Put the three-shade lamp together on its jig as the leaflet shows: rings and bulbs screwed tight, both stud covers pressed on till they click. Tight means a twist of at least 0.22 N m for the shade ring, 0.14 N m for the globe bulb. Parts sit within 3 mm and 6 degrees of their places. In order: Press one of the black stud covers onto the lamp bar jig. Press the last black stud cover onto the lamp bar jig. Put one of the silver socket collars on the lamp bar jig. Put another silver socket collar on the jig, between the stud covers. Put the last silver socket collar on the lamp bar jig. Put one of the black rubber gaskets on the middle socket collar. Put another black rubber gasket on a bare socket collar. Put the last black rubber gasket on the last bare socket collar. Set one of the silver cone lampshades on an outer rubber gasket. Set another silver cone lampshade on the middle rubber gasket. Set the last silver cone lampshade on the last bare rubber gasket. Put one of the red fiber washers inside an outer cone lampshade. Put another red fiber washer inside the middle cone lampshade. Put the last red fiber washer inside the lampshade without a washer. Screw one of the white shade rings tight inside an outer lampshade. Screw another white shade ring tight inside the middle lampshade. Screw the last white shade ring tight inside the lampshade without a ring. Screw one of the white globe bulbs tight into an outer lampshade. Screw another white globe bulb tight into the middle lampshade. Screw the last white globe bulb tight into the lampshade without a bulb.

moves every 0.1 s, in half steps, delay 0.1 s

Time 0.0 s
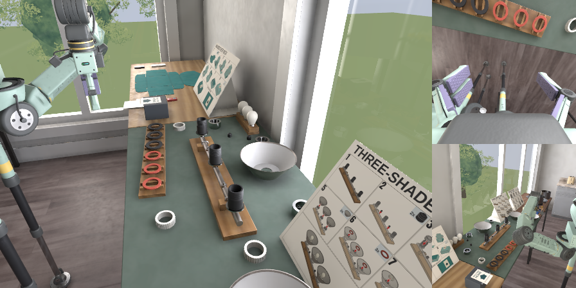C530 R412576445500600500541500409120e385553523

hold
R500502500
Re501496504
Re500490506
Re500484508
Re500484508
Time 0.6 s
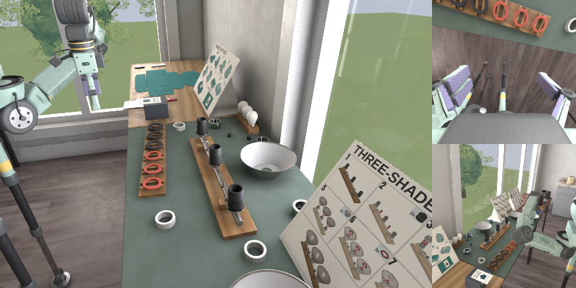C530 R412577445500600500541500409120e385552523

R500500500e500486506
R500500500e499490504
R500498500e501494502
hold
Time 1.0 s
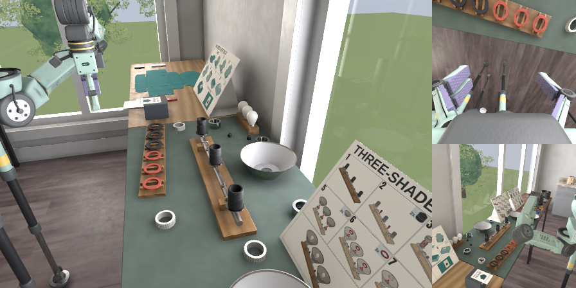C530 R412577445500600500541500409120e385549525

hold
hold
B503498498
B510492494
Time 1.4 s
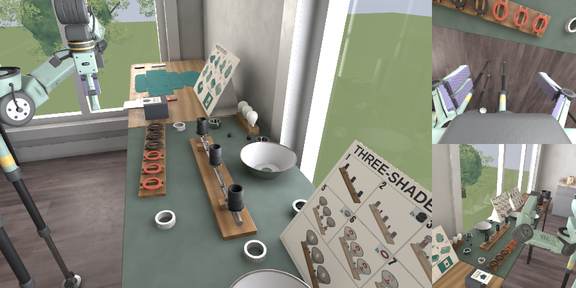C530 R412577445500600500541500409120e385549525

B520484489
B530475483
B538469478
B543465475
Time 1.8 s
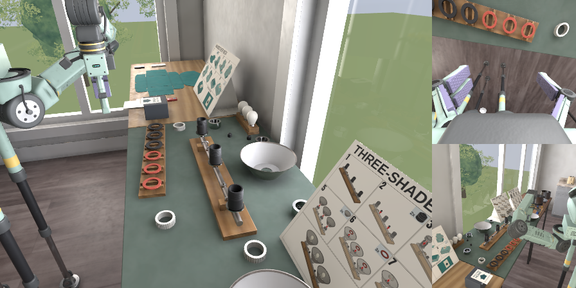C530 R425576437500600500537500407120e398549519

B547462474
B548461473
B547461473
B543464475
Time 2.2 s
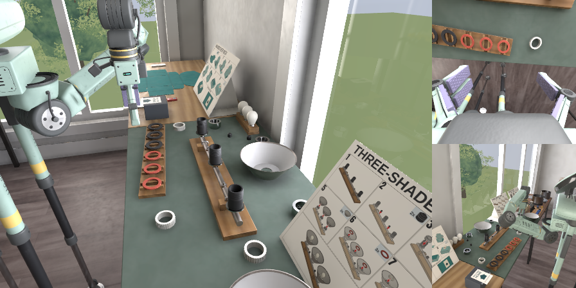C530 R450577419500600500529500404120e429549503

B537469479
B530475482
B521483487
B511491493
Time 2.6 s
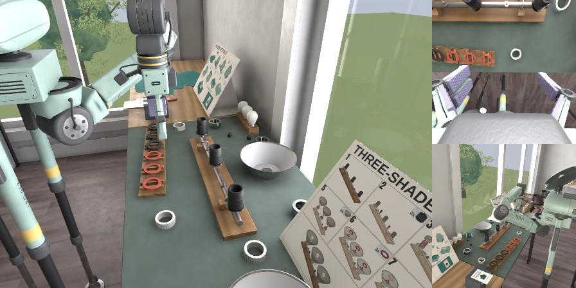C530 R469577403500600500523501403120e454549487

hold
hold
hold
hold
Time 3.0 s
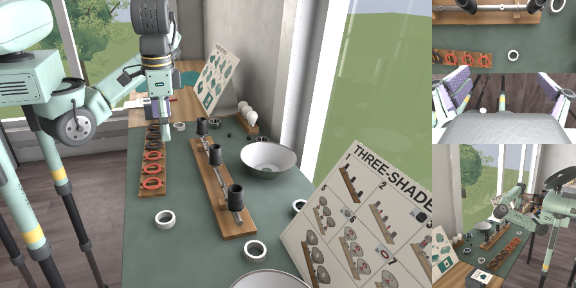C530 R470576402500600500523500403120e458549485

hold
hold
R510506526500498500460e468492525
R523514556500494500460e443496545
R532520578500490500460e425498555
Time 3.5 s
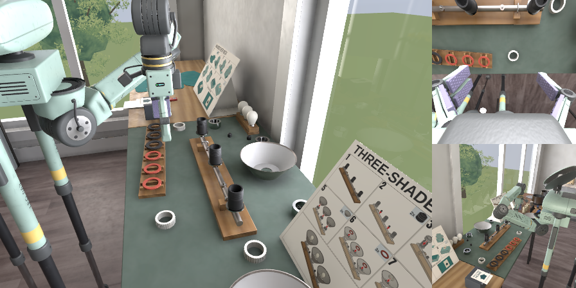C530 R471577403500600500523500403120e456548487

R540522588500488500460e426508552
R543524591500488500460e422504547
R543526593500486500460e433512540
R543526591502486499460e447520533
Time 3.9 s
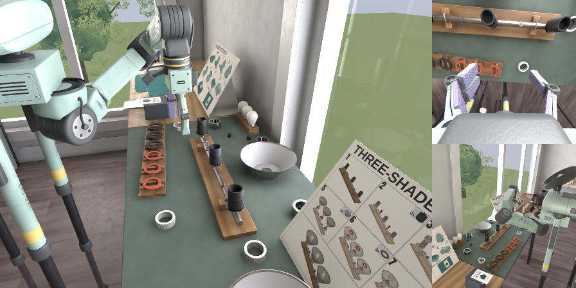C530 R479582422499600500531500405092e440550498

R543528591502484499460e443504526
R542530590501484498466e448502520
R542530590501484498500e464516517
R545532591502484499500e476524516
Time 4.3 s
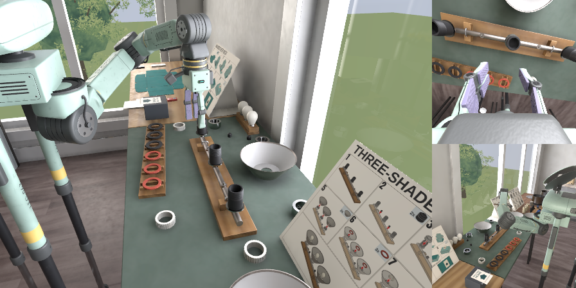C530 R488588442499600500542500409056e428552504

R545534591502482499500e474508510
R542536590502482499500e473494506
R540536588501484498500e483502505
R542536588501484498500e494516506
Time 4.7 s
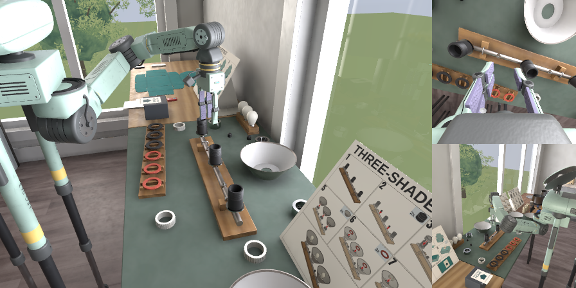C530 R498595461499600500553500415040e423554506

R542540588502484499500
R541542586502484499500
R538544584501486498500
R536546583501486498500
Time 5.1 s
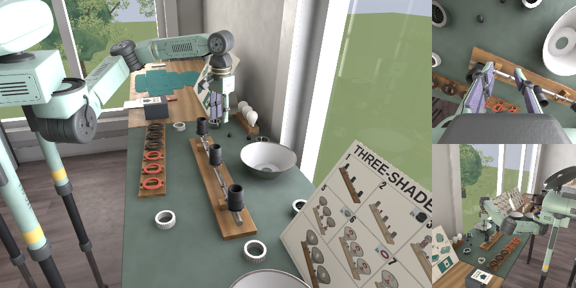C530 R507604481499600500563500422040e422559508

R535550586502486499500
R532552578502488499500
R529550573502490499500
R523538554501492498500
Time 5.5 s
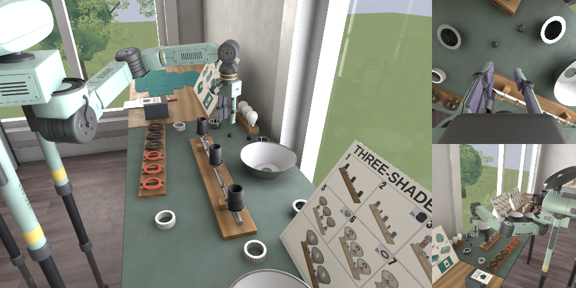C530 R513613497499600500569500428040e425565509

R516526537
R509512516502498499500
R503504503
hold
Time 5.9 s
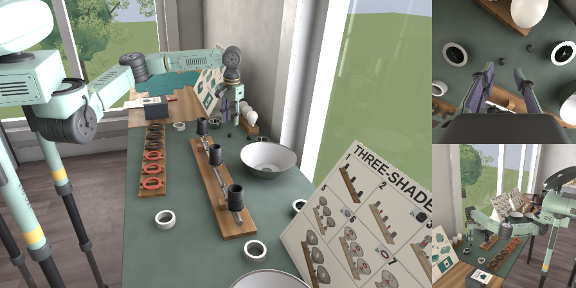C530 R517621508500600500573500431040e427569509

hold
hold
hold
hold
R497526505
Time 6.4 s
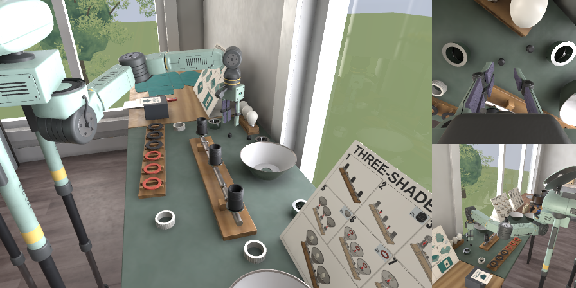C530 R517621508500600500573500431040e427569509

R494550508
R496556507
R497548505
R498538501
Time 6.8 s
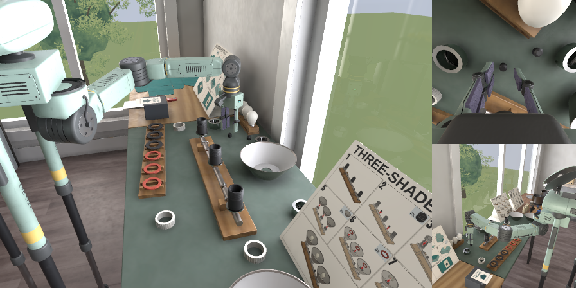C530 R516630509500600500573500431040e426573510

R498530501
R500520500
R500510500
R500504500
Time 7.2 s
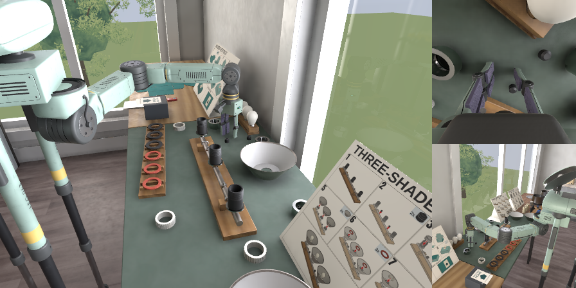C530 R516636509500600500573500431040e426576510

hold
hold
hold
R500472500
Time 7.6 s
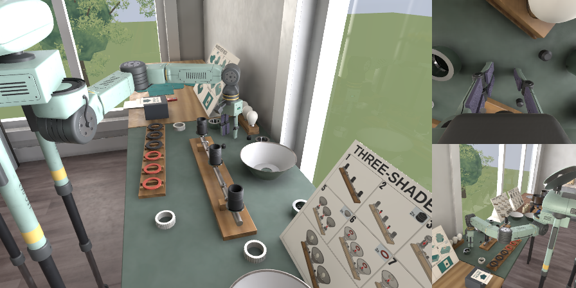C530 R516636509500600500573500431040e426576510

R500446500
R498440494
R495452485
R490466459
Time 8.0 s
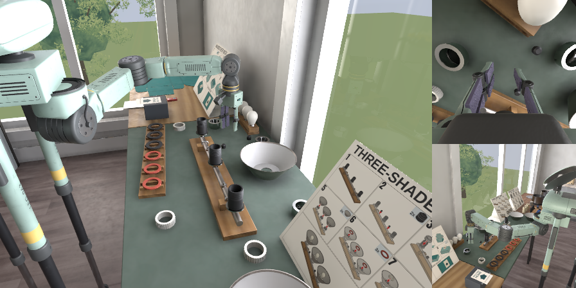C530 R516626508500600500573500431040e426572510

R481476439
R482482441
R485490457498500501500
R492498480
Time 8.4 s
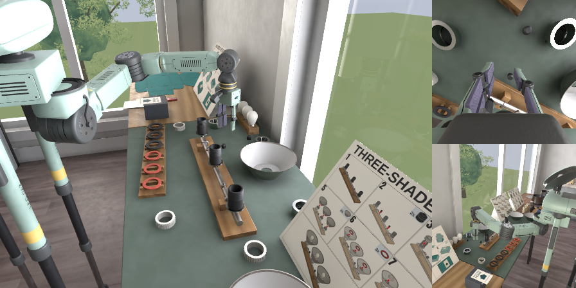C530 R512621497500600501573500431040e423568510

hold
R499500498
hold
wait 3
R499500496500476500500
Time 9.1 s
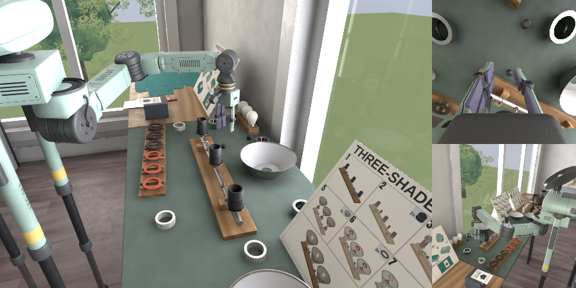C530 R511621495500600500573500431040e423568510

R498500494500450500500
R498500492500432500500
R497500490500420500500
R497500490500416500500
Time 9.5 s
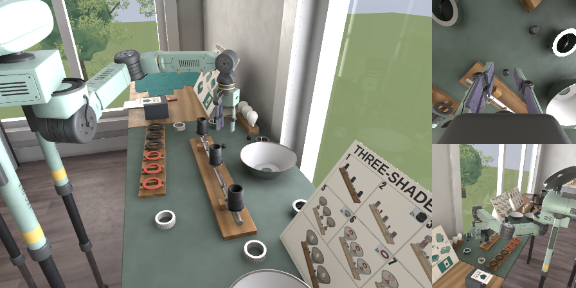C530 R511621494500600500587500451040e422566510

R497500490500414500500
R498498492500414500500
R498498492500414500500
R498500492500414500500
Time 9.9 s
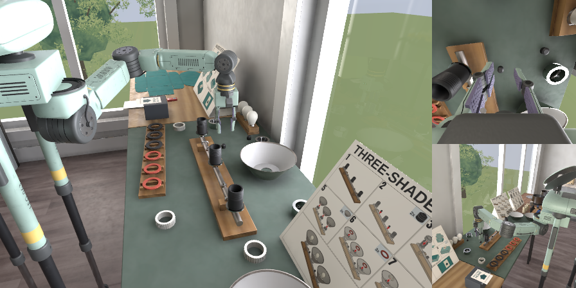C530 R510621492500600500598500520040e422563509

R498500492500414500500
R498500492500414500500
R498500492499414498500
R498500492499414498500
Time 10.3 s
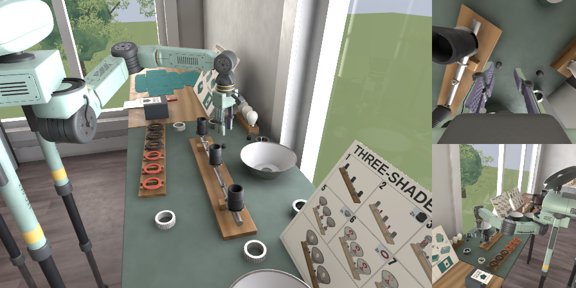C530 R510621491500600500572500570040e422559508

R498500492500414500500
R498500492500412500500
R497500490500416500500
R497500490500424500500e500498500
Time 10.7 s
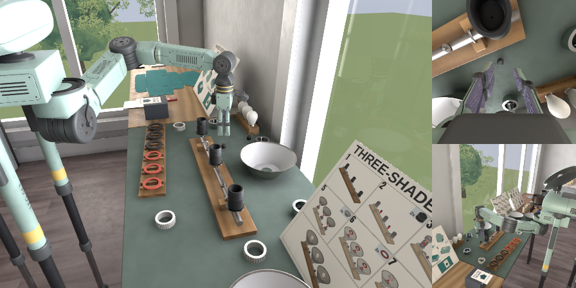C530 R509621489500600500506500600040e421555507

R498500492498432501500e497512505
R498500494498444501500e499508502
R498498494500458500500
R499498496500478500500
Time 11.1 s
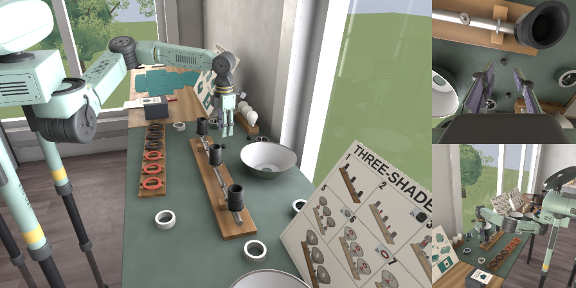C530 R509621487500600500457500590040e421555507

R499500498500492500500
hold
R500500500
hold
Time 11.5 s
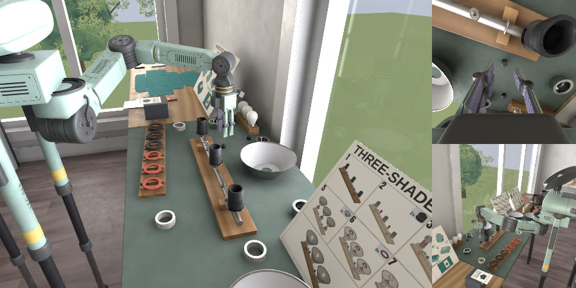C530 R509621486500600500447500585040e421554507

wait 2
R501526502
R501550502
R501554502
R500546500
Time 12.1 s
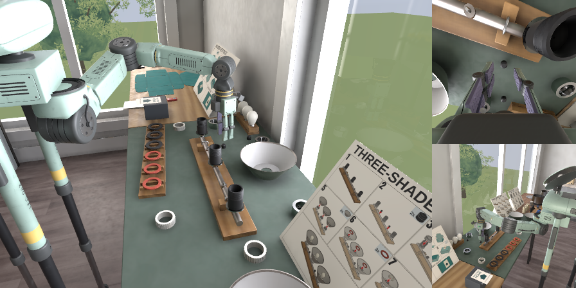C530 R509626487500600500447500585040e421557507

R498538501
R499528498
R500518500
R500510500
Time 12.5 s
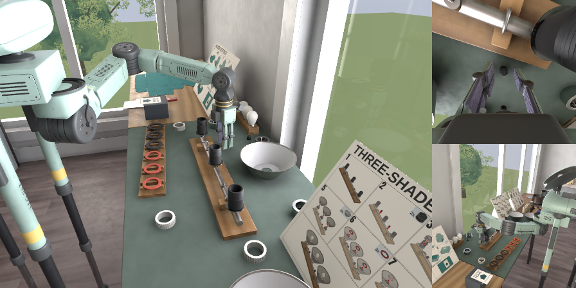C530 R509634487500600500447500585040e422560508

hold
R500502500
hold
hold
R500500500500502500460
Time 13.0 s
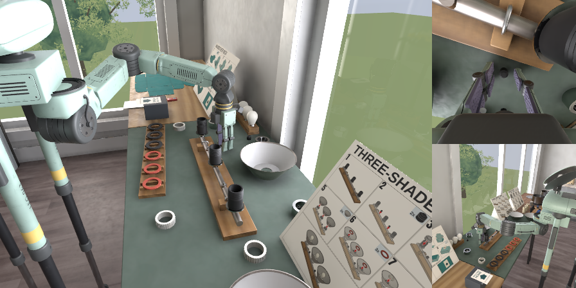C530 R509636487500600500447500585040e422561509

hold
R500498500500500500500
hold
R500500500
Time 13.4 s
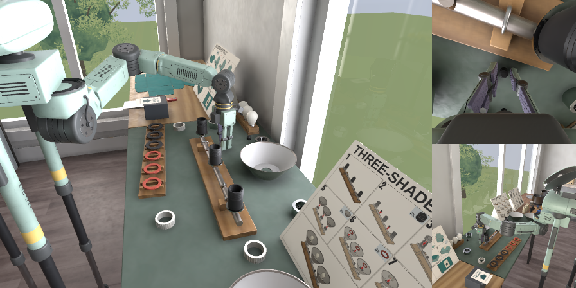C530 R509636487500600500448500585020e422561509

hold
hold
R499470498500494500500
R498438494500486500500
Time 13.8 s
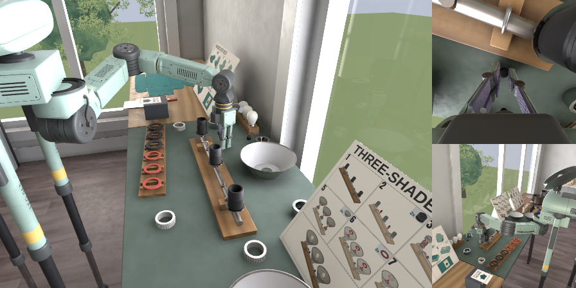C530 R509636487500600500448500585016e422561509

R491420484500476500500
R484422474500466500500e488470493
R478430463501462502500e487488500
R476442457499464502500e492496500
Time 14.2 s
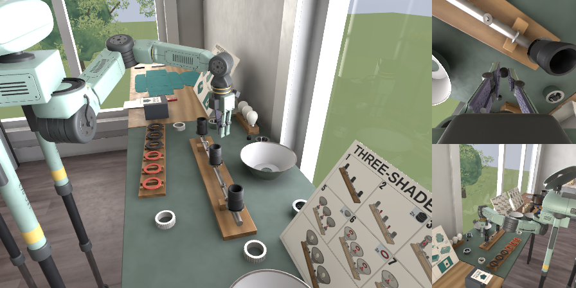C530 R506619482501600500431500573015e419554507

R475448451498464501500e492498500
R472452450500464500500e491486497
R468454445500464500500e492480494
R468456443499468502500e499490496
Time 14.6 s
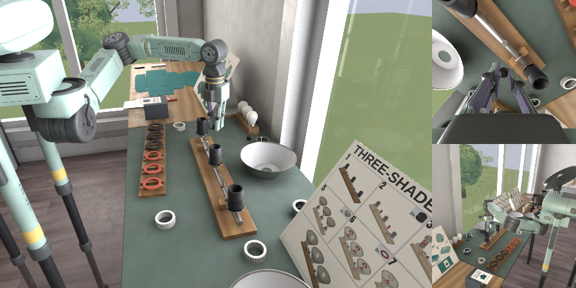C530 R500607472501600501414500551015e417552507

R475464451499474502500e501494498
R481476464498484501500e501490496
R490488480498492501500e499490496
Re501496498
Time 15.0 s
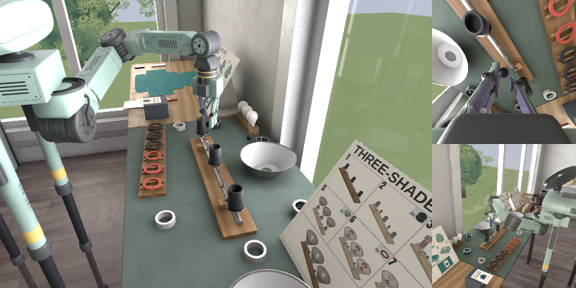C530 R495600462501600500407500536015e416549506

hold
hold
hold
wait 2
R499526502
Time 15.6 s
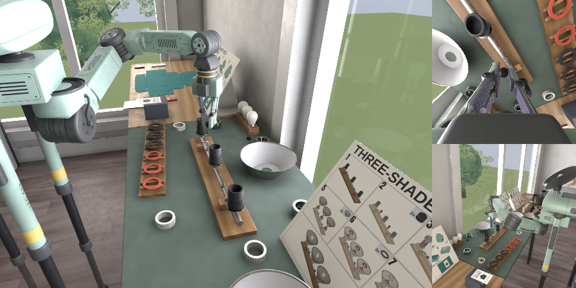C530 R495600462500600500407500536015e416548506

R497552505
R497566505
R497566503
R499558502
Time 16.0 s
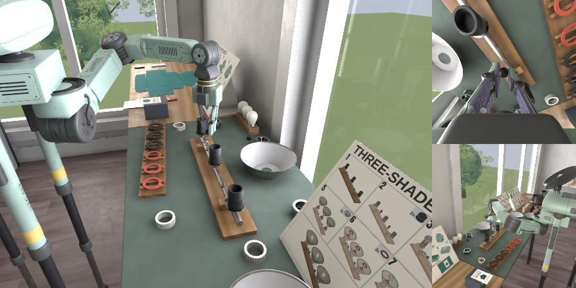C530 R495610463500600500407500536015e416552507

R498542501
R498526501e502520506
R500516500e503514503
R500514500
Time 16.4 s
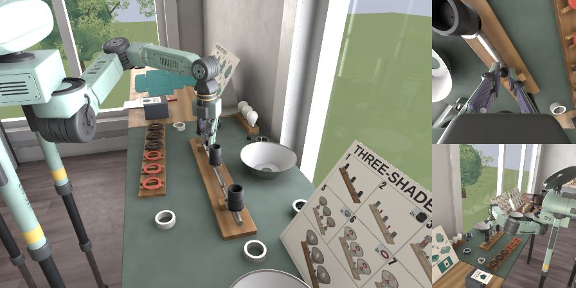C530 R494619463500600500407500536015e416557509

R500514500
R500508500
hold
R500500500
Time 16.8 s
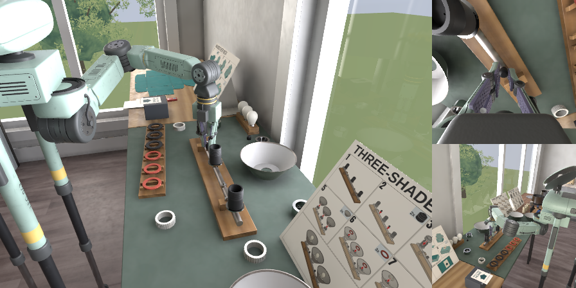C530 R494622463500600500407500536015e416558509

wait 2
R500508500
R500516500
hold
R500510500
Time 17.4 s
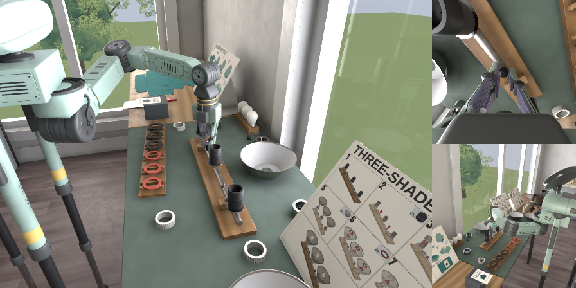C530 R494623463500600500407500536015e416559509

hold
hold
R500502500
R500496500
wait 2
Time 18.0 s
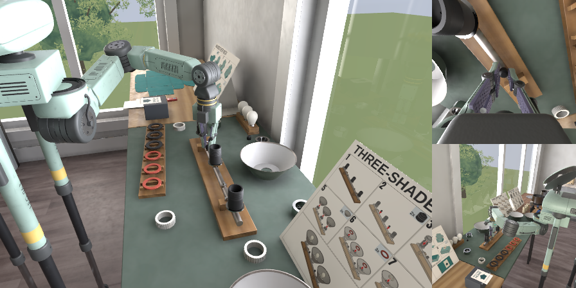C530 R494623463500600500407500536015e416559509

hold
R500496500500500500516
hold
hold
hold
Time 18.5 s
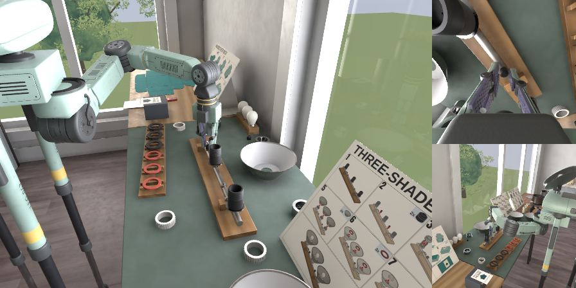C530 R494623463500600500407500536023e416558509

hold
hold
R500478500500502500500
R503458503500506500508
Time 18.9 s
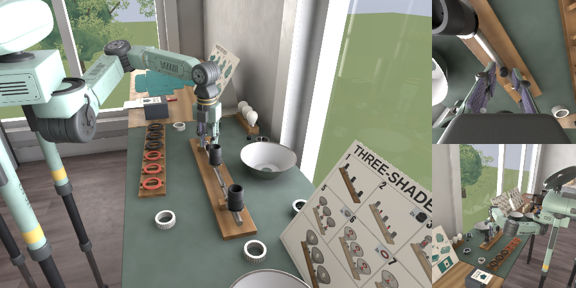C530 R494622463500600500407500536032e416558509

R515460514500520500500
R531476526500538500500
R547488538500560500500
R556494548501578502500
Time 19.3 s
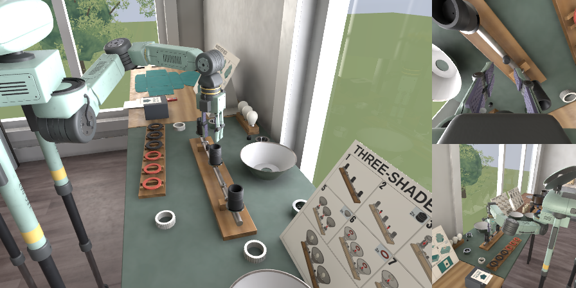C530 R499615467500600500416501555040e417557508

R560500551502586499500
R557504549502588499500
R550508547502586499500
R550508545502586499500
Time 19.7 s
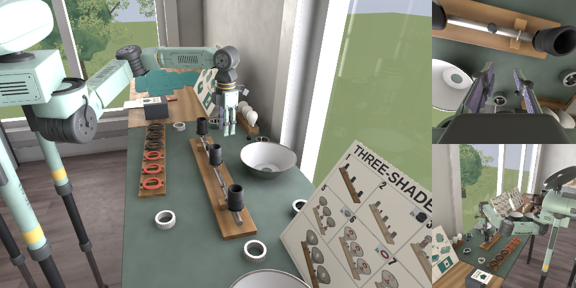C530 R511615478500600500466500594040e426562508

R550510545502588499500
R552512547499588498500
R550512547499586498500
R550512547502586499500
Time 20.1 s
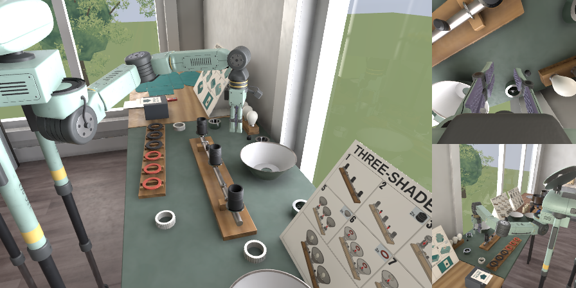C530 R522617488500600499530501595040e434567506

R553516549502582499500
R555516550501576498500
R546514542501560498500
R532510528501540498500
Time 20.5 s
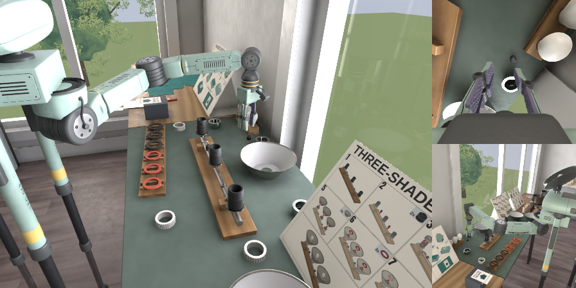C530 R534620499499600499578501563040e443571502

R515504514501518498500
hold
R501500502502500499500
hold
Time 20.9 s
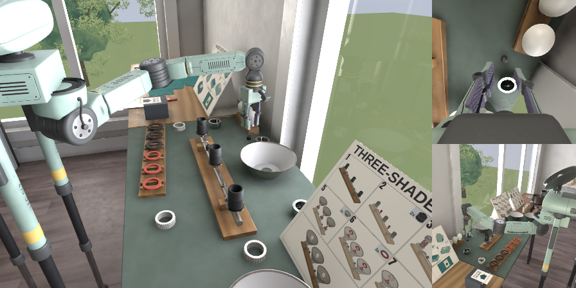C530 R537621501500600499585500553040e447571501

hold
hold
hold
R497516505500510500500
R496532507500520500500
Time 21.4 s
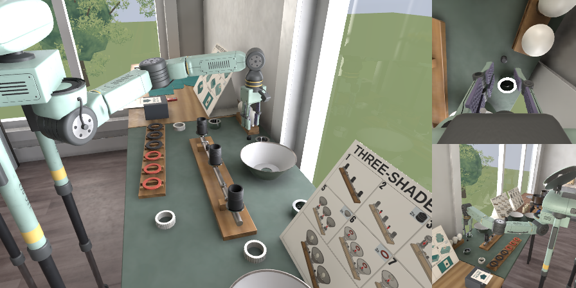C530 R537621501500600500586500552040e447571500

R496538507500526500500
R497536505500526500500
R497534505500522500500
R499532502500518500500
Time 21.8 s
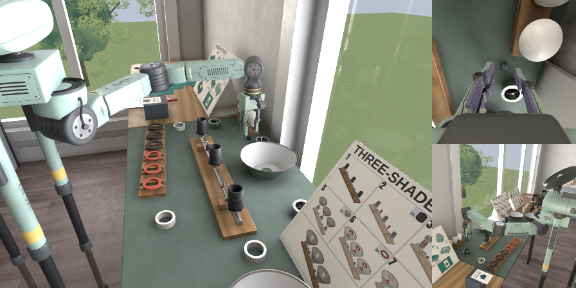C530 R536629503500600500594500535040e446575502

R500528500500512500500
R499526498
R500518500
R501510502
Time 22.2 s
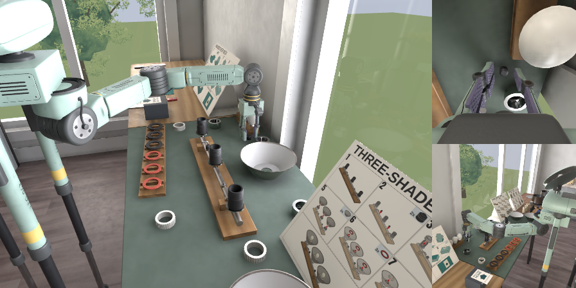C530 R536635503500600500596500528040e445578502

hold
R500502500
hold
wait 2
R500500500500500500460
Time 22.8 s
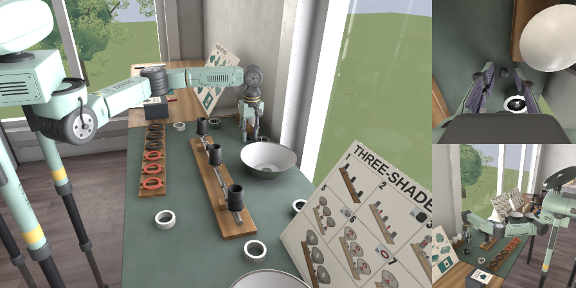C530 R536636503500600500596500528040e445579502

hold
hold
hold
hold
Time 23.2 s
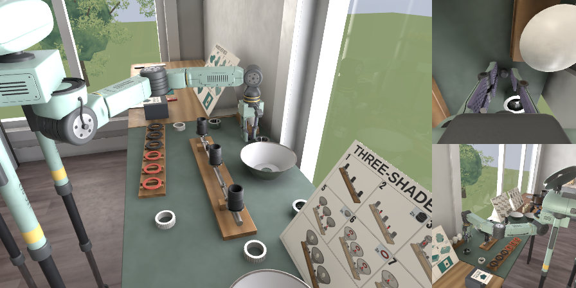C530 R536636503500600500596500528022e445579502

hold
hold
R498476494
R495452485
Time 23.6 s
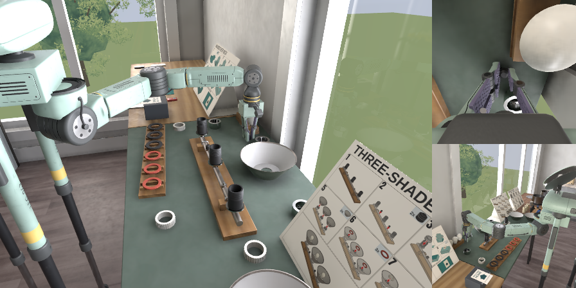C530 R536636503500600500596500528015e445579502

R487440458500504500500e490478503
R478446427500506500500
R472452410500508500500
R470456403498508501500
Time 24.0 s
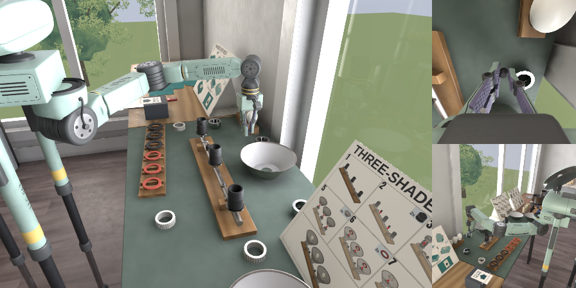C530 R532624492501600501597499526015e443574503

R471460400499508502500
R471462400499508502500
R473466399498508501500
R472466396498510501500
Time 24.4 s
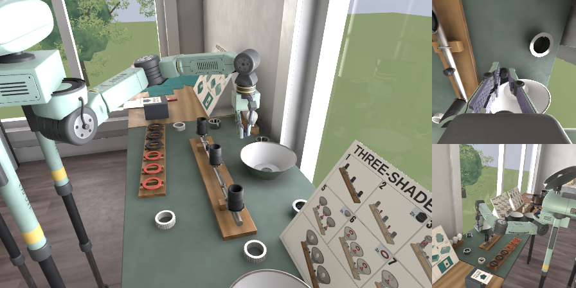C530 R526615471501600501598499520015e442569503

R472468396499510502500
R474472395499510502500e521468481
R473474393498510501500e521452475
R472474396498510501500e527458471
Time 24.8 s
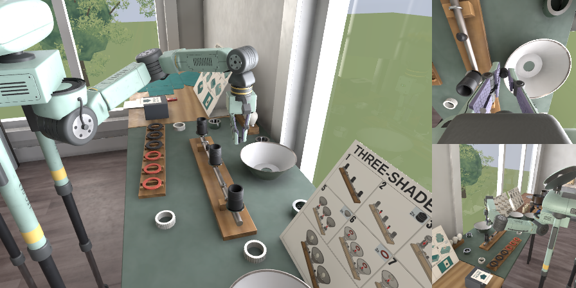C530 R520609448500600501599500512015e446564499

R468474395498508501500
R466476395498508501500
R464478402498508501500
R462480409498506501500
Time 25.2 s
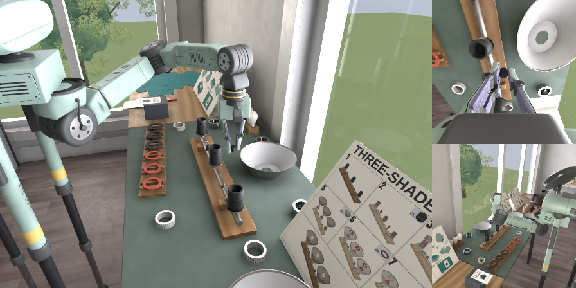C530 R513603426500600500600500506015e452556493

R468486430500504500500
R479490452
R490494476498502501500
hold
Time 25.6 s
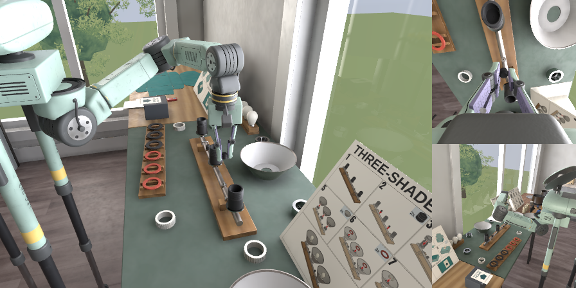C530 R507600412501600501600499503015e457552487

R500500500
hold
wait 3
R500528500
R500554500
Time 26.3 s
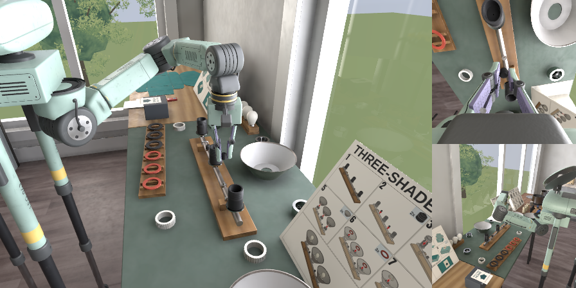C530 R507600412500600500600500503015e457552487

R501568502
R501566502
R500556500500500500500
R500540500
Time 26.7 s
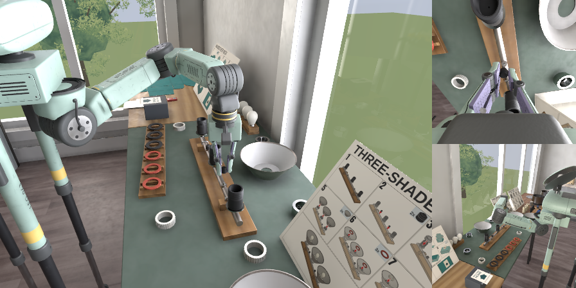C530 R507614412500600500600500503015e459558489

R500528500
R500518500
R500514500
R500512500
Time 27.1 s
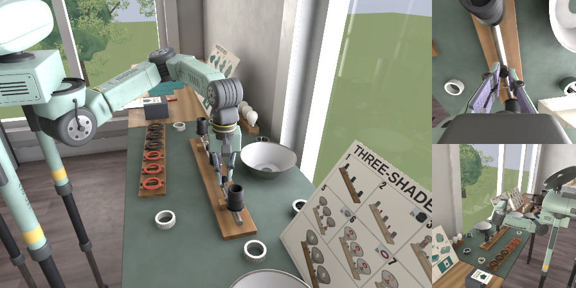C530 R507620412500600500600500503015e459561489

R500508500
hold
hold
hold
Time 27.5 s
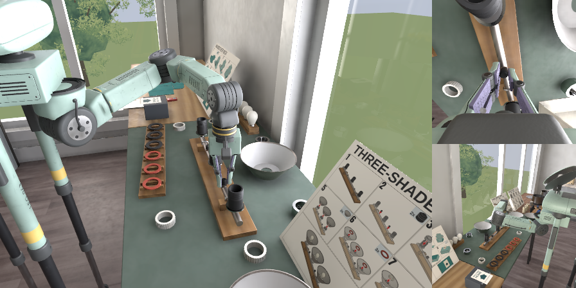C530 R507622412500600500600500503015e459562489

hold
R500508500
R500516500
R500514500
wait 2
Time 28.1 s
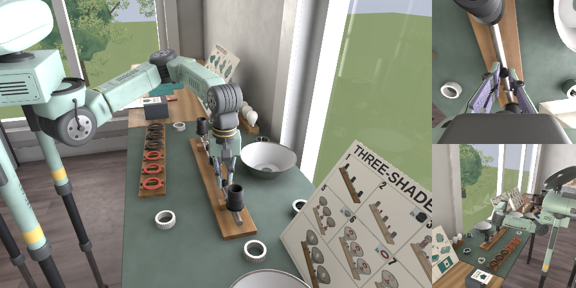C530 R507623412501600500600499503015e460562489

R498502501
R500498500
R500496500
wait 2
R500496500500500500516
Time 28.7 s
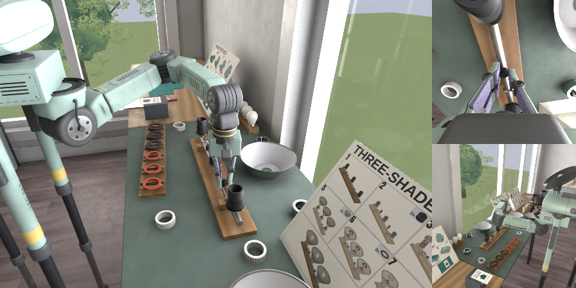C530 R507623412500600500600500503015e459562489

hold
hold
hold
hold
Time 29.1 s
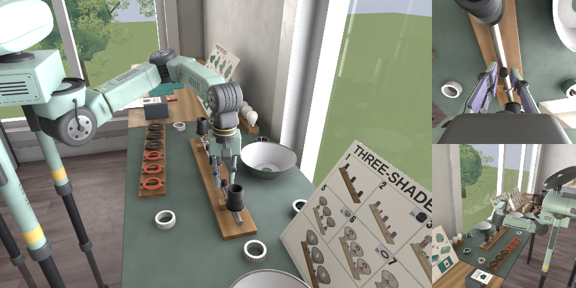C530 R507623412500600500600500503030e459562489

hold
R500478500500502500500
R504458499500502500540
R523460493500506500540
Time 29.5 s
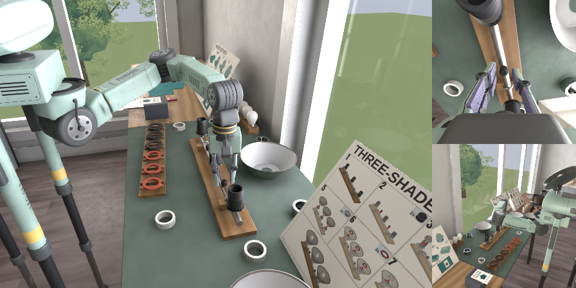C530 R507620412501600500600499502032e459561489

R546476486501512502540
R574488475501518502538
R593494469500524500500
R601498467499530498500
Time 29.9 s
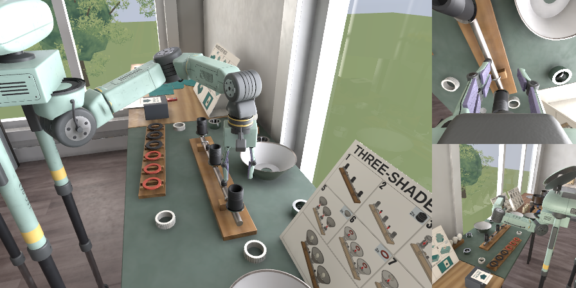C530 R517615409499600500600501494054e465560483

R603504466501532498500
R603510466501532498500
R601514467499532498500
R597516468499528498500
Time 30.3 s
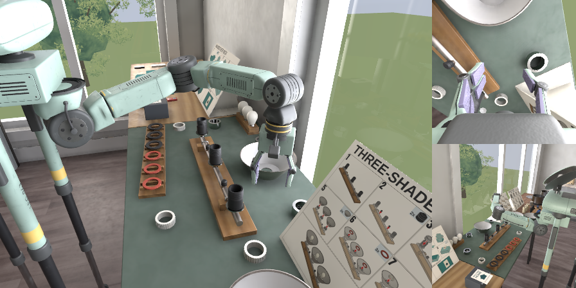C530 R541615401499600500595501468075e478563467

R587516471501524498500
R570514476501518496500
R550510485501512496500
R525506492
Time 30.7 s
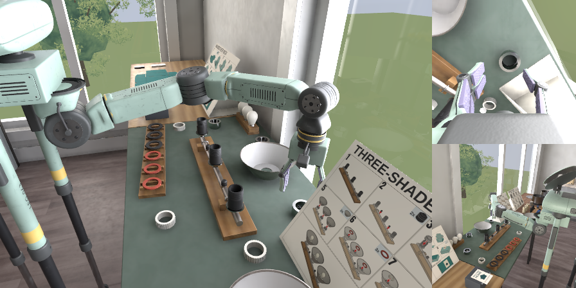C530 R558618395499600500589501454075e486566450

hold
hold
hold
hold
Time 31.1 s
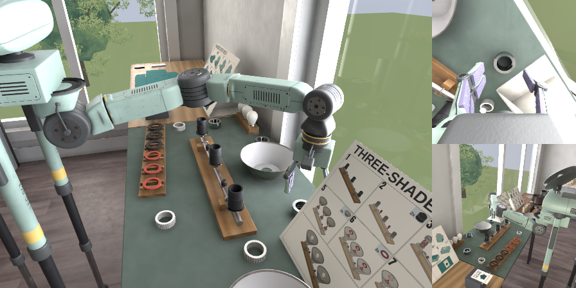C530 R560619395500600500588500452075e487567447

hold
hold
R502522501
R502542501
R502548501
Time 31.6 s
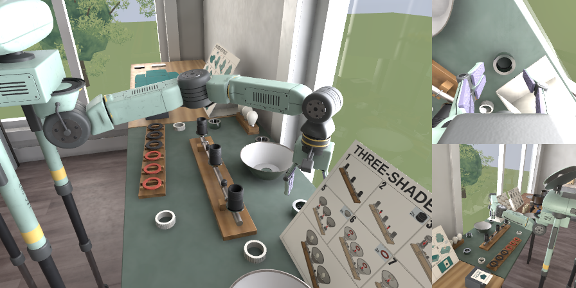C530 R560622395500600500588500452075e487568447

R502544499
R500540500
R500536500
R500526500
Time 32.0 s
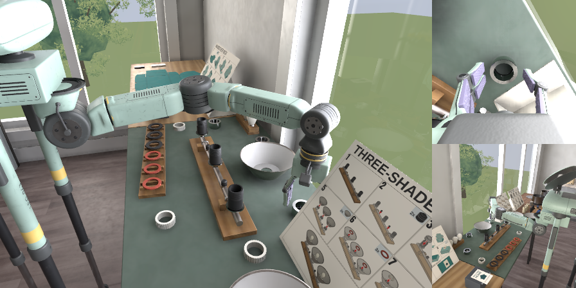C530 R561631395500600500588500452075e488573448

R500514500
hold
hold
hold
R500500500500500500460
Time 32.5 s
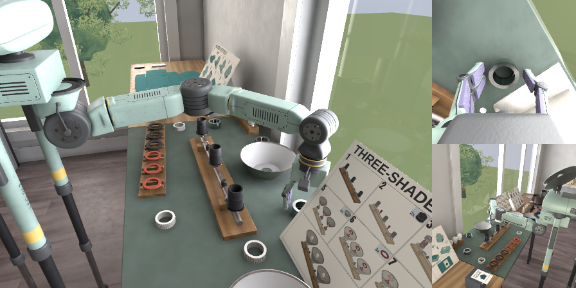C530 R561634395500600500588500452075e488574448

R500500500500500500460
R500500500500500500460
R500500500500500500460
R500500500500500500460
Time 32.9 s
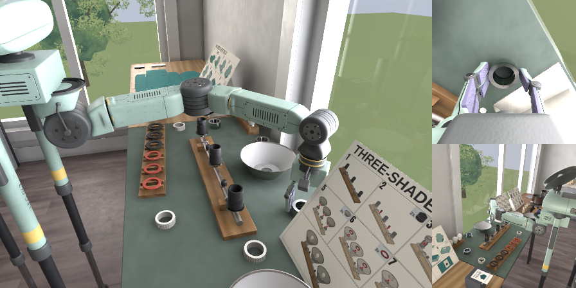C530 R561634395500600500588500452056e488574448

R500500500500500500490
R500500500500500500490
R500500500500500500490
hold
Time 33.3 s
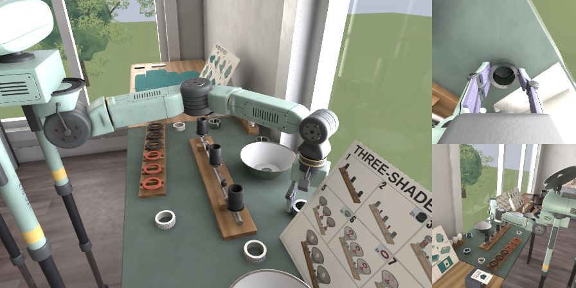C530 R561634395500600500588500452054e488574448

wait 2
R498474499
R491448499
R474428496
R454426493
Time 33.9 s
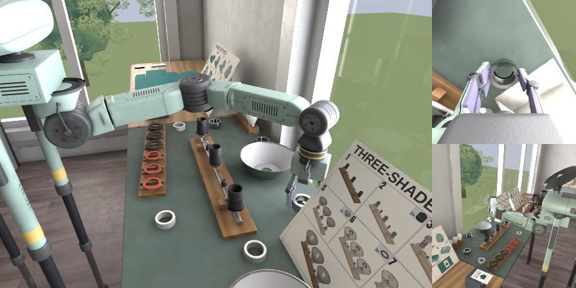C530 R559627395501600500588500452054e487572449

R441430491
R430436490
R421442489499500502500
R421448489
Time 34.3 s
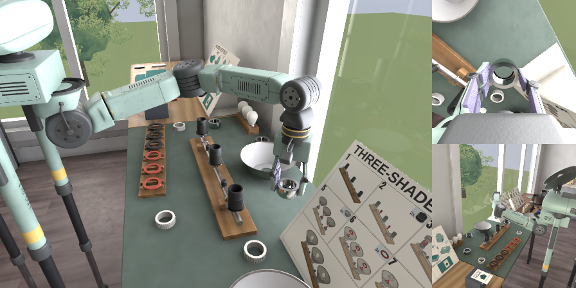C530 R546612393501600500588499452054e483563456

R425452487
R432458490
R445466492
R465478494
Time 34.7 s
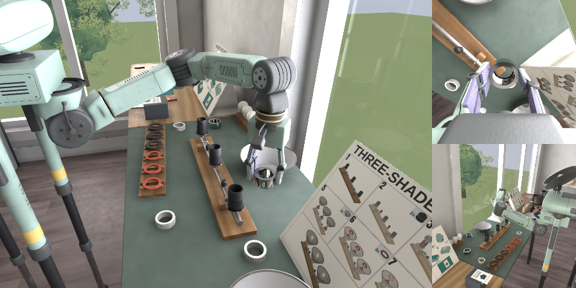C530 R530602390501600500588499452054e478556463

R482488497
hold
hold
hold
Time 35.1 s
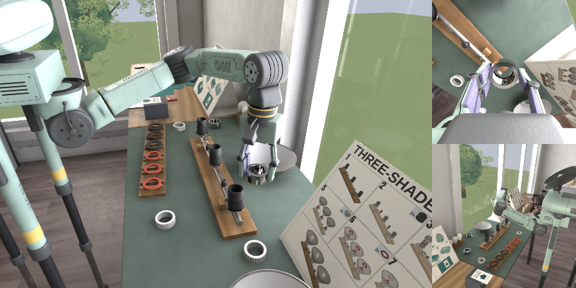C530 R526600390500600500588500452054e477555464

hold
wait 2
R479502494
R457502490
R448500489
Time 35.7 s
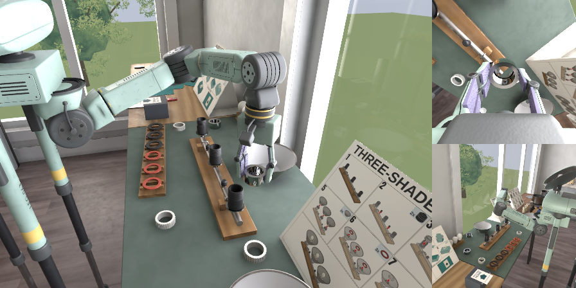C530 R523600389500600500588500452054e477555464

R450502488
R461508489
R475512495
R489512499
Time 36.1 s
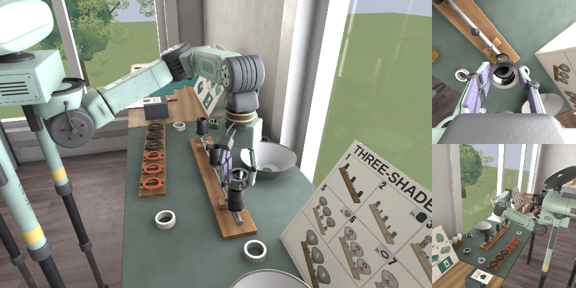C530 R514601387500600500588500452054e475554467

R498514499
R501514498
R500514500
hold
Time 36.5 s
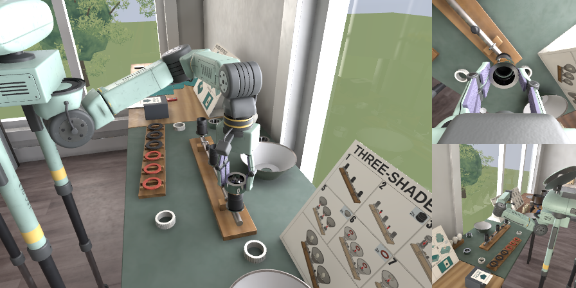C530 R513604387500600500588500452054e475555468

R500502500
hold
R500500500
hold
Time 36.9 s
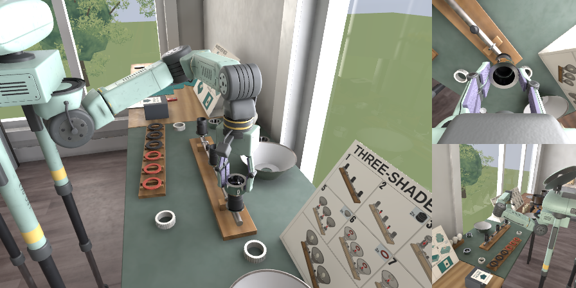C530 R513605387500600500588500452054e475555468

hold
R500518500
R500536500
R500546500
R500544500
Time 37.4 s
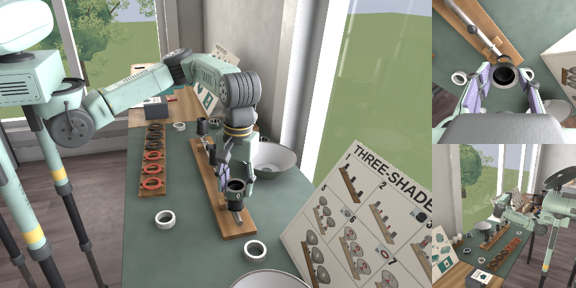C530 R513610387500600500588500452054e475557468

R500538500
R500528500
R500516500
hold
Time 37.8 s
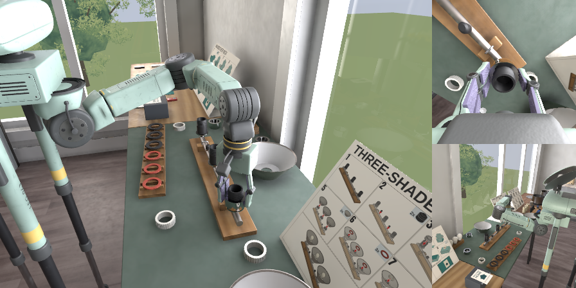C530 R513618387500600500588500452054e476561469

R500500500
hold
R500500500500500500515
hold
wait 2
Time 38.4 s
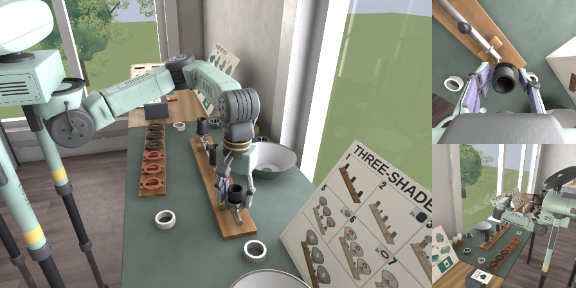C530 R513618387500600500588500452059e476561469

hold
hold
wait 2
R500472500
R501442502500502500507
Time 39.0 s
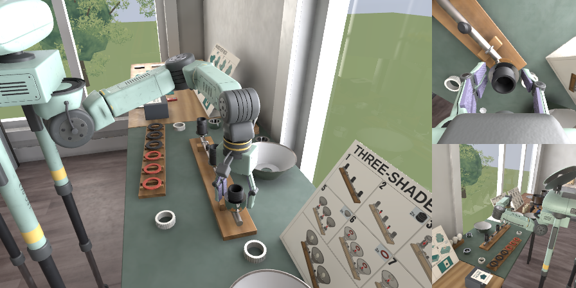C530 R513618387500600500588500452069e476561469

R504430513
R510432532500500500500
R520448559
R527470582
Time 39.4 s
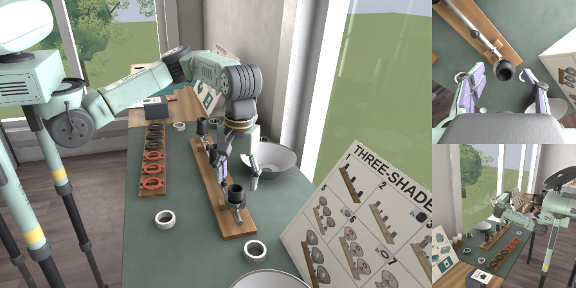C530 R514604390500600500588500452076e473555470

R532488597
R532504597
R533512601
R531518599
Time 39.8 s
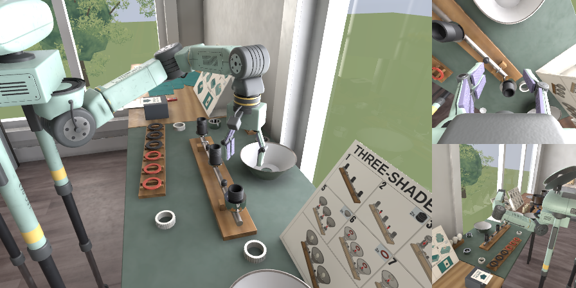C530 R521600409500600499588500452076e466556480

R532522599
R532524597
R532524597
R531524599
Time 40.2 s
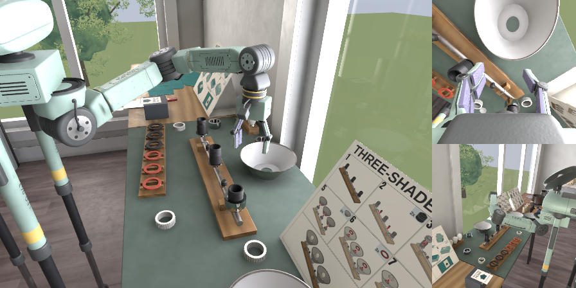C530 R527604428500600499588500452076e460561488

R530524597
R532524599
R532524599
R532524597
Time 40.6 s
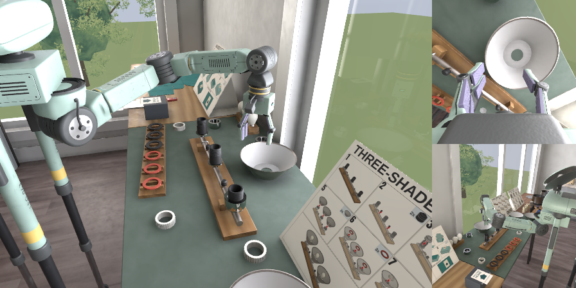C530 R535610452500600499588500452076e456565493

R531524595502498499500
R532522597
R530522591
R528522584
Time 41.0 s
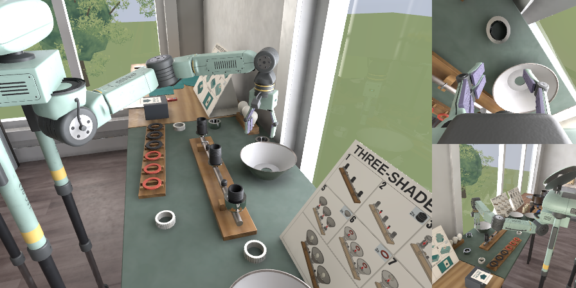C530 R541615471499600499588500453076e455568494

R522516566
R515510543
R508504520
hold
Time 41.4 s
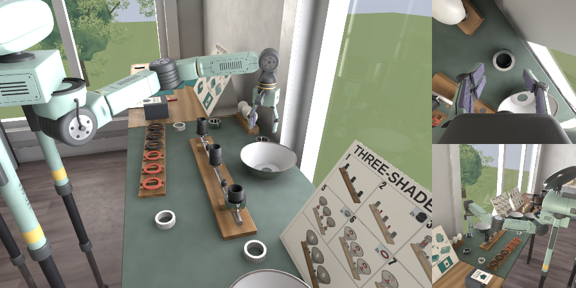C530 R546619488500600499588500453076e457570493

hold
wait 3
R500500500
hold
hold
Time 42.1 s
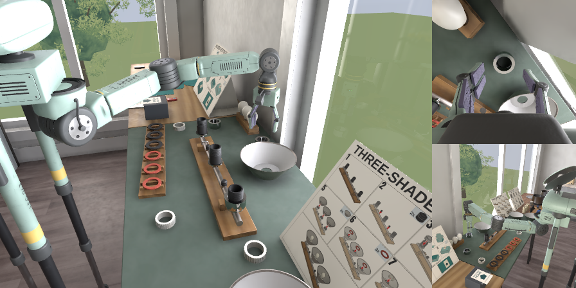C530 R547619489500600500588500453076e457570493

R500522500
R500542500
R500550500
R502544499
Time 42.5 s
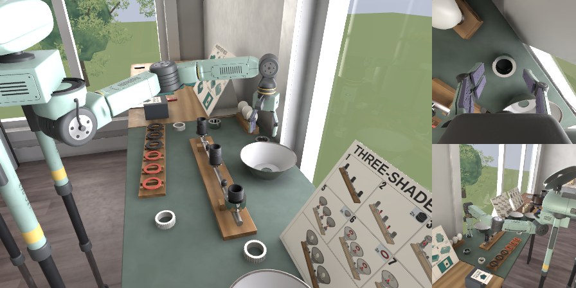C530 R547625489500600500588500453076e457572494

R500542500
R500536500
R500524500
R500514500
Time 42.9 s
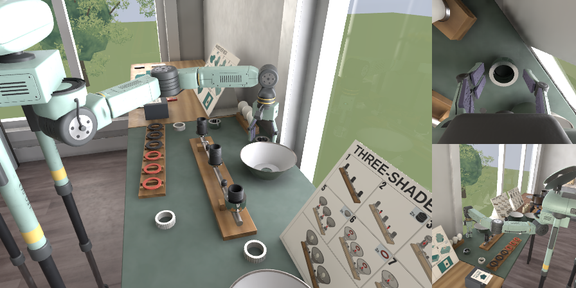C530 R547633489500600500588500453076e457577494

hold
hold
hold
R500500500500502500460
R500500500500502500460
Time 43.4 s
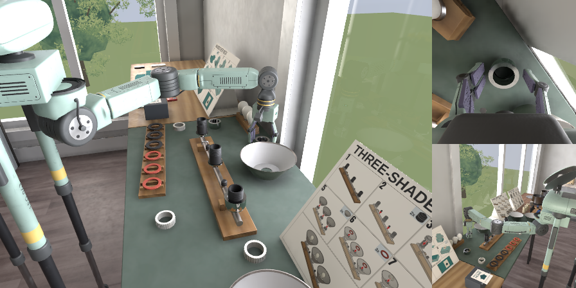C530 R547634489500600500588500453076e457578494

R500500500500500500460
R500500500500498500460
R500500500500498500460
R500500500500500500460
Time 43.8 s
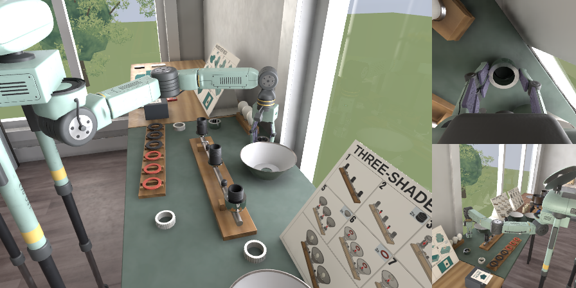C530 R547634489500600500588500453054e457578494

R500500500500500500490
R500500500500500500490
R500500500500500500490
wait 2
R497470497
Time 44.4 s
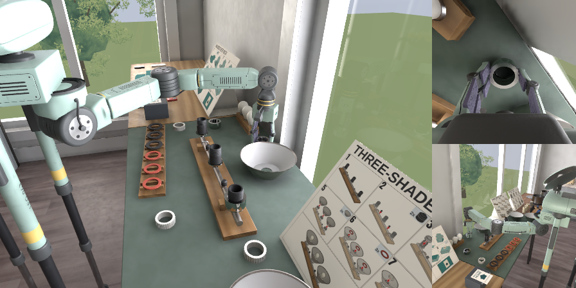C530 R547634489500600500588500453053e457578494

R491438492
R475418474
R461420455
R448428441e468472518
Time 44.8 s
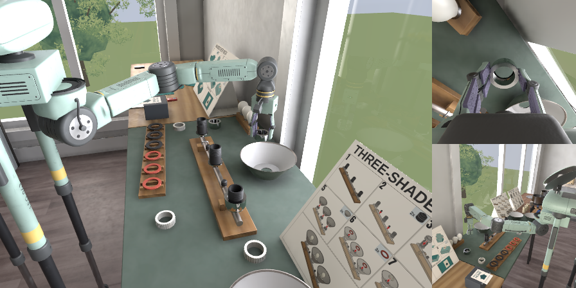C530 R545623487500600500588500453053e455572495

R439442431e466480519
R433452424e464478517
R430458423e466458511
R432464421e463446507
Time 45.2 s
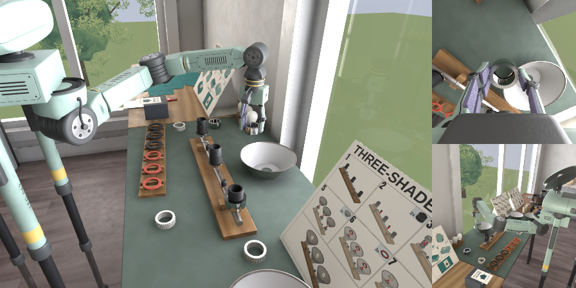C530 R532610472501600501588500453053e447566500

R429468419
R432474422
R436476428
R451480444
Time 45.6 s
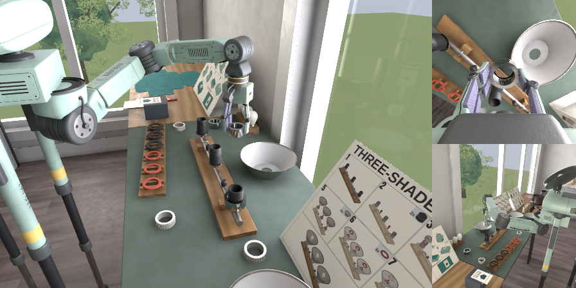C530 R517603455501600501588500453053e440557501

R467486462
R483496480
hold
R499500498
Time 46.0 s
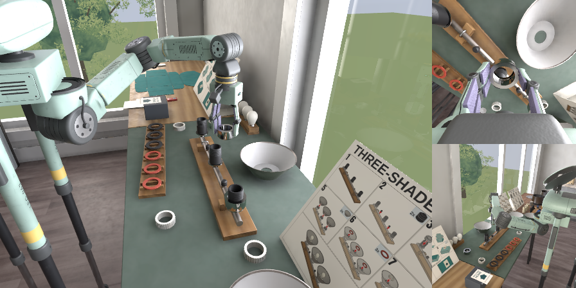C530 R509600447500600500588500453053e438554501

hold
hold
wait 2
R481500479
R462502457
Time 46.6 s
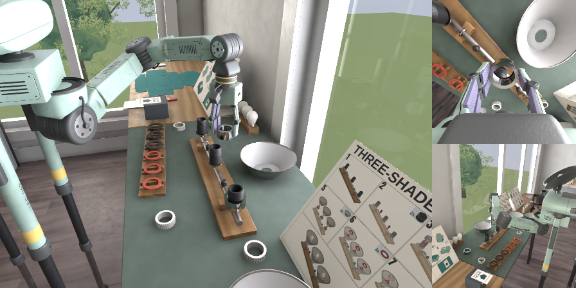C530 R508600446500600500588500453053e438555501

R460506458
R470512471
R485514486
R496514495
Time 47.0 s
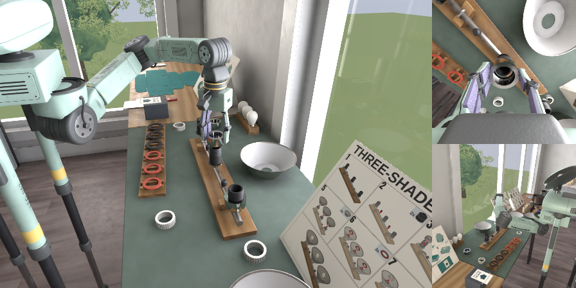C530 R501602438500600500588500453053e437554501

R499514498
R500514500
hold
hold
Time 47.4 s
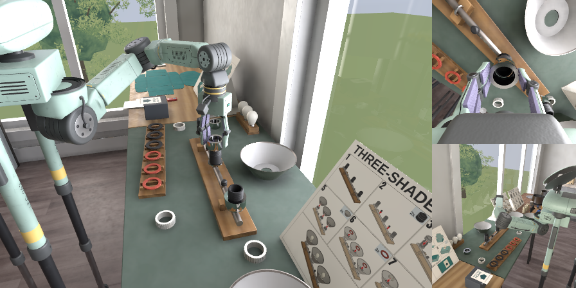C530 R501605438500600500588500453053e438555501

R500500500
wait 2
R500518500
R500536500
R500546500
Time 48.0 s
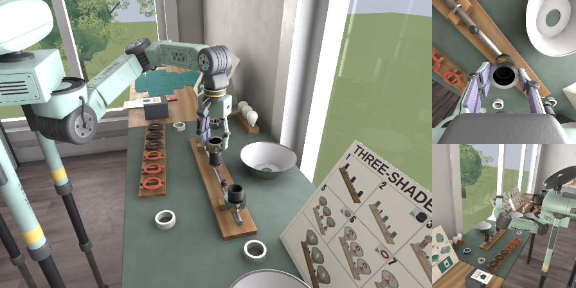C530 R501606438500600500588500453053e438556502

R500546500
R500538500
R500528500
R500514500
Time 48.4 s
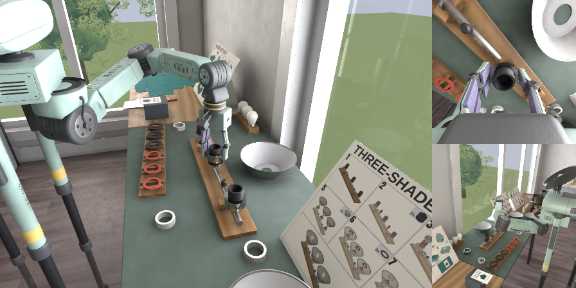C530 R501617438500600500588500453053e438560503

R500504500
hold
hold
R500500500500502500515
hold
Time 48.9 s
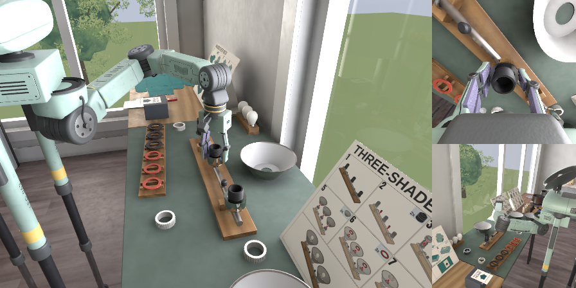C530 R501618438500600500588500453053e438561503

hold
hold
hold
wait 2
R500468500
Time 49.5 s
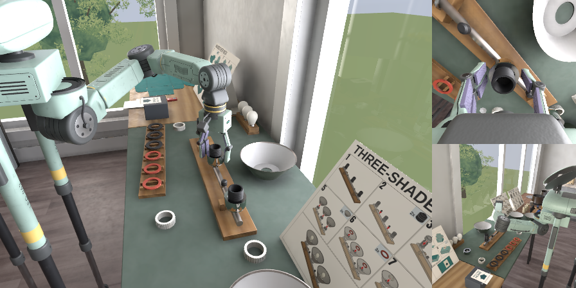C530 R501618438500600500588500452068e438561503

R501436502500500500507
R507420515
R516426533
R531446560
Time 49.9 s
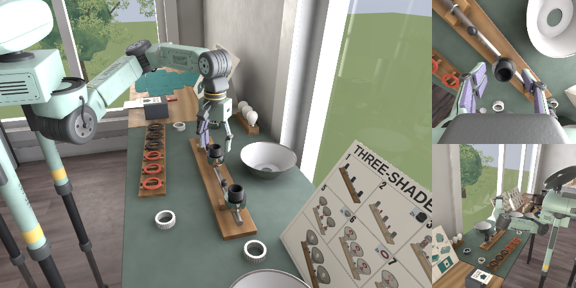C530 R501607439500600500588500452073e437556502

R544472581
R550496594
R551512599
R546522601
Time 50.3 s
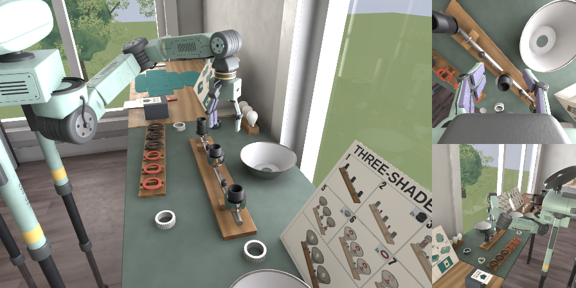C530 R510599455500600500588500452075e435556503

R535526600
R522530604
R511530610
R498530609
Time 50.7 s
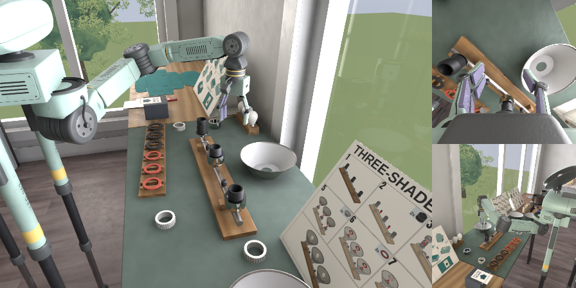C530 R518604477499600499588500452075e434561505

R486530605
R476530606
R469528602
R462526600502498499500
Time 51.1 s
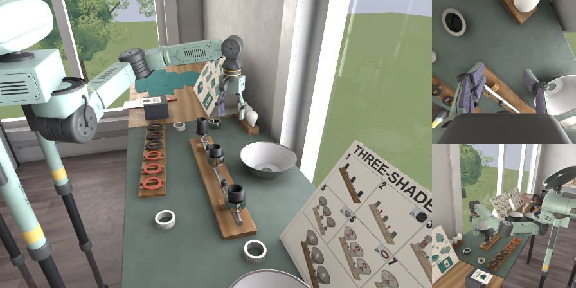C530 R515610500500600499588500452075e427566508

R457526597
R455524591
R456524587
R466516565
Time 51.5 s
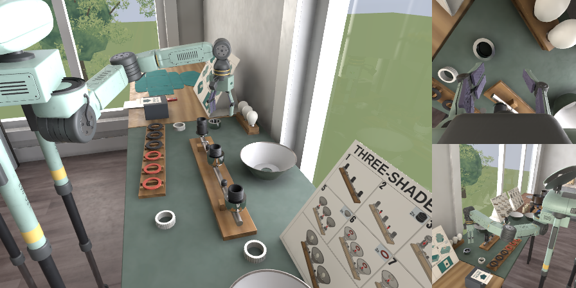C530 R506616521500600500588500453075e418569511

R474512546
R487506521
hold
R502500499
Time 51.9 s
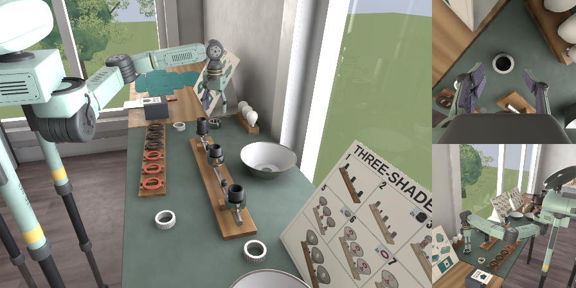C530 R500619532500600500588500453075e413571512

hold
R500500500
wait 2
R500522500
R498542501
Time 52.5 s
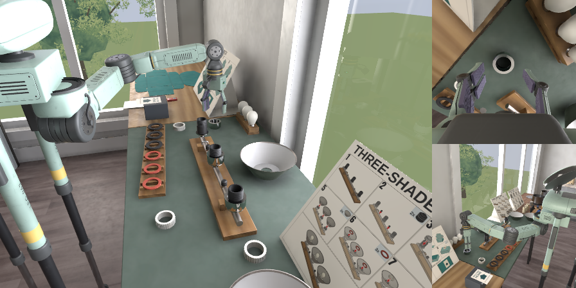C530 R501619532500600500588500453075e413571512

R498550501
R498544501
R498540501
R500534500
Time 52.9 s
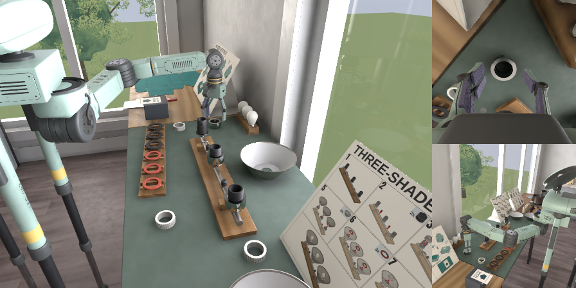C530 R500627532500600500588500453075e412575513

R500524500
R500514500
hold
R500502500
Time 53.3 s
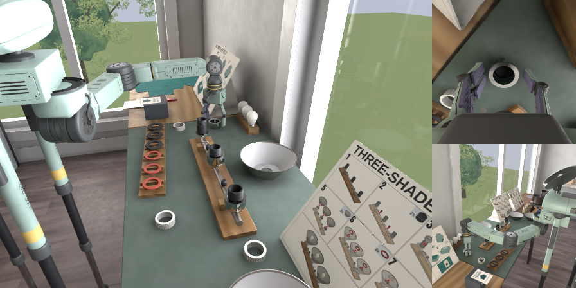C530 R500634532500600500588500453075e412578513

hold
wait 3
R500500500500502500460
R500500500500502500460
R500500500500500500460
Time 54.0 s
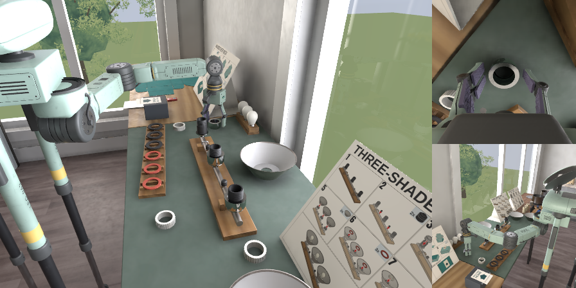C530 R500634532500600500588500452074e412578513

R500500500500498500460
R500500500500498500460
R500500500500500500460
R500500500500500500490
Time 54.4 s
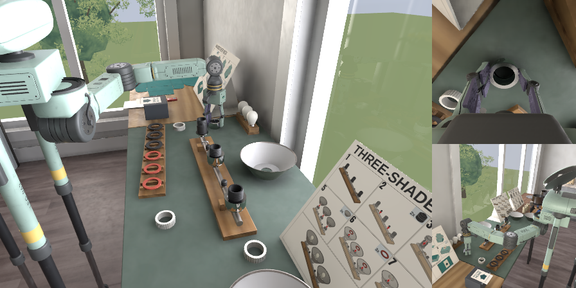C530 R500634532500600500588500453054e412578513

R500500500500500500490
R500500500500500500490
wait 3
R499474498
R498446494
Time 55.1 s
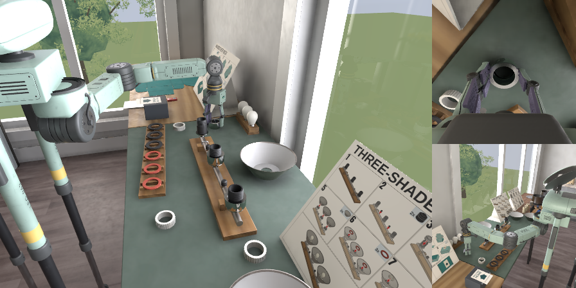C530 R500634532500600500588500453054e412578513

R492426481
R488418466
R482422449
R479430439
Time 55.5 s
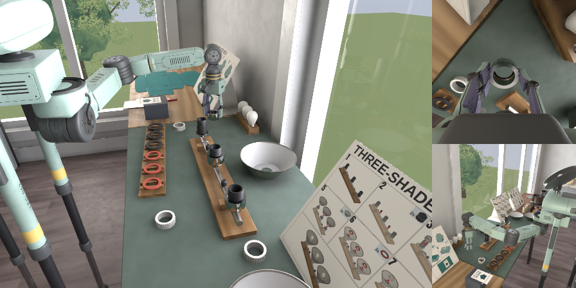C530 R499620528500600501588500453054e410571513

R479438433
R481446424e478444488
R485458423e483444486
R490466428e491464490
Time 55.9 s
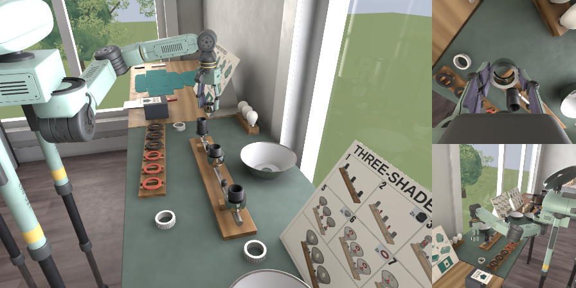C530 R494606513500600501588500453054e405561511

R494476441
R496484459
R498494480
hold
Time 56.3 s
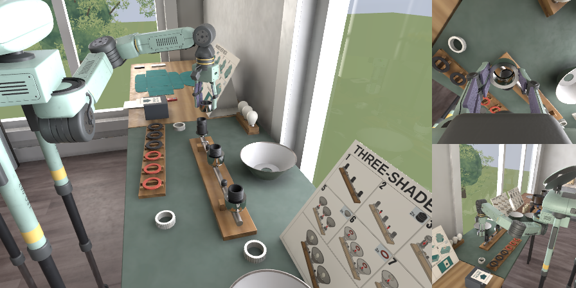C530 R492600501500600501588500453054e404555509

hold
R500500500
hold
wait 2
R489500472
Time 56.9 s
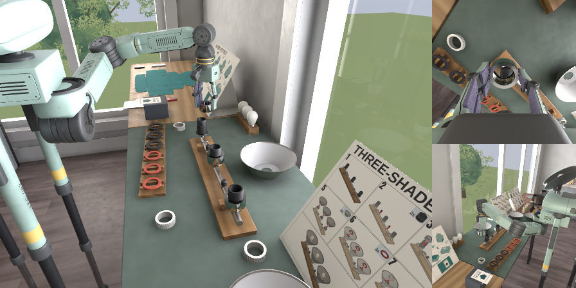C530 R492600500500600500588500453054e404555509

R479502444
R479506446
R486512460
R494516479
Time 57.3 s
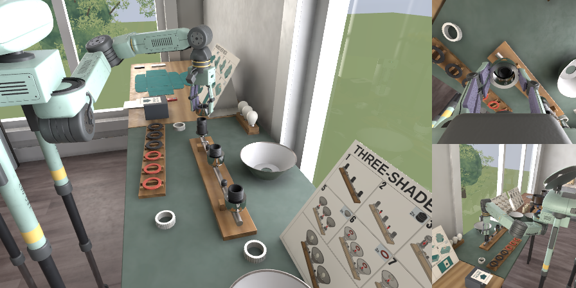C530 R489601491500600501588500453054e402555509

R498514492
R499514498
R500514500
hold
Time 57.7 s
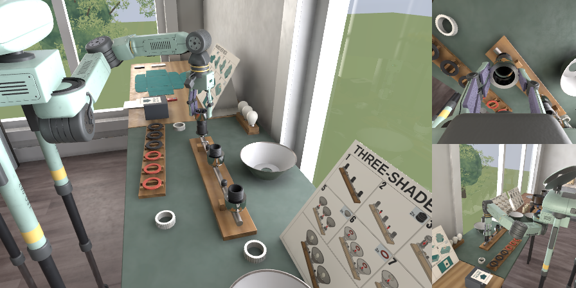C530 R488604488500600500588500453054e401556510

hold
R500500500
hold
hold
R500518500
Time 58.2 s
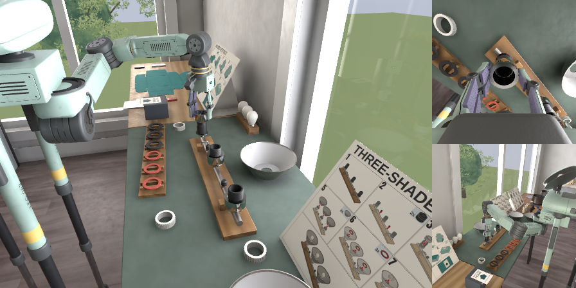C530 R488605489500600500588500453054e401556510

R500536500
R500546500
R500546500
R500538500499500498500
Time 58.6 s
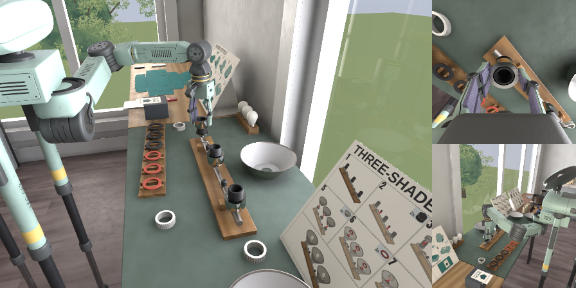C530 R488613489500600500588500453054e401559511

R500528500
R500514500
hold
hold
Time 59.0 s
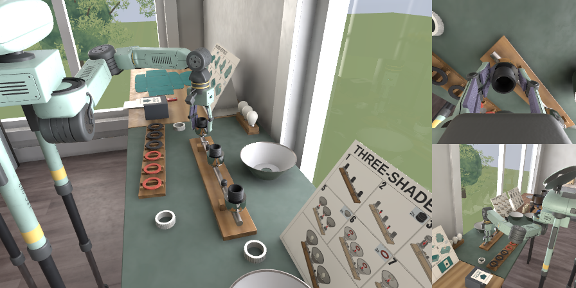C530 R488618489500600500588500453054e401563511

R500500500500502500515
hold
hold
hold
hold
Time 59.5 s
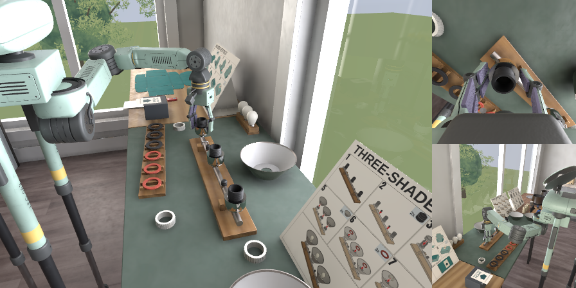C530 R488618489500600500588500452062e401563511

hold
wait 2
R500476500
R500450500
R499430502500496500500
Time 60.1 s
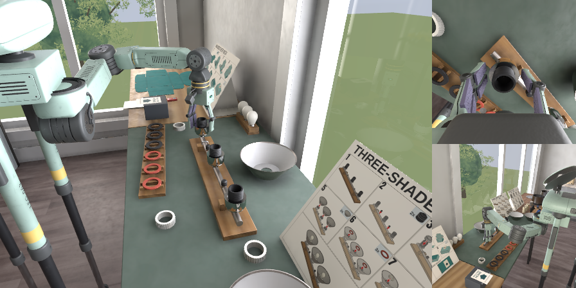C530 R488616489500600500588500452069e401562511

R497424505500492500511
R495438512500492500500
R493460519500494500500
R492488523501496502500
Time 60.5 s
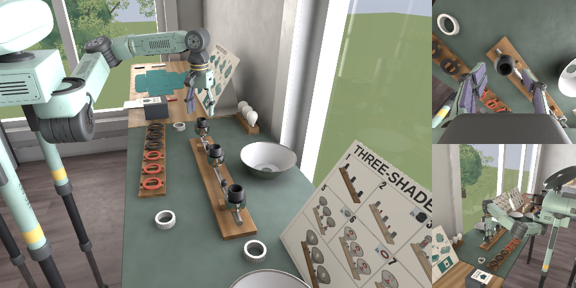C530 R488601490501600500590499456073e400555509

R492508521501496502500
R496510514
hold
R500500500
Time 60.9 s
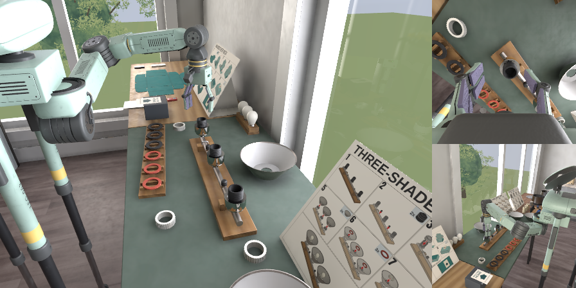C530 R486601494500600500591500458080e398555509

hold
hold
hold
B496499500
B487495500
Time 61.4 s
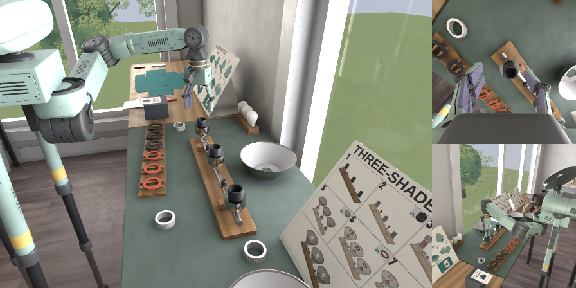C530 R486601494500600500591500458080e398555509

B474490500
B461485500
B451481500
B447479500
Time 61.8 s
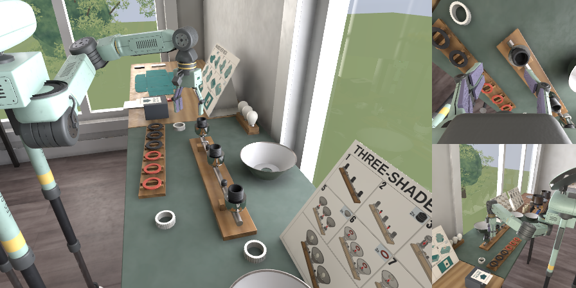C530 R475601486500600500591500458080e390555503

B445478500
B449479499
B455482499
B465486500
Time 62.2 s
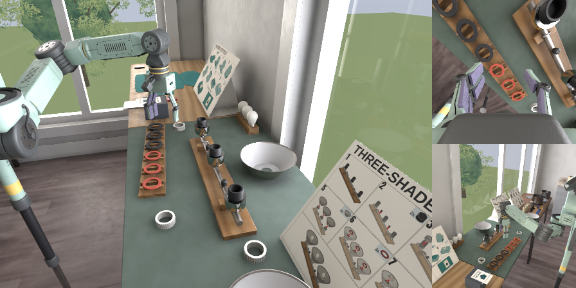C530 R457601473500600500591500458080e369555489

B478491500
B491497500
hold
hold
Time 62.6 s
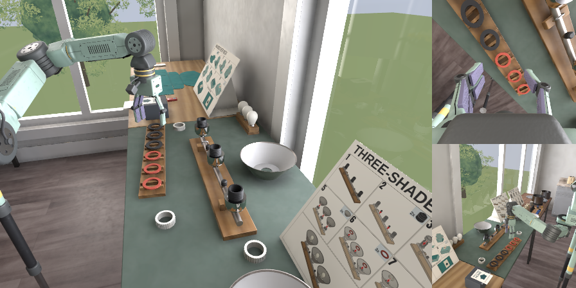C530 R447600466500600501591500458080e359555482

hold
hold
hold
hold
R492520521500494500500
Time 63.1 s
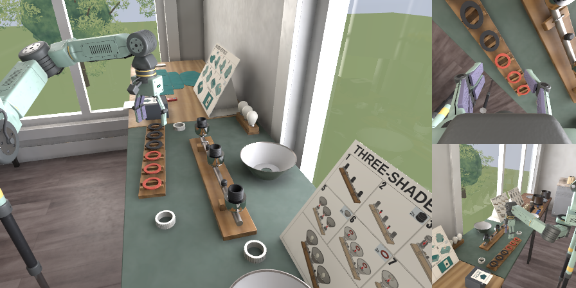C530 R447601467500600500591500458080e360555482

R484542545500486500500
R478558559500478500500
R475562562500476500500
R480548550500482500500
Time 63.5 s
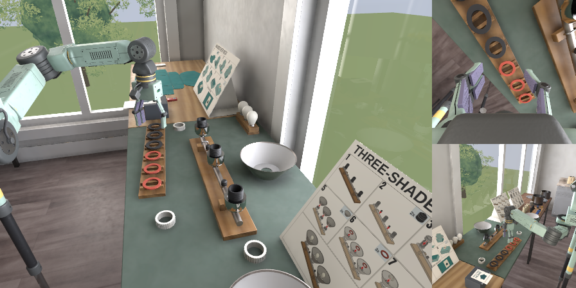C530 R444609475500600500594500467080e355559483

R486534536500488500500
R495516516
R497506505502498499500
hold
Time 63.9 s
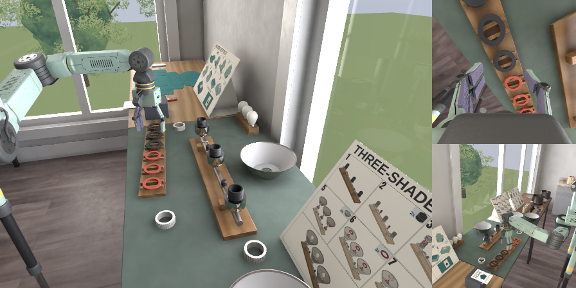C530 R441616483500600500597500476080e352563484

hold
hold
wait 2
R502526499
R504552499
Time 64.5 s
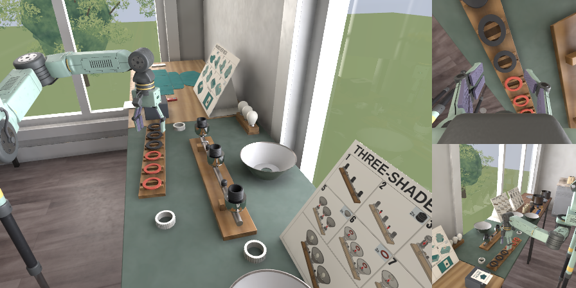C530 R441616483500600500597500477080e351563484

R504560499
R502550499
R500536500
R500526500
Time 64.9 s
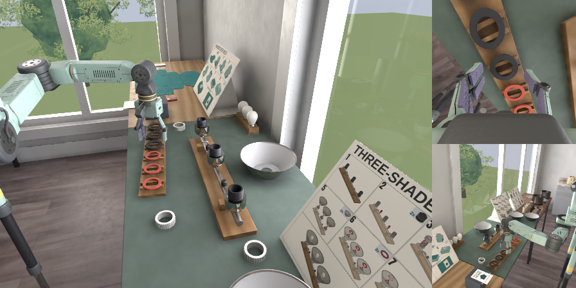C530 R442628483500600500597500477080e352569485

R500516500
R500508500
hold
hold
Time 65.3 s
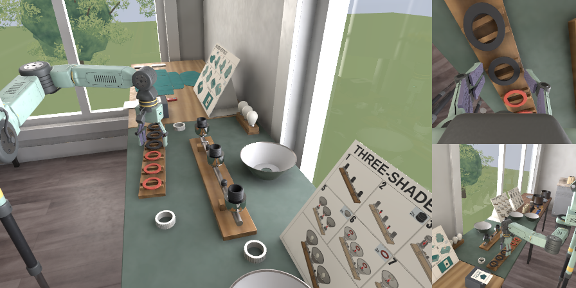C530 R442632483500600500597500477080e352571485

R500500500500500500460
R500500500500500500460
R500500500500500500460
R500500500500500500460
R500500500500500500460
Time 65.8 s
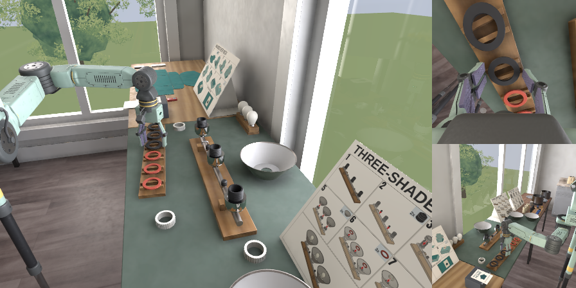C530 R442632483500600500597500477070e352571485

R500500500500500500460
R500500500500500500490
R500500500500500500490
R500500500500500500490
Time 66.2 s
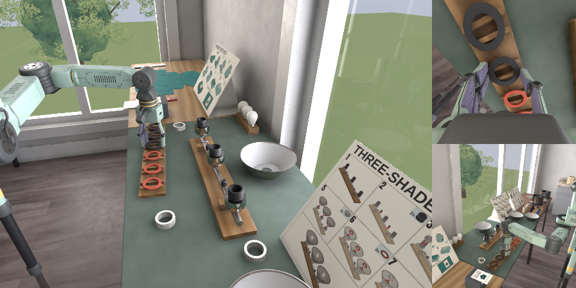C530 R442632483500600500597500477062e352571485

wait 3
R505480496
R515458489
R539448471
R561450454
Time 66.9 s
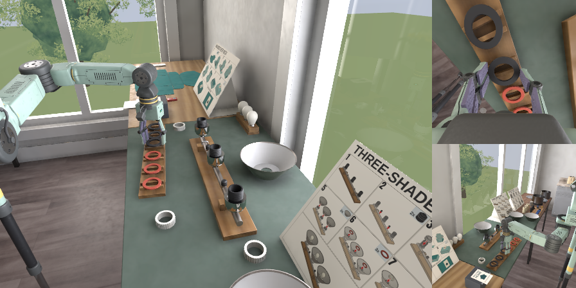C530 R443627482500600500597500477062e353568485

R574450442
R579452438
R580456440
R582460439
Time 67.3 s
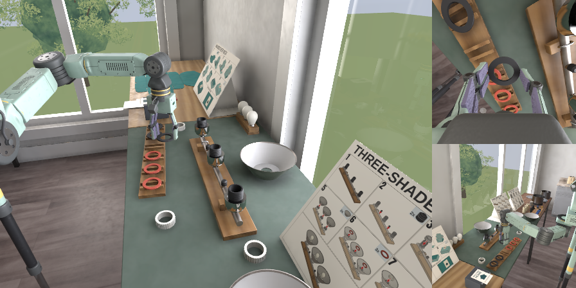C530 R458616470500600501597501477062e369562484

R582464439
R584466439
R582468441
R577472443
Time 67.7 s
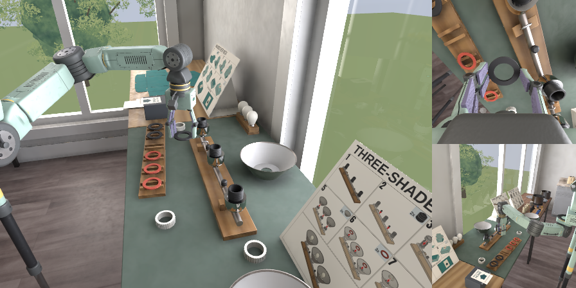C530 R476608457499600500597501477062e390557479

R559480455
R539486471
R519494488499500498500
R505498496
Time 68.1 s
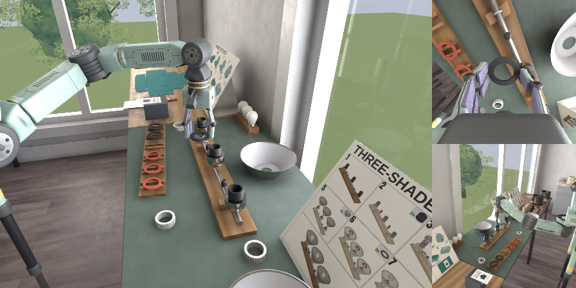C530 R489603447499600500597501477062e404555472

hold
hold
hold
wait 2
R517502486
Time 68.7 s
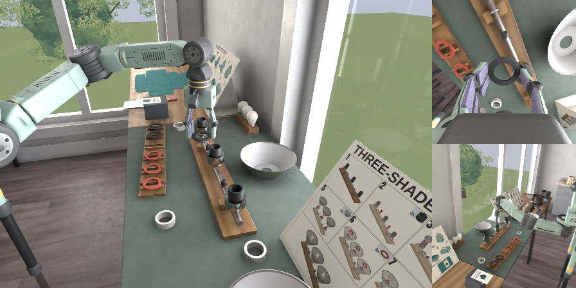C530 R490603447500600500597500477062e404555472

R535502470
R541502464
R540502467
R530506474
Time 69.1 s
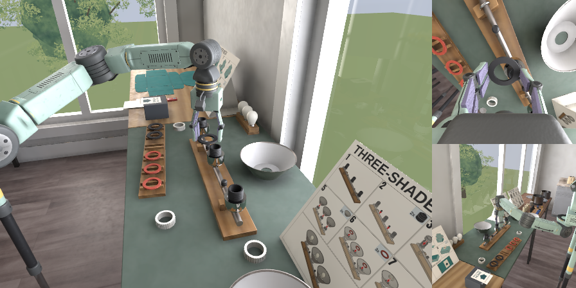C530 R495603443500600500597500477062e411555468

R521512481
R510514493
R504514499
R500514500
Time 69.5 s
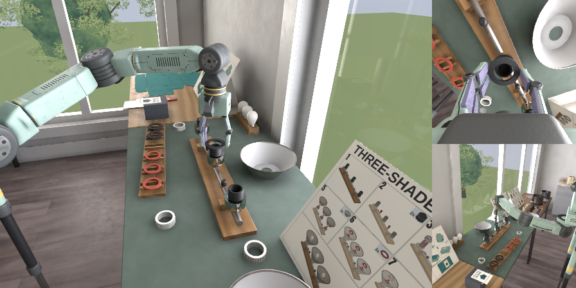C530 R501605438500600500597500477062e416557465

R500514500
R500510500
hold
hold
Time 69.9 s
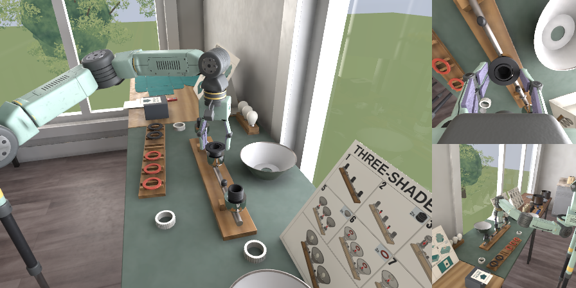C530 R501608438500600500597500477062e416558465

hold
R500512500
R500524500
R500526500
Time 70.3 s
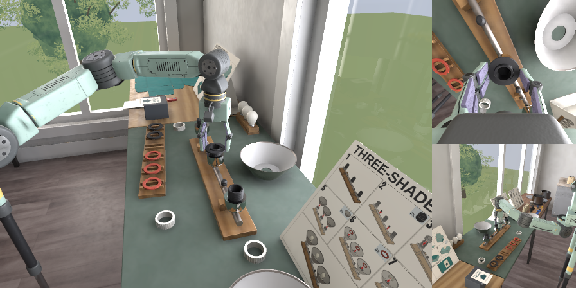C530 R501610438500600500597500477062e415558465

R500518500
R500510500
hold
hold
R500502500500500500515
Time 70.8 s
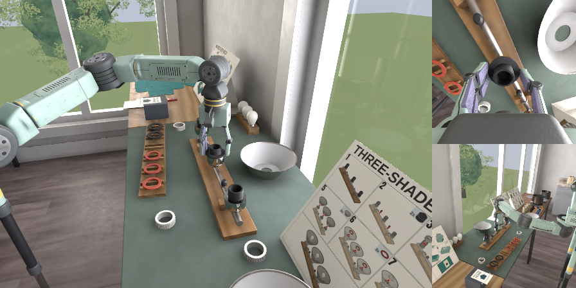C530 R501613438500600500597500477062e415560466

R500502500500500500513
R500502500
hold
hold
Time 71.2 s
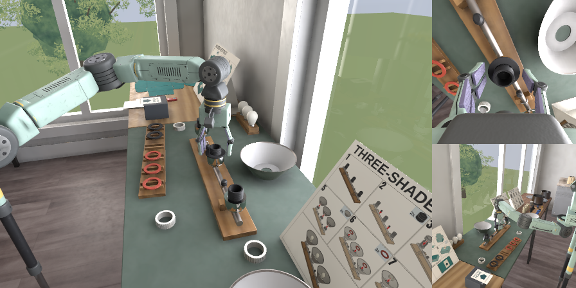C530 R501613438500600500597500477075e415560466

hold
hold
R498468501
R495438506500500500505
R482430522
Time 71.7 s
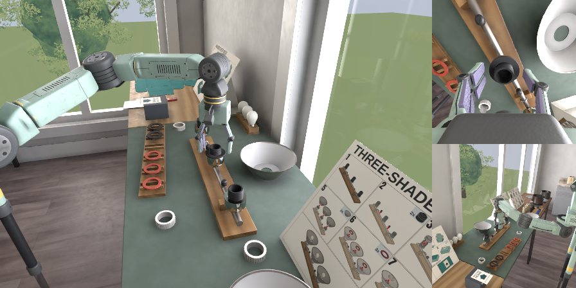C530 R501611438500600500597500477075e415559466

R465442544
R450462568
R439484580
R432500586
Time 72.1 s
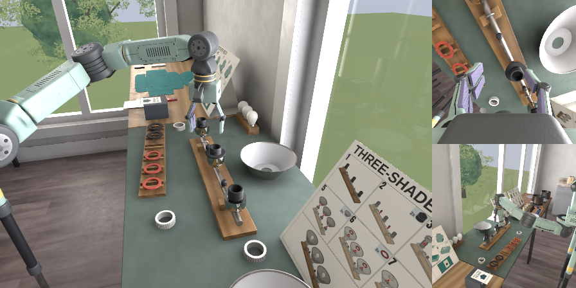C530 R492598449500600500597500477080e408554469

R431510588
R433518588
R434522585
R434524585
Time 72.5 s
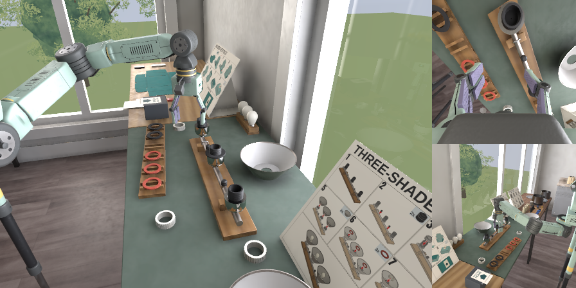C530 R477601468501600500597500477080e391555478

R434524585
R434524585
R434524585
R433526588
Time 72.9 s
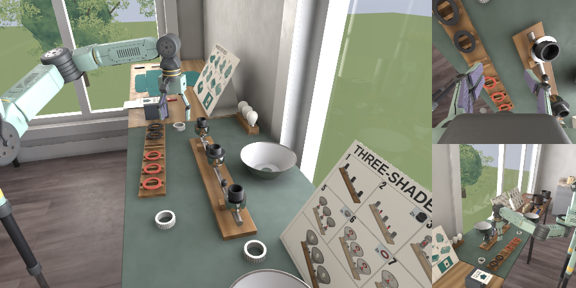C530 R463606487500600500597500477080e375559483

R434524585
R433524588
R434524585
R434524583
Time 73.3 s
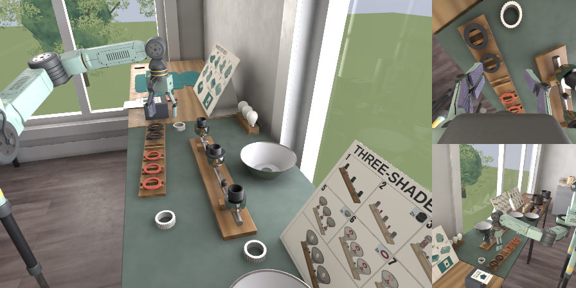C530 R448612506500600500597500477080e363563485

R440522577
R454518560
R467512542
R483506520
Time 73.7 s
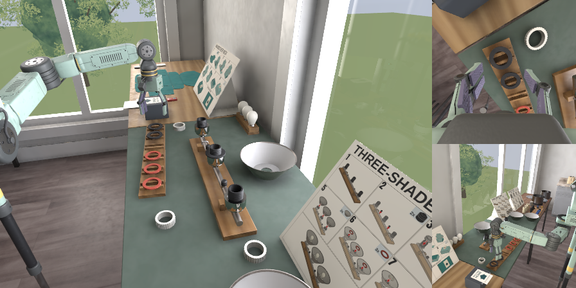C530 R437616521500600500597500477080e355567485

hold
hold
hold
hold
hold
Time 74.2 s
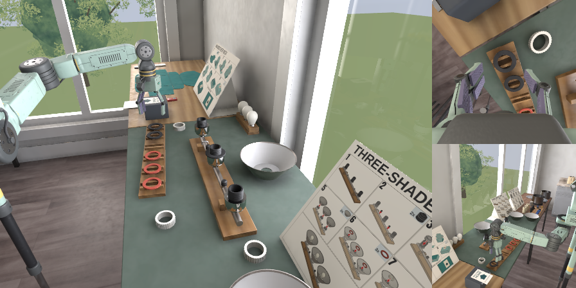C530 R435616522500600500597500477080e354567485

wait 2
R502526501
R504552501
R504560501
R502550501
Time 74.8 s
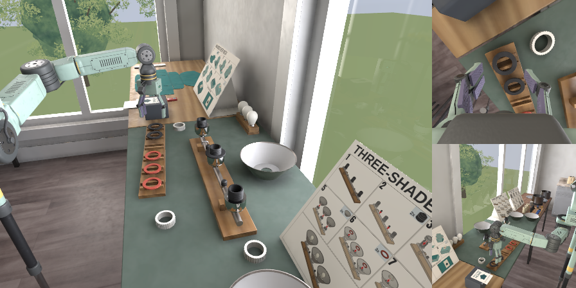C530 R436622522500600500597500477080e354570485

R500536500
R500526500
R500516500
R500508500
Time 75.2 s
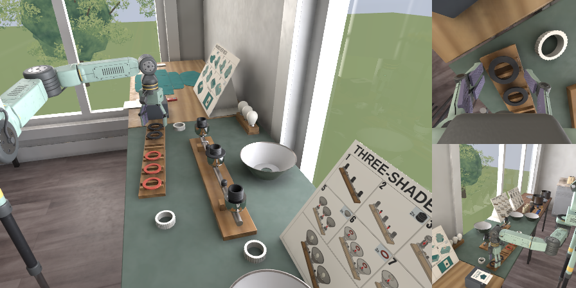C530 R436631523500600500597500477080e354574486

hold
hold
hold
R500500500500500500460
R500500500500500500460
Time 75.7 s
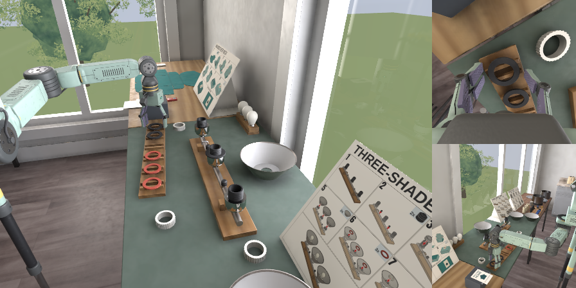C530 R436632523500600500597500477080e353575486

R500500500500500500460
R500500500500500500460
R500500500500500500460
R500500500500500500490
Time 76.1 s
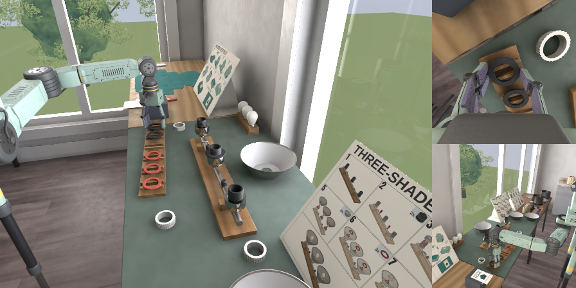C530 R436632523500600500597500477063e353575486

R500500500500500500490
R500500500500500500490
hold
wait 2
R507478496
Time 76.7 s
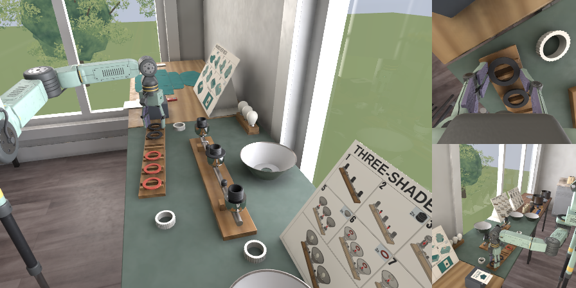C530 R436632523500600500597500477062e353575486

R518454490
R543442476
R566444463
R582446454
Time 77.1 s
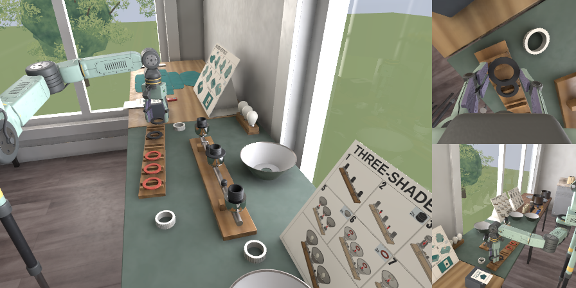C530 R440624520500600500597500477062e357571486

R587446450
R589450450
R589454450
R587460450
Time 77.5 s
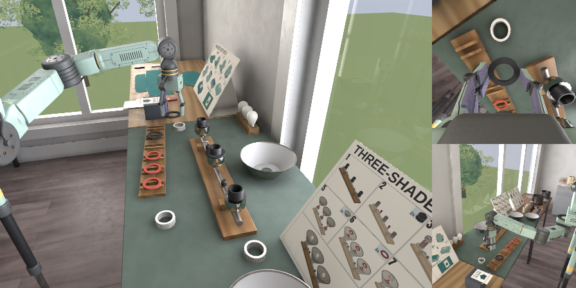C530 R461611508500600500597500477062e373564484

R581462452
R562472464
R545480476
R520492490
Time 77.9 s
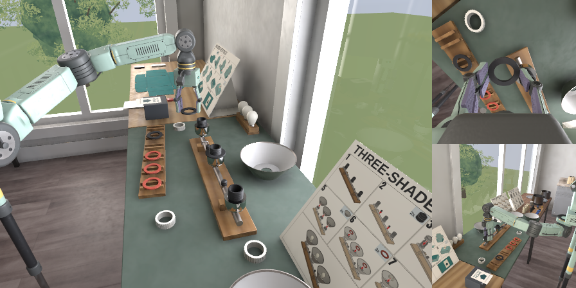C530 R477604499500600500597500477062e390560480

R505498496
hold
hold
R500500500
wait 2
R516500485
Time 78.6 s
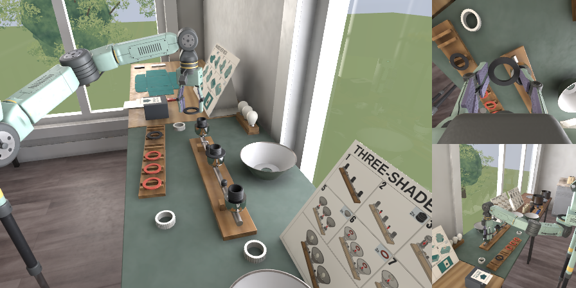C530 R478603498500600500597500477062e392560479

R532502469
R539504463
R538504465
R530506474
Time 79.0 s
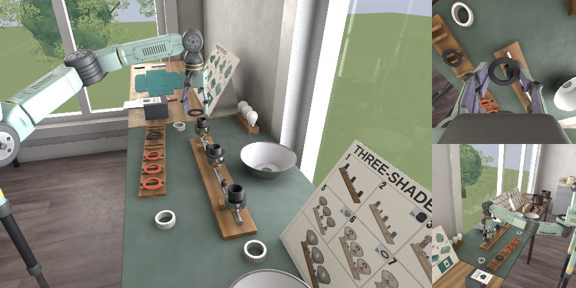C530 R484603493500600500597500477062e397560477

R519510481
R508514491
R503514497
R500514500
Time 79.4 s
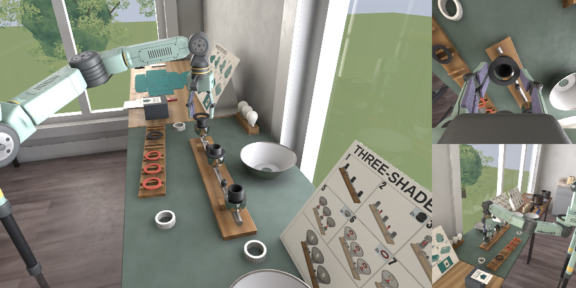C530 R488605489500600500597500477062e401561475

R500512500
R500508500
R500502500
hold
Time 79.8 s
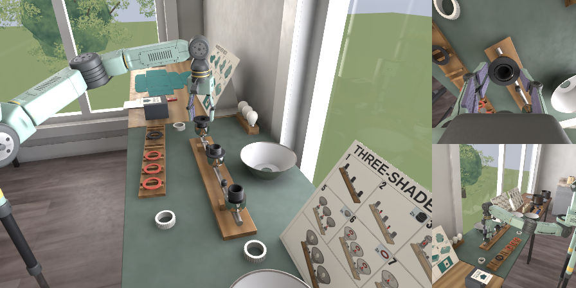C530 R488608489500600500597500477062e400562476

hold
hold
R500512500
R500524500
R500528500
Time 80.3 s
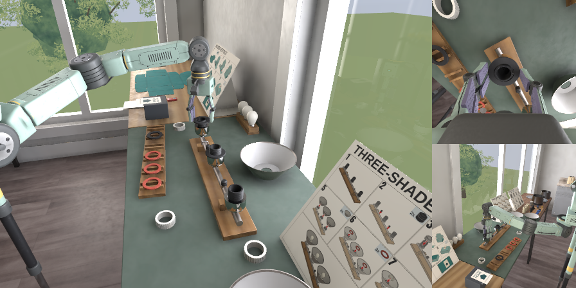C530 R488610489500600500597500477062e400562476

R500522500
hold
hold
hold
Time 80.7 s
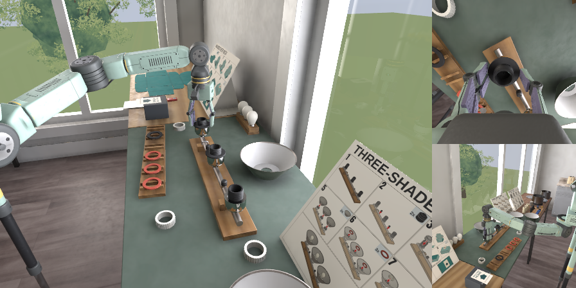C530 R488613489500600500597500477062e400564477

R500502500
hold
R501504502
hold
hold
R501504502500500500514
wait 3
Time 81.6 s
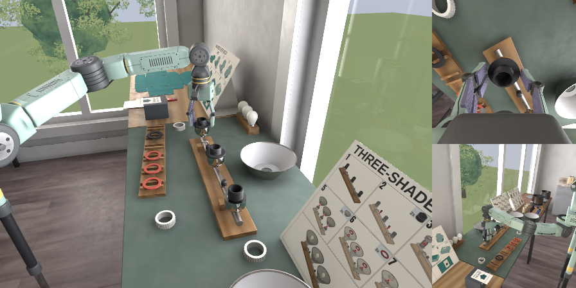C530 R489614489500600500597500477068e400565477

hold
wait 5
R500498500
hold
hold
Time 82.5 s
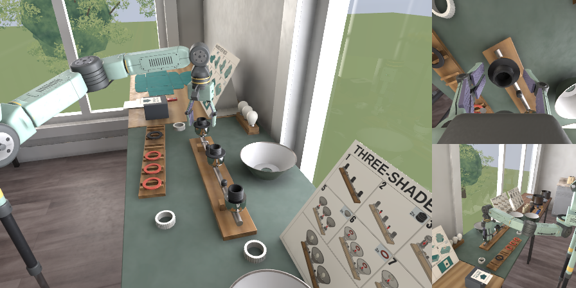C530 R488613489500600500597500477076e400565477

hold
R500472500
R496444501500500500504
R480436504
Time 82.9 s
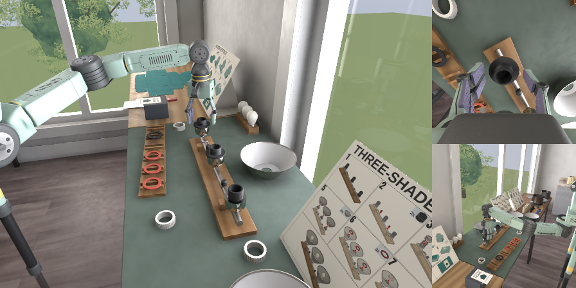C530 R488609489500600500597500477076e400564476

R459454510
R431476521
R411500525
R406516527
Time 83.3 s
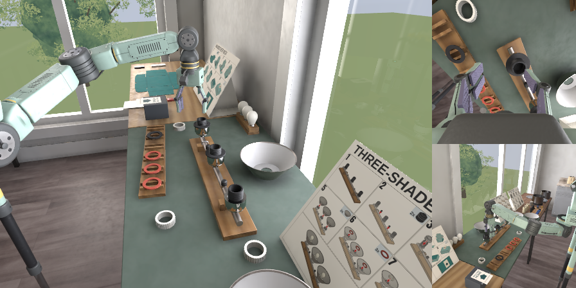C530 R477601492500600501597500477080e392558478

R404530527
R404540527
R406542527
R411542525
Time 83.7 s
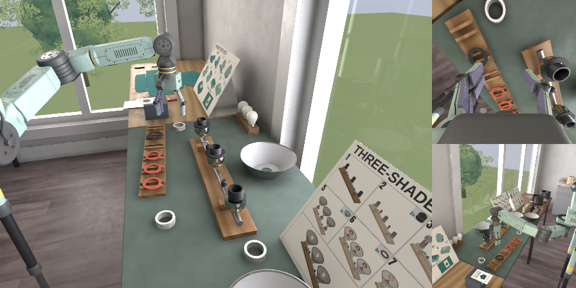C530 R456608498500600501597500477080e371561484

R419540523
R438530517
R457520511
R478512505
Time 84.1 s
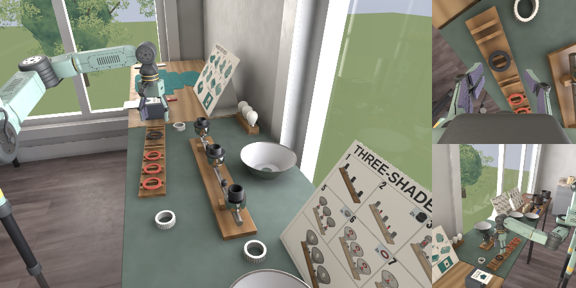C530 R441615502500600500597500477080e354566485

R494504502
hold
hold
hold
hold
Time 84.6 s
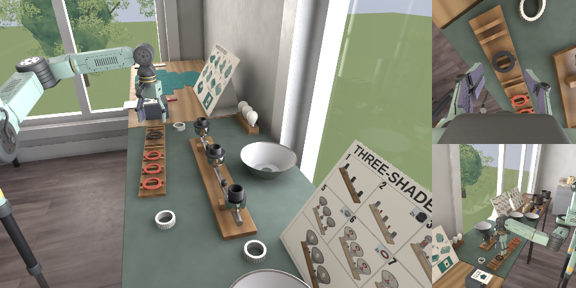C530 R439616503500600500597500477080e351566485

hold
R498528501
R498554501
R499560498
R500550500
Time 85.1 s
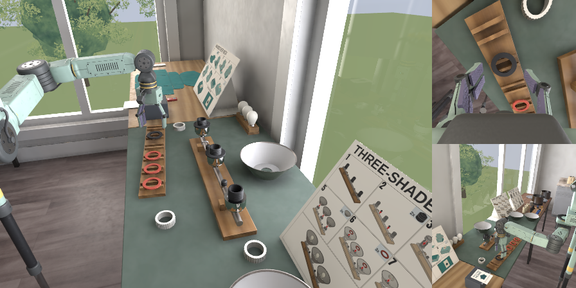C530 R439624503500600500597500477080e351569485

R498538501
R498526501
R499516498
hold
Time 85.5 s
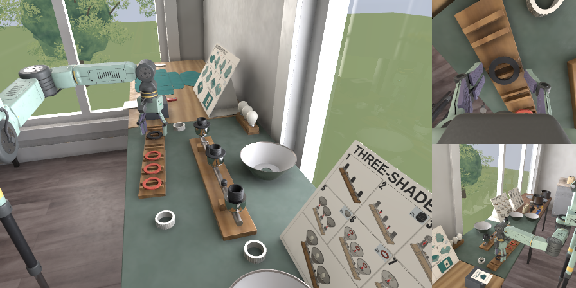C530 R439631503500600500597500477080e350573485

R500502500
hold
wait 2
R500500500500500500460
R500500500500500500460
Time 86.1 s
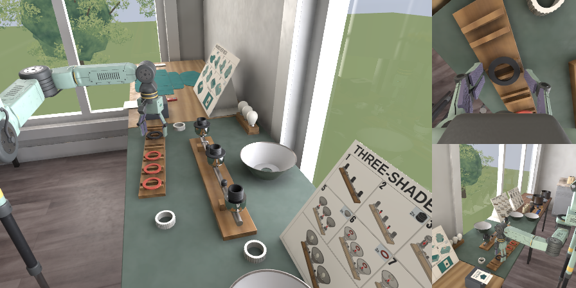C530 R439632503500600500597500477080e350574486

R500500500500500500460
R500500500500500500460
R500500500500500500460
R500500500500500500490
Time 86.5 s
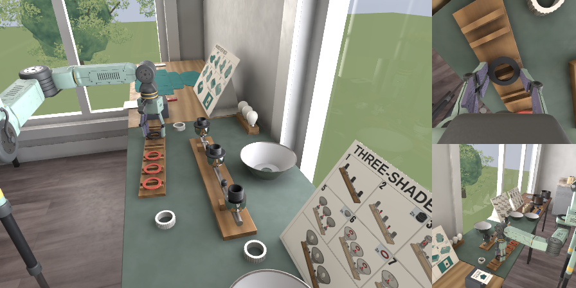C530 R439632503500600500597500477062e350574486

R500500500500500500490
R500500500500500500490
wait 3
R505482494
R510464484
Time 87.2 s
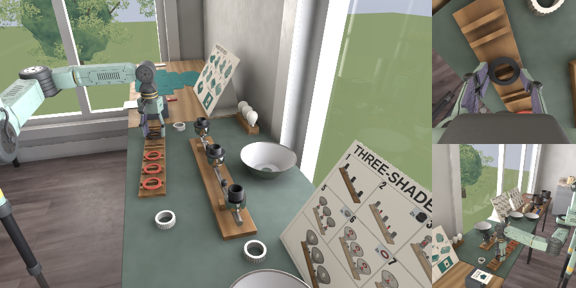C530 R439632503500600500597500477062e350574486

R526460454
R541468429
R551470413
R551470409
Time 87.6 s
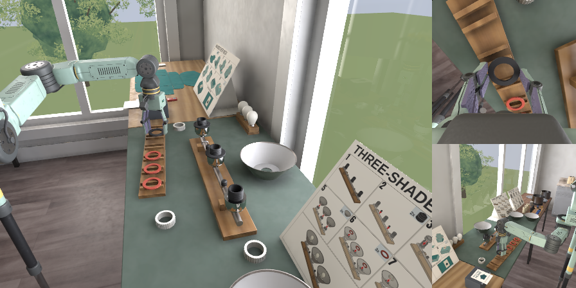C530 R444624493500600500597500477062e354570485

R555468406
R553470408
R555472406
R555472406
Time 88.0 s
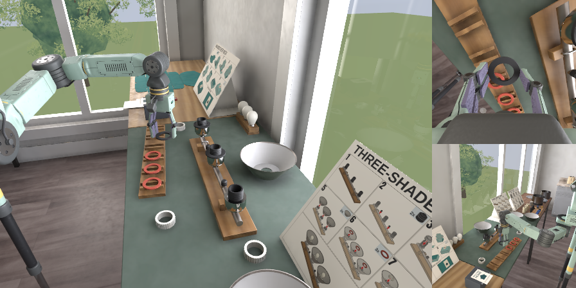C530 R456617473500600501597501477062e367564485

R555472408
R557476407
R559478406
R558480409
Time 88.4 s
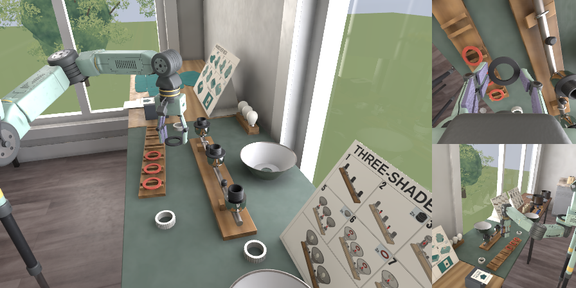C530 R466612455499600500597501477062e383560481

R560480408
R562482408
R560486410
R561488412
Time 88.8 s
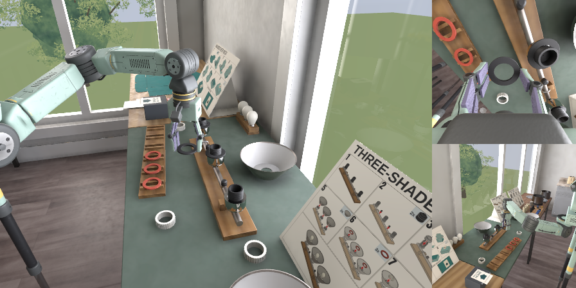C530 R481607432499600500597501477062e402556473

R563488412
R564488409
R563490412
R558492417
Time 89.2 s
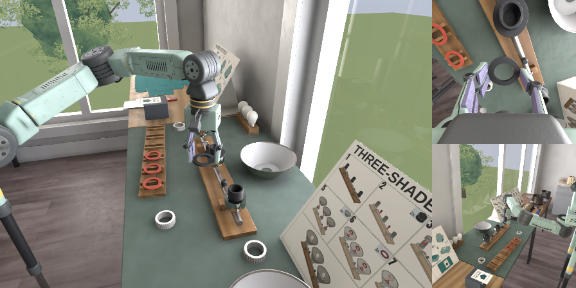C530 R494605413499600500597501477062e419554461

R544496438
R531496459
R517498480
hold
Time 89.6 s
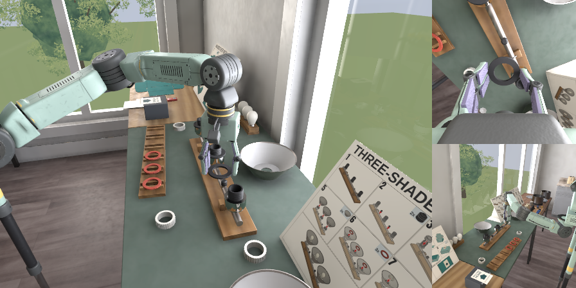C530 R505603399499600500597501477062e431554448

hold
hold
hold
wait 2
R514500483
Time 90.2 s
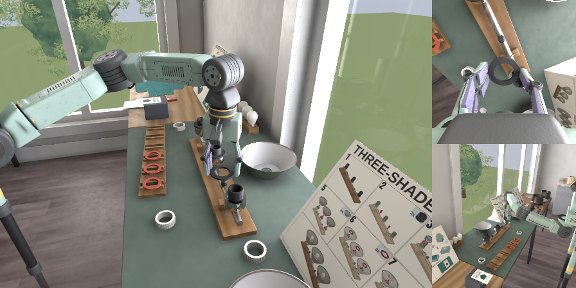C530 R505603398500600500597500477062e431554448

R525500465
R530502455
R531504457
R524506468
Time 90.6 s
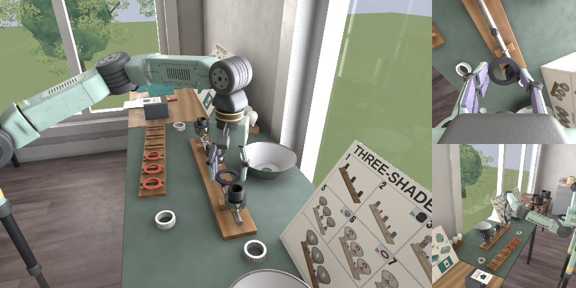C530 R510603392499600500597501477062e436555441

R515510481
R508512491
R503514497
R500514500
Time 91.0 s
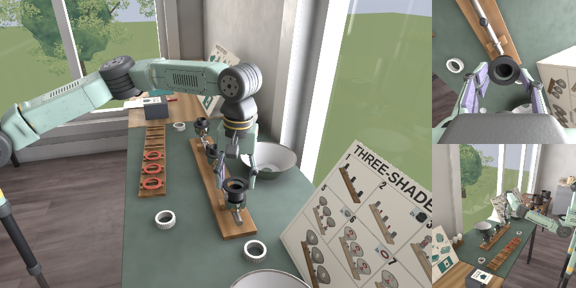C530 R513605387500600500597500477062e439556436

R500514500
hold
hold
hold
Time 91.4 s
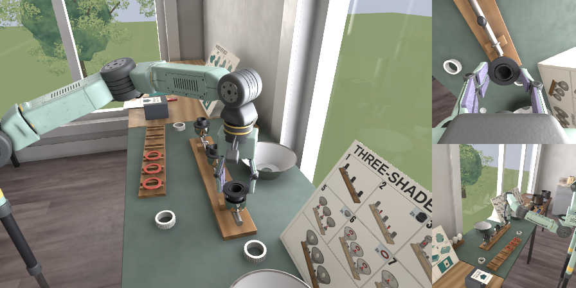C530 R513608387500600500597500477062e439557437

R500512500
R500526500
R500528500
R500520500
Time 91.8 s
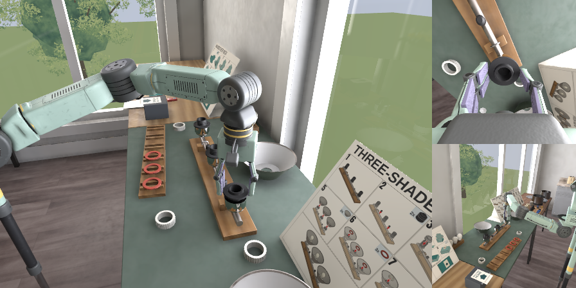C530 R513611387500600500597500477062e439559437

R501510502
hold
hold
hold
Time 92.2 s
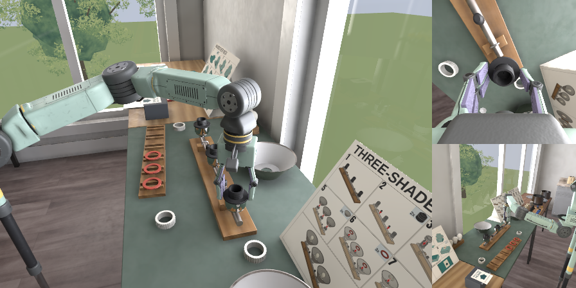C530 R513613387500600500597500477062e439560438

hold
R500502500500500500515
R500502500500500500513
hold
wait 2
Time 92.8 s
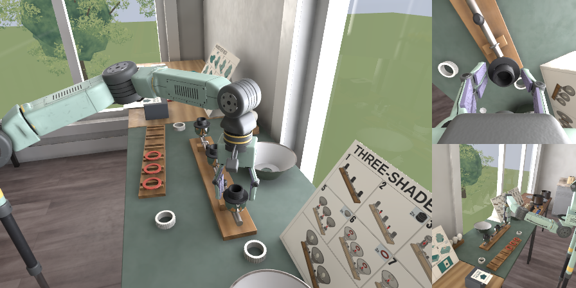C530 R513613387500600500597500477072e439560438

hold
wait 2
R500474500498496501500
R501452496496490499465
R504448480490472501500
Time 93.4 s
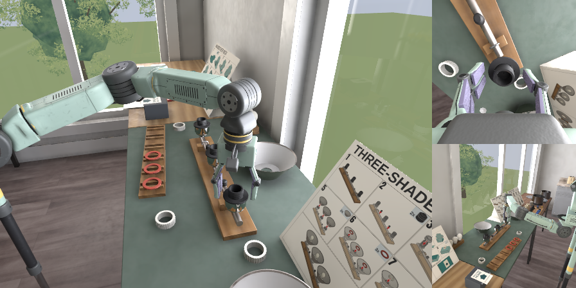C530 R513612387500600500598500478075e439559438

R509466462484452503500
R515488447479436506500
R517502438475426508500
R514512437472422513500
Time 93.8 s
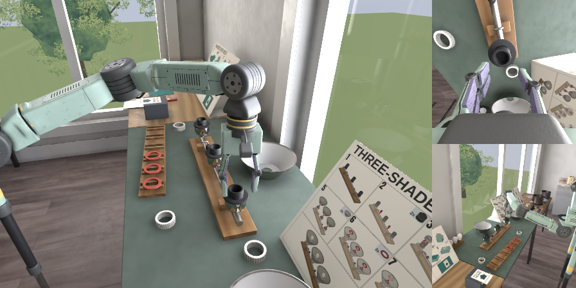C530 R515604379500599488599502511053e440557434

R515518439472420517500
R516522443473422521500
R514524443472424523500e504520501
R514524443471426528500
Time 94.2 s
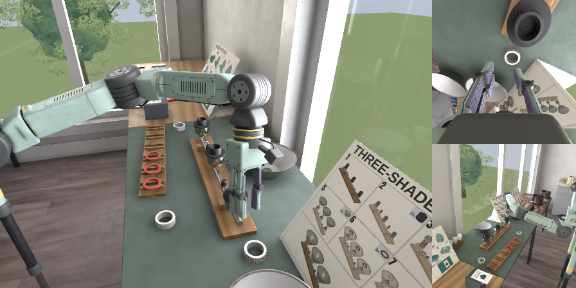C530 R519607366500595469576521562040e443562433

R514524443472428532500
R515526441473434534500
R514524443476440532500
R512522450481454527500
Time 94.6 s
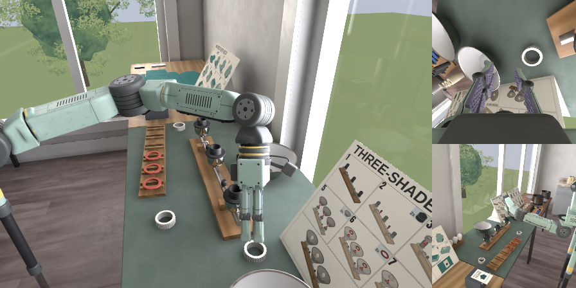C530 R522612353501587450527548583040e445568431

R508516464487470519500
R505508484492484509500
hold
R500500500
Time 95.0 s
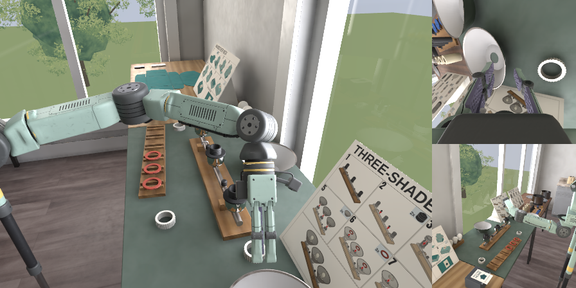C530 R524616345501581442498558581040e446571429

hold
hold
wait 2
R506514492
R510528484
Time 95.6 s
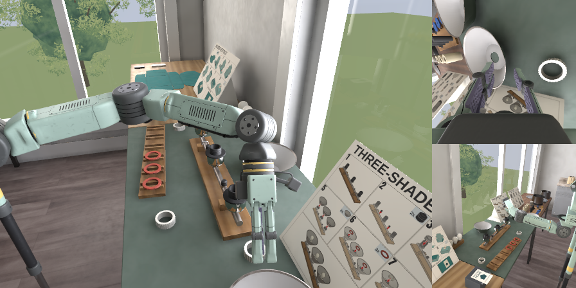C530 R524616345502581441498559581040e446572429

R508532479
R504530478
R503534474
R501542470
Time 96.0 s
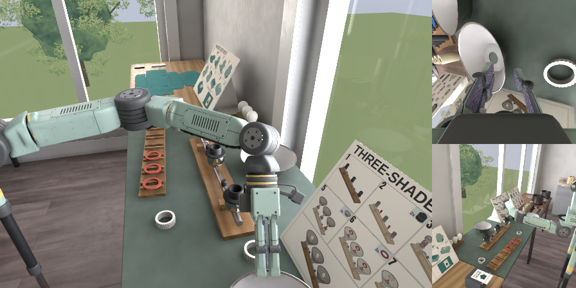C530 R525622342502581441498559581040e448575425

R502532479
R501514489
hold
hold
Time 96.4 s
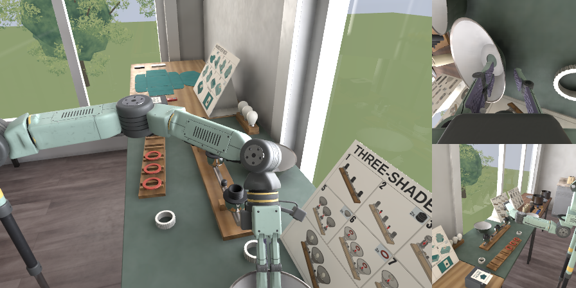C530 R526628337502581441498559581040e449578422

hold
R500500500500500500460
hold
R500500500
hold
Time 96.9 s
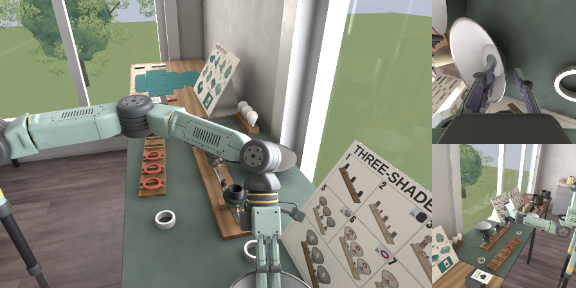C530 R526629337502581441498559581035e449578422

hold
hold
hold
hold
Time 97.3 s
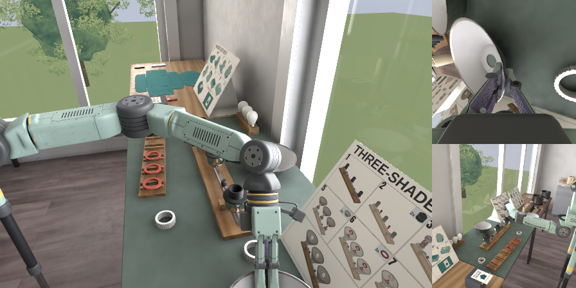C530 R526629337502581441498559581006e449578422

R499470504
R496440514
R490420541
R481424567
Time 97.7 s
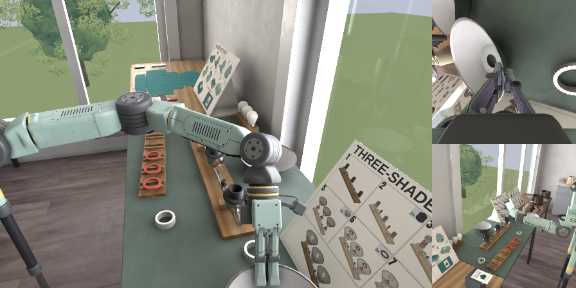C530 R525623338502581442498558581005e448575423

R478432586
R474444594
R474450598
R474454598
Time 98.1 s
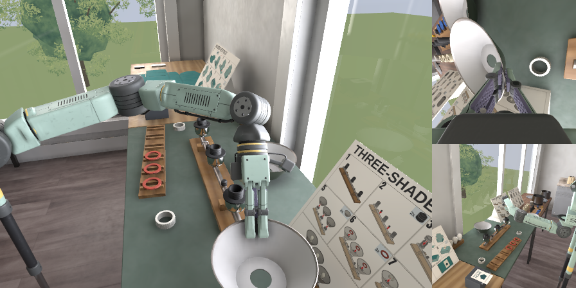C530 R520608355502581442498558581005e442567437

R474456598
R474458600
R474458600
R476462591
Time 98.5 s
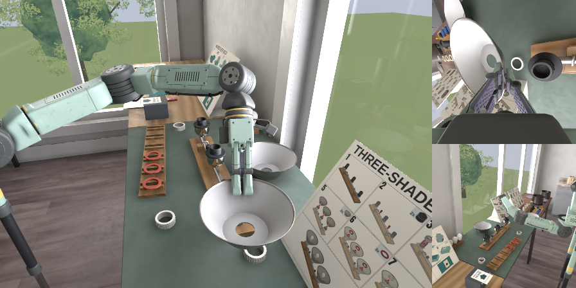C530 R515598377502581442498558581005e433564450

R481470569
R487480548
R492490523
hold
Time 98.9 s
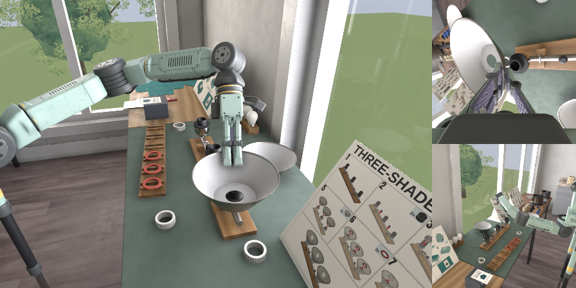C530 R511592392502581442498558581005e426561457

R500500500
hold
hold
hold
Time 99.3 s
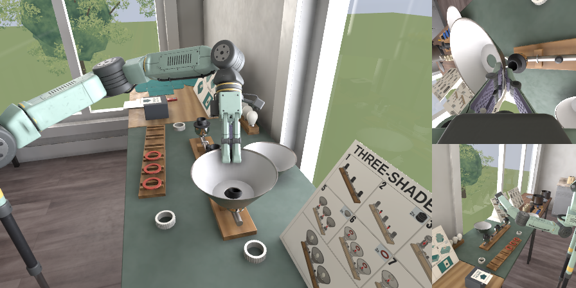C530 R510591393502581442498558581005e426561457

R500498500498500501500
hold
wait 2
R505502522
R507506544
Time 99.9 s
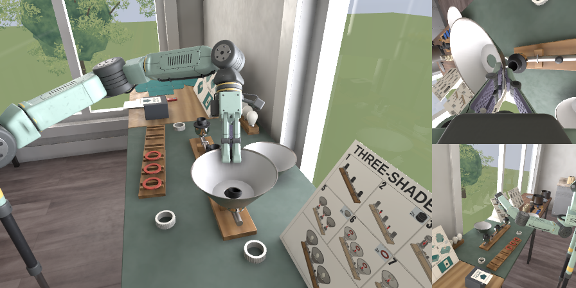C530 R510591393501581441498559581005e426561457

R509512556
R508516552
R506518540
R503520524
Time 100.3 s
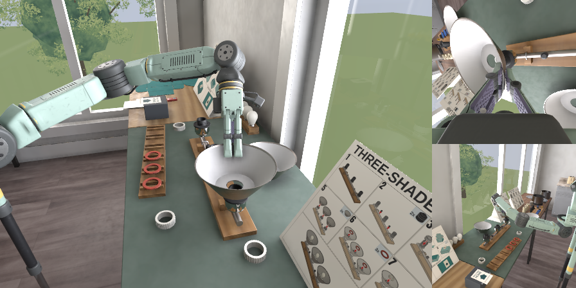C530 R512594403501581441498559581005e425564459

R503518510
R501516504
R500514500
R500512500
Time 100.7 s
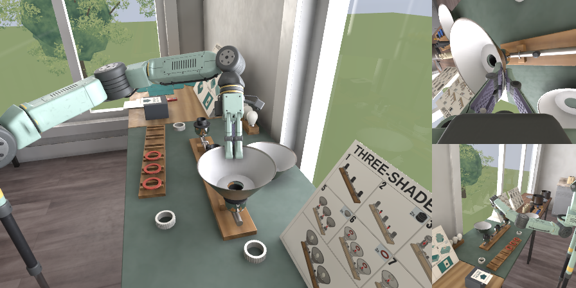C530 R513598407501581441498559581005e425566460

R500506500
hold
hold
R500516500
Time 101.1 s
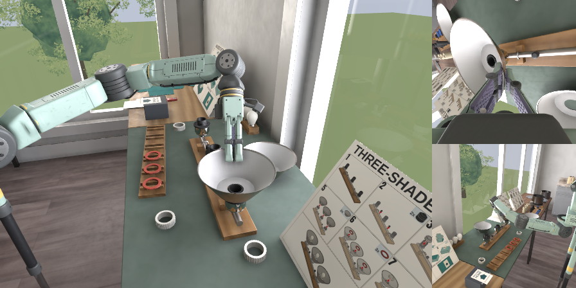C530 R513599407501581441498559581005e425567460

R500530500
R500524500
hold
hold
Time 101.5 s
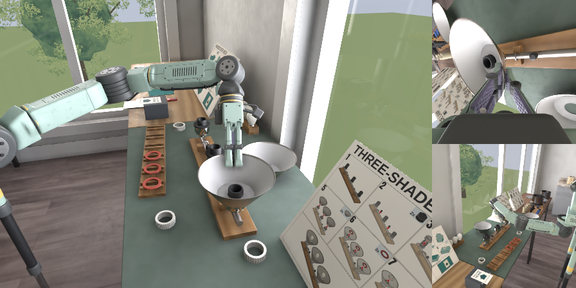C530 R513604407501581441498559581005e424569461

R500500500502500499524
hold
hold
hold
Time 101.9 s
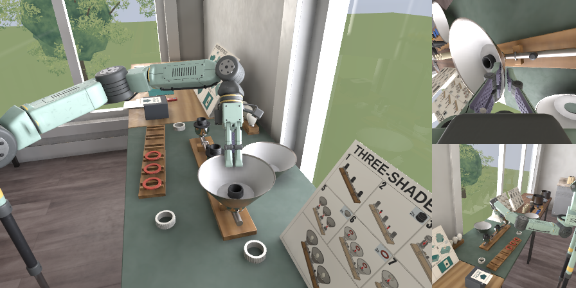C530 R513604407502581442498558581010e424568461

hold
hold
hold
hold
R499478517
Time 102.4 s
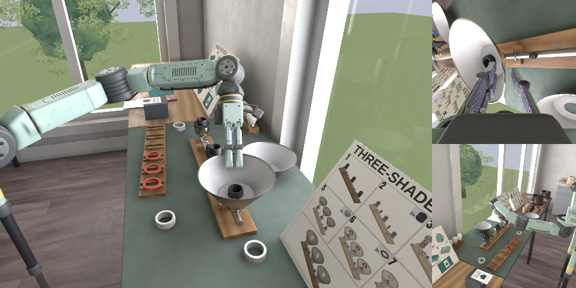C530 R513604407502581442498558581030e424568461

R500456534
R501454544500496500500
R502470547501492502510
R505492563503482503500
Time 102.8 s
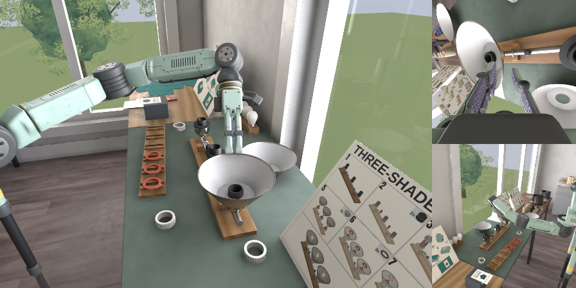C530 R513596414503581442496558581030e424565461

R509510577505474503500
R510520579504470501500
R512526574504468501500
R513528569504468499500
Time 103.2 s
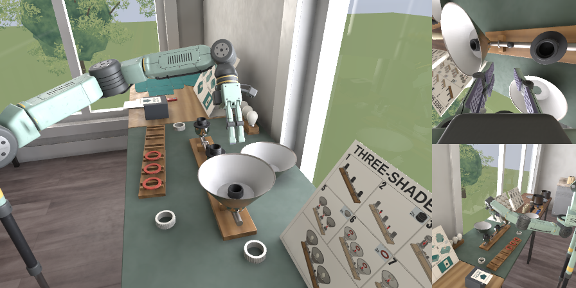C530 R515598430513583446480556581040e419565464

R514528565504468499500
R514530565502468499500
R514530560499468498500
R516534564499468498500e472506517
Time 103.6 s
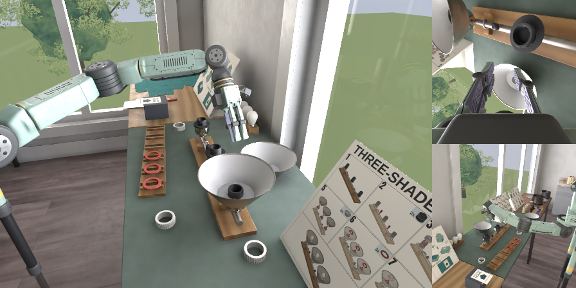C530 R518604444525584451461555574040e414566469

R516534564499468496500
R517534568497470497500
R514536567495472497500
R513532557497478497500
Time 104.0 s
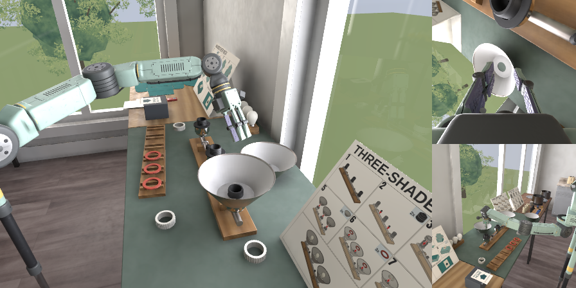C530 R521612458537582457446557562040e409569472

R510524541499484498500
R506512521
hold
hold
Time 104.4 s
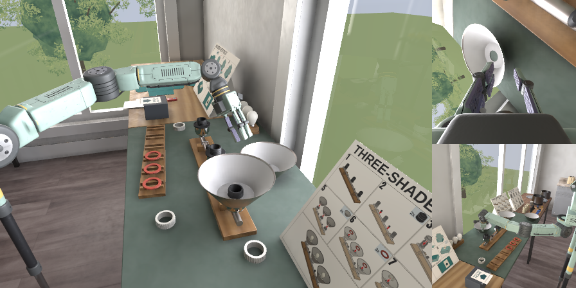C530 R523616466542581460441558556040e409572473

hold
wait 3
R508512493
R515526487
R516532485
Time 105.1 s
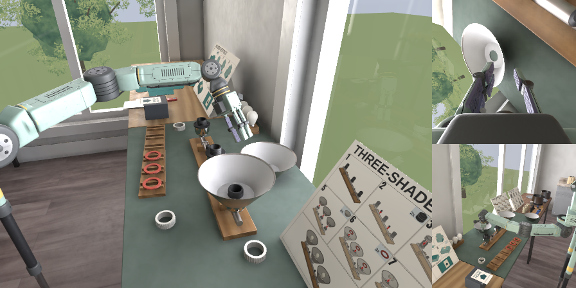C530 R524617465542581460441558556040e409573473

R517528486
R519534481
R522542476
R516532485
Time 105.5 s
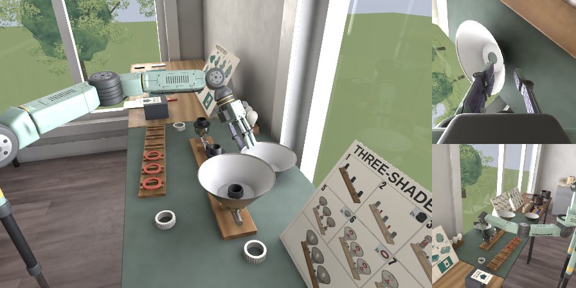C530 R528624462542581460441558556040e413576471

R508514493
R502504499
hold
hold
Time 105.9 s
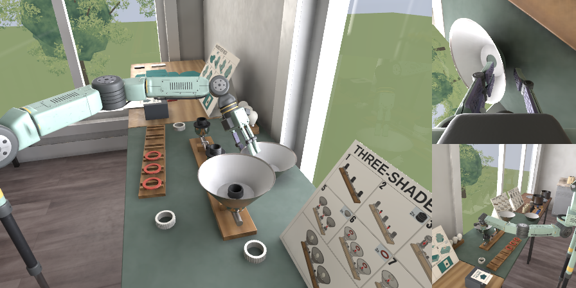C530 R530629459542581460441558556040e415578470

hold
R500498500499500498460
hold
hold
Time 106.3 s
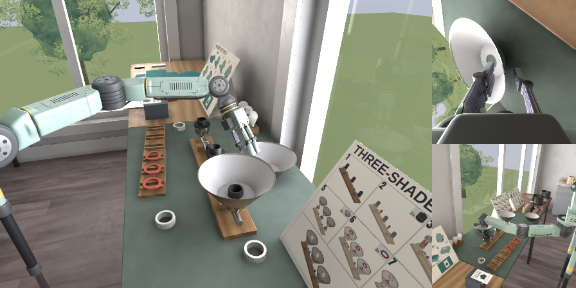C530 R530629460543581460441559556036e415578470

hold
hold
hold
hold
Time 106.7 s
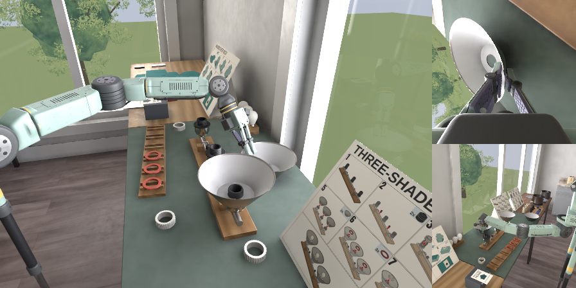C530 R530629460543581460441559556006e414579470

hold
R498468499
R493436496
R478414488
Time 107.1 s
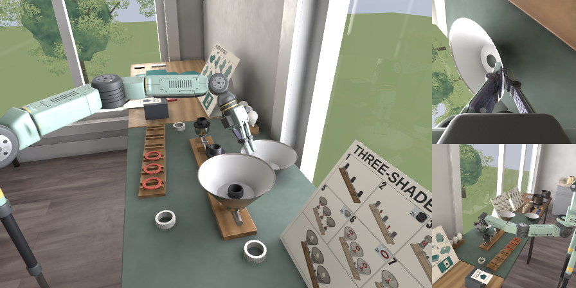C530 R530624459543581460441559556005e414577470

R460408479
R445410471498500501500
R435418466
R426428462
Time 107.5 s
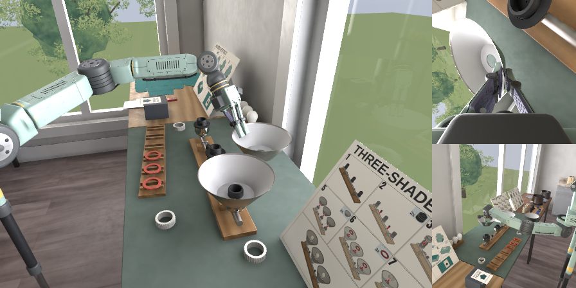C530 R520605454543581460441558556005e406566474

R419436462
R417444463
R421452468
R435466474
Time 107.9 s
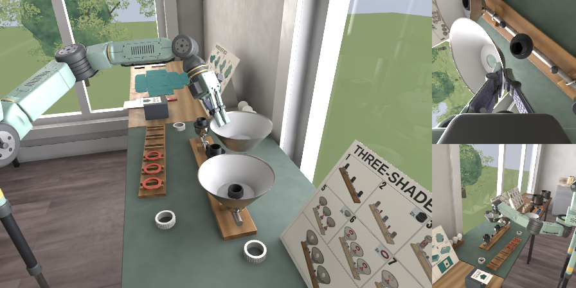C530 R503592446543581461441558556005e390556478

R453478483
R477490492
R493496498
hold
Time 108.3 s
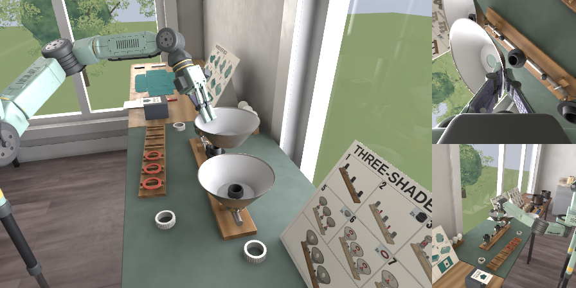C530 R495588443542581460441558556005e380552480

hold
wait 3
R486506515
R471514528
R464522534
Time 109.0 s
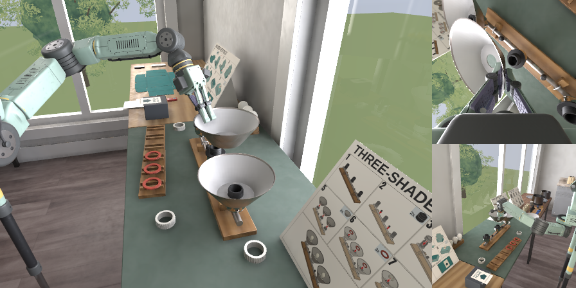C530 R494589444542581460441558556005e379553480

R468526533
R476528524
R487526512
R495522504
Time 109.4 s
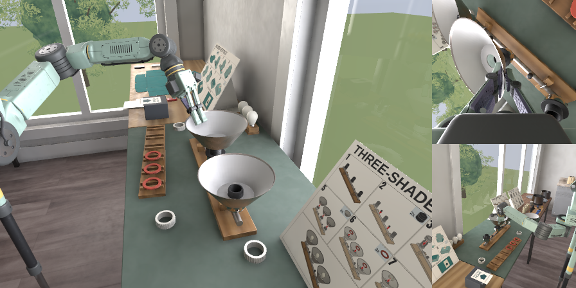C530 R487594451542581460441558556005e372557482

R498516501
R500512500
R500512500
hold
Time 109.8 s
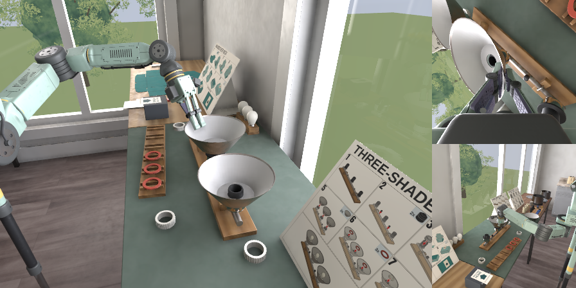C530 R486598451542581460441558556005e371558483

R501502502
hold
hold
R500498500499500498500
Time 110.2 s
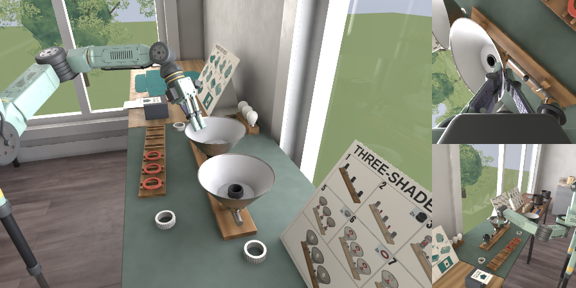C530 R486600452542581460441558556005e371559483

hold
R500502500
R500516500
R500528500
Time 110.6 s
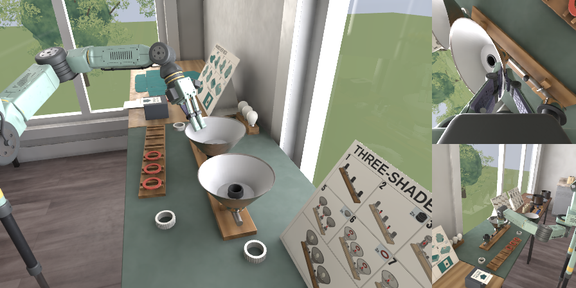C530 R486600452543581460441559556005e371559483

R500522500
hold
hold
R500500500500500500524
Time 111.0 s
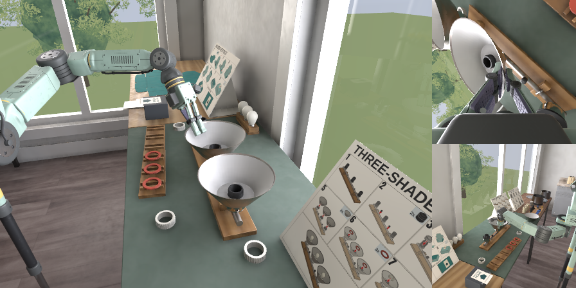C530 R486604452543581460441559556005e370561484

hold
hold
hold
hold
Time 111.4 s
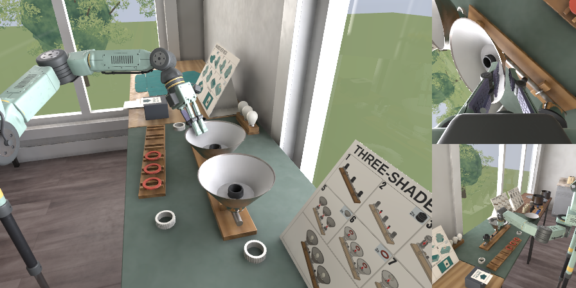C530 R486604452543581460441559556019e370561484

hold
hold
hold
R486476510
R473452521
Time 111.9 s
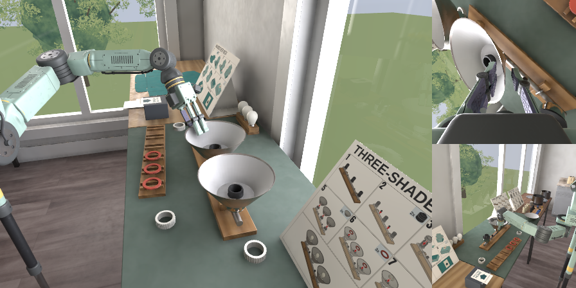C530 R486603452542581459441559556030e370561484

R467442521
R467444508501502502510
R469458474501504502500
R471470440500504500500
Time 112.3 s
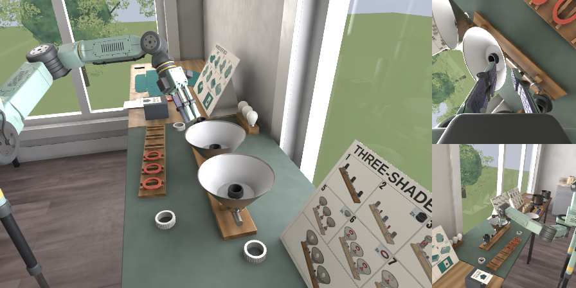C530 R479591454542581460442558556032e365557483

R475484413500504500500
R478496402498504501500
R482504395498506501500
R485508396500506500500e517502501
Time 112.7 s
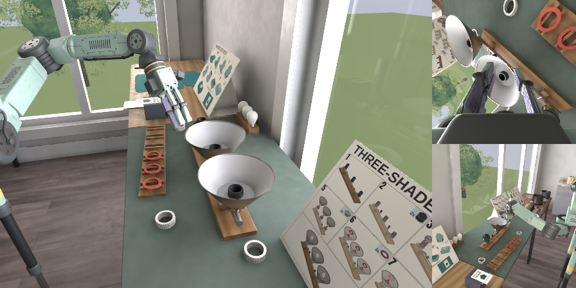C530 R474588438541581459443558558040e361551481

R487508395500506500500e526506503
R487508395498506501500e530496497
R487510395498506501500e540504500
R487512395500506500500e547502498
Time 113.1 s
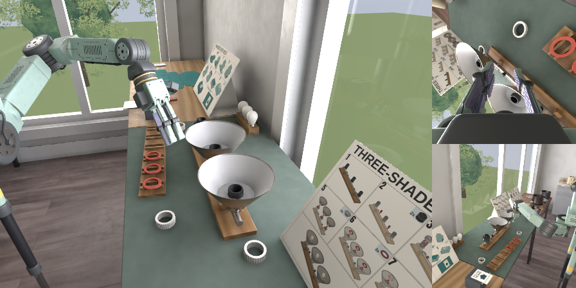C530 R471590415539581457445558560040e366550481

R489514397500506500500e557502495
R492514398498506501500e564504491
R492518394498506501500e576508487
R496520399500506500500e578504482
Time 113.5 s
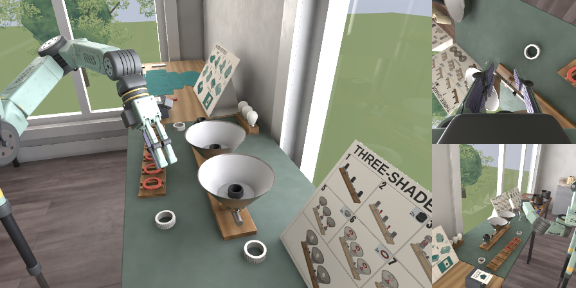C530 R468594390537582455448558563040e378550479

R496520399499506498500e583510479
R498520398499506498500e589512470
R499524396498506501500e592502459
R502528397498506501500e595510454
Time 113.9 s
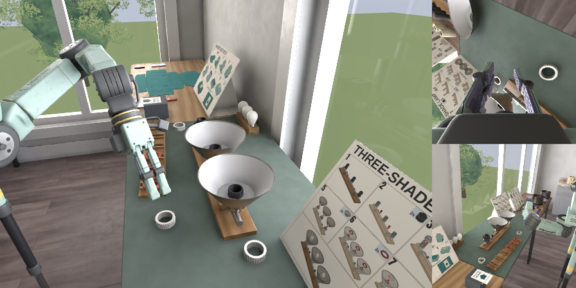C530 R468598367535582454451558565040e397552474

R502528399499506498500e592510447
R502528399499506498500
R505530400500504500500e586508432
R507532401500504500500e587528429
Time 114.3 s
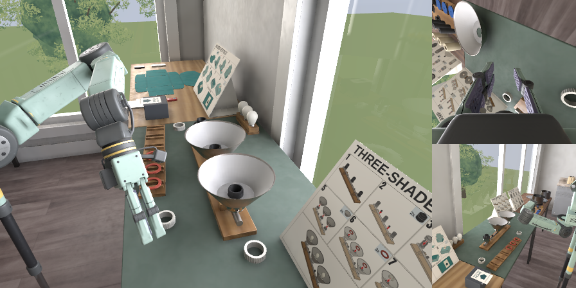C530 R468605345533581452454558567040e417552462

R510532403498504499500e577524424
R507532401498504499500
R507530406499504498500
R507528414500504500500
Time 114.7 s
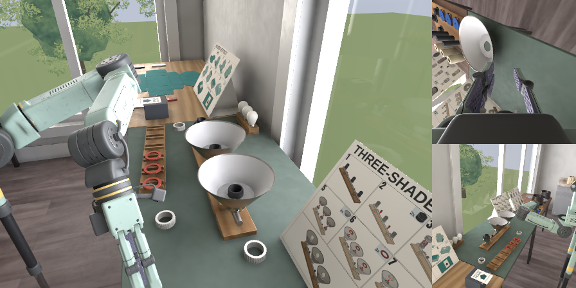C530 R469612323531581451456558568040e434556445

R507522433
R507516454
R504508480499500498500
hold
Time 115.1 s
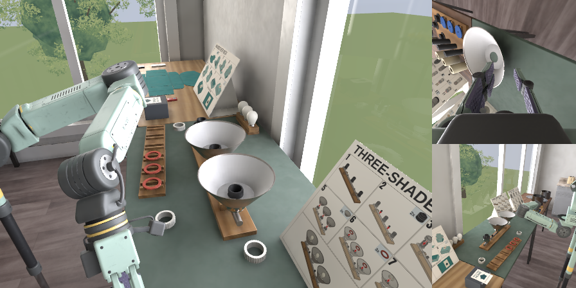C530 R470616310530581450457558569040e442558431

hold
R500500500
hold
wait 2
R511512495
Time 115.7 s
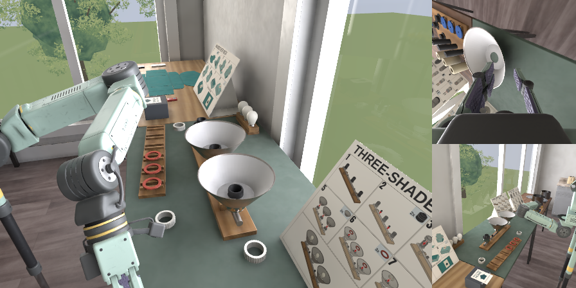C530 R470616310531581450457559569040e443558430

R520526490
R519530486
R516530485
R516536478
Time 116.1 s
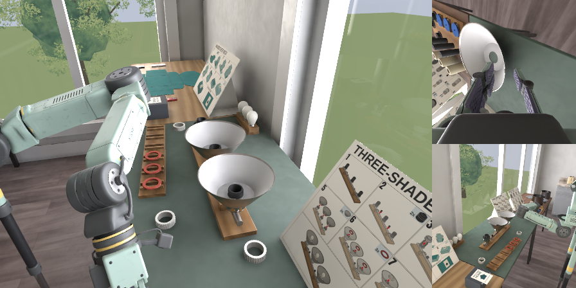C530 R474621308531581450457558569040e444561428

R517542474
R511530482
R504514493
R501502498
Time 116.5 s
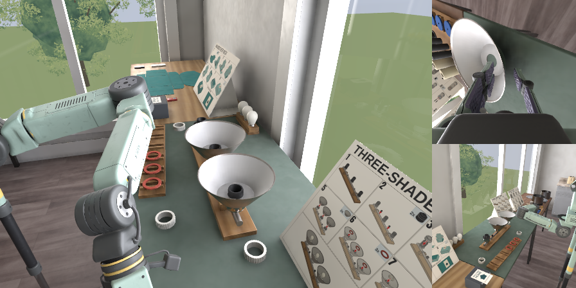C530 R477628303530581450457558569040e447566423

hold
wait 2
R500500500500502500460
hold
hold
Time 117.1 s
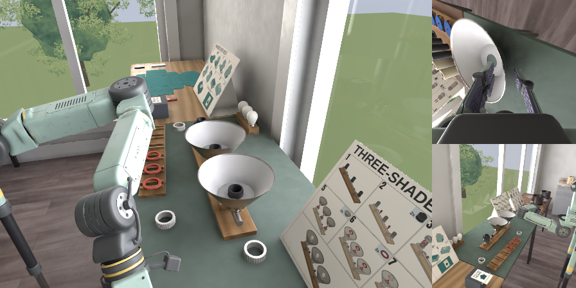C530 R477629303530581450458559569040e447566423

R500500500500498500500
hold
hold
hold
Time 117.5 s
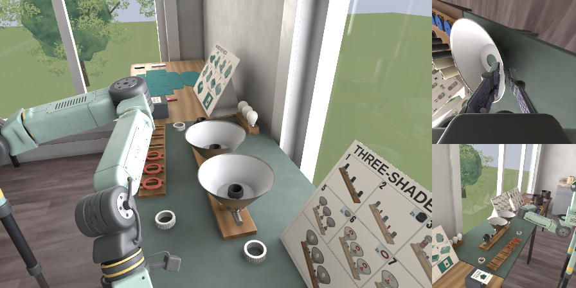C530 R477629303531581450457559569012e447566422

hold
R499468504
R498438515
R495422539500498500500
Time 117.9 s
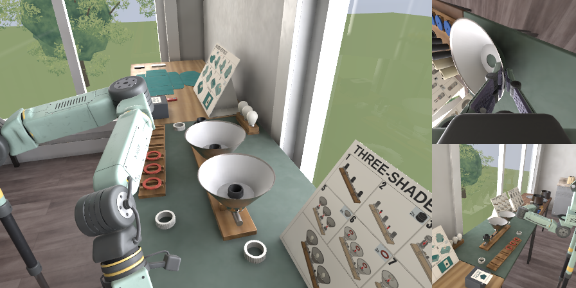C530 R477626303531581450457558569005e447565423

R493422565
R490430583500496500500
R489438593e446470584
R488446596500496500500e441480587
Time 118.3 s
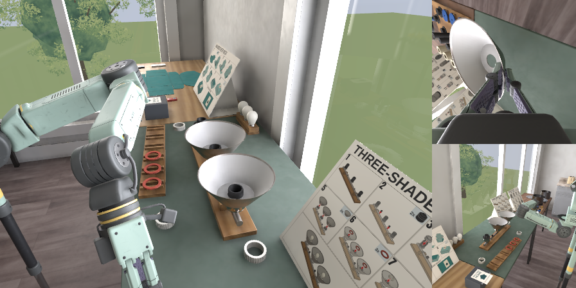C530 R475610316532581451456558568005e440557435

R488450598e438490584
R489452600500496500500
R489452600500496500500
R489452602501496502500
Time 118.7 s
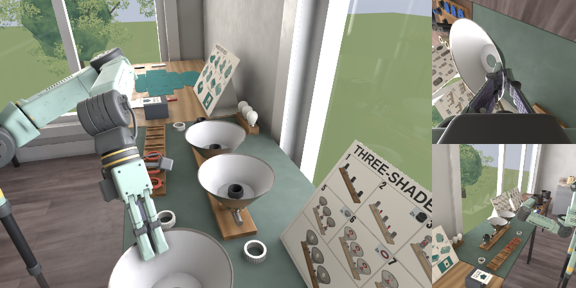C530 R473600334533581452455558567005e426554453

R489454600501496502500
R489456602500496500500
R491456605500496500500
R492460605500494500500
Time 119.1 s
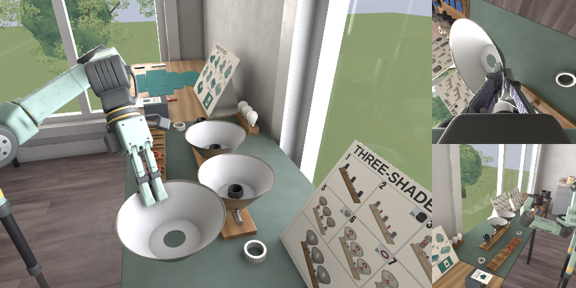C530 R470589359534581453452558566005e411555468

R495462606500494500500e432530544
R498466609500494500500
R498468609
R499472607500496500500
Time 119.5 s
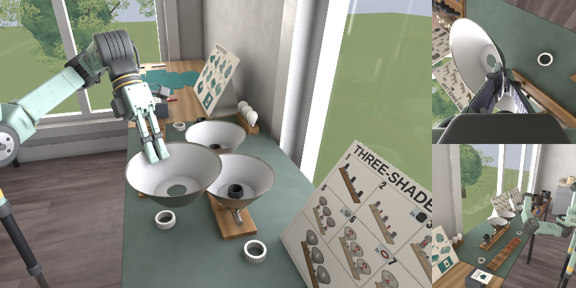C530 R469580382536581454450558564005e395561478

R500476609500494500500
R502480610500494500500
R505480611500494500500
R505484611e464522511
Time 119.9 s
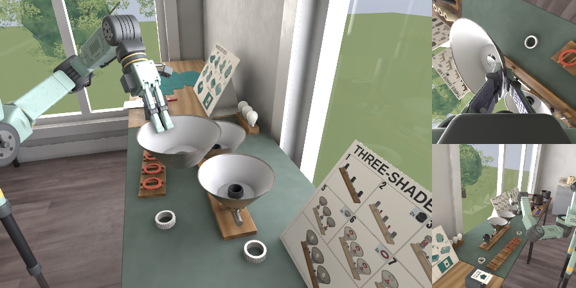C530 R469575405538581455448558562005e383566483

R505488611500494500500e469524509
R507490611500494500500
R508490615500494500500
R509492612
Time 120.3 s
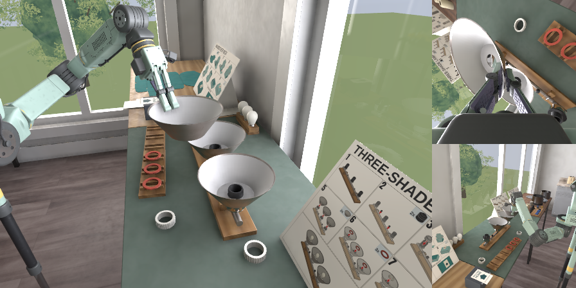C530 R470571429539581457446558561005e376571485

R509492612500494500500
R507494613
R507496611502496499500
R507502613502494499500
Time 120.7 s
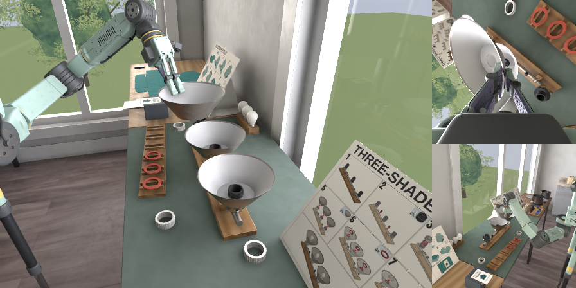C530 R471569453540581457444558559005e373571485

R509510610
R508526608500496500500
R508544602500496500500
R506562582
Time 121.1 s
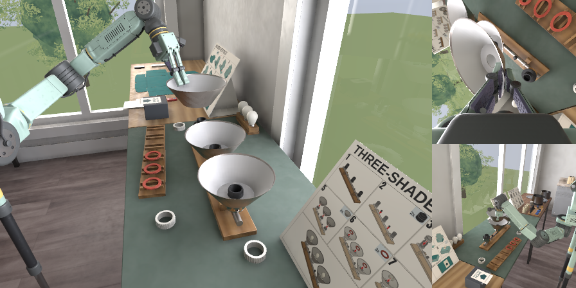C530 R473571477541581458442558557005e374571485

R503572558502496499500
R502566533
R502550514
R501526504499498498500
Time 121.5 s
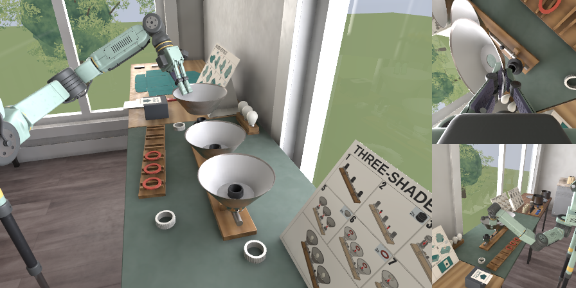C530 R474585490542581460441558556005e374577486

hold
hold
R500500500
hold
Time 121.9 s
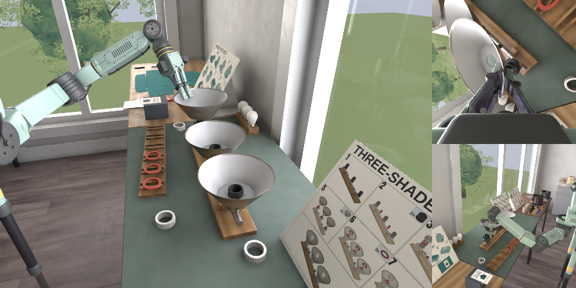C530 R474588491543581460441558556005e373580486

hold
hold
R500506519
R498514540
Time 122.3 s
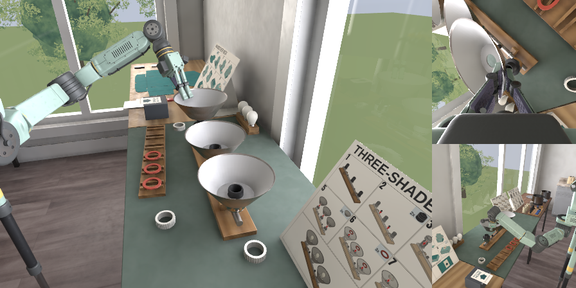C530 R474589491543581460441558556005e373580486

R498522549
R500528546
R499528532
R499526517
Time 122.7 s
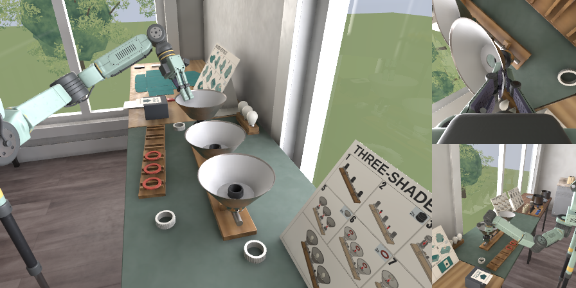C530 R474593500543581460441559556005e375580486

R498520507
R499514502
R500512500
R500512500
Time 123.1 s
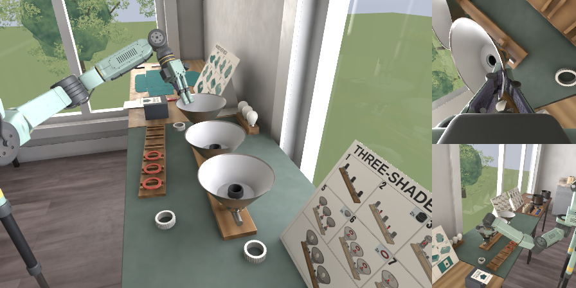C530 R474598503543581460441558556005e375583486

R500508500
hold
hold
hold
R500514500
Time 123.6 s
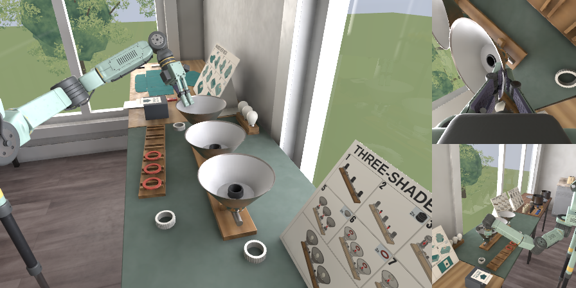C530 R474600503543581460441558556005e374584486

R500528500
R500524500
hold
hold
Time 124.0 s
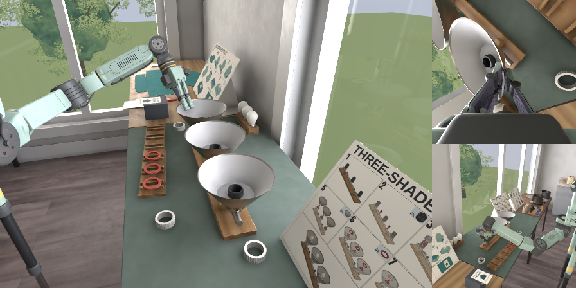C530 R474603503543581460441559556005e373586486

hold
R500502500501502502524
hold
hold
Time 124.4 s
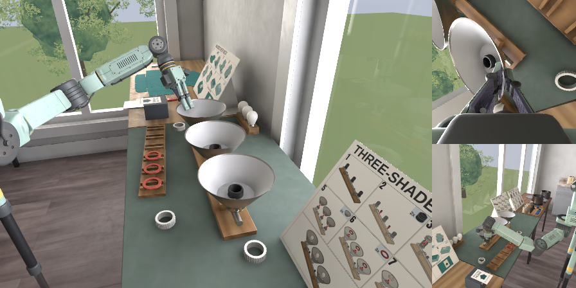C530 R474604503543581460441559556006e374586486

hold
hold
hold
hold
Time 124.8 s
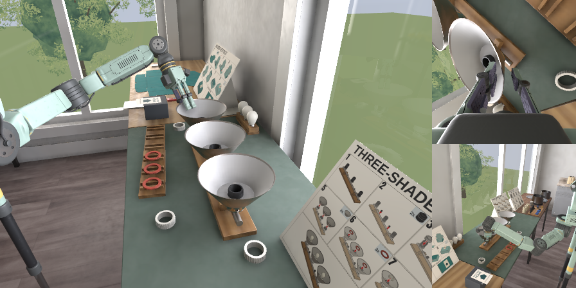C530 R474604503542581460441558556030e374586486

hold
R488476510
R475454520
R468450518501498502500
R466460504502498506540
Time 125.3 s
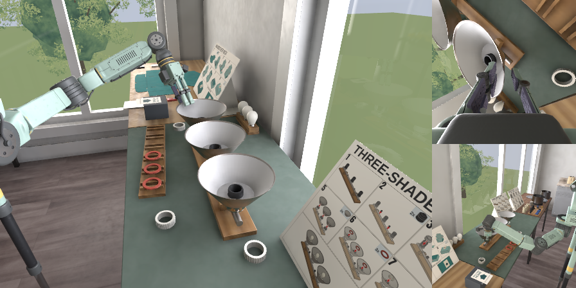C530 R471599505542581460441558556030e373583486

R454468474508494512540e463488503
R441478445512492519540e444492502
R436490428516490524540e433470500
R439504418517488528534e434448495
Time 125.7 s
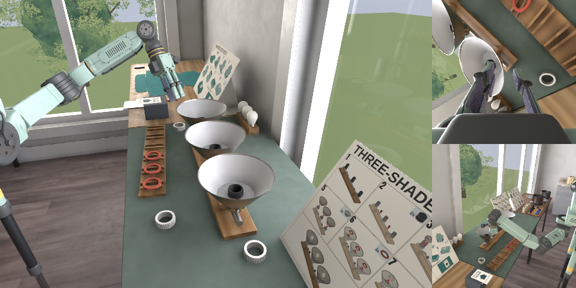C530 R461592500537587466434550557041e365579487

R449522417517488528500e448456493
R458538417517488528500
R467554420517488528500
R475566424519486528500
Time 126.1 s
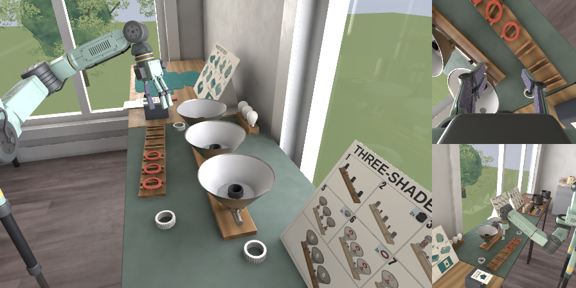C530 R450596482521596482421527555075e353571486

R481572431518488526500
R486572440515490521500
R490558455510492514500
R496538472507496508500
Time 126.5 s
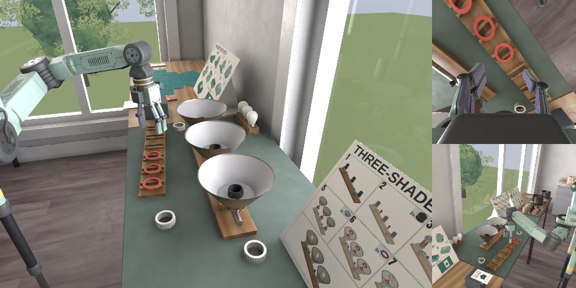C530 R445611467504600497413505549075e355567485

R498520486
hold
hold
R500500500
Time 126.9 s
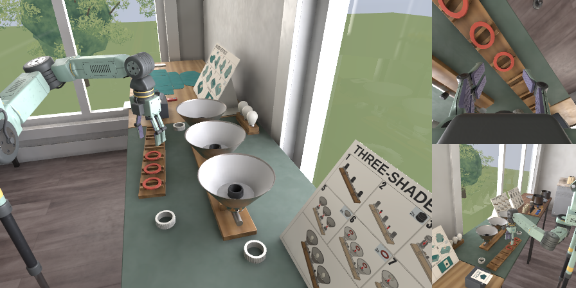C530 R444616464500600500412500548075e357567485

hold
hold
hold
R502528499
R502554499
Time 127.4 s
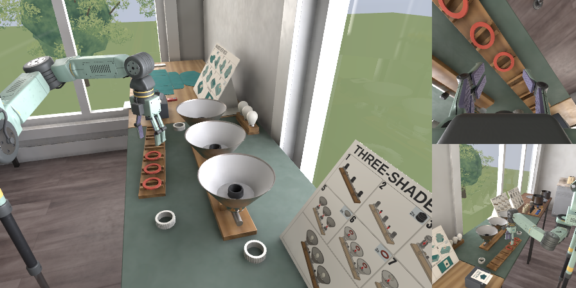C530 R445617464500600500412500548075e357567485

R500558500
R499548498
R499538498
R500526500
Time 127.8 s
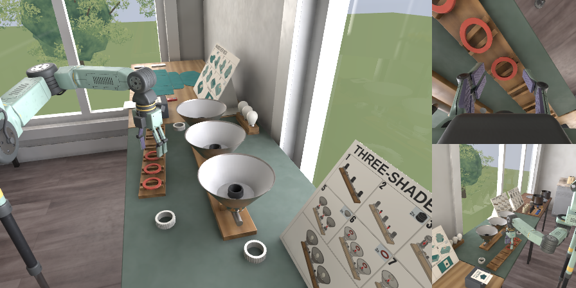C530 R445628463500600500412500548075e357572486

R500514500
R500508500
hold
hold
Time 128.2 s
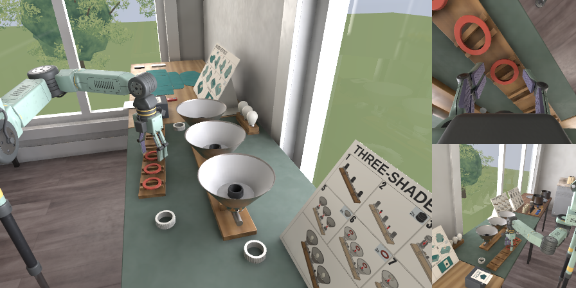C530 R445631463500600500412500548075e357574486

hold
R500500500500500500460
R501500502500500500460
R500500500500500500460
R500500500500500500460
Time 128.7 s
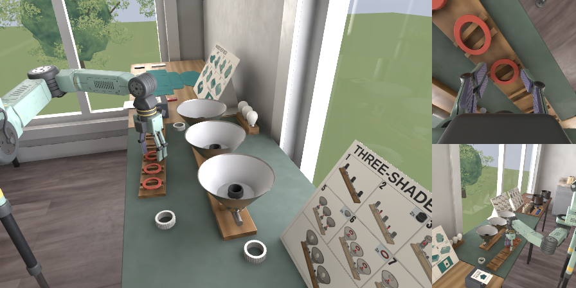C530 R445632464500600500412500548064e357574486

R500500500500498500460
R500500500500498500490
R500500500500500500490
R500500500500500500490
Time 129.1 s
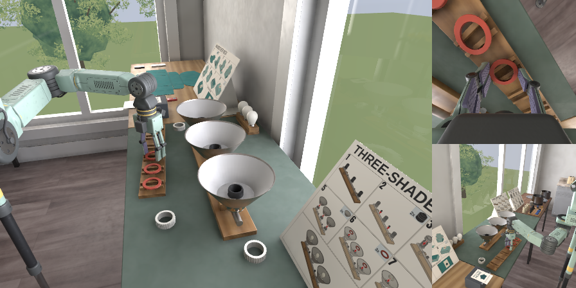C530 R445632463500600500412500547056e357574486

hold
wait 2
R501468502
R503434503
R509410508
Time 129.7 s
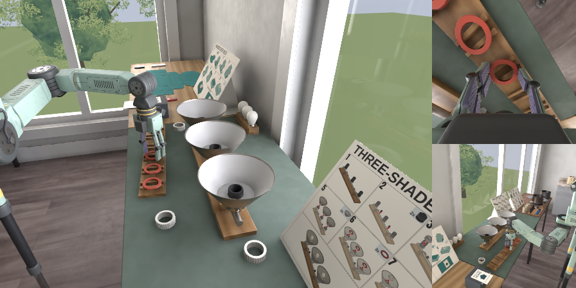C530 R445629464500600500412500547055e357573486

R516400512e521458494
R523396514
R529400518
R542404527
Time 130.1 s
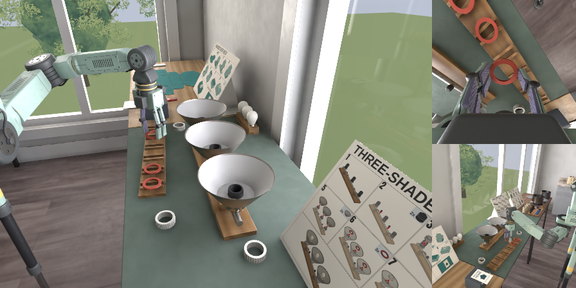C530 R448608466500600500412501547055e361563485

R554418534
R572438543
R582464548
R587492546
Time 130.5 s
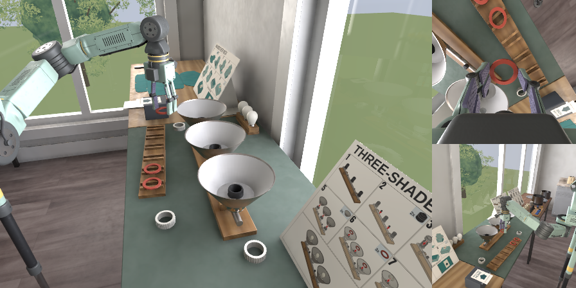C530 R459590473500600499412501547055e373554481

R585516539
R565530526
R540532515
R517520507502500499500
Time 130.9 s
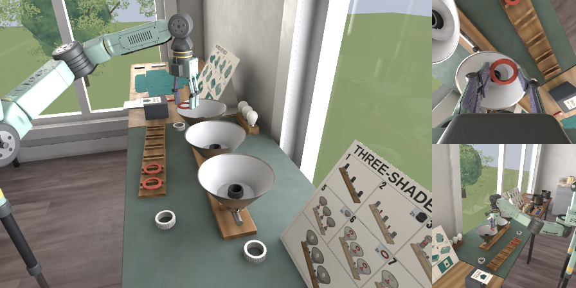C530 R476591481500600499412500547055e390554478

hold
hold
hold
hold
hold
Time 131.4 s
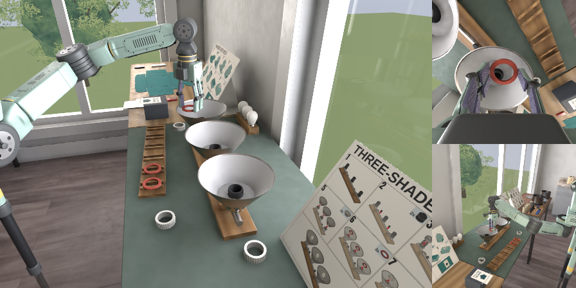C530 R479594482500600500412500547055e391556478

hold
R519512513
R535526525
R542538529
R537542526
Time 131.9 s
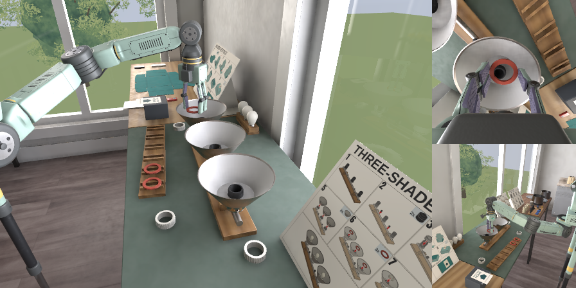C530 R483597485499600499412500547055e395557477

R524536518
R514532510
R506524505
R502518501
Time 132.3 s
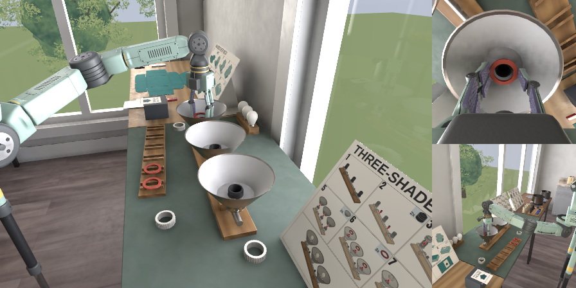C530 R488605489500600500412500547055e401561475

R500514500
R500512500
R500508500
hold
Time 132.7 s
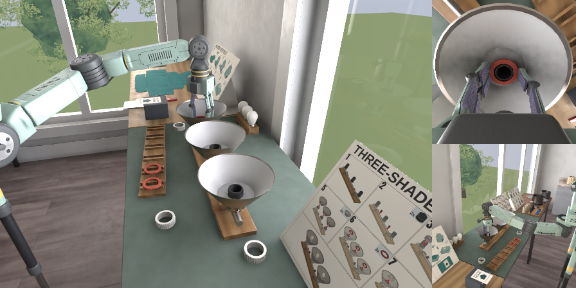C530 R488608489500600500412500547055e400563476

hold
R500514500
R500524500
R500518500
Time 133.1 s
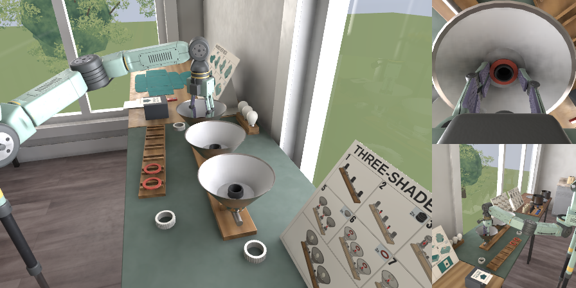C530 R488610489500600500412500547055e400563476

hold
hold
R500504500500502500514
R500504500500502500508
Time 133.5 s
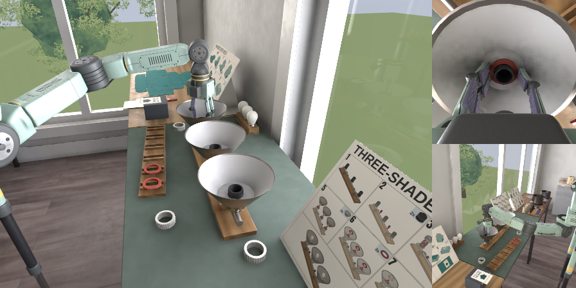C530 R488611489500600500412500547055e400564477

hold
hold
hold
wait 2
R500468500
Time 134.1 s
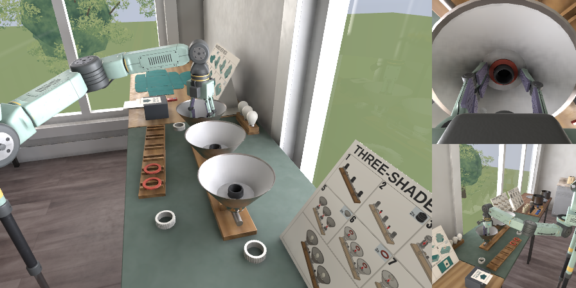C530 R488611489500600500412500548063e400565477

R496436495500498500511
R485416477
R471418459500496500500
R454432439500496500500
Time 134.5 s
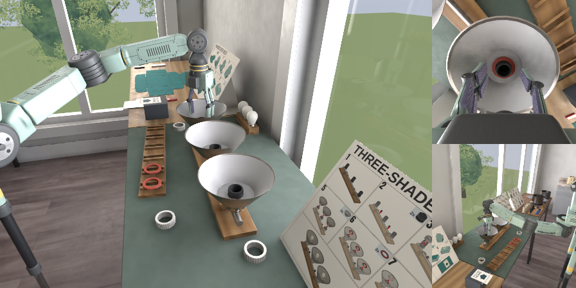C530 R487600487500600500412500547067e399559475

R442454421500494500500e448478514
R434478416500494500500
R428500415499494502500
R428528424497494503500
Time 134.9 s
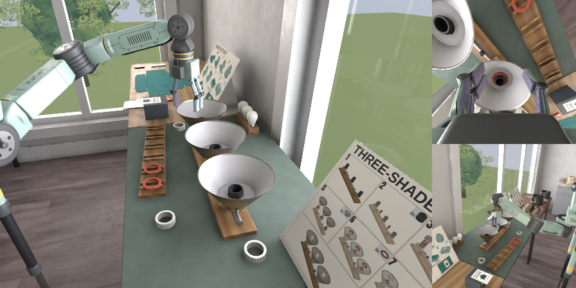C530 R475590471501600501410501544074e388553478

R430550429496494501500
R434566436498494501500
R437574438498494501500
R444574442496494501500
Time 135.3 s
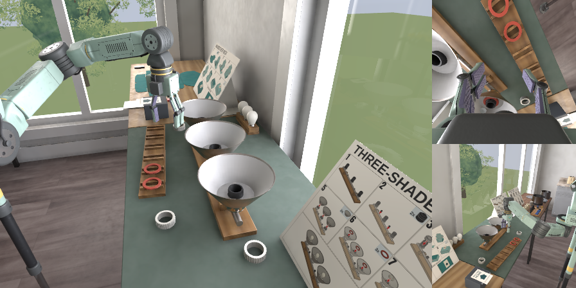C530 R460599456501600501408500539074e375556482

R450572446
R464558459499496502500
R477540472
R487520485
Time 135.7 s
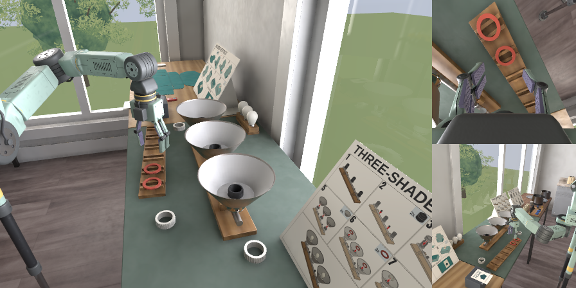C530 R450614445500600501407500536074e368561484

hold
hold
hold
hold
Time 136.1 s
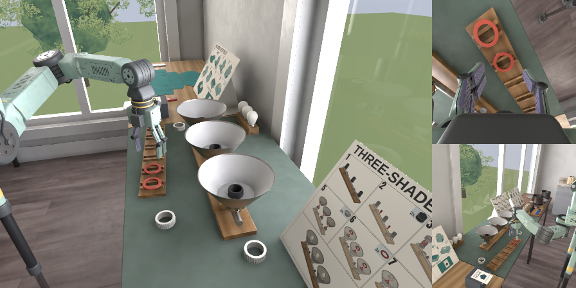C530 R448616443500600500407499536074e368561484

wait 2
R500528500e503520503
R502554499
R502560499
R500548500
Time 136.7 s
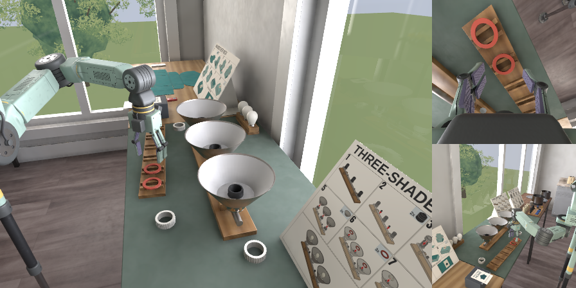C530 R448622443499600500407499536074e368565485

R500538500499500498500
R500526500
R500516500
hold
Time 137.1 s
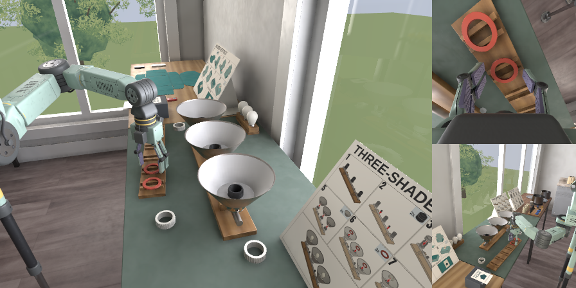C530 R448631443500600500407500536074e368569486

R500502500
hold
hold
R501500502500500500460
R501500502500500500460
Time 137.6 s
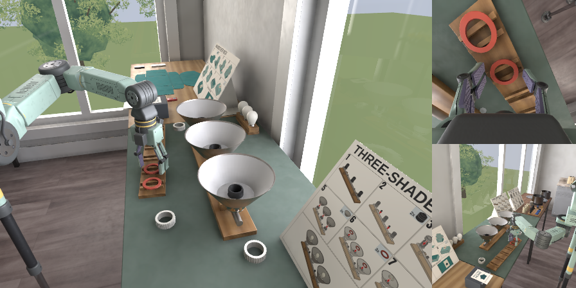C530 R448632443500600500407500536074e368570486

R500500500500500500460
R500500500500500500460
R500500500500500500460
R500500500500500500490
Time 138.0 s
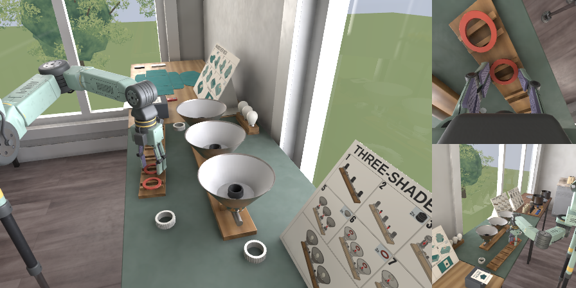C530 R448632443500600500407500536057e368570486

R500500500500500500490
R500500500500500500490
hold
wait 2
R500470500
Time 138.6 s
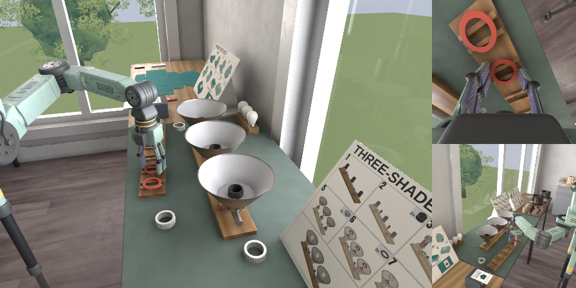C530 R448632443500600500407500536056e368570486

R500438500
R502414499
R504402499
R514400498e517456488
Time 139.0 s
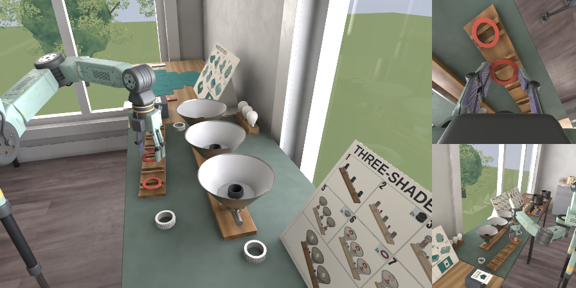C530 R448617443501600500407501536056e368564485

R525400494e531458486
R541408491
R560418490
R577442487
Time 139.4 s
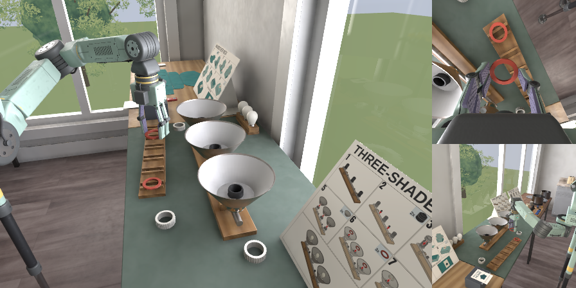C530 R455596442500600500407500536056e374554481

R591462484
R597484483
R590500485
R572508488
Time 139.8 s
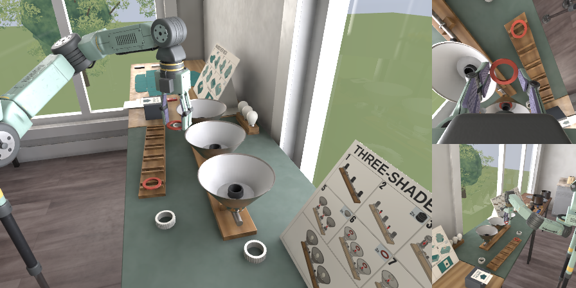C530 R474589439499600499407499536056e392548475

R548510494
R524508497
hold
hold
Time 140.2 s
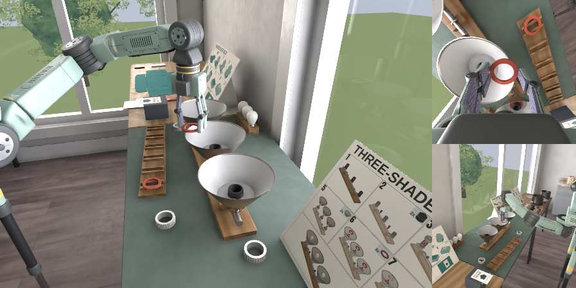C530 R483590437500600500407500536056e401548470

R500500500
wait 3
R530514501
R559530503
R573544500
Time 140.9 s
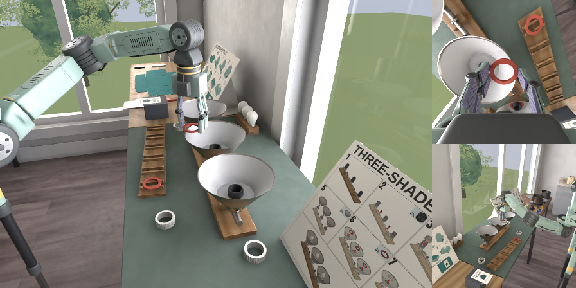C530 R484591437500600500407500536056e403549470

R570550502
R549548502
R528544502
R511532501
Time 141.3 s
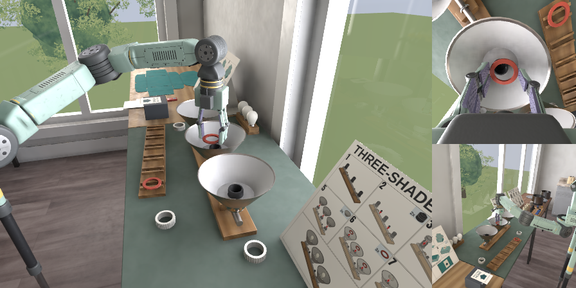C530 R499601438499600499407500536056e414555465

R502520499
R500514500
R500514500
R500510500
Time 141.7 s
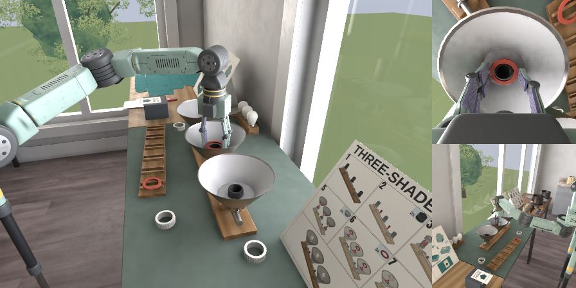C530 R501607438500600500407500536056e415557465

hold
hold
R500512500
R500524500
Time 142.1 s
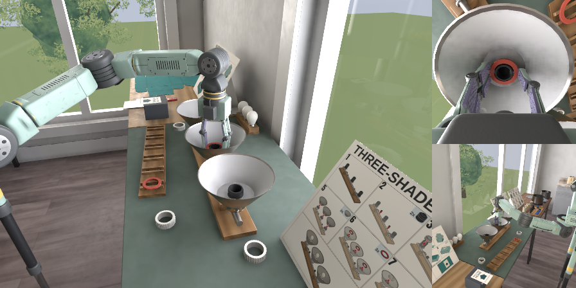C530 R501608438500600500407500536056e415558465

R500520500
hold
hold
R502502499500500500514
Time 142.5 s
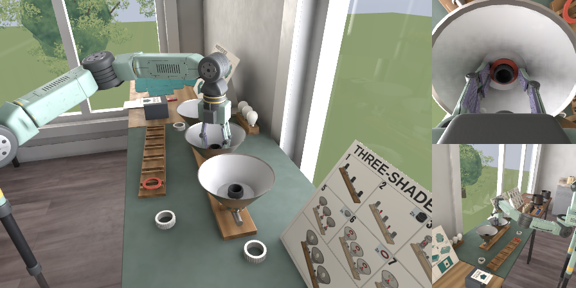C530 R501611438500600500407500536056e415559466

R502502499500502500508
hold
R500502500
hold
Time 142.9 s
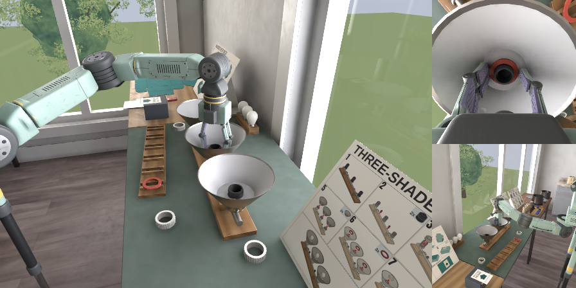C530 R501611438500600500407500536063e415559466

hold
hold
hold
R500472500e505492494
R498440499500500500511e501478491
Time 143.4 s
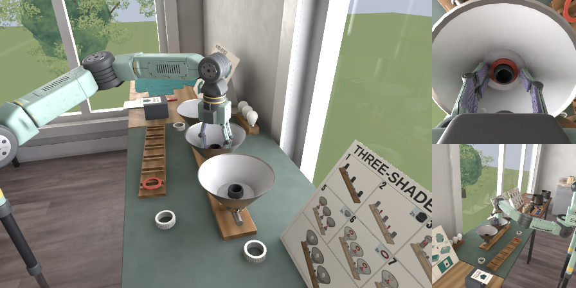C530 R501611438500600500407500536064e415559466

R489416497e495462489
R475408493e486458494
R452418487e470460505
R433436481
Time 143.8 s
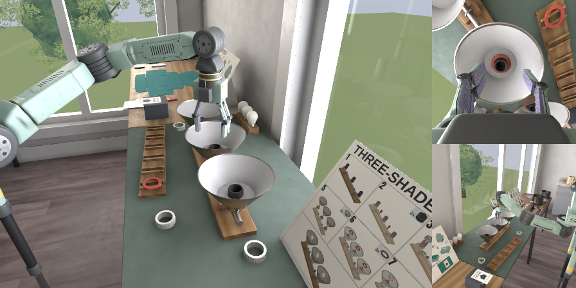C530 R497593436501600500407501536075e414552464

R415458476501498502500
R404478473
R401498472
R401512472
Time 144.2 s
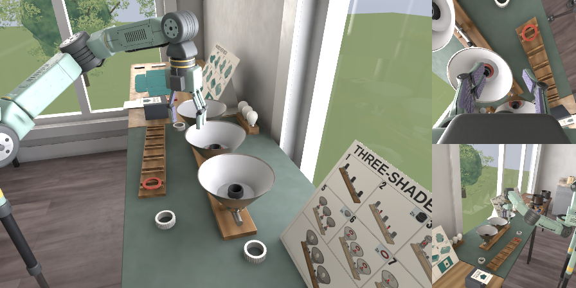C530 R478585431501600501407500536075e401546469

R408530472
R415550474
R431570479
R445586485e466540527
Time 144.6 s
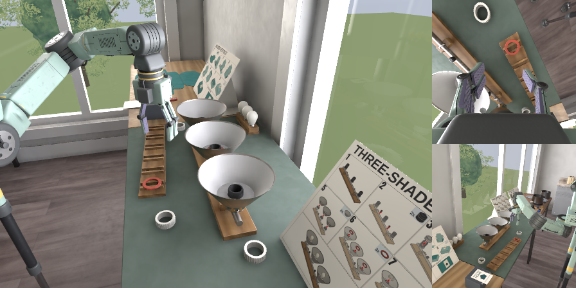C530 R459593425501600501407500536075e387546475

R464590490e482544522
R477588492e491542517
R490568495
R498548499
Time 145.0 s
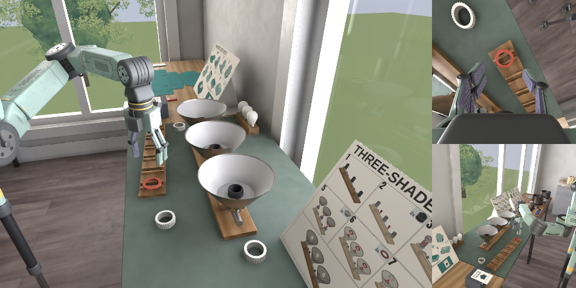C530 R452612423500600500407500536075e382555480

R498524501
hold
R500500500
hold
hold
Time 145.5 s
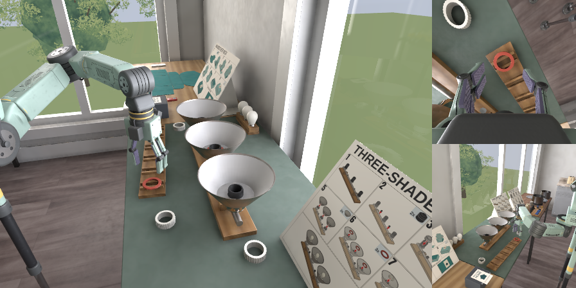C530 R451616424500600500407500536075e382558481

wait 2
R500526500
R499552498
R499560498
R500550500
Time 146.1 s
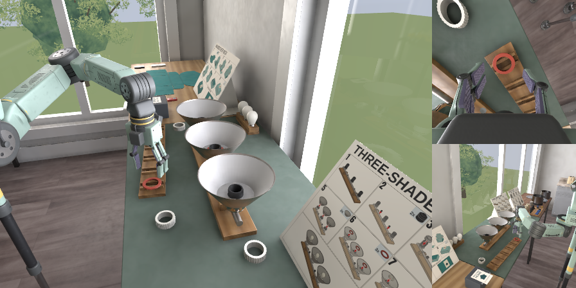C530 R451622423499600500407499536075e383560481

R500538500
R500526500
R500514500
R500506500
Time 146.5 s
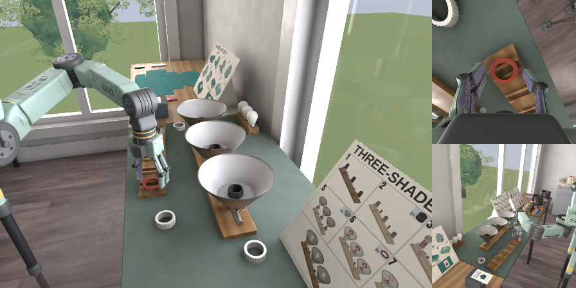C530 R452631423499600500407499536075e383564482

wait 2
R500500500
hold
R500500500500500500460
R500500500500500500460
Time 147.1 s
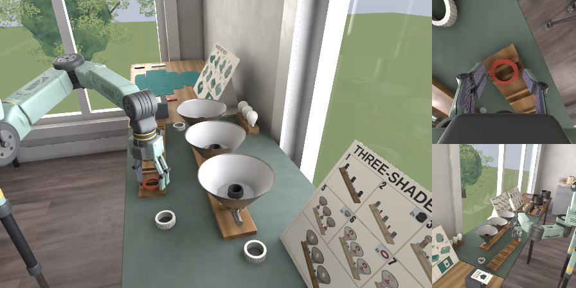C530 R451631423500600500407500536075e383564482

R500500500500500500460
R500500500500500500460
R500500500500500500460
R500500500500500500490
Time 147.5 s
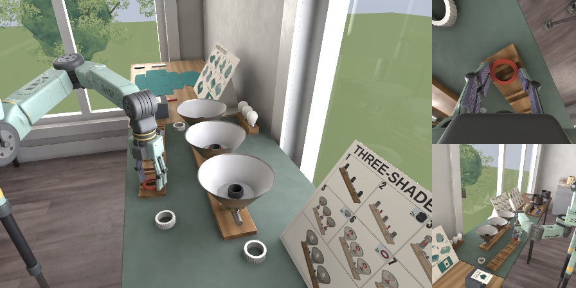C530 R451631423500600500407500536057e383564482

R500500500500500500490
R500500500500500500490
hold
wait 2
R501468498
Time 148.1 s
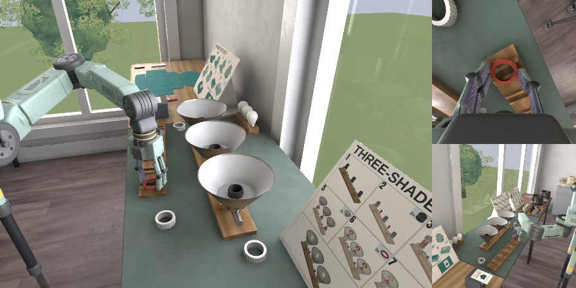C530 R451631423500600500407500536056e383564482

R506434494
R521414481
R536410468500500500500
R550416458e561460467
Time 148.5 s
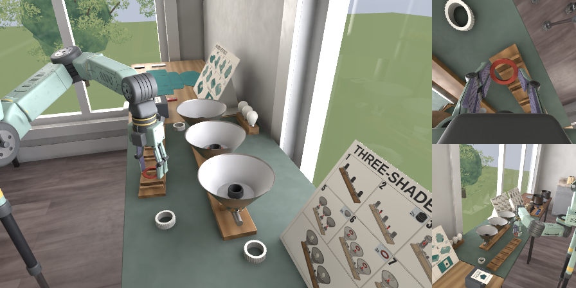C530 R454617421500600500407500536056e385558480

R559420448e575464458
R568428443
R568436443
R570440441
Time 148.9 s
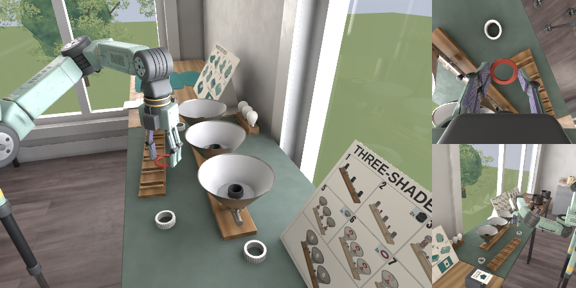C530 R468600409499600500407499536056e400549472

R575444437
R579456436
R583470437
R586488440
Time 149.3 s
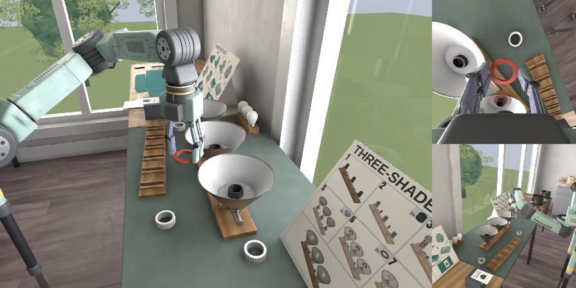C530 R484589396499600500407499536056e416543457

R582504446
R564514457
R546514471
R524510489
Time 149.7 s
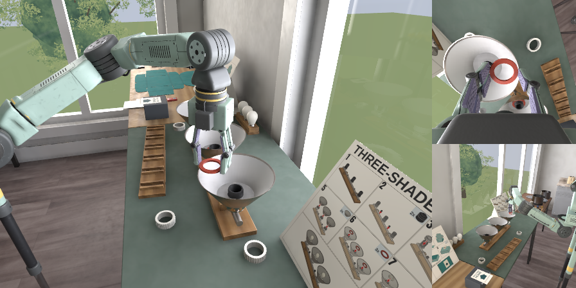C530 R500589385499600500407499536056e430544442

hold
hold
R500500500
hold
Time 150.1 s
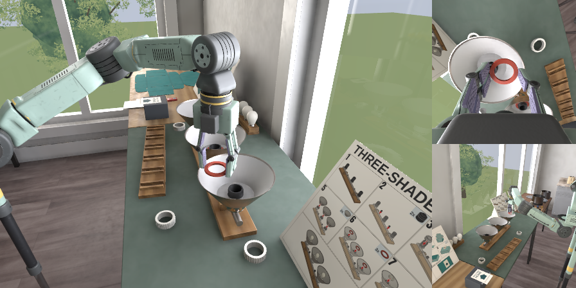C530 R502590384500600500407500536056e432545440

hold
hold
R521516506
R543534510
R552548511
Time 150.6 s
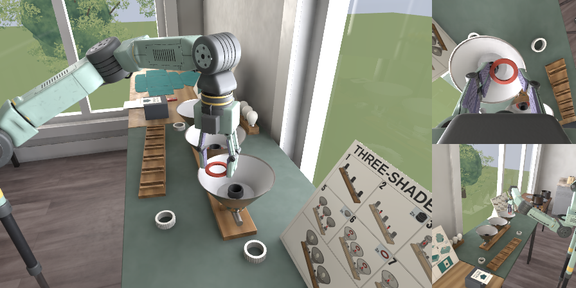C530 R503591384500600500407500536056e433546439

R545552511
R530548508
R514538504
R506528500
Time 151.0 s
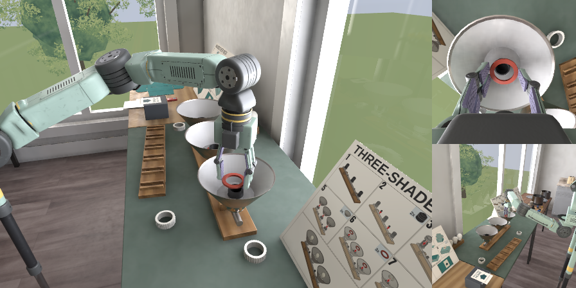C530 R512602386499600500407500536056e438552436

R502518499
R500514500
R500512500
R500508500
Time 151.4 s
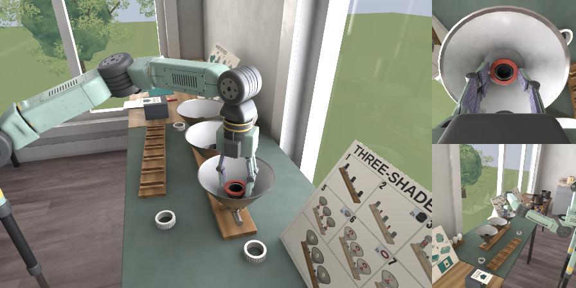C530 R513607387500600500407500536056e438554436

hold
hold
R500514500
R500524500
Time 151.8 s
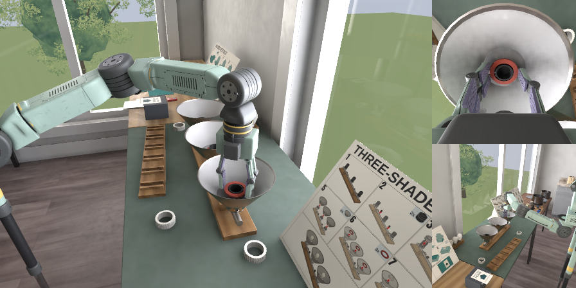C530 R513608387500600500407500536056e438555437

R500520500
hold
hold
R500502500500500500514
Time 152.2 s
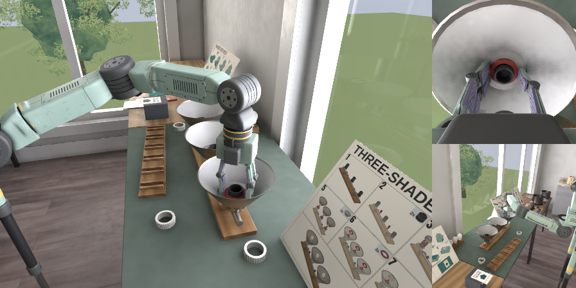C530 R513611387500600500407500536056e439556437

R500502500500500500508
hold
hold
hold
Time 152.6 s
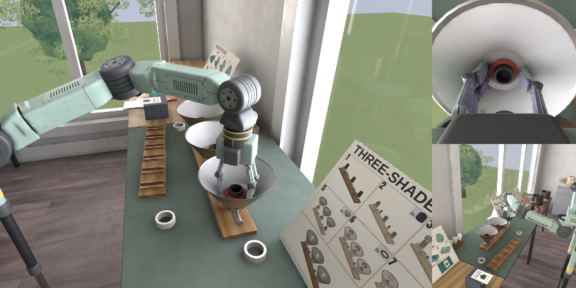C530 R513611387500600500407500536064e439556437

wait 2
R502468499502510499500
R503436497502522499509
R505418484506550500500
R512418471511578501500
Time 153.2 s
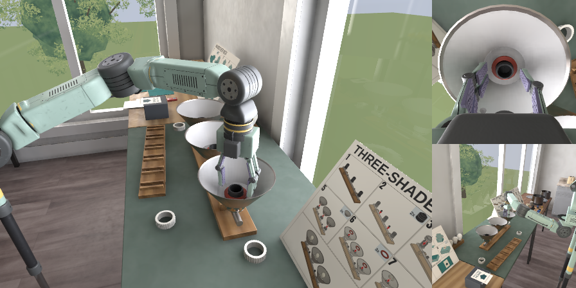C530 R514604386500600501410500543064e438553435

R520428456513592502500
R524442449516594504500
R524464442516592505500
R524480436515594508500
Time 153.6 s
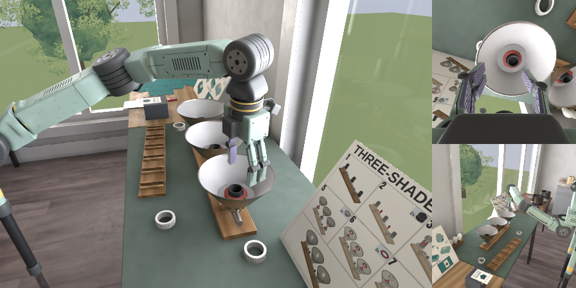C530 R517589378502600509452493588073e442548421

R522500435516594510500
R521514439516592512500
R520526442517592514500
R516536445517592516500
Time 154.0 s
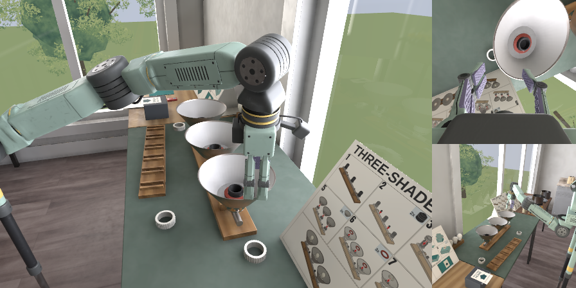C530 R522587365504598518521481596073e446550401

R512550457516590518500
R506560467517590520500
R502570479517588522500
R496576489518590524500
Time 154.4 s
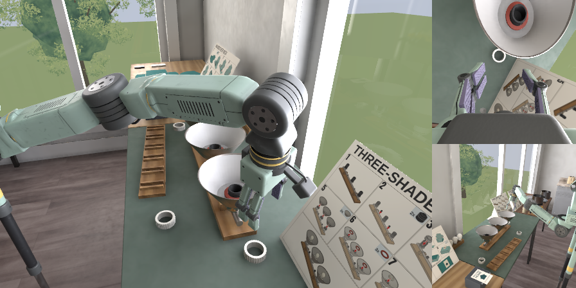C530 R525598355506596527579479557073e448556389

R492580500516586526500
R490578507516580526500
R490566507513562521500
R492548507509540514500
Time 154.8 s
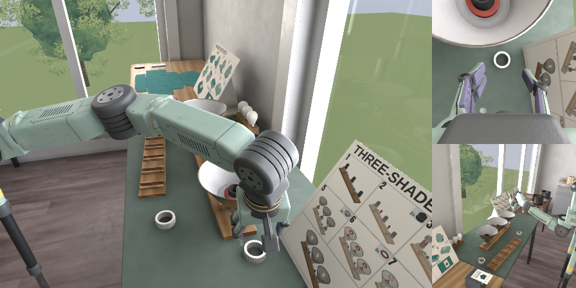C530 R523612354508593535600491503073e450562391

R494524506504520507500
R499506502
hold
hold
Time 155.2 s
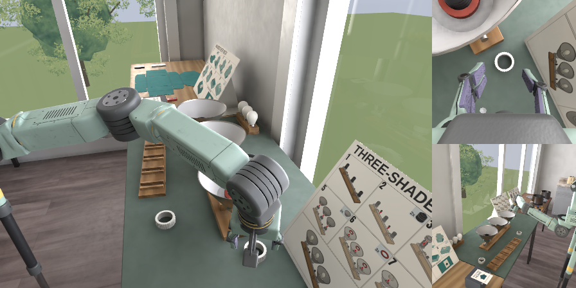C530 R522621355509592538597500476073e451564394

hold
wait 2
R503522510
R506544519
R507550523
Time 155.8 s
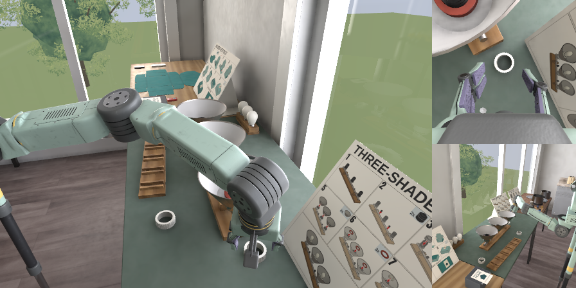C530 R522624356509592538597500477073e451565395

R506544519
R503534516
R502528512
R502516506
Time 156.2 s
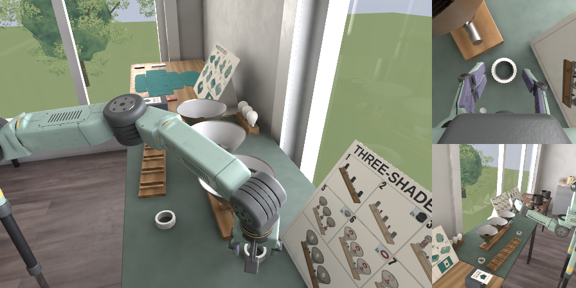C530 R524633360509592538597500477073e452569398

R501510504
hold
hold
hold
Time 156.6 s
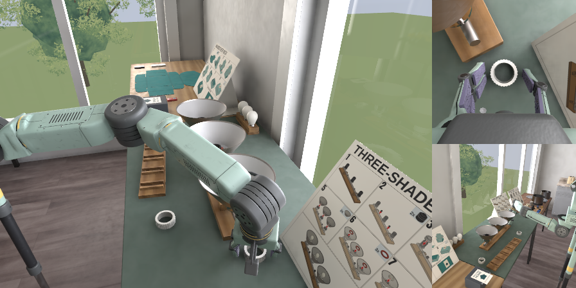C530 R524635361509592538597500477073e452571399

R500500500500500500460
R500500500500500500460
R500500500500500500460
R500500500500500500460
R500500500500500500460
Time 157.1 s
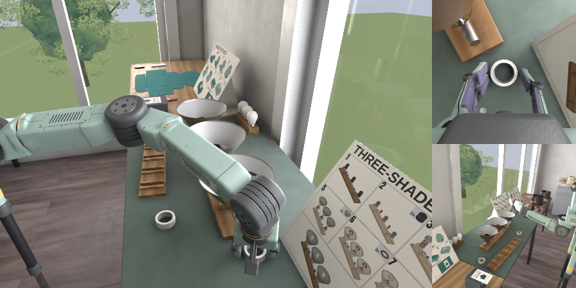C530 R524635361509592538597500477059e452571399

R500500500500500500460
R500500500500500500490
R500500500500500500490
R500500500500500500490
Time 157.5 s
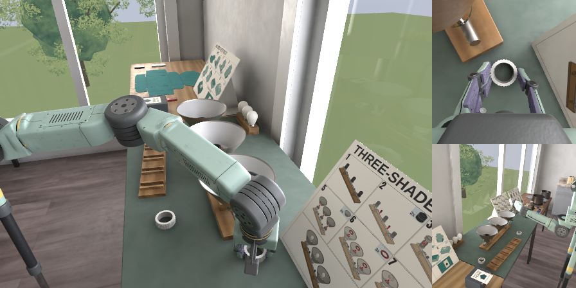C530 R524635361509592538597500477051e452571399

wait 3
R496470489500498500500
R494438475497490497500
R490418468486460488500
R489414470476430478500
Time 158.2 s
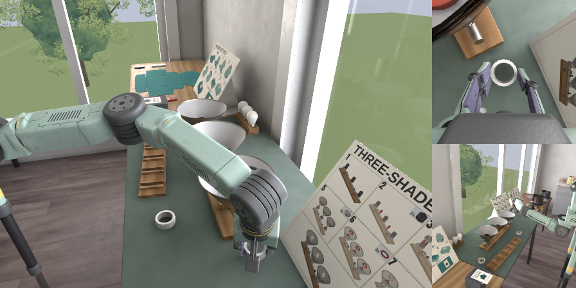C530 R523631360509592538598500478051e452568397

R495416478472416477500
R499418482471410480500
R502426487472410484500
R507428488473410485500
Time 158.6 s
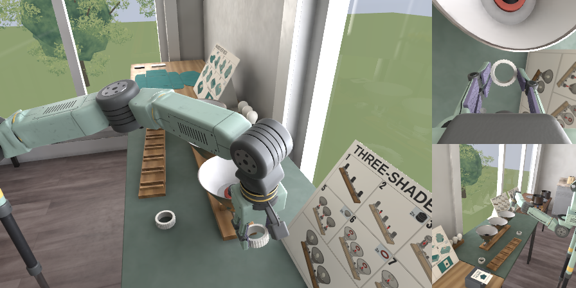C530 R522610353506597523591485539051e450560398

R508434491474410491500
R507434496475408495500
R504436507477408499500
R502442520477410501500
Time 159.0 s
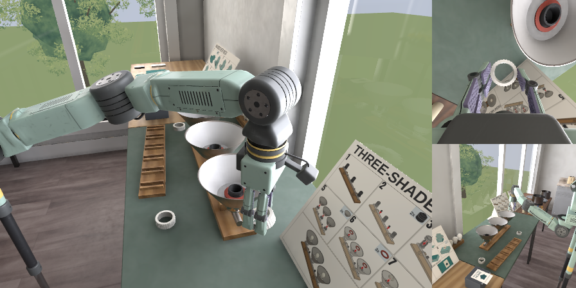C530 R523595351503600506543493590051e448555397

R499450538476406505500
R497466551476406510500
R495482560477410513500
R493494567476408518500
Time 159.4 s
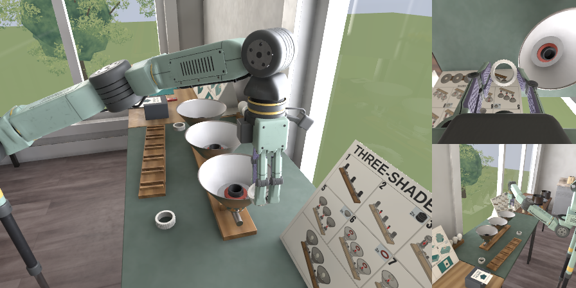C530 R523585358501599490476510597051e447551406

R488510569478410524500
R485524565479410527500
R482544556482416529500
R481554546482424529500
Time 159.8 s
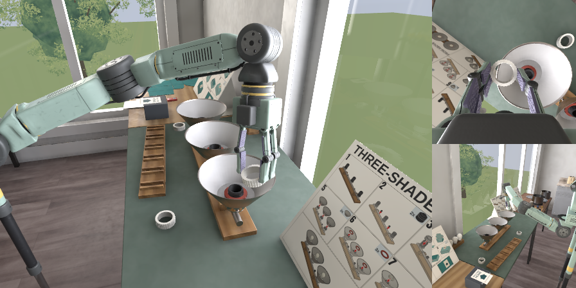C530 R521586373498596473419514556051e443553425

R482552531487440525500
R487542519491458519500
R492524507495478510500
hold
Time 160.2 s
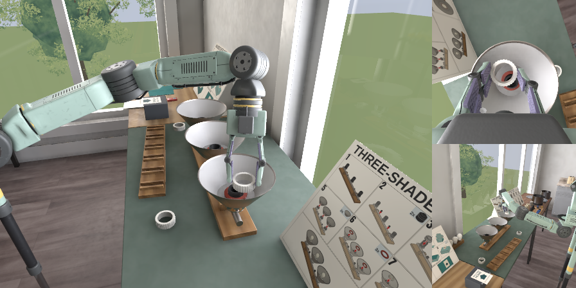C530 R517597380496592462401501513051e439560439

R500500500
hold
hold
hold
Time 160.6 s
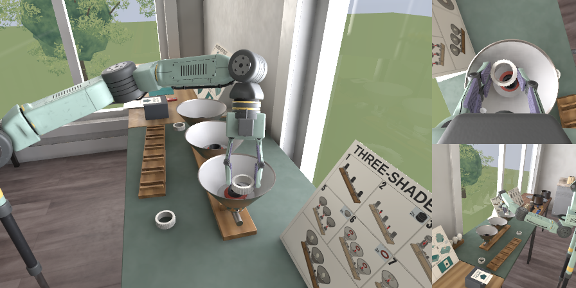C530 R517598380496592461401500510051e438560440

hold
R490508522e490512522
R481516541
R485522538
R491526524
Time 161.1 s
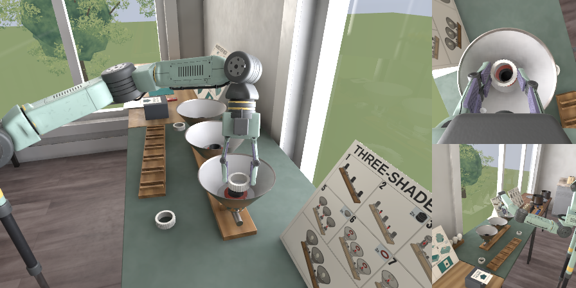C530 R515599385496592461401500510051e436562444

R495522510
R497516505
R500514500
R500514500
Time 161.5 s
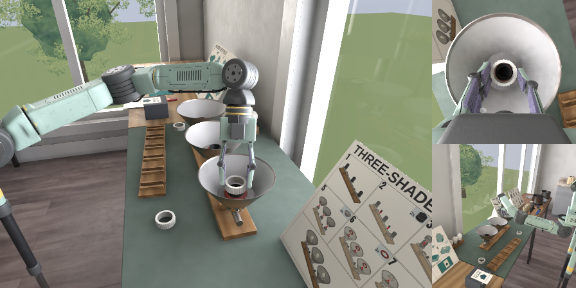C530 R513604388496592461401500510051e434564448

R500510500
hold
hold
R500504500500516500500
R502504499500532500500
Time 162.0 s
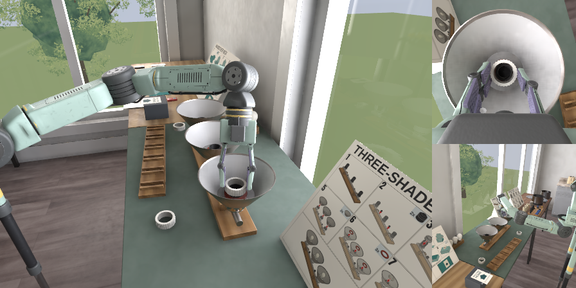C530 R513606388496592461401500510051e435565448

R501504498500538500500
R501504498500536500500
R501504498500536500500
R501504498500538500500
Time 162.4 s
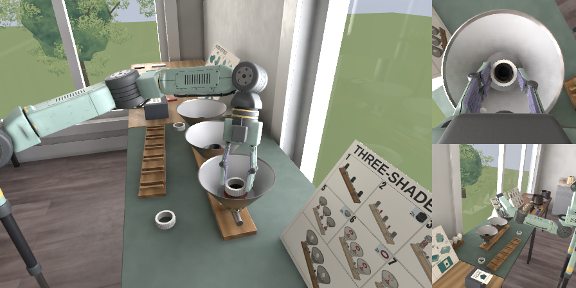C530 R514606388486592463406500534051e439566442

R501504498500538500500
R501504498500538500500
R501504498500538500500
R501504498500538500500
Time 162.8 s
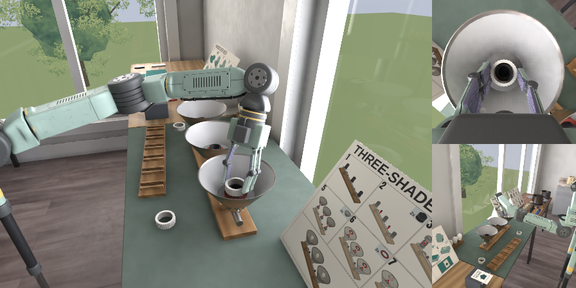C530 R514606388478592468417500556051e444566433

R499504498500538500500
R499504498500534500500
R499504498500522500500
hold
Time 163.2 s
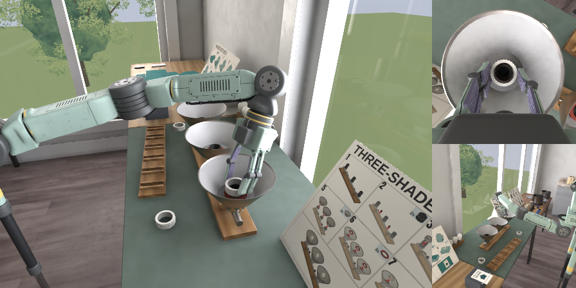C530 R514606388469592476438500578051e447566424

hold
R499504498500500500515
R499504498500500500512
hold
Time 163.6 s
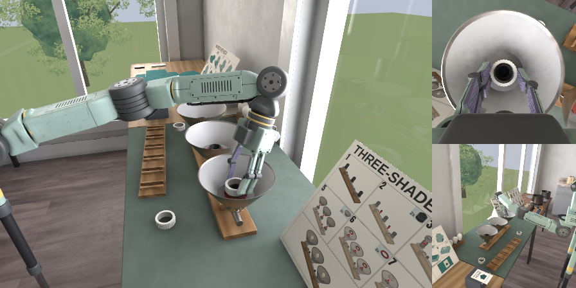C530 R514606388468592477441500581052e447566422

hold
R500500500501500498500
R500500500509500487500
R498500499516500478500
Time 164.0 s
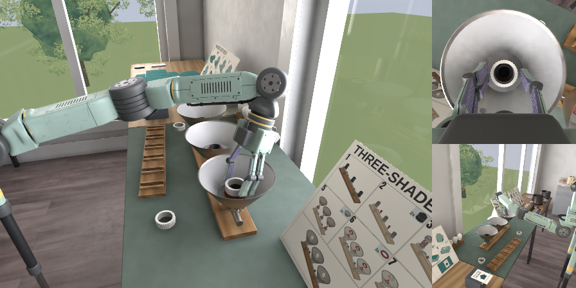C530 R514606387468592477441500581063e447566423

R496500499521500473500
R498502499520500471500
R497502497520500471500
R497500497519498473500
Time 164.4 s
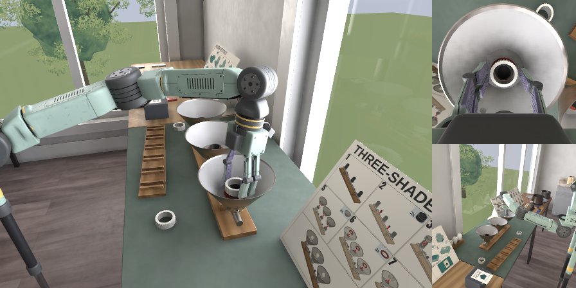C530 R514607387487599491441500581063e442561433

R499498498514478483500
R500498500505456494500
R500502500500446500500
R500502500498448501460
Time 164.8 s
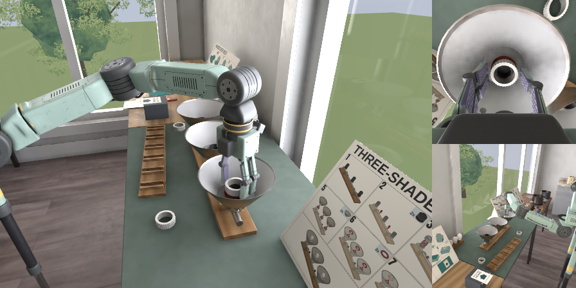C530 R513607387500600501428500570063e439557437

R500498500498466501460
R500498500500488500460
R500500500500498500460
R500500500500508500460
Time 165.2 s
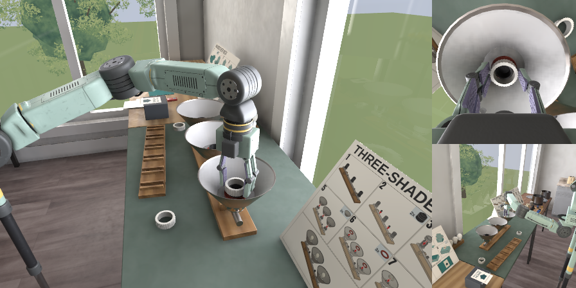C530 R513607387500600500413500549052e439556437

R502502499500548500490
R502502499500590500490
R502502499500608500490
R500502500500612500500
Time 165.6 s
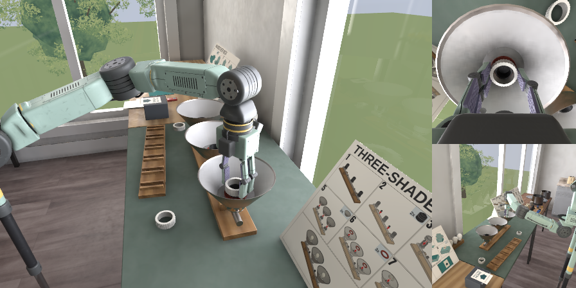C530 R513607387500600500434500575051e439557437

R499502498500610500500
R499502498500612500500
R499502498500612500500
R499502498500612500500
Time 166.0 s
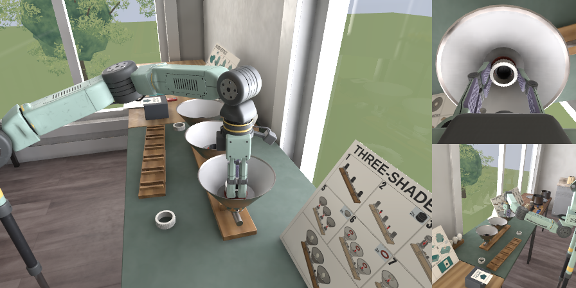C530 R513607387500600500511500599050e440560437

R499502498500610500500
R499502498500610500500
R499502498500610500500
R499502498500612500500
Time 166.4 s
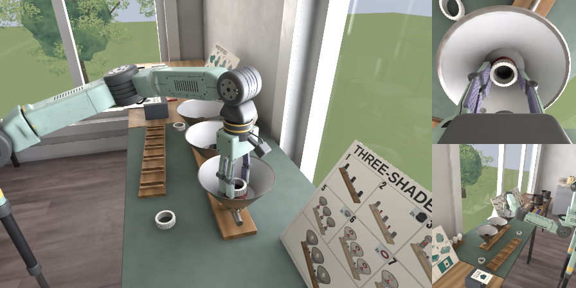C530 R513607387500600500575500566050e440562438

R499502498500610500500
R499502498500612500500
R499502498500610500500
R499502498500610500500
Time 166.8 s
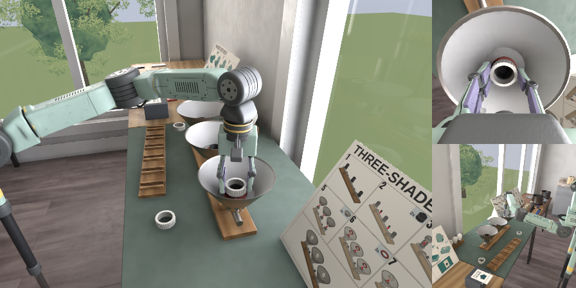C530 R513607387500600500598500479050e441564438

R499502498500610500500
R500502500500610500500e504514499
R500502500500610500500
R500502500500612500500e496488501
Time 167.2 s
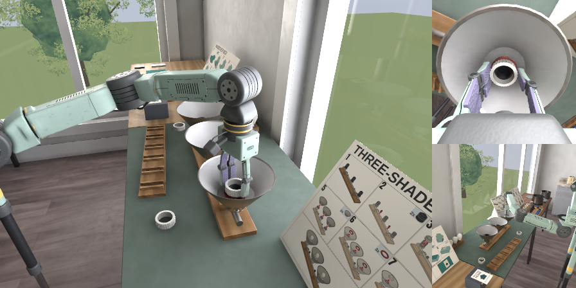C530 R513607387500600500559500419050e441566437

R500502500500612500500
R500502500500602500500
R500502500500564500500
hold
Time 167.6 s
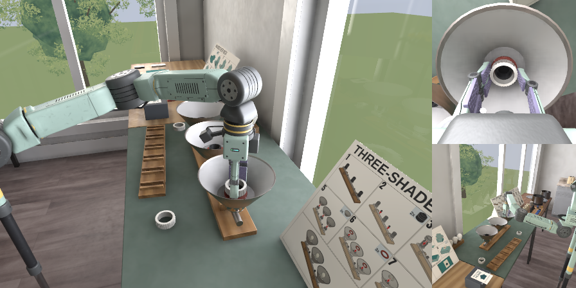C530 R513607387500600500471500404050e441565437

hold
R500502500500500500500
R500502500500500500514
R500502500500498500512
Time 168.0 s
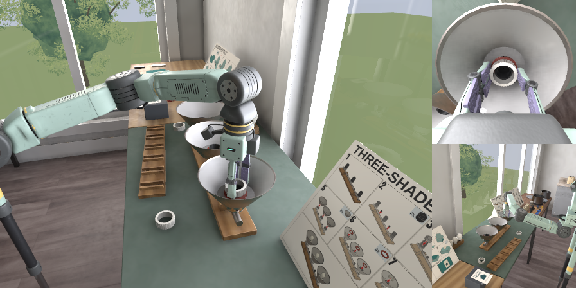C530 R513607387500600500462500408050e441565437

R500500500500488500500
R500498500500450500500
R500500500500412500500
R500500500500392500500
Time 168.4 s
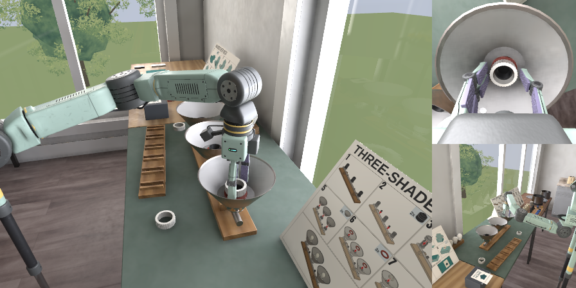C530 R513607387500600500477500403063e441565437

R500500500500390500500
R500498500500390500500
R500500500500390500500
R500500500500390500500
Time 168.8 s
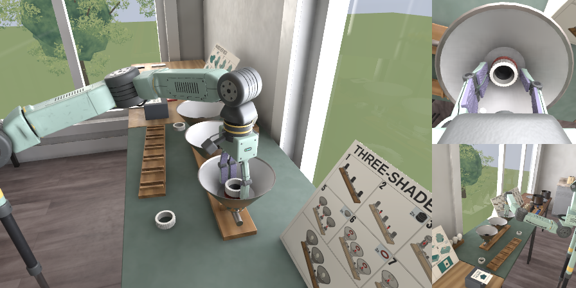C530 R513607387500600500555500417063e440563437

R500500500500392500500
R500500500500390500500
R500500500500390500500
R500498500500392500500
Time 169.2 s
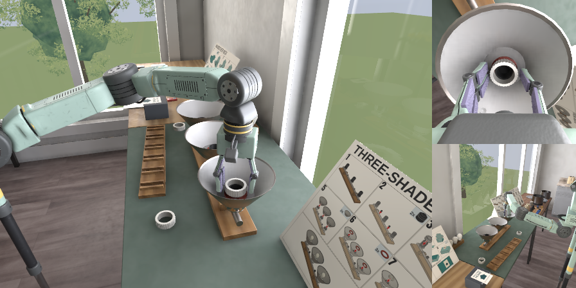C530 R513607387500600500599500485063e440561437

R500500500500392500500
R500500500500390500500
R500500500500388500500
R500500500500390500500
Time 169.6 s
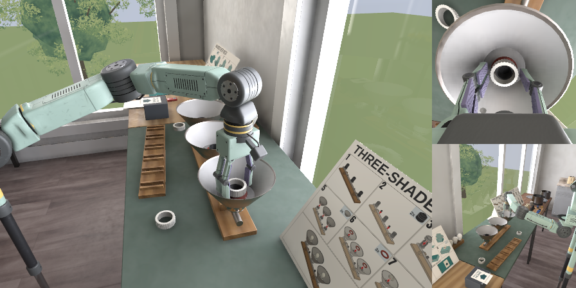C530 R513607387500600500578500562063e439558437

R500500500500390500500
R500498500500392500500
R500500500500392500500
R500500500500390500500
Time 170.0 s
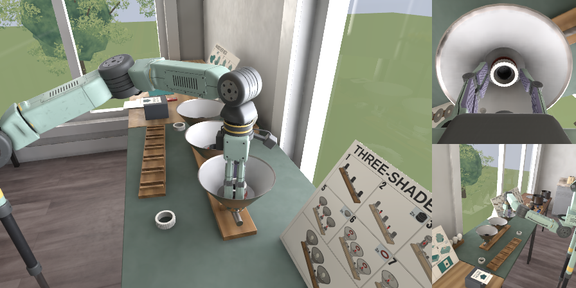C530 R513607387500600500508500600063e438555437

R500500500500390500500
R500500500500390500500
R500500500500398500460
R500500500500436500460
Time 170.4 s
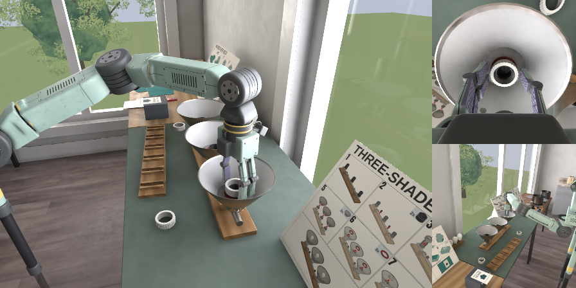C530 R513607387500600500432500574063e438551436

R500500500500474500460
R500500500500496500460
R500500500500510500460
R500500500500548500490
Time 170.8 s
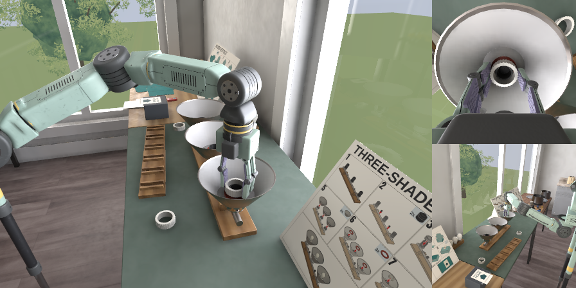C530 R513607387500600500414500551051e437550435

R500500500500588500490
R500500500500608500490
R500500500500610500500
R500500500500610500500
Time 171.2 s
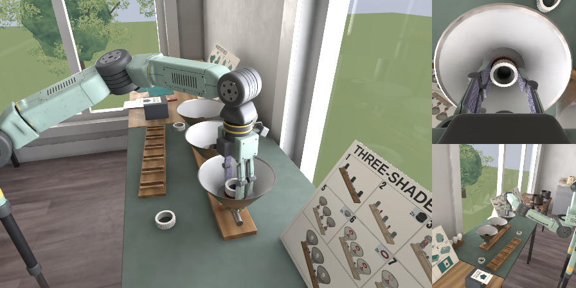C530 R513607387500600500454500589051e438553436

R500500500500612500500
R500500500500610500500
R500500500500610500500
R500500500500610500500
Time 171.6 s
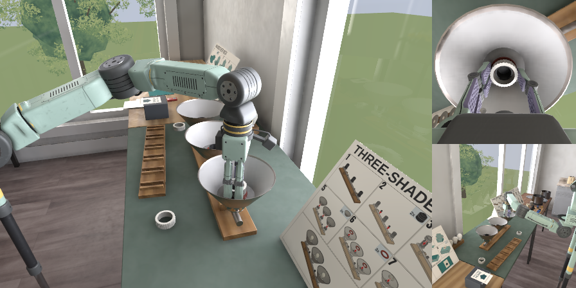C530 R513607387500600500534500594051e439556437

R500500500500612500500
R499500498500610500500
R499500498500612500500
R499500498500612500500
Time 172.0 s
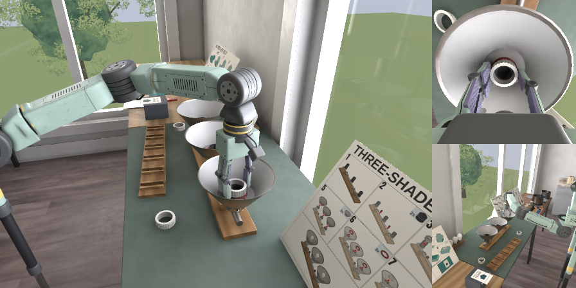C530 R513608387500600500592500538051e439559438

R499500498500612500500
R499500498500608500500
R499500498500612500500
R499500498500610500500
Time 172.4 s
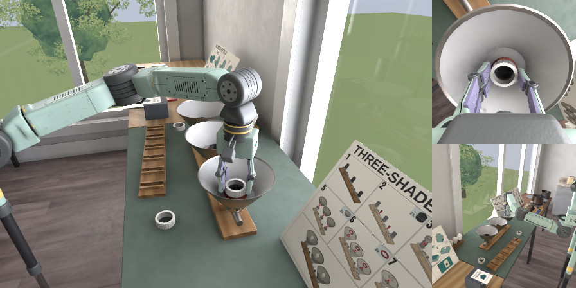C530 R513608387500600500590500457051e440562438

R499500498500610500500
R499500498500610500500
R499500498500612500500
R499500498500610500500
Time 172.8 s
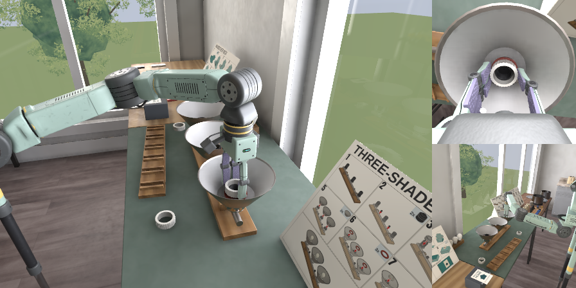C530 R513608387500600500529500404051e441564438

R499500498500604500500
R500500500500564500500
R500500500500524500500
hold
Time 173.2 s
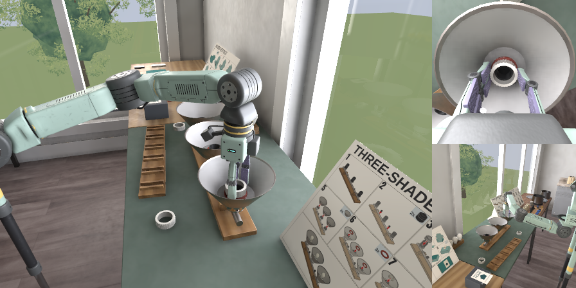C530 R513608387500600500462500408051e441565438

hold
R500500500500496500515
R500500500500486500512
R500500500500450500500
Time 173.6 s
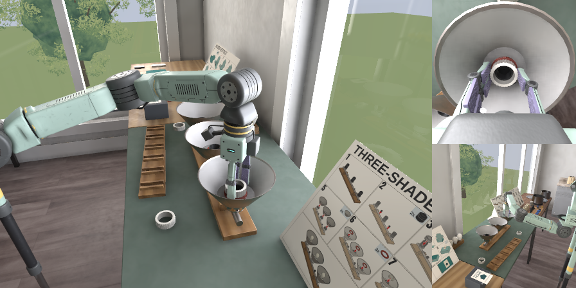C530 R513608387500600500460500408051e441565438

R500500500500412500500
R500500500500392500500
R500498500500392500500
R500498500500390500500
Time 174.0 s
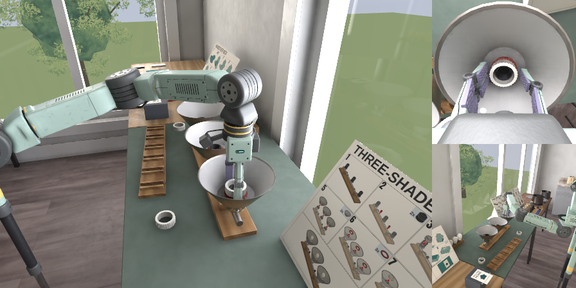C530 R513608387500600500515500401063e441564437

R500500500500388500500
R500502500500390500500
R500500500500390500500
R500500500500390500500
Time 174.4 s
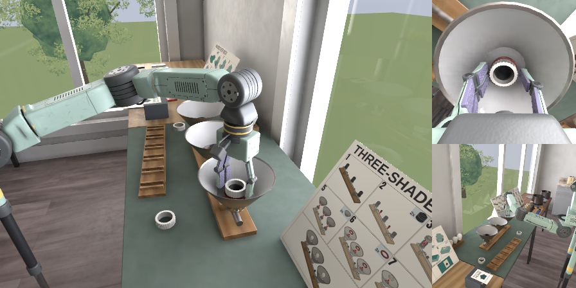C530 R513608387500600500584500445063e440562437

R500498500500388500500
R500500500500388500500
R500500500500392500500
R500500500500392500500
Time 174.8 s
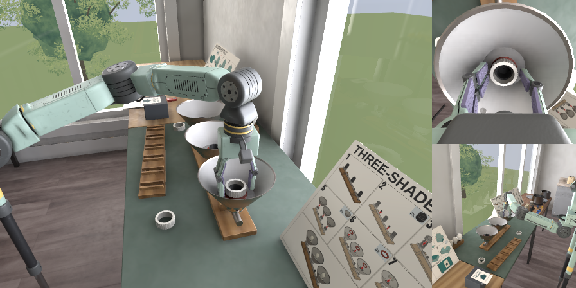C530 R513608387500600500597500525063e440559437

R500500500500390500500
R500500500500390500500
R500500500500390500500
R500500500500392500500
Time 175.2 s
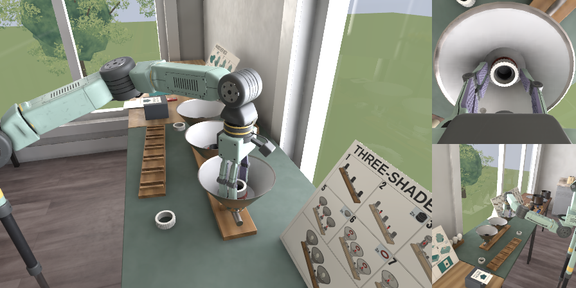C530 R513608387500600500547500588063e439556437

R500500500500390500500
R498500501500390500500
R500498500500390500500
R500500500500392500500
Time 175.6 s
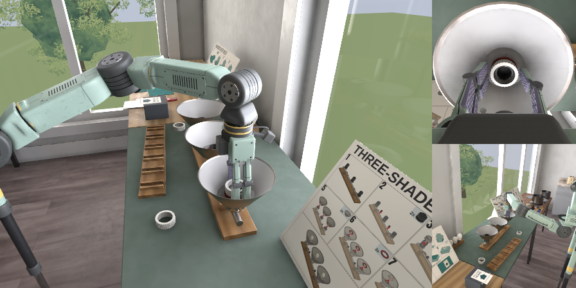C530 R513608387500600500466500594063e438553436

R500500500500398500460
R500500500500436500460
R500498500500476500460
R500500500500496500460
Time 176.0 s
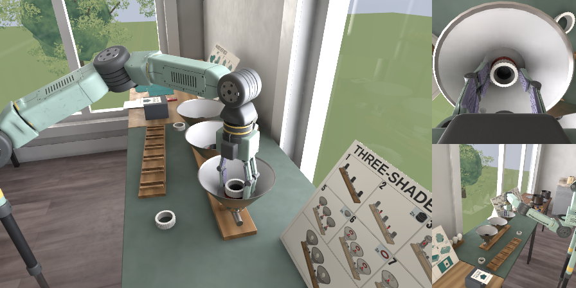C530 R513608387500600500416500554059e437550435

R500500500500508500490
R500500500500548500490
R500500500500590500490
R500500500500606500500
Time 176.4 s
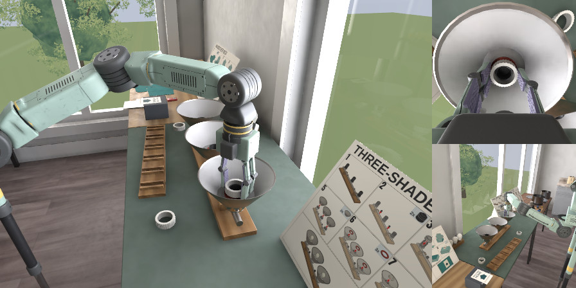C530 R513608387500600500418500557051e437551435

R500500500500608500500
R502500499500608500500
R502500499500612500500
R502500499500610500500
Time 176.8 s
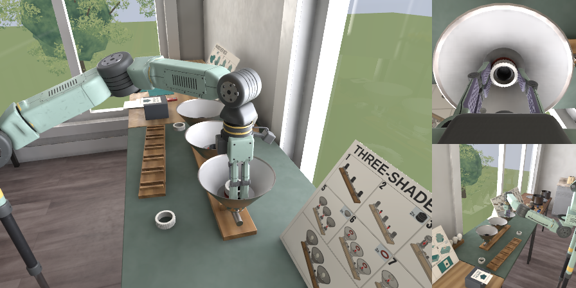C530 R513608387500600500493500600050e438554437

R502500499500612500500
R502500499500612500500
R501500498500612500500
R501500498500612500500
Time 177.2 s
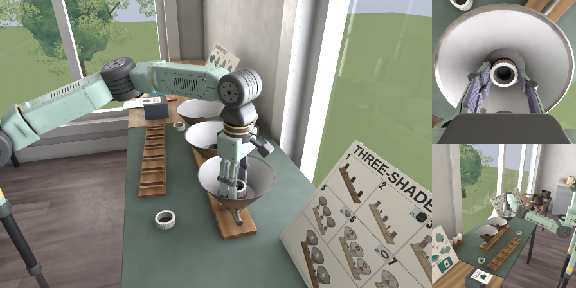C530 R513608387500600500569500573050e439558437

R501500498498612501500
R499500498498612501500
R499500498500610500500
R499500498500610500500
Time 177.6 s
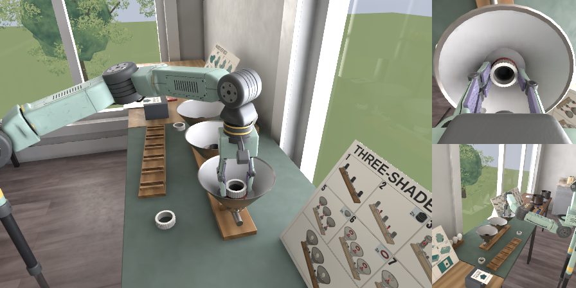C530 R513608387500600500600500497050e440560438

R499500498498612501500
R499500498500612500500
R499500498500612500500
R499500498501610502500
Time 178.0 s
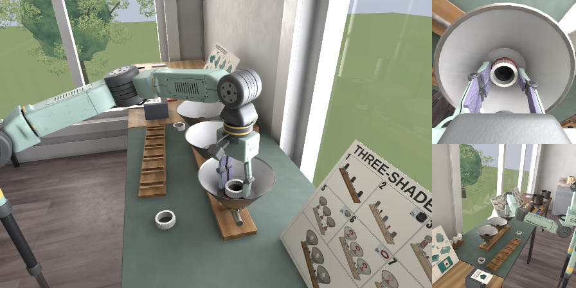C530 R513608387500600500565500424050e440563438

R499500498501610502500
R499500498500612500500
R498500499500604500500
R498500499500564500500
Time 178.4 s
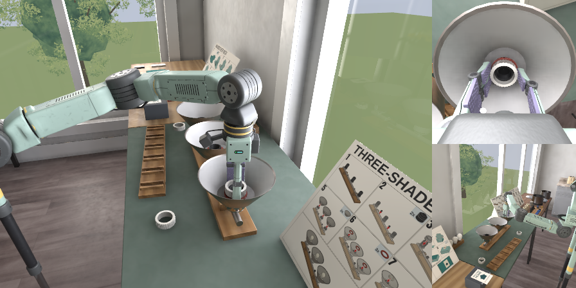C530 R513608387500600500487500401050e441565438

R498500501500524500500
hold
hold
R498500501500496500515
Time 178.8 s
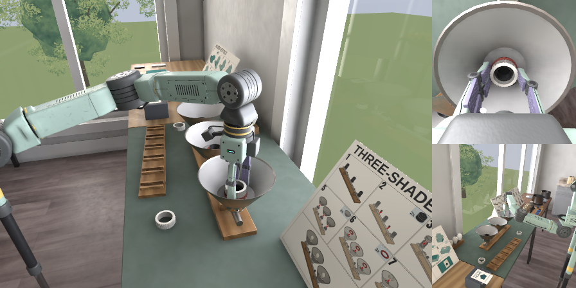C530 R513608387500600500459500409050e441565438

R498500501500486500512
R500500500500450500500
R500500500500414500500
R500500500500398500500
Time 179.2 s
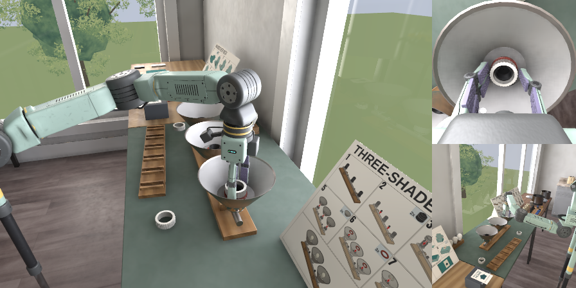C530 R513608387500600500476500403062e441565438

R500500500500392500500
R500500500500392500500
R500500500500394500500
R500500500500394500500
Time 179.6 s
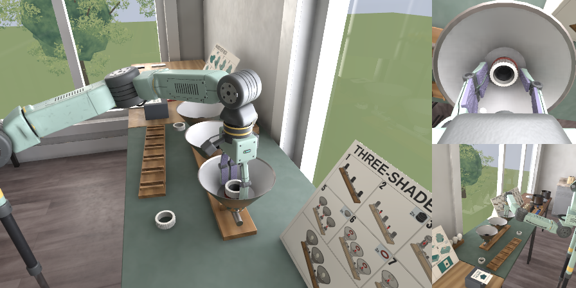C530 R513608387500600500552500414063e440563438

R500500500500394500500
R500500500500394500500
R500498500500392500500
R500500500500394500500
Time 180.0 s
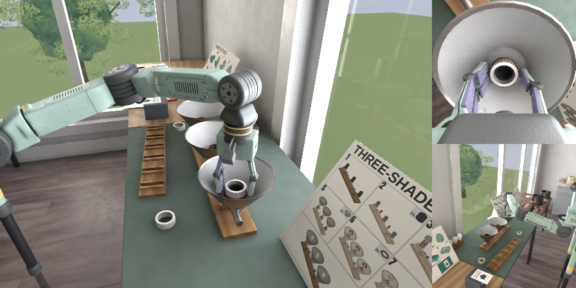C530 R513608387500600500597500477063e440561437

R500500500500396500500
R500500500500394500500e498496501
R500500500500394500500
R500500500500394500500
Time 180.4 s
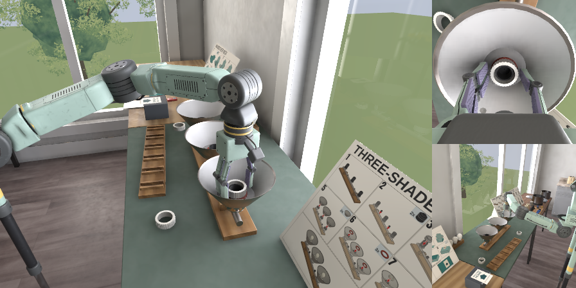C530 R513608387500600500589500546063e439559437

R500500500502392499500
R500500500500396500500
R500500500500394500500
R501500502500394500500
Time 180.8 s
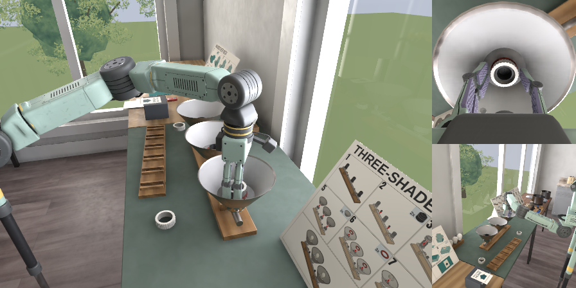C530 R513608387500600500529500596063e439556437

R500500500500394500500
R500500500500396500500
R500498500502394499500
R500500500500396500500
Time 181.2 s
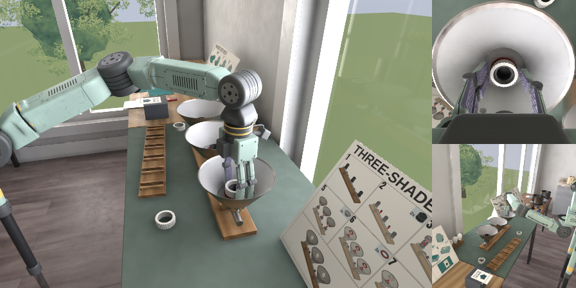C530 R513608387500600500451500587063e438553436

R499500498500400500460
R500500500500438500460
R500500500500476500460
R501500502500496500460
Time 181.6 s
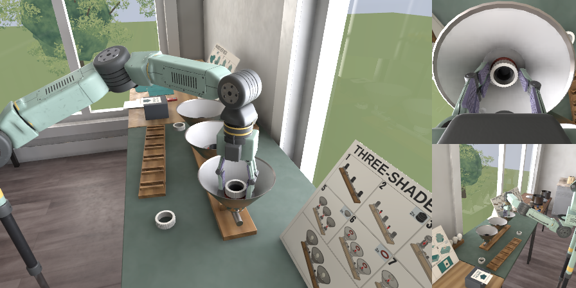C530 R513608387500600500405500530055e437550435

R500500500500508500490
R500500500500548500490
R500500500500590500490
R500500500500608500500
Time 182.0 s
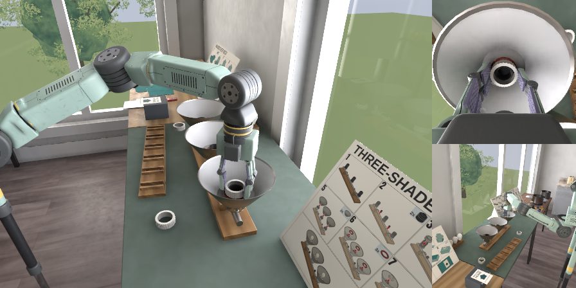C530 R513608387500600500409500542051e437551435

R500500500500612500500
R500500500500612500500
R502500499500610500500
R502500499500608500500
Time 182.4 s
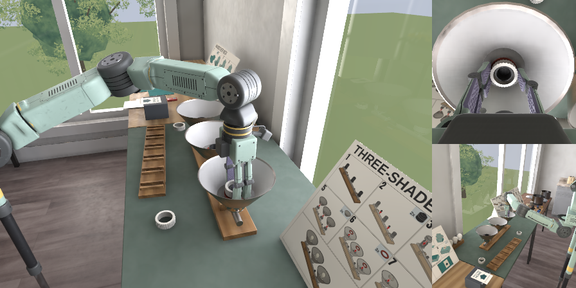C530 R513608387500600500470500595051e438554437

R502500499500612500500
R502500499500612500500
R502500499500610500500
R502500499500608500500
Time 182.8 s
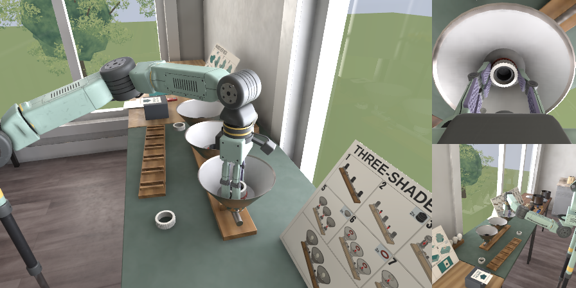C530 R513609387500600500550500587051e439558437

R501500498500610500500
R501500498500610500500
R501500498498610501500
R499500498498610501500
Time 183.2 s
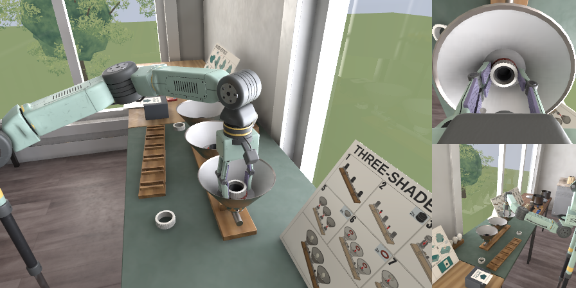C530 R513609387500600500598500522051e440560438

R499500498500610500500
R499500498501612502500
R499500498501610502500
R499500498501612502500
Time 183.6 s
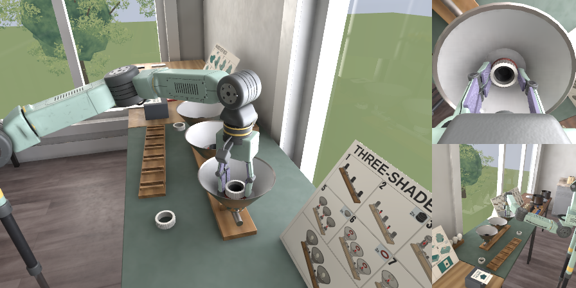C530 R513609387500600500582500443051e440563438

R499500498501608502500
R499500498501600502500
R498500499501588502500
R498500499500574500500
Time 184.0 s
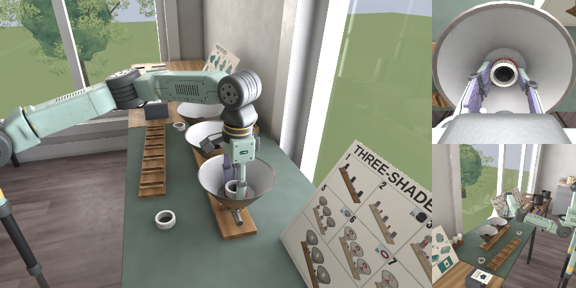C530 R514609387500600500516500401051e441565438

R498500499500560500500
R499500498501550502500
R499500498500544500500
R498500501502528499500
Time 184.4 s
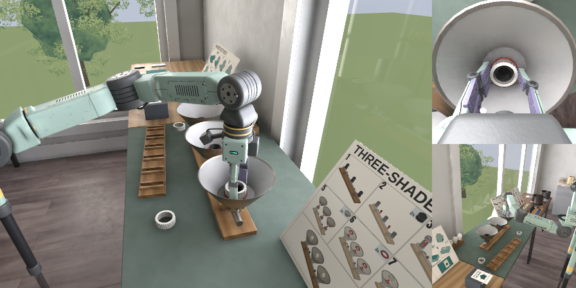C530 R513609387500600499472499404051e441565438

hold
hold
R500500500500502500514
R500500500500504500512
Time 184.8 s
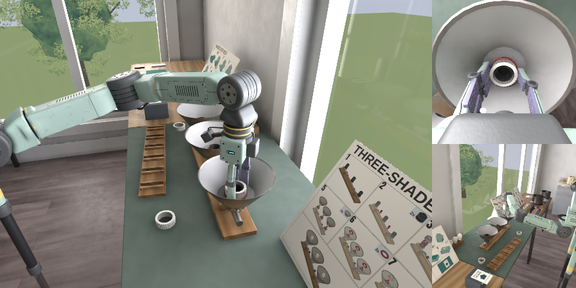C530 R513609387500600500461500408050e441566438

hold
hold
hold
hold
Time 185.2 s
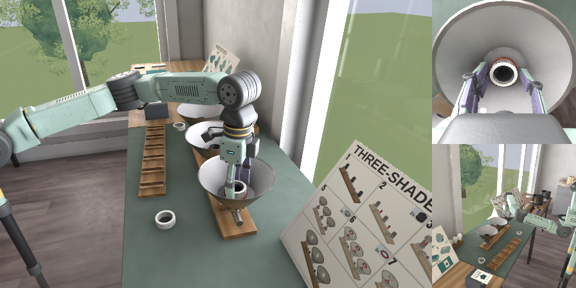C530 R513609387500600500460500409063e441566438

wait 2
R500474500500498500500
R498446501500492500510
R480430498500474500500
R461432497500452500500
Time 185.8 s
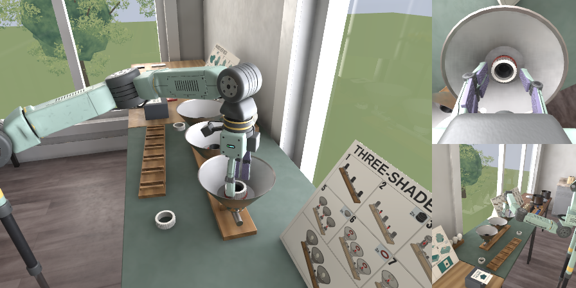C530 R513603387500600500462500408063e441563437

R439442498500434500500
R420456497500424500500
R409472497501416502500
R410488499499416502500
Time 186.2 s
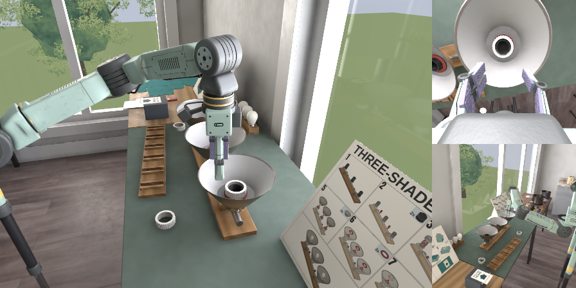C530 R503592386501600500499500400073e435555443

R410502500499414502500
R412516500499414502500
R421534501499414502500
R432554504498414501500
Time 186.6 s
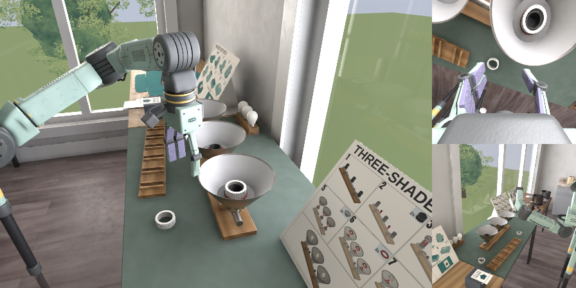C530 R484590386501600500559500419073e424550453

R447572506498416501500
R461584508499418502500e486532529
R473590508499424502500e496546526
R483584507499436502500e495532518
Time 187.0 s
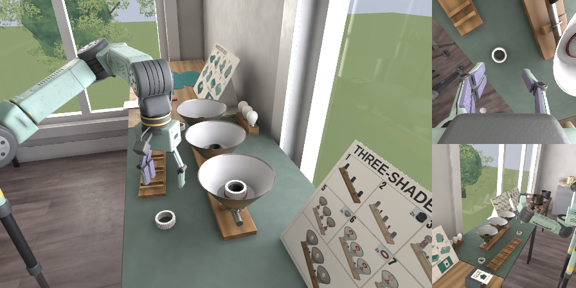C530 R469605387501600501597500478073e417551461

R490566507500452500500e495516510
R495542504500472500500
R499524502500486500500
hold
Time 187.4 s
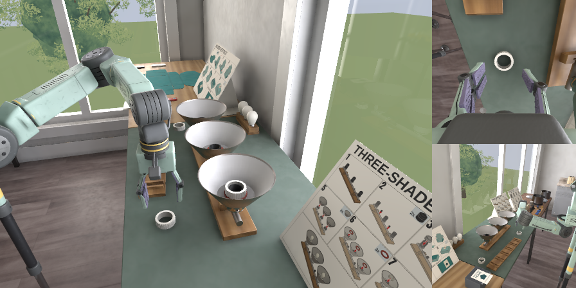C530 R467620389500600500599500514073e417556464

hold
hold
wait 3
R498524501
R498546501
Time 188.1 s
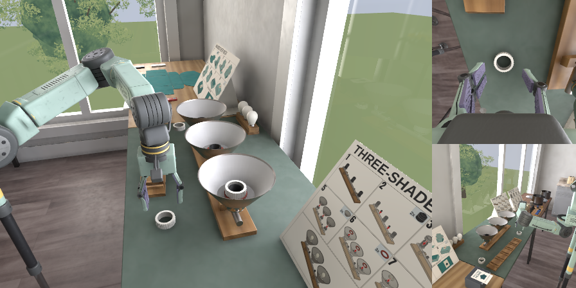C530 R467621389500600500599500516073e417556464

R500554500
R500548500
R500536500
R500530500
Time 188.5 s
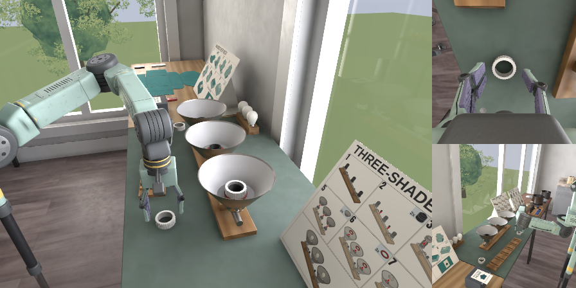C530 R467631389500600500599500516073e418561464

R500520500
R500512500
hold
hold
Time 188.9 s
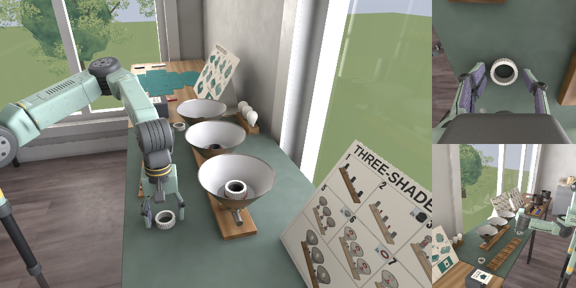C530 R467636389500600500599500516073e419563464

hold
R500500500500500500460
R500500500500502500460
R500500500500500500460
R500500500500500500460
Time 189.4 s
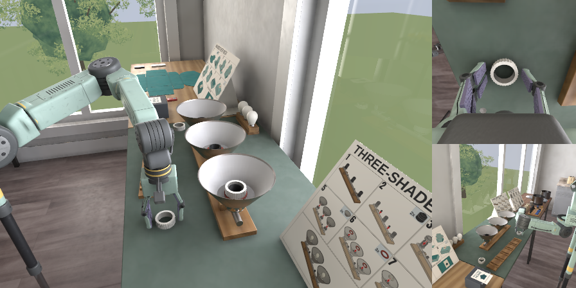C530 R467636389500600500599500515066e419563464

R500500500500500500460
R500500500500500500460
R500500500500500500490
R500500500500500500490
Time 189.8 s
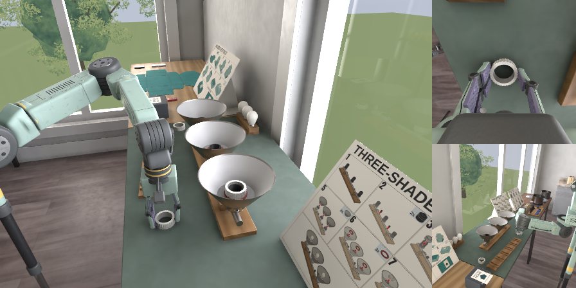C530 R467636389500600500599500516051e419563464

R500500500500500500490
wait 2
R500472500500484500500
R501442502500466500500
R504420505500442500500
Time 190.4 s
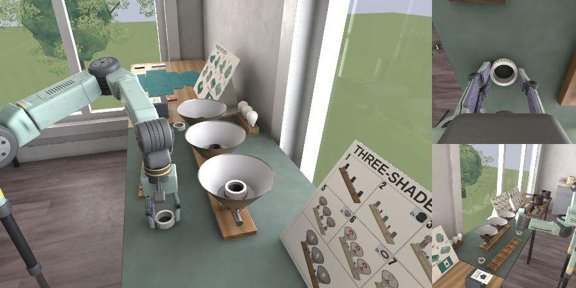C530 R467636389500600500599500517050e418562464

R506418506500422500500e484452495
R509424508500414500500e491478499
R512428511501412502500e495484497
R515434516499414502500e496490499
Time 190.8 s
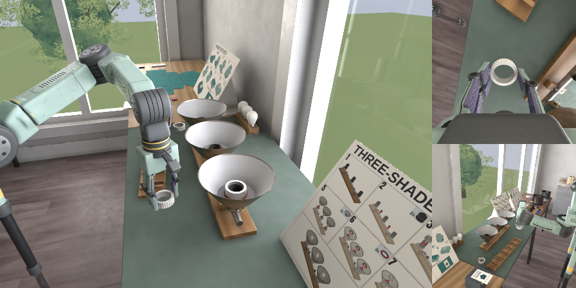C530 R468616390501600500574499567050e415553464

R519438519500410500500e493480496
R522444523500410500500e497488497
R522448525500414500500e498488494
R527454527500412500500e493474492
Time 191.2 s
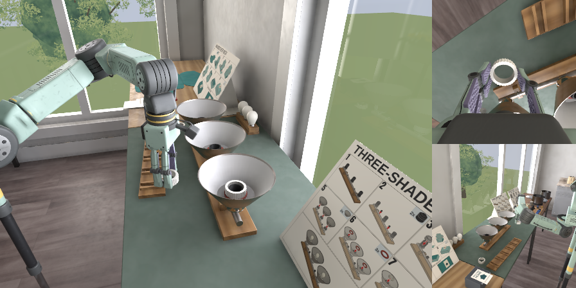C530 R471604393500600500524500597050e414550463

R530458530502412499500e497478490
R533460534502410499500e502488493
R534468536500412500500e500484492
R537472539500412500500e500484492
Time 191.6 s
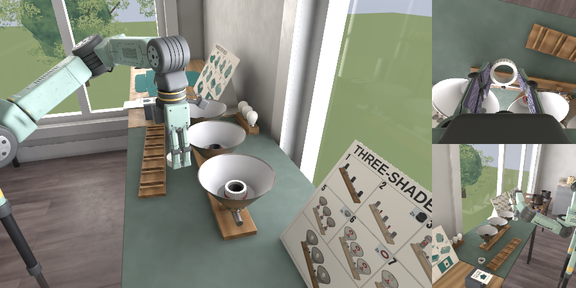C530 R478593400500600500452500588050e413547462

R538476541500412500500e506498494
R540482542500412500500e506496492
R543486545502412499500e504484486
R546486547502412499500e505482484
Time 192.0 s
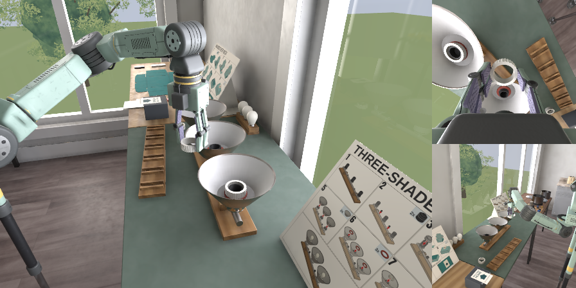C530 R486588409499600499408500539050e414545460

R546490547502412499500e515504489
R547498550502412499500e519512492
R549508550502414499500e517506488
R546524549499416498500
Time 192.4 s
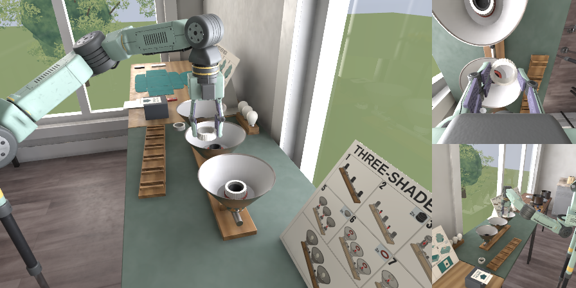C530 R496586420499600500403499474050e417544457

R540538540501422498500
R525544526502440499500
R509538510502460499500
R503524503499480498500
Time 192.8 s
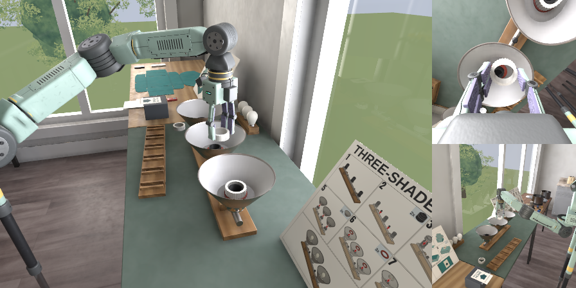C530 R504593428499600500432499427050e420546456

R500506500499494498500
R500500500
hold
hold
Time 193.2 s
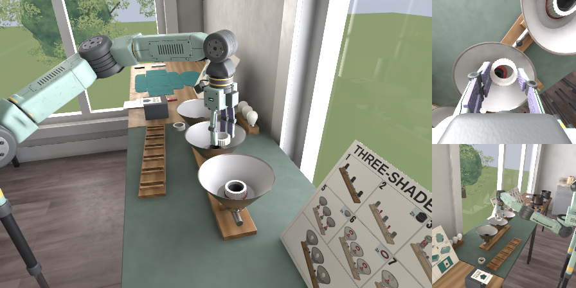C530 R505596428500600500439500420050e420547456

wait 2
R487514525500504500500
R475530549500508500500
R477538549498506501500
R486536529500504500500
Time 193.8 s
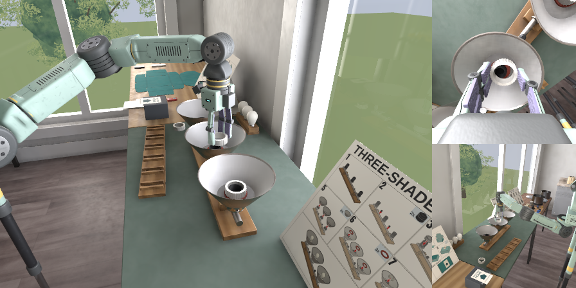C530 R502599434500600500437500422050e416548460

R493528512
R497518505501502502500
R500514500
R502514499500500500500
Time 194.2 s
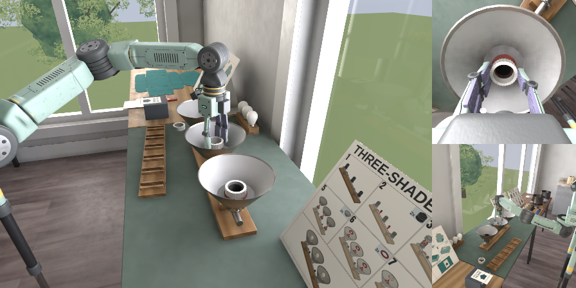C530 R500605438500600500435500424050e414551463

R500508500
hold
hold
R500504500500544500500
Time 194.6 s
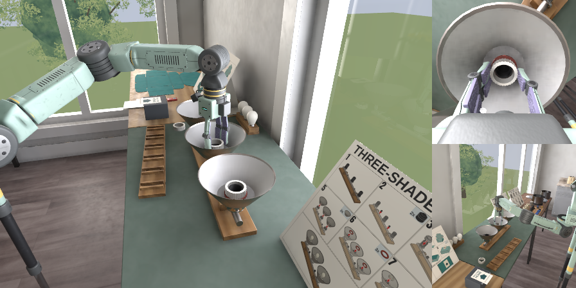C530 R500606438500600500435500424050e414551464

R500504500500590500500
R499504498500606500500
R499504498500606500500
R499504498500610500500
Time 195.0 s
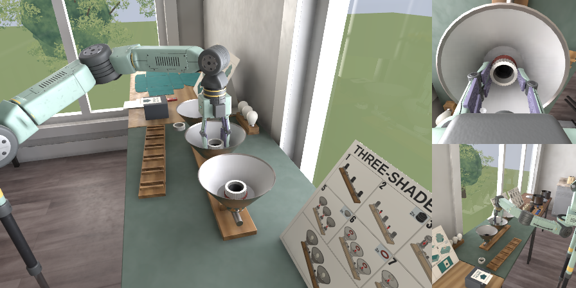C530 R501606438500600500406500466050e415554464

R499504498500610500500
R498504499500608500500e504526507
R498504499500610500500
R498504499498608501500
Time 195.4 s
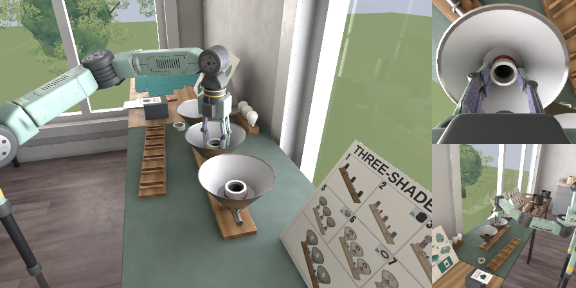C530 R501606438500600500411500545050e416558465

R498506499498608501500
R498506499498610501500
R498506499501608502500
R496506499501608502500
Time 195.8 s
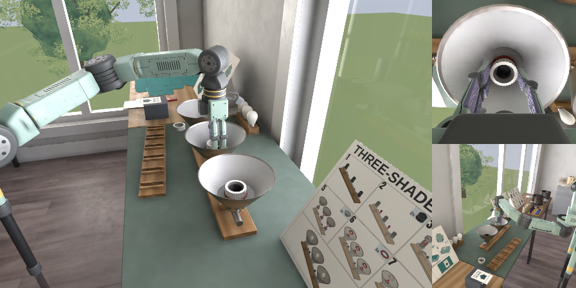C530 R501607438500600500480500598050e416561466

R496506499499610502500
R496506499501608502500
R496506499501608502500
R496506501501608502500
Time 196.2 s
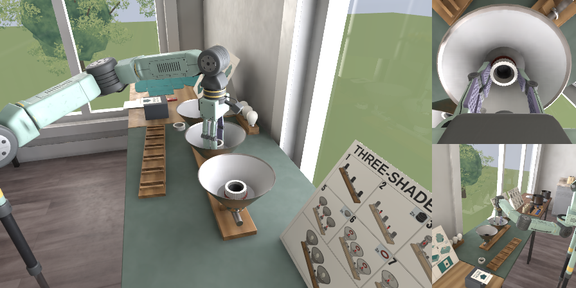C530 R501607438501600500558500581050e417563466

R496506501501608502500e499490498
R496506501501608502500
R496506501501606502500
R496506501501608502500
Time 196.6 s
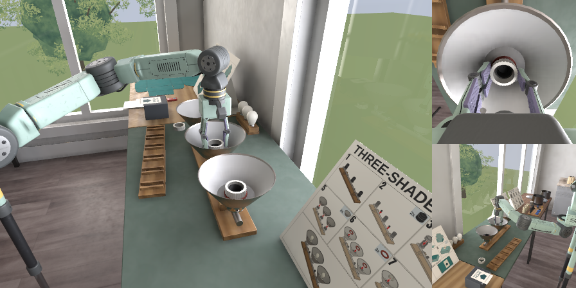C530 R501607438500600500599500515050e416563466

R496506501501610502500
R499506502502608501500
R499506502500610500500e496490501
R499506502500610500500
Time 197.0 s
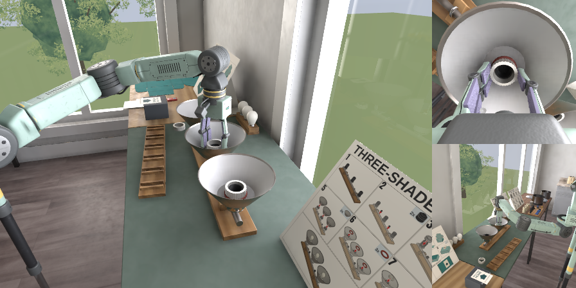C530 R501607438500600500579500439050e417565466

R499506502501608502500
R499506502500608500500
R501506502500602500500
R500504500500564500500
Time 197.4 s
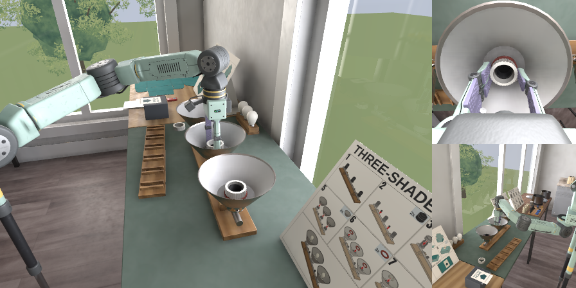C530 R500607438500600500511500401050e417565466

hold
R500504500
hold
R500504500500500500514
R500504500500498500512
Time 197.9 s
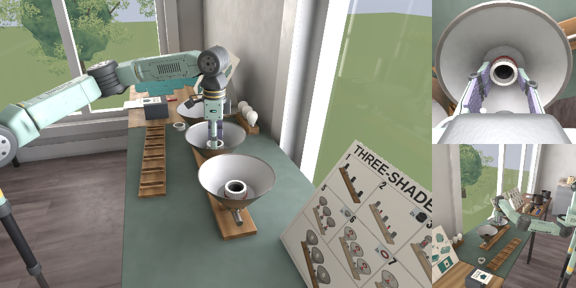C530 R500607438500600500492500400050e417565466

R500502500500488500500
R501498502500450500500
R500498500500412500500
R500500500500394500500
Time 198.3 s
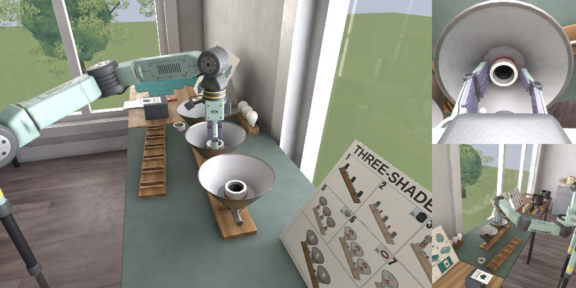C530 R500607438500600500508500400062e417565466

R500500500500394500500
R500500500500392500500
R500500500500390500500
R500500500500392500500
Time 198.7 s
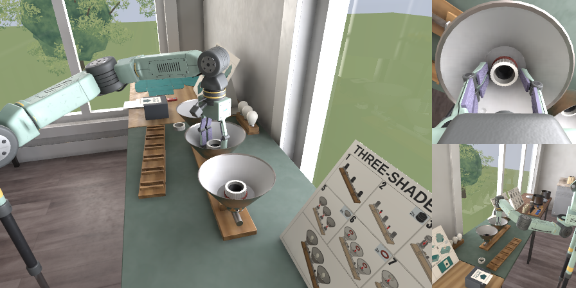C530 R500607438500600500578500437062e416562466

R500500500500390500500
R501500502500392500500
R501498502500390500500
R500500500500392500500
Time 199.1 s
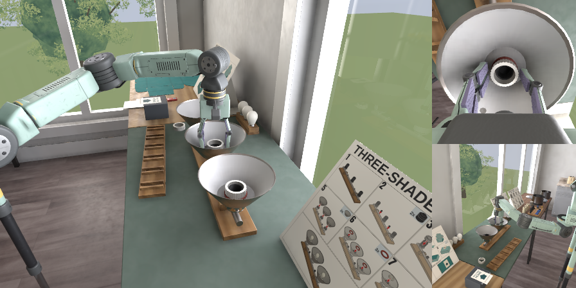C530 R501607438500600500599500514062e416560466

R500500500500392500500
R500500500500392500500
R500500500500390500500
R500500500500392500500
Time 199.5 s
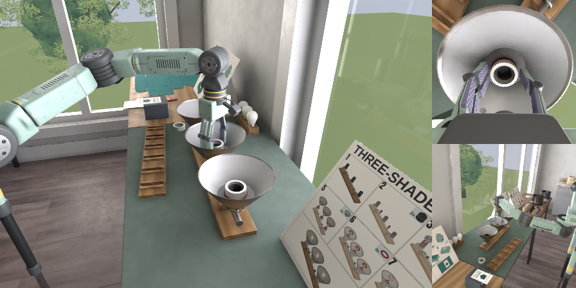C530 R501607438500600500557500582062e415556465

R500500500500392500500
R500500500500392500500
R499498498500392500500
R500500500502392499500e498496499
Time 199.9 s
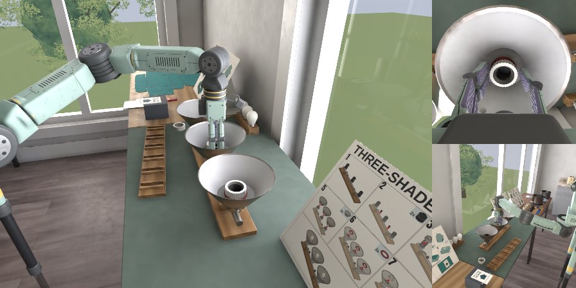C530 R501607438500600500480500598062e414552464

R498500501500392500500
R500500500500390500500e498494499
R500498500500400500460e501506502
R500500500500438500460
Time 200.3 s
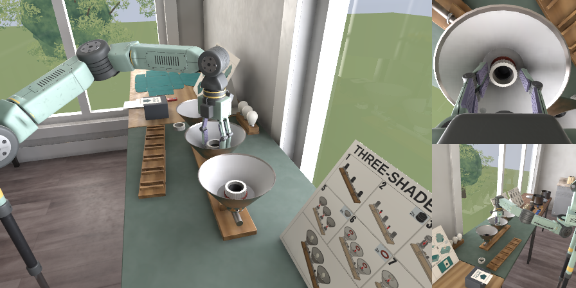C530 R500607438500600500414500551062e414550463

R500502500500478500460
R500500500500496500460
R498500501500508500460
R498500501500548500490
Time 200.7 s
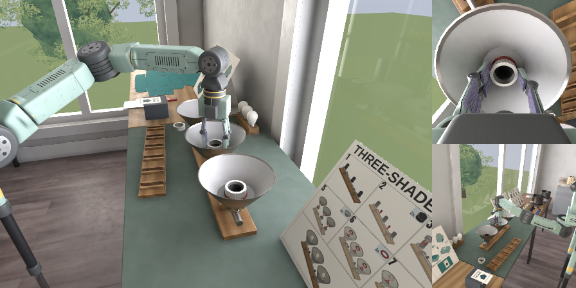C530 R501607438500600500403500525051e414552464

R498500501501590502490
R498500499501608502490
R498500501500610500500
R498500501500614500500
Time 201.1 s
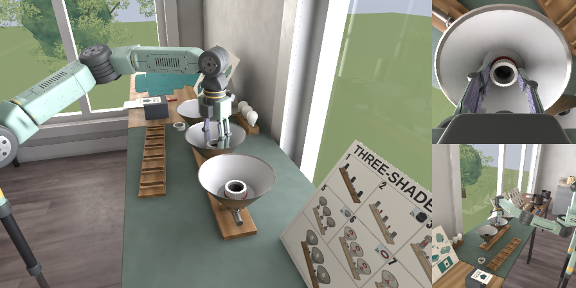C530 R501607438500600500430500571051e415554464

R498500501501612502500
R498500501501610502500
R498500501500612500500
R498500501500612500500
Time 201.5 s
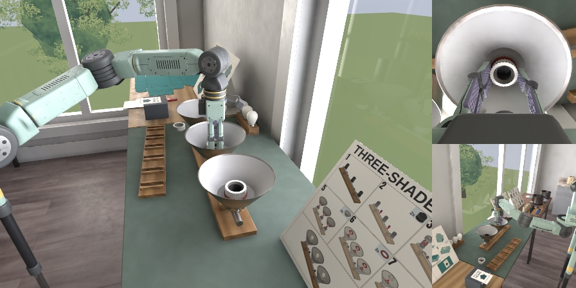C530 R501607438500600500506500600051e415558465

R498500501500610500500
R498500501501612502500
R498500501501614502500
R498500501500612500500
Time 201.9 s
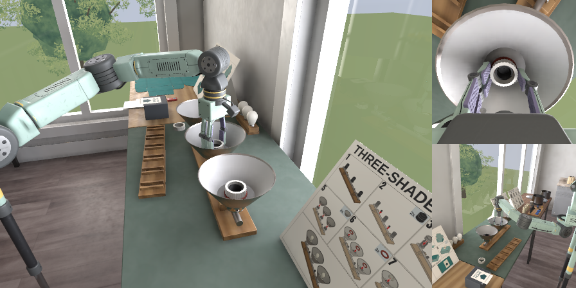C530 R501607438500600500579500562051e416561466

R498500501500612500500
R498500501500608500500
R498500501500612500500
R498500501500610500500
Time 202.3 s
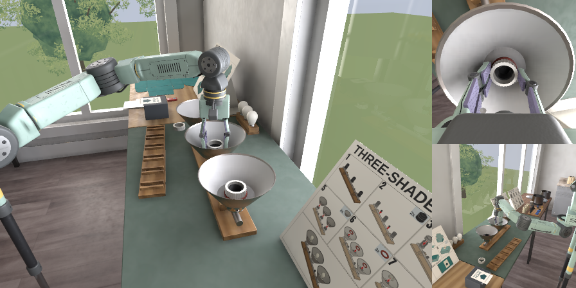C530 R501608438500600500599500483051e417564466

R498500501500612500500e496494501
R498500501500612500500
R498500501500612500500
R498500501500612500500
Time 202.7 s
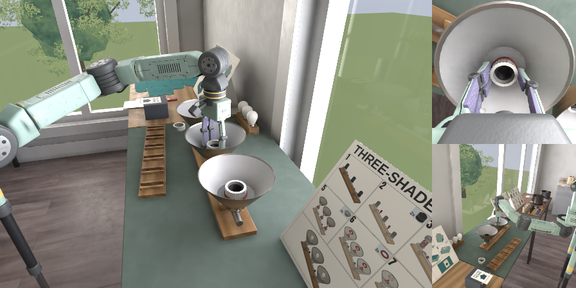C530 R501608438500600500555500416051e417564466

R498500501500602500500
R498500501500564500500
hold
R498500501500504500500
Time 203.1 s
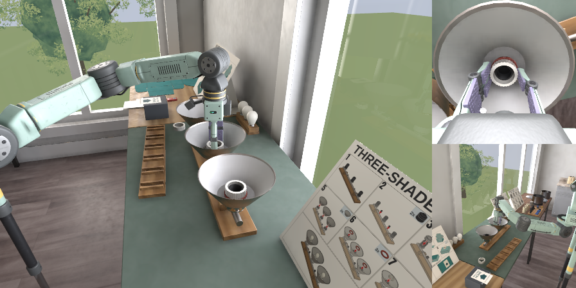C530 R501608438500600500488500401051e417566466

hold
hold
R498500501501496502514
R498500501501486502512
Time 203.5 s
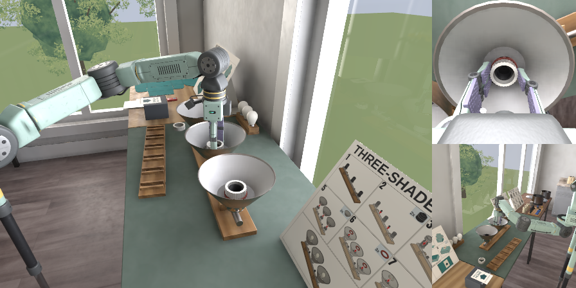C530 R501608438500600500486500401051e417566467

R500500500500450500500
R500500500500410500500
R500500500500394500500
R500500500500388500500
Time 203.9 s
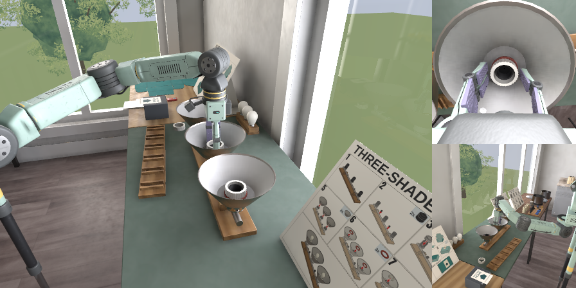C530 R500608438500600500522500402063e417565466

R500500500500390500500
R500500500500390500500
R500500500500392500500
R500500500500392500500
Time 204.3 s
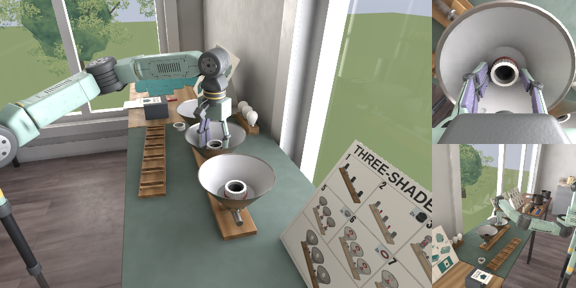C530 R500608438500600500588500452063e416562466

R500500500500388500500
R500498500500388500500
R500500500500392500500
R500500500500390500500
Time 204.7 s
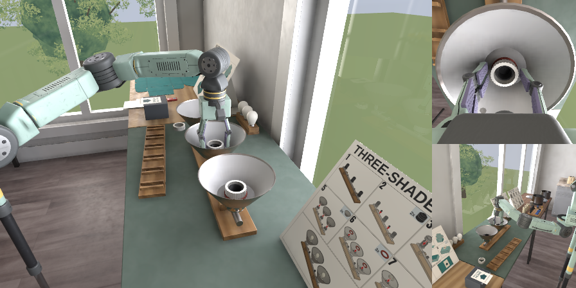C530 R500608438500600500595500531063e416559466

R500500500502390499500
R500500500502390499500
R500500500500388500500
R500498500499390498500
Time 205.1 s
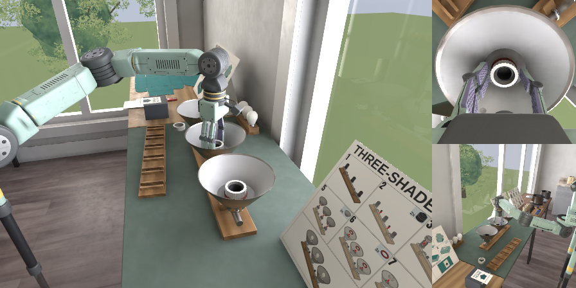C530 R500608438500600500541500591063e415556465

R500500500500392500500
R500500500500392500500
R500500500500392500500e499494498
R500500500500392500500
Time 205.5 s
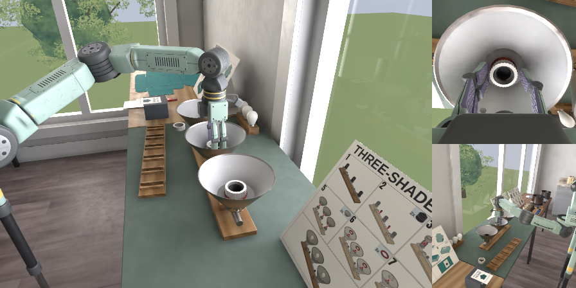C530 R501608438500600500460500592063e414552464

R500500500500388500500
R500498500500398500460e501506502
R500500500500434500460
R500502500500476500460
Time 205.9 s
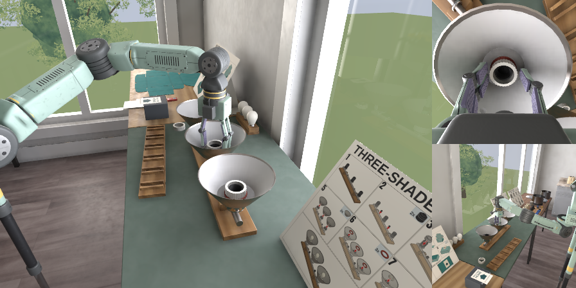C530 R500607438500600500406500535063e414551463

R500500500500498500460
R498498501500510500460
R498500501500548500490e502516506
R498500499500588500490
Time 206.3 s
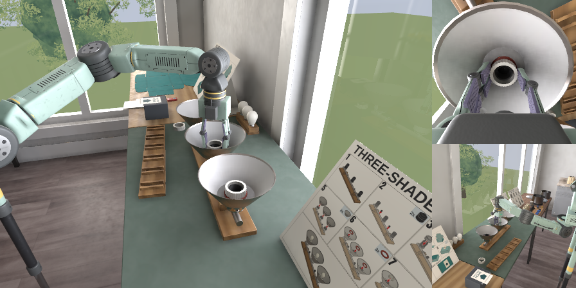C530 R501608438500600500404500527051e414552464

R498500499500608500490
R498500499500610500500
R498500499500614500500
R498500499501612502500
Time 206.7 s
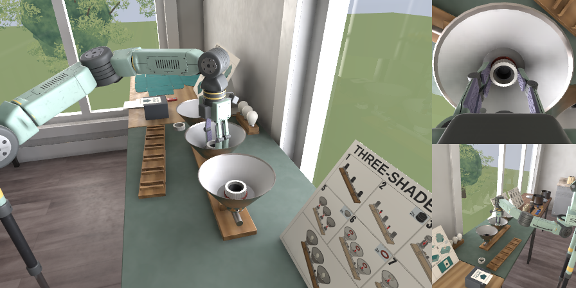C530 R501608438500600500438500578051e415556465

R498500499501610502500
R498500499501610502500
R498500499501612502500
R498500499501614502500
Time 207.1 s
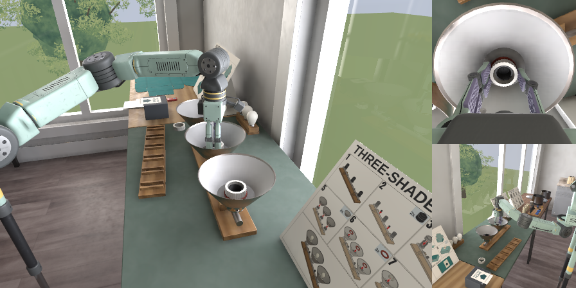C530 R501608438500600500526500597051e416560466

R498500499501614502500
R498500499500610500500
R498500501500612500500
R498500501501612502500
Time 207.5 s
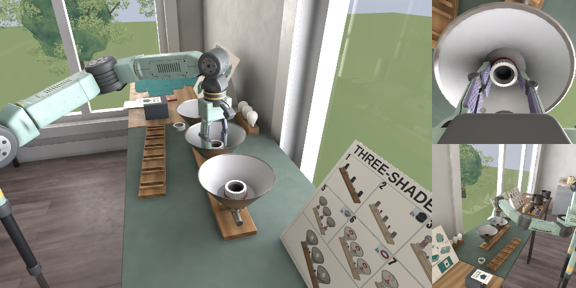C530 R501608438500600500589500545051e416563466

R498500501500612500500
R498500501500612500500
R498500501501612502500
R498500501500614500500e498494501
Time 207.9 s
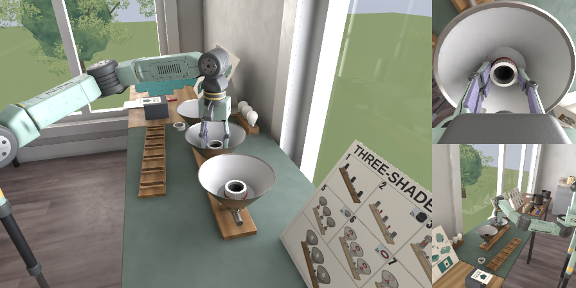C530 R501608438500600500594500465051e417565466

R498500501500612500500
R498500501500612500500
R498500501500610500500
R498500501500602500500
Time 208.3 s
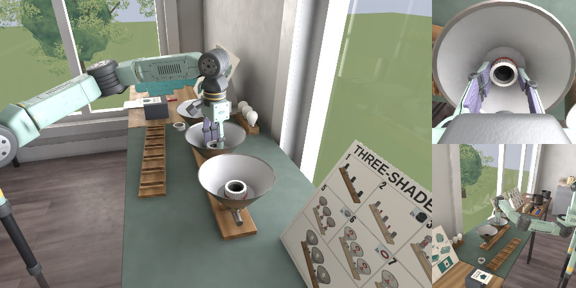C530 R501608438500600500536500407051e417565466

R498500501500566500500
hold
hold
hold
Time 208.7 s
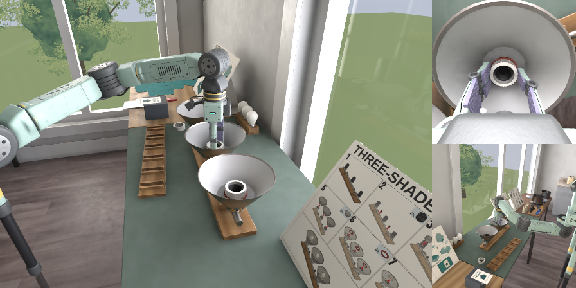C530 R501608438500600500487500401051e417566467

R498500501500496500514
R498500501500486500512
R498500501500450500500
R500500500500412500500
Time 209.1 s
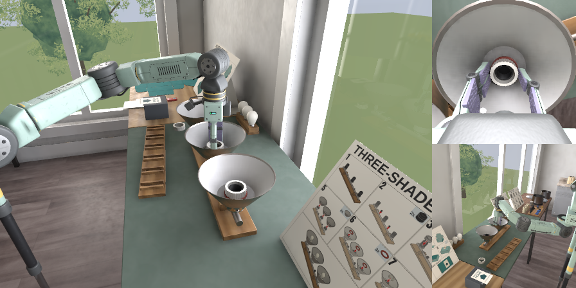C530 R500608438500600500496500400059e417566467

R500500500500392500500
R500498500500390500500
R500498500500388500500
R502500499500390500500
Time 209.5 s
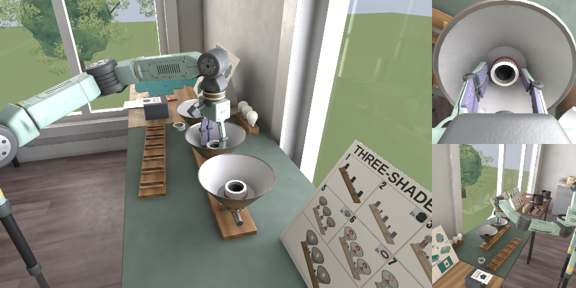C530 R500608438500600500569500427063e416564467

R502500499500392500500
R500500500500390500500
R498500501500392500500
R500500500500388500500
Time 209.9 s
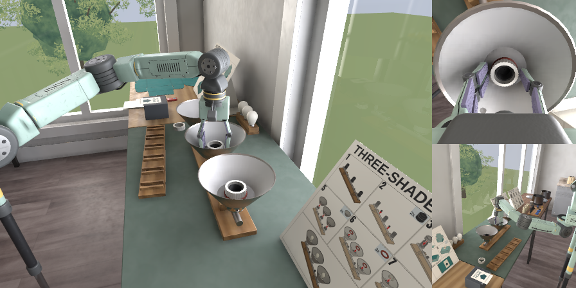C530 R501608438500600500599500490063e416561466

R500500500500390500500
R500500500500390500500
R500500500500388500500e493478496
R500498500500388500500
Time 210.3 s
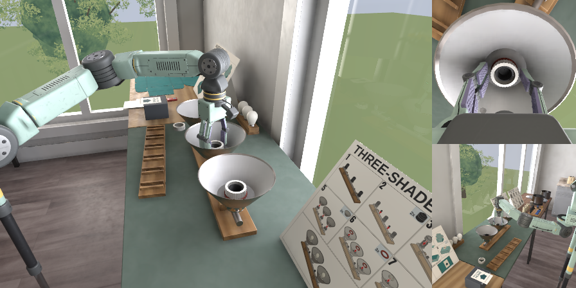C530 R501608438500600500566500575063e415558465

R500498500500392500500
R500500500500392500500
R500500500500390500500
R500500500500392500500
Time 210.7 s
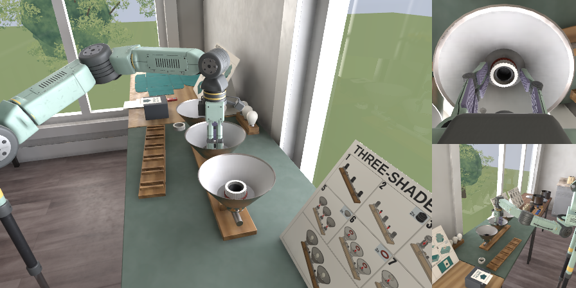C530 R500608438499600500490500600063e415554464

R500500500502390499500e498498501
R500500500502390499500
R500500500500390500500
R500500500500396500460e498496499
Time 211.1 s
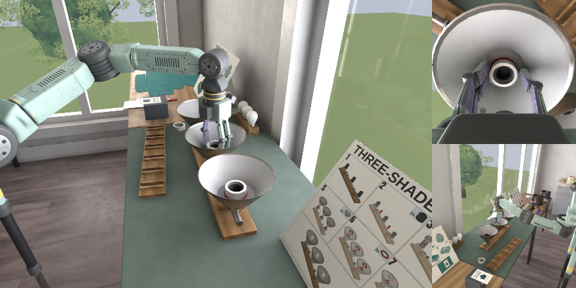C530 R500608438500600500427500568063e414551464

R500500500500434500460
R500502500500478500460
R500498500500496500460
R500498500500508500460
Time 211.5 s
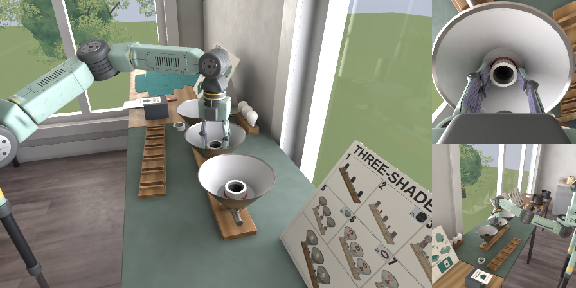C530 R501608438500600500403500524051e414551463

R498500501500546500490
R500500500500584500490
R500500500500602500490
R500500500500604500500
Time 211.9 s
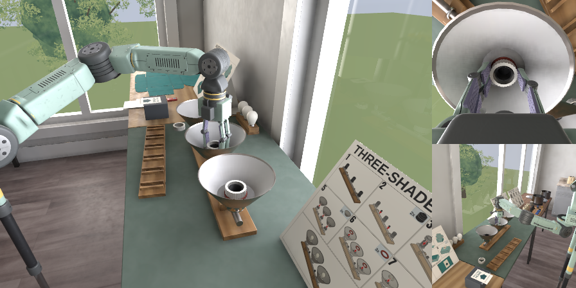C530 R501609438500600500422500562050e414552464

R500500500500602500500
R500500500500602500500
R500500500500606500500
R498500499500604500500
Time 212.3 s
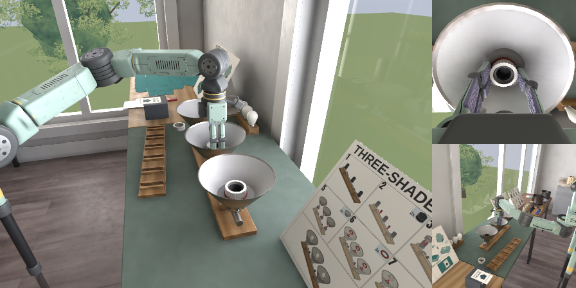C530 R501609438500600500488500599050e415556465

R498500499500604500500
R498500499501606502500
R498500499501606502500
R498500499501606502500
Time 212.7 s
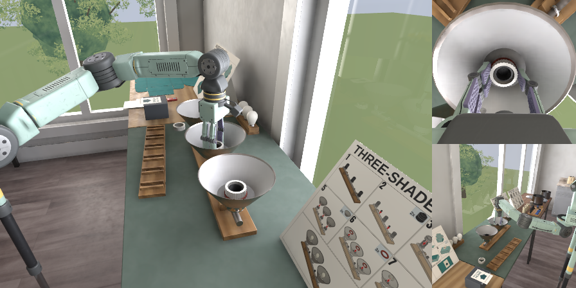C530 R501609438500600500562500579050e415560466

R498500499500606500500
R498500499500606500500
R498500499501604502500
R498500499501606502500
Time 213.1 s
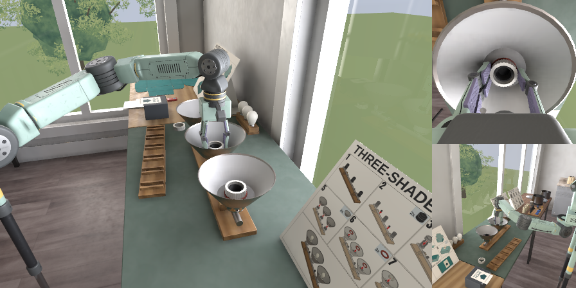C530 R501609438500600500599500512050e416562466

R498500499500606500500
R498500499500604500500
R498500499501604502500
R498500499501602502500
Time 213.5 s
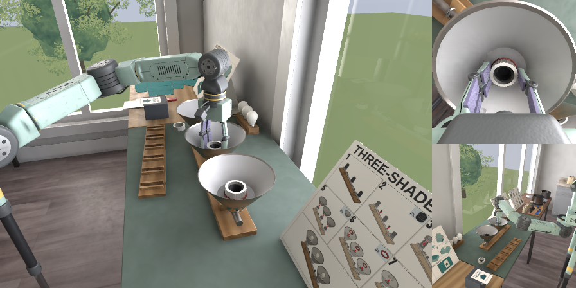C530 R501609438500600500579500438050e417565467

R498500501501596502500e498494499
R496500501501588502500
R496500501501574502500
R498500501501560502500
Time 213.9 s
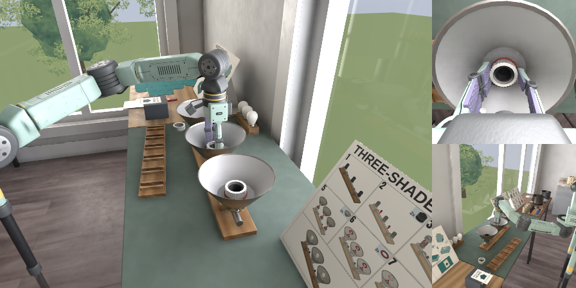C530 R501609438500600500522500402051e417565466

R501500502500550500500
R502500501499540498500
R502500499499528498500
hold
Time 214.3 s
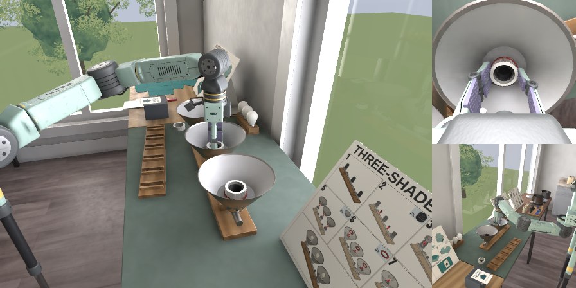C530 R501609438500600499491499400051e417566467

hold
R500500500500504500514
R500500500500506500512
hold
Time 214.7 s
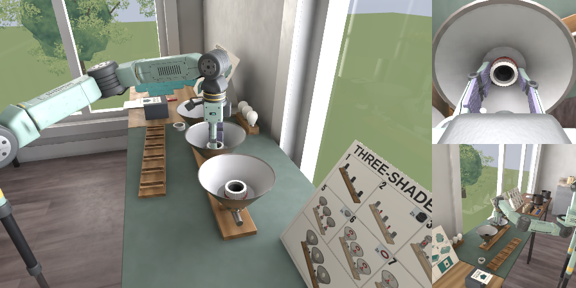C530 R500609438500600500488500401054e417566467

hold
hold
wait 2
R500470500500496500500
R497438505500488500510
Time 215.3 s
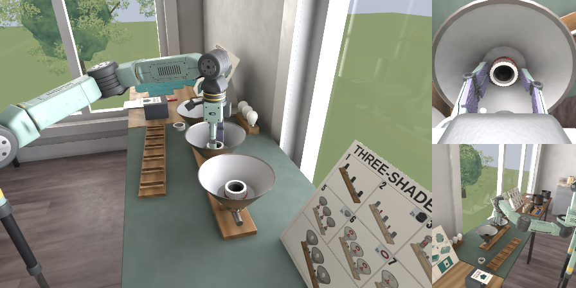C530 R500609438500600500486500401063e417566467

R489422520502466499500
R477424541500444500500
R466436565500428500500
R456456581500420500500
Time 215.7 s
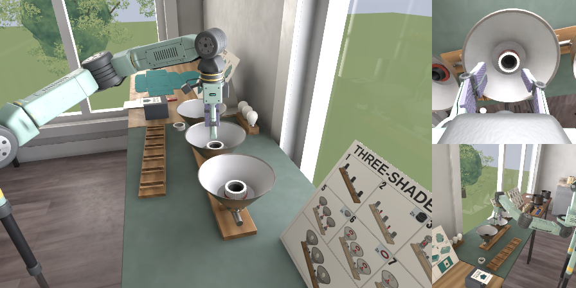C530 R498594442500600500511500401073e414558466

R454470587500416500500
R452480590501410502500e444478523
R451488586501410502500e446478521
R451492584500410500500e445480519
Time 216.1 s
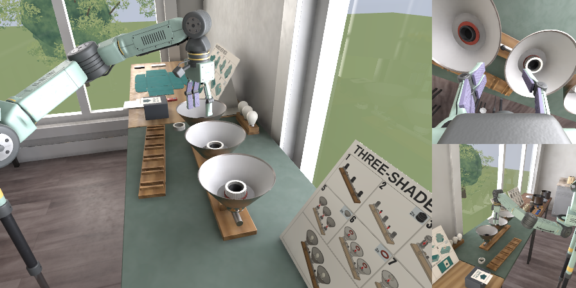C530 R488586461500600500568500427073e403552471

R450496582500408500500e447488518
R451500580500408500500e450492515
R452506575500408500500
R450510576500408500500
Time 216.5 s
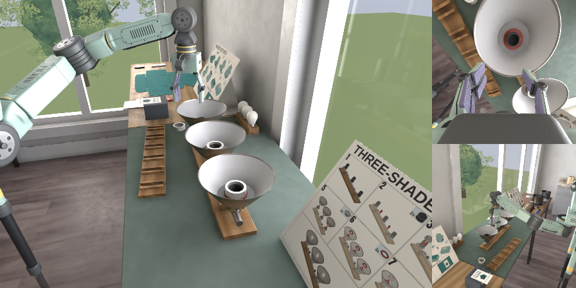C530 R478585479500600500599500486073e391549475

R448514577500408500500
R449518572500410500500
R451526574501410502500
R456534574501410502500
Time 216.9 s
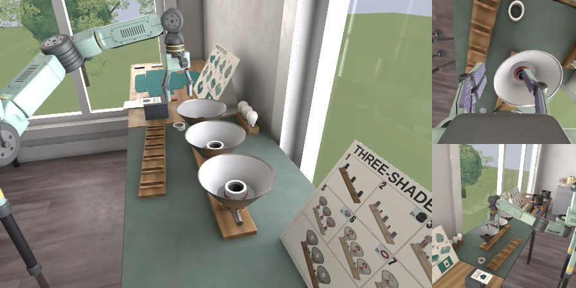C530 R466588495500600500584500554073e380549478

R465546576500410500500
R475558575502412499500
R486570576502410499500
R496578570500414500500
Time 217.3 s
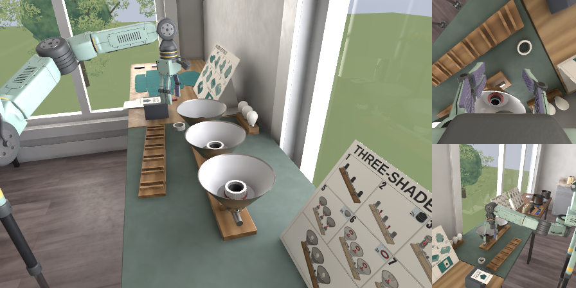C530 R459598512500600500532500595073e375552480

R505582565500420500500
R513578555502432501500
R514562540502450501500
R512542526502468499500
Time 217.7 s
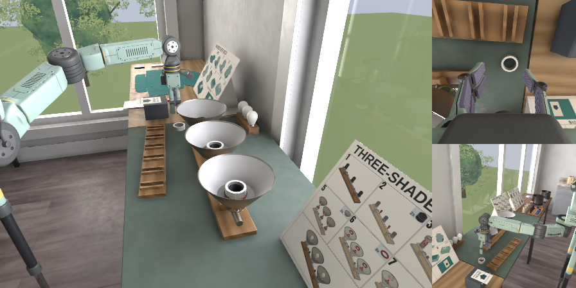C530 R459613524500600499479501598073e381560482

R508520512502486499500
R503506503502496499500
hold
hold
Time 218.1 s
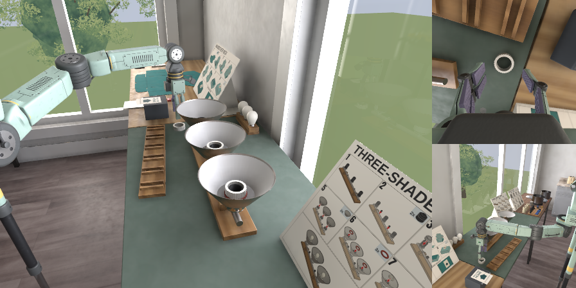C530 R461621529500600500459500591073e384564482

hold
hold
hold
R500522500
R502546499
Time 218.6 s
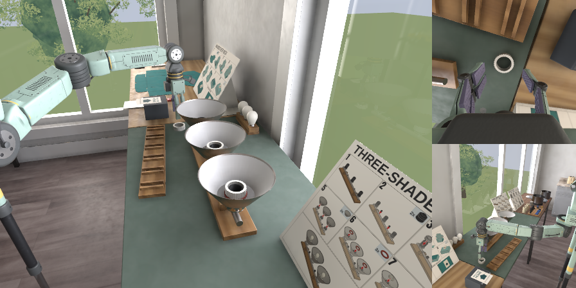C530 R461621529500600500459500591073e384564482

R502554499
R500546500
R500536500
R500532500
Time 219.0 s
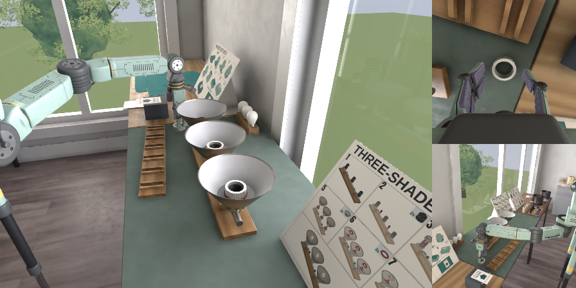C530 R461632529500600500459500591073e383568483

R500520500
R500510500
R500506500
hold
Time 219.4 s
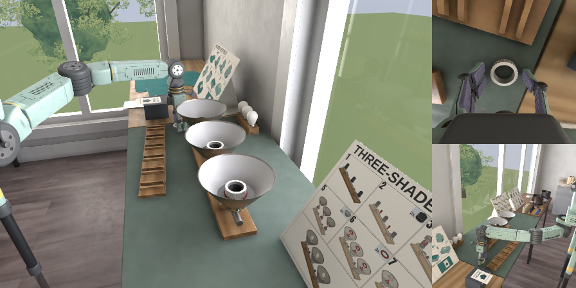C530 R461636529500600500459500591073e383570483

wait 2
R500498500500502500460
R500498500500502500460
R500500500500500500460
R500500500500498500460
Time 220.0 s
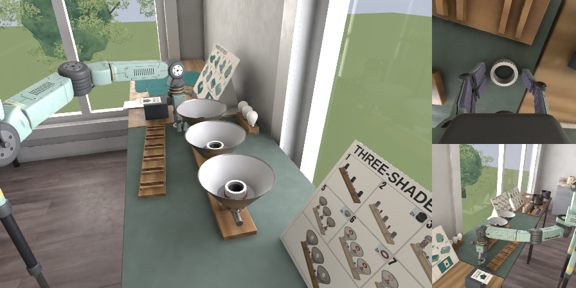C530 R461636529500600500460500592068e383571483

R500500500500500500460
R500500500500500500460
R500500500500500500490
R500500500500500500490
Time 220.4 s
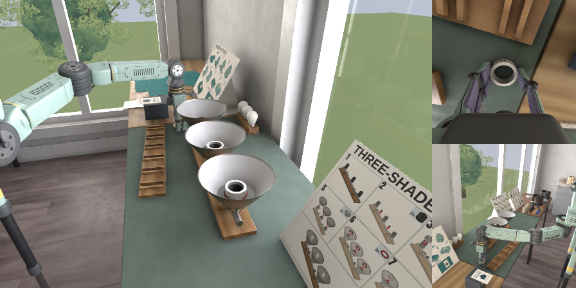C530 R461636529500600500459500591051e383571483

R500500500500500500490
hold
hold
R500470500500488500500
R500436500500472500500
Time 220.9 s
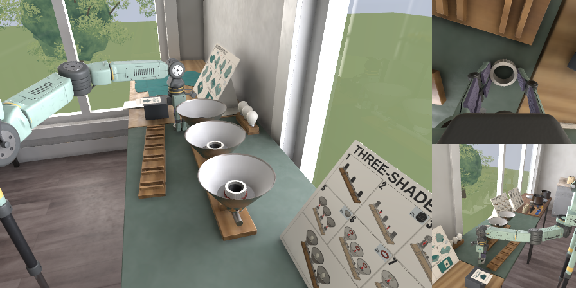C530 R461635529500600500458500591051e383571483

R502408499500450500500
R505398496500428500500
R508396493500414500500
R511398488500410500500
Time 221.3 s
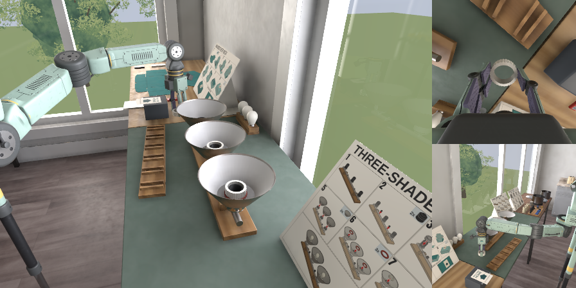C530 R462615529500600500424500564050e385562481

R518408484500410500500
R525416478501408502500
R538428467501408502500
R548444458500410500500
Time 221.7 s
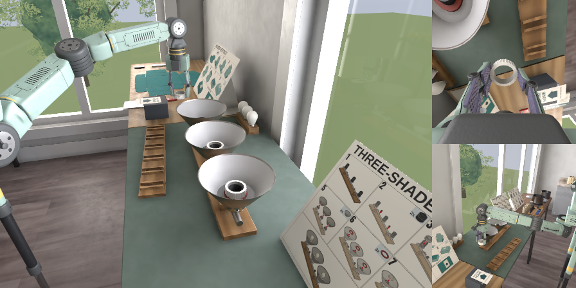C530 R466595524500600500400500501050e391552476

R558462449500410500500
R565476440500406500500
R571490432500406500500
R573500430500408500500
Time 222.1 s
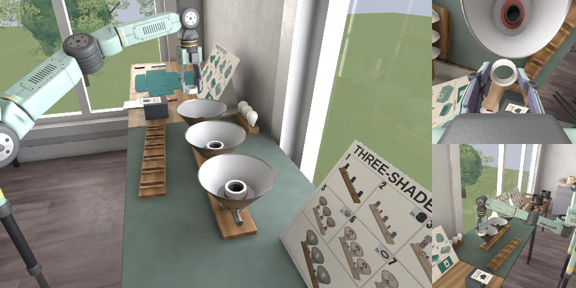C530 R477588514500600500417500444050e402547470

R569512431500418500500
R563520433499426498500
R549522447499446498500
R533516465500466500500
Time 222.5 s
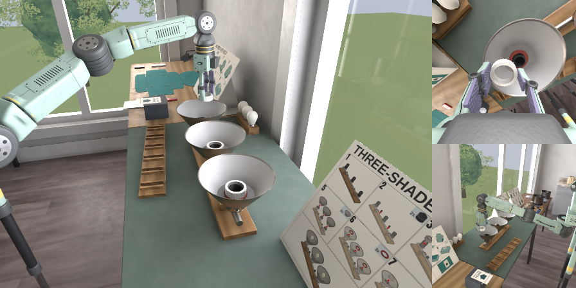C530 R493591498500600500471500404050e411547463

R516510483500482500500
hold
hold
hold
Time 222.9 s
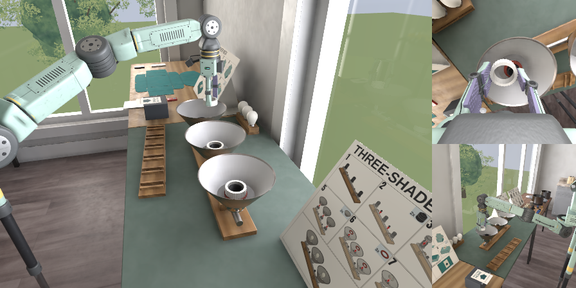C530 R496592494500600500482500402051e414548462

hold
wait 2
R484512490500494500500
R470524478500486500500e445474525
R463534474500482500500e439474527
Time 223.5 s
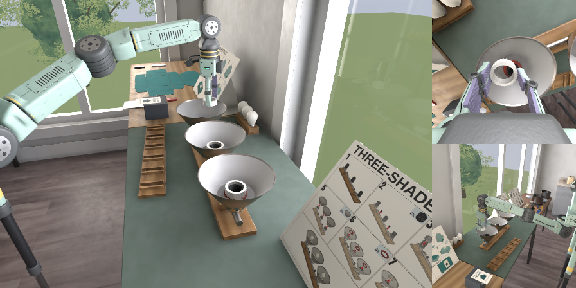C530 R495593494500600500484500401050e412547463

R468538476498480501500
R481538485498484501500
R489532491500490500500
R495522497500496500500
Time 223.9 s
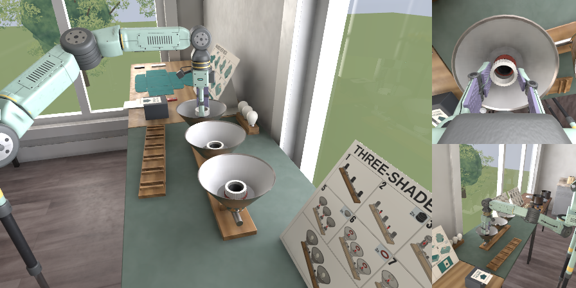C530 R489601489500600500497500400050e401544468

R500514500
R500514500
R500514500
hold
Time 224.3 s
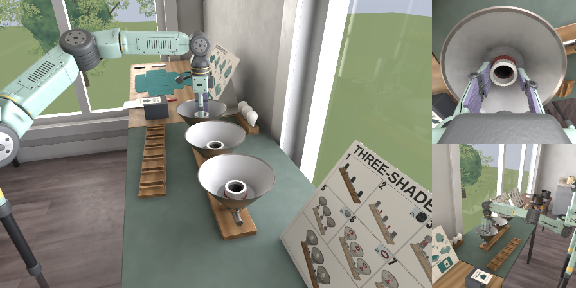C530 R488605488500600500499500400050e400545469

R500502500
hold
hold
R500502500500542500500
R500502500500586500500
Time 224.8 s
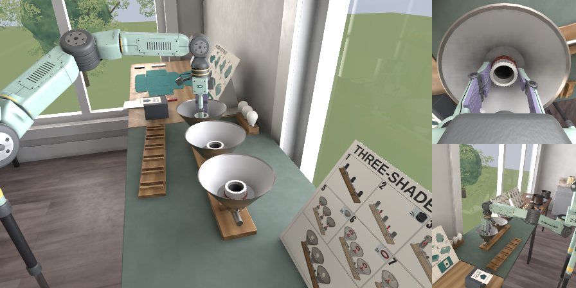C530 R488606489500600500499500400051e400545469

R499502498500604500500e497532518
R499502498500604500500
R500502500500602500500
R502502499500604500500
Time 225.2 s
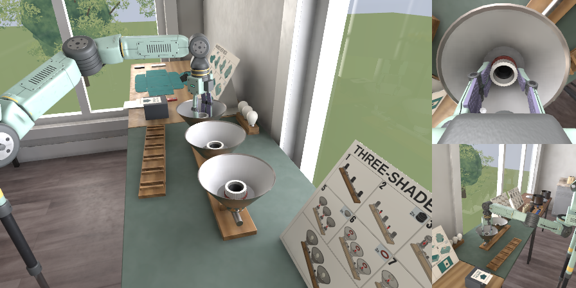C530 R488606489500600500435500424051e400550472

R502502499500606500500
R501502498500602500500
R501502498498602501500
R501502498498604501500
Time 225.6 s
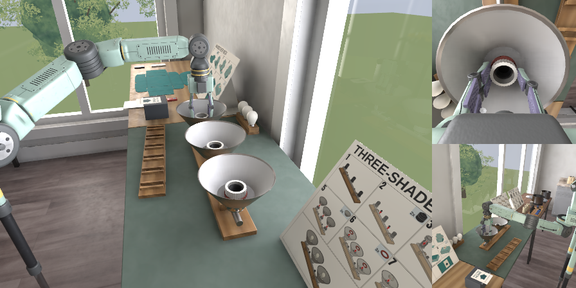C530 R488606489500600501400500492050e399553473

R501502498500606500500
R501502498500606500500
R501502498498604501500
R501502498498602501500
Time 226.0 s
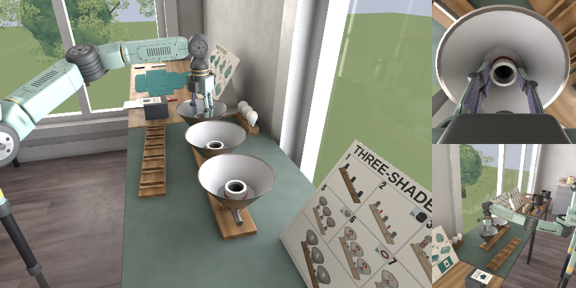C530 R488607489500600501418500557050e399556474

R501502498500606500500
R501502498500602500500
R501502498501602502500
R501502498500606500500
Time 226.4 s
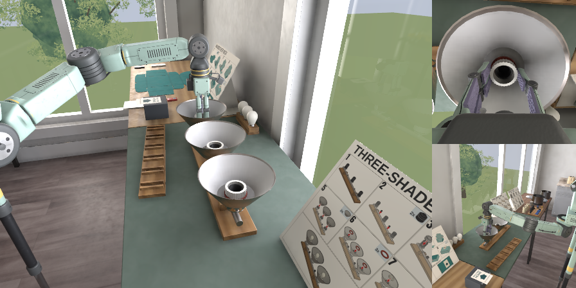C530 R488607489500600500490500600050e400558475

R501502498500604500500
R499502498500606500500
R499502498500604500500
R499502498500604500500
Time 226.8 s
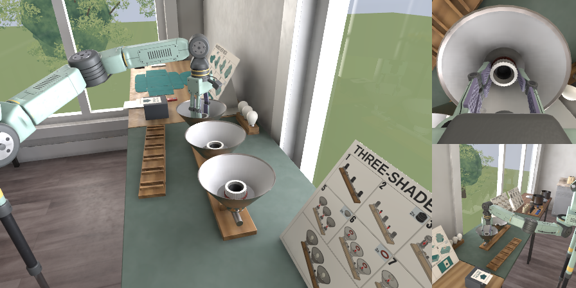C530 R488607489500600500563500577050e400560476

R499502498500604500500
R499502498500604500500
R499502498500604500500
R499502498500604500500
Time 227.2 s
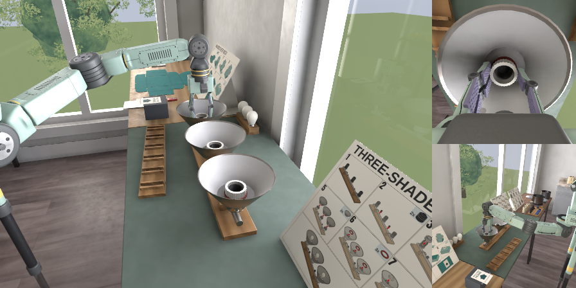C530 R488607489500600500599500510050e400562476

R499502498500602500500
R499502498500604500500
R499502498500606500500
R499502498500598500500
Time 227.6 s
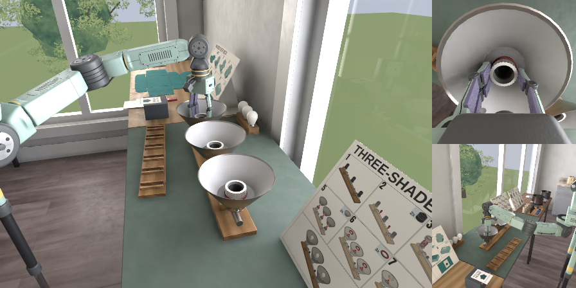C530 R488607489500600500584500446050e400563476

R499502498500558500500
R499502498500520500500
hold
hold
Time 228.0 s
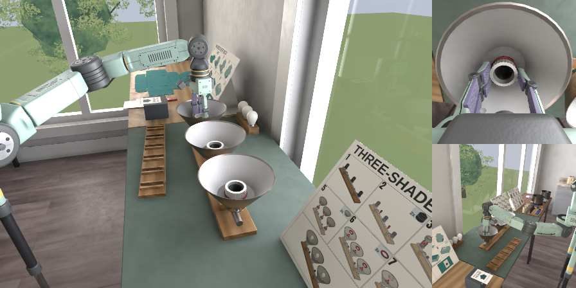C530 R488607489500600500542500409050e400564476

R500502500501496502514
R500502500501486502512
R500500500500450500500
R499500498500412500500
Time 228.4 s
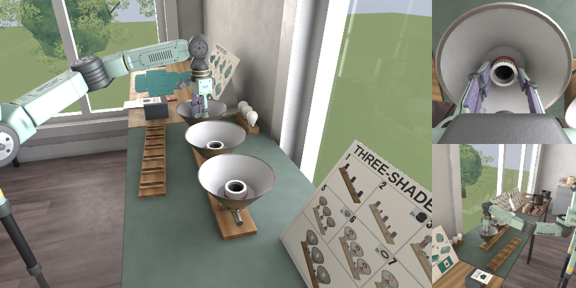C530 R488607489500600500545500411051e401564476

R499500498500396500500
R499502498500394500500
R500502500500392500500
R501500502500390500500
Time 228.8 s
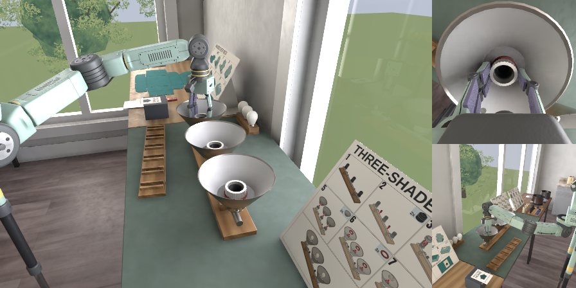C530 R488607488500600500593500462055e400563476

R500498500500390500500
R500500500500394500500
R500500500500392500500
R500500500500392500500
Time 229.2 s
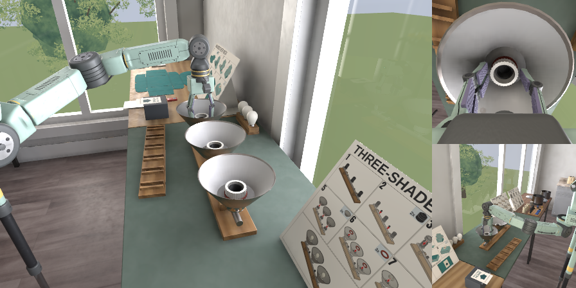C530 R488607488500600500591500542063e400561476

R500498500500392500500
R500500500502392499500
R500500500502394499500
R500500500500394500500
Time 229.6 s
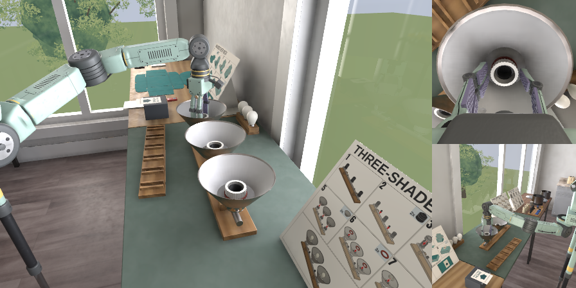C530 R488607488500600500531500595063e400559475

R500500500500394500500
R500500500500392500500
R500500500500392500500
R500498500500392500500
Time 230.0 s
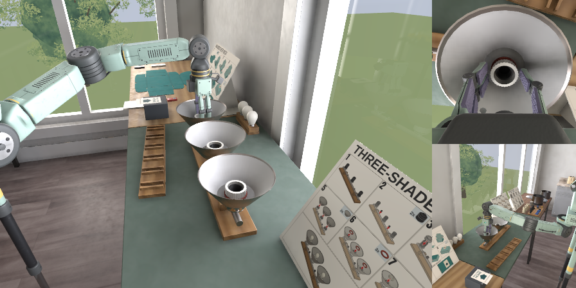C530 R488607488500600500463500593063e400557475

R500500500500392500500
R500500500500392500500
R500500500502390499500
R500500500502400499460
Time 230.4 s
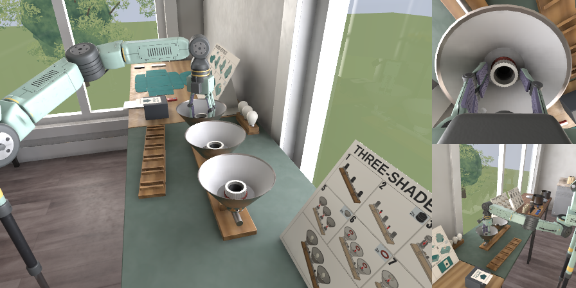C530 R488607489500600500404500527063e400554474

R500500500500436500460
R500500500500476500460
R500500500500498500500
R500500500500510500500
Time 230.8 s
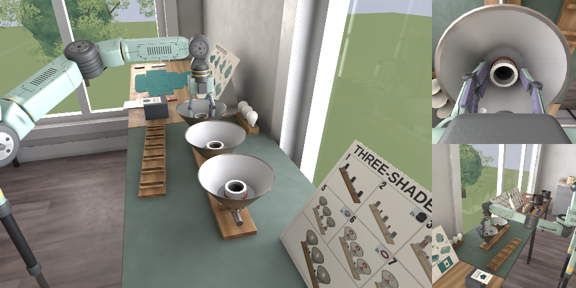C530 R488607488500600500402500478063e400552473

R500500500500548500500
R500500500500588500460
R500500500498606501460
R502500499498610501490
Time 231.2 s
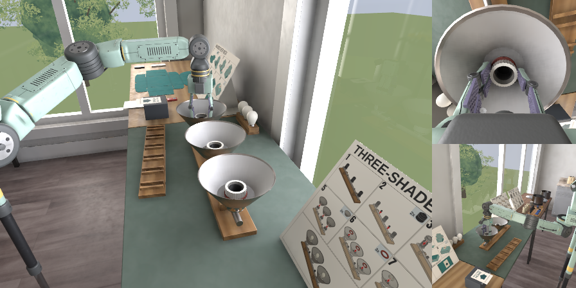C530 R488607488500600500401500513051e399554474

R502500499500610500490
R502502499499610498490
R502502499499612498500
R502502499500610500500
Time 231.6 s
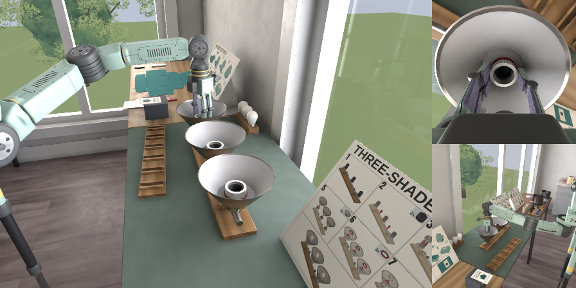C530 R488607489500600500442500582051e400557475

R502502499498612501500
R501502498498612501500
R501502498500612500500
R501502498498612501500
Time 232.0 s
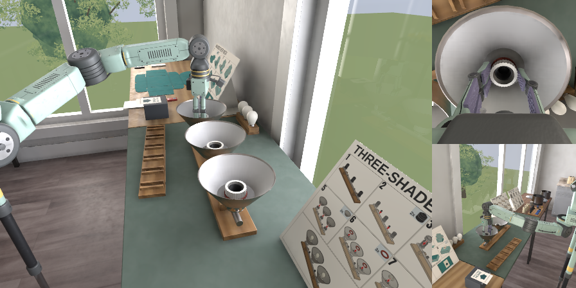C530 R488607489500600501522500598051e400559475

R501502498498610501500
R501502498498612501500
R501502496498610501500
R501502496498610501500
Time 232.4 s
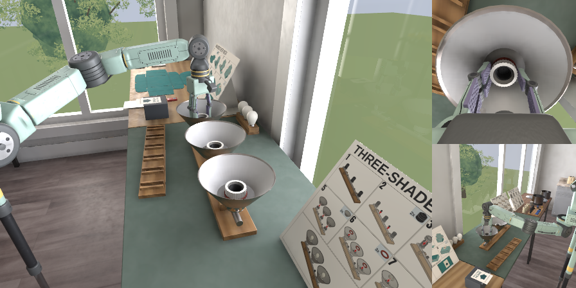C530 R488607489500600501587500549051e400561476

R501502496499612502500
R499502496499610502500
R499502496499614502500
R499502496499614502500
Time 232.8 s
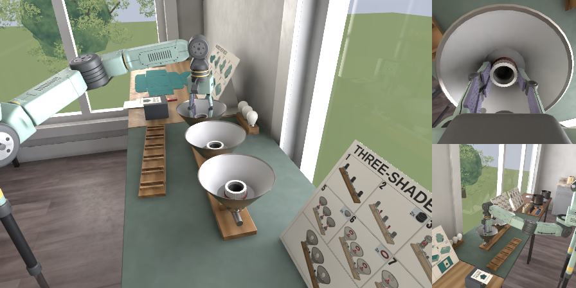C530 R488607489501600500595500470051e400563476

R499502496499610502500
R499502496501602502500
R499500498501566502500
hold
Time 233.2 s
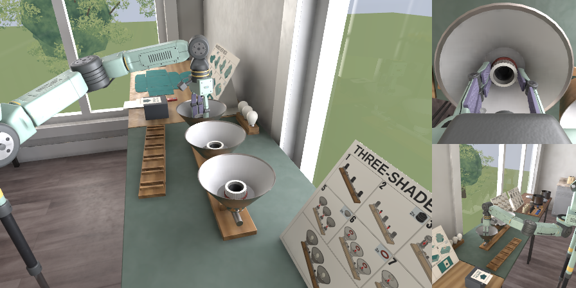C530 R488608489501600500543500410051e400564476

R499500498501504502500
hold
hold
R498500499501496502515
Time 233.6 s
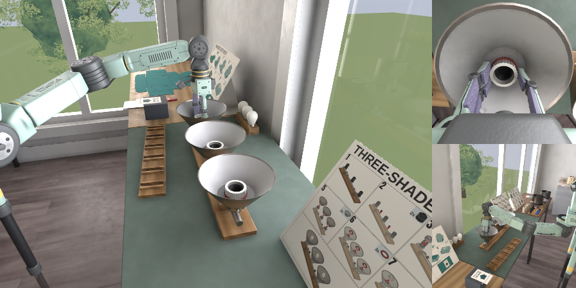C530 R488608489500600500533500406051e401564476

R498500499501486502512
R499500498501450502500
R500500500500412500500
R500500500500394500500
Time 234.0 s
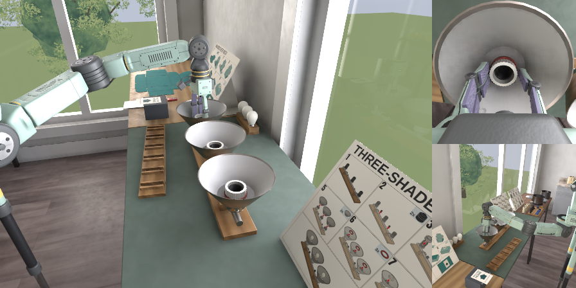C530 R488608488500600500549500413062e401564476

R500500500500390500500
R500500500502390499500
R500500500500390500500
R500500500500390500500
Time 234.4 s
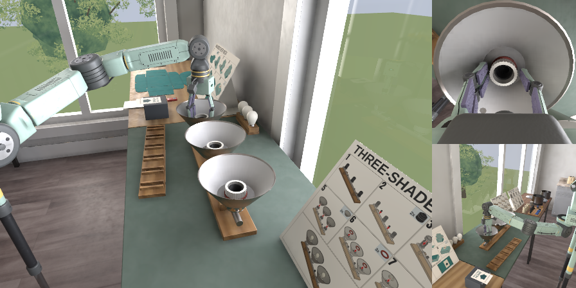C530 R488608488500600500597500476063e400563476

R500500500500388500500
R500500500500390500500
R498500501500388500500
R500500500500390500500
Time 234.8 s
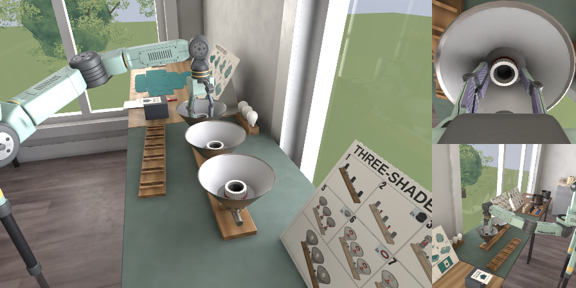C530 R488608488500600500589500546063e400561476

R500500500500390500500
R500500500500392500500
R500500500500392500500
R500498500502392499500
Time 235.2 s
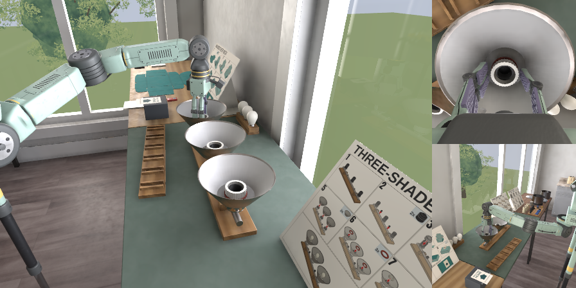C530 R488608488500600500515500599063e400559475

R500500500502388499500
R500500500500392500500
R501500502500392500500
R500500500500392500500
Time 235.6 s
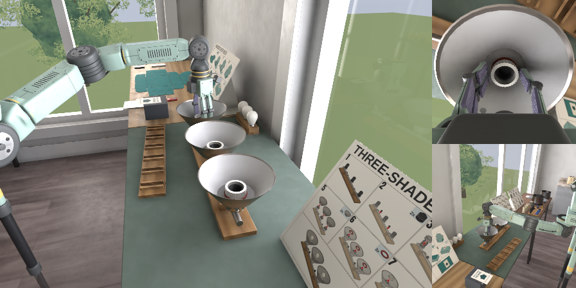C530 R488608488500600500437500578063e400556474

R500500500500392500500
R500500500500390500500
R500498500500398500460
R500500500500434500460
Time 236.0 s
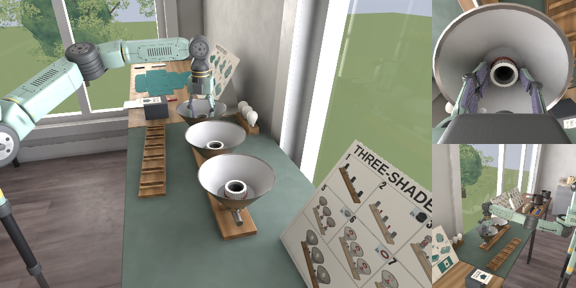C530 R488608489500600500400500507063e400554473

R500500500500476500460
R500500500500498500460
R500500500500510500490
R500500500500548500490
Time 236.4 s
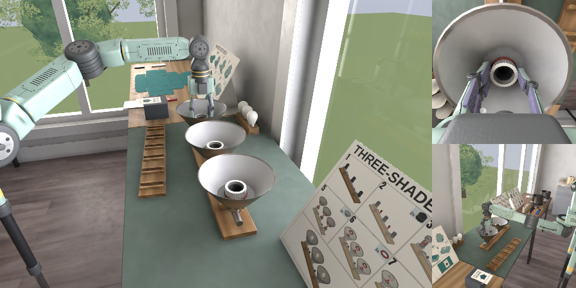C530 R488608489500600500402500478051e400552473

R500500500500588500490
R500500500500608500500
R500500500500608500500
R500500500500612500500
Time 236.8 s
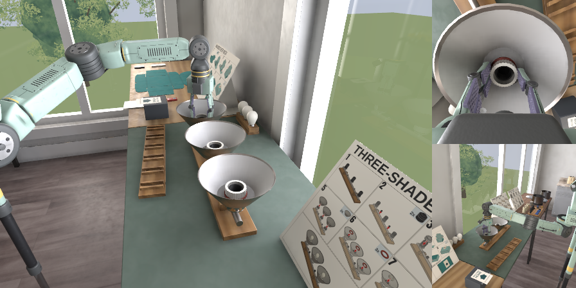C530 R488608488500600500405499532051e400554474

R502500499500612500500
R502500499498610501500
R502500499498608501500
R502500499500612500500
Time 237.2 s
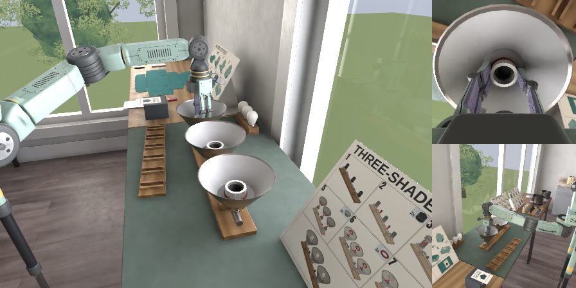C530 R488608489500600500460500592051e400557475

R502500499499610498500
R501500498498612499500
R501500498500608500500
R501500498498612501500
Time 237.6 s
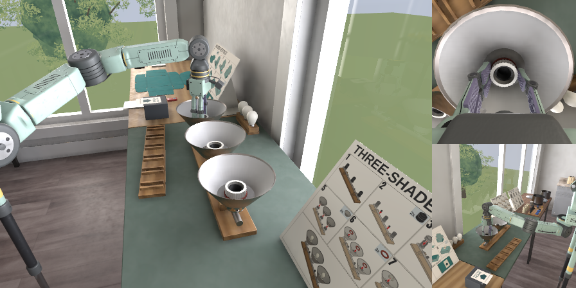C530 R488608489500600500541500591051e400560475

R501500498498612501500
R501500498498612501500
R501500498498612501500
R501500498498610501500
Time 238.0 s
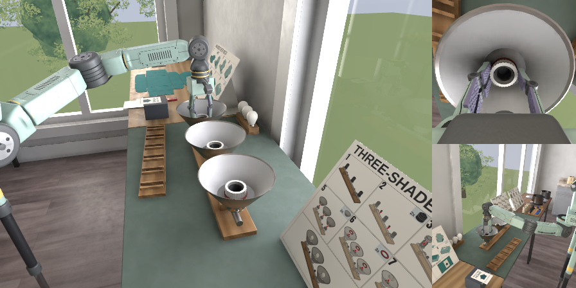C530 R488608489500600501595500530051e400562476

R501500496498610501500
R501500496501612502500
R499500496501612502500
R499500498499610502500
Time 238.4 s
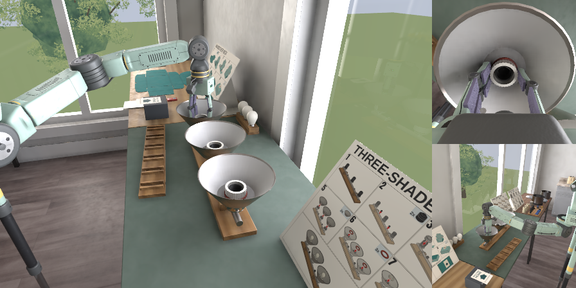C530 R488608489500600501586500450051e400563476

R499500498499602502500
R499500498501566502500
R499500498500524500500
hold
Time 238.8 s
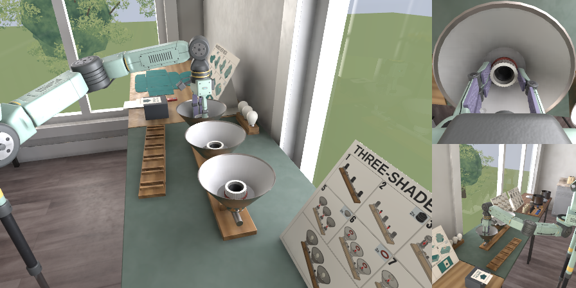C530 R488608489500600500535500406051e401565476

hold
R499500498500496500515
R499500498500486500512
R499500498500452500500
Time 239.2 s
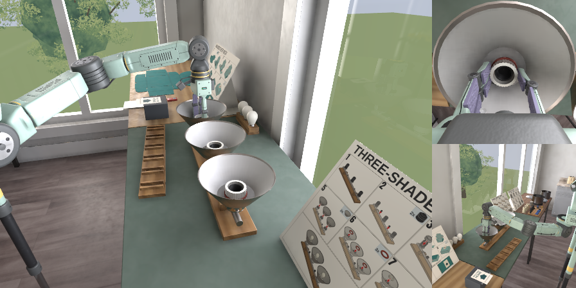C530 R488608489500600500535500406053e400565476

R500500500501414502500
R500500500500398500500
R500500500500394500500
R498500501500394500500
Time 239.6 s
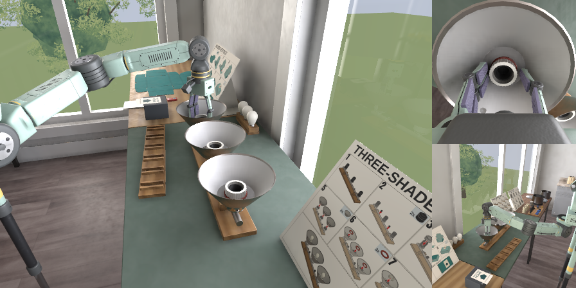C530 R488608488500600500583500445063e400564476

R500500500500392500500
R500500500500394500500
R500500500500396500500
R500500500500394500500
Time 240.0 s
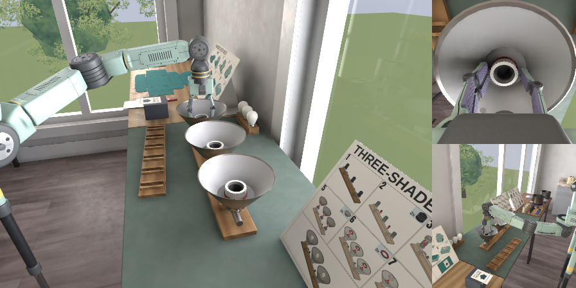C530 R488608488500600500598500522063e400562476

R500500500500396500500
R500500500502394499500
R500500500502394499500
R500500500500396500500
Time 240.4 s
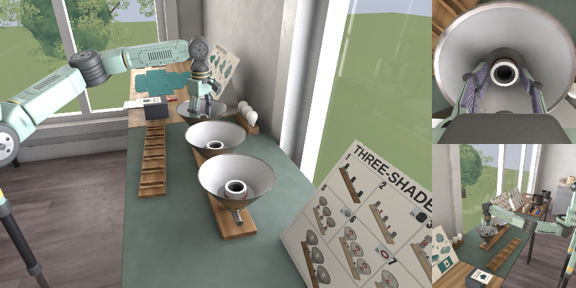C530 R488608488500600500553500585063e400560475

R501500502500394500500
R500498500500394500500
R500498500500394500500
R500500500500394500500
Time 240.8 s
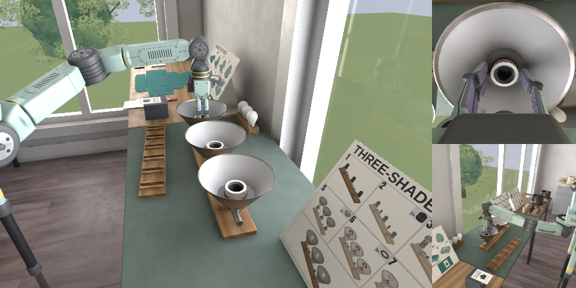C530 R488608488500600500476500597063e400558475

R500500500500396500500
R500500500502392499500
R500500500502396499500
R500500500500394500500
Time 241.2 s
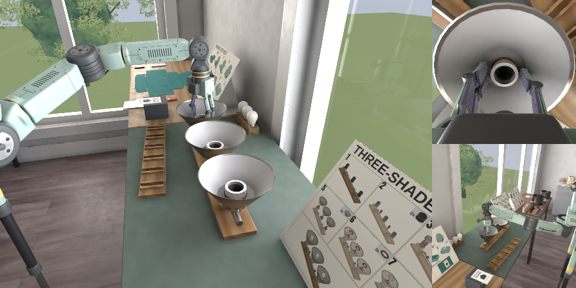C530 R488608488500600500414500551063e400556474

R500500500500400500460
R500500500500438500460
R500500500500478500460
R500500500500496500460
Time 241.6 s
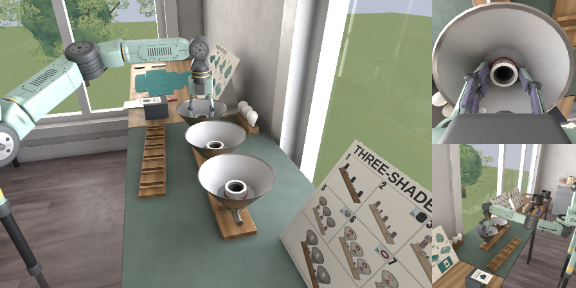C530 R488608489500600500400500496056e400553473

R500500500500508500460
R502500499499548498490
R502500499499590498490
R502500499500606500490
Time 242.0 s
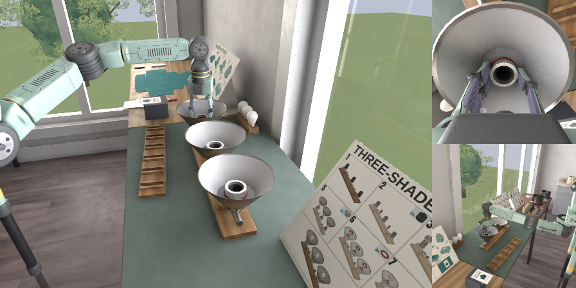C530 R488608489500600500402500520051e400554474

R502500499500610500500
R502500499500612500500
R501500498498610501500
R501500498498612501500
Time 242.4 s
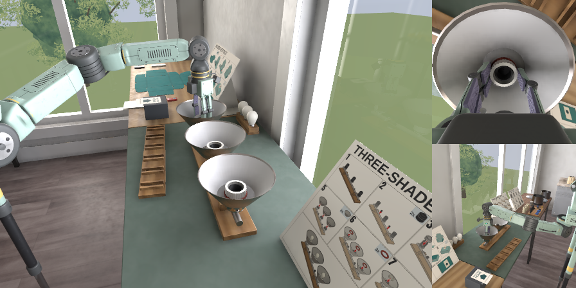C530 R488608489500600500448499586050e399556475

R501500498498612501500
R501500498498614501500
R501500498498610501500
R501500498498610501500
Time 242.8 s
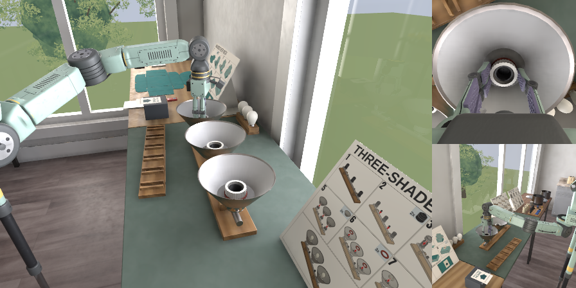C530 R488608489500600501529499596050e400559475

R501500498498610501500
R501500498498610501500
R501500498498612501500
R499500498499612502500
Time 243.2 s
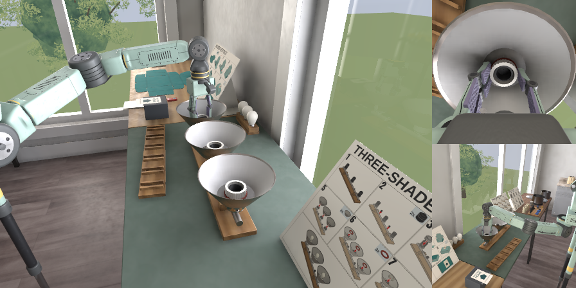C530 R488609489500600501585499553050e400561476

R499500498499612502500
R499500498499612502500
R499500498499608502500
R499500498501598502500
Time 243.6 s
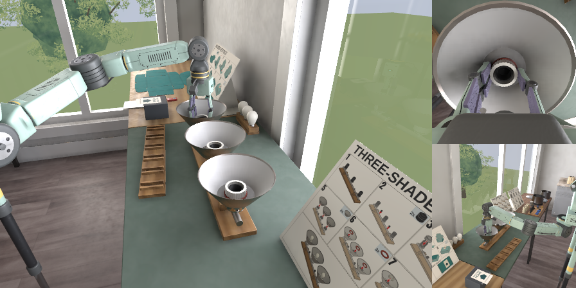C530 R488609489501600500593499463050e400563476

R499500498501590502500
R499500498501574502500
R499500498501558502500
R499500498501548502500
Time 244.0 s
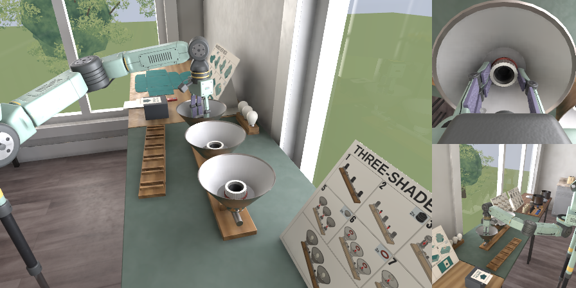C530 R488609489500600500554499416050e400564477

R499500498501538502500
R499500498501522502500
hold
hold
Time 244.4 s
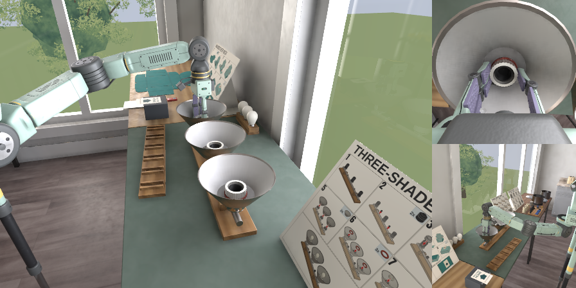C530 R488609489500600499533499406050e400565476

R499500498502496499514
R499500498502488499512
R500500500501458502500
R500500500501426502500
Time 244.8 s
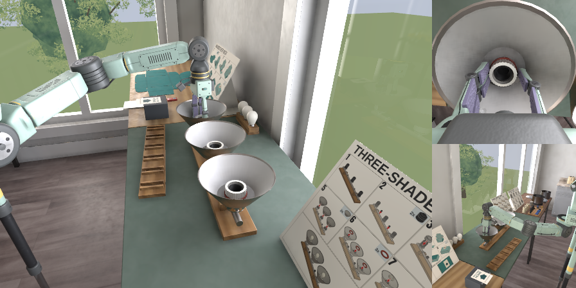C530 R488609488500600500540500408061e400565477

R500500500500410500500
R498500501500408500500
R498500501500410500500
R500500500500416500460
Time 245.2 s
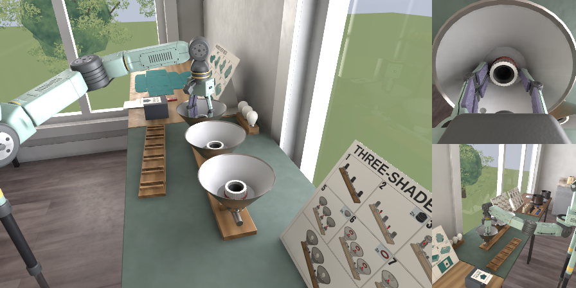C530 R488609488500600500588500452063e400564476

R500500500500446500460
R500500500500480500460
R500500500500498500460
R500500500500508500490
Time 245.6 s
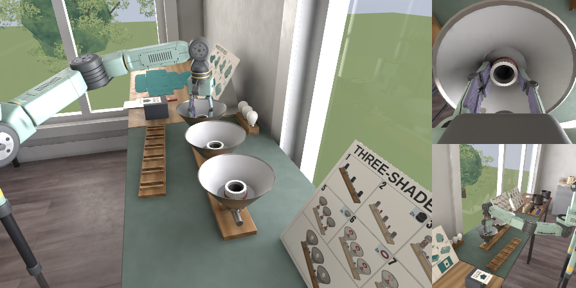C530 R488609488500600500599500483052e400563476

R500500500500540500490
R500500500500574500490
R500500500500590500500
R500500500500592500500
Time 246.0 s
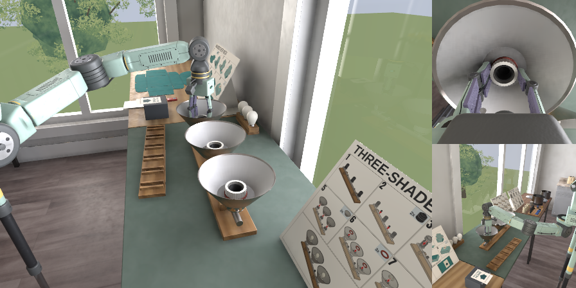C530 R488609489500600500585500448051e400563476

R499500498500594500500
R502500501500590500500
R502500501500556500500
R502500499500526500460
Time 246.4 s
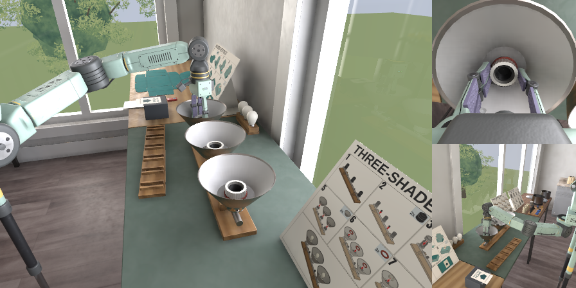C530 R488609489500600500539500408051e400565477

R499500498500508500490
R499500498500504500490
R499500498501502502490
hold
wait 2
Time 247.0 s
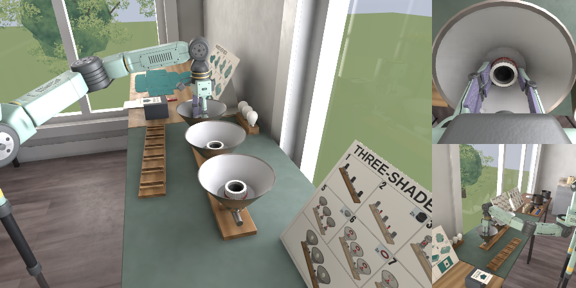C530 R488609489500600500535500406050e400565476

R499500498500502500515
R499500498500504500512
hold
hold
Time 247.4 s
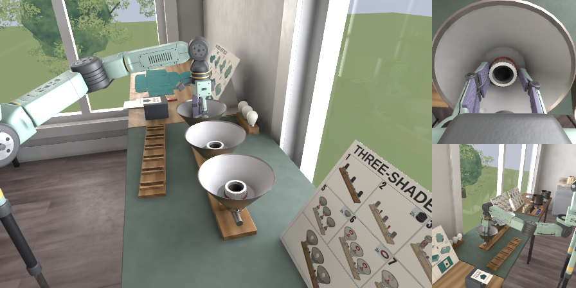C530 R488609488500600500533500406061e400565477

hold
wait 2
R501470502500496500500
R501444502500492500504
R500440500500480500500
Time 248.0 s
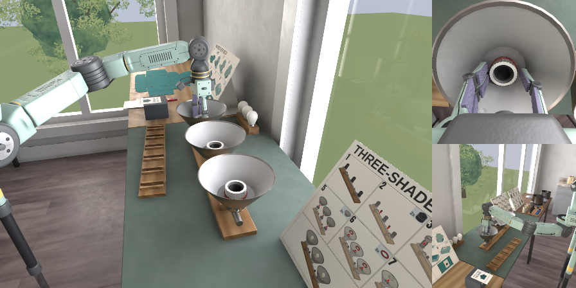C530 R488607489500600500534500406063e401563476

R500450500500470500500
R503456503500466500500
R504458505500466500500
R504466505501474502500
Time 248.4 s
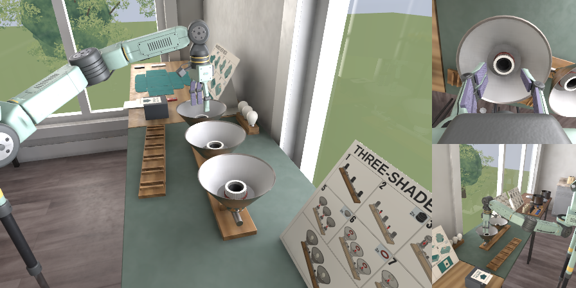C530 R489595489500600500552500414067e403557473

R504476505500484500500
R503488503500492500500
R500496500
hold
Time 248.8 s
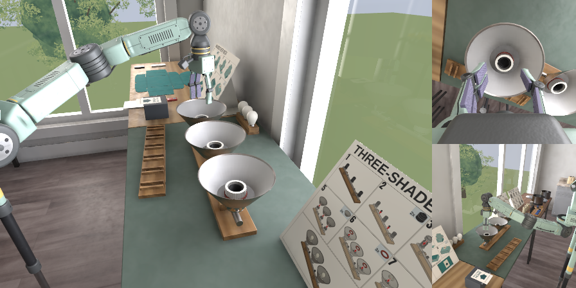C530 R489589490500600499563500422067e405555471

hold
B501501500
B505504500
B512510500
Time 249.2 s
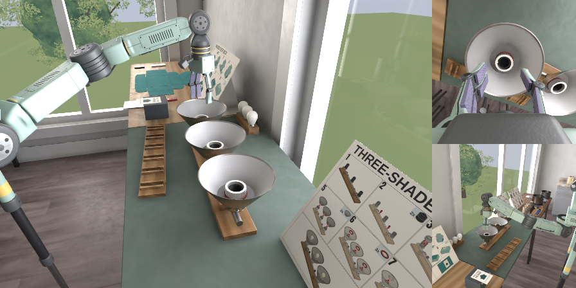C530 R489589490500600500563500422067e405554471

B521517500
B530525500
B537531500
B541535500
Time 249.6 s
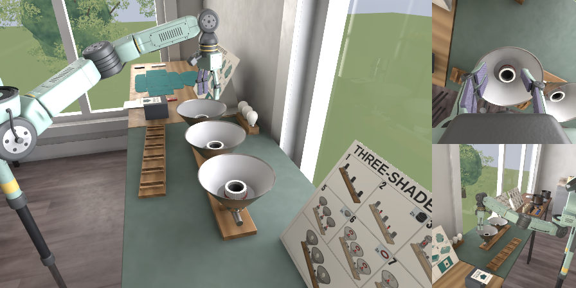C530 R497589500500600500563500422067e412554480

B545538500
B546538501
B547539501
B545538500
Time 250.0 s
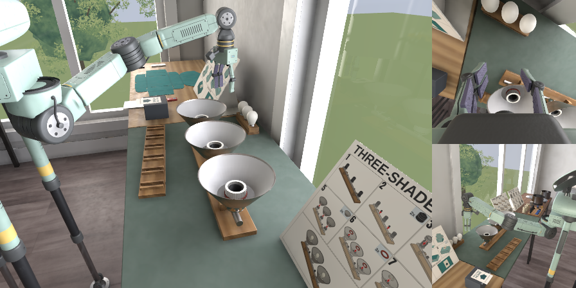C530 R511589519500600500563500422067e426554500

B541534500
B537531500
B530525500
B522519500
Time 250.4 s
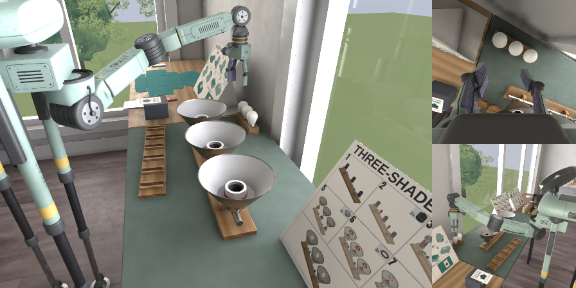C530 R526589540500600500563500422067e441554519

B514511500
hold
hold
hold
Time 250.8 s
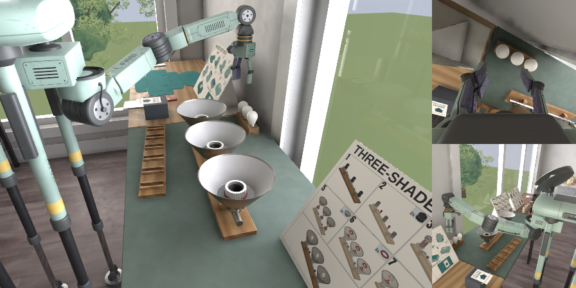C530 R530589545500600499563500422067e446554526

hold
hold
hold
hold
R503520503500474500500
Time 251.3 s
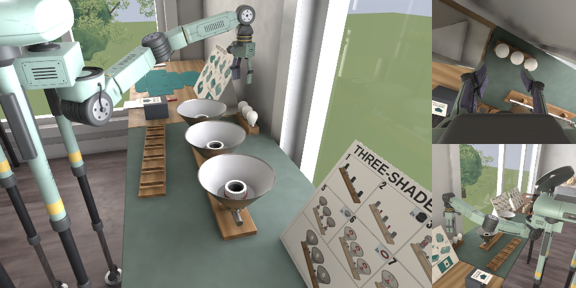C530 R530589545500600500563500422067e446554526

R507540508500446500500
R509550510500424500500
R509550510500414500500
R509550508500412500500
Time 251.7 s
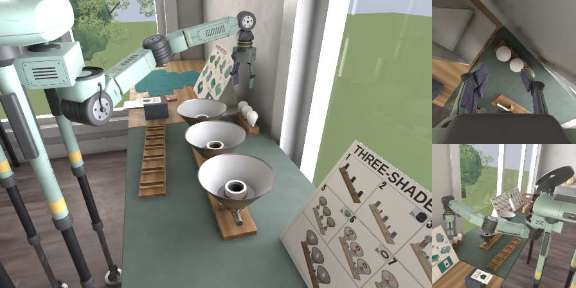C530 R531596546500600500586500449067e446557527

R509548510502418499500
R507540508502438499500
R504532505500456500500
R503516503500476500500
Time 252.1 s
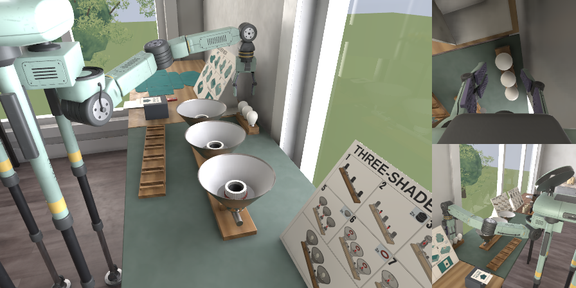C530 R533605548500600500600500500067e447561528

hold
hold
hold
hold
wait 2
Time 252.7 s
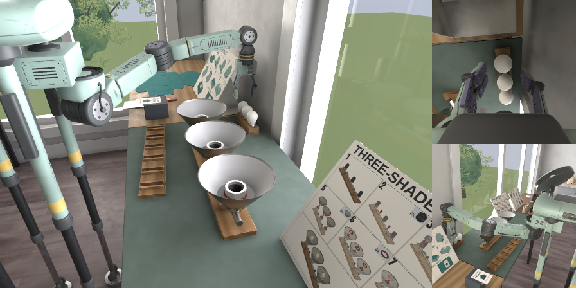C530 R534608548500600500599500515067e447562528

hold
hold
R498502499
hold
R499500498
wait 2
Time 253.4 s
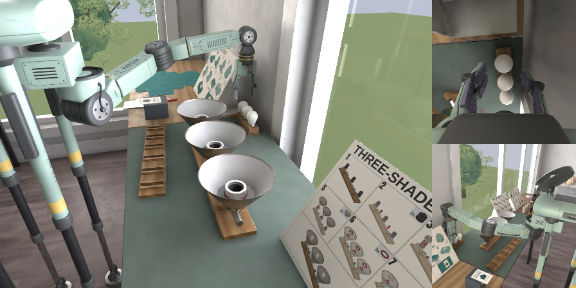C530 R533608548500600500599500515067e447562528

R499520502
R497540503
R499548502
R499542502
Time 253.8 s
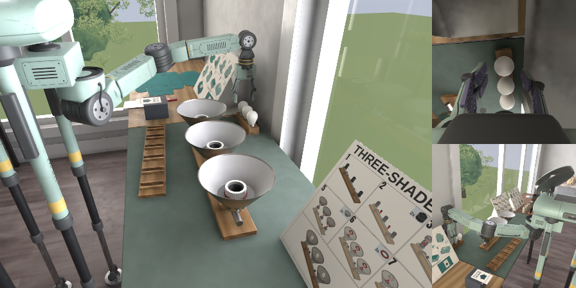C530 R533613548499600500599501515067e446564529

R498540501
R500538500499500498500
R502528499
R500514500
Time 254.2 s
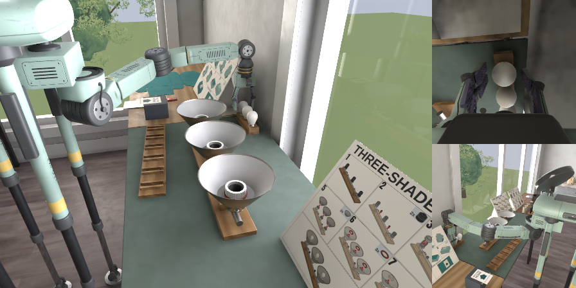C530 R533622548500600500599500515067e445569530

R500504500
hold
hold
R500500500500500500473
hold
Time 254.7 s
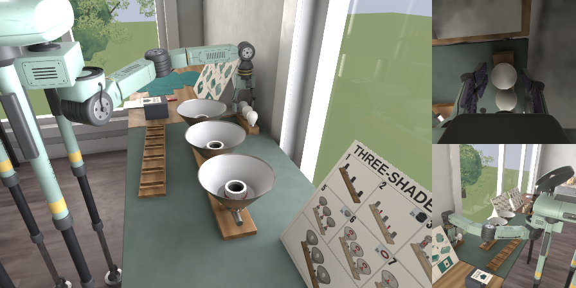C530 R533624548500600500599500515067e445570531

hold
hold
hold
hold
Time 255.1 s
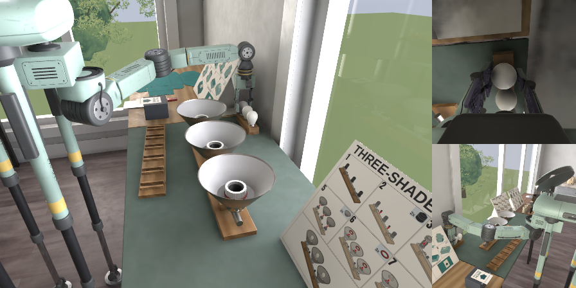C530 R533624548500600500599500515044e445570531

hold
R500472500500500500494
R500440500500494500500
R498412499500468500500
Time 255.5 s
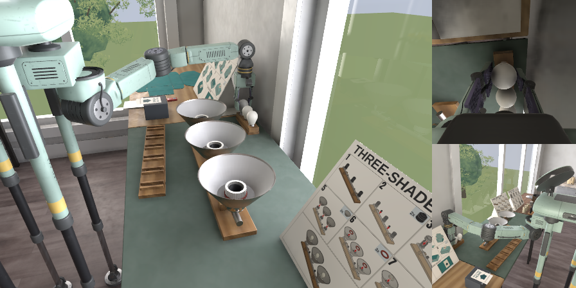C530 R533620549500600500599500516044e445569531

R492406494500440500500
R484408488500422500500
R478418482501416502500
R468432472501414502500
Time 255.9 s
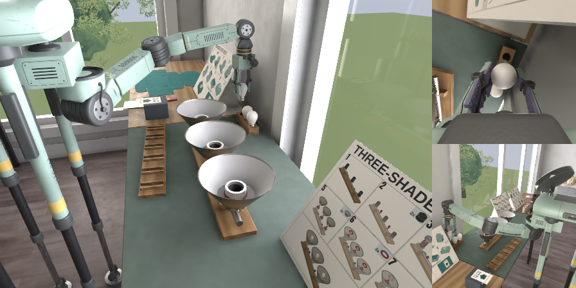C530 R530600547501600500581499558044e444558528

R460444466498412501500
R453458464498412499500
R450470461498412501500
R451478456498412501500
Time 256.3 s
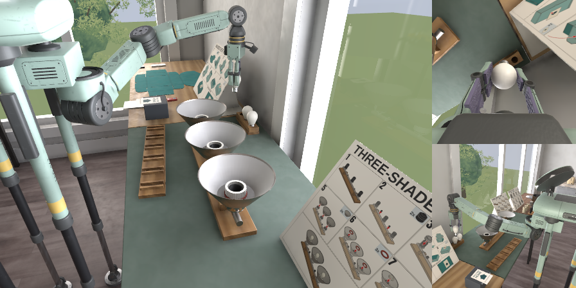C530 R523589540501600500536499593044e435550529

R452482454498412501500
R453482450498410501500e457478503
R459482448498410501500e461484502
R465484446498414501500e471492502
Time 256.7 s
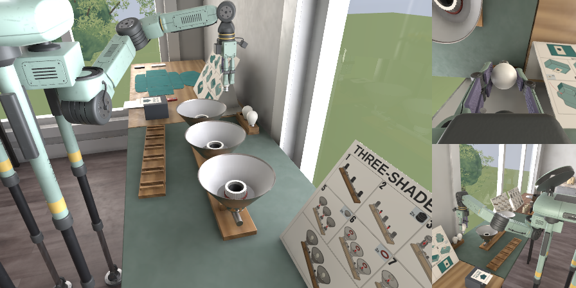C530 R511584529501600501462500592044e424543530

R468484443498412501500e478496503
R472482437498410501500e486500502
R479482438498412501500e494500502
R483482432498410501500e499492496
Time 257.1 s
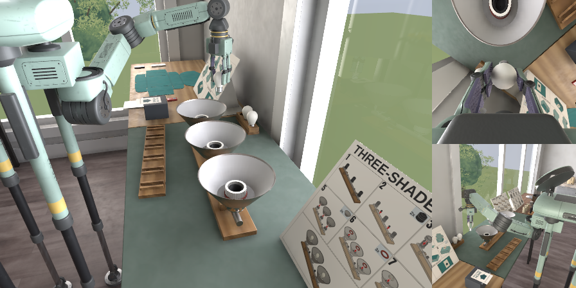C530 R505581516501600501413500550044e418541530

R485486429498410501500e502488493
R487492423498410501500e510498497
R489504422498412501500e515504500
R491528436498422501500e505496496
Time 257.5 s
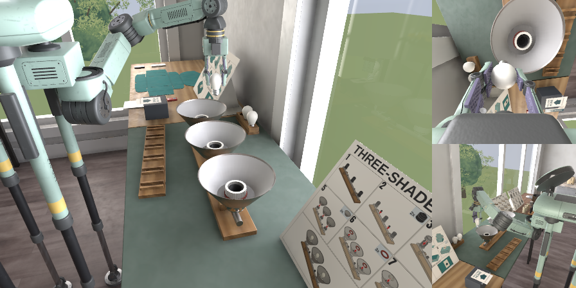C530 R501578500501600501401501485044e418540529

R492546452498430501500e502504501
R496548472498446501500e505522511
R499540490498462501500e504522511
R499524498500480500500
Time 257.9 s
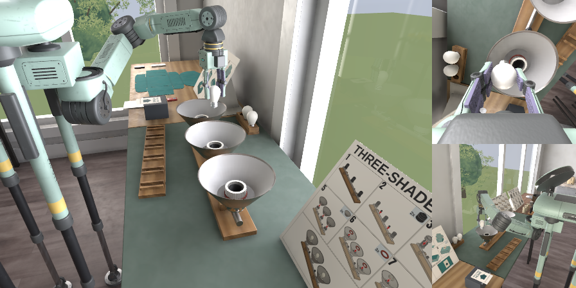C530 R500588491500600500419500442044e420541530

hold
R500500500
hold
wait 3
R471502494500496500500
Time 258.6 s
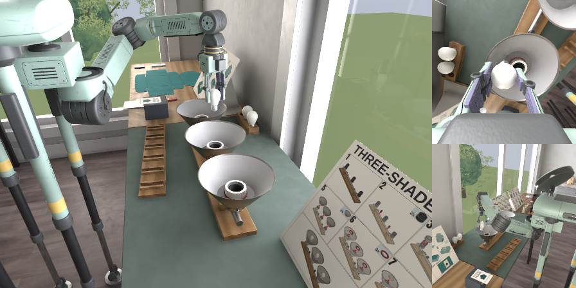C530 R500589491500600500422500438044e420542530

R442508489500492500500
R440514489498492499500
R456520493498494501500
R478526496
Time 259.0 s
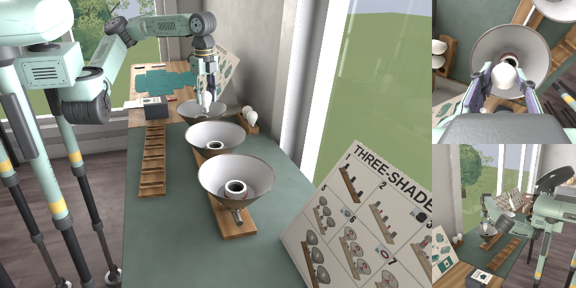C530 R491591489501600500425501434044e411542532

R493526498
R500522500
R500518500
R500514500
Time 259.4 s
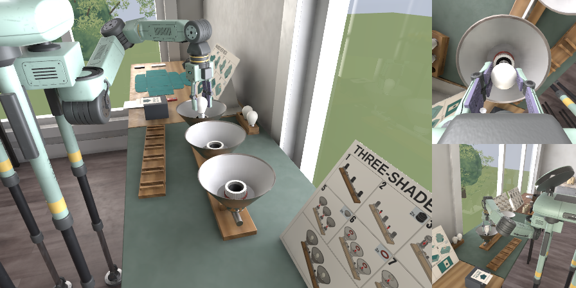C530 R488596489500600500426500433044e409544533

R500510500
R500506500
hold
hold
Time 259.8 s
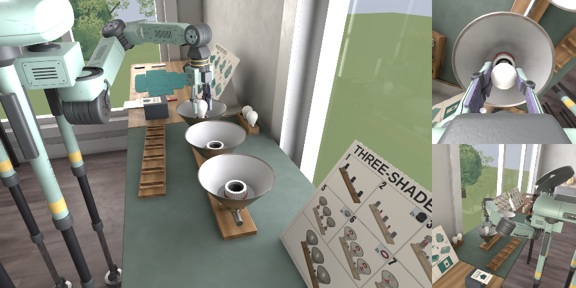C530 R488599489500600500426500433044e409545533

R500500500500546500500e510528512
R500500500500590500500
R500500500500608500500
R500500500500610500500
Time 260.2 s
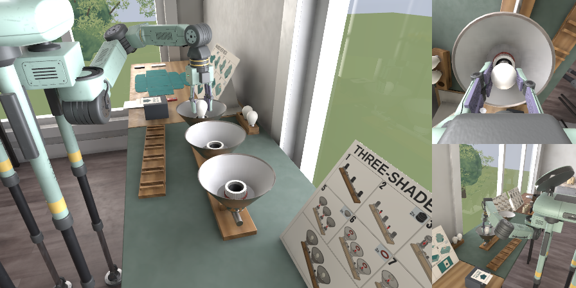C530 R488599489500600500408500461044e411550535

R499500498500608500500e511530509
R499500498500608500500e506520506
R498500499500608500500e502502499
R498500499500610500500e498500501
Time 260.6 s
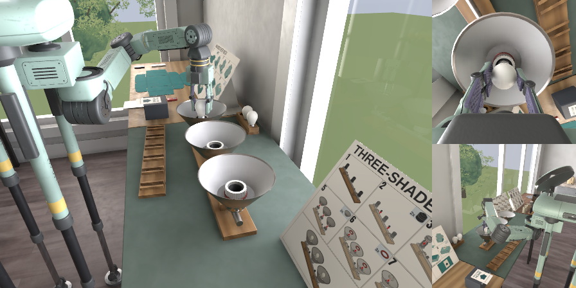C530 R488599489500600500408500540044e414557537

R498500499500608500500e498496499
R498500499500610500500e495492497
R496500499500608500500e498498499
R496500501500610500500e498502501
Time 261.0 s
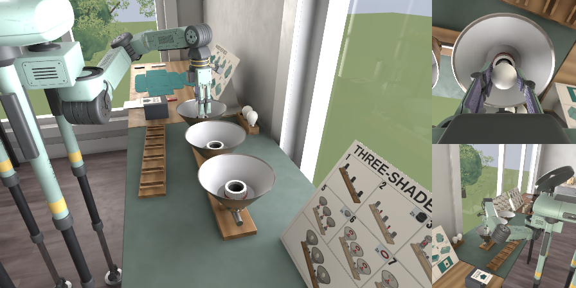C530 R488599489500600500468500595044e414556537

R496500501500608500500e501506502
R496500501500606500500e496496499
R496500501500608500500e500504500
R496500501502608499500e499498498
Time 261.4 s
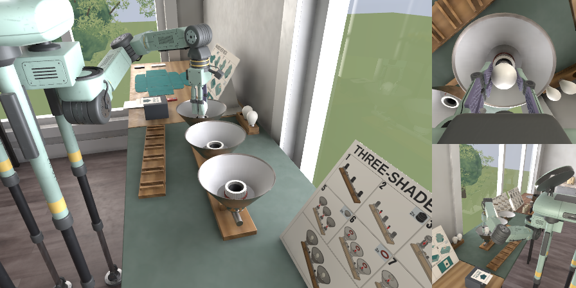C530 R488599489501600499547500588044e414557537

R497500503502610499500e496500501
R497500503502608499500e498494499
R497500503502610499500e500502500
R497500503502608499500e498500501
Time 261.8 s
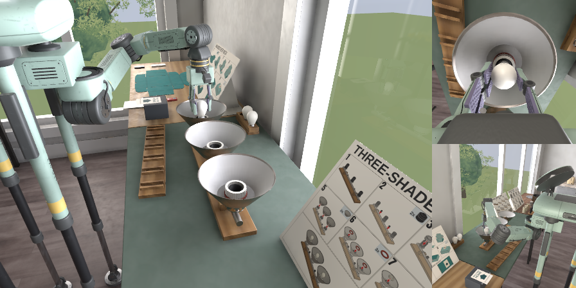C530 R488599488500600499597500525044e414557537

R499500502502608499500e494494500
R499500504501606498500e496498499
R499500504499610498500e494504502
R499500504500610500500e499506502
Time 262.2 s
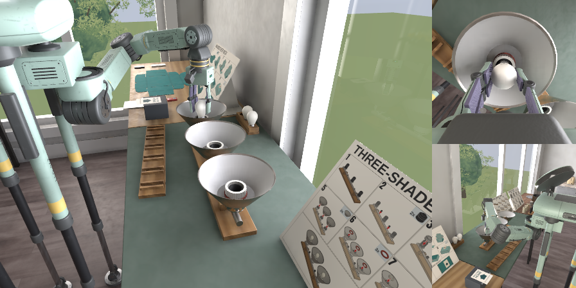C530 R488599488500600500590500456044e414557537

R499500502499606498500e497494497
R501500502499608498500e498502501
R501500502499608498500
R501500502500602500500e504516505
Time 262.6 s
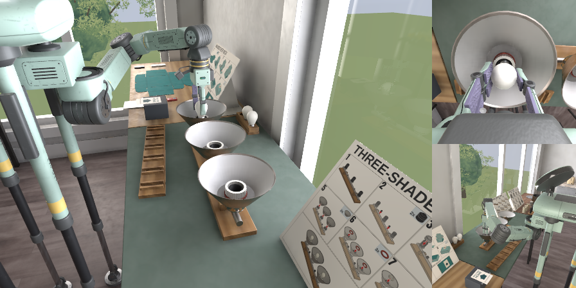C530 R488600489500600500519500402044e414557537

R501500502500564500500e496494499
R501500502500522500500
hold
hold
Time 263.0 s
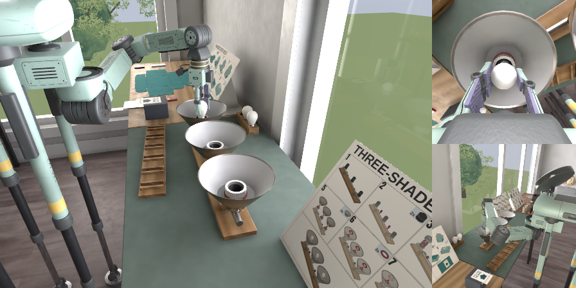C530 R488600489500600500471500404044e414559538

R501498502500498500515
R501498502500488500514
R500498500500450500500
R499500498500412500500e482458489
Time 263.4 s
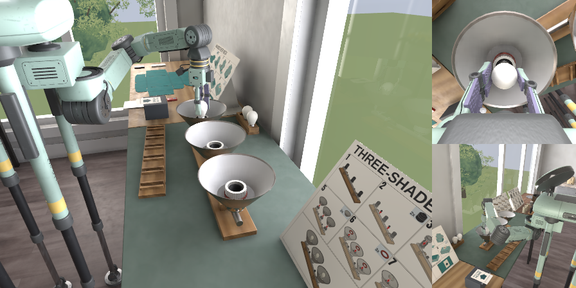C530 R488599489500600500474500403051e414558538

R500500500500396500500
R500500500500392500500
R500500500499392498500e489478493
R500500500499394498500e498502501
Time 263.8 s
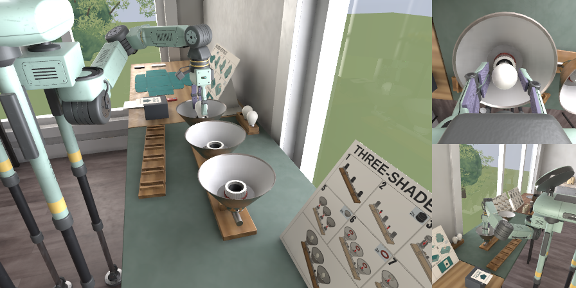C530 R488599489500600500545500411058e411549535

R500500500498390501500e498500501
R500500500498390501500e502504501
R500500500500392500500e500500500
R500500500500394500500e500500500
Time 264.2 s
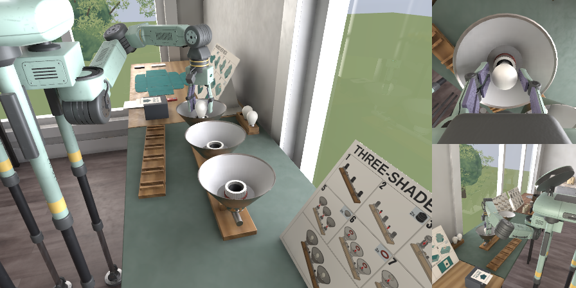C530 R488599489500600500596500472058e410549535

R500500500500394500500e501504502
R500500500500392500500e500500500
R500500500500390500500e501504502
R500500500500392500500e497492497
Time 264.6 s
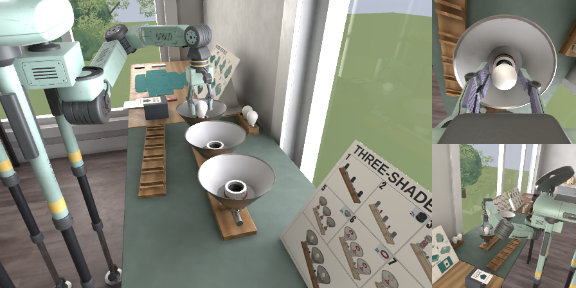C530 R488599489500600500587500550058e410549535

R500500500500394500500e498496499
R500500500500394500500e498496499
R500500500500394500500e500500500
R500500500500392500500e501504502
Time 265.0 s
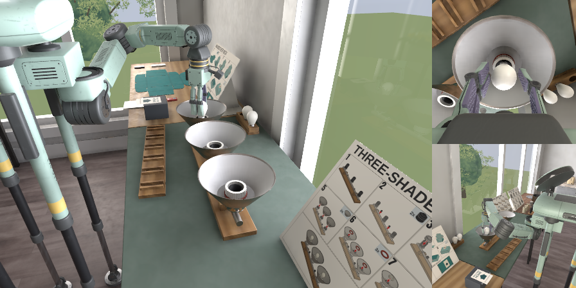C530 R488599489500600500533500594058e410548534

R500500500500392500500e498500501
R500500500500394500500e501504502
R500500500500392500500e498498501
R500500500500400500481e501502502
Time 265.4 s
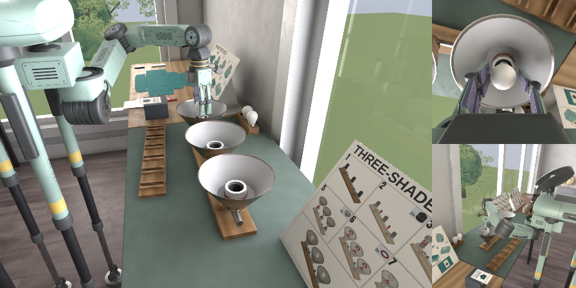C530 R488599489500600500446500584058e410548534

R500500500500438500500
R502500499500478500500
R500500500
R498500501500508500500
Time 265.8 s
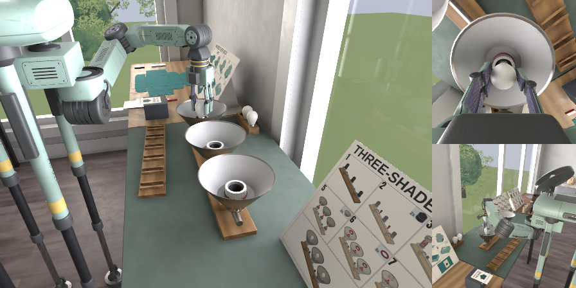C530 R488599489500600500413500549047e410548534

R498500501500548500500
R498500501500590500494e516550518
R498500501500608500500
R498500501500612500500e509526508
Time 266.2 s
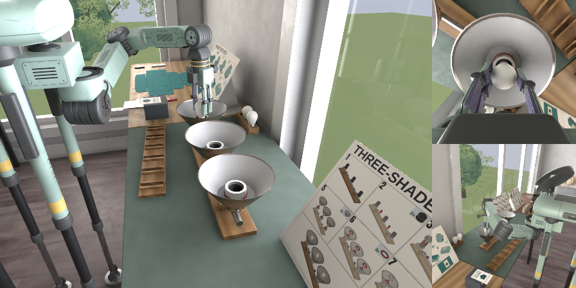C530 R488599489500600500433500575044e412553536

R498500501500610500500e505514503
R498500501500610500500e500502500
R498500501500612500500e498502501
R498500501500612500500e498496499
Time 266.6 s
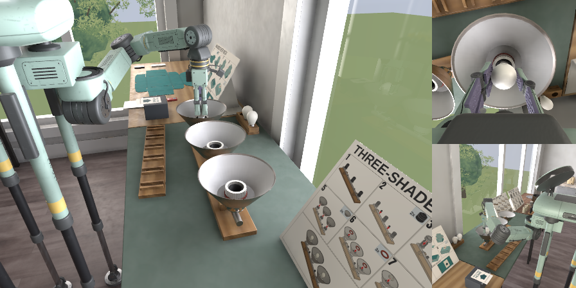C530 R488600489500600500510500599044e414557537

R498500501500610500500e497492497
R498500501500612500500e500500500
R498500501502614499500e500502500
R498500501502610499500e501504502
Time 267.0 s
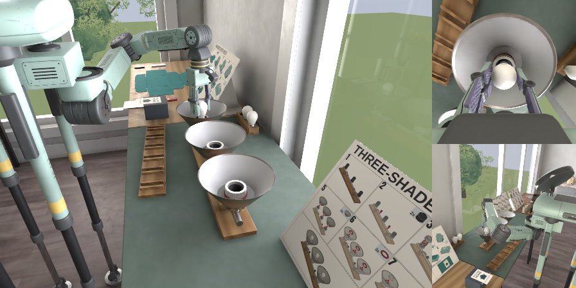C530 R488600489500600499581500558044e414557537

R499500502502610499500e498494499
R499500502500610500500e501506502
R499500502500610500500e498502501
R499500502502612499500e498496499
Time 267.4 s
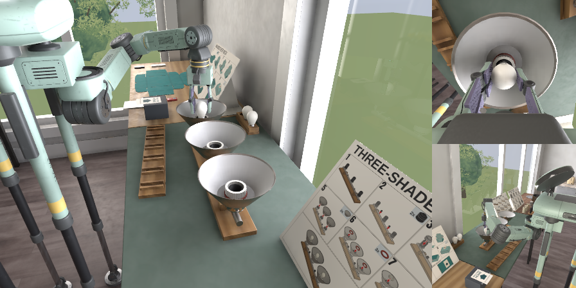C530 R488600489500600500598500480044e414558537

R499500502502610499500e496494499
R499500502500612500500e501506502
R499500502500610500500e500502500
R499500502500612500500
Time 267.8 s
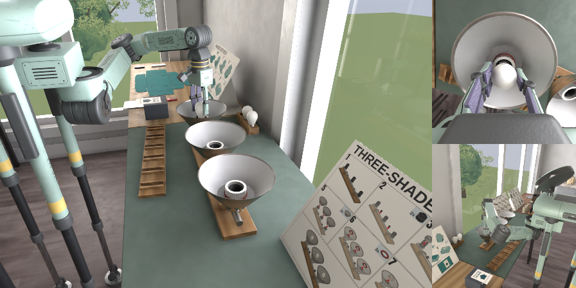C530 R488600489500600500551500414044e414558537

R499500502500610500500e501506502
R499500502500604500500e500502500
R499500502500564500500
R499498502500524500500
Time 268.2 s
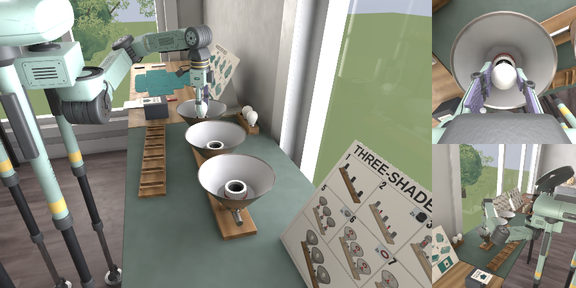C530 R488600489500600500472500404044e415559538

hold
hold
R501498502500496500515
R501498502500486500514
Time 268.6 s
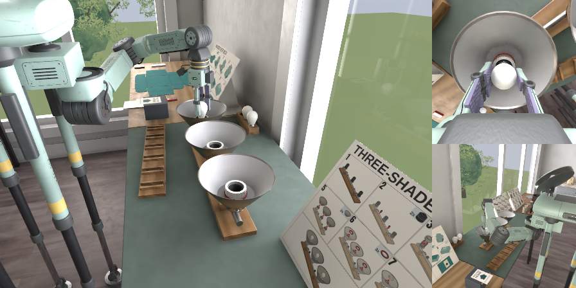C530 R488600489500600500462500407044e415560538

R498498501500448500500
R500500500500410500500
R500500500500396500500e479452487
R500500500500392500500
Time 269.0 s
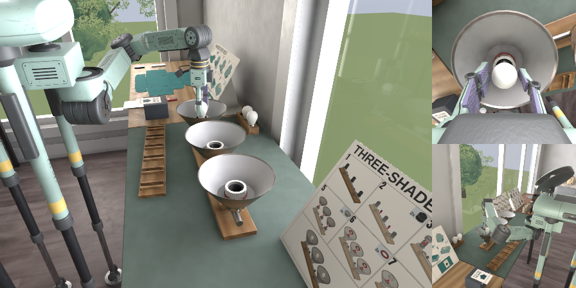C530 R488600489500600500499500400058e413556537

R500500500500388500500e486464488
R500500500500392500500e492482494
R500500500499390498500e498500501
R500500500500390500500e499502502
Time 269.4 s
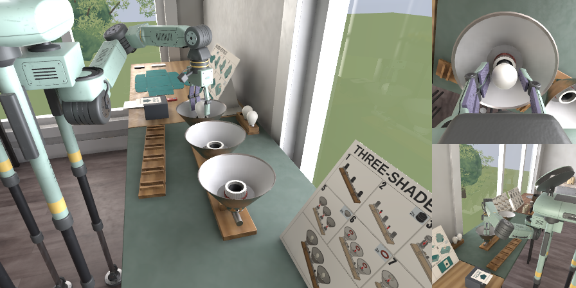C530 R488600489500600500572500431058e410548534

R500500500498392501500e500502500
R500500500500390500500e500502500
R500500500500390500500e498496499
R500500500500390500500e501504502
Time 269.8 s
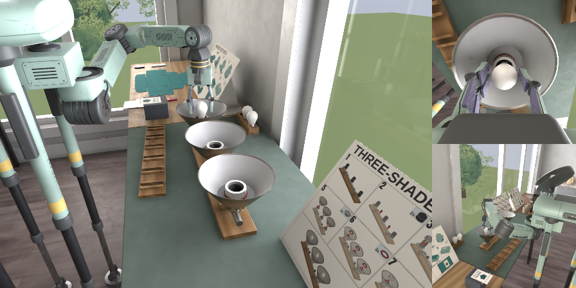C530 R488600489500600500600500507058e410548535

R500498500500388500500e500500500
R500500500500390500500e500500500
R500500500500392500500e501504502
R500500500500390500500e498500501
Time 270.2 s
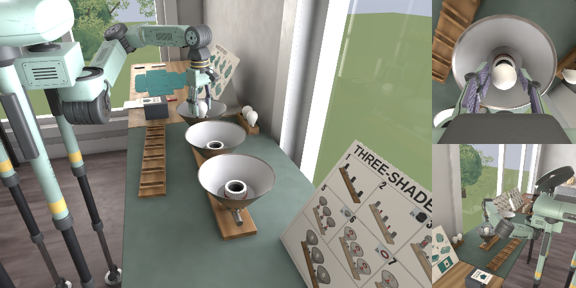C530 R488600489500600500563500578058e410548534

R500500500500388500500e501502502
R500500500500390500500e498498501
R500500500500392500500e500500500
R500500500500390500500e501504502
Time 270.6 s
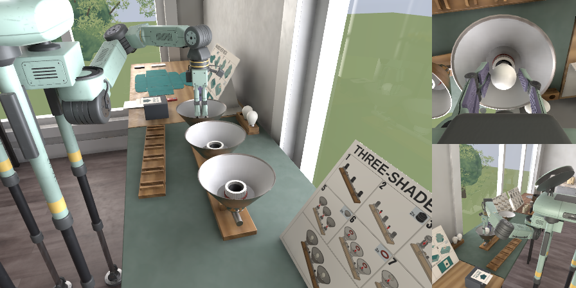C530 R488600489500600500484500599058e410548535

R500500500500390500500e498496499
R500500500500398500481e501506502
R500500500500436500500e504514505
R502500499500478500500
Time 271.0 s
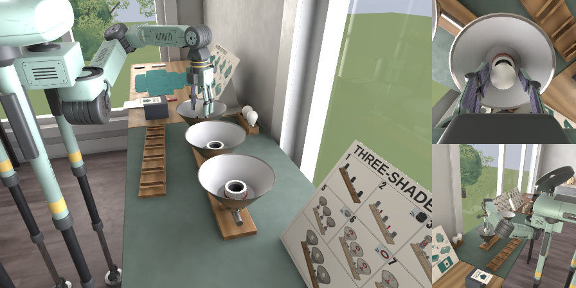C530 R488600489500600500418500557057e410549535

R500500500
R498500501500508500500
R498500501500548500500
R498500501500590500494
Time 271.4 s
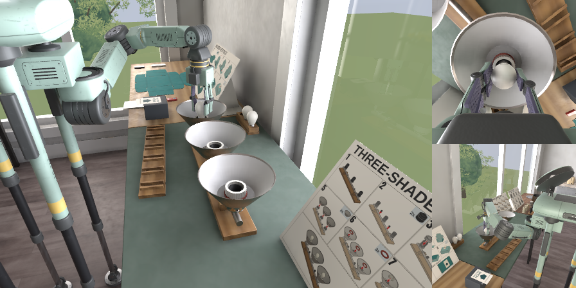C530 R488600489500600500413500550044e411550535

R498500501500608500500
R498500501500612500500e508522506
R498500501500612500500e502506501
R498500501500612500500e500500500
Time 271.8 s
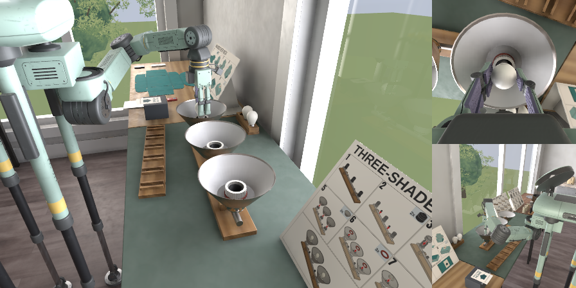C530 R488600489500600500469500595044e414557537

R498500501500612500500e498496499
R498500501500614500500e500500500
R498500501502612499500e500502500
R498500501502610499500e502506501
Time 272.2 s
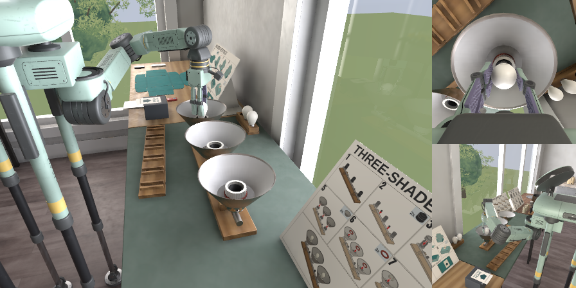C530 R488600489500600499551500586044e414557537

R498500501502614499500e498494499
R498500501502612499500e500500500
R499500502502610499500e498496499
R499500502502610499500e498500501
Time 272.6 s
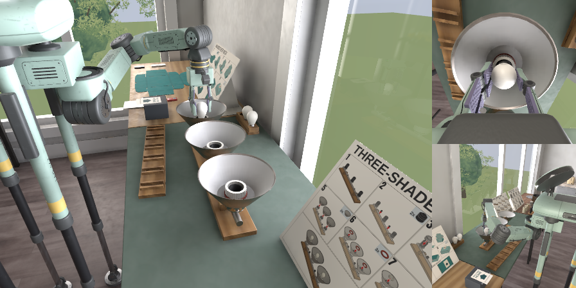C530 R488600489500600500598500520044e414558537

R499500502502610499500e494498502
R499500502500610500500e499506502
R499500502500610500500e498502501
R499500502500612500500e494494500
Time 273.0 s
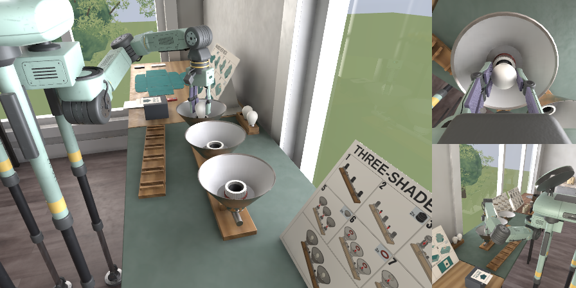C530 R488600489500600500582500442044e414558537

R499500502499610498500e496498499
R499500502499612498500e496504501
R499500502500612500500e501508502
R498500501500604500500
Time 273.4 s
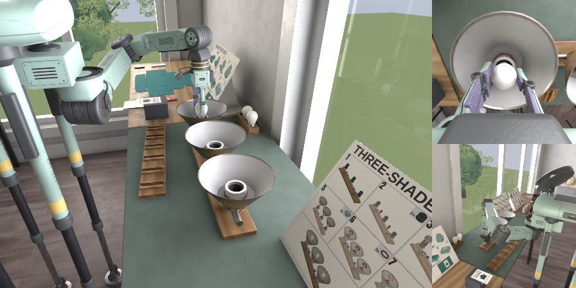C530 R488600489500600500511500401044e414558537

R498500501500564500500
R499500502500524500500
hold
hold
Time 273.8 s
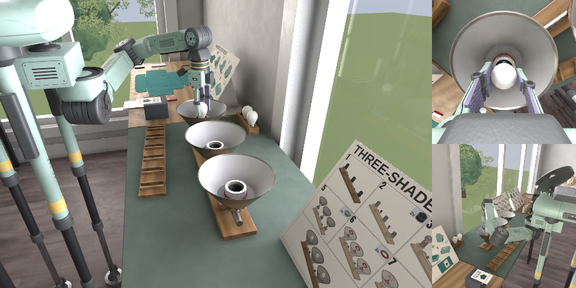C530 R488601489500600500462500407044e415562538

R498500501500496500514
R498500501500486500500
R498500501500450500500e488474495
R500500500500412500500
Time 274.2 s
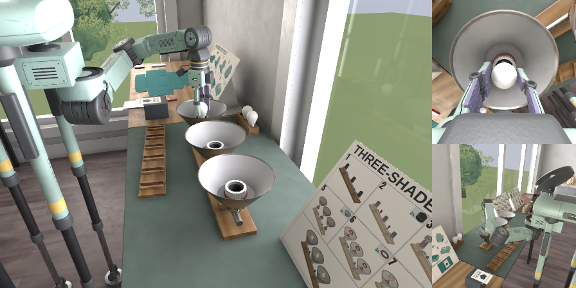C530 R488601489500600500471500404051e415561538

R500500500500394500500
R500500500500394500500e480448483
R500498500498392501500
R500498500498390501500e491480492
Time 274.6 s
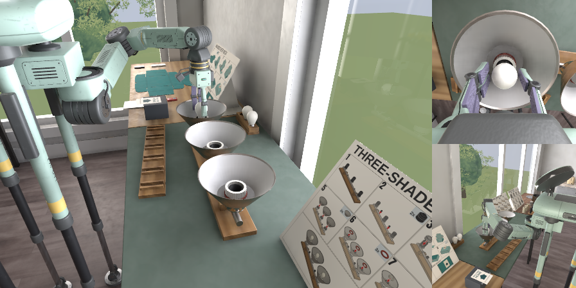C530 R488601489500600500546500411058e411551536

R501500502499392498500e501506502
R502500501500394500500e501502502
R500500500500394500500e502504501
R499500498500392500500e500502500
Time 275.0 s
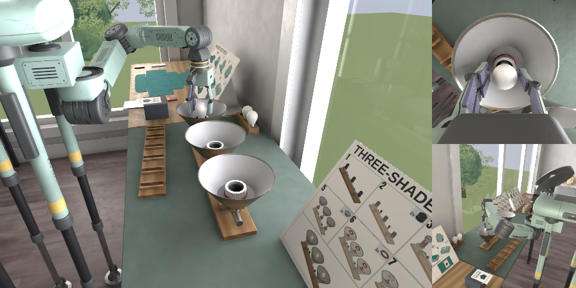C530 R488600489500600500596500473058e410548535

R500500500500392500500e500502500
R500500500500392500500e501504502
R500500500500392500500e500500500
R500500500500394500500e501506504
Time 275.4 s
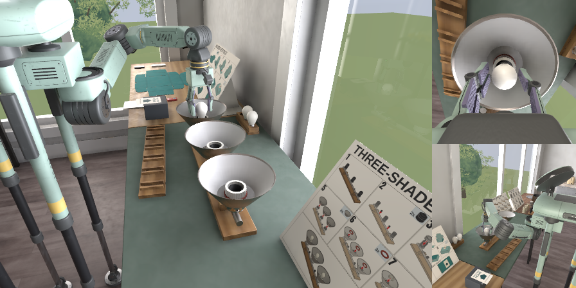C530 R488601489500600500586500551058e410549535

R500500500500390500500e498494499
R500500500500392500500e498496499
R500500500500394500500e498498499
R500500500500390500500e500500500
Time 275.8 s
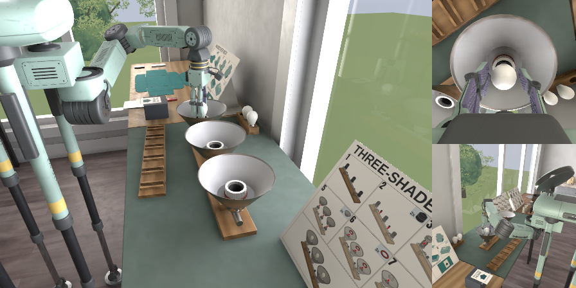C530 R488601489500600500522500597058e410549535

R500500500500390500500e501502502
R500500500500394500500e500500500
R500500500500392500500e501504502
R500500500500398500481e498496499
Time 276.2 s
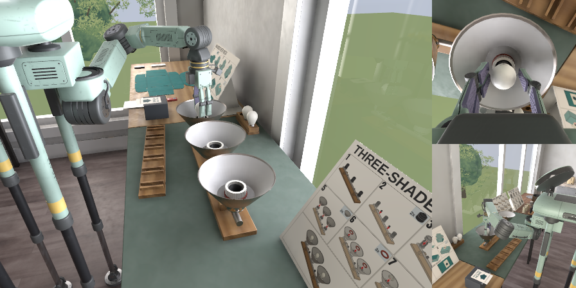C530 R488601489500600500444500583058e410549535

R500500500500438500500
R500500500500476500500
hold
R500500500500508500500
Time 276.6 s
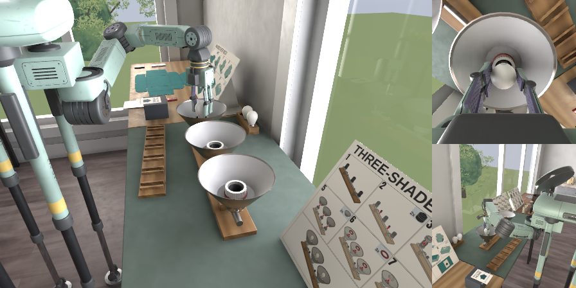C530 R488600489500600500417500555045e410547534

R498500501500544500500
R498500501500582500500
R498500501500600500494
R498500501500602500500
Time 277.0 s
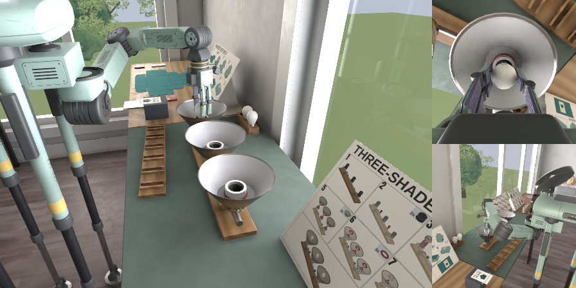C530 R488601489500600500446500584044e411551536

R498500501500604500500e508522506
R498500501500600500500e505512503
R498500501500600500500e500500500
R498500501500604500500e502506501
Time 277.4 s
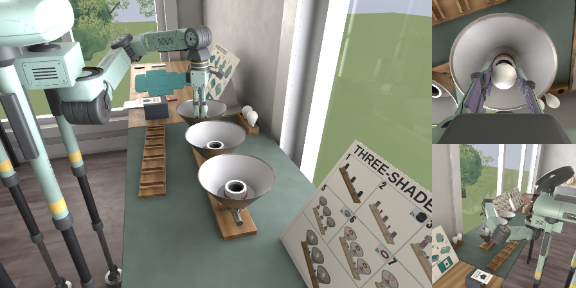C530 R488601489500600500519500598044e414558537

R498500501500604500500e498494499
R498500501500602500500e500502500
R498500501502600499500e499496498
R498500501502604499500e501506502
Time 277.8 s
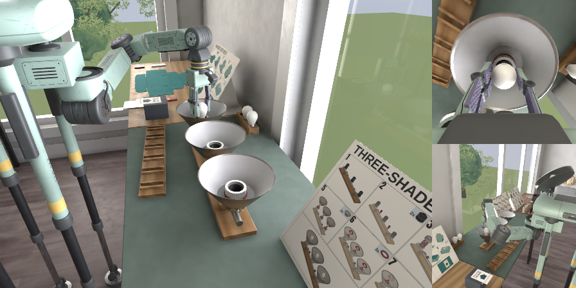C530 R488601489500600499582500557044e414558537

R498500501502604499500e498494499
R498500501502600499500e500502500
R498500501500602500500e496496499
R498500501500604500500e499506502
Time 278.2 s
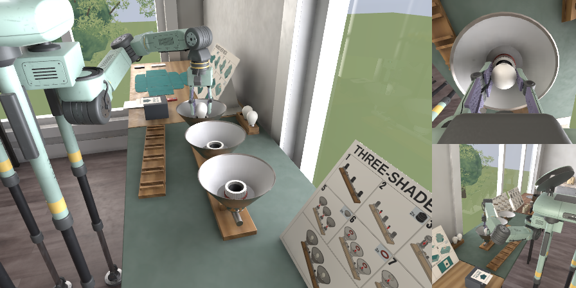C530 R488601489500600500599500484044e414558537

R498500501500604500500e496498501
R498500501500602500500e499504502
R498500501500600500500e496496499
R498500501500600500500e499506502
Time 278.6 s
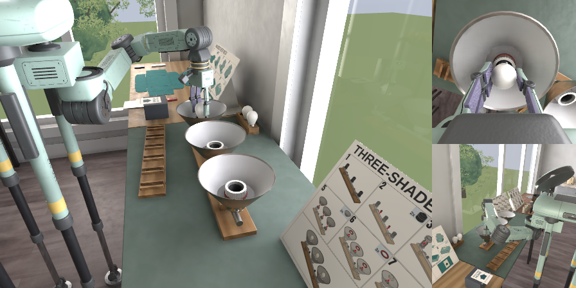C530 R488601489500600500566500425044e414558538

R498500501500592500500e496500501
R499500502500586500500e496500501
R499500502500574500500
R499500502500562500500
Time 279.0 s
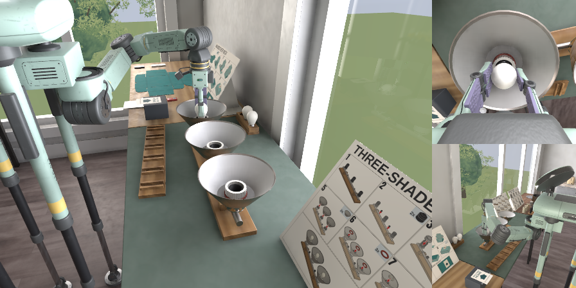C530 R488601489500600500497500400045e414558537

R498500501500552500500
R498500501500542500500e503514503
R501500502500526500500
hold
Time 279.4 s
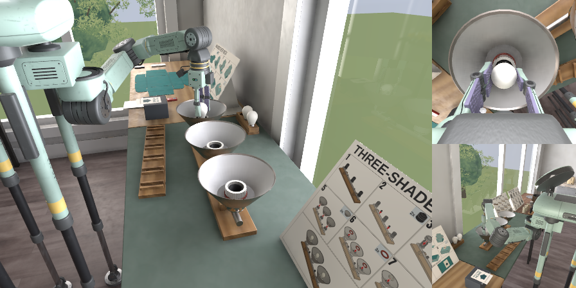C530 R488601489500600499464500407044e415562538

hold
R500500500500502500514
hold
hold
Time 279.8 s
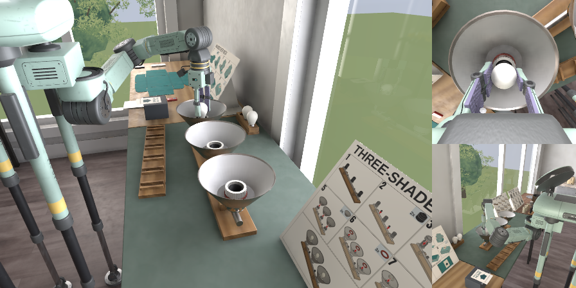C530 R488601489500600500462499407044e416562538

hold
hold
hold
R500472500
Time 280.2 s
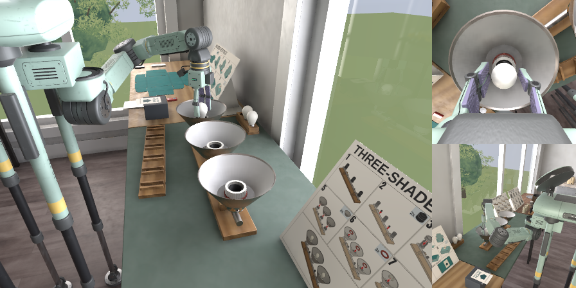C530 R488601489500600500462500408058e416562538

R501440502500496500509
R504416505502476499500
R509406510500454500500
R521418521500444500500e499432475
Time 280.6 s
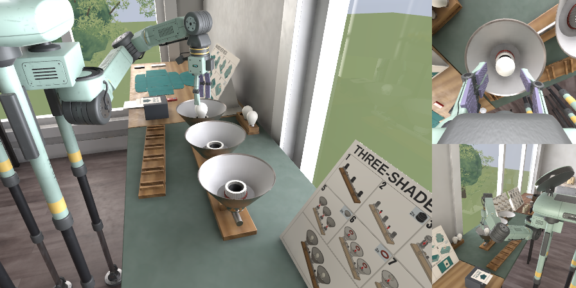C530 R488590489500600500469500405065e416556537

R535438533500438500500e503438474
R550472547500432500500
R562498558500424500500
R566522564500418500500
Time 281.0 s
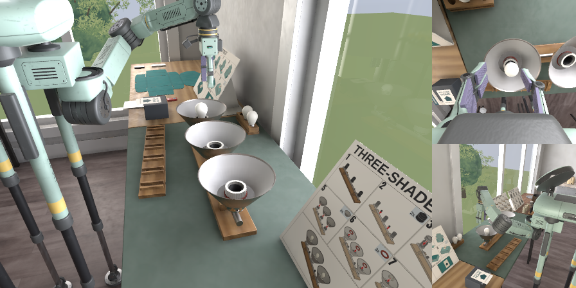C530 R497576498500600500522500403067e417544531

R562538560500416500500
R561546556501412498500
R559552557501410498500e537524503
R559556557502412499500e541530504
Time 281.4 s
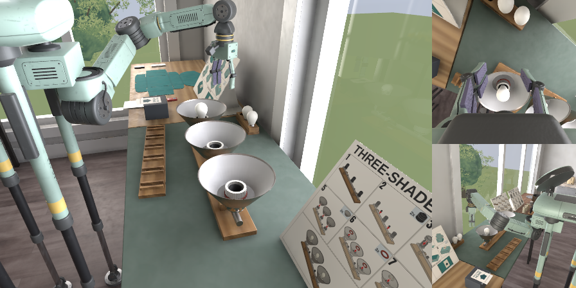C530 R511584511500600499577500436067e424542529

R561562556502412499500
R561560556501414498500
R559560557501418498500
R559560557502426499500
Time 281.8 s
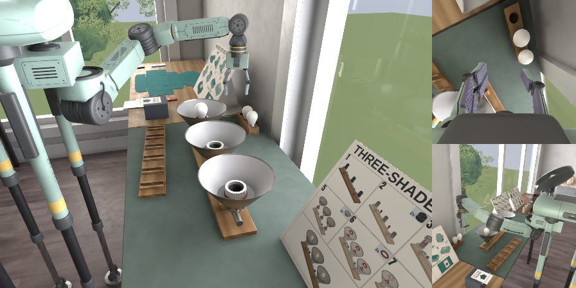C530 R524596523500600499600500496067e434547529

R558558551502436499500
R543544539502454499500
R529530527501472498500
R515516514501486498500
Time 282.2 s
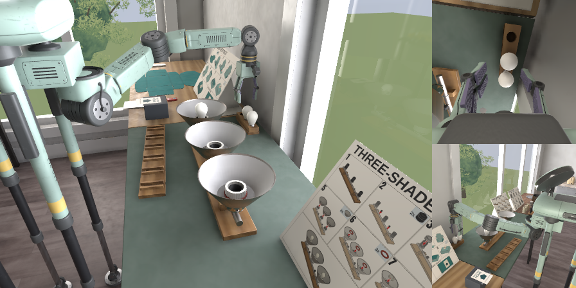C530 R535607533499600499593501537067e445553526

hold
hold
hold
hold
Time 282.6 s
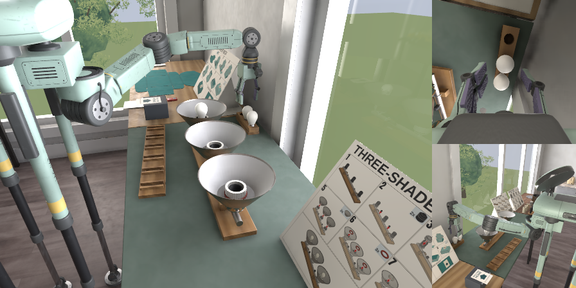C530 R536608534500600500591500541067e446555526

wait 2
R502520499
R504542501
R504550501
R502544501
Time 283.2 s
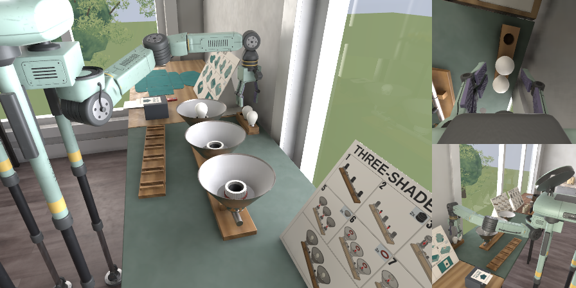C530 R536612534500600500591500541067e446557527

R500542500
R500538500
R500526500
R500514500
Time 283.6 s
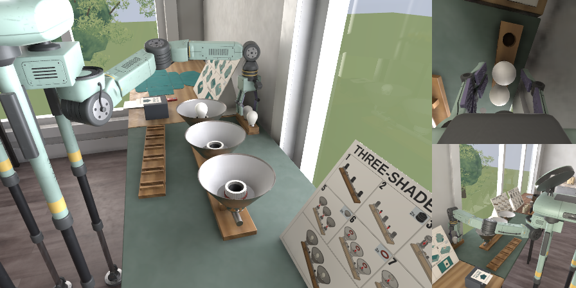C530 R537622534500600500591500541067e446561528

hold
hold
hold
R500500500500500500472
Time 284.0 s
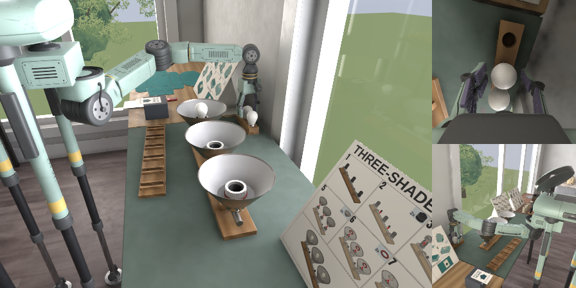C530 R537624534500600500591500541067e446562528

hold
hold
hold
hold
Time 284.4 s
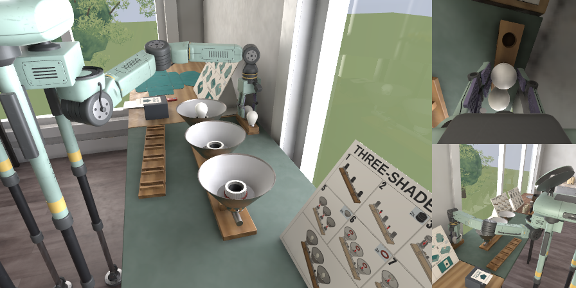C530 R537624534500600500591500541047e446562528

hold
hold
R498468501500500500494
R498434501500496500500
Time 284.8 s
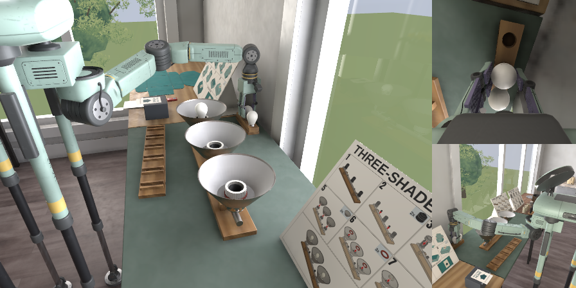C530 R536623534500600499591500541044e446562528

R500406500500480500500
R499396496500462500500
R497392490501450502500
R492394481501444502500
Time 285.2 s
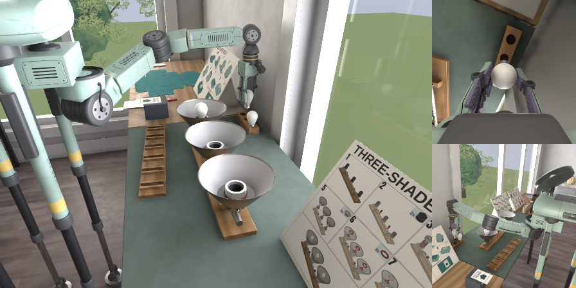C530 R536602534500600500581500558044e446553525

R486404467500440500500
R478416448500436500500
R471440427500432500500e479474498
R468458409498428501500e477490507
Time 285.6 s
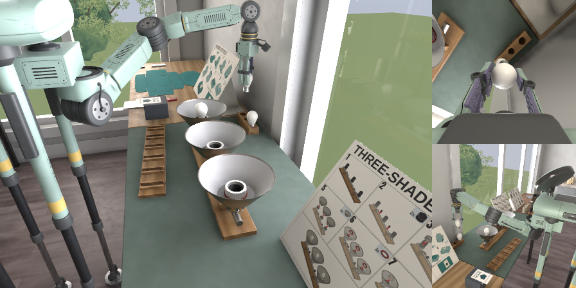C530 R532583525501600500547499588044e445541520

R469474399498424501500e481496508
R468480395499422502500e486492502
R470486396498422501500e494496500
R470490394498420501500e502500499
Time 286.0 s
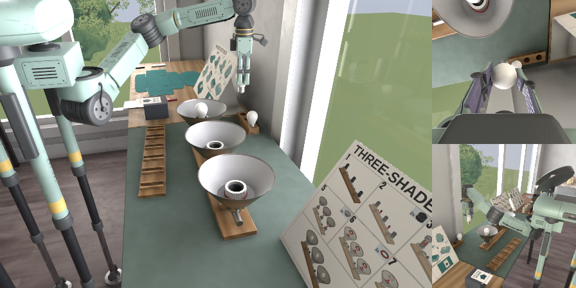C530 R525577503500600501491499600044e440539522

R470492394498422501500e510506499
R472494394498422501500e517504495
R473498391498420501500e524506490
R473504391496422501500e527500485
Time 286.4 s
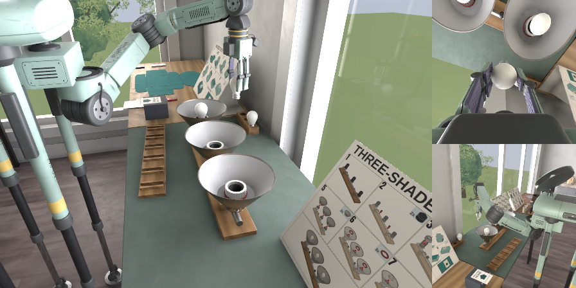C530 R519575480501600501437500577044e441539521

R473510393498426501500e530502482
R475516391498428501500e540508479
R478526394498432501500e545512476
R481532397498434501500e551516474
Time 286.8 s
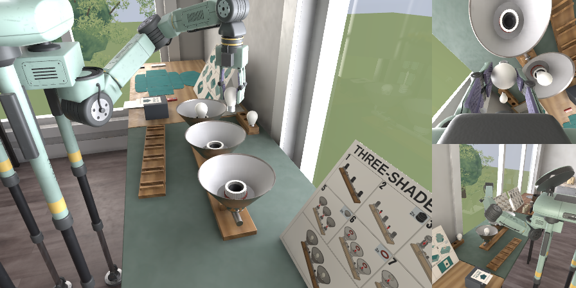C530 R514577460501600501408500539044e448539517

R482540401498440501500e546508471
R485542410498448501500e534492467
R488536433498462501500e523492472
R493528456498476499500e522506483
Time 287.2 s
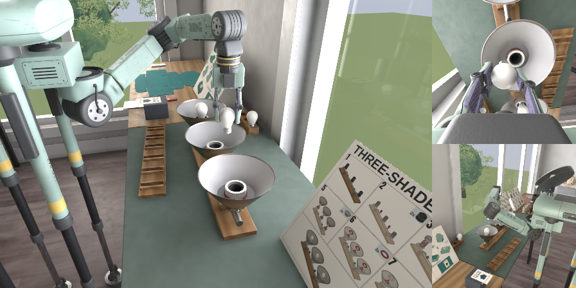C530 R509586437500600501400500492044e457540510

R498516480498488499500e515512495
R500506494e508510500
Re502502499
hold
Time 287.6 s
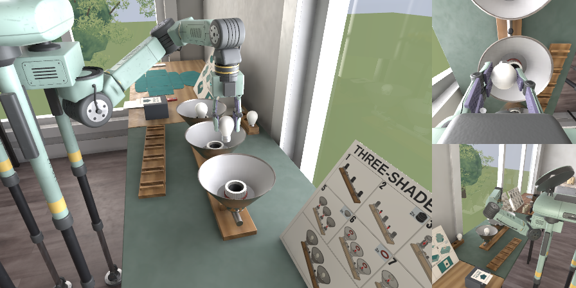C530 R509589433500600500401500484044e460541508

hold
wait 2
R479502515500498500500
R460506527500496500500
R458514527500494500500
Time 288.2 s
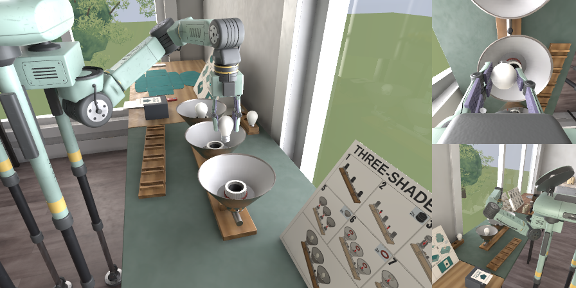C530 R507590434500600500401500484044e459541509

R470522520
R485526511
R495524504
R500522500
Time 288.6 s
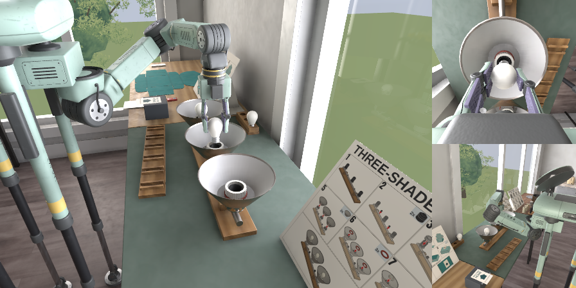C530 R500594438500600500402500482044e453542515

R502518499
R500514500
R500512500
hold
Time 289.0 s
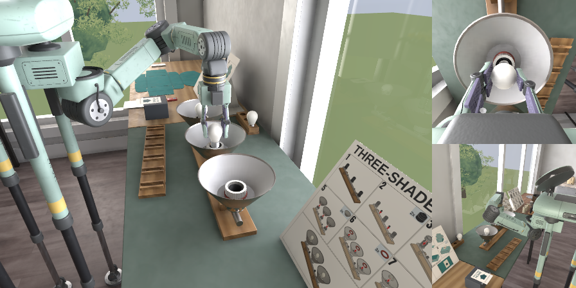C530 R500598438500600500402500482044e454544516

hold
hold
R500500500500544500500e512526505
R498500501500590500500
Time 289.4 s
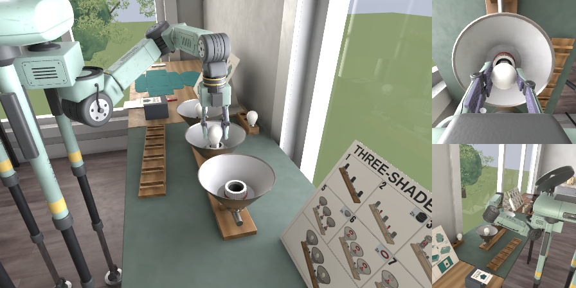C530 R501599438500600500402500482044e454544516

R498500501500608500500
R498500501500608500500e524550503
R498500501500610500500
R498500501500610500500e507516502
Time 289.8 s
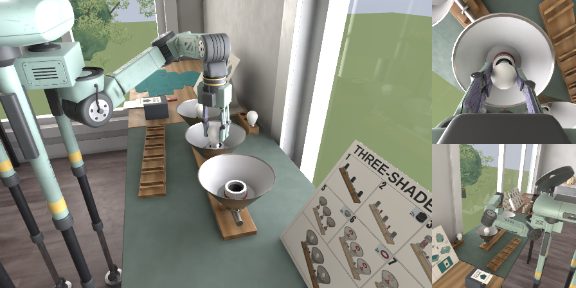C530 R501599438500600500414500551044e459554517

R498500501500610500500e501502502
R496500501500610500500e498498501
R497500503500610500500e500504500
R497500503500608500500e498500501
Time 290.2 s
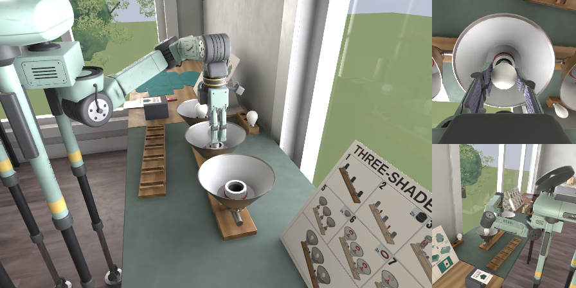C530 R501599438500600500480500598044e460557517

R497500503500610500500e499504502
R497500503500610500500e496496501
R497500503500610500500e500502500
R497500503502608499500e499500502
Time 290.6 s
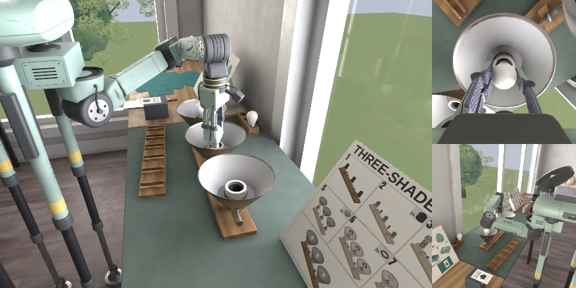C530 R501599438500600500557500582044e460557517

R497500505502610499500e501504502
R497500505502610499500e498498501
R497500505502610499500e498500501
R497500505502608499500e496496501
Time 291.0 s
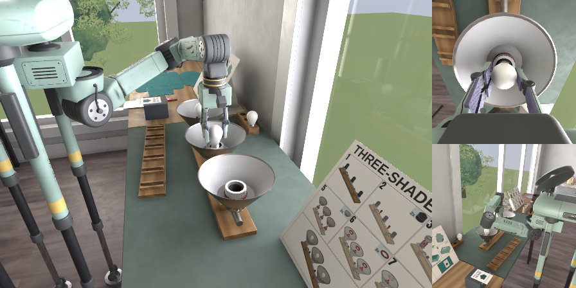C530 R501599438500600499599500514044e461557517

R499500504502608499500e494490502
R499500504499608498500e495496504
R499500504499608498500e495498504
R499500504499610498500e497502503
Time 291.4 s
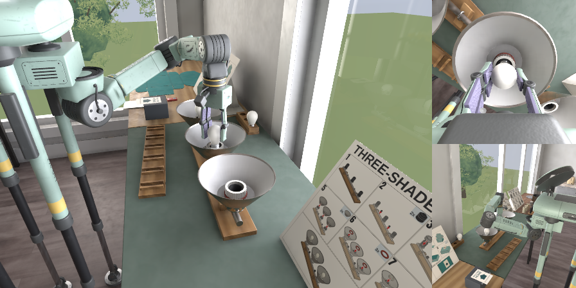C530 R500599438500600500579500438044e460557517

R499500504499608498500e495500504
R501500504499608498500e498500501
R501500504499610498500e498500501
R501500504499608498500e499504502
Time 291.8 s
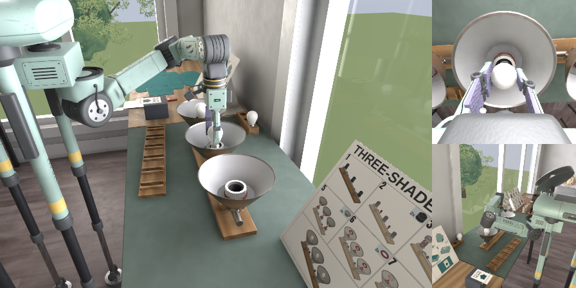C530 R500599438500600500508500400044e460557517

R501500504500610500500
R501500502500600500500
R501500502500564500500
R501500502500524500500
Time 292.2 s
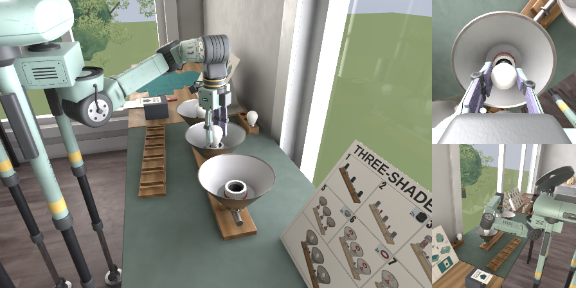C530 R500599438500600500435500424044e462561517

hold
hold
R501498502500496500515
R501498502500486500514
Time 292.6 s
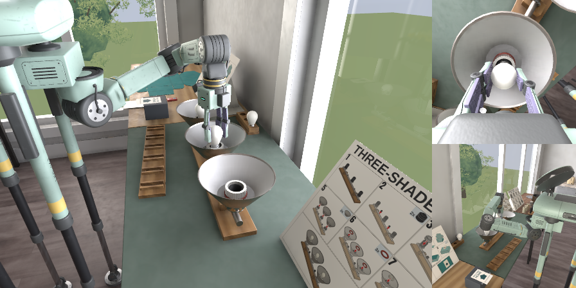C530 R500599438500600500427500432044e462562517

R501498502500450500500
R500500500500412500500
R500500500500396500500e477452501
R500500500500392500500
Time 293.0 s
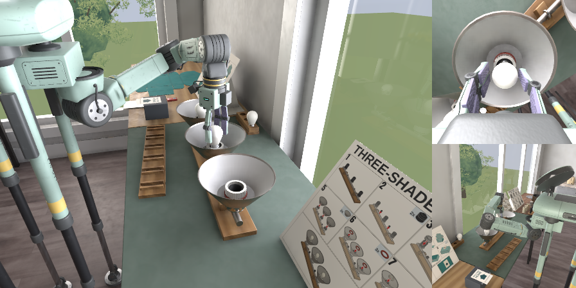C530 R501599438500600500456500410058e461558517

R500498500500392500500
R500498500500392500500e487472498
R500500500500394500500e492486500
R500502500498392501500e496496501
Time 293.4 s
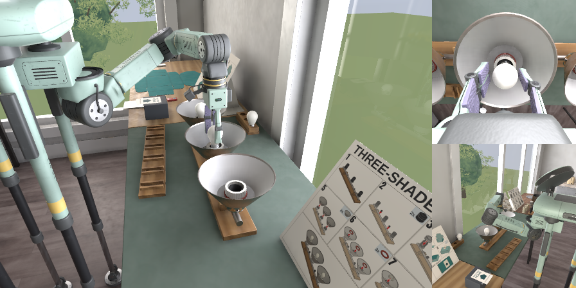C530 R500599438500600500534500406058e457549516

R500500500500392500500e496496501
R500500500500392500500e502506501
R499500498500392500500e498496501
R499500498500392500500e500500500
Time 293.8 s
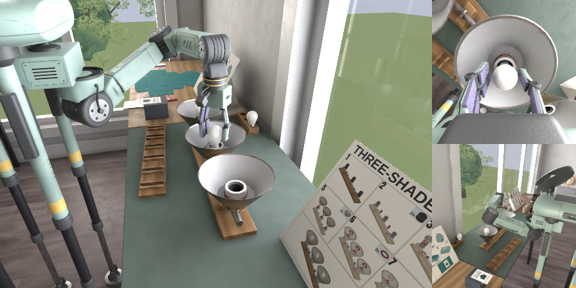C530 R500599438500600500592500460058e456549516

R500498500500394500500e500500500
R500500500500394500500e501504502
R500500500500392500500e502506501
R500500500500394500500e500502500
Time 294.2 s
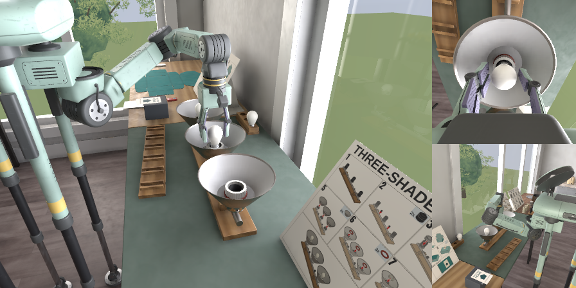C530 R500599438500600500592500540058e456548516

R500500500500392500500e500500500
R500500500500394500500e498496501
R500500500500392500500e502504501
R500500500500390500500e498494499
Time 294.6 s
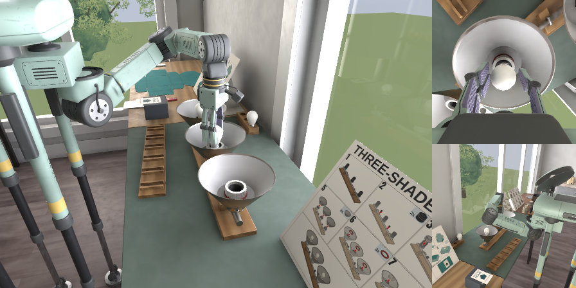C530 R500599438500600500536500593058e456548516

R500500500500392500500e500500500
R500500500500400500481e498494499
R500500500500438500500
R500500500500476500500
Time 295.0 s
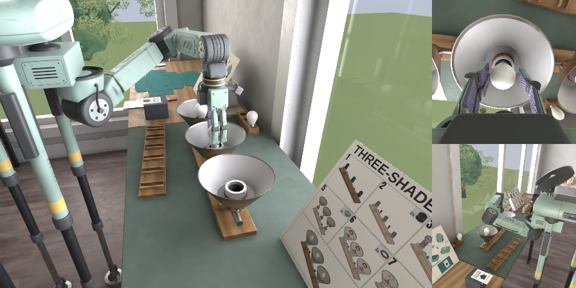C530 R500599438500600500458500591058e456548516

R500500500500496500500
R501500502500510500500
R499500502500548500500
R499500502500588500500
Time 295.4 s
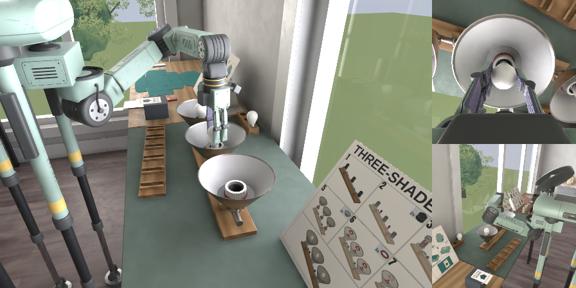C530 R501599438500600500451500587044e455547516

R499502502500610500494
R499502502502614499500
R499500502502612499500e511524501
R499500502500612500500e506516500
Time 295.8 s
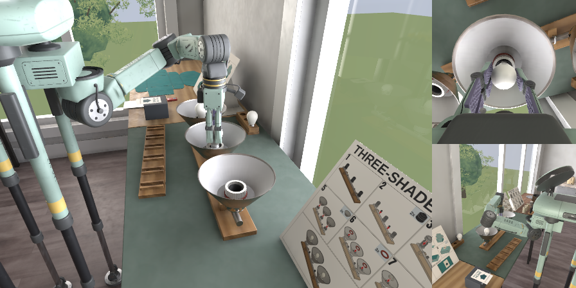C530 R501599438500600500522500598044e459556517

R499500502502612499500e500500500
R499500502502614499500e502504499
R499500502502614499500e498498501
R499500502502612499500e498496501
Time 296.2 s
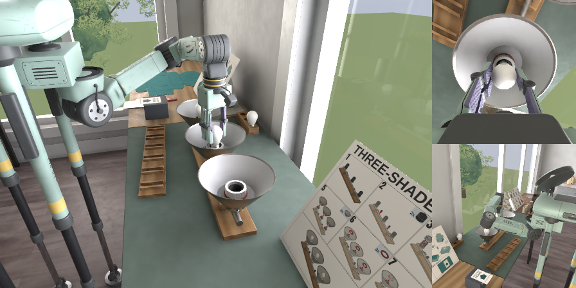C530 R501599438500600499587500550044e460558517

R499500502502610499500e496492501
R499500502502614499500e499500502
R499500502499614498500e495498504
R499500502499612498500e499504502
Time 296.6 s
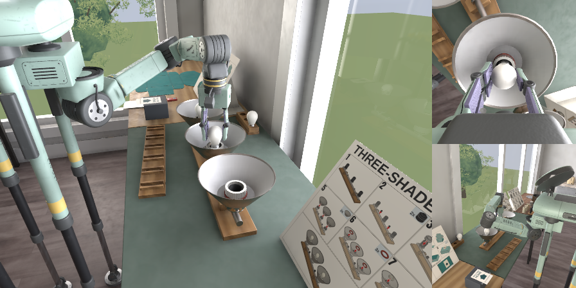C530 R501600438500600500595500469044e460557517

R499500502501612498500e498498501
R499500502499614498500e499504502
R499500502500614500500e497500503
R499500502500614500500e501506502
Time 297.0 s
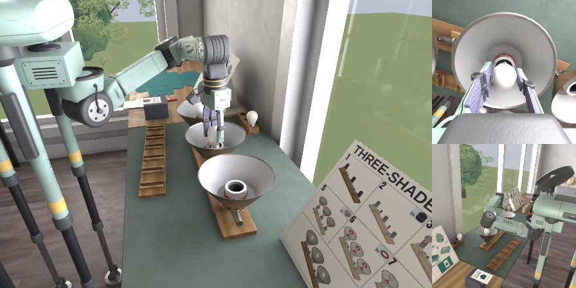C530 R501600438500600500542500409044e460557517

R499500502500614500500e497504505
R499500502500610500500e503514503
R499500502500610500500e507522502
R499500504500604500500e501506502
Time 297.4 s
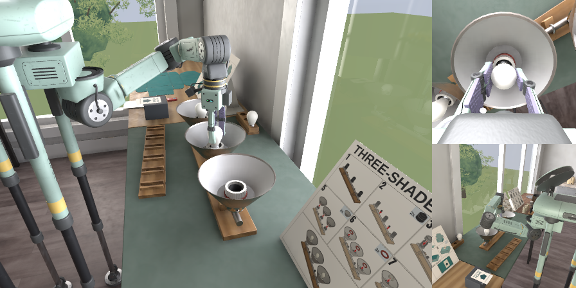C530 R501600438500600500460500408044e461559517

R499500504500570500500
hold
hold
hold
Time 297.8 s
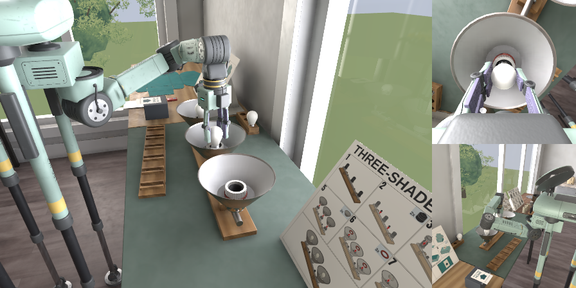C530 R501600438500600500421500438044e461560517

R499500504500498500514
R499500504500488500500
R499500502500452500500e487474500
R500500500500412500500
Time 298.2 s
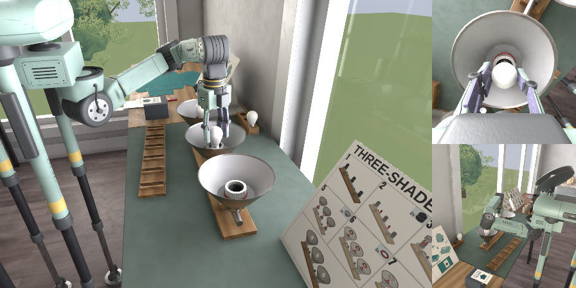C530 R500600438500600500427500431053e461560517

R500498500500396500500
R500500500500392500500
R500500500500390500500e487470498
R500500500498390501500e491484499
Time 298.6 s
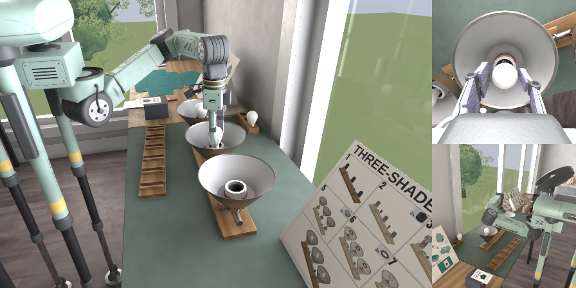C530 R500600438500600500497500400058e457550517

R500500500498390501500e499502502
R500500500500390500500e501504502
R500500500500392500500e502504499
R500500500500390500500e498494499
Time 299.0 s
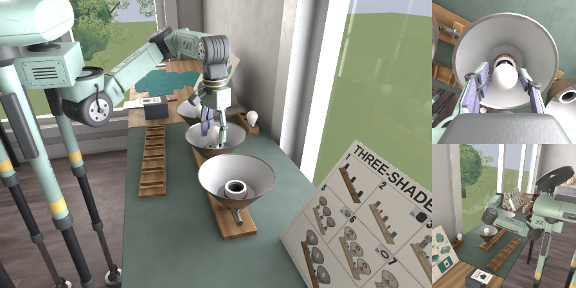C530 R500600438500600500572500430058e456549516

R500498500500390500500e498496501
R500498500500390500500e502504501
R500500500500390500500e500500500
R500500500500390500500e502506501
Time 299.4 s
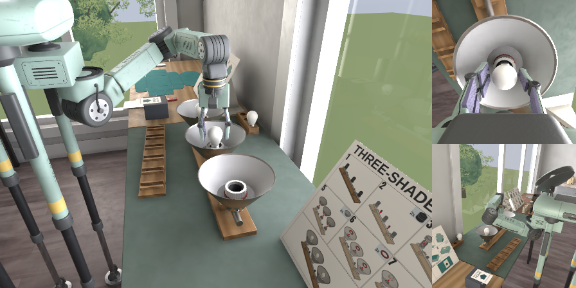C530 R500600438500600500600500505058e456549516

R500500500500390500500e498496501
R500500500498388501500e498500501
R500500500500388500500e498498501
R500500500500390500500e502504499
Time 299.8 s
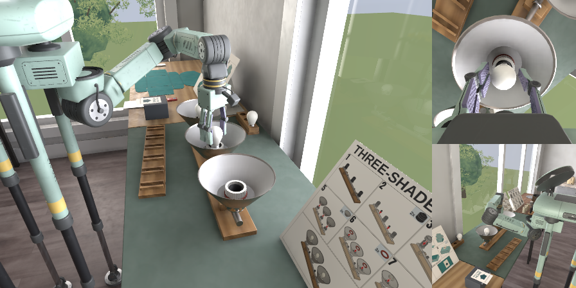C530 R500600438500600500563500578058e456548516

R500500500500392500500e502506501
R500500500500390500500e500500500
R500500500500390500500e499496498
R500500500500398500481e498496501
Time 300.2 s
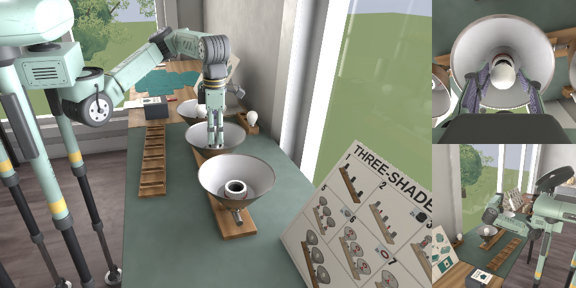C530 R500600438500600500485500599058e456549516

R500500500500438500500
R500500500500478500500
hold
R500500500500508500500
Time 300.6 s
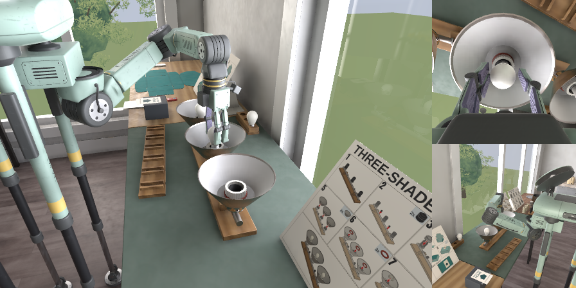C530 R500600438500600500449500586058e456547516

R500500500500548500500
R500502500500588500500
R500502500500606500500e524552503
R499502502502608499500e519540500
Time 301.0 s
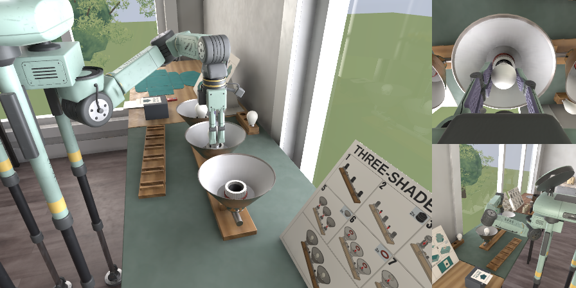C530 R501600438500600499482501598045e458552517

R499502502502610499500e506514500
R499502502502612499494e502506501
R499502502502610499500e500500500
R499502502502612499500e500502500
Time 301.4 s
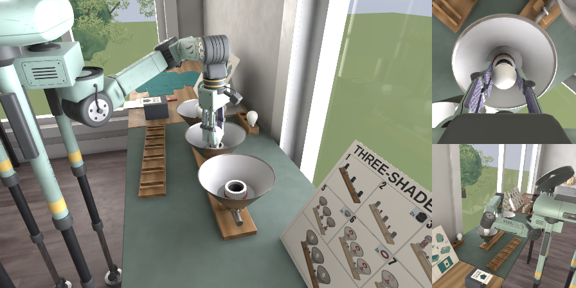C530 R501600438500600499567500574044e460557517

R499502502502610499500e498498501
R499502502502612499500e501504502
R499502502502610499500e498496501
R499502502502612499500e500500500
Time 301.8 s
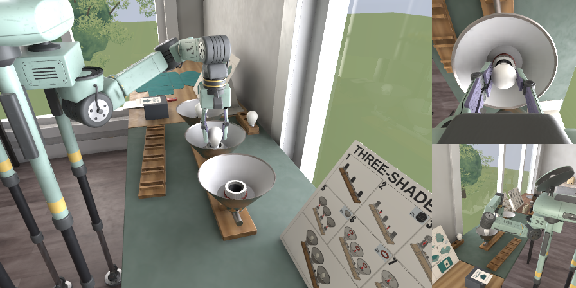C530 R501600438500600499600500499044e460558517

R499502502501610498500e498498501
R499502502499610498500e499504502
R499502502500610500500e497498503
R499502502500610500500e499502502
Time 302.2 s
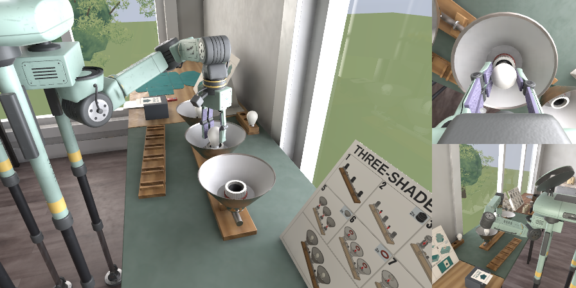C530 R501600438500600500567500426044e461558517

R499502502500612500500e497500503
R499502502500610500500e499504502
R499502502500612500500e495498504
R499502502500610500500
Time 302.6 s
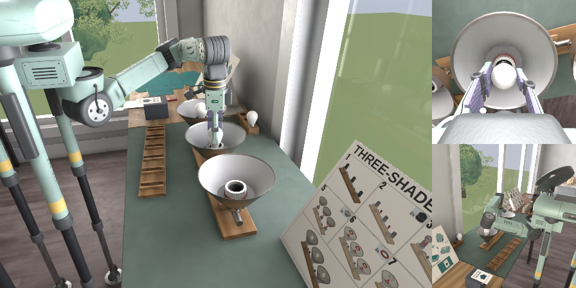C530 R501600438500600500500500400044e461558517

R499502502500610500500e509524501
R499502502500604500500e499502502
R499502502500566500500
R499502504500522500500
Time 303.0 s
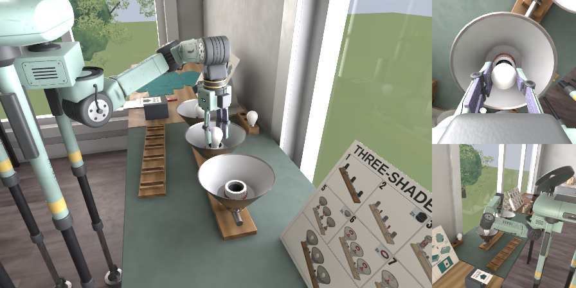C530 R501600438500600500423500436044e461560517

hold
hold
R499500502500496500515
R499500502500486500513
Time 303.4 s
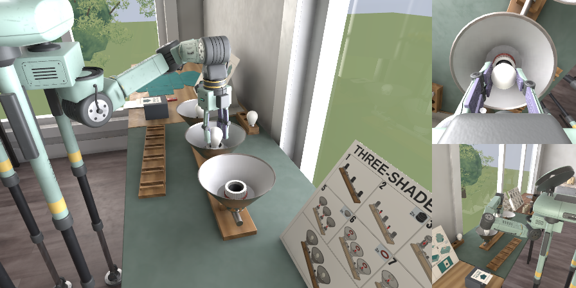C530 R501600438500600500421500439044e461560517

R499500504500450500500
R501500502500410500500
R500500500500394500500e479452498
R500500500500392500500
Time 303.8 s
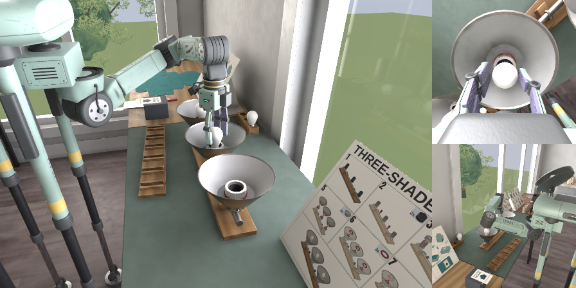C530 R501600438500600500457500410057e459556517

R500500500500392500500e486468496
R500500500498390501500e493486498
R500500500498392501500e501506502
R500500500500392500500e498496501
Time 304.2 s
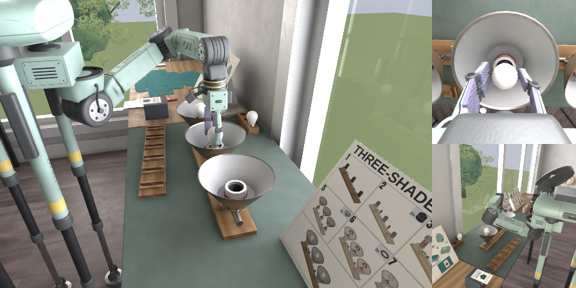C530 R501600438500600500537500407057e456549516

R500500500500392500500e500500500
R500500500500390500500e500500500
R500500500500392500500e501504502
R500500500500390500500e498494499
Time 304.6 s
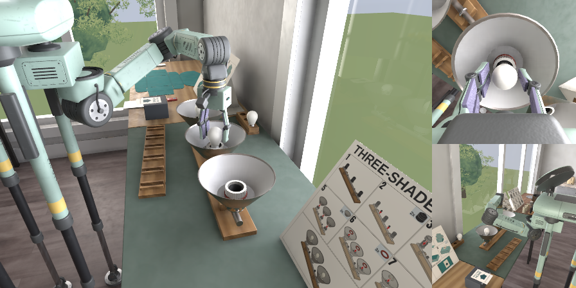C530 R501600438500600500593500463057e456549517

R500500500500390500500e498498501
R500500500500392500500e502506501
R500500500498390501500e501504502
R500500500500392500500e502506501
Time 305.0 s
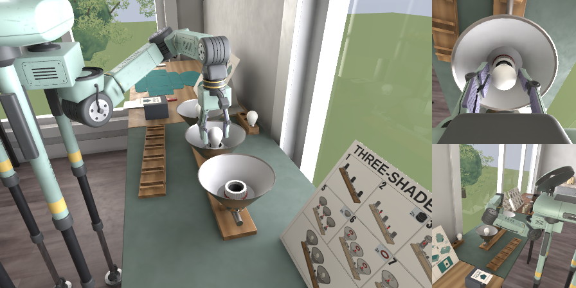C530 R500600438500600500590500543057e456549516

R500500500500392500500e498494499
R500500500500390500500e500500500
R500500500500390500500e500500500
R500500500500390500500e502504501
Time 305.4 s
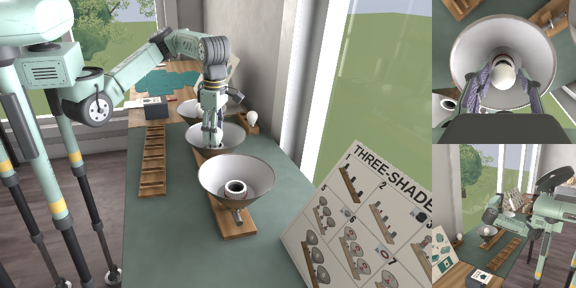C530 R500600438500600500529500596057e456549517

R500500500500392500500e496494501
R500500500500398500482e500500500
R500500500500438500500
R500500500500476500500
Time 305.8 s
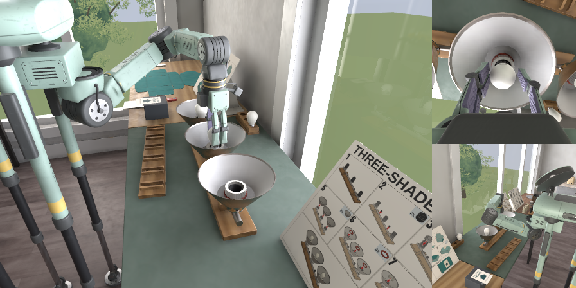C530 R500600438500600500456500590054e456549516

hold
R499500502500508500500
R499500502500546500500e510526505
R499500502500584500494
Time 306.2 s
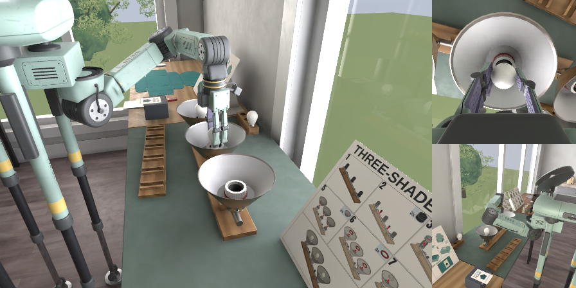C530 R501600438500600500457500590044e456549516

R499500502500602500500
R499500502500604500500
R497500503502604499500e504512501
R497500503502604499500
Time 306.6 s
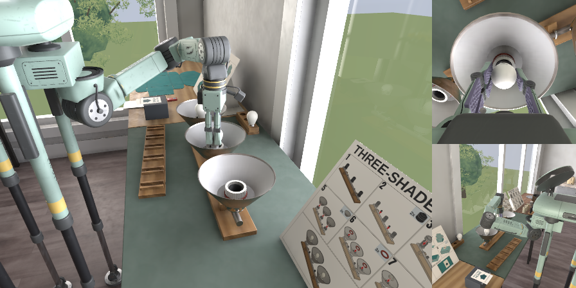C530 R501600438500600499520500598044e460557517

R497500503502606501500e500498500
R497500503502604501500e500498500
R497500503502606499500e494490502
R497500505502606499500e498500501
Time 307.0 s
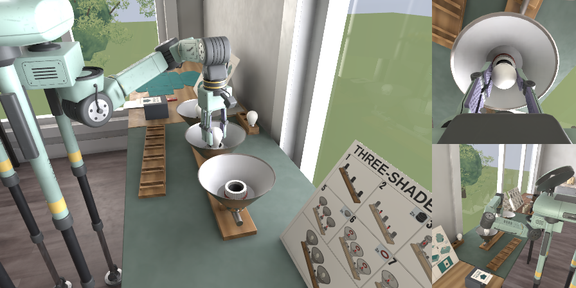C530 R501601438500600500588500548044e460558517

R497500505502604499500e496494501
R499500504502606499500e499502502
R499500504502604499500e499500502
R499500504500604500500e499502502
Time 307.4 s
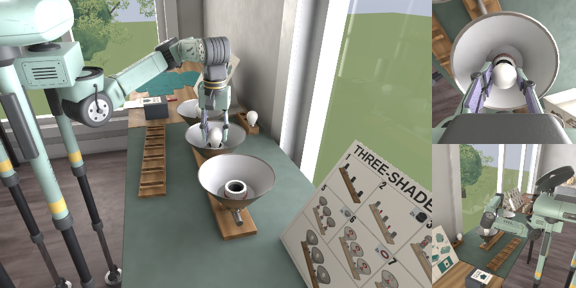C530 R501601438500600500596500473044e460558517

R499500504500604500500e495496504
R499500504499604498500e495500504
R499500504499606498500e501510502
R499500504499604498500e497502503
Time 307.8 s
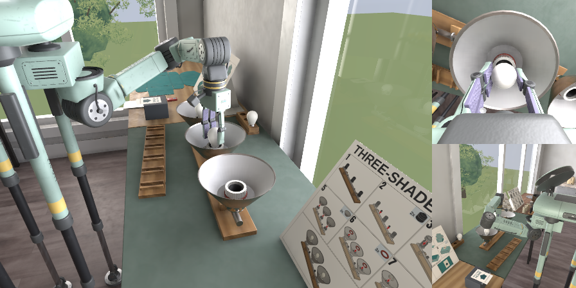C530 R501601438500600500550500413044e460558517

R499500504500604500500e497500503
R499500504500602500500e496494501
R499500502500596500500
R499500502500590500500
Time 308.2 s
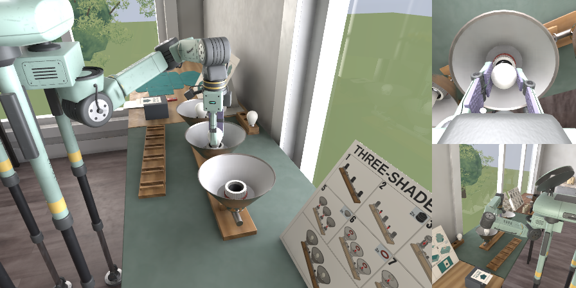C530 R501601438500600500477500403044e460558517

R499500502500576500500
R499500502500564500500e499504502
R499500502500552500500e489480504
R499500502502544499500
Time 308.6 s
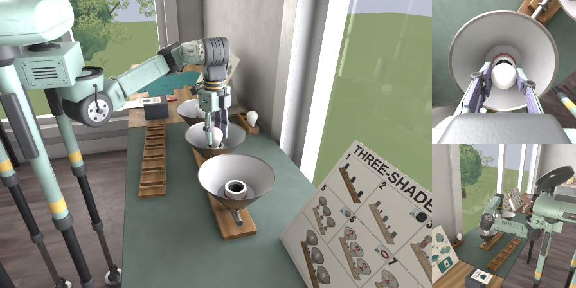C530 R500601438500600500433500426045e462561517

R501500502500526500500
R501500502500512500504
hold
R501500502500502500504
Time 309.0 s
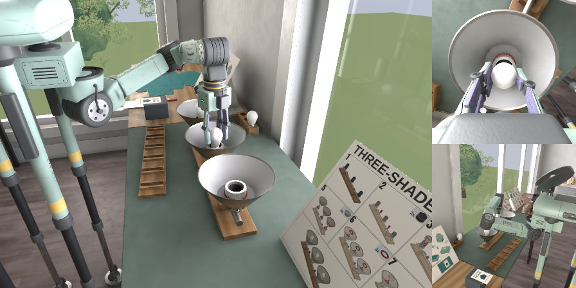C530 R500601438500600500422500437044e461560517

hold
hold
R501500502500502500514
hold
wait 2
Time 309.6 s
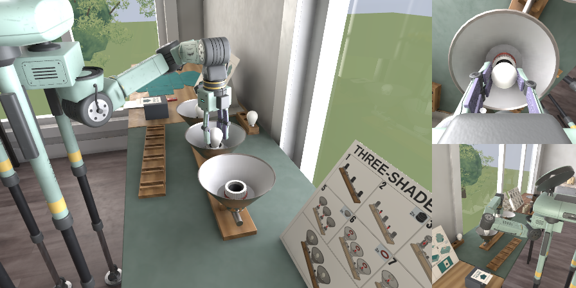C530 R500601438500600500422500438049e461560517

hold
hold
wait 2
R500470500
R500440500
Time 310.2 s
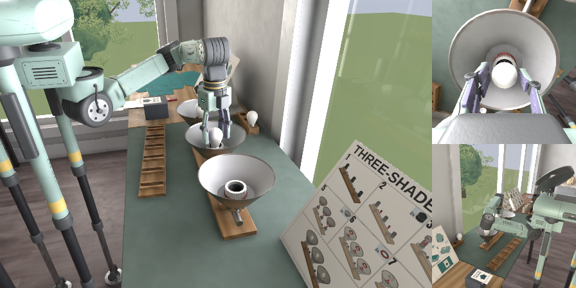C530 R501601438500600500422500438058e461560517

R501418504500488500500
R505408511500476500509e484442488
R512414526500468500500
R519430542500466500500
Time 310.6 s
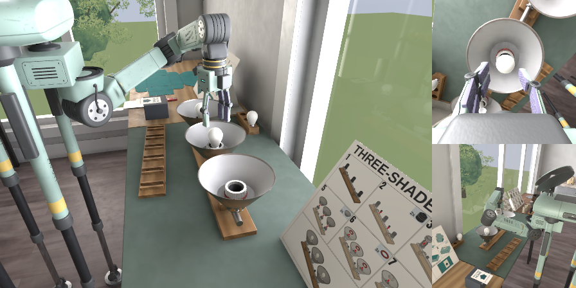C530 R501585439500600500427500431059e459551515

R530458562500462500500
R538480576500458500500
R542504588502454501500
R542520590502452499500
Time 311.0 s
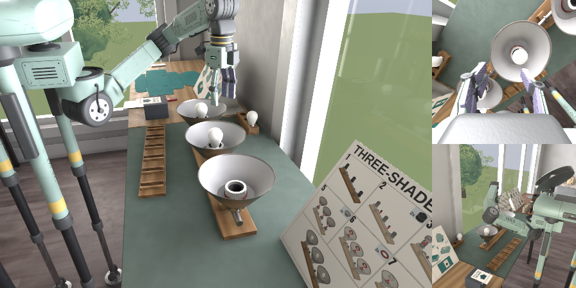C530 R507574452500600499450499414067e453546517

R541534586500450500500
R542542588500448500500e474512523
R539546586502446499500e476508518
R538544583502446499500
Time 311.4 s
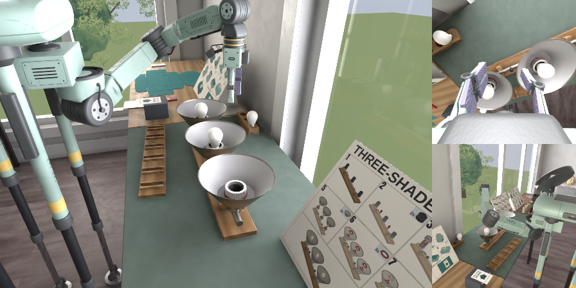C530 R516581471499600499485499401067e448549522

R540546582502448499500
R540548584501448498500
R540548584501448498500
R540546584501450498500
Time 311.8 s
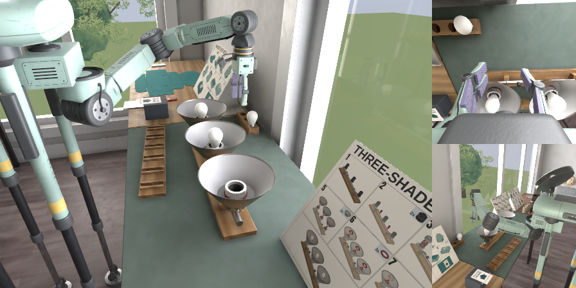C530 R525591489499600500525500403067e445552525

R539546580502456499500
R540546582502456499500
R537544579502462499500
R534540571499468498500
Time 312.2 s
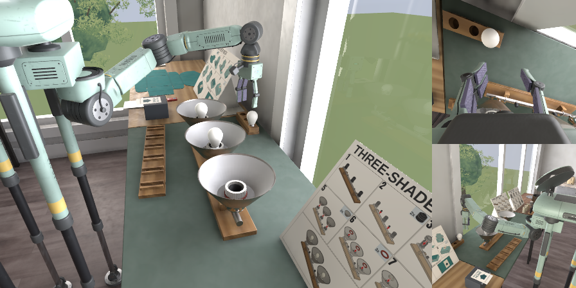C530 R533601507499600500558500418067e447557526

R528532556501476498500
R519522536502484499500
R510510518
hold
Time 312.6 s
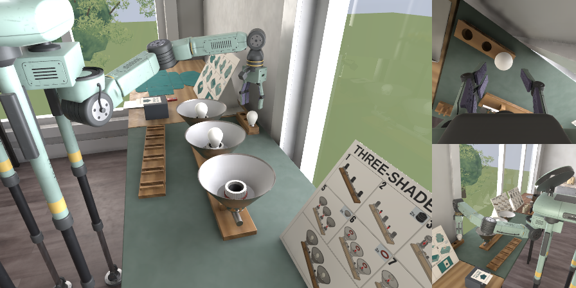C530 R539607519500600499571500430067e451561525

hold
hold
hold
hold
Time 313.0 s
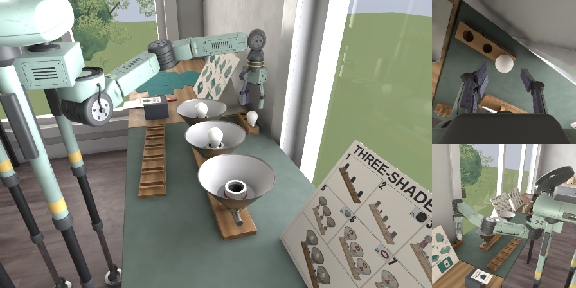C530 R540608520500600500572500431067e451561525

hold
R502522499
R502542499
R502550499
R500544500
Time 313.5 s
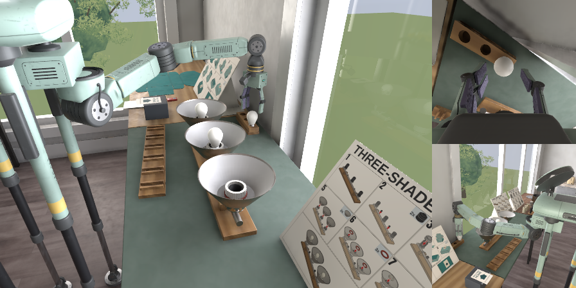C530 R540614520500600500572500431067e451563526

R500542500
R500538500
R500528500
R500514500
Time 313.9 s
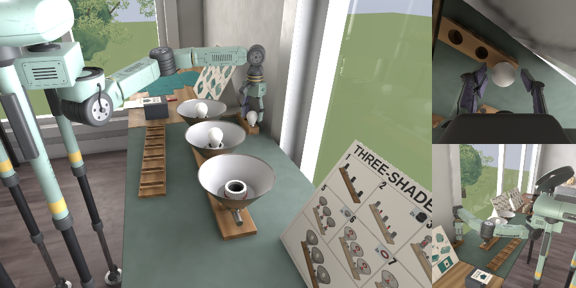C530 R540623520500600500572500431067e450567527

hold
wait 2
R500500500500500500472
hold
hold
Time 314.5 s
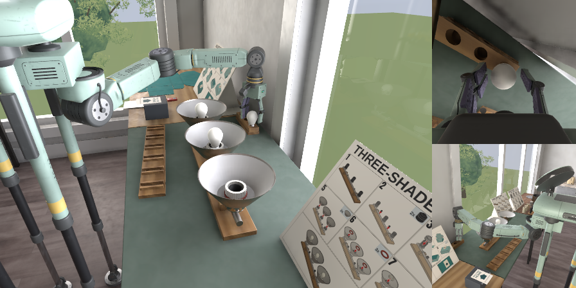C530 R540623520500600500572500431067e450568527

hold
hold
hold
hold
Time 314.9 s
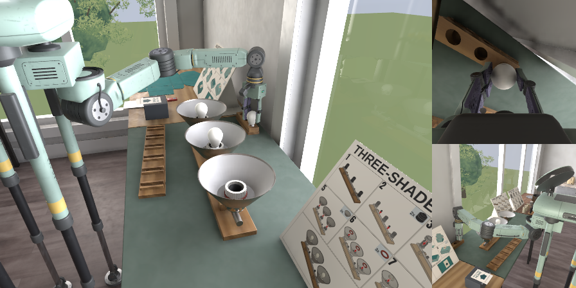C530 R540624520500600500572500431044e450568527

R500472500
R501446498500498500494
R500438487500490500500
R497450470500478500500
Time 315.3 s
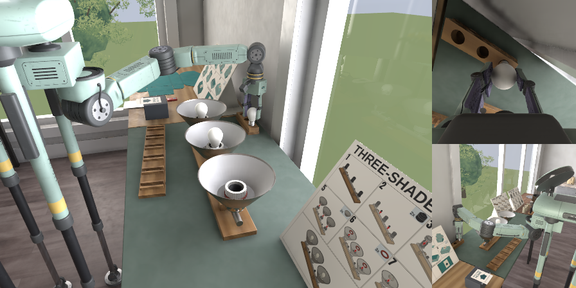C530 R540618520500600500573500431044e450565527

R494456441500460500500
R493460414500444500500
R493460402500434500500
R492462398498428501500
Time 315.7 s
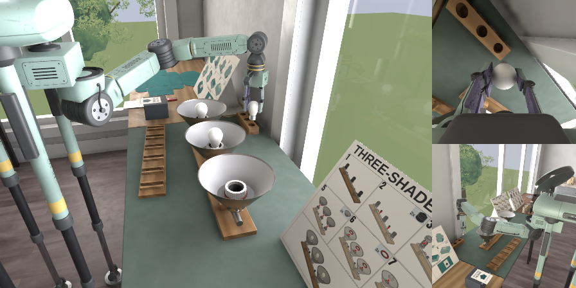C530 R539609511500600500586500449044e451559524

R494462397498422501500
R494460397498418501500
R492460398498416501500
R492462398500410500500e523468466
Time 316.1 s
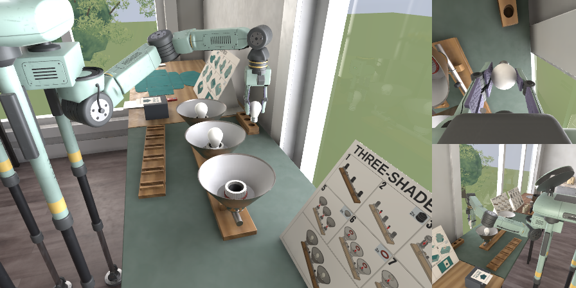C530 R537599486500600500600500510044e454551519

R492462400500410500500e527474465
R493464402498410501500e531486465
R490464400498408501500e534492462
R490466400500408500500e536494460
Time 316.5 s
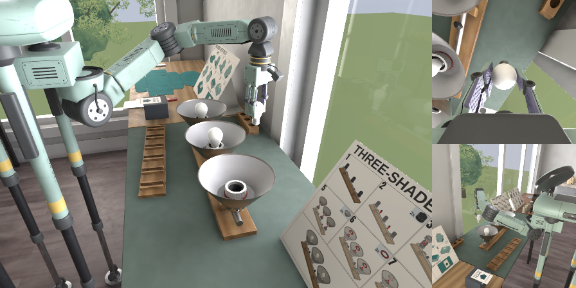C530 R535591464500600500572500570044e460545511

R490464399500406500500e534488454
R489466403500406500500e533486450
R488468401500408500500e532486446
R487470397500408500500e534488441
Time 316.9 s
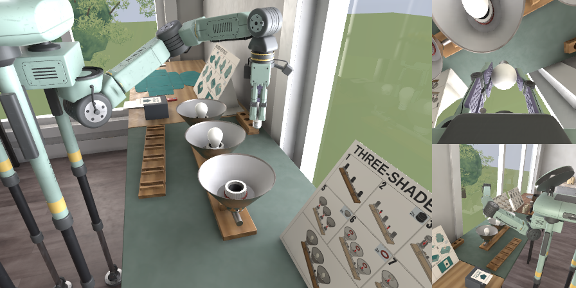C530 R533584443500600500510500599044e467542501

R485472398500410500500e536496441
R483476398498412499500e531492438
R482488395498412499500e533500436
R482500395500416500500e529500432
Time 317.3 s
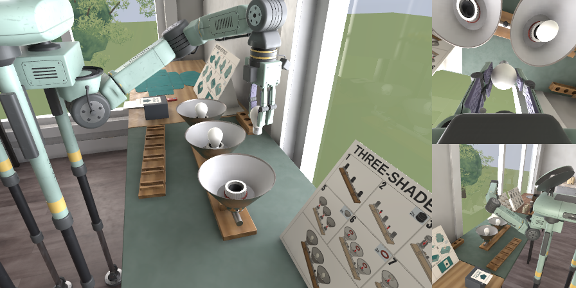C530 R530577420500600500446500584044e474540488

R485516396500422500500e525498432
R485528398498426501500e530514434
R488540405498432501500e529522439
R491548417500440500500e521518445
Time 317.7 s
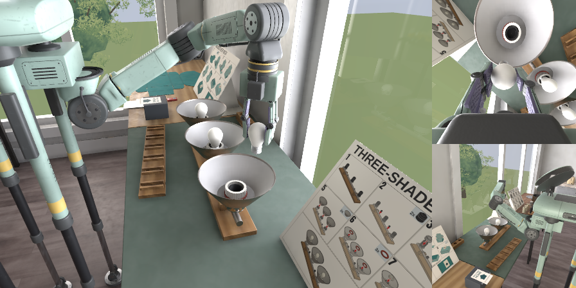C530 R526579400500600501411500545044e481541472

R493540437499456498500
R495528458499472498500
R498514480
R498504494498496501500
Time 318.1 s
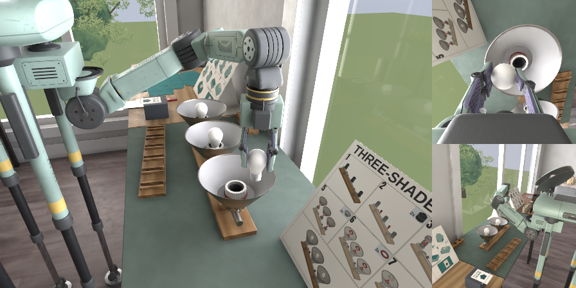C530 R524589383500600501400500506044e484544462

hold
hold
hold
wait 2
R474502510500492500500
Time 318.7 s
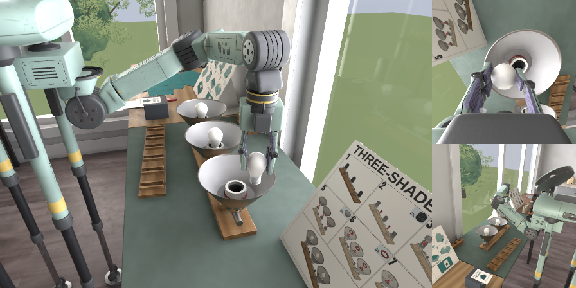C530 R524589383500600500400500504044e484544462

R448508520500486500500
R446514523500484500500
R462520518500488500500
R480526508501492502500
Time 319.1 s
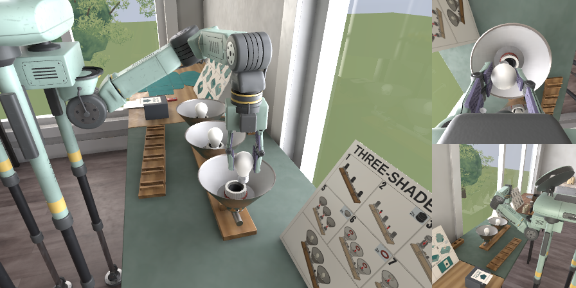C530 R516591386501600500400501496044e482542469

R492526502
R500522500
R500518500
R500516500
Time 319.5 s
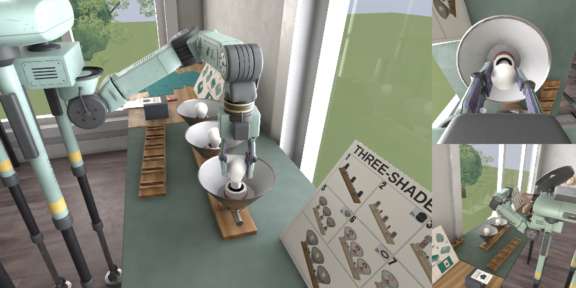C530 R513596387500600500400500492044e482543471

R501512502
hold
hold
hold
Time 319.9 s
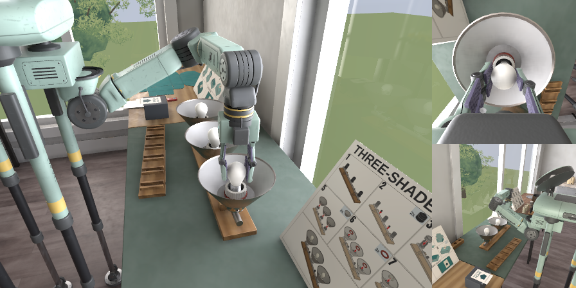C530 R513599387500600500400500492044e483544472

R500502500500546500500
R500502500500592500500
R500502500500610500500
R500502500499610498500e515536502
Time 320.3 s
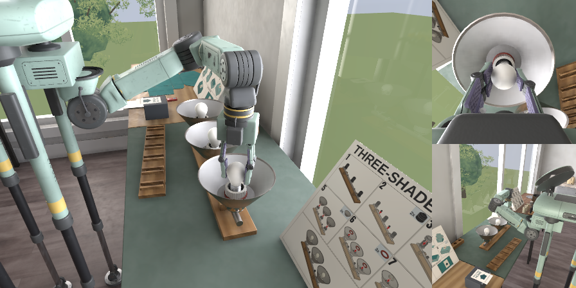C530 R513599387500600500407500536044e484547472

R500502500500610500500
R500502500500610500500
R500502500498608501500
R500502500500610500500
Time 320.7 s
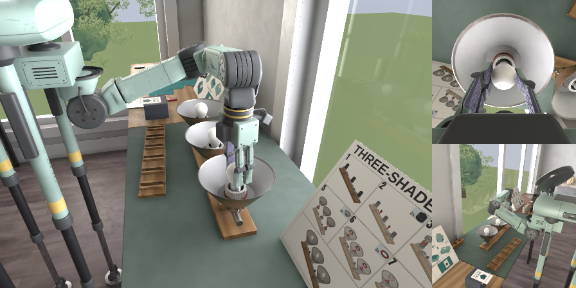C530 R513599387500600500463500593044e487553472

R500502500500610500500
R500502500500610500500e504512499
R500502500500612500500e500502500
R500502500500612500500
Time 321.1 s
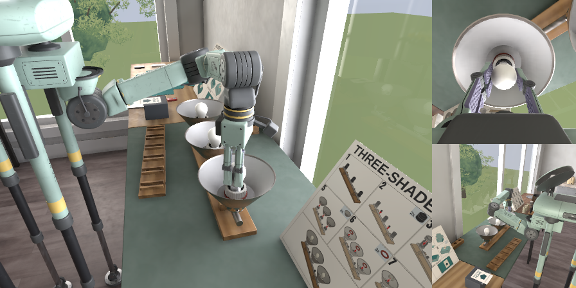C530 R513599387500600500533500594044e488557471

R500502500500608500500e500500500
R500502500500612500500e499496502
R500502500500610500500
R500502500500610500500e502510501
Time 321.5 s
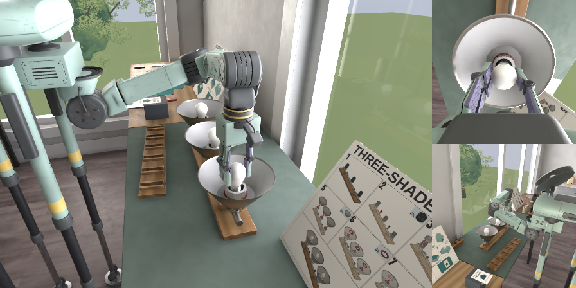C530 R513599387500600500596500529044e488557472

R500502500500610500500e496490501
R500502500500608500500
R501502502500610500500e502510501
R501502502500610500500e500498500
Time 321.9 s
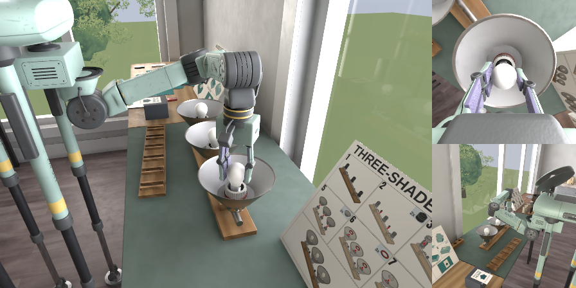C530 R513599387500600500586500449044e488558472

R500502500500610500500
R500502500500612500500e501502498
R500502500500612500500e496490501
R500502500499610498500
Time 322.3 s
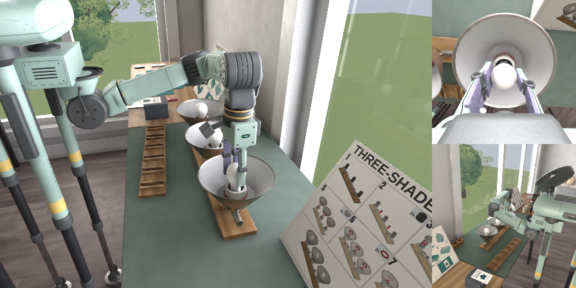C530 R513599387500600500520500402044e488558471

R501502502499610498500
R500500500500612500500e500498500
R500500500500608500500e498492501
R500500500500604500500
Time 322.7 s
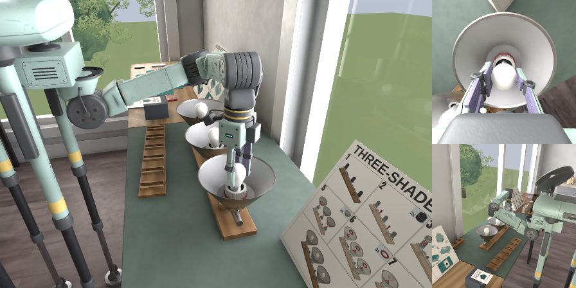C530 R513599387500600500441500419044e488558471

R500500500500562500500
R500500500500520500500
R500500500500504500500
hold
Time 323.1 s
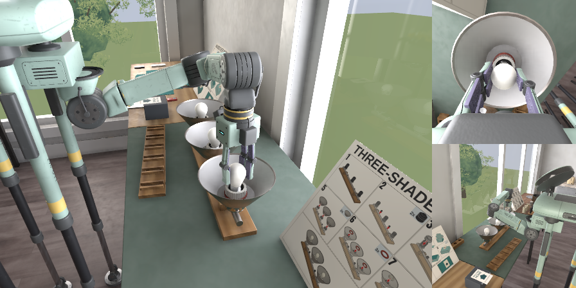C530 R513599387500600500415500447044e489560471

hold
R500500500500496500514
R500500500500488500500
R500500500500452500500
R500500500500412500500
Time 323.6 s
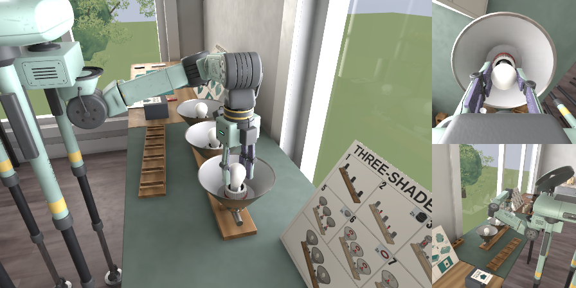C530 R513599387500600500417500444048e489559471

R500500500500396500500
R500500500500392500500
R500500500500392500500
R500498500500390500500e486464502
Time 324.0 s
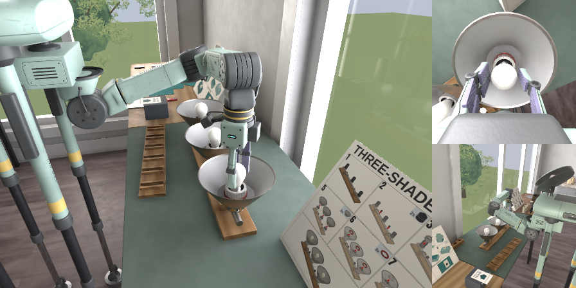C530 R513600387500600500474500403058e487555472

R500498500500392500500
R502498501500392500500e490476501
R502500501500392500500e499500502
R500502500500390500500
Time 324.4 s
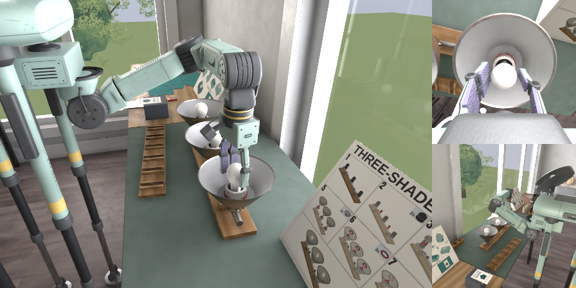C530 R513599387500600500544500410058e485548472

R499502498500392500500e502508501
R500498500499392498500
R500500500500392500500e499496502
R500500500500392500500e502506501
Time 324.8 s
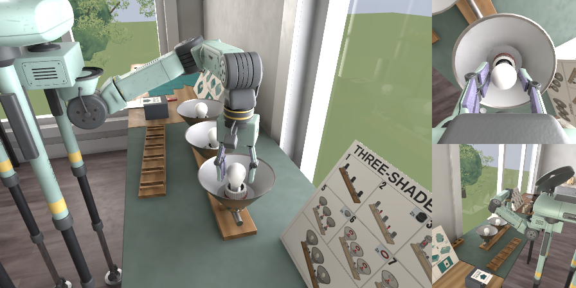C530 R513599387500600500598500481058e485548472

R500500500500394500500
R500500500500392500500e501506502
R500498500500390500500
R500502500500390500500e499496502
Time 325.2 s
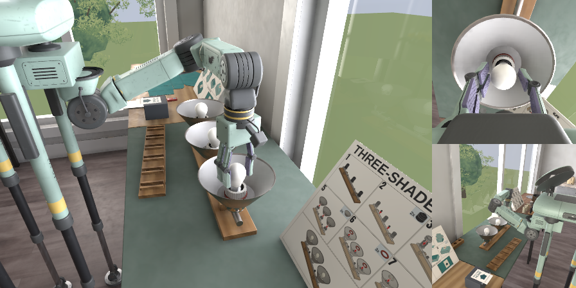C530 R513599387500600500581500558058e485549472

R500500500500390500500e501504504
R500500500500392500500
R500500500500390500500e502508501
R500500500500398500481
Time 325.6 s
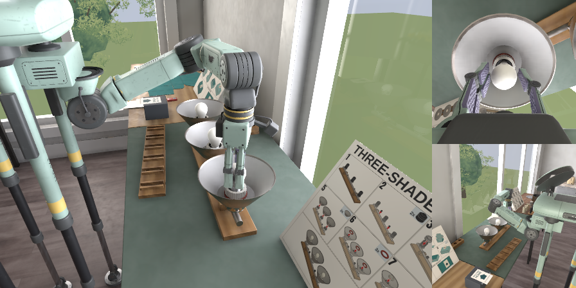C530 R513599387500600500513500599058e484548472

R500502500500438500500
R500500500500478500500
hold
R500500500500508500500
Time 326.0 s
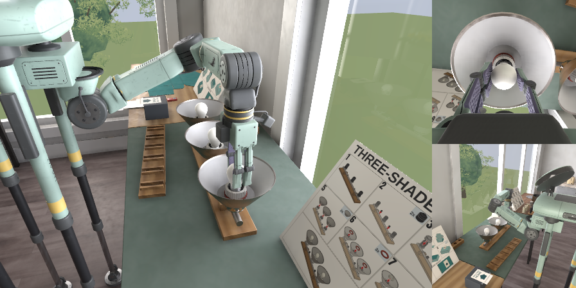C530 R513599387500600500464500593045e484548472

R500500500500548500500e508520500
R500500500500588500494
R500500500500608500500
R500500500500610500500
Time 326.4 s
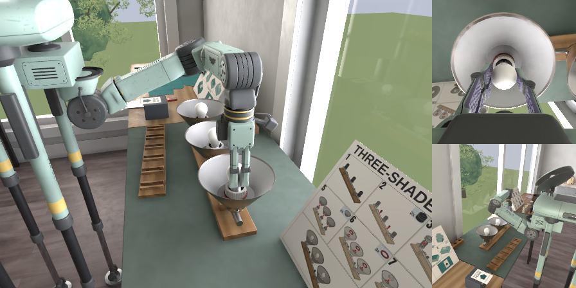C530 R513600387500600500498500600044e486551472

R500500500500610500500
R500500500500610500500
R500500500500612500500
R500500500500612500500e502504499
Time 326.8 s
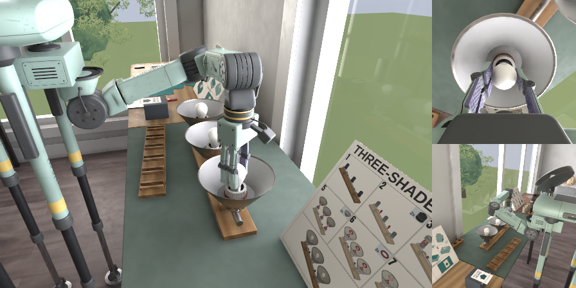C530 R513600387500600500564500577044e488557472

R501500502500610500500
R501500502500612500500
R501500502500612500500e499500502
R501500502500610500500e496488501
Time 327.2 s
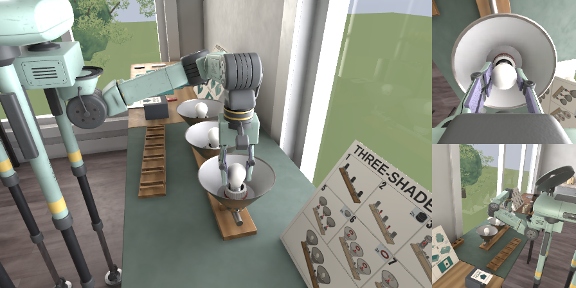C530 R513600387500600500600500493044e489559471

R501500502500608500500
R501500502500610500500e500498500
R501500502500612500500e496490501
R501500502499610498500
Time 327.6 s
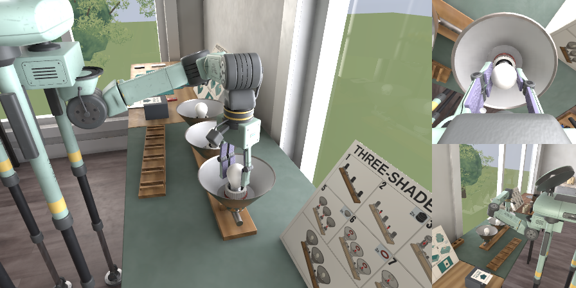C530 R513600387500600500561500421044e488558472

R502500501499610498500e500500500
R502500501500610500500e498492501
R502500499500610500500
R502500499499610498500
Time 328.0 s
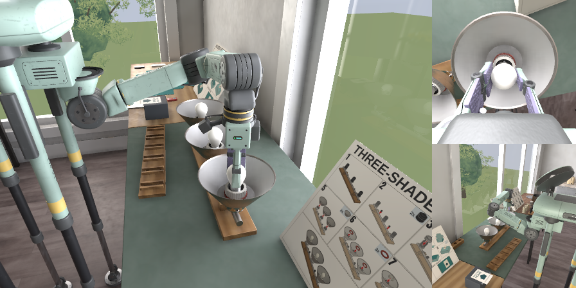C530 R513600387500600500483500401044e488558472

R502500499499612498500
R502500499500604500500
R502498499500566500500
hold
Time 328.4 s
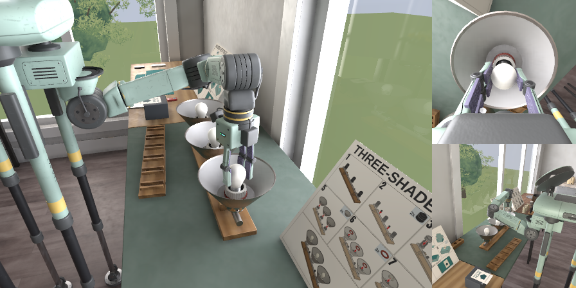C530 R513600387500600500416500445044e489562471

hold
hold
R500498500500496500515
R500498500500486500514
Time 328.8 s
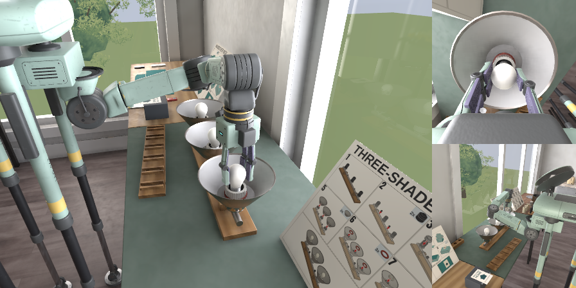C530 R513600387500600500412500453044e489562471

R502498499500450500500
R502498499500412500500
R502498499500392500500
R500500500500390500500
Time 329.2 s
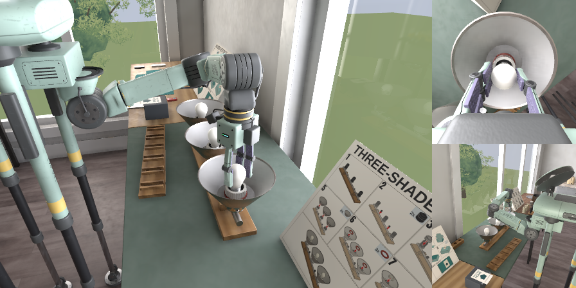C530 R513600387500600500441500419049e489560471

R500500500500388500500
R500500500500392500500
R500500500500390500500
R500500500500392500500
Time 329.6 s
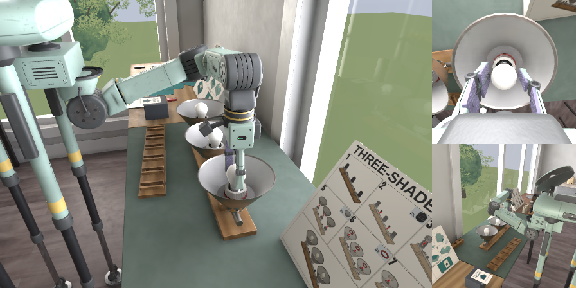C530 R513600387500600500520500402058e487555472

R500500500500390500500
R500500500500390500500
R500500500498390501500e495490504
R501498502499390498500e497498505
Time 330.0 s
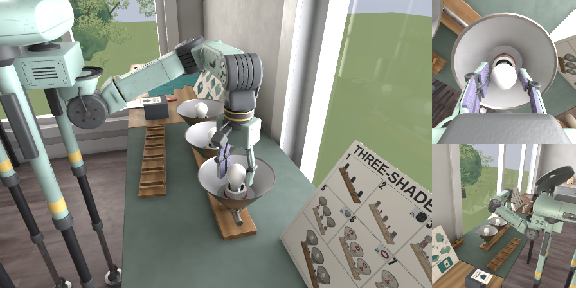C530 R513600387500600500580501440058e485549472

R501500502500392500500
R500500500500390500500e500500500
R499500498500392500500
R499502498500392500500e504508499
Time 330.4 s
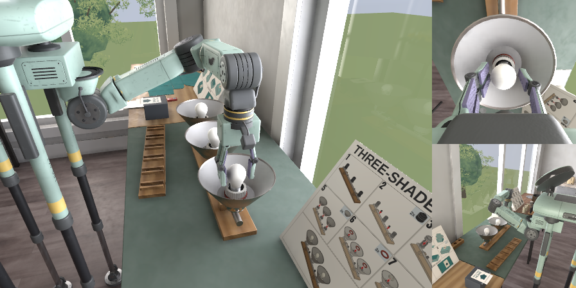C530 R513600387500600500596500529058e485549472

R500500500500390500500
R500500500500392500500e498496501
R501498502500390500500e501504502
R500500500500390500500
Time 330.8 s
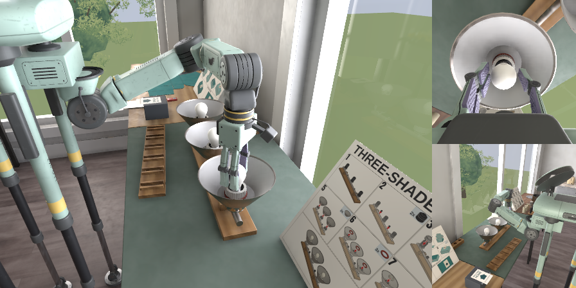C530 R513600387500600500544500590058e484548472

R500502500500388500500e502506501
R498500501500396500481
R500500500500436500500e500500500
R500498500500478500500
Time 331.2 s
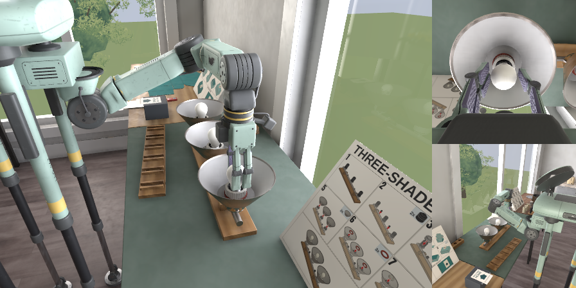C530 R513600387500600500469500595056e485548472

hold
R500500500500508500500
R500502500500548500500
R500502500500590500500
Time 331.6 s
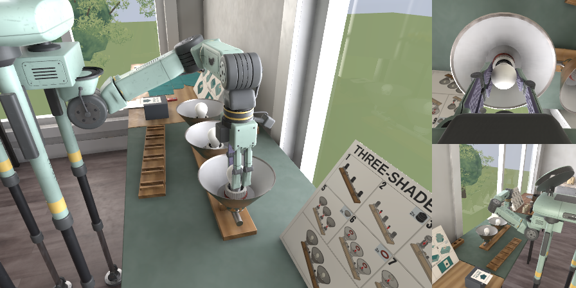C530 R513600387500600500471500596044e485549472

R500502500500608500494
R500502500500610500500
R500502500500610500500
R500502500500610500500
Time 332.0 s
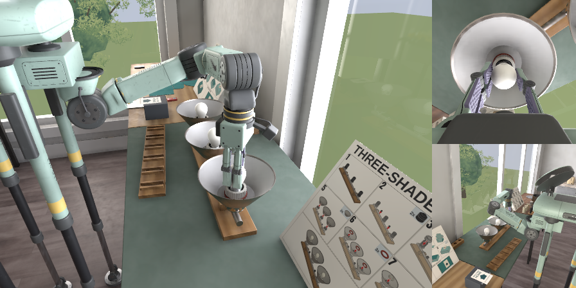C530 R513600387500600500549500587044e487554472

R500502500500610500500
R500502500500612500500e504512499
R500502500500610500500e500500500
R500502500500612500500
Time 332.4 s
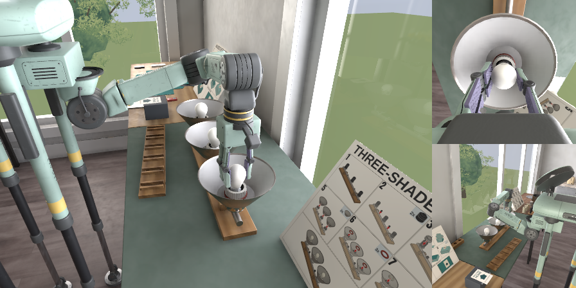C530 R513600387500600500597500523044e488558472

R500502500500612500500e500500500
R500502500500612500500e498492501
R500502500500610500500
R501502502500610500500
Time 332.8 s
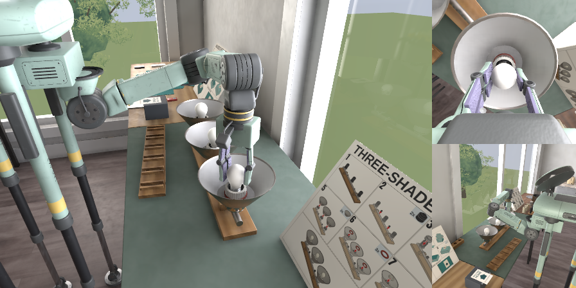C530 R513600387500600500583500444044e488558472

R501502502500612500500e498496501
R500502500500612500500
R500502500499610498500e500500500
R501500502499612498500e497492503
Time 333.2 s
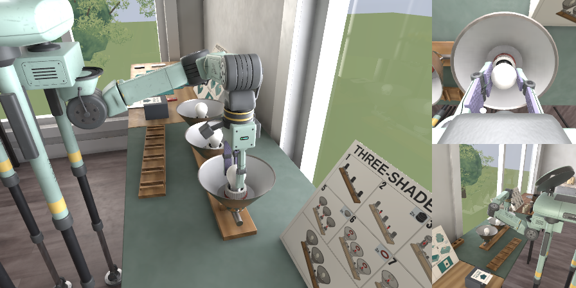C530 R513600387500600500514500401044e488559471

R501500502500612500500
R500500500500612500500
R500500500500612500500
R500500500500604500500
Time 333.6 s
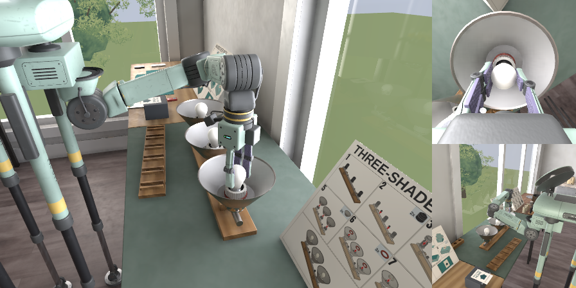C530 R513600387500600500435500424044e489560471

R500500500500562500500
R500500500500522500500
hold
hold
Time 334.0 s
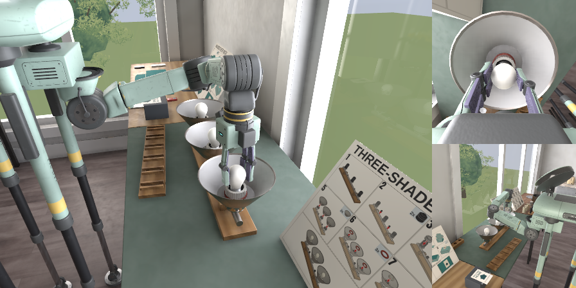C530 R513600387500600500411500454044e489563471

R500500500500498500515
R500500500500488500514
R500500500500450500500
R501500502500414500500
R500500500500396500500
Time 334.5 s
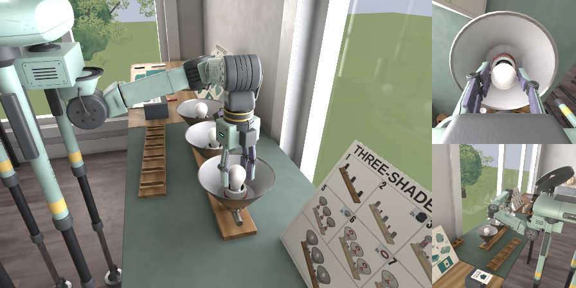C530 R513600387500600500420500440057e489562471

R500500500500394500500
R500500500500394500500
R500500500500394500500
R500500500500394500500
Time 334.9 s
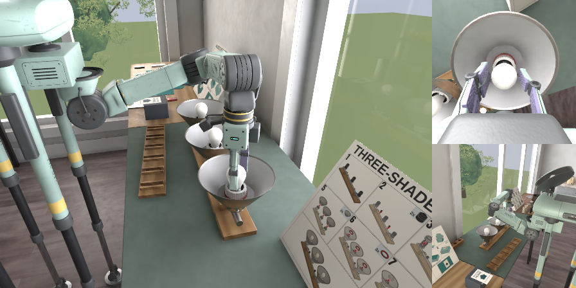C530 R513601387500600500487500401058e488557472

R500500500498392501500e489468504
R502500499499394498500
R500498500500394500500
R500500500498394501500e496490501
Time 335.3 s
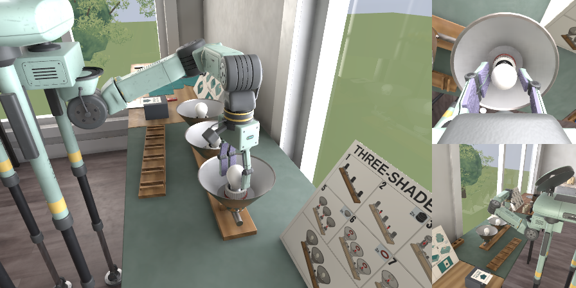C530 R513601387500600500562500421058e485551472

R501500502500394500500e501500502
R500500500500394500500e500500500
R500500500500394500500e502506499
R500500500500392500500
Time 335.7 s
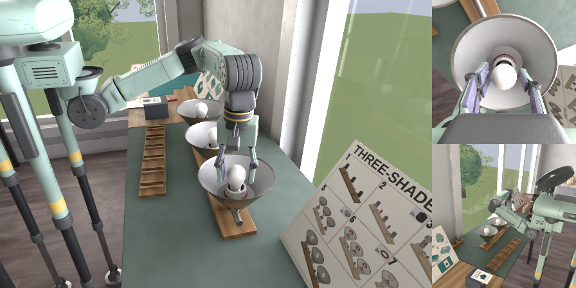C530 R513600387500600500599500489058e485549472

R500500500500394500500e500500500
R500500500500394500500e502506501
R500500500500394500500
R500500500500394500500e500500500
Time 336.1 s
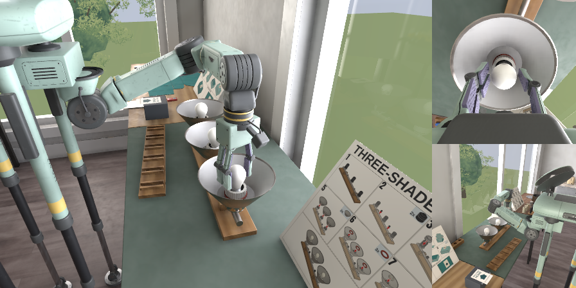C530 R513600387500600500576500565058e485550472

R500498500500394500500e501504502
R500502500500396500500e502506499
R500500500500400500481e502506501
R499500498500436500500
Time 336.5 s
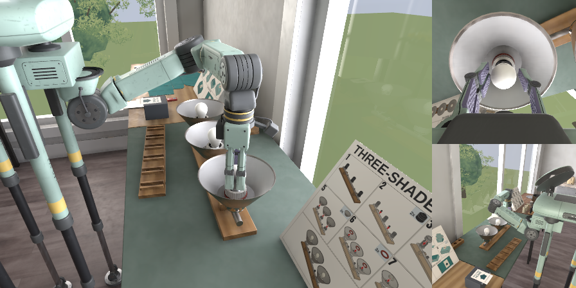C530 R513600387500600500507500600058e485549472

R500500500500476500500
hold
R500500500500508500500
R500500500500544500500
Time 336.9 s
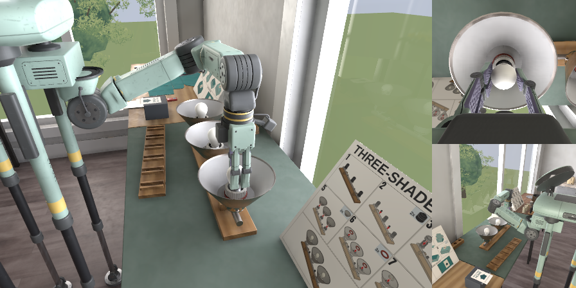C530 R513600387500600500479500598044e485549472

R500500500500580500500
R500500500500598500494
R500500500500602500500
R500500500500598500500
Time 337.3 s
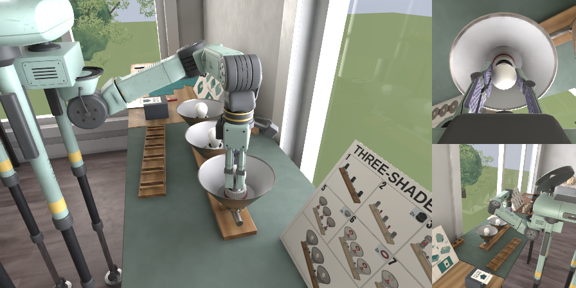C530 R513601387500600500519500598044e486553472

R500500500500598500500
R500500500500600500500
R500500500500600500500
R500500500500600500500e500500500
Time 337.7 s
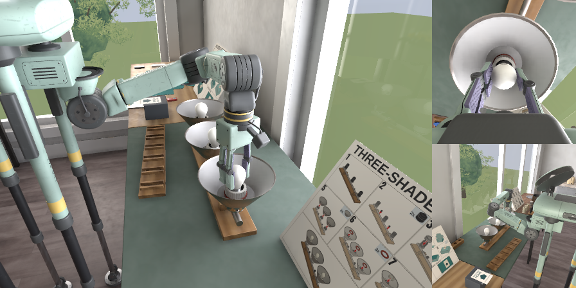C530 R513601387500600500581500558044e488558472

R500500500500602500500
R500500500500598500500
R500500500500600500500e498494501
R500500500500602500500
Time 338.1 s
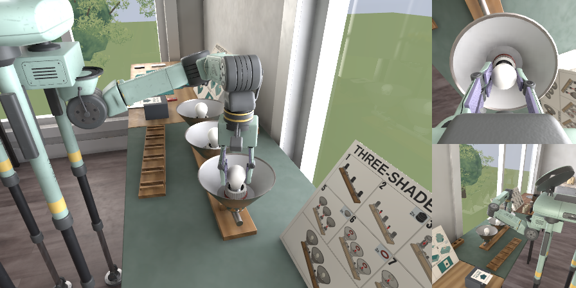C530 R513601387500600500597500478044e489560472

R500500500500602500500e500502500
R500500500500600500500
R500500500499600498500e497490503
R500500500500600500500
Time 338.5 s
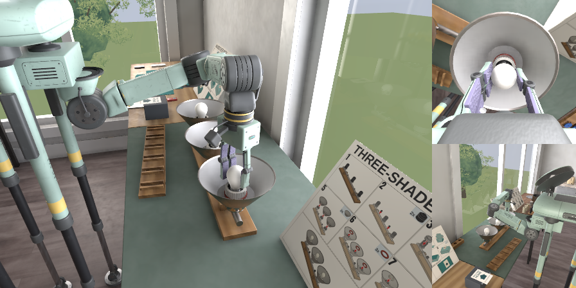C530 R513601387500600500555500417044e489560471

R500500500500600500500
R500500500500600500500e499500502
R500500500500598500500e495486504
R501500502500594500500
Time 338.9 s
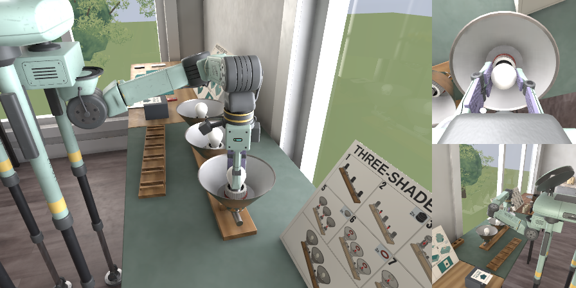C530 R513601387500600500483500401044e488559472

R501500502500586500500
R500500500500572500500
R500500500500560500500
R500500500500550500500
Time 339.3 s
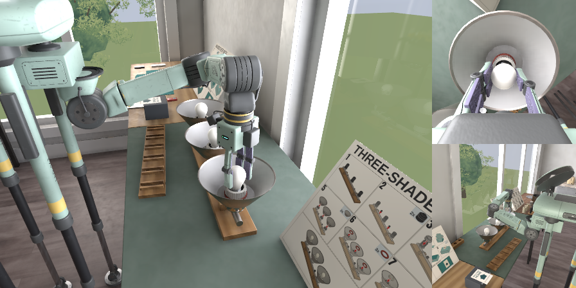C530 R513601387500600500428500431044e489560471

R500500500500542500504
R500500500500526500500
hold
hold
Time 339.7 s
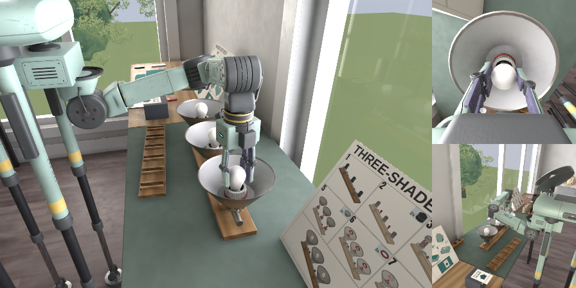C530 R513601387500600500412500453044e489562471

hold
R501500502500502500504
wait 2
R501500502500502500514
R501500502500504500500
R500500500
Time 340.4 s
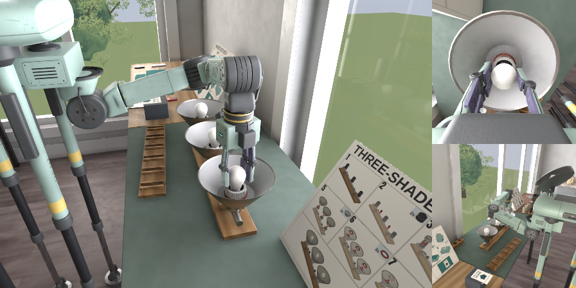C530 R513601387500600500411500454049e489562471

hold
hold
hold
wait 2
R500472500
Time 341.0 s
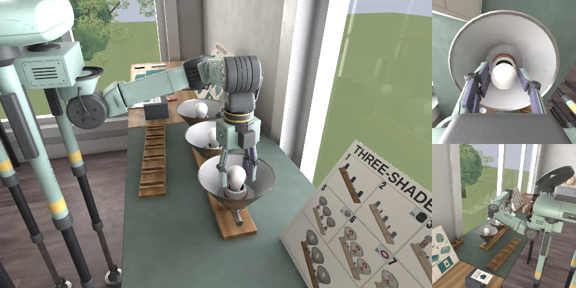C530 R513601387500600500411500455058e489562471

R499446502
R490432509
R481434519500500500522
R463440530
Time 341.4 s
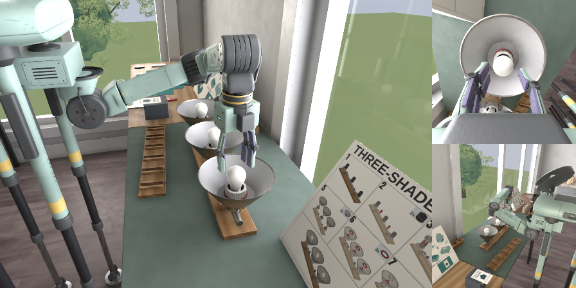C530 R512590388500600500411500455058e488557471

R447448533
R449466526
R462482514
R480496504
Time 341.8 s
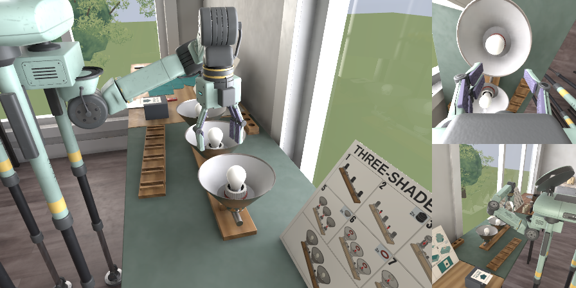C530 R502580394501600500411500455080e485552477

R492500500
hold
hold
hold
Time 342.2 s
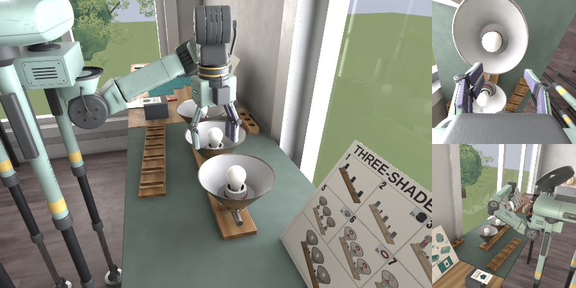C530 R500580395500600500411500455080e484552477

hold
hold
hold
hold
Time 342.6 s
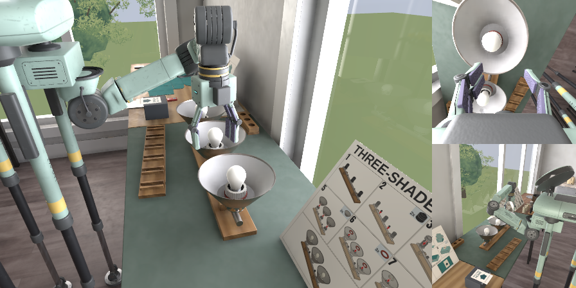C530 R500580395500600500411500455080e484552477

hold
hold
hold
hold
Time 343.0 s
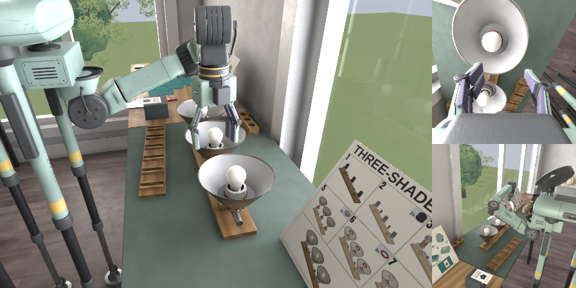C530 R500580395500600500411500455080e484552477

done
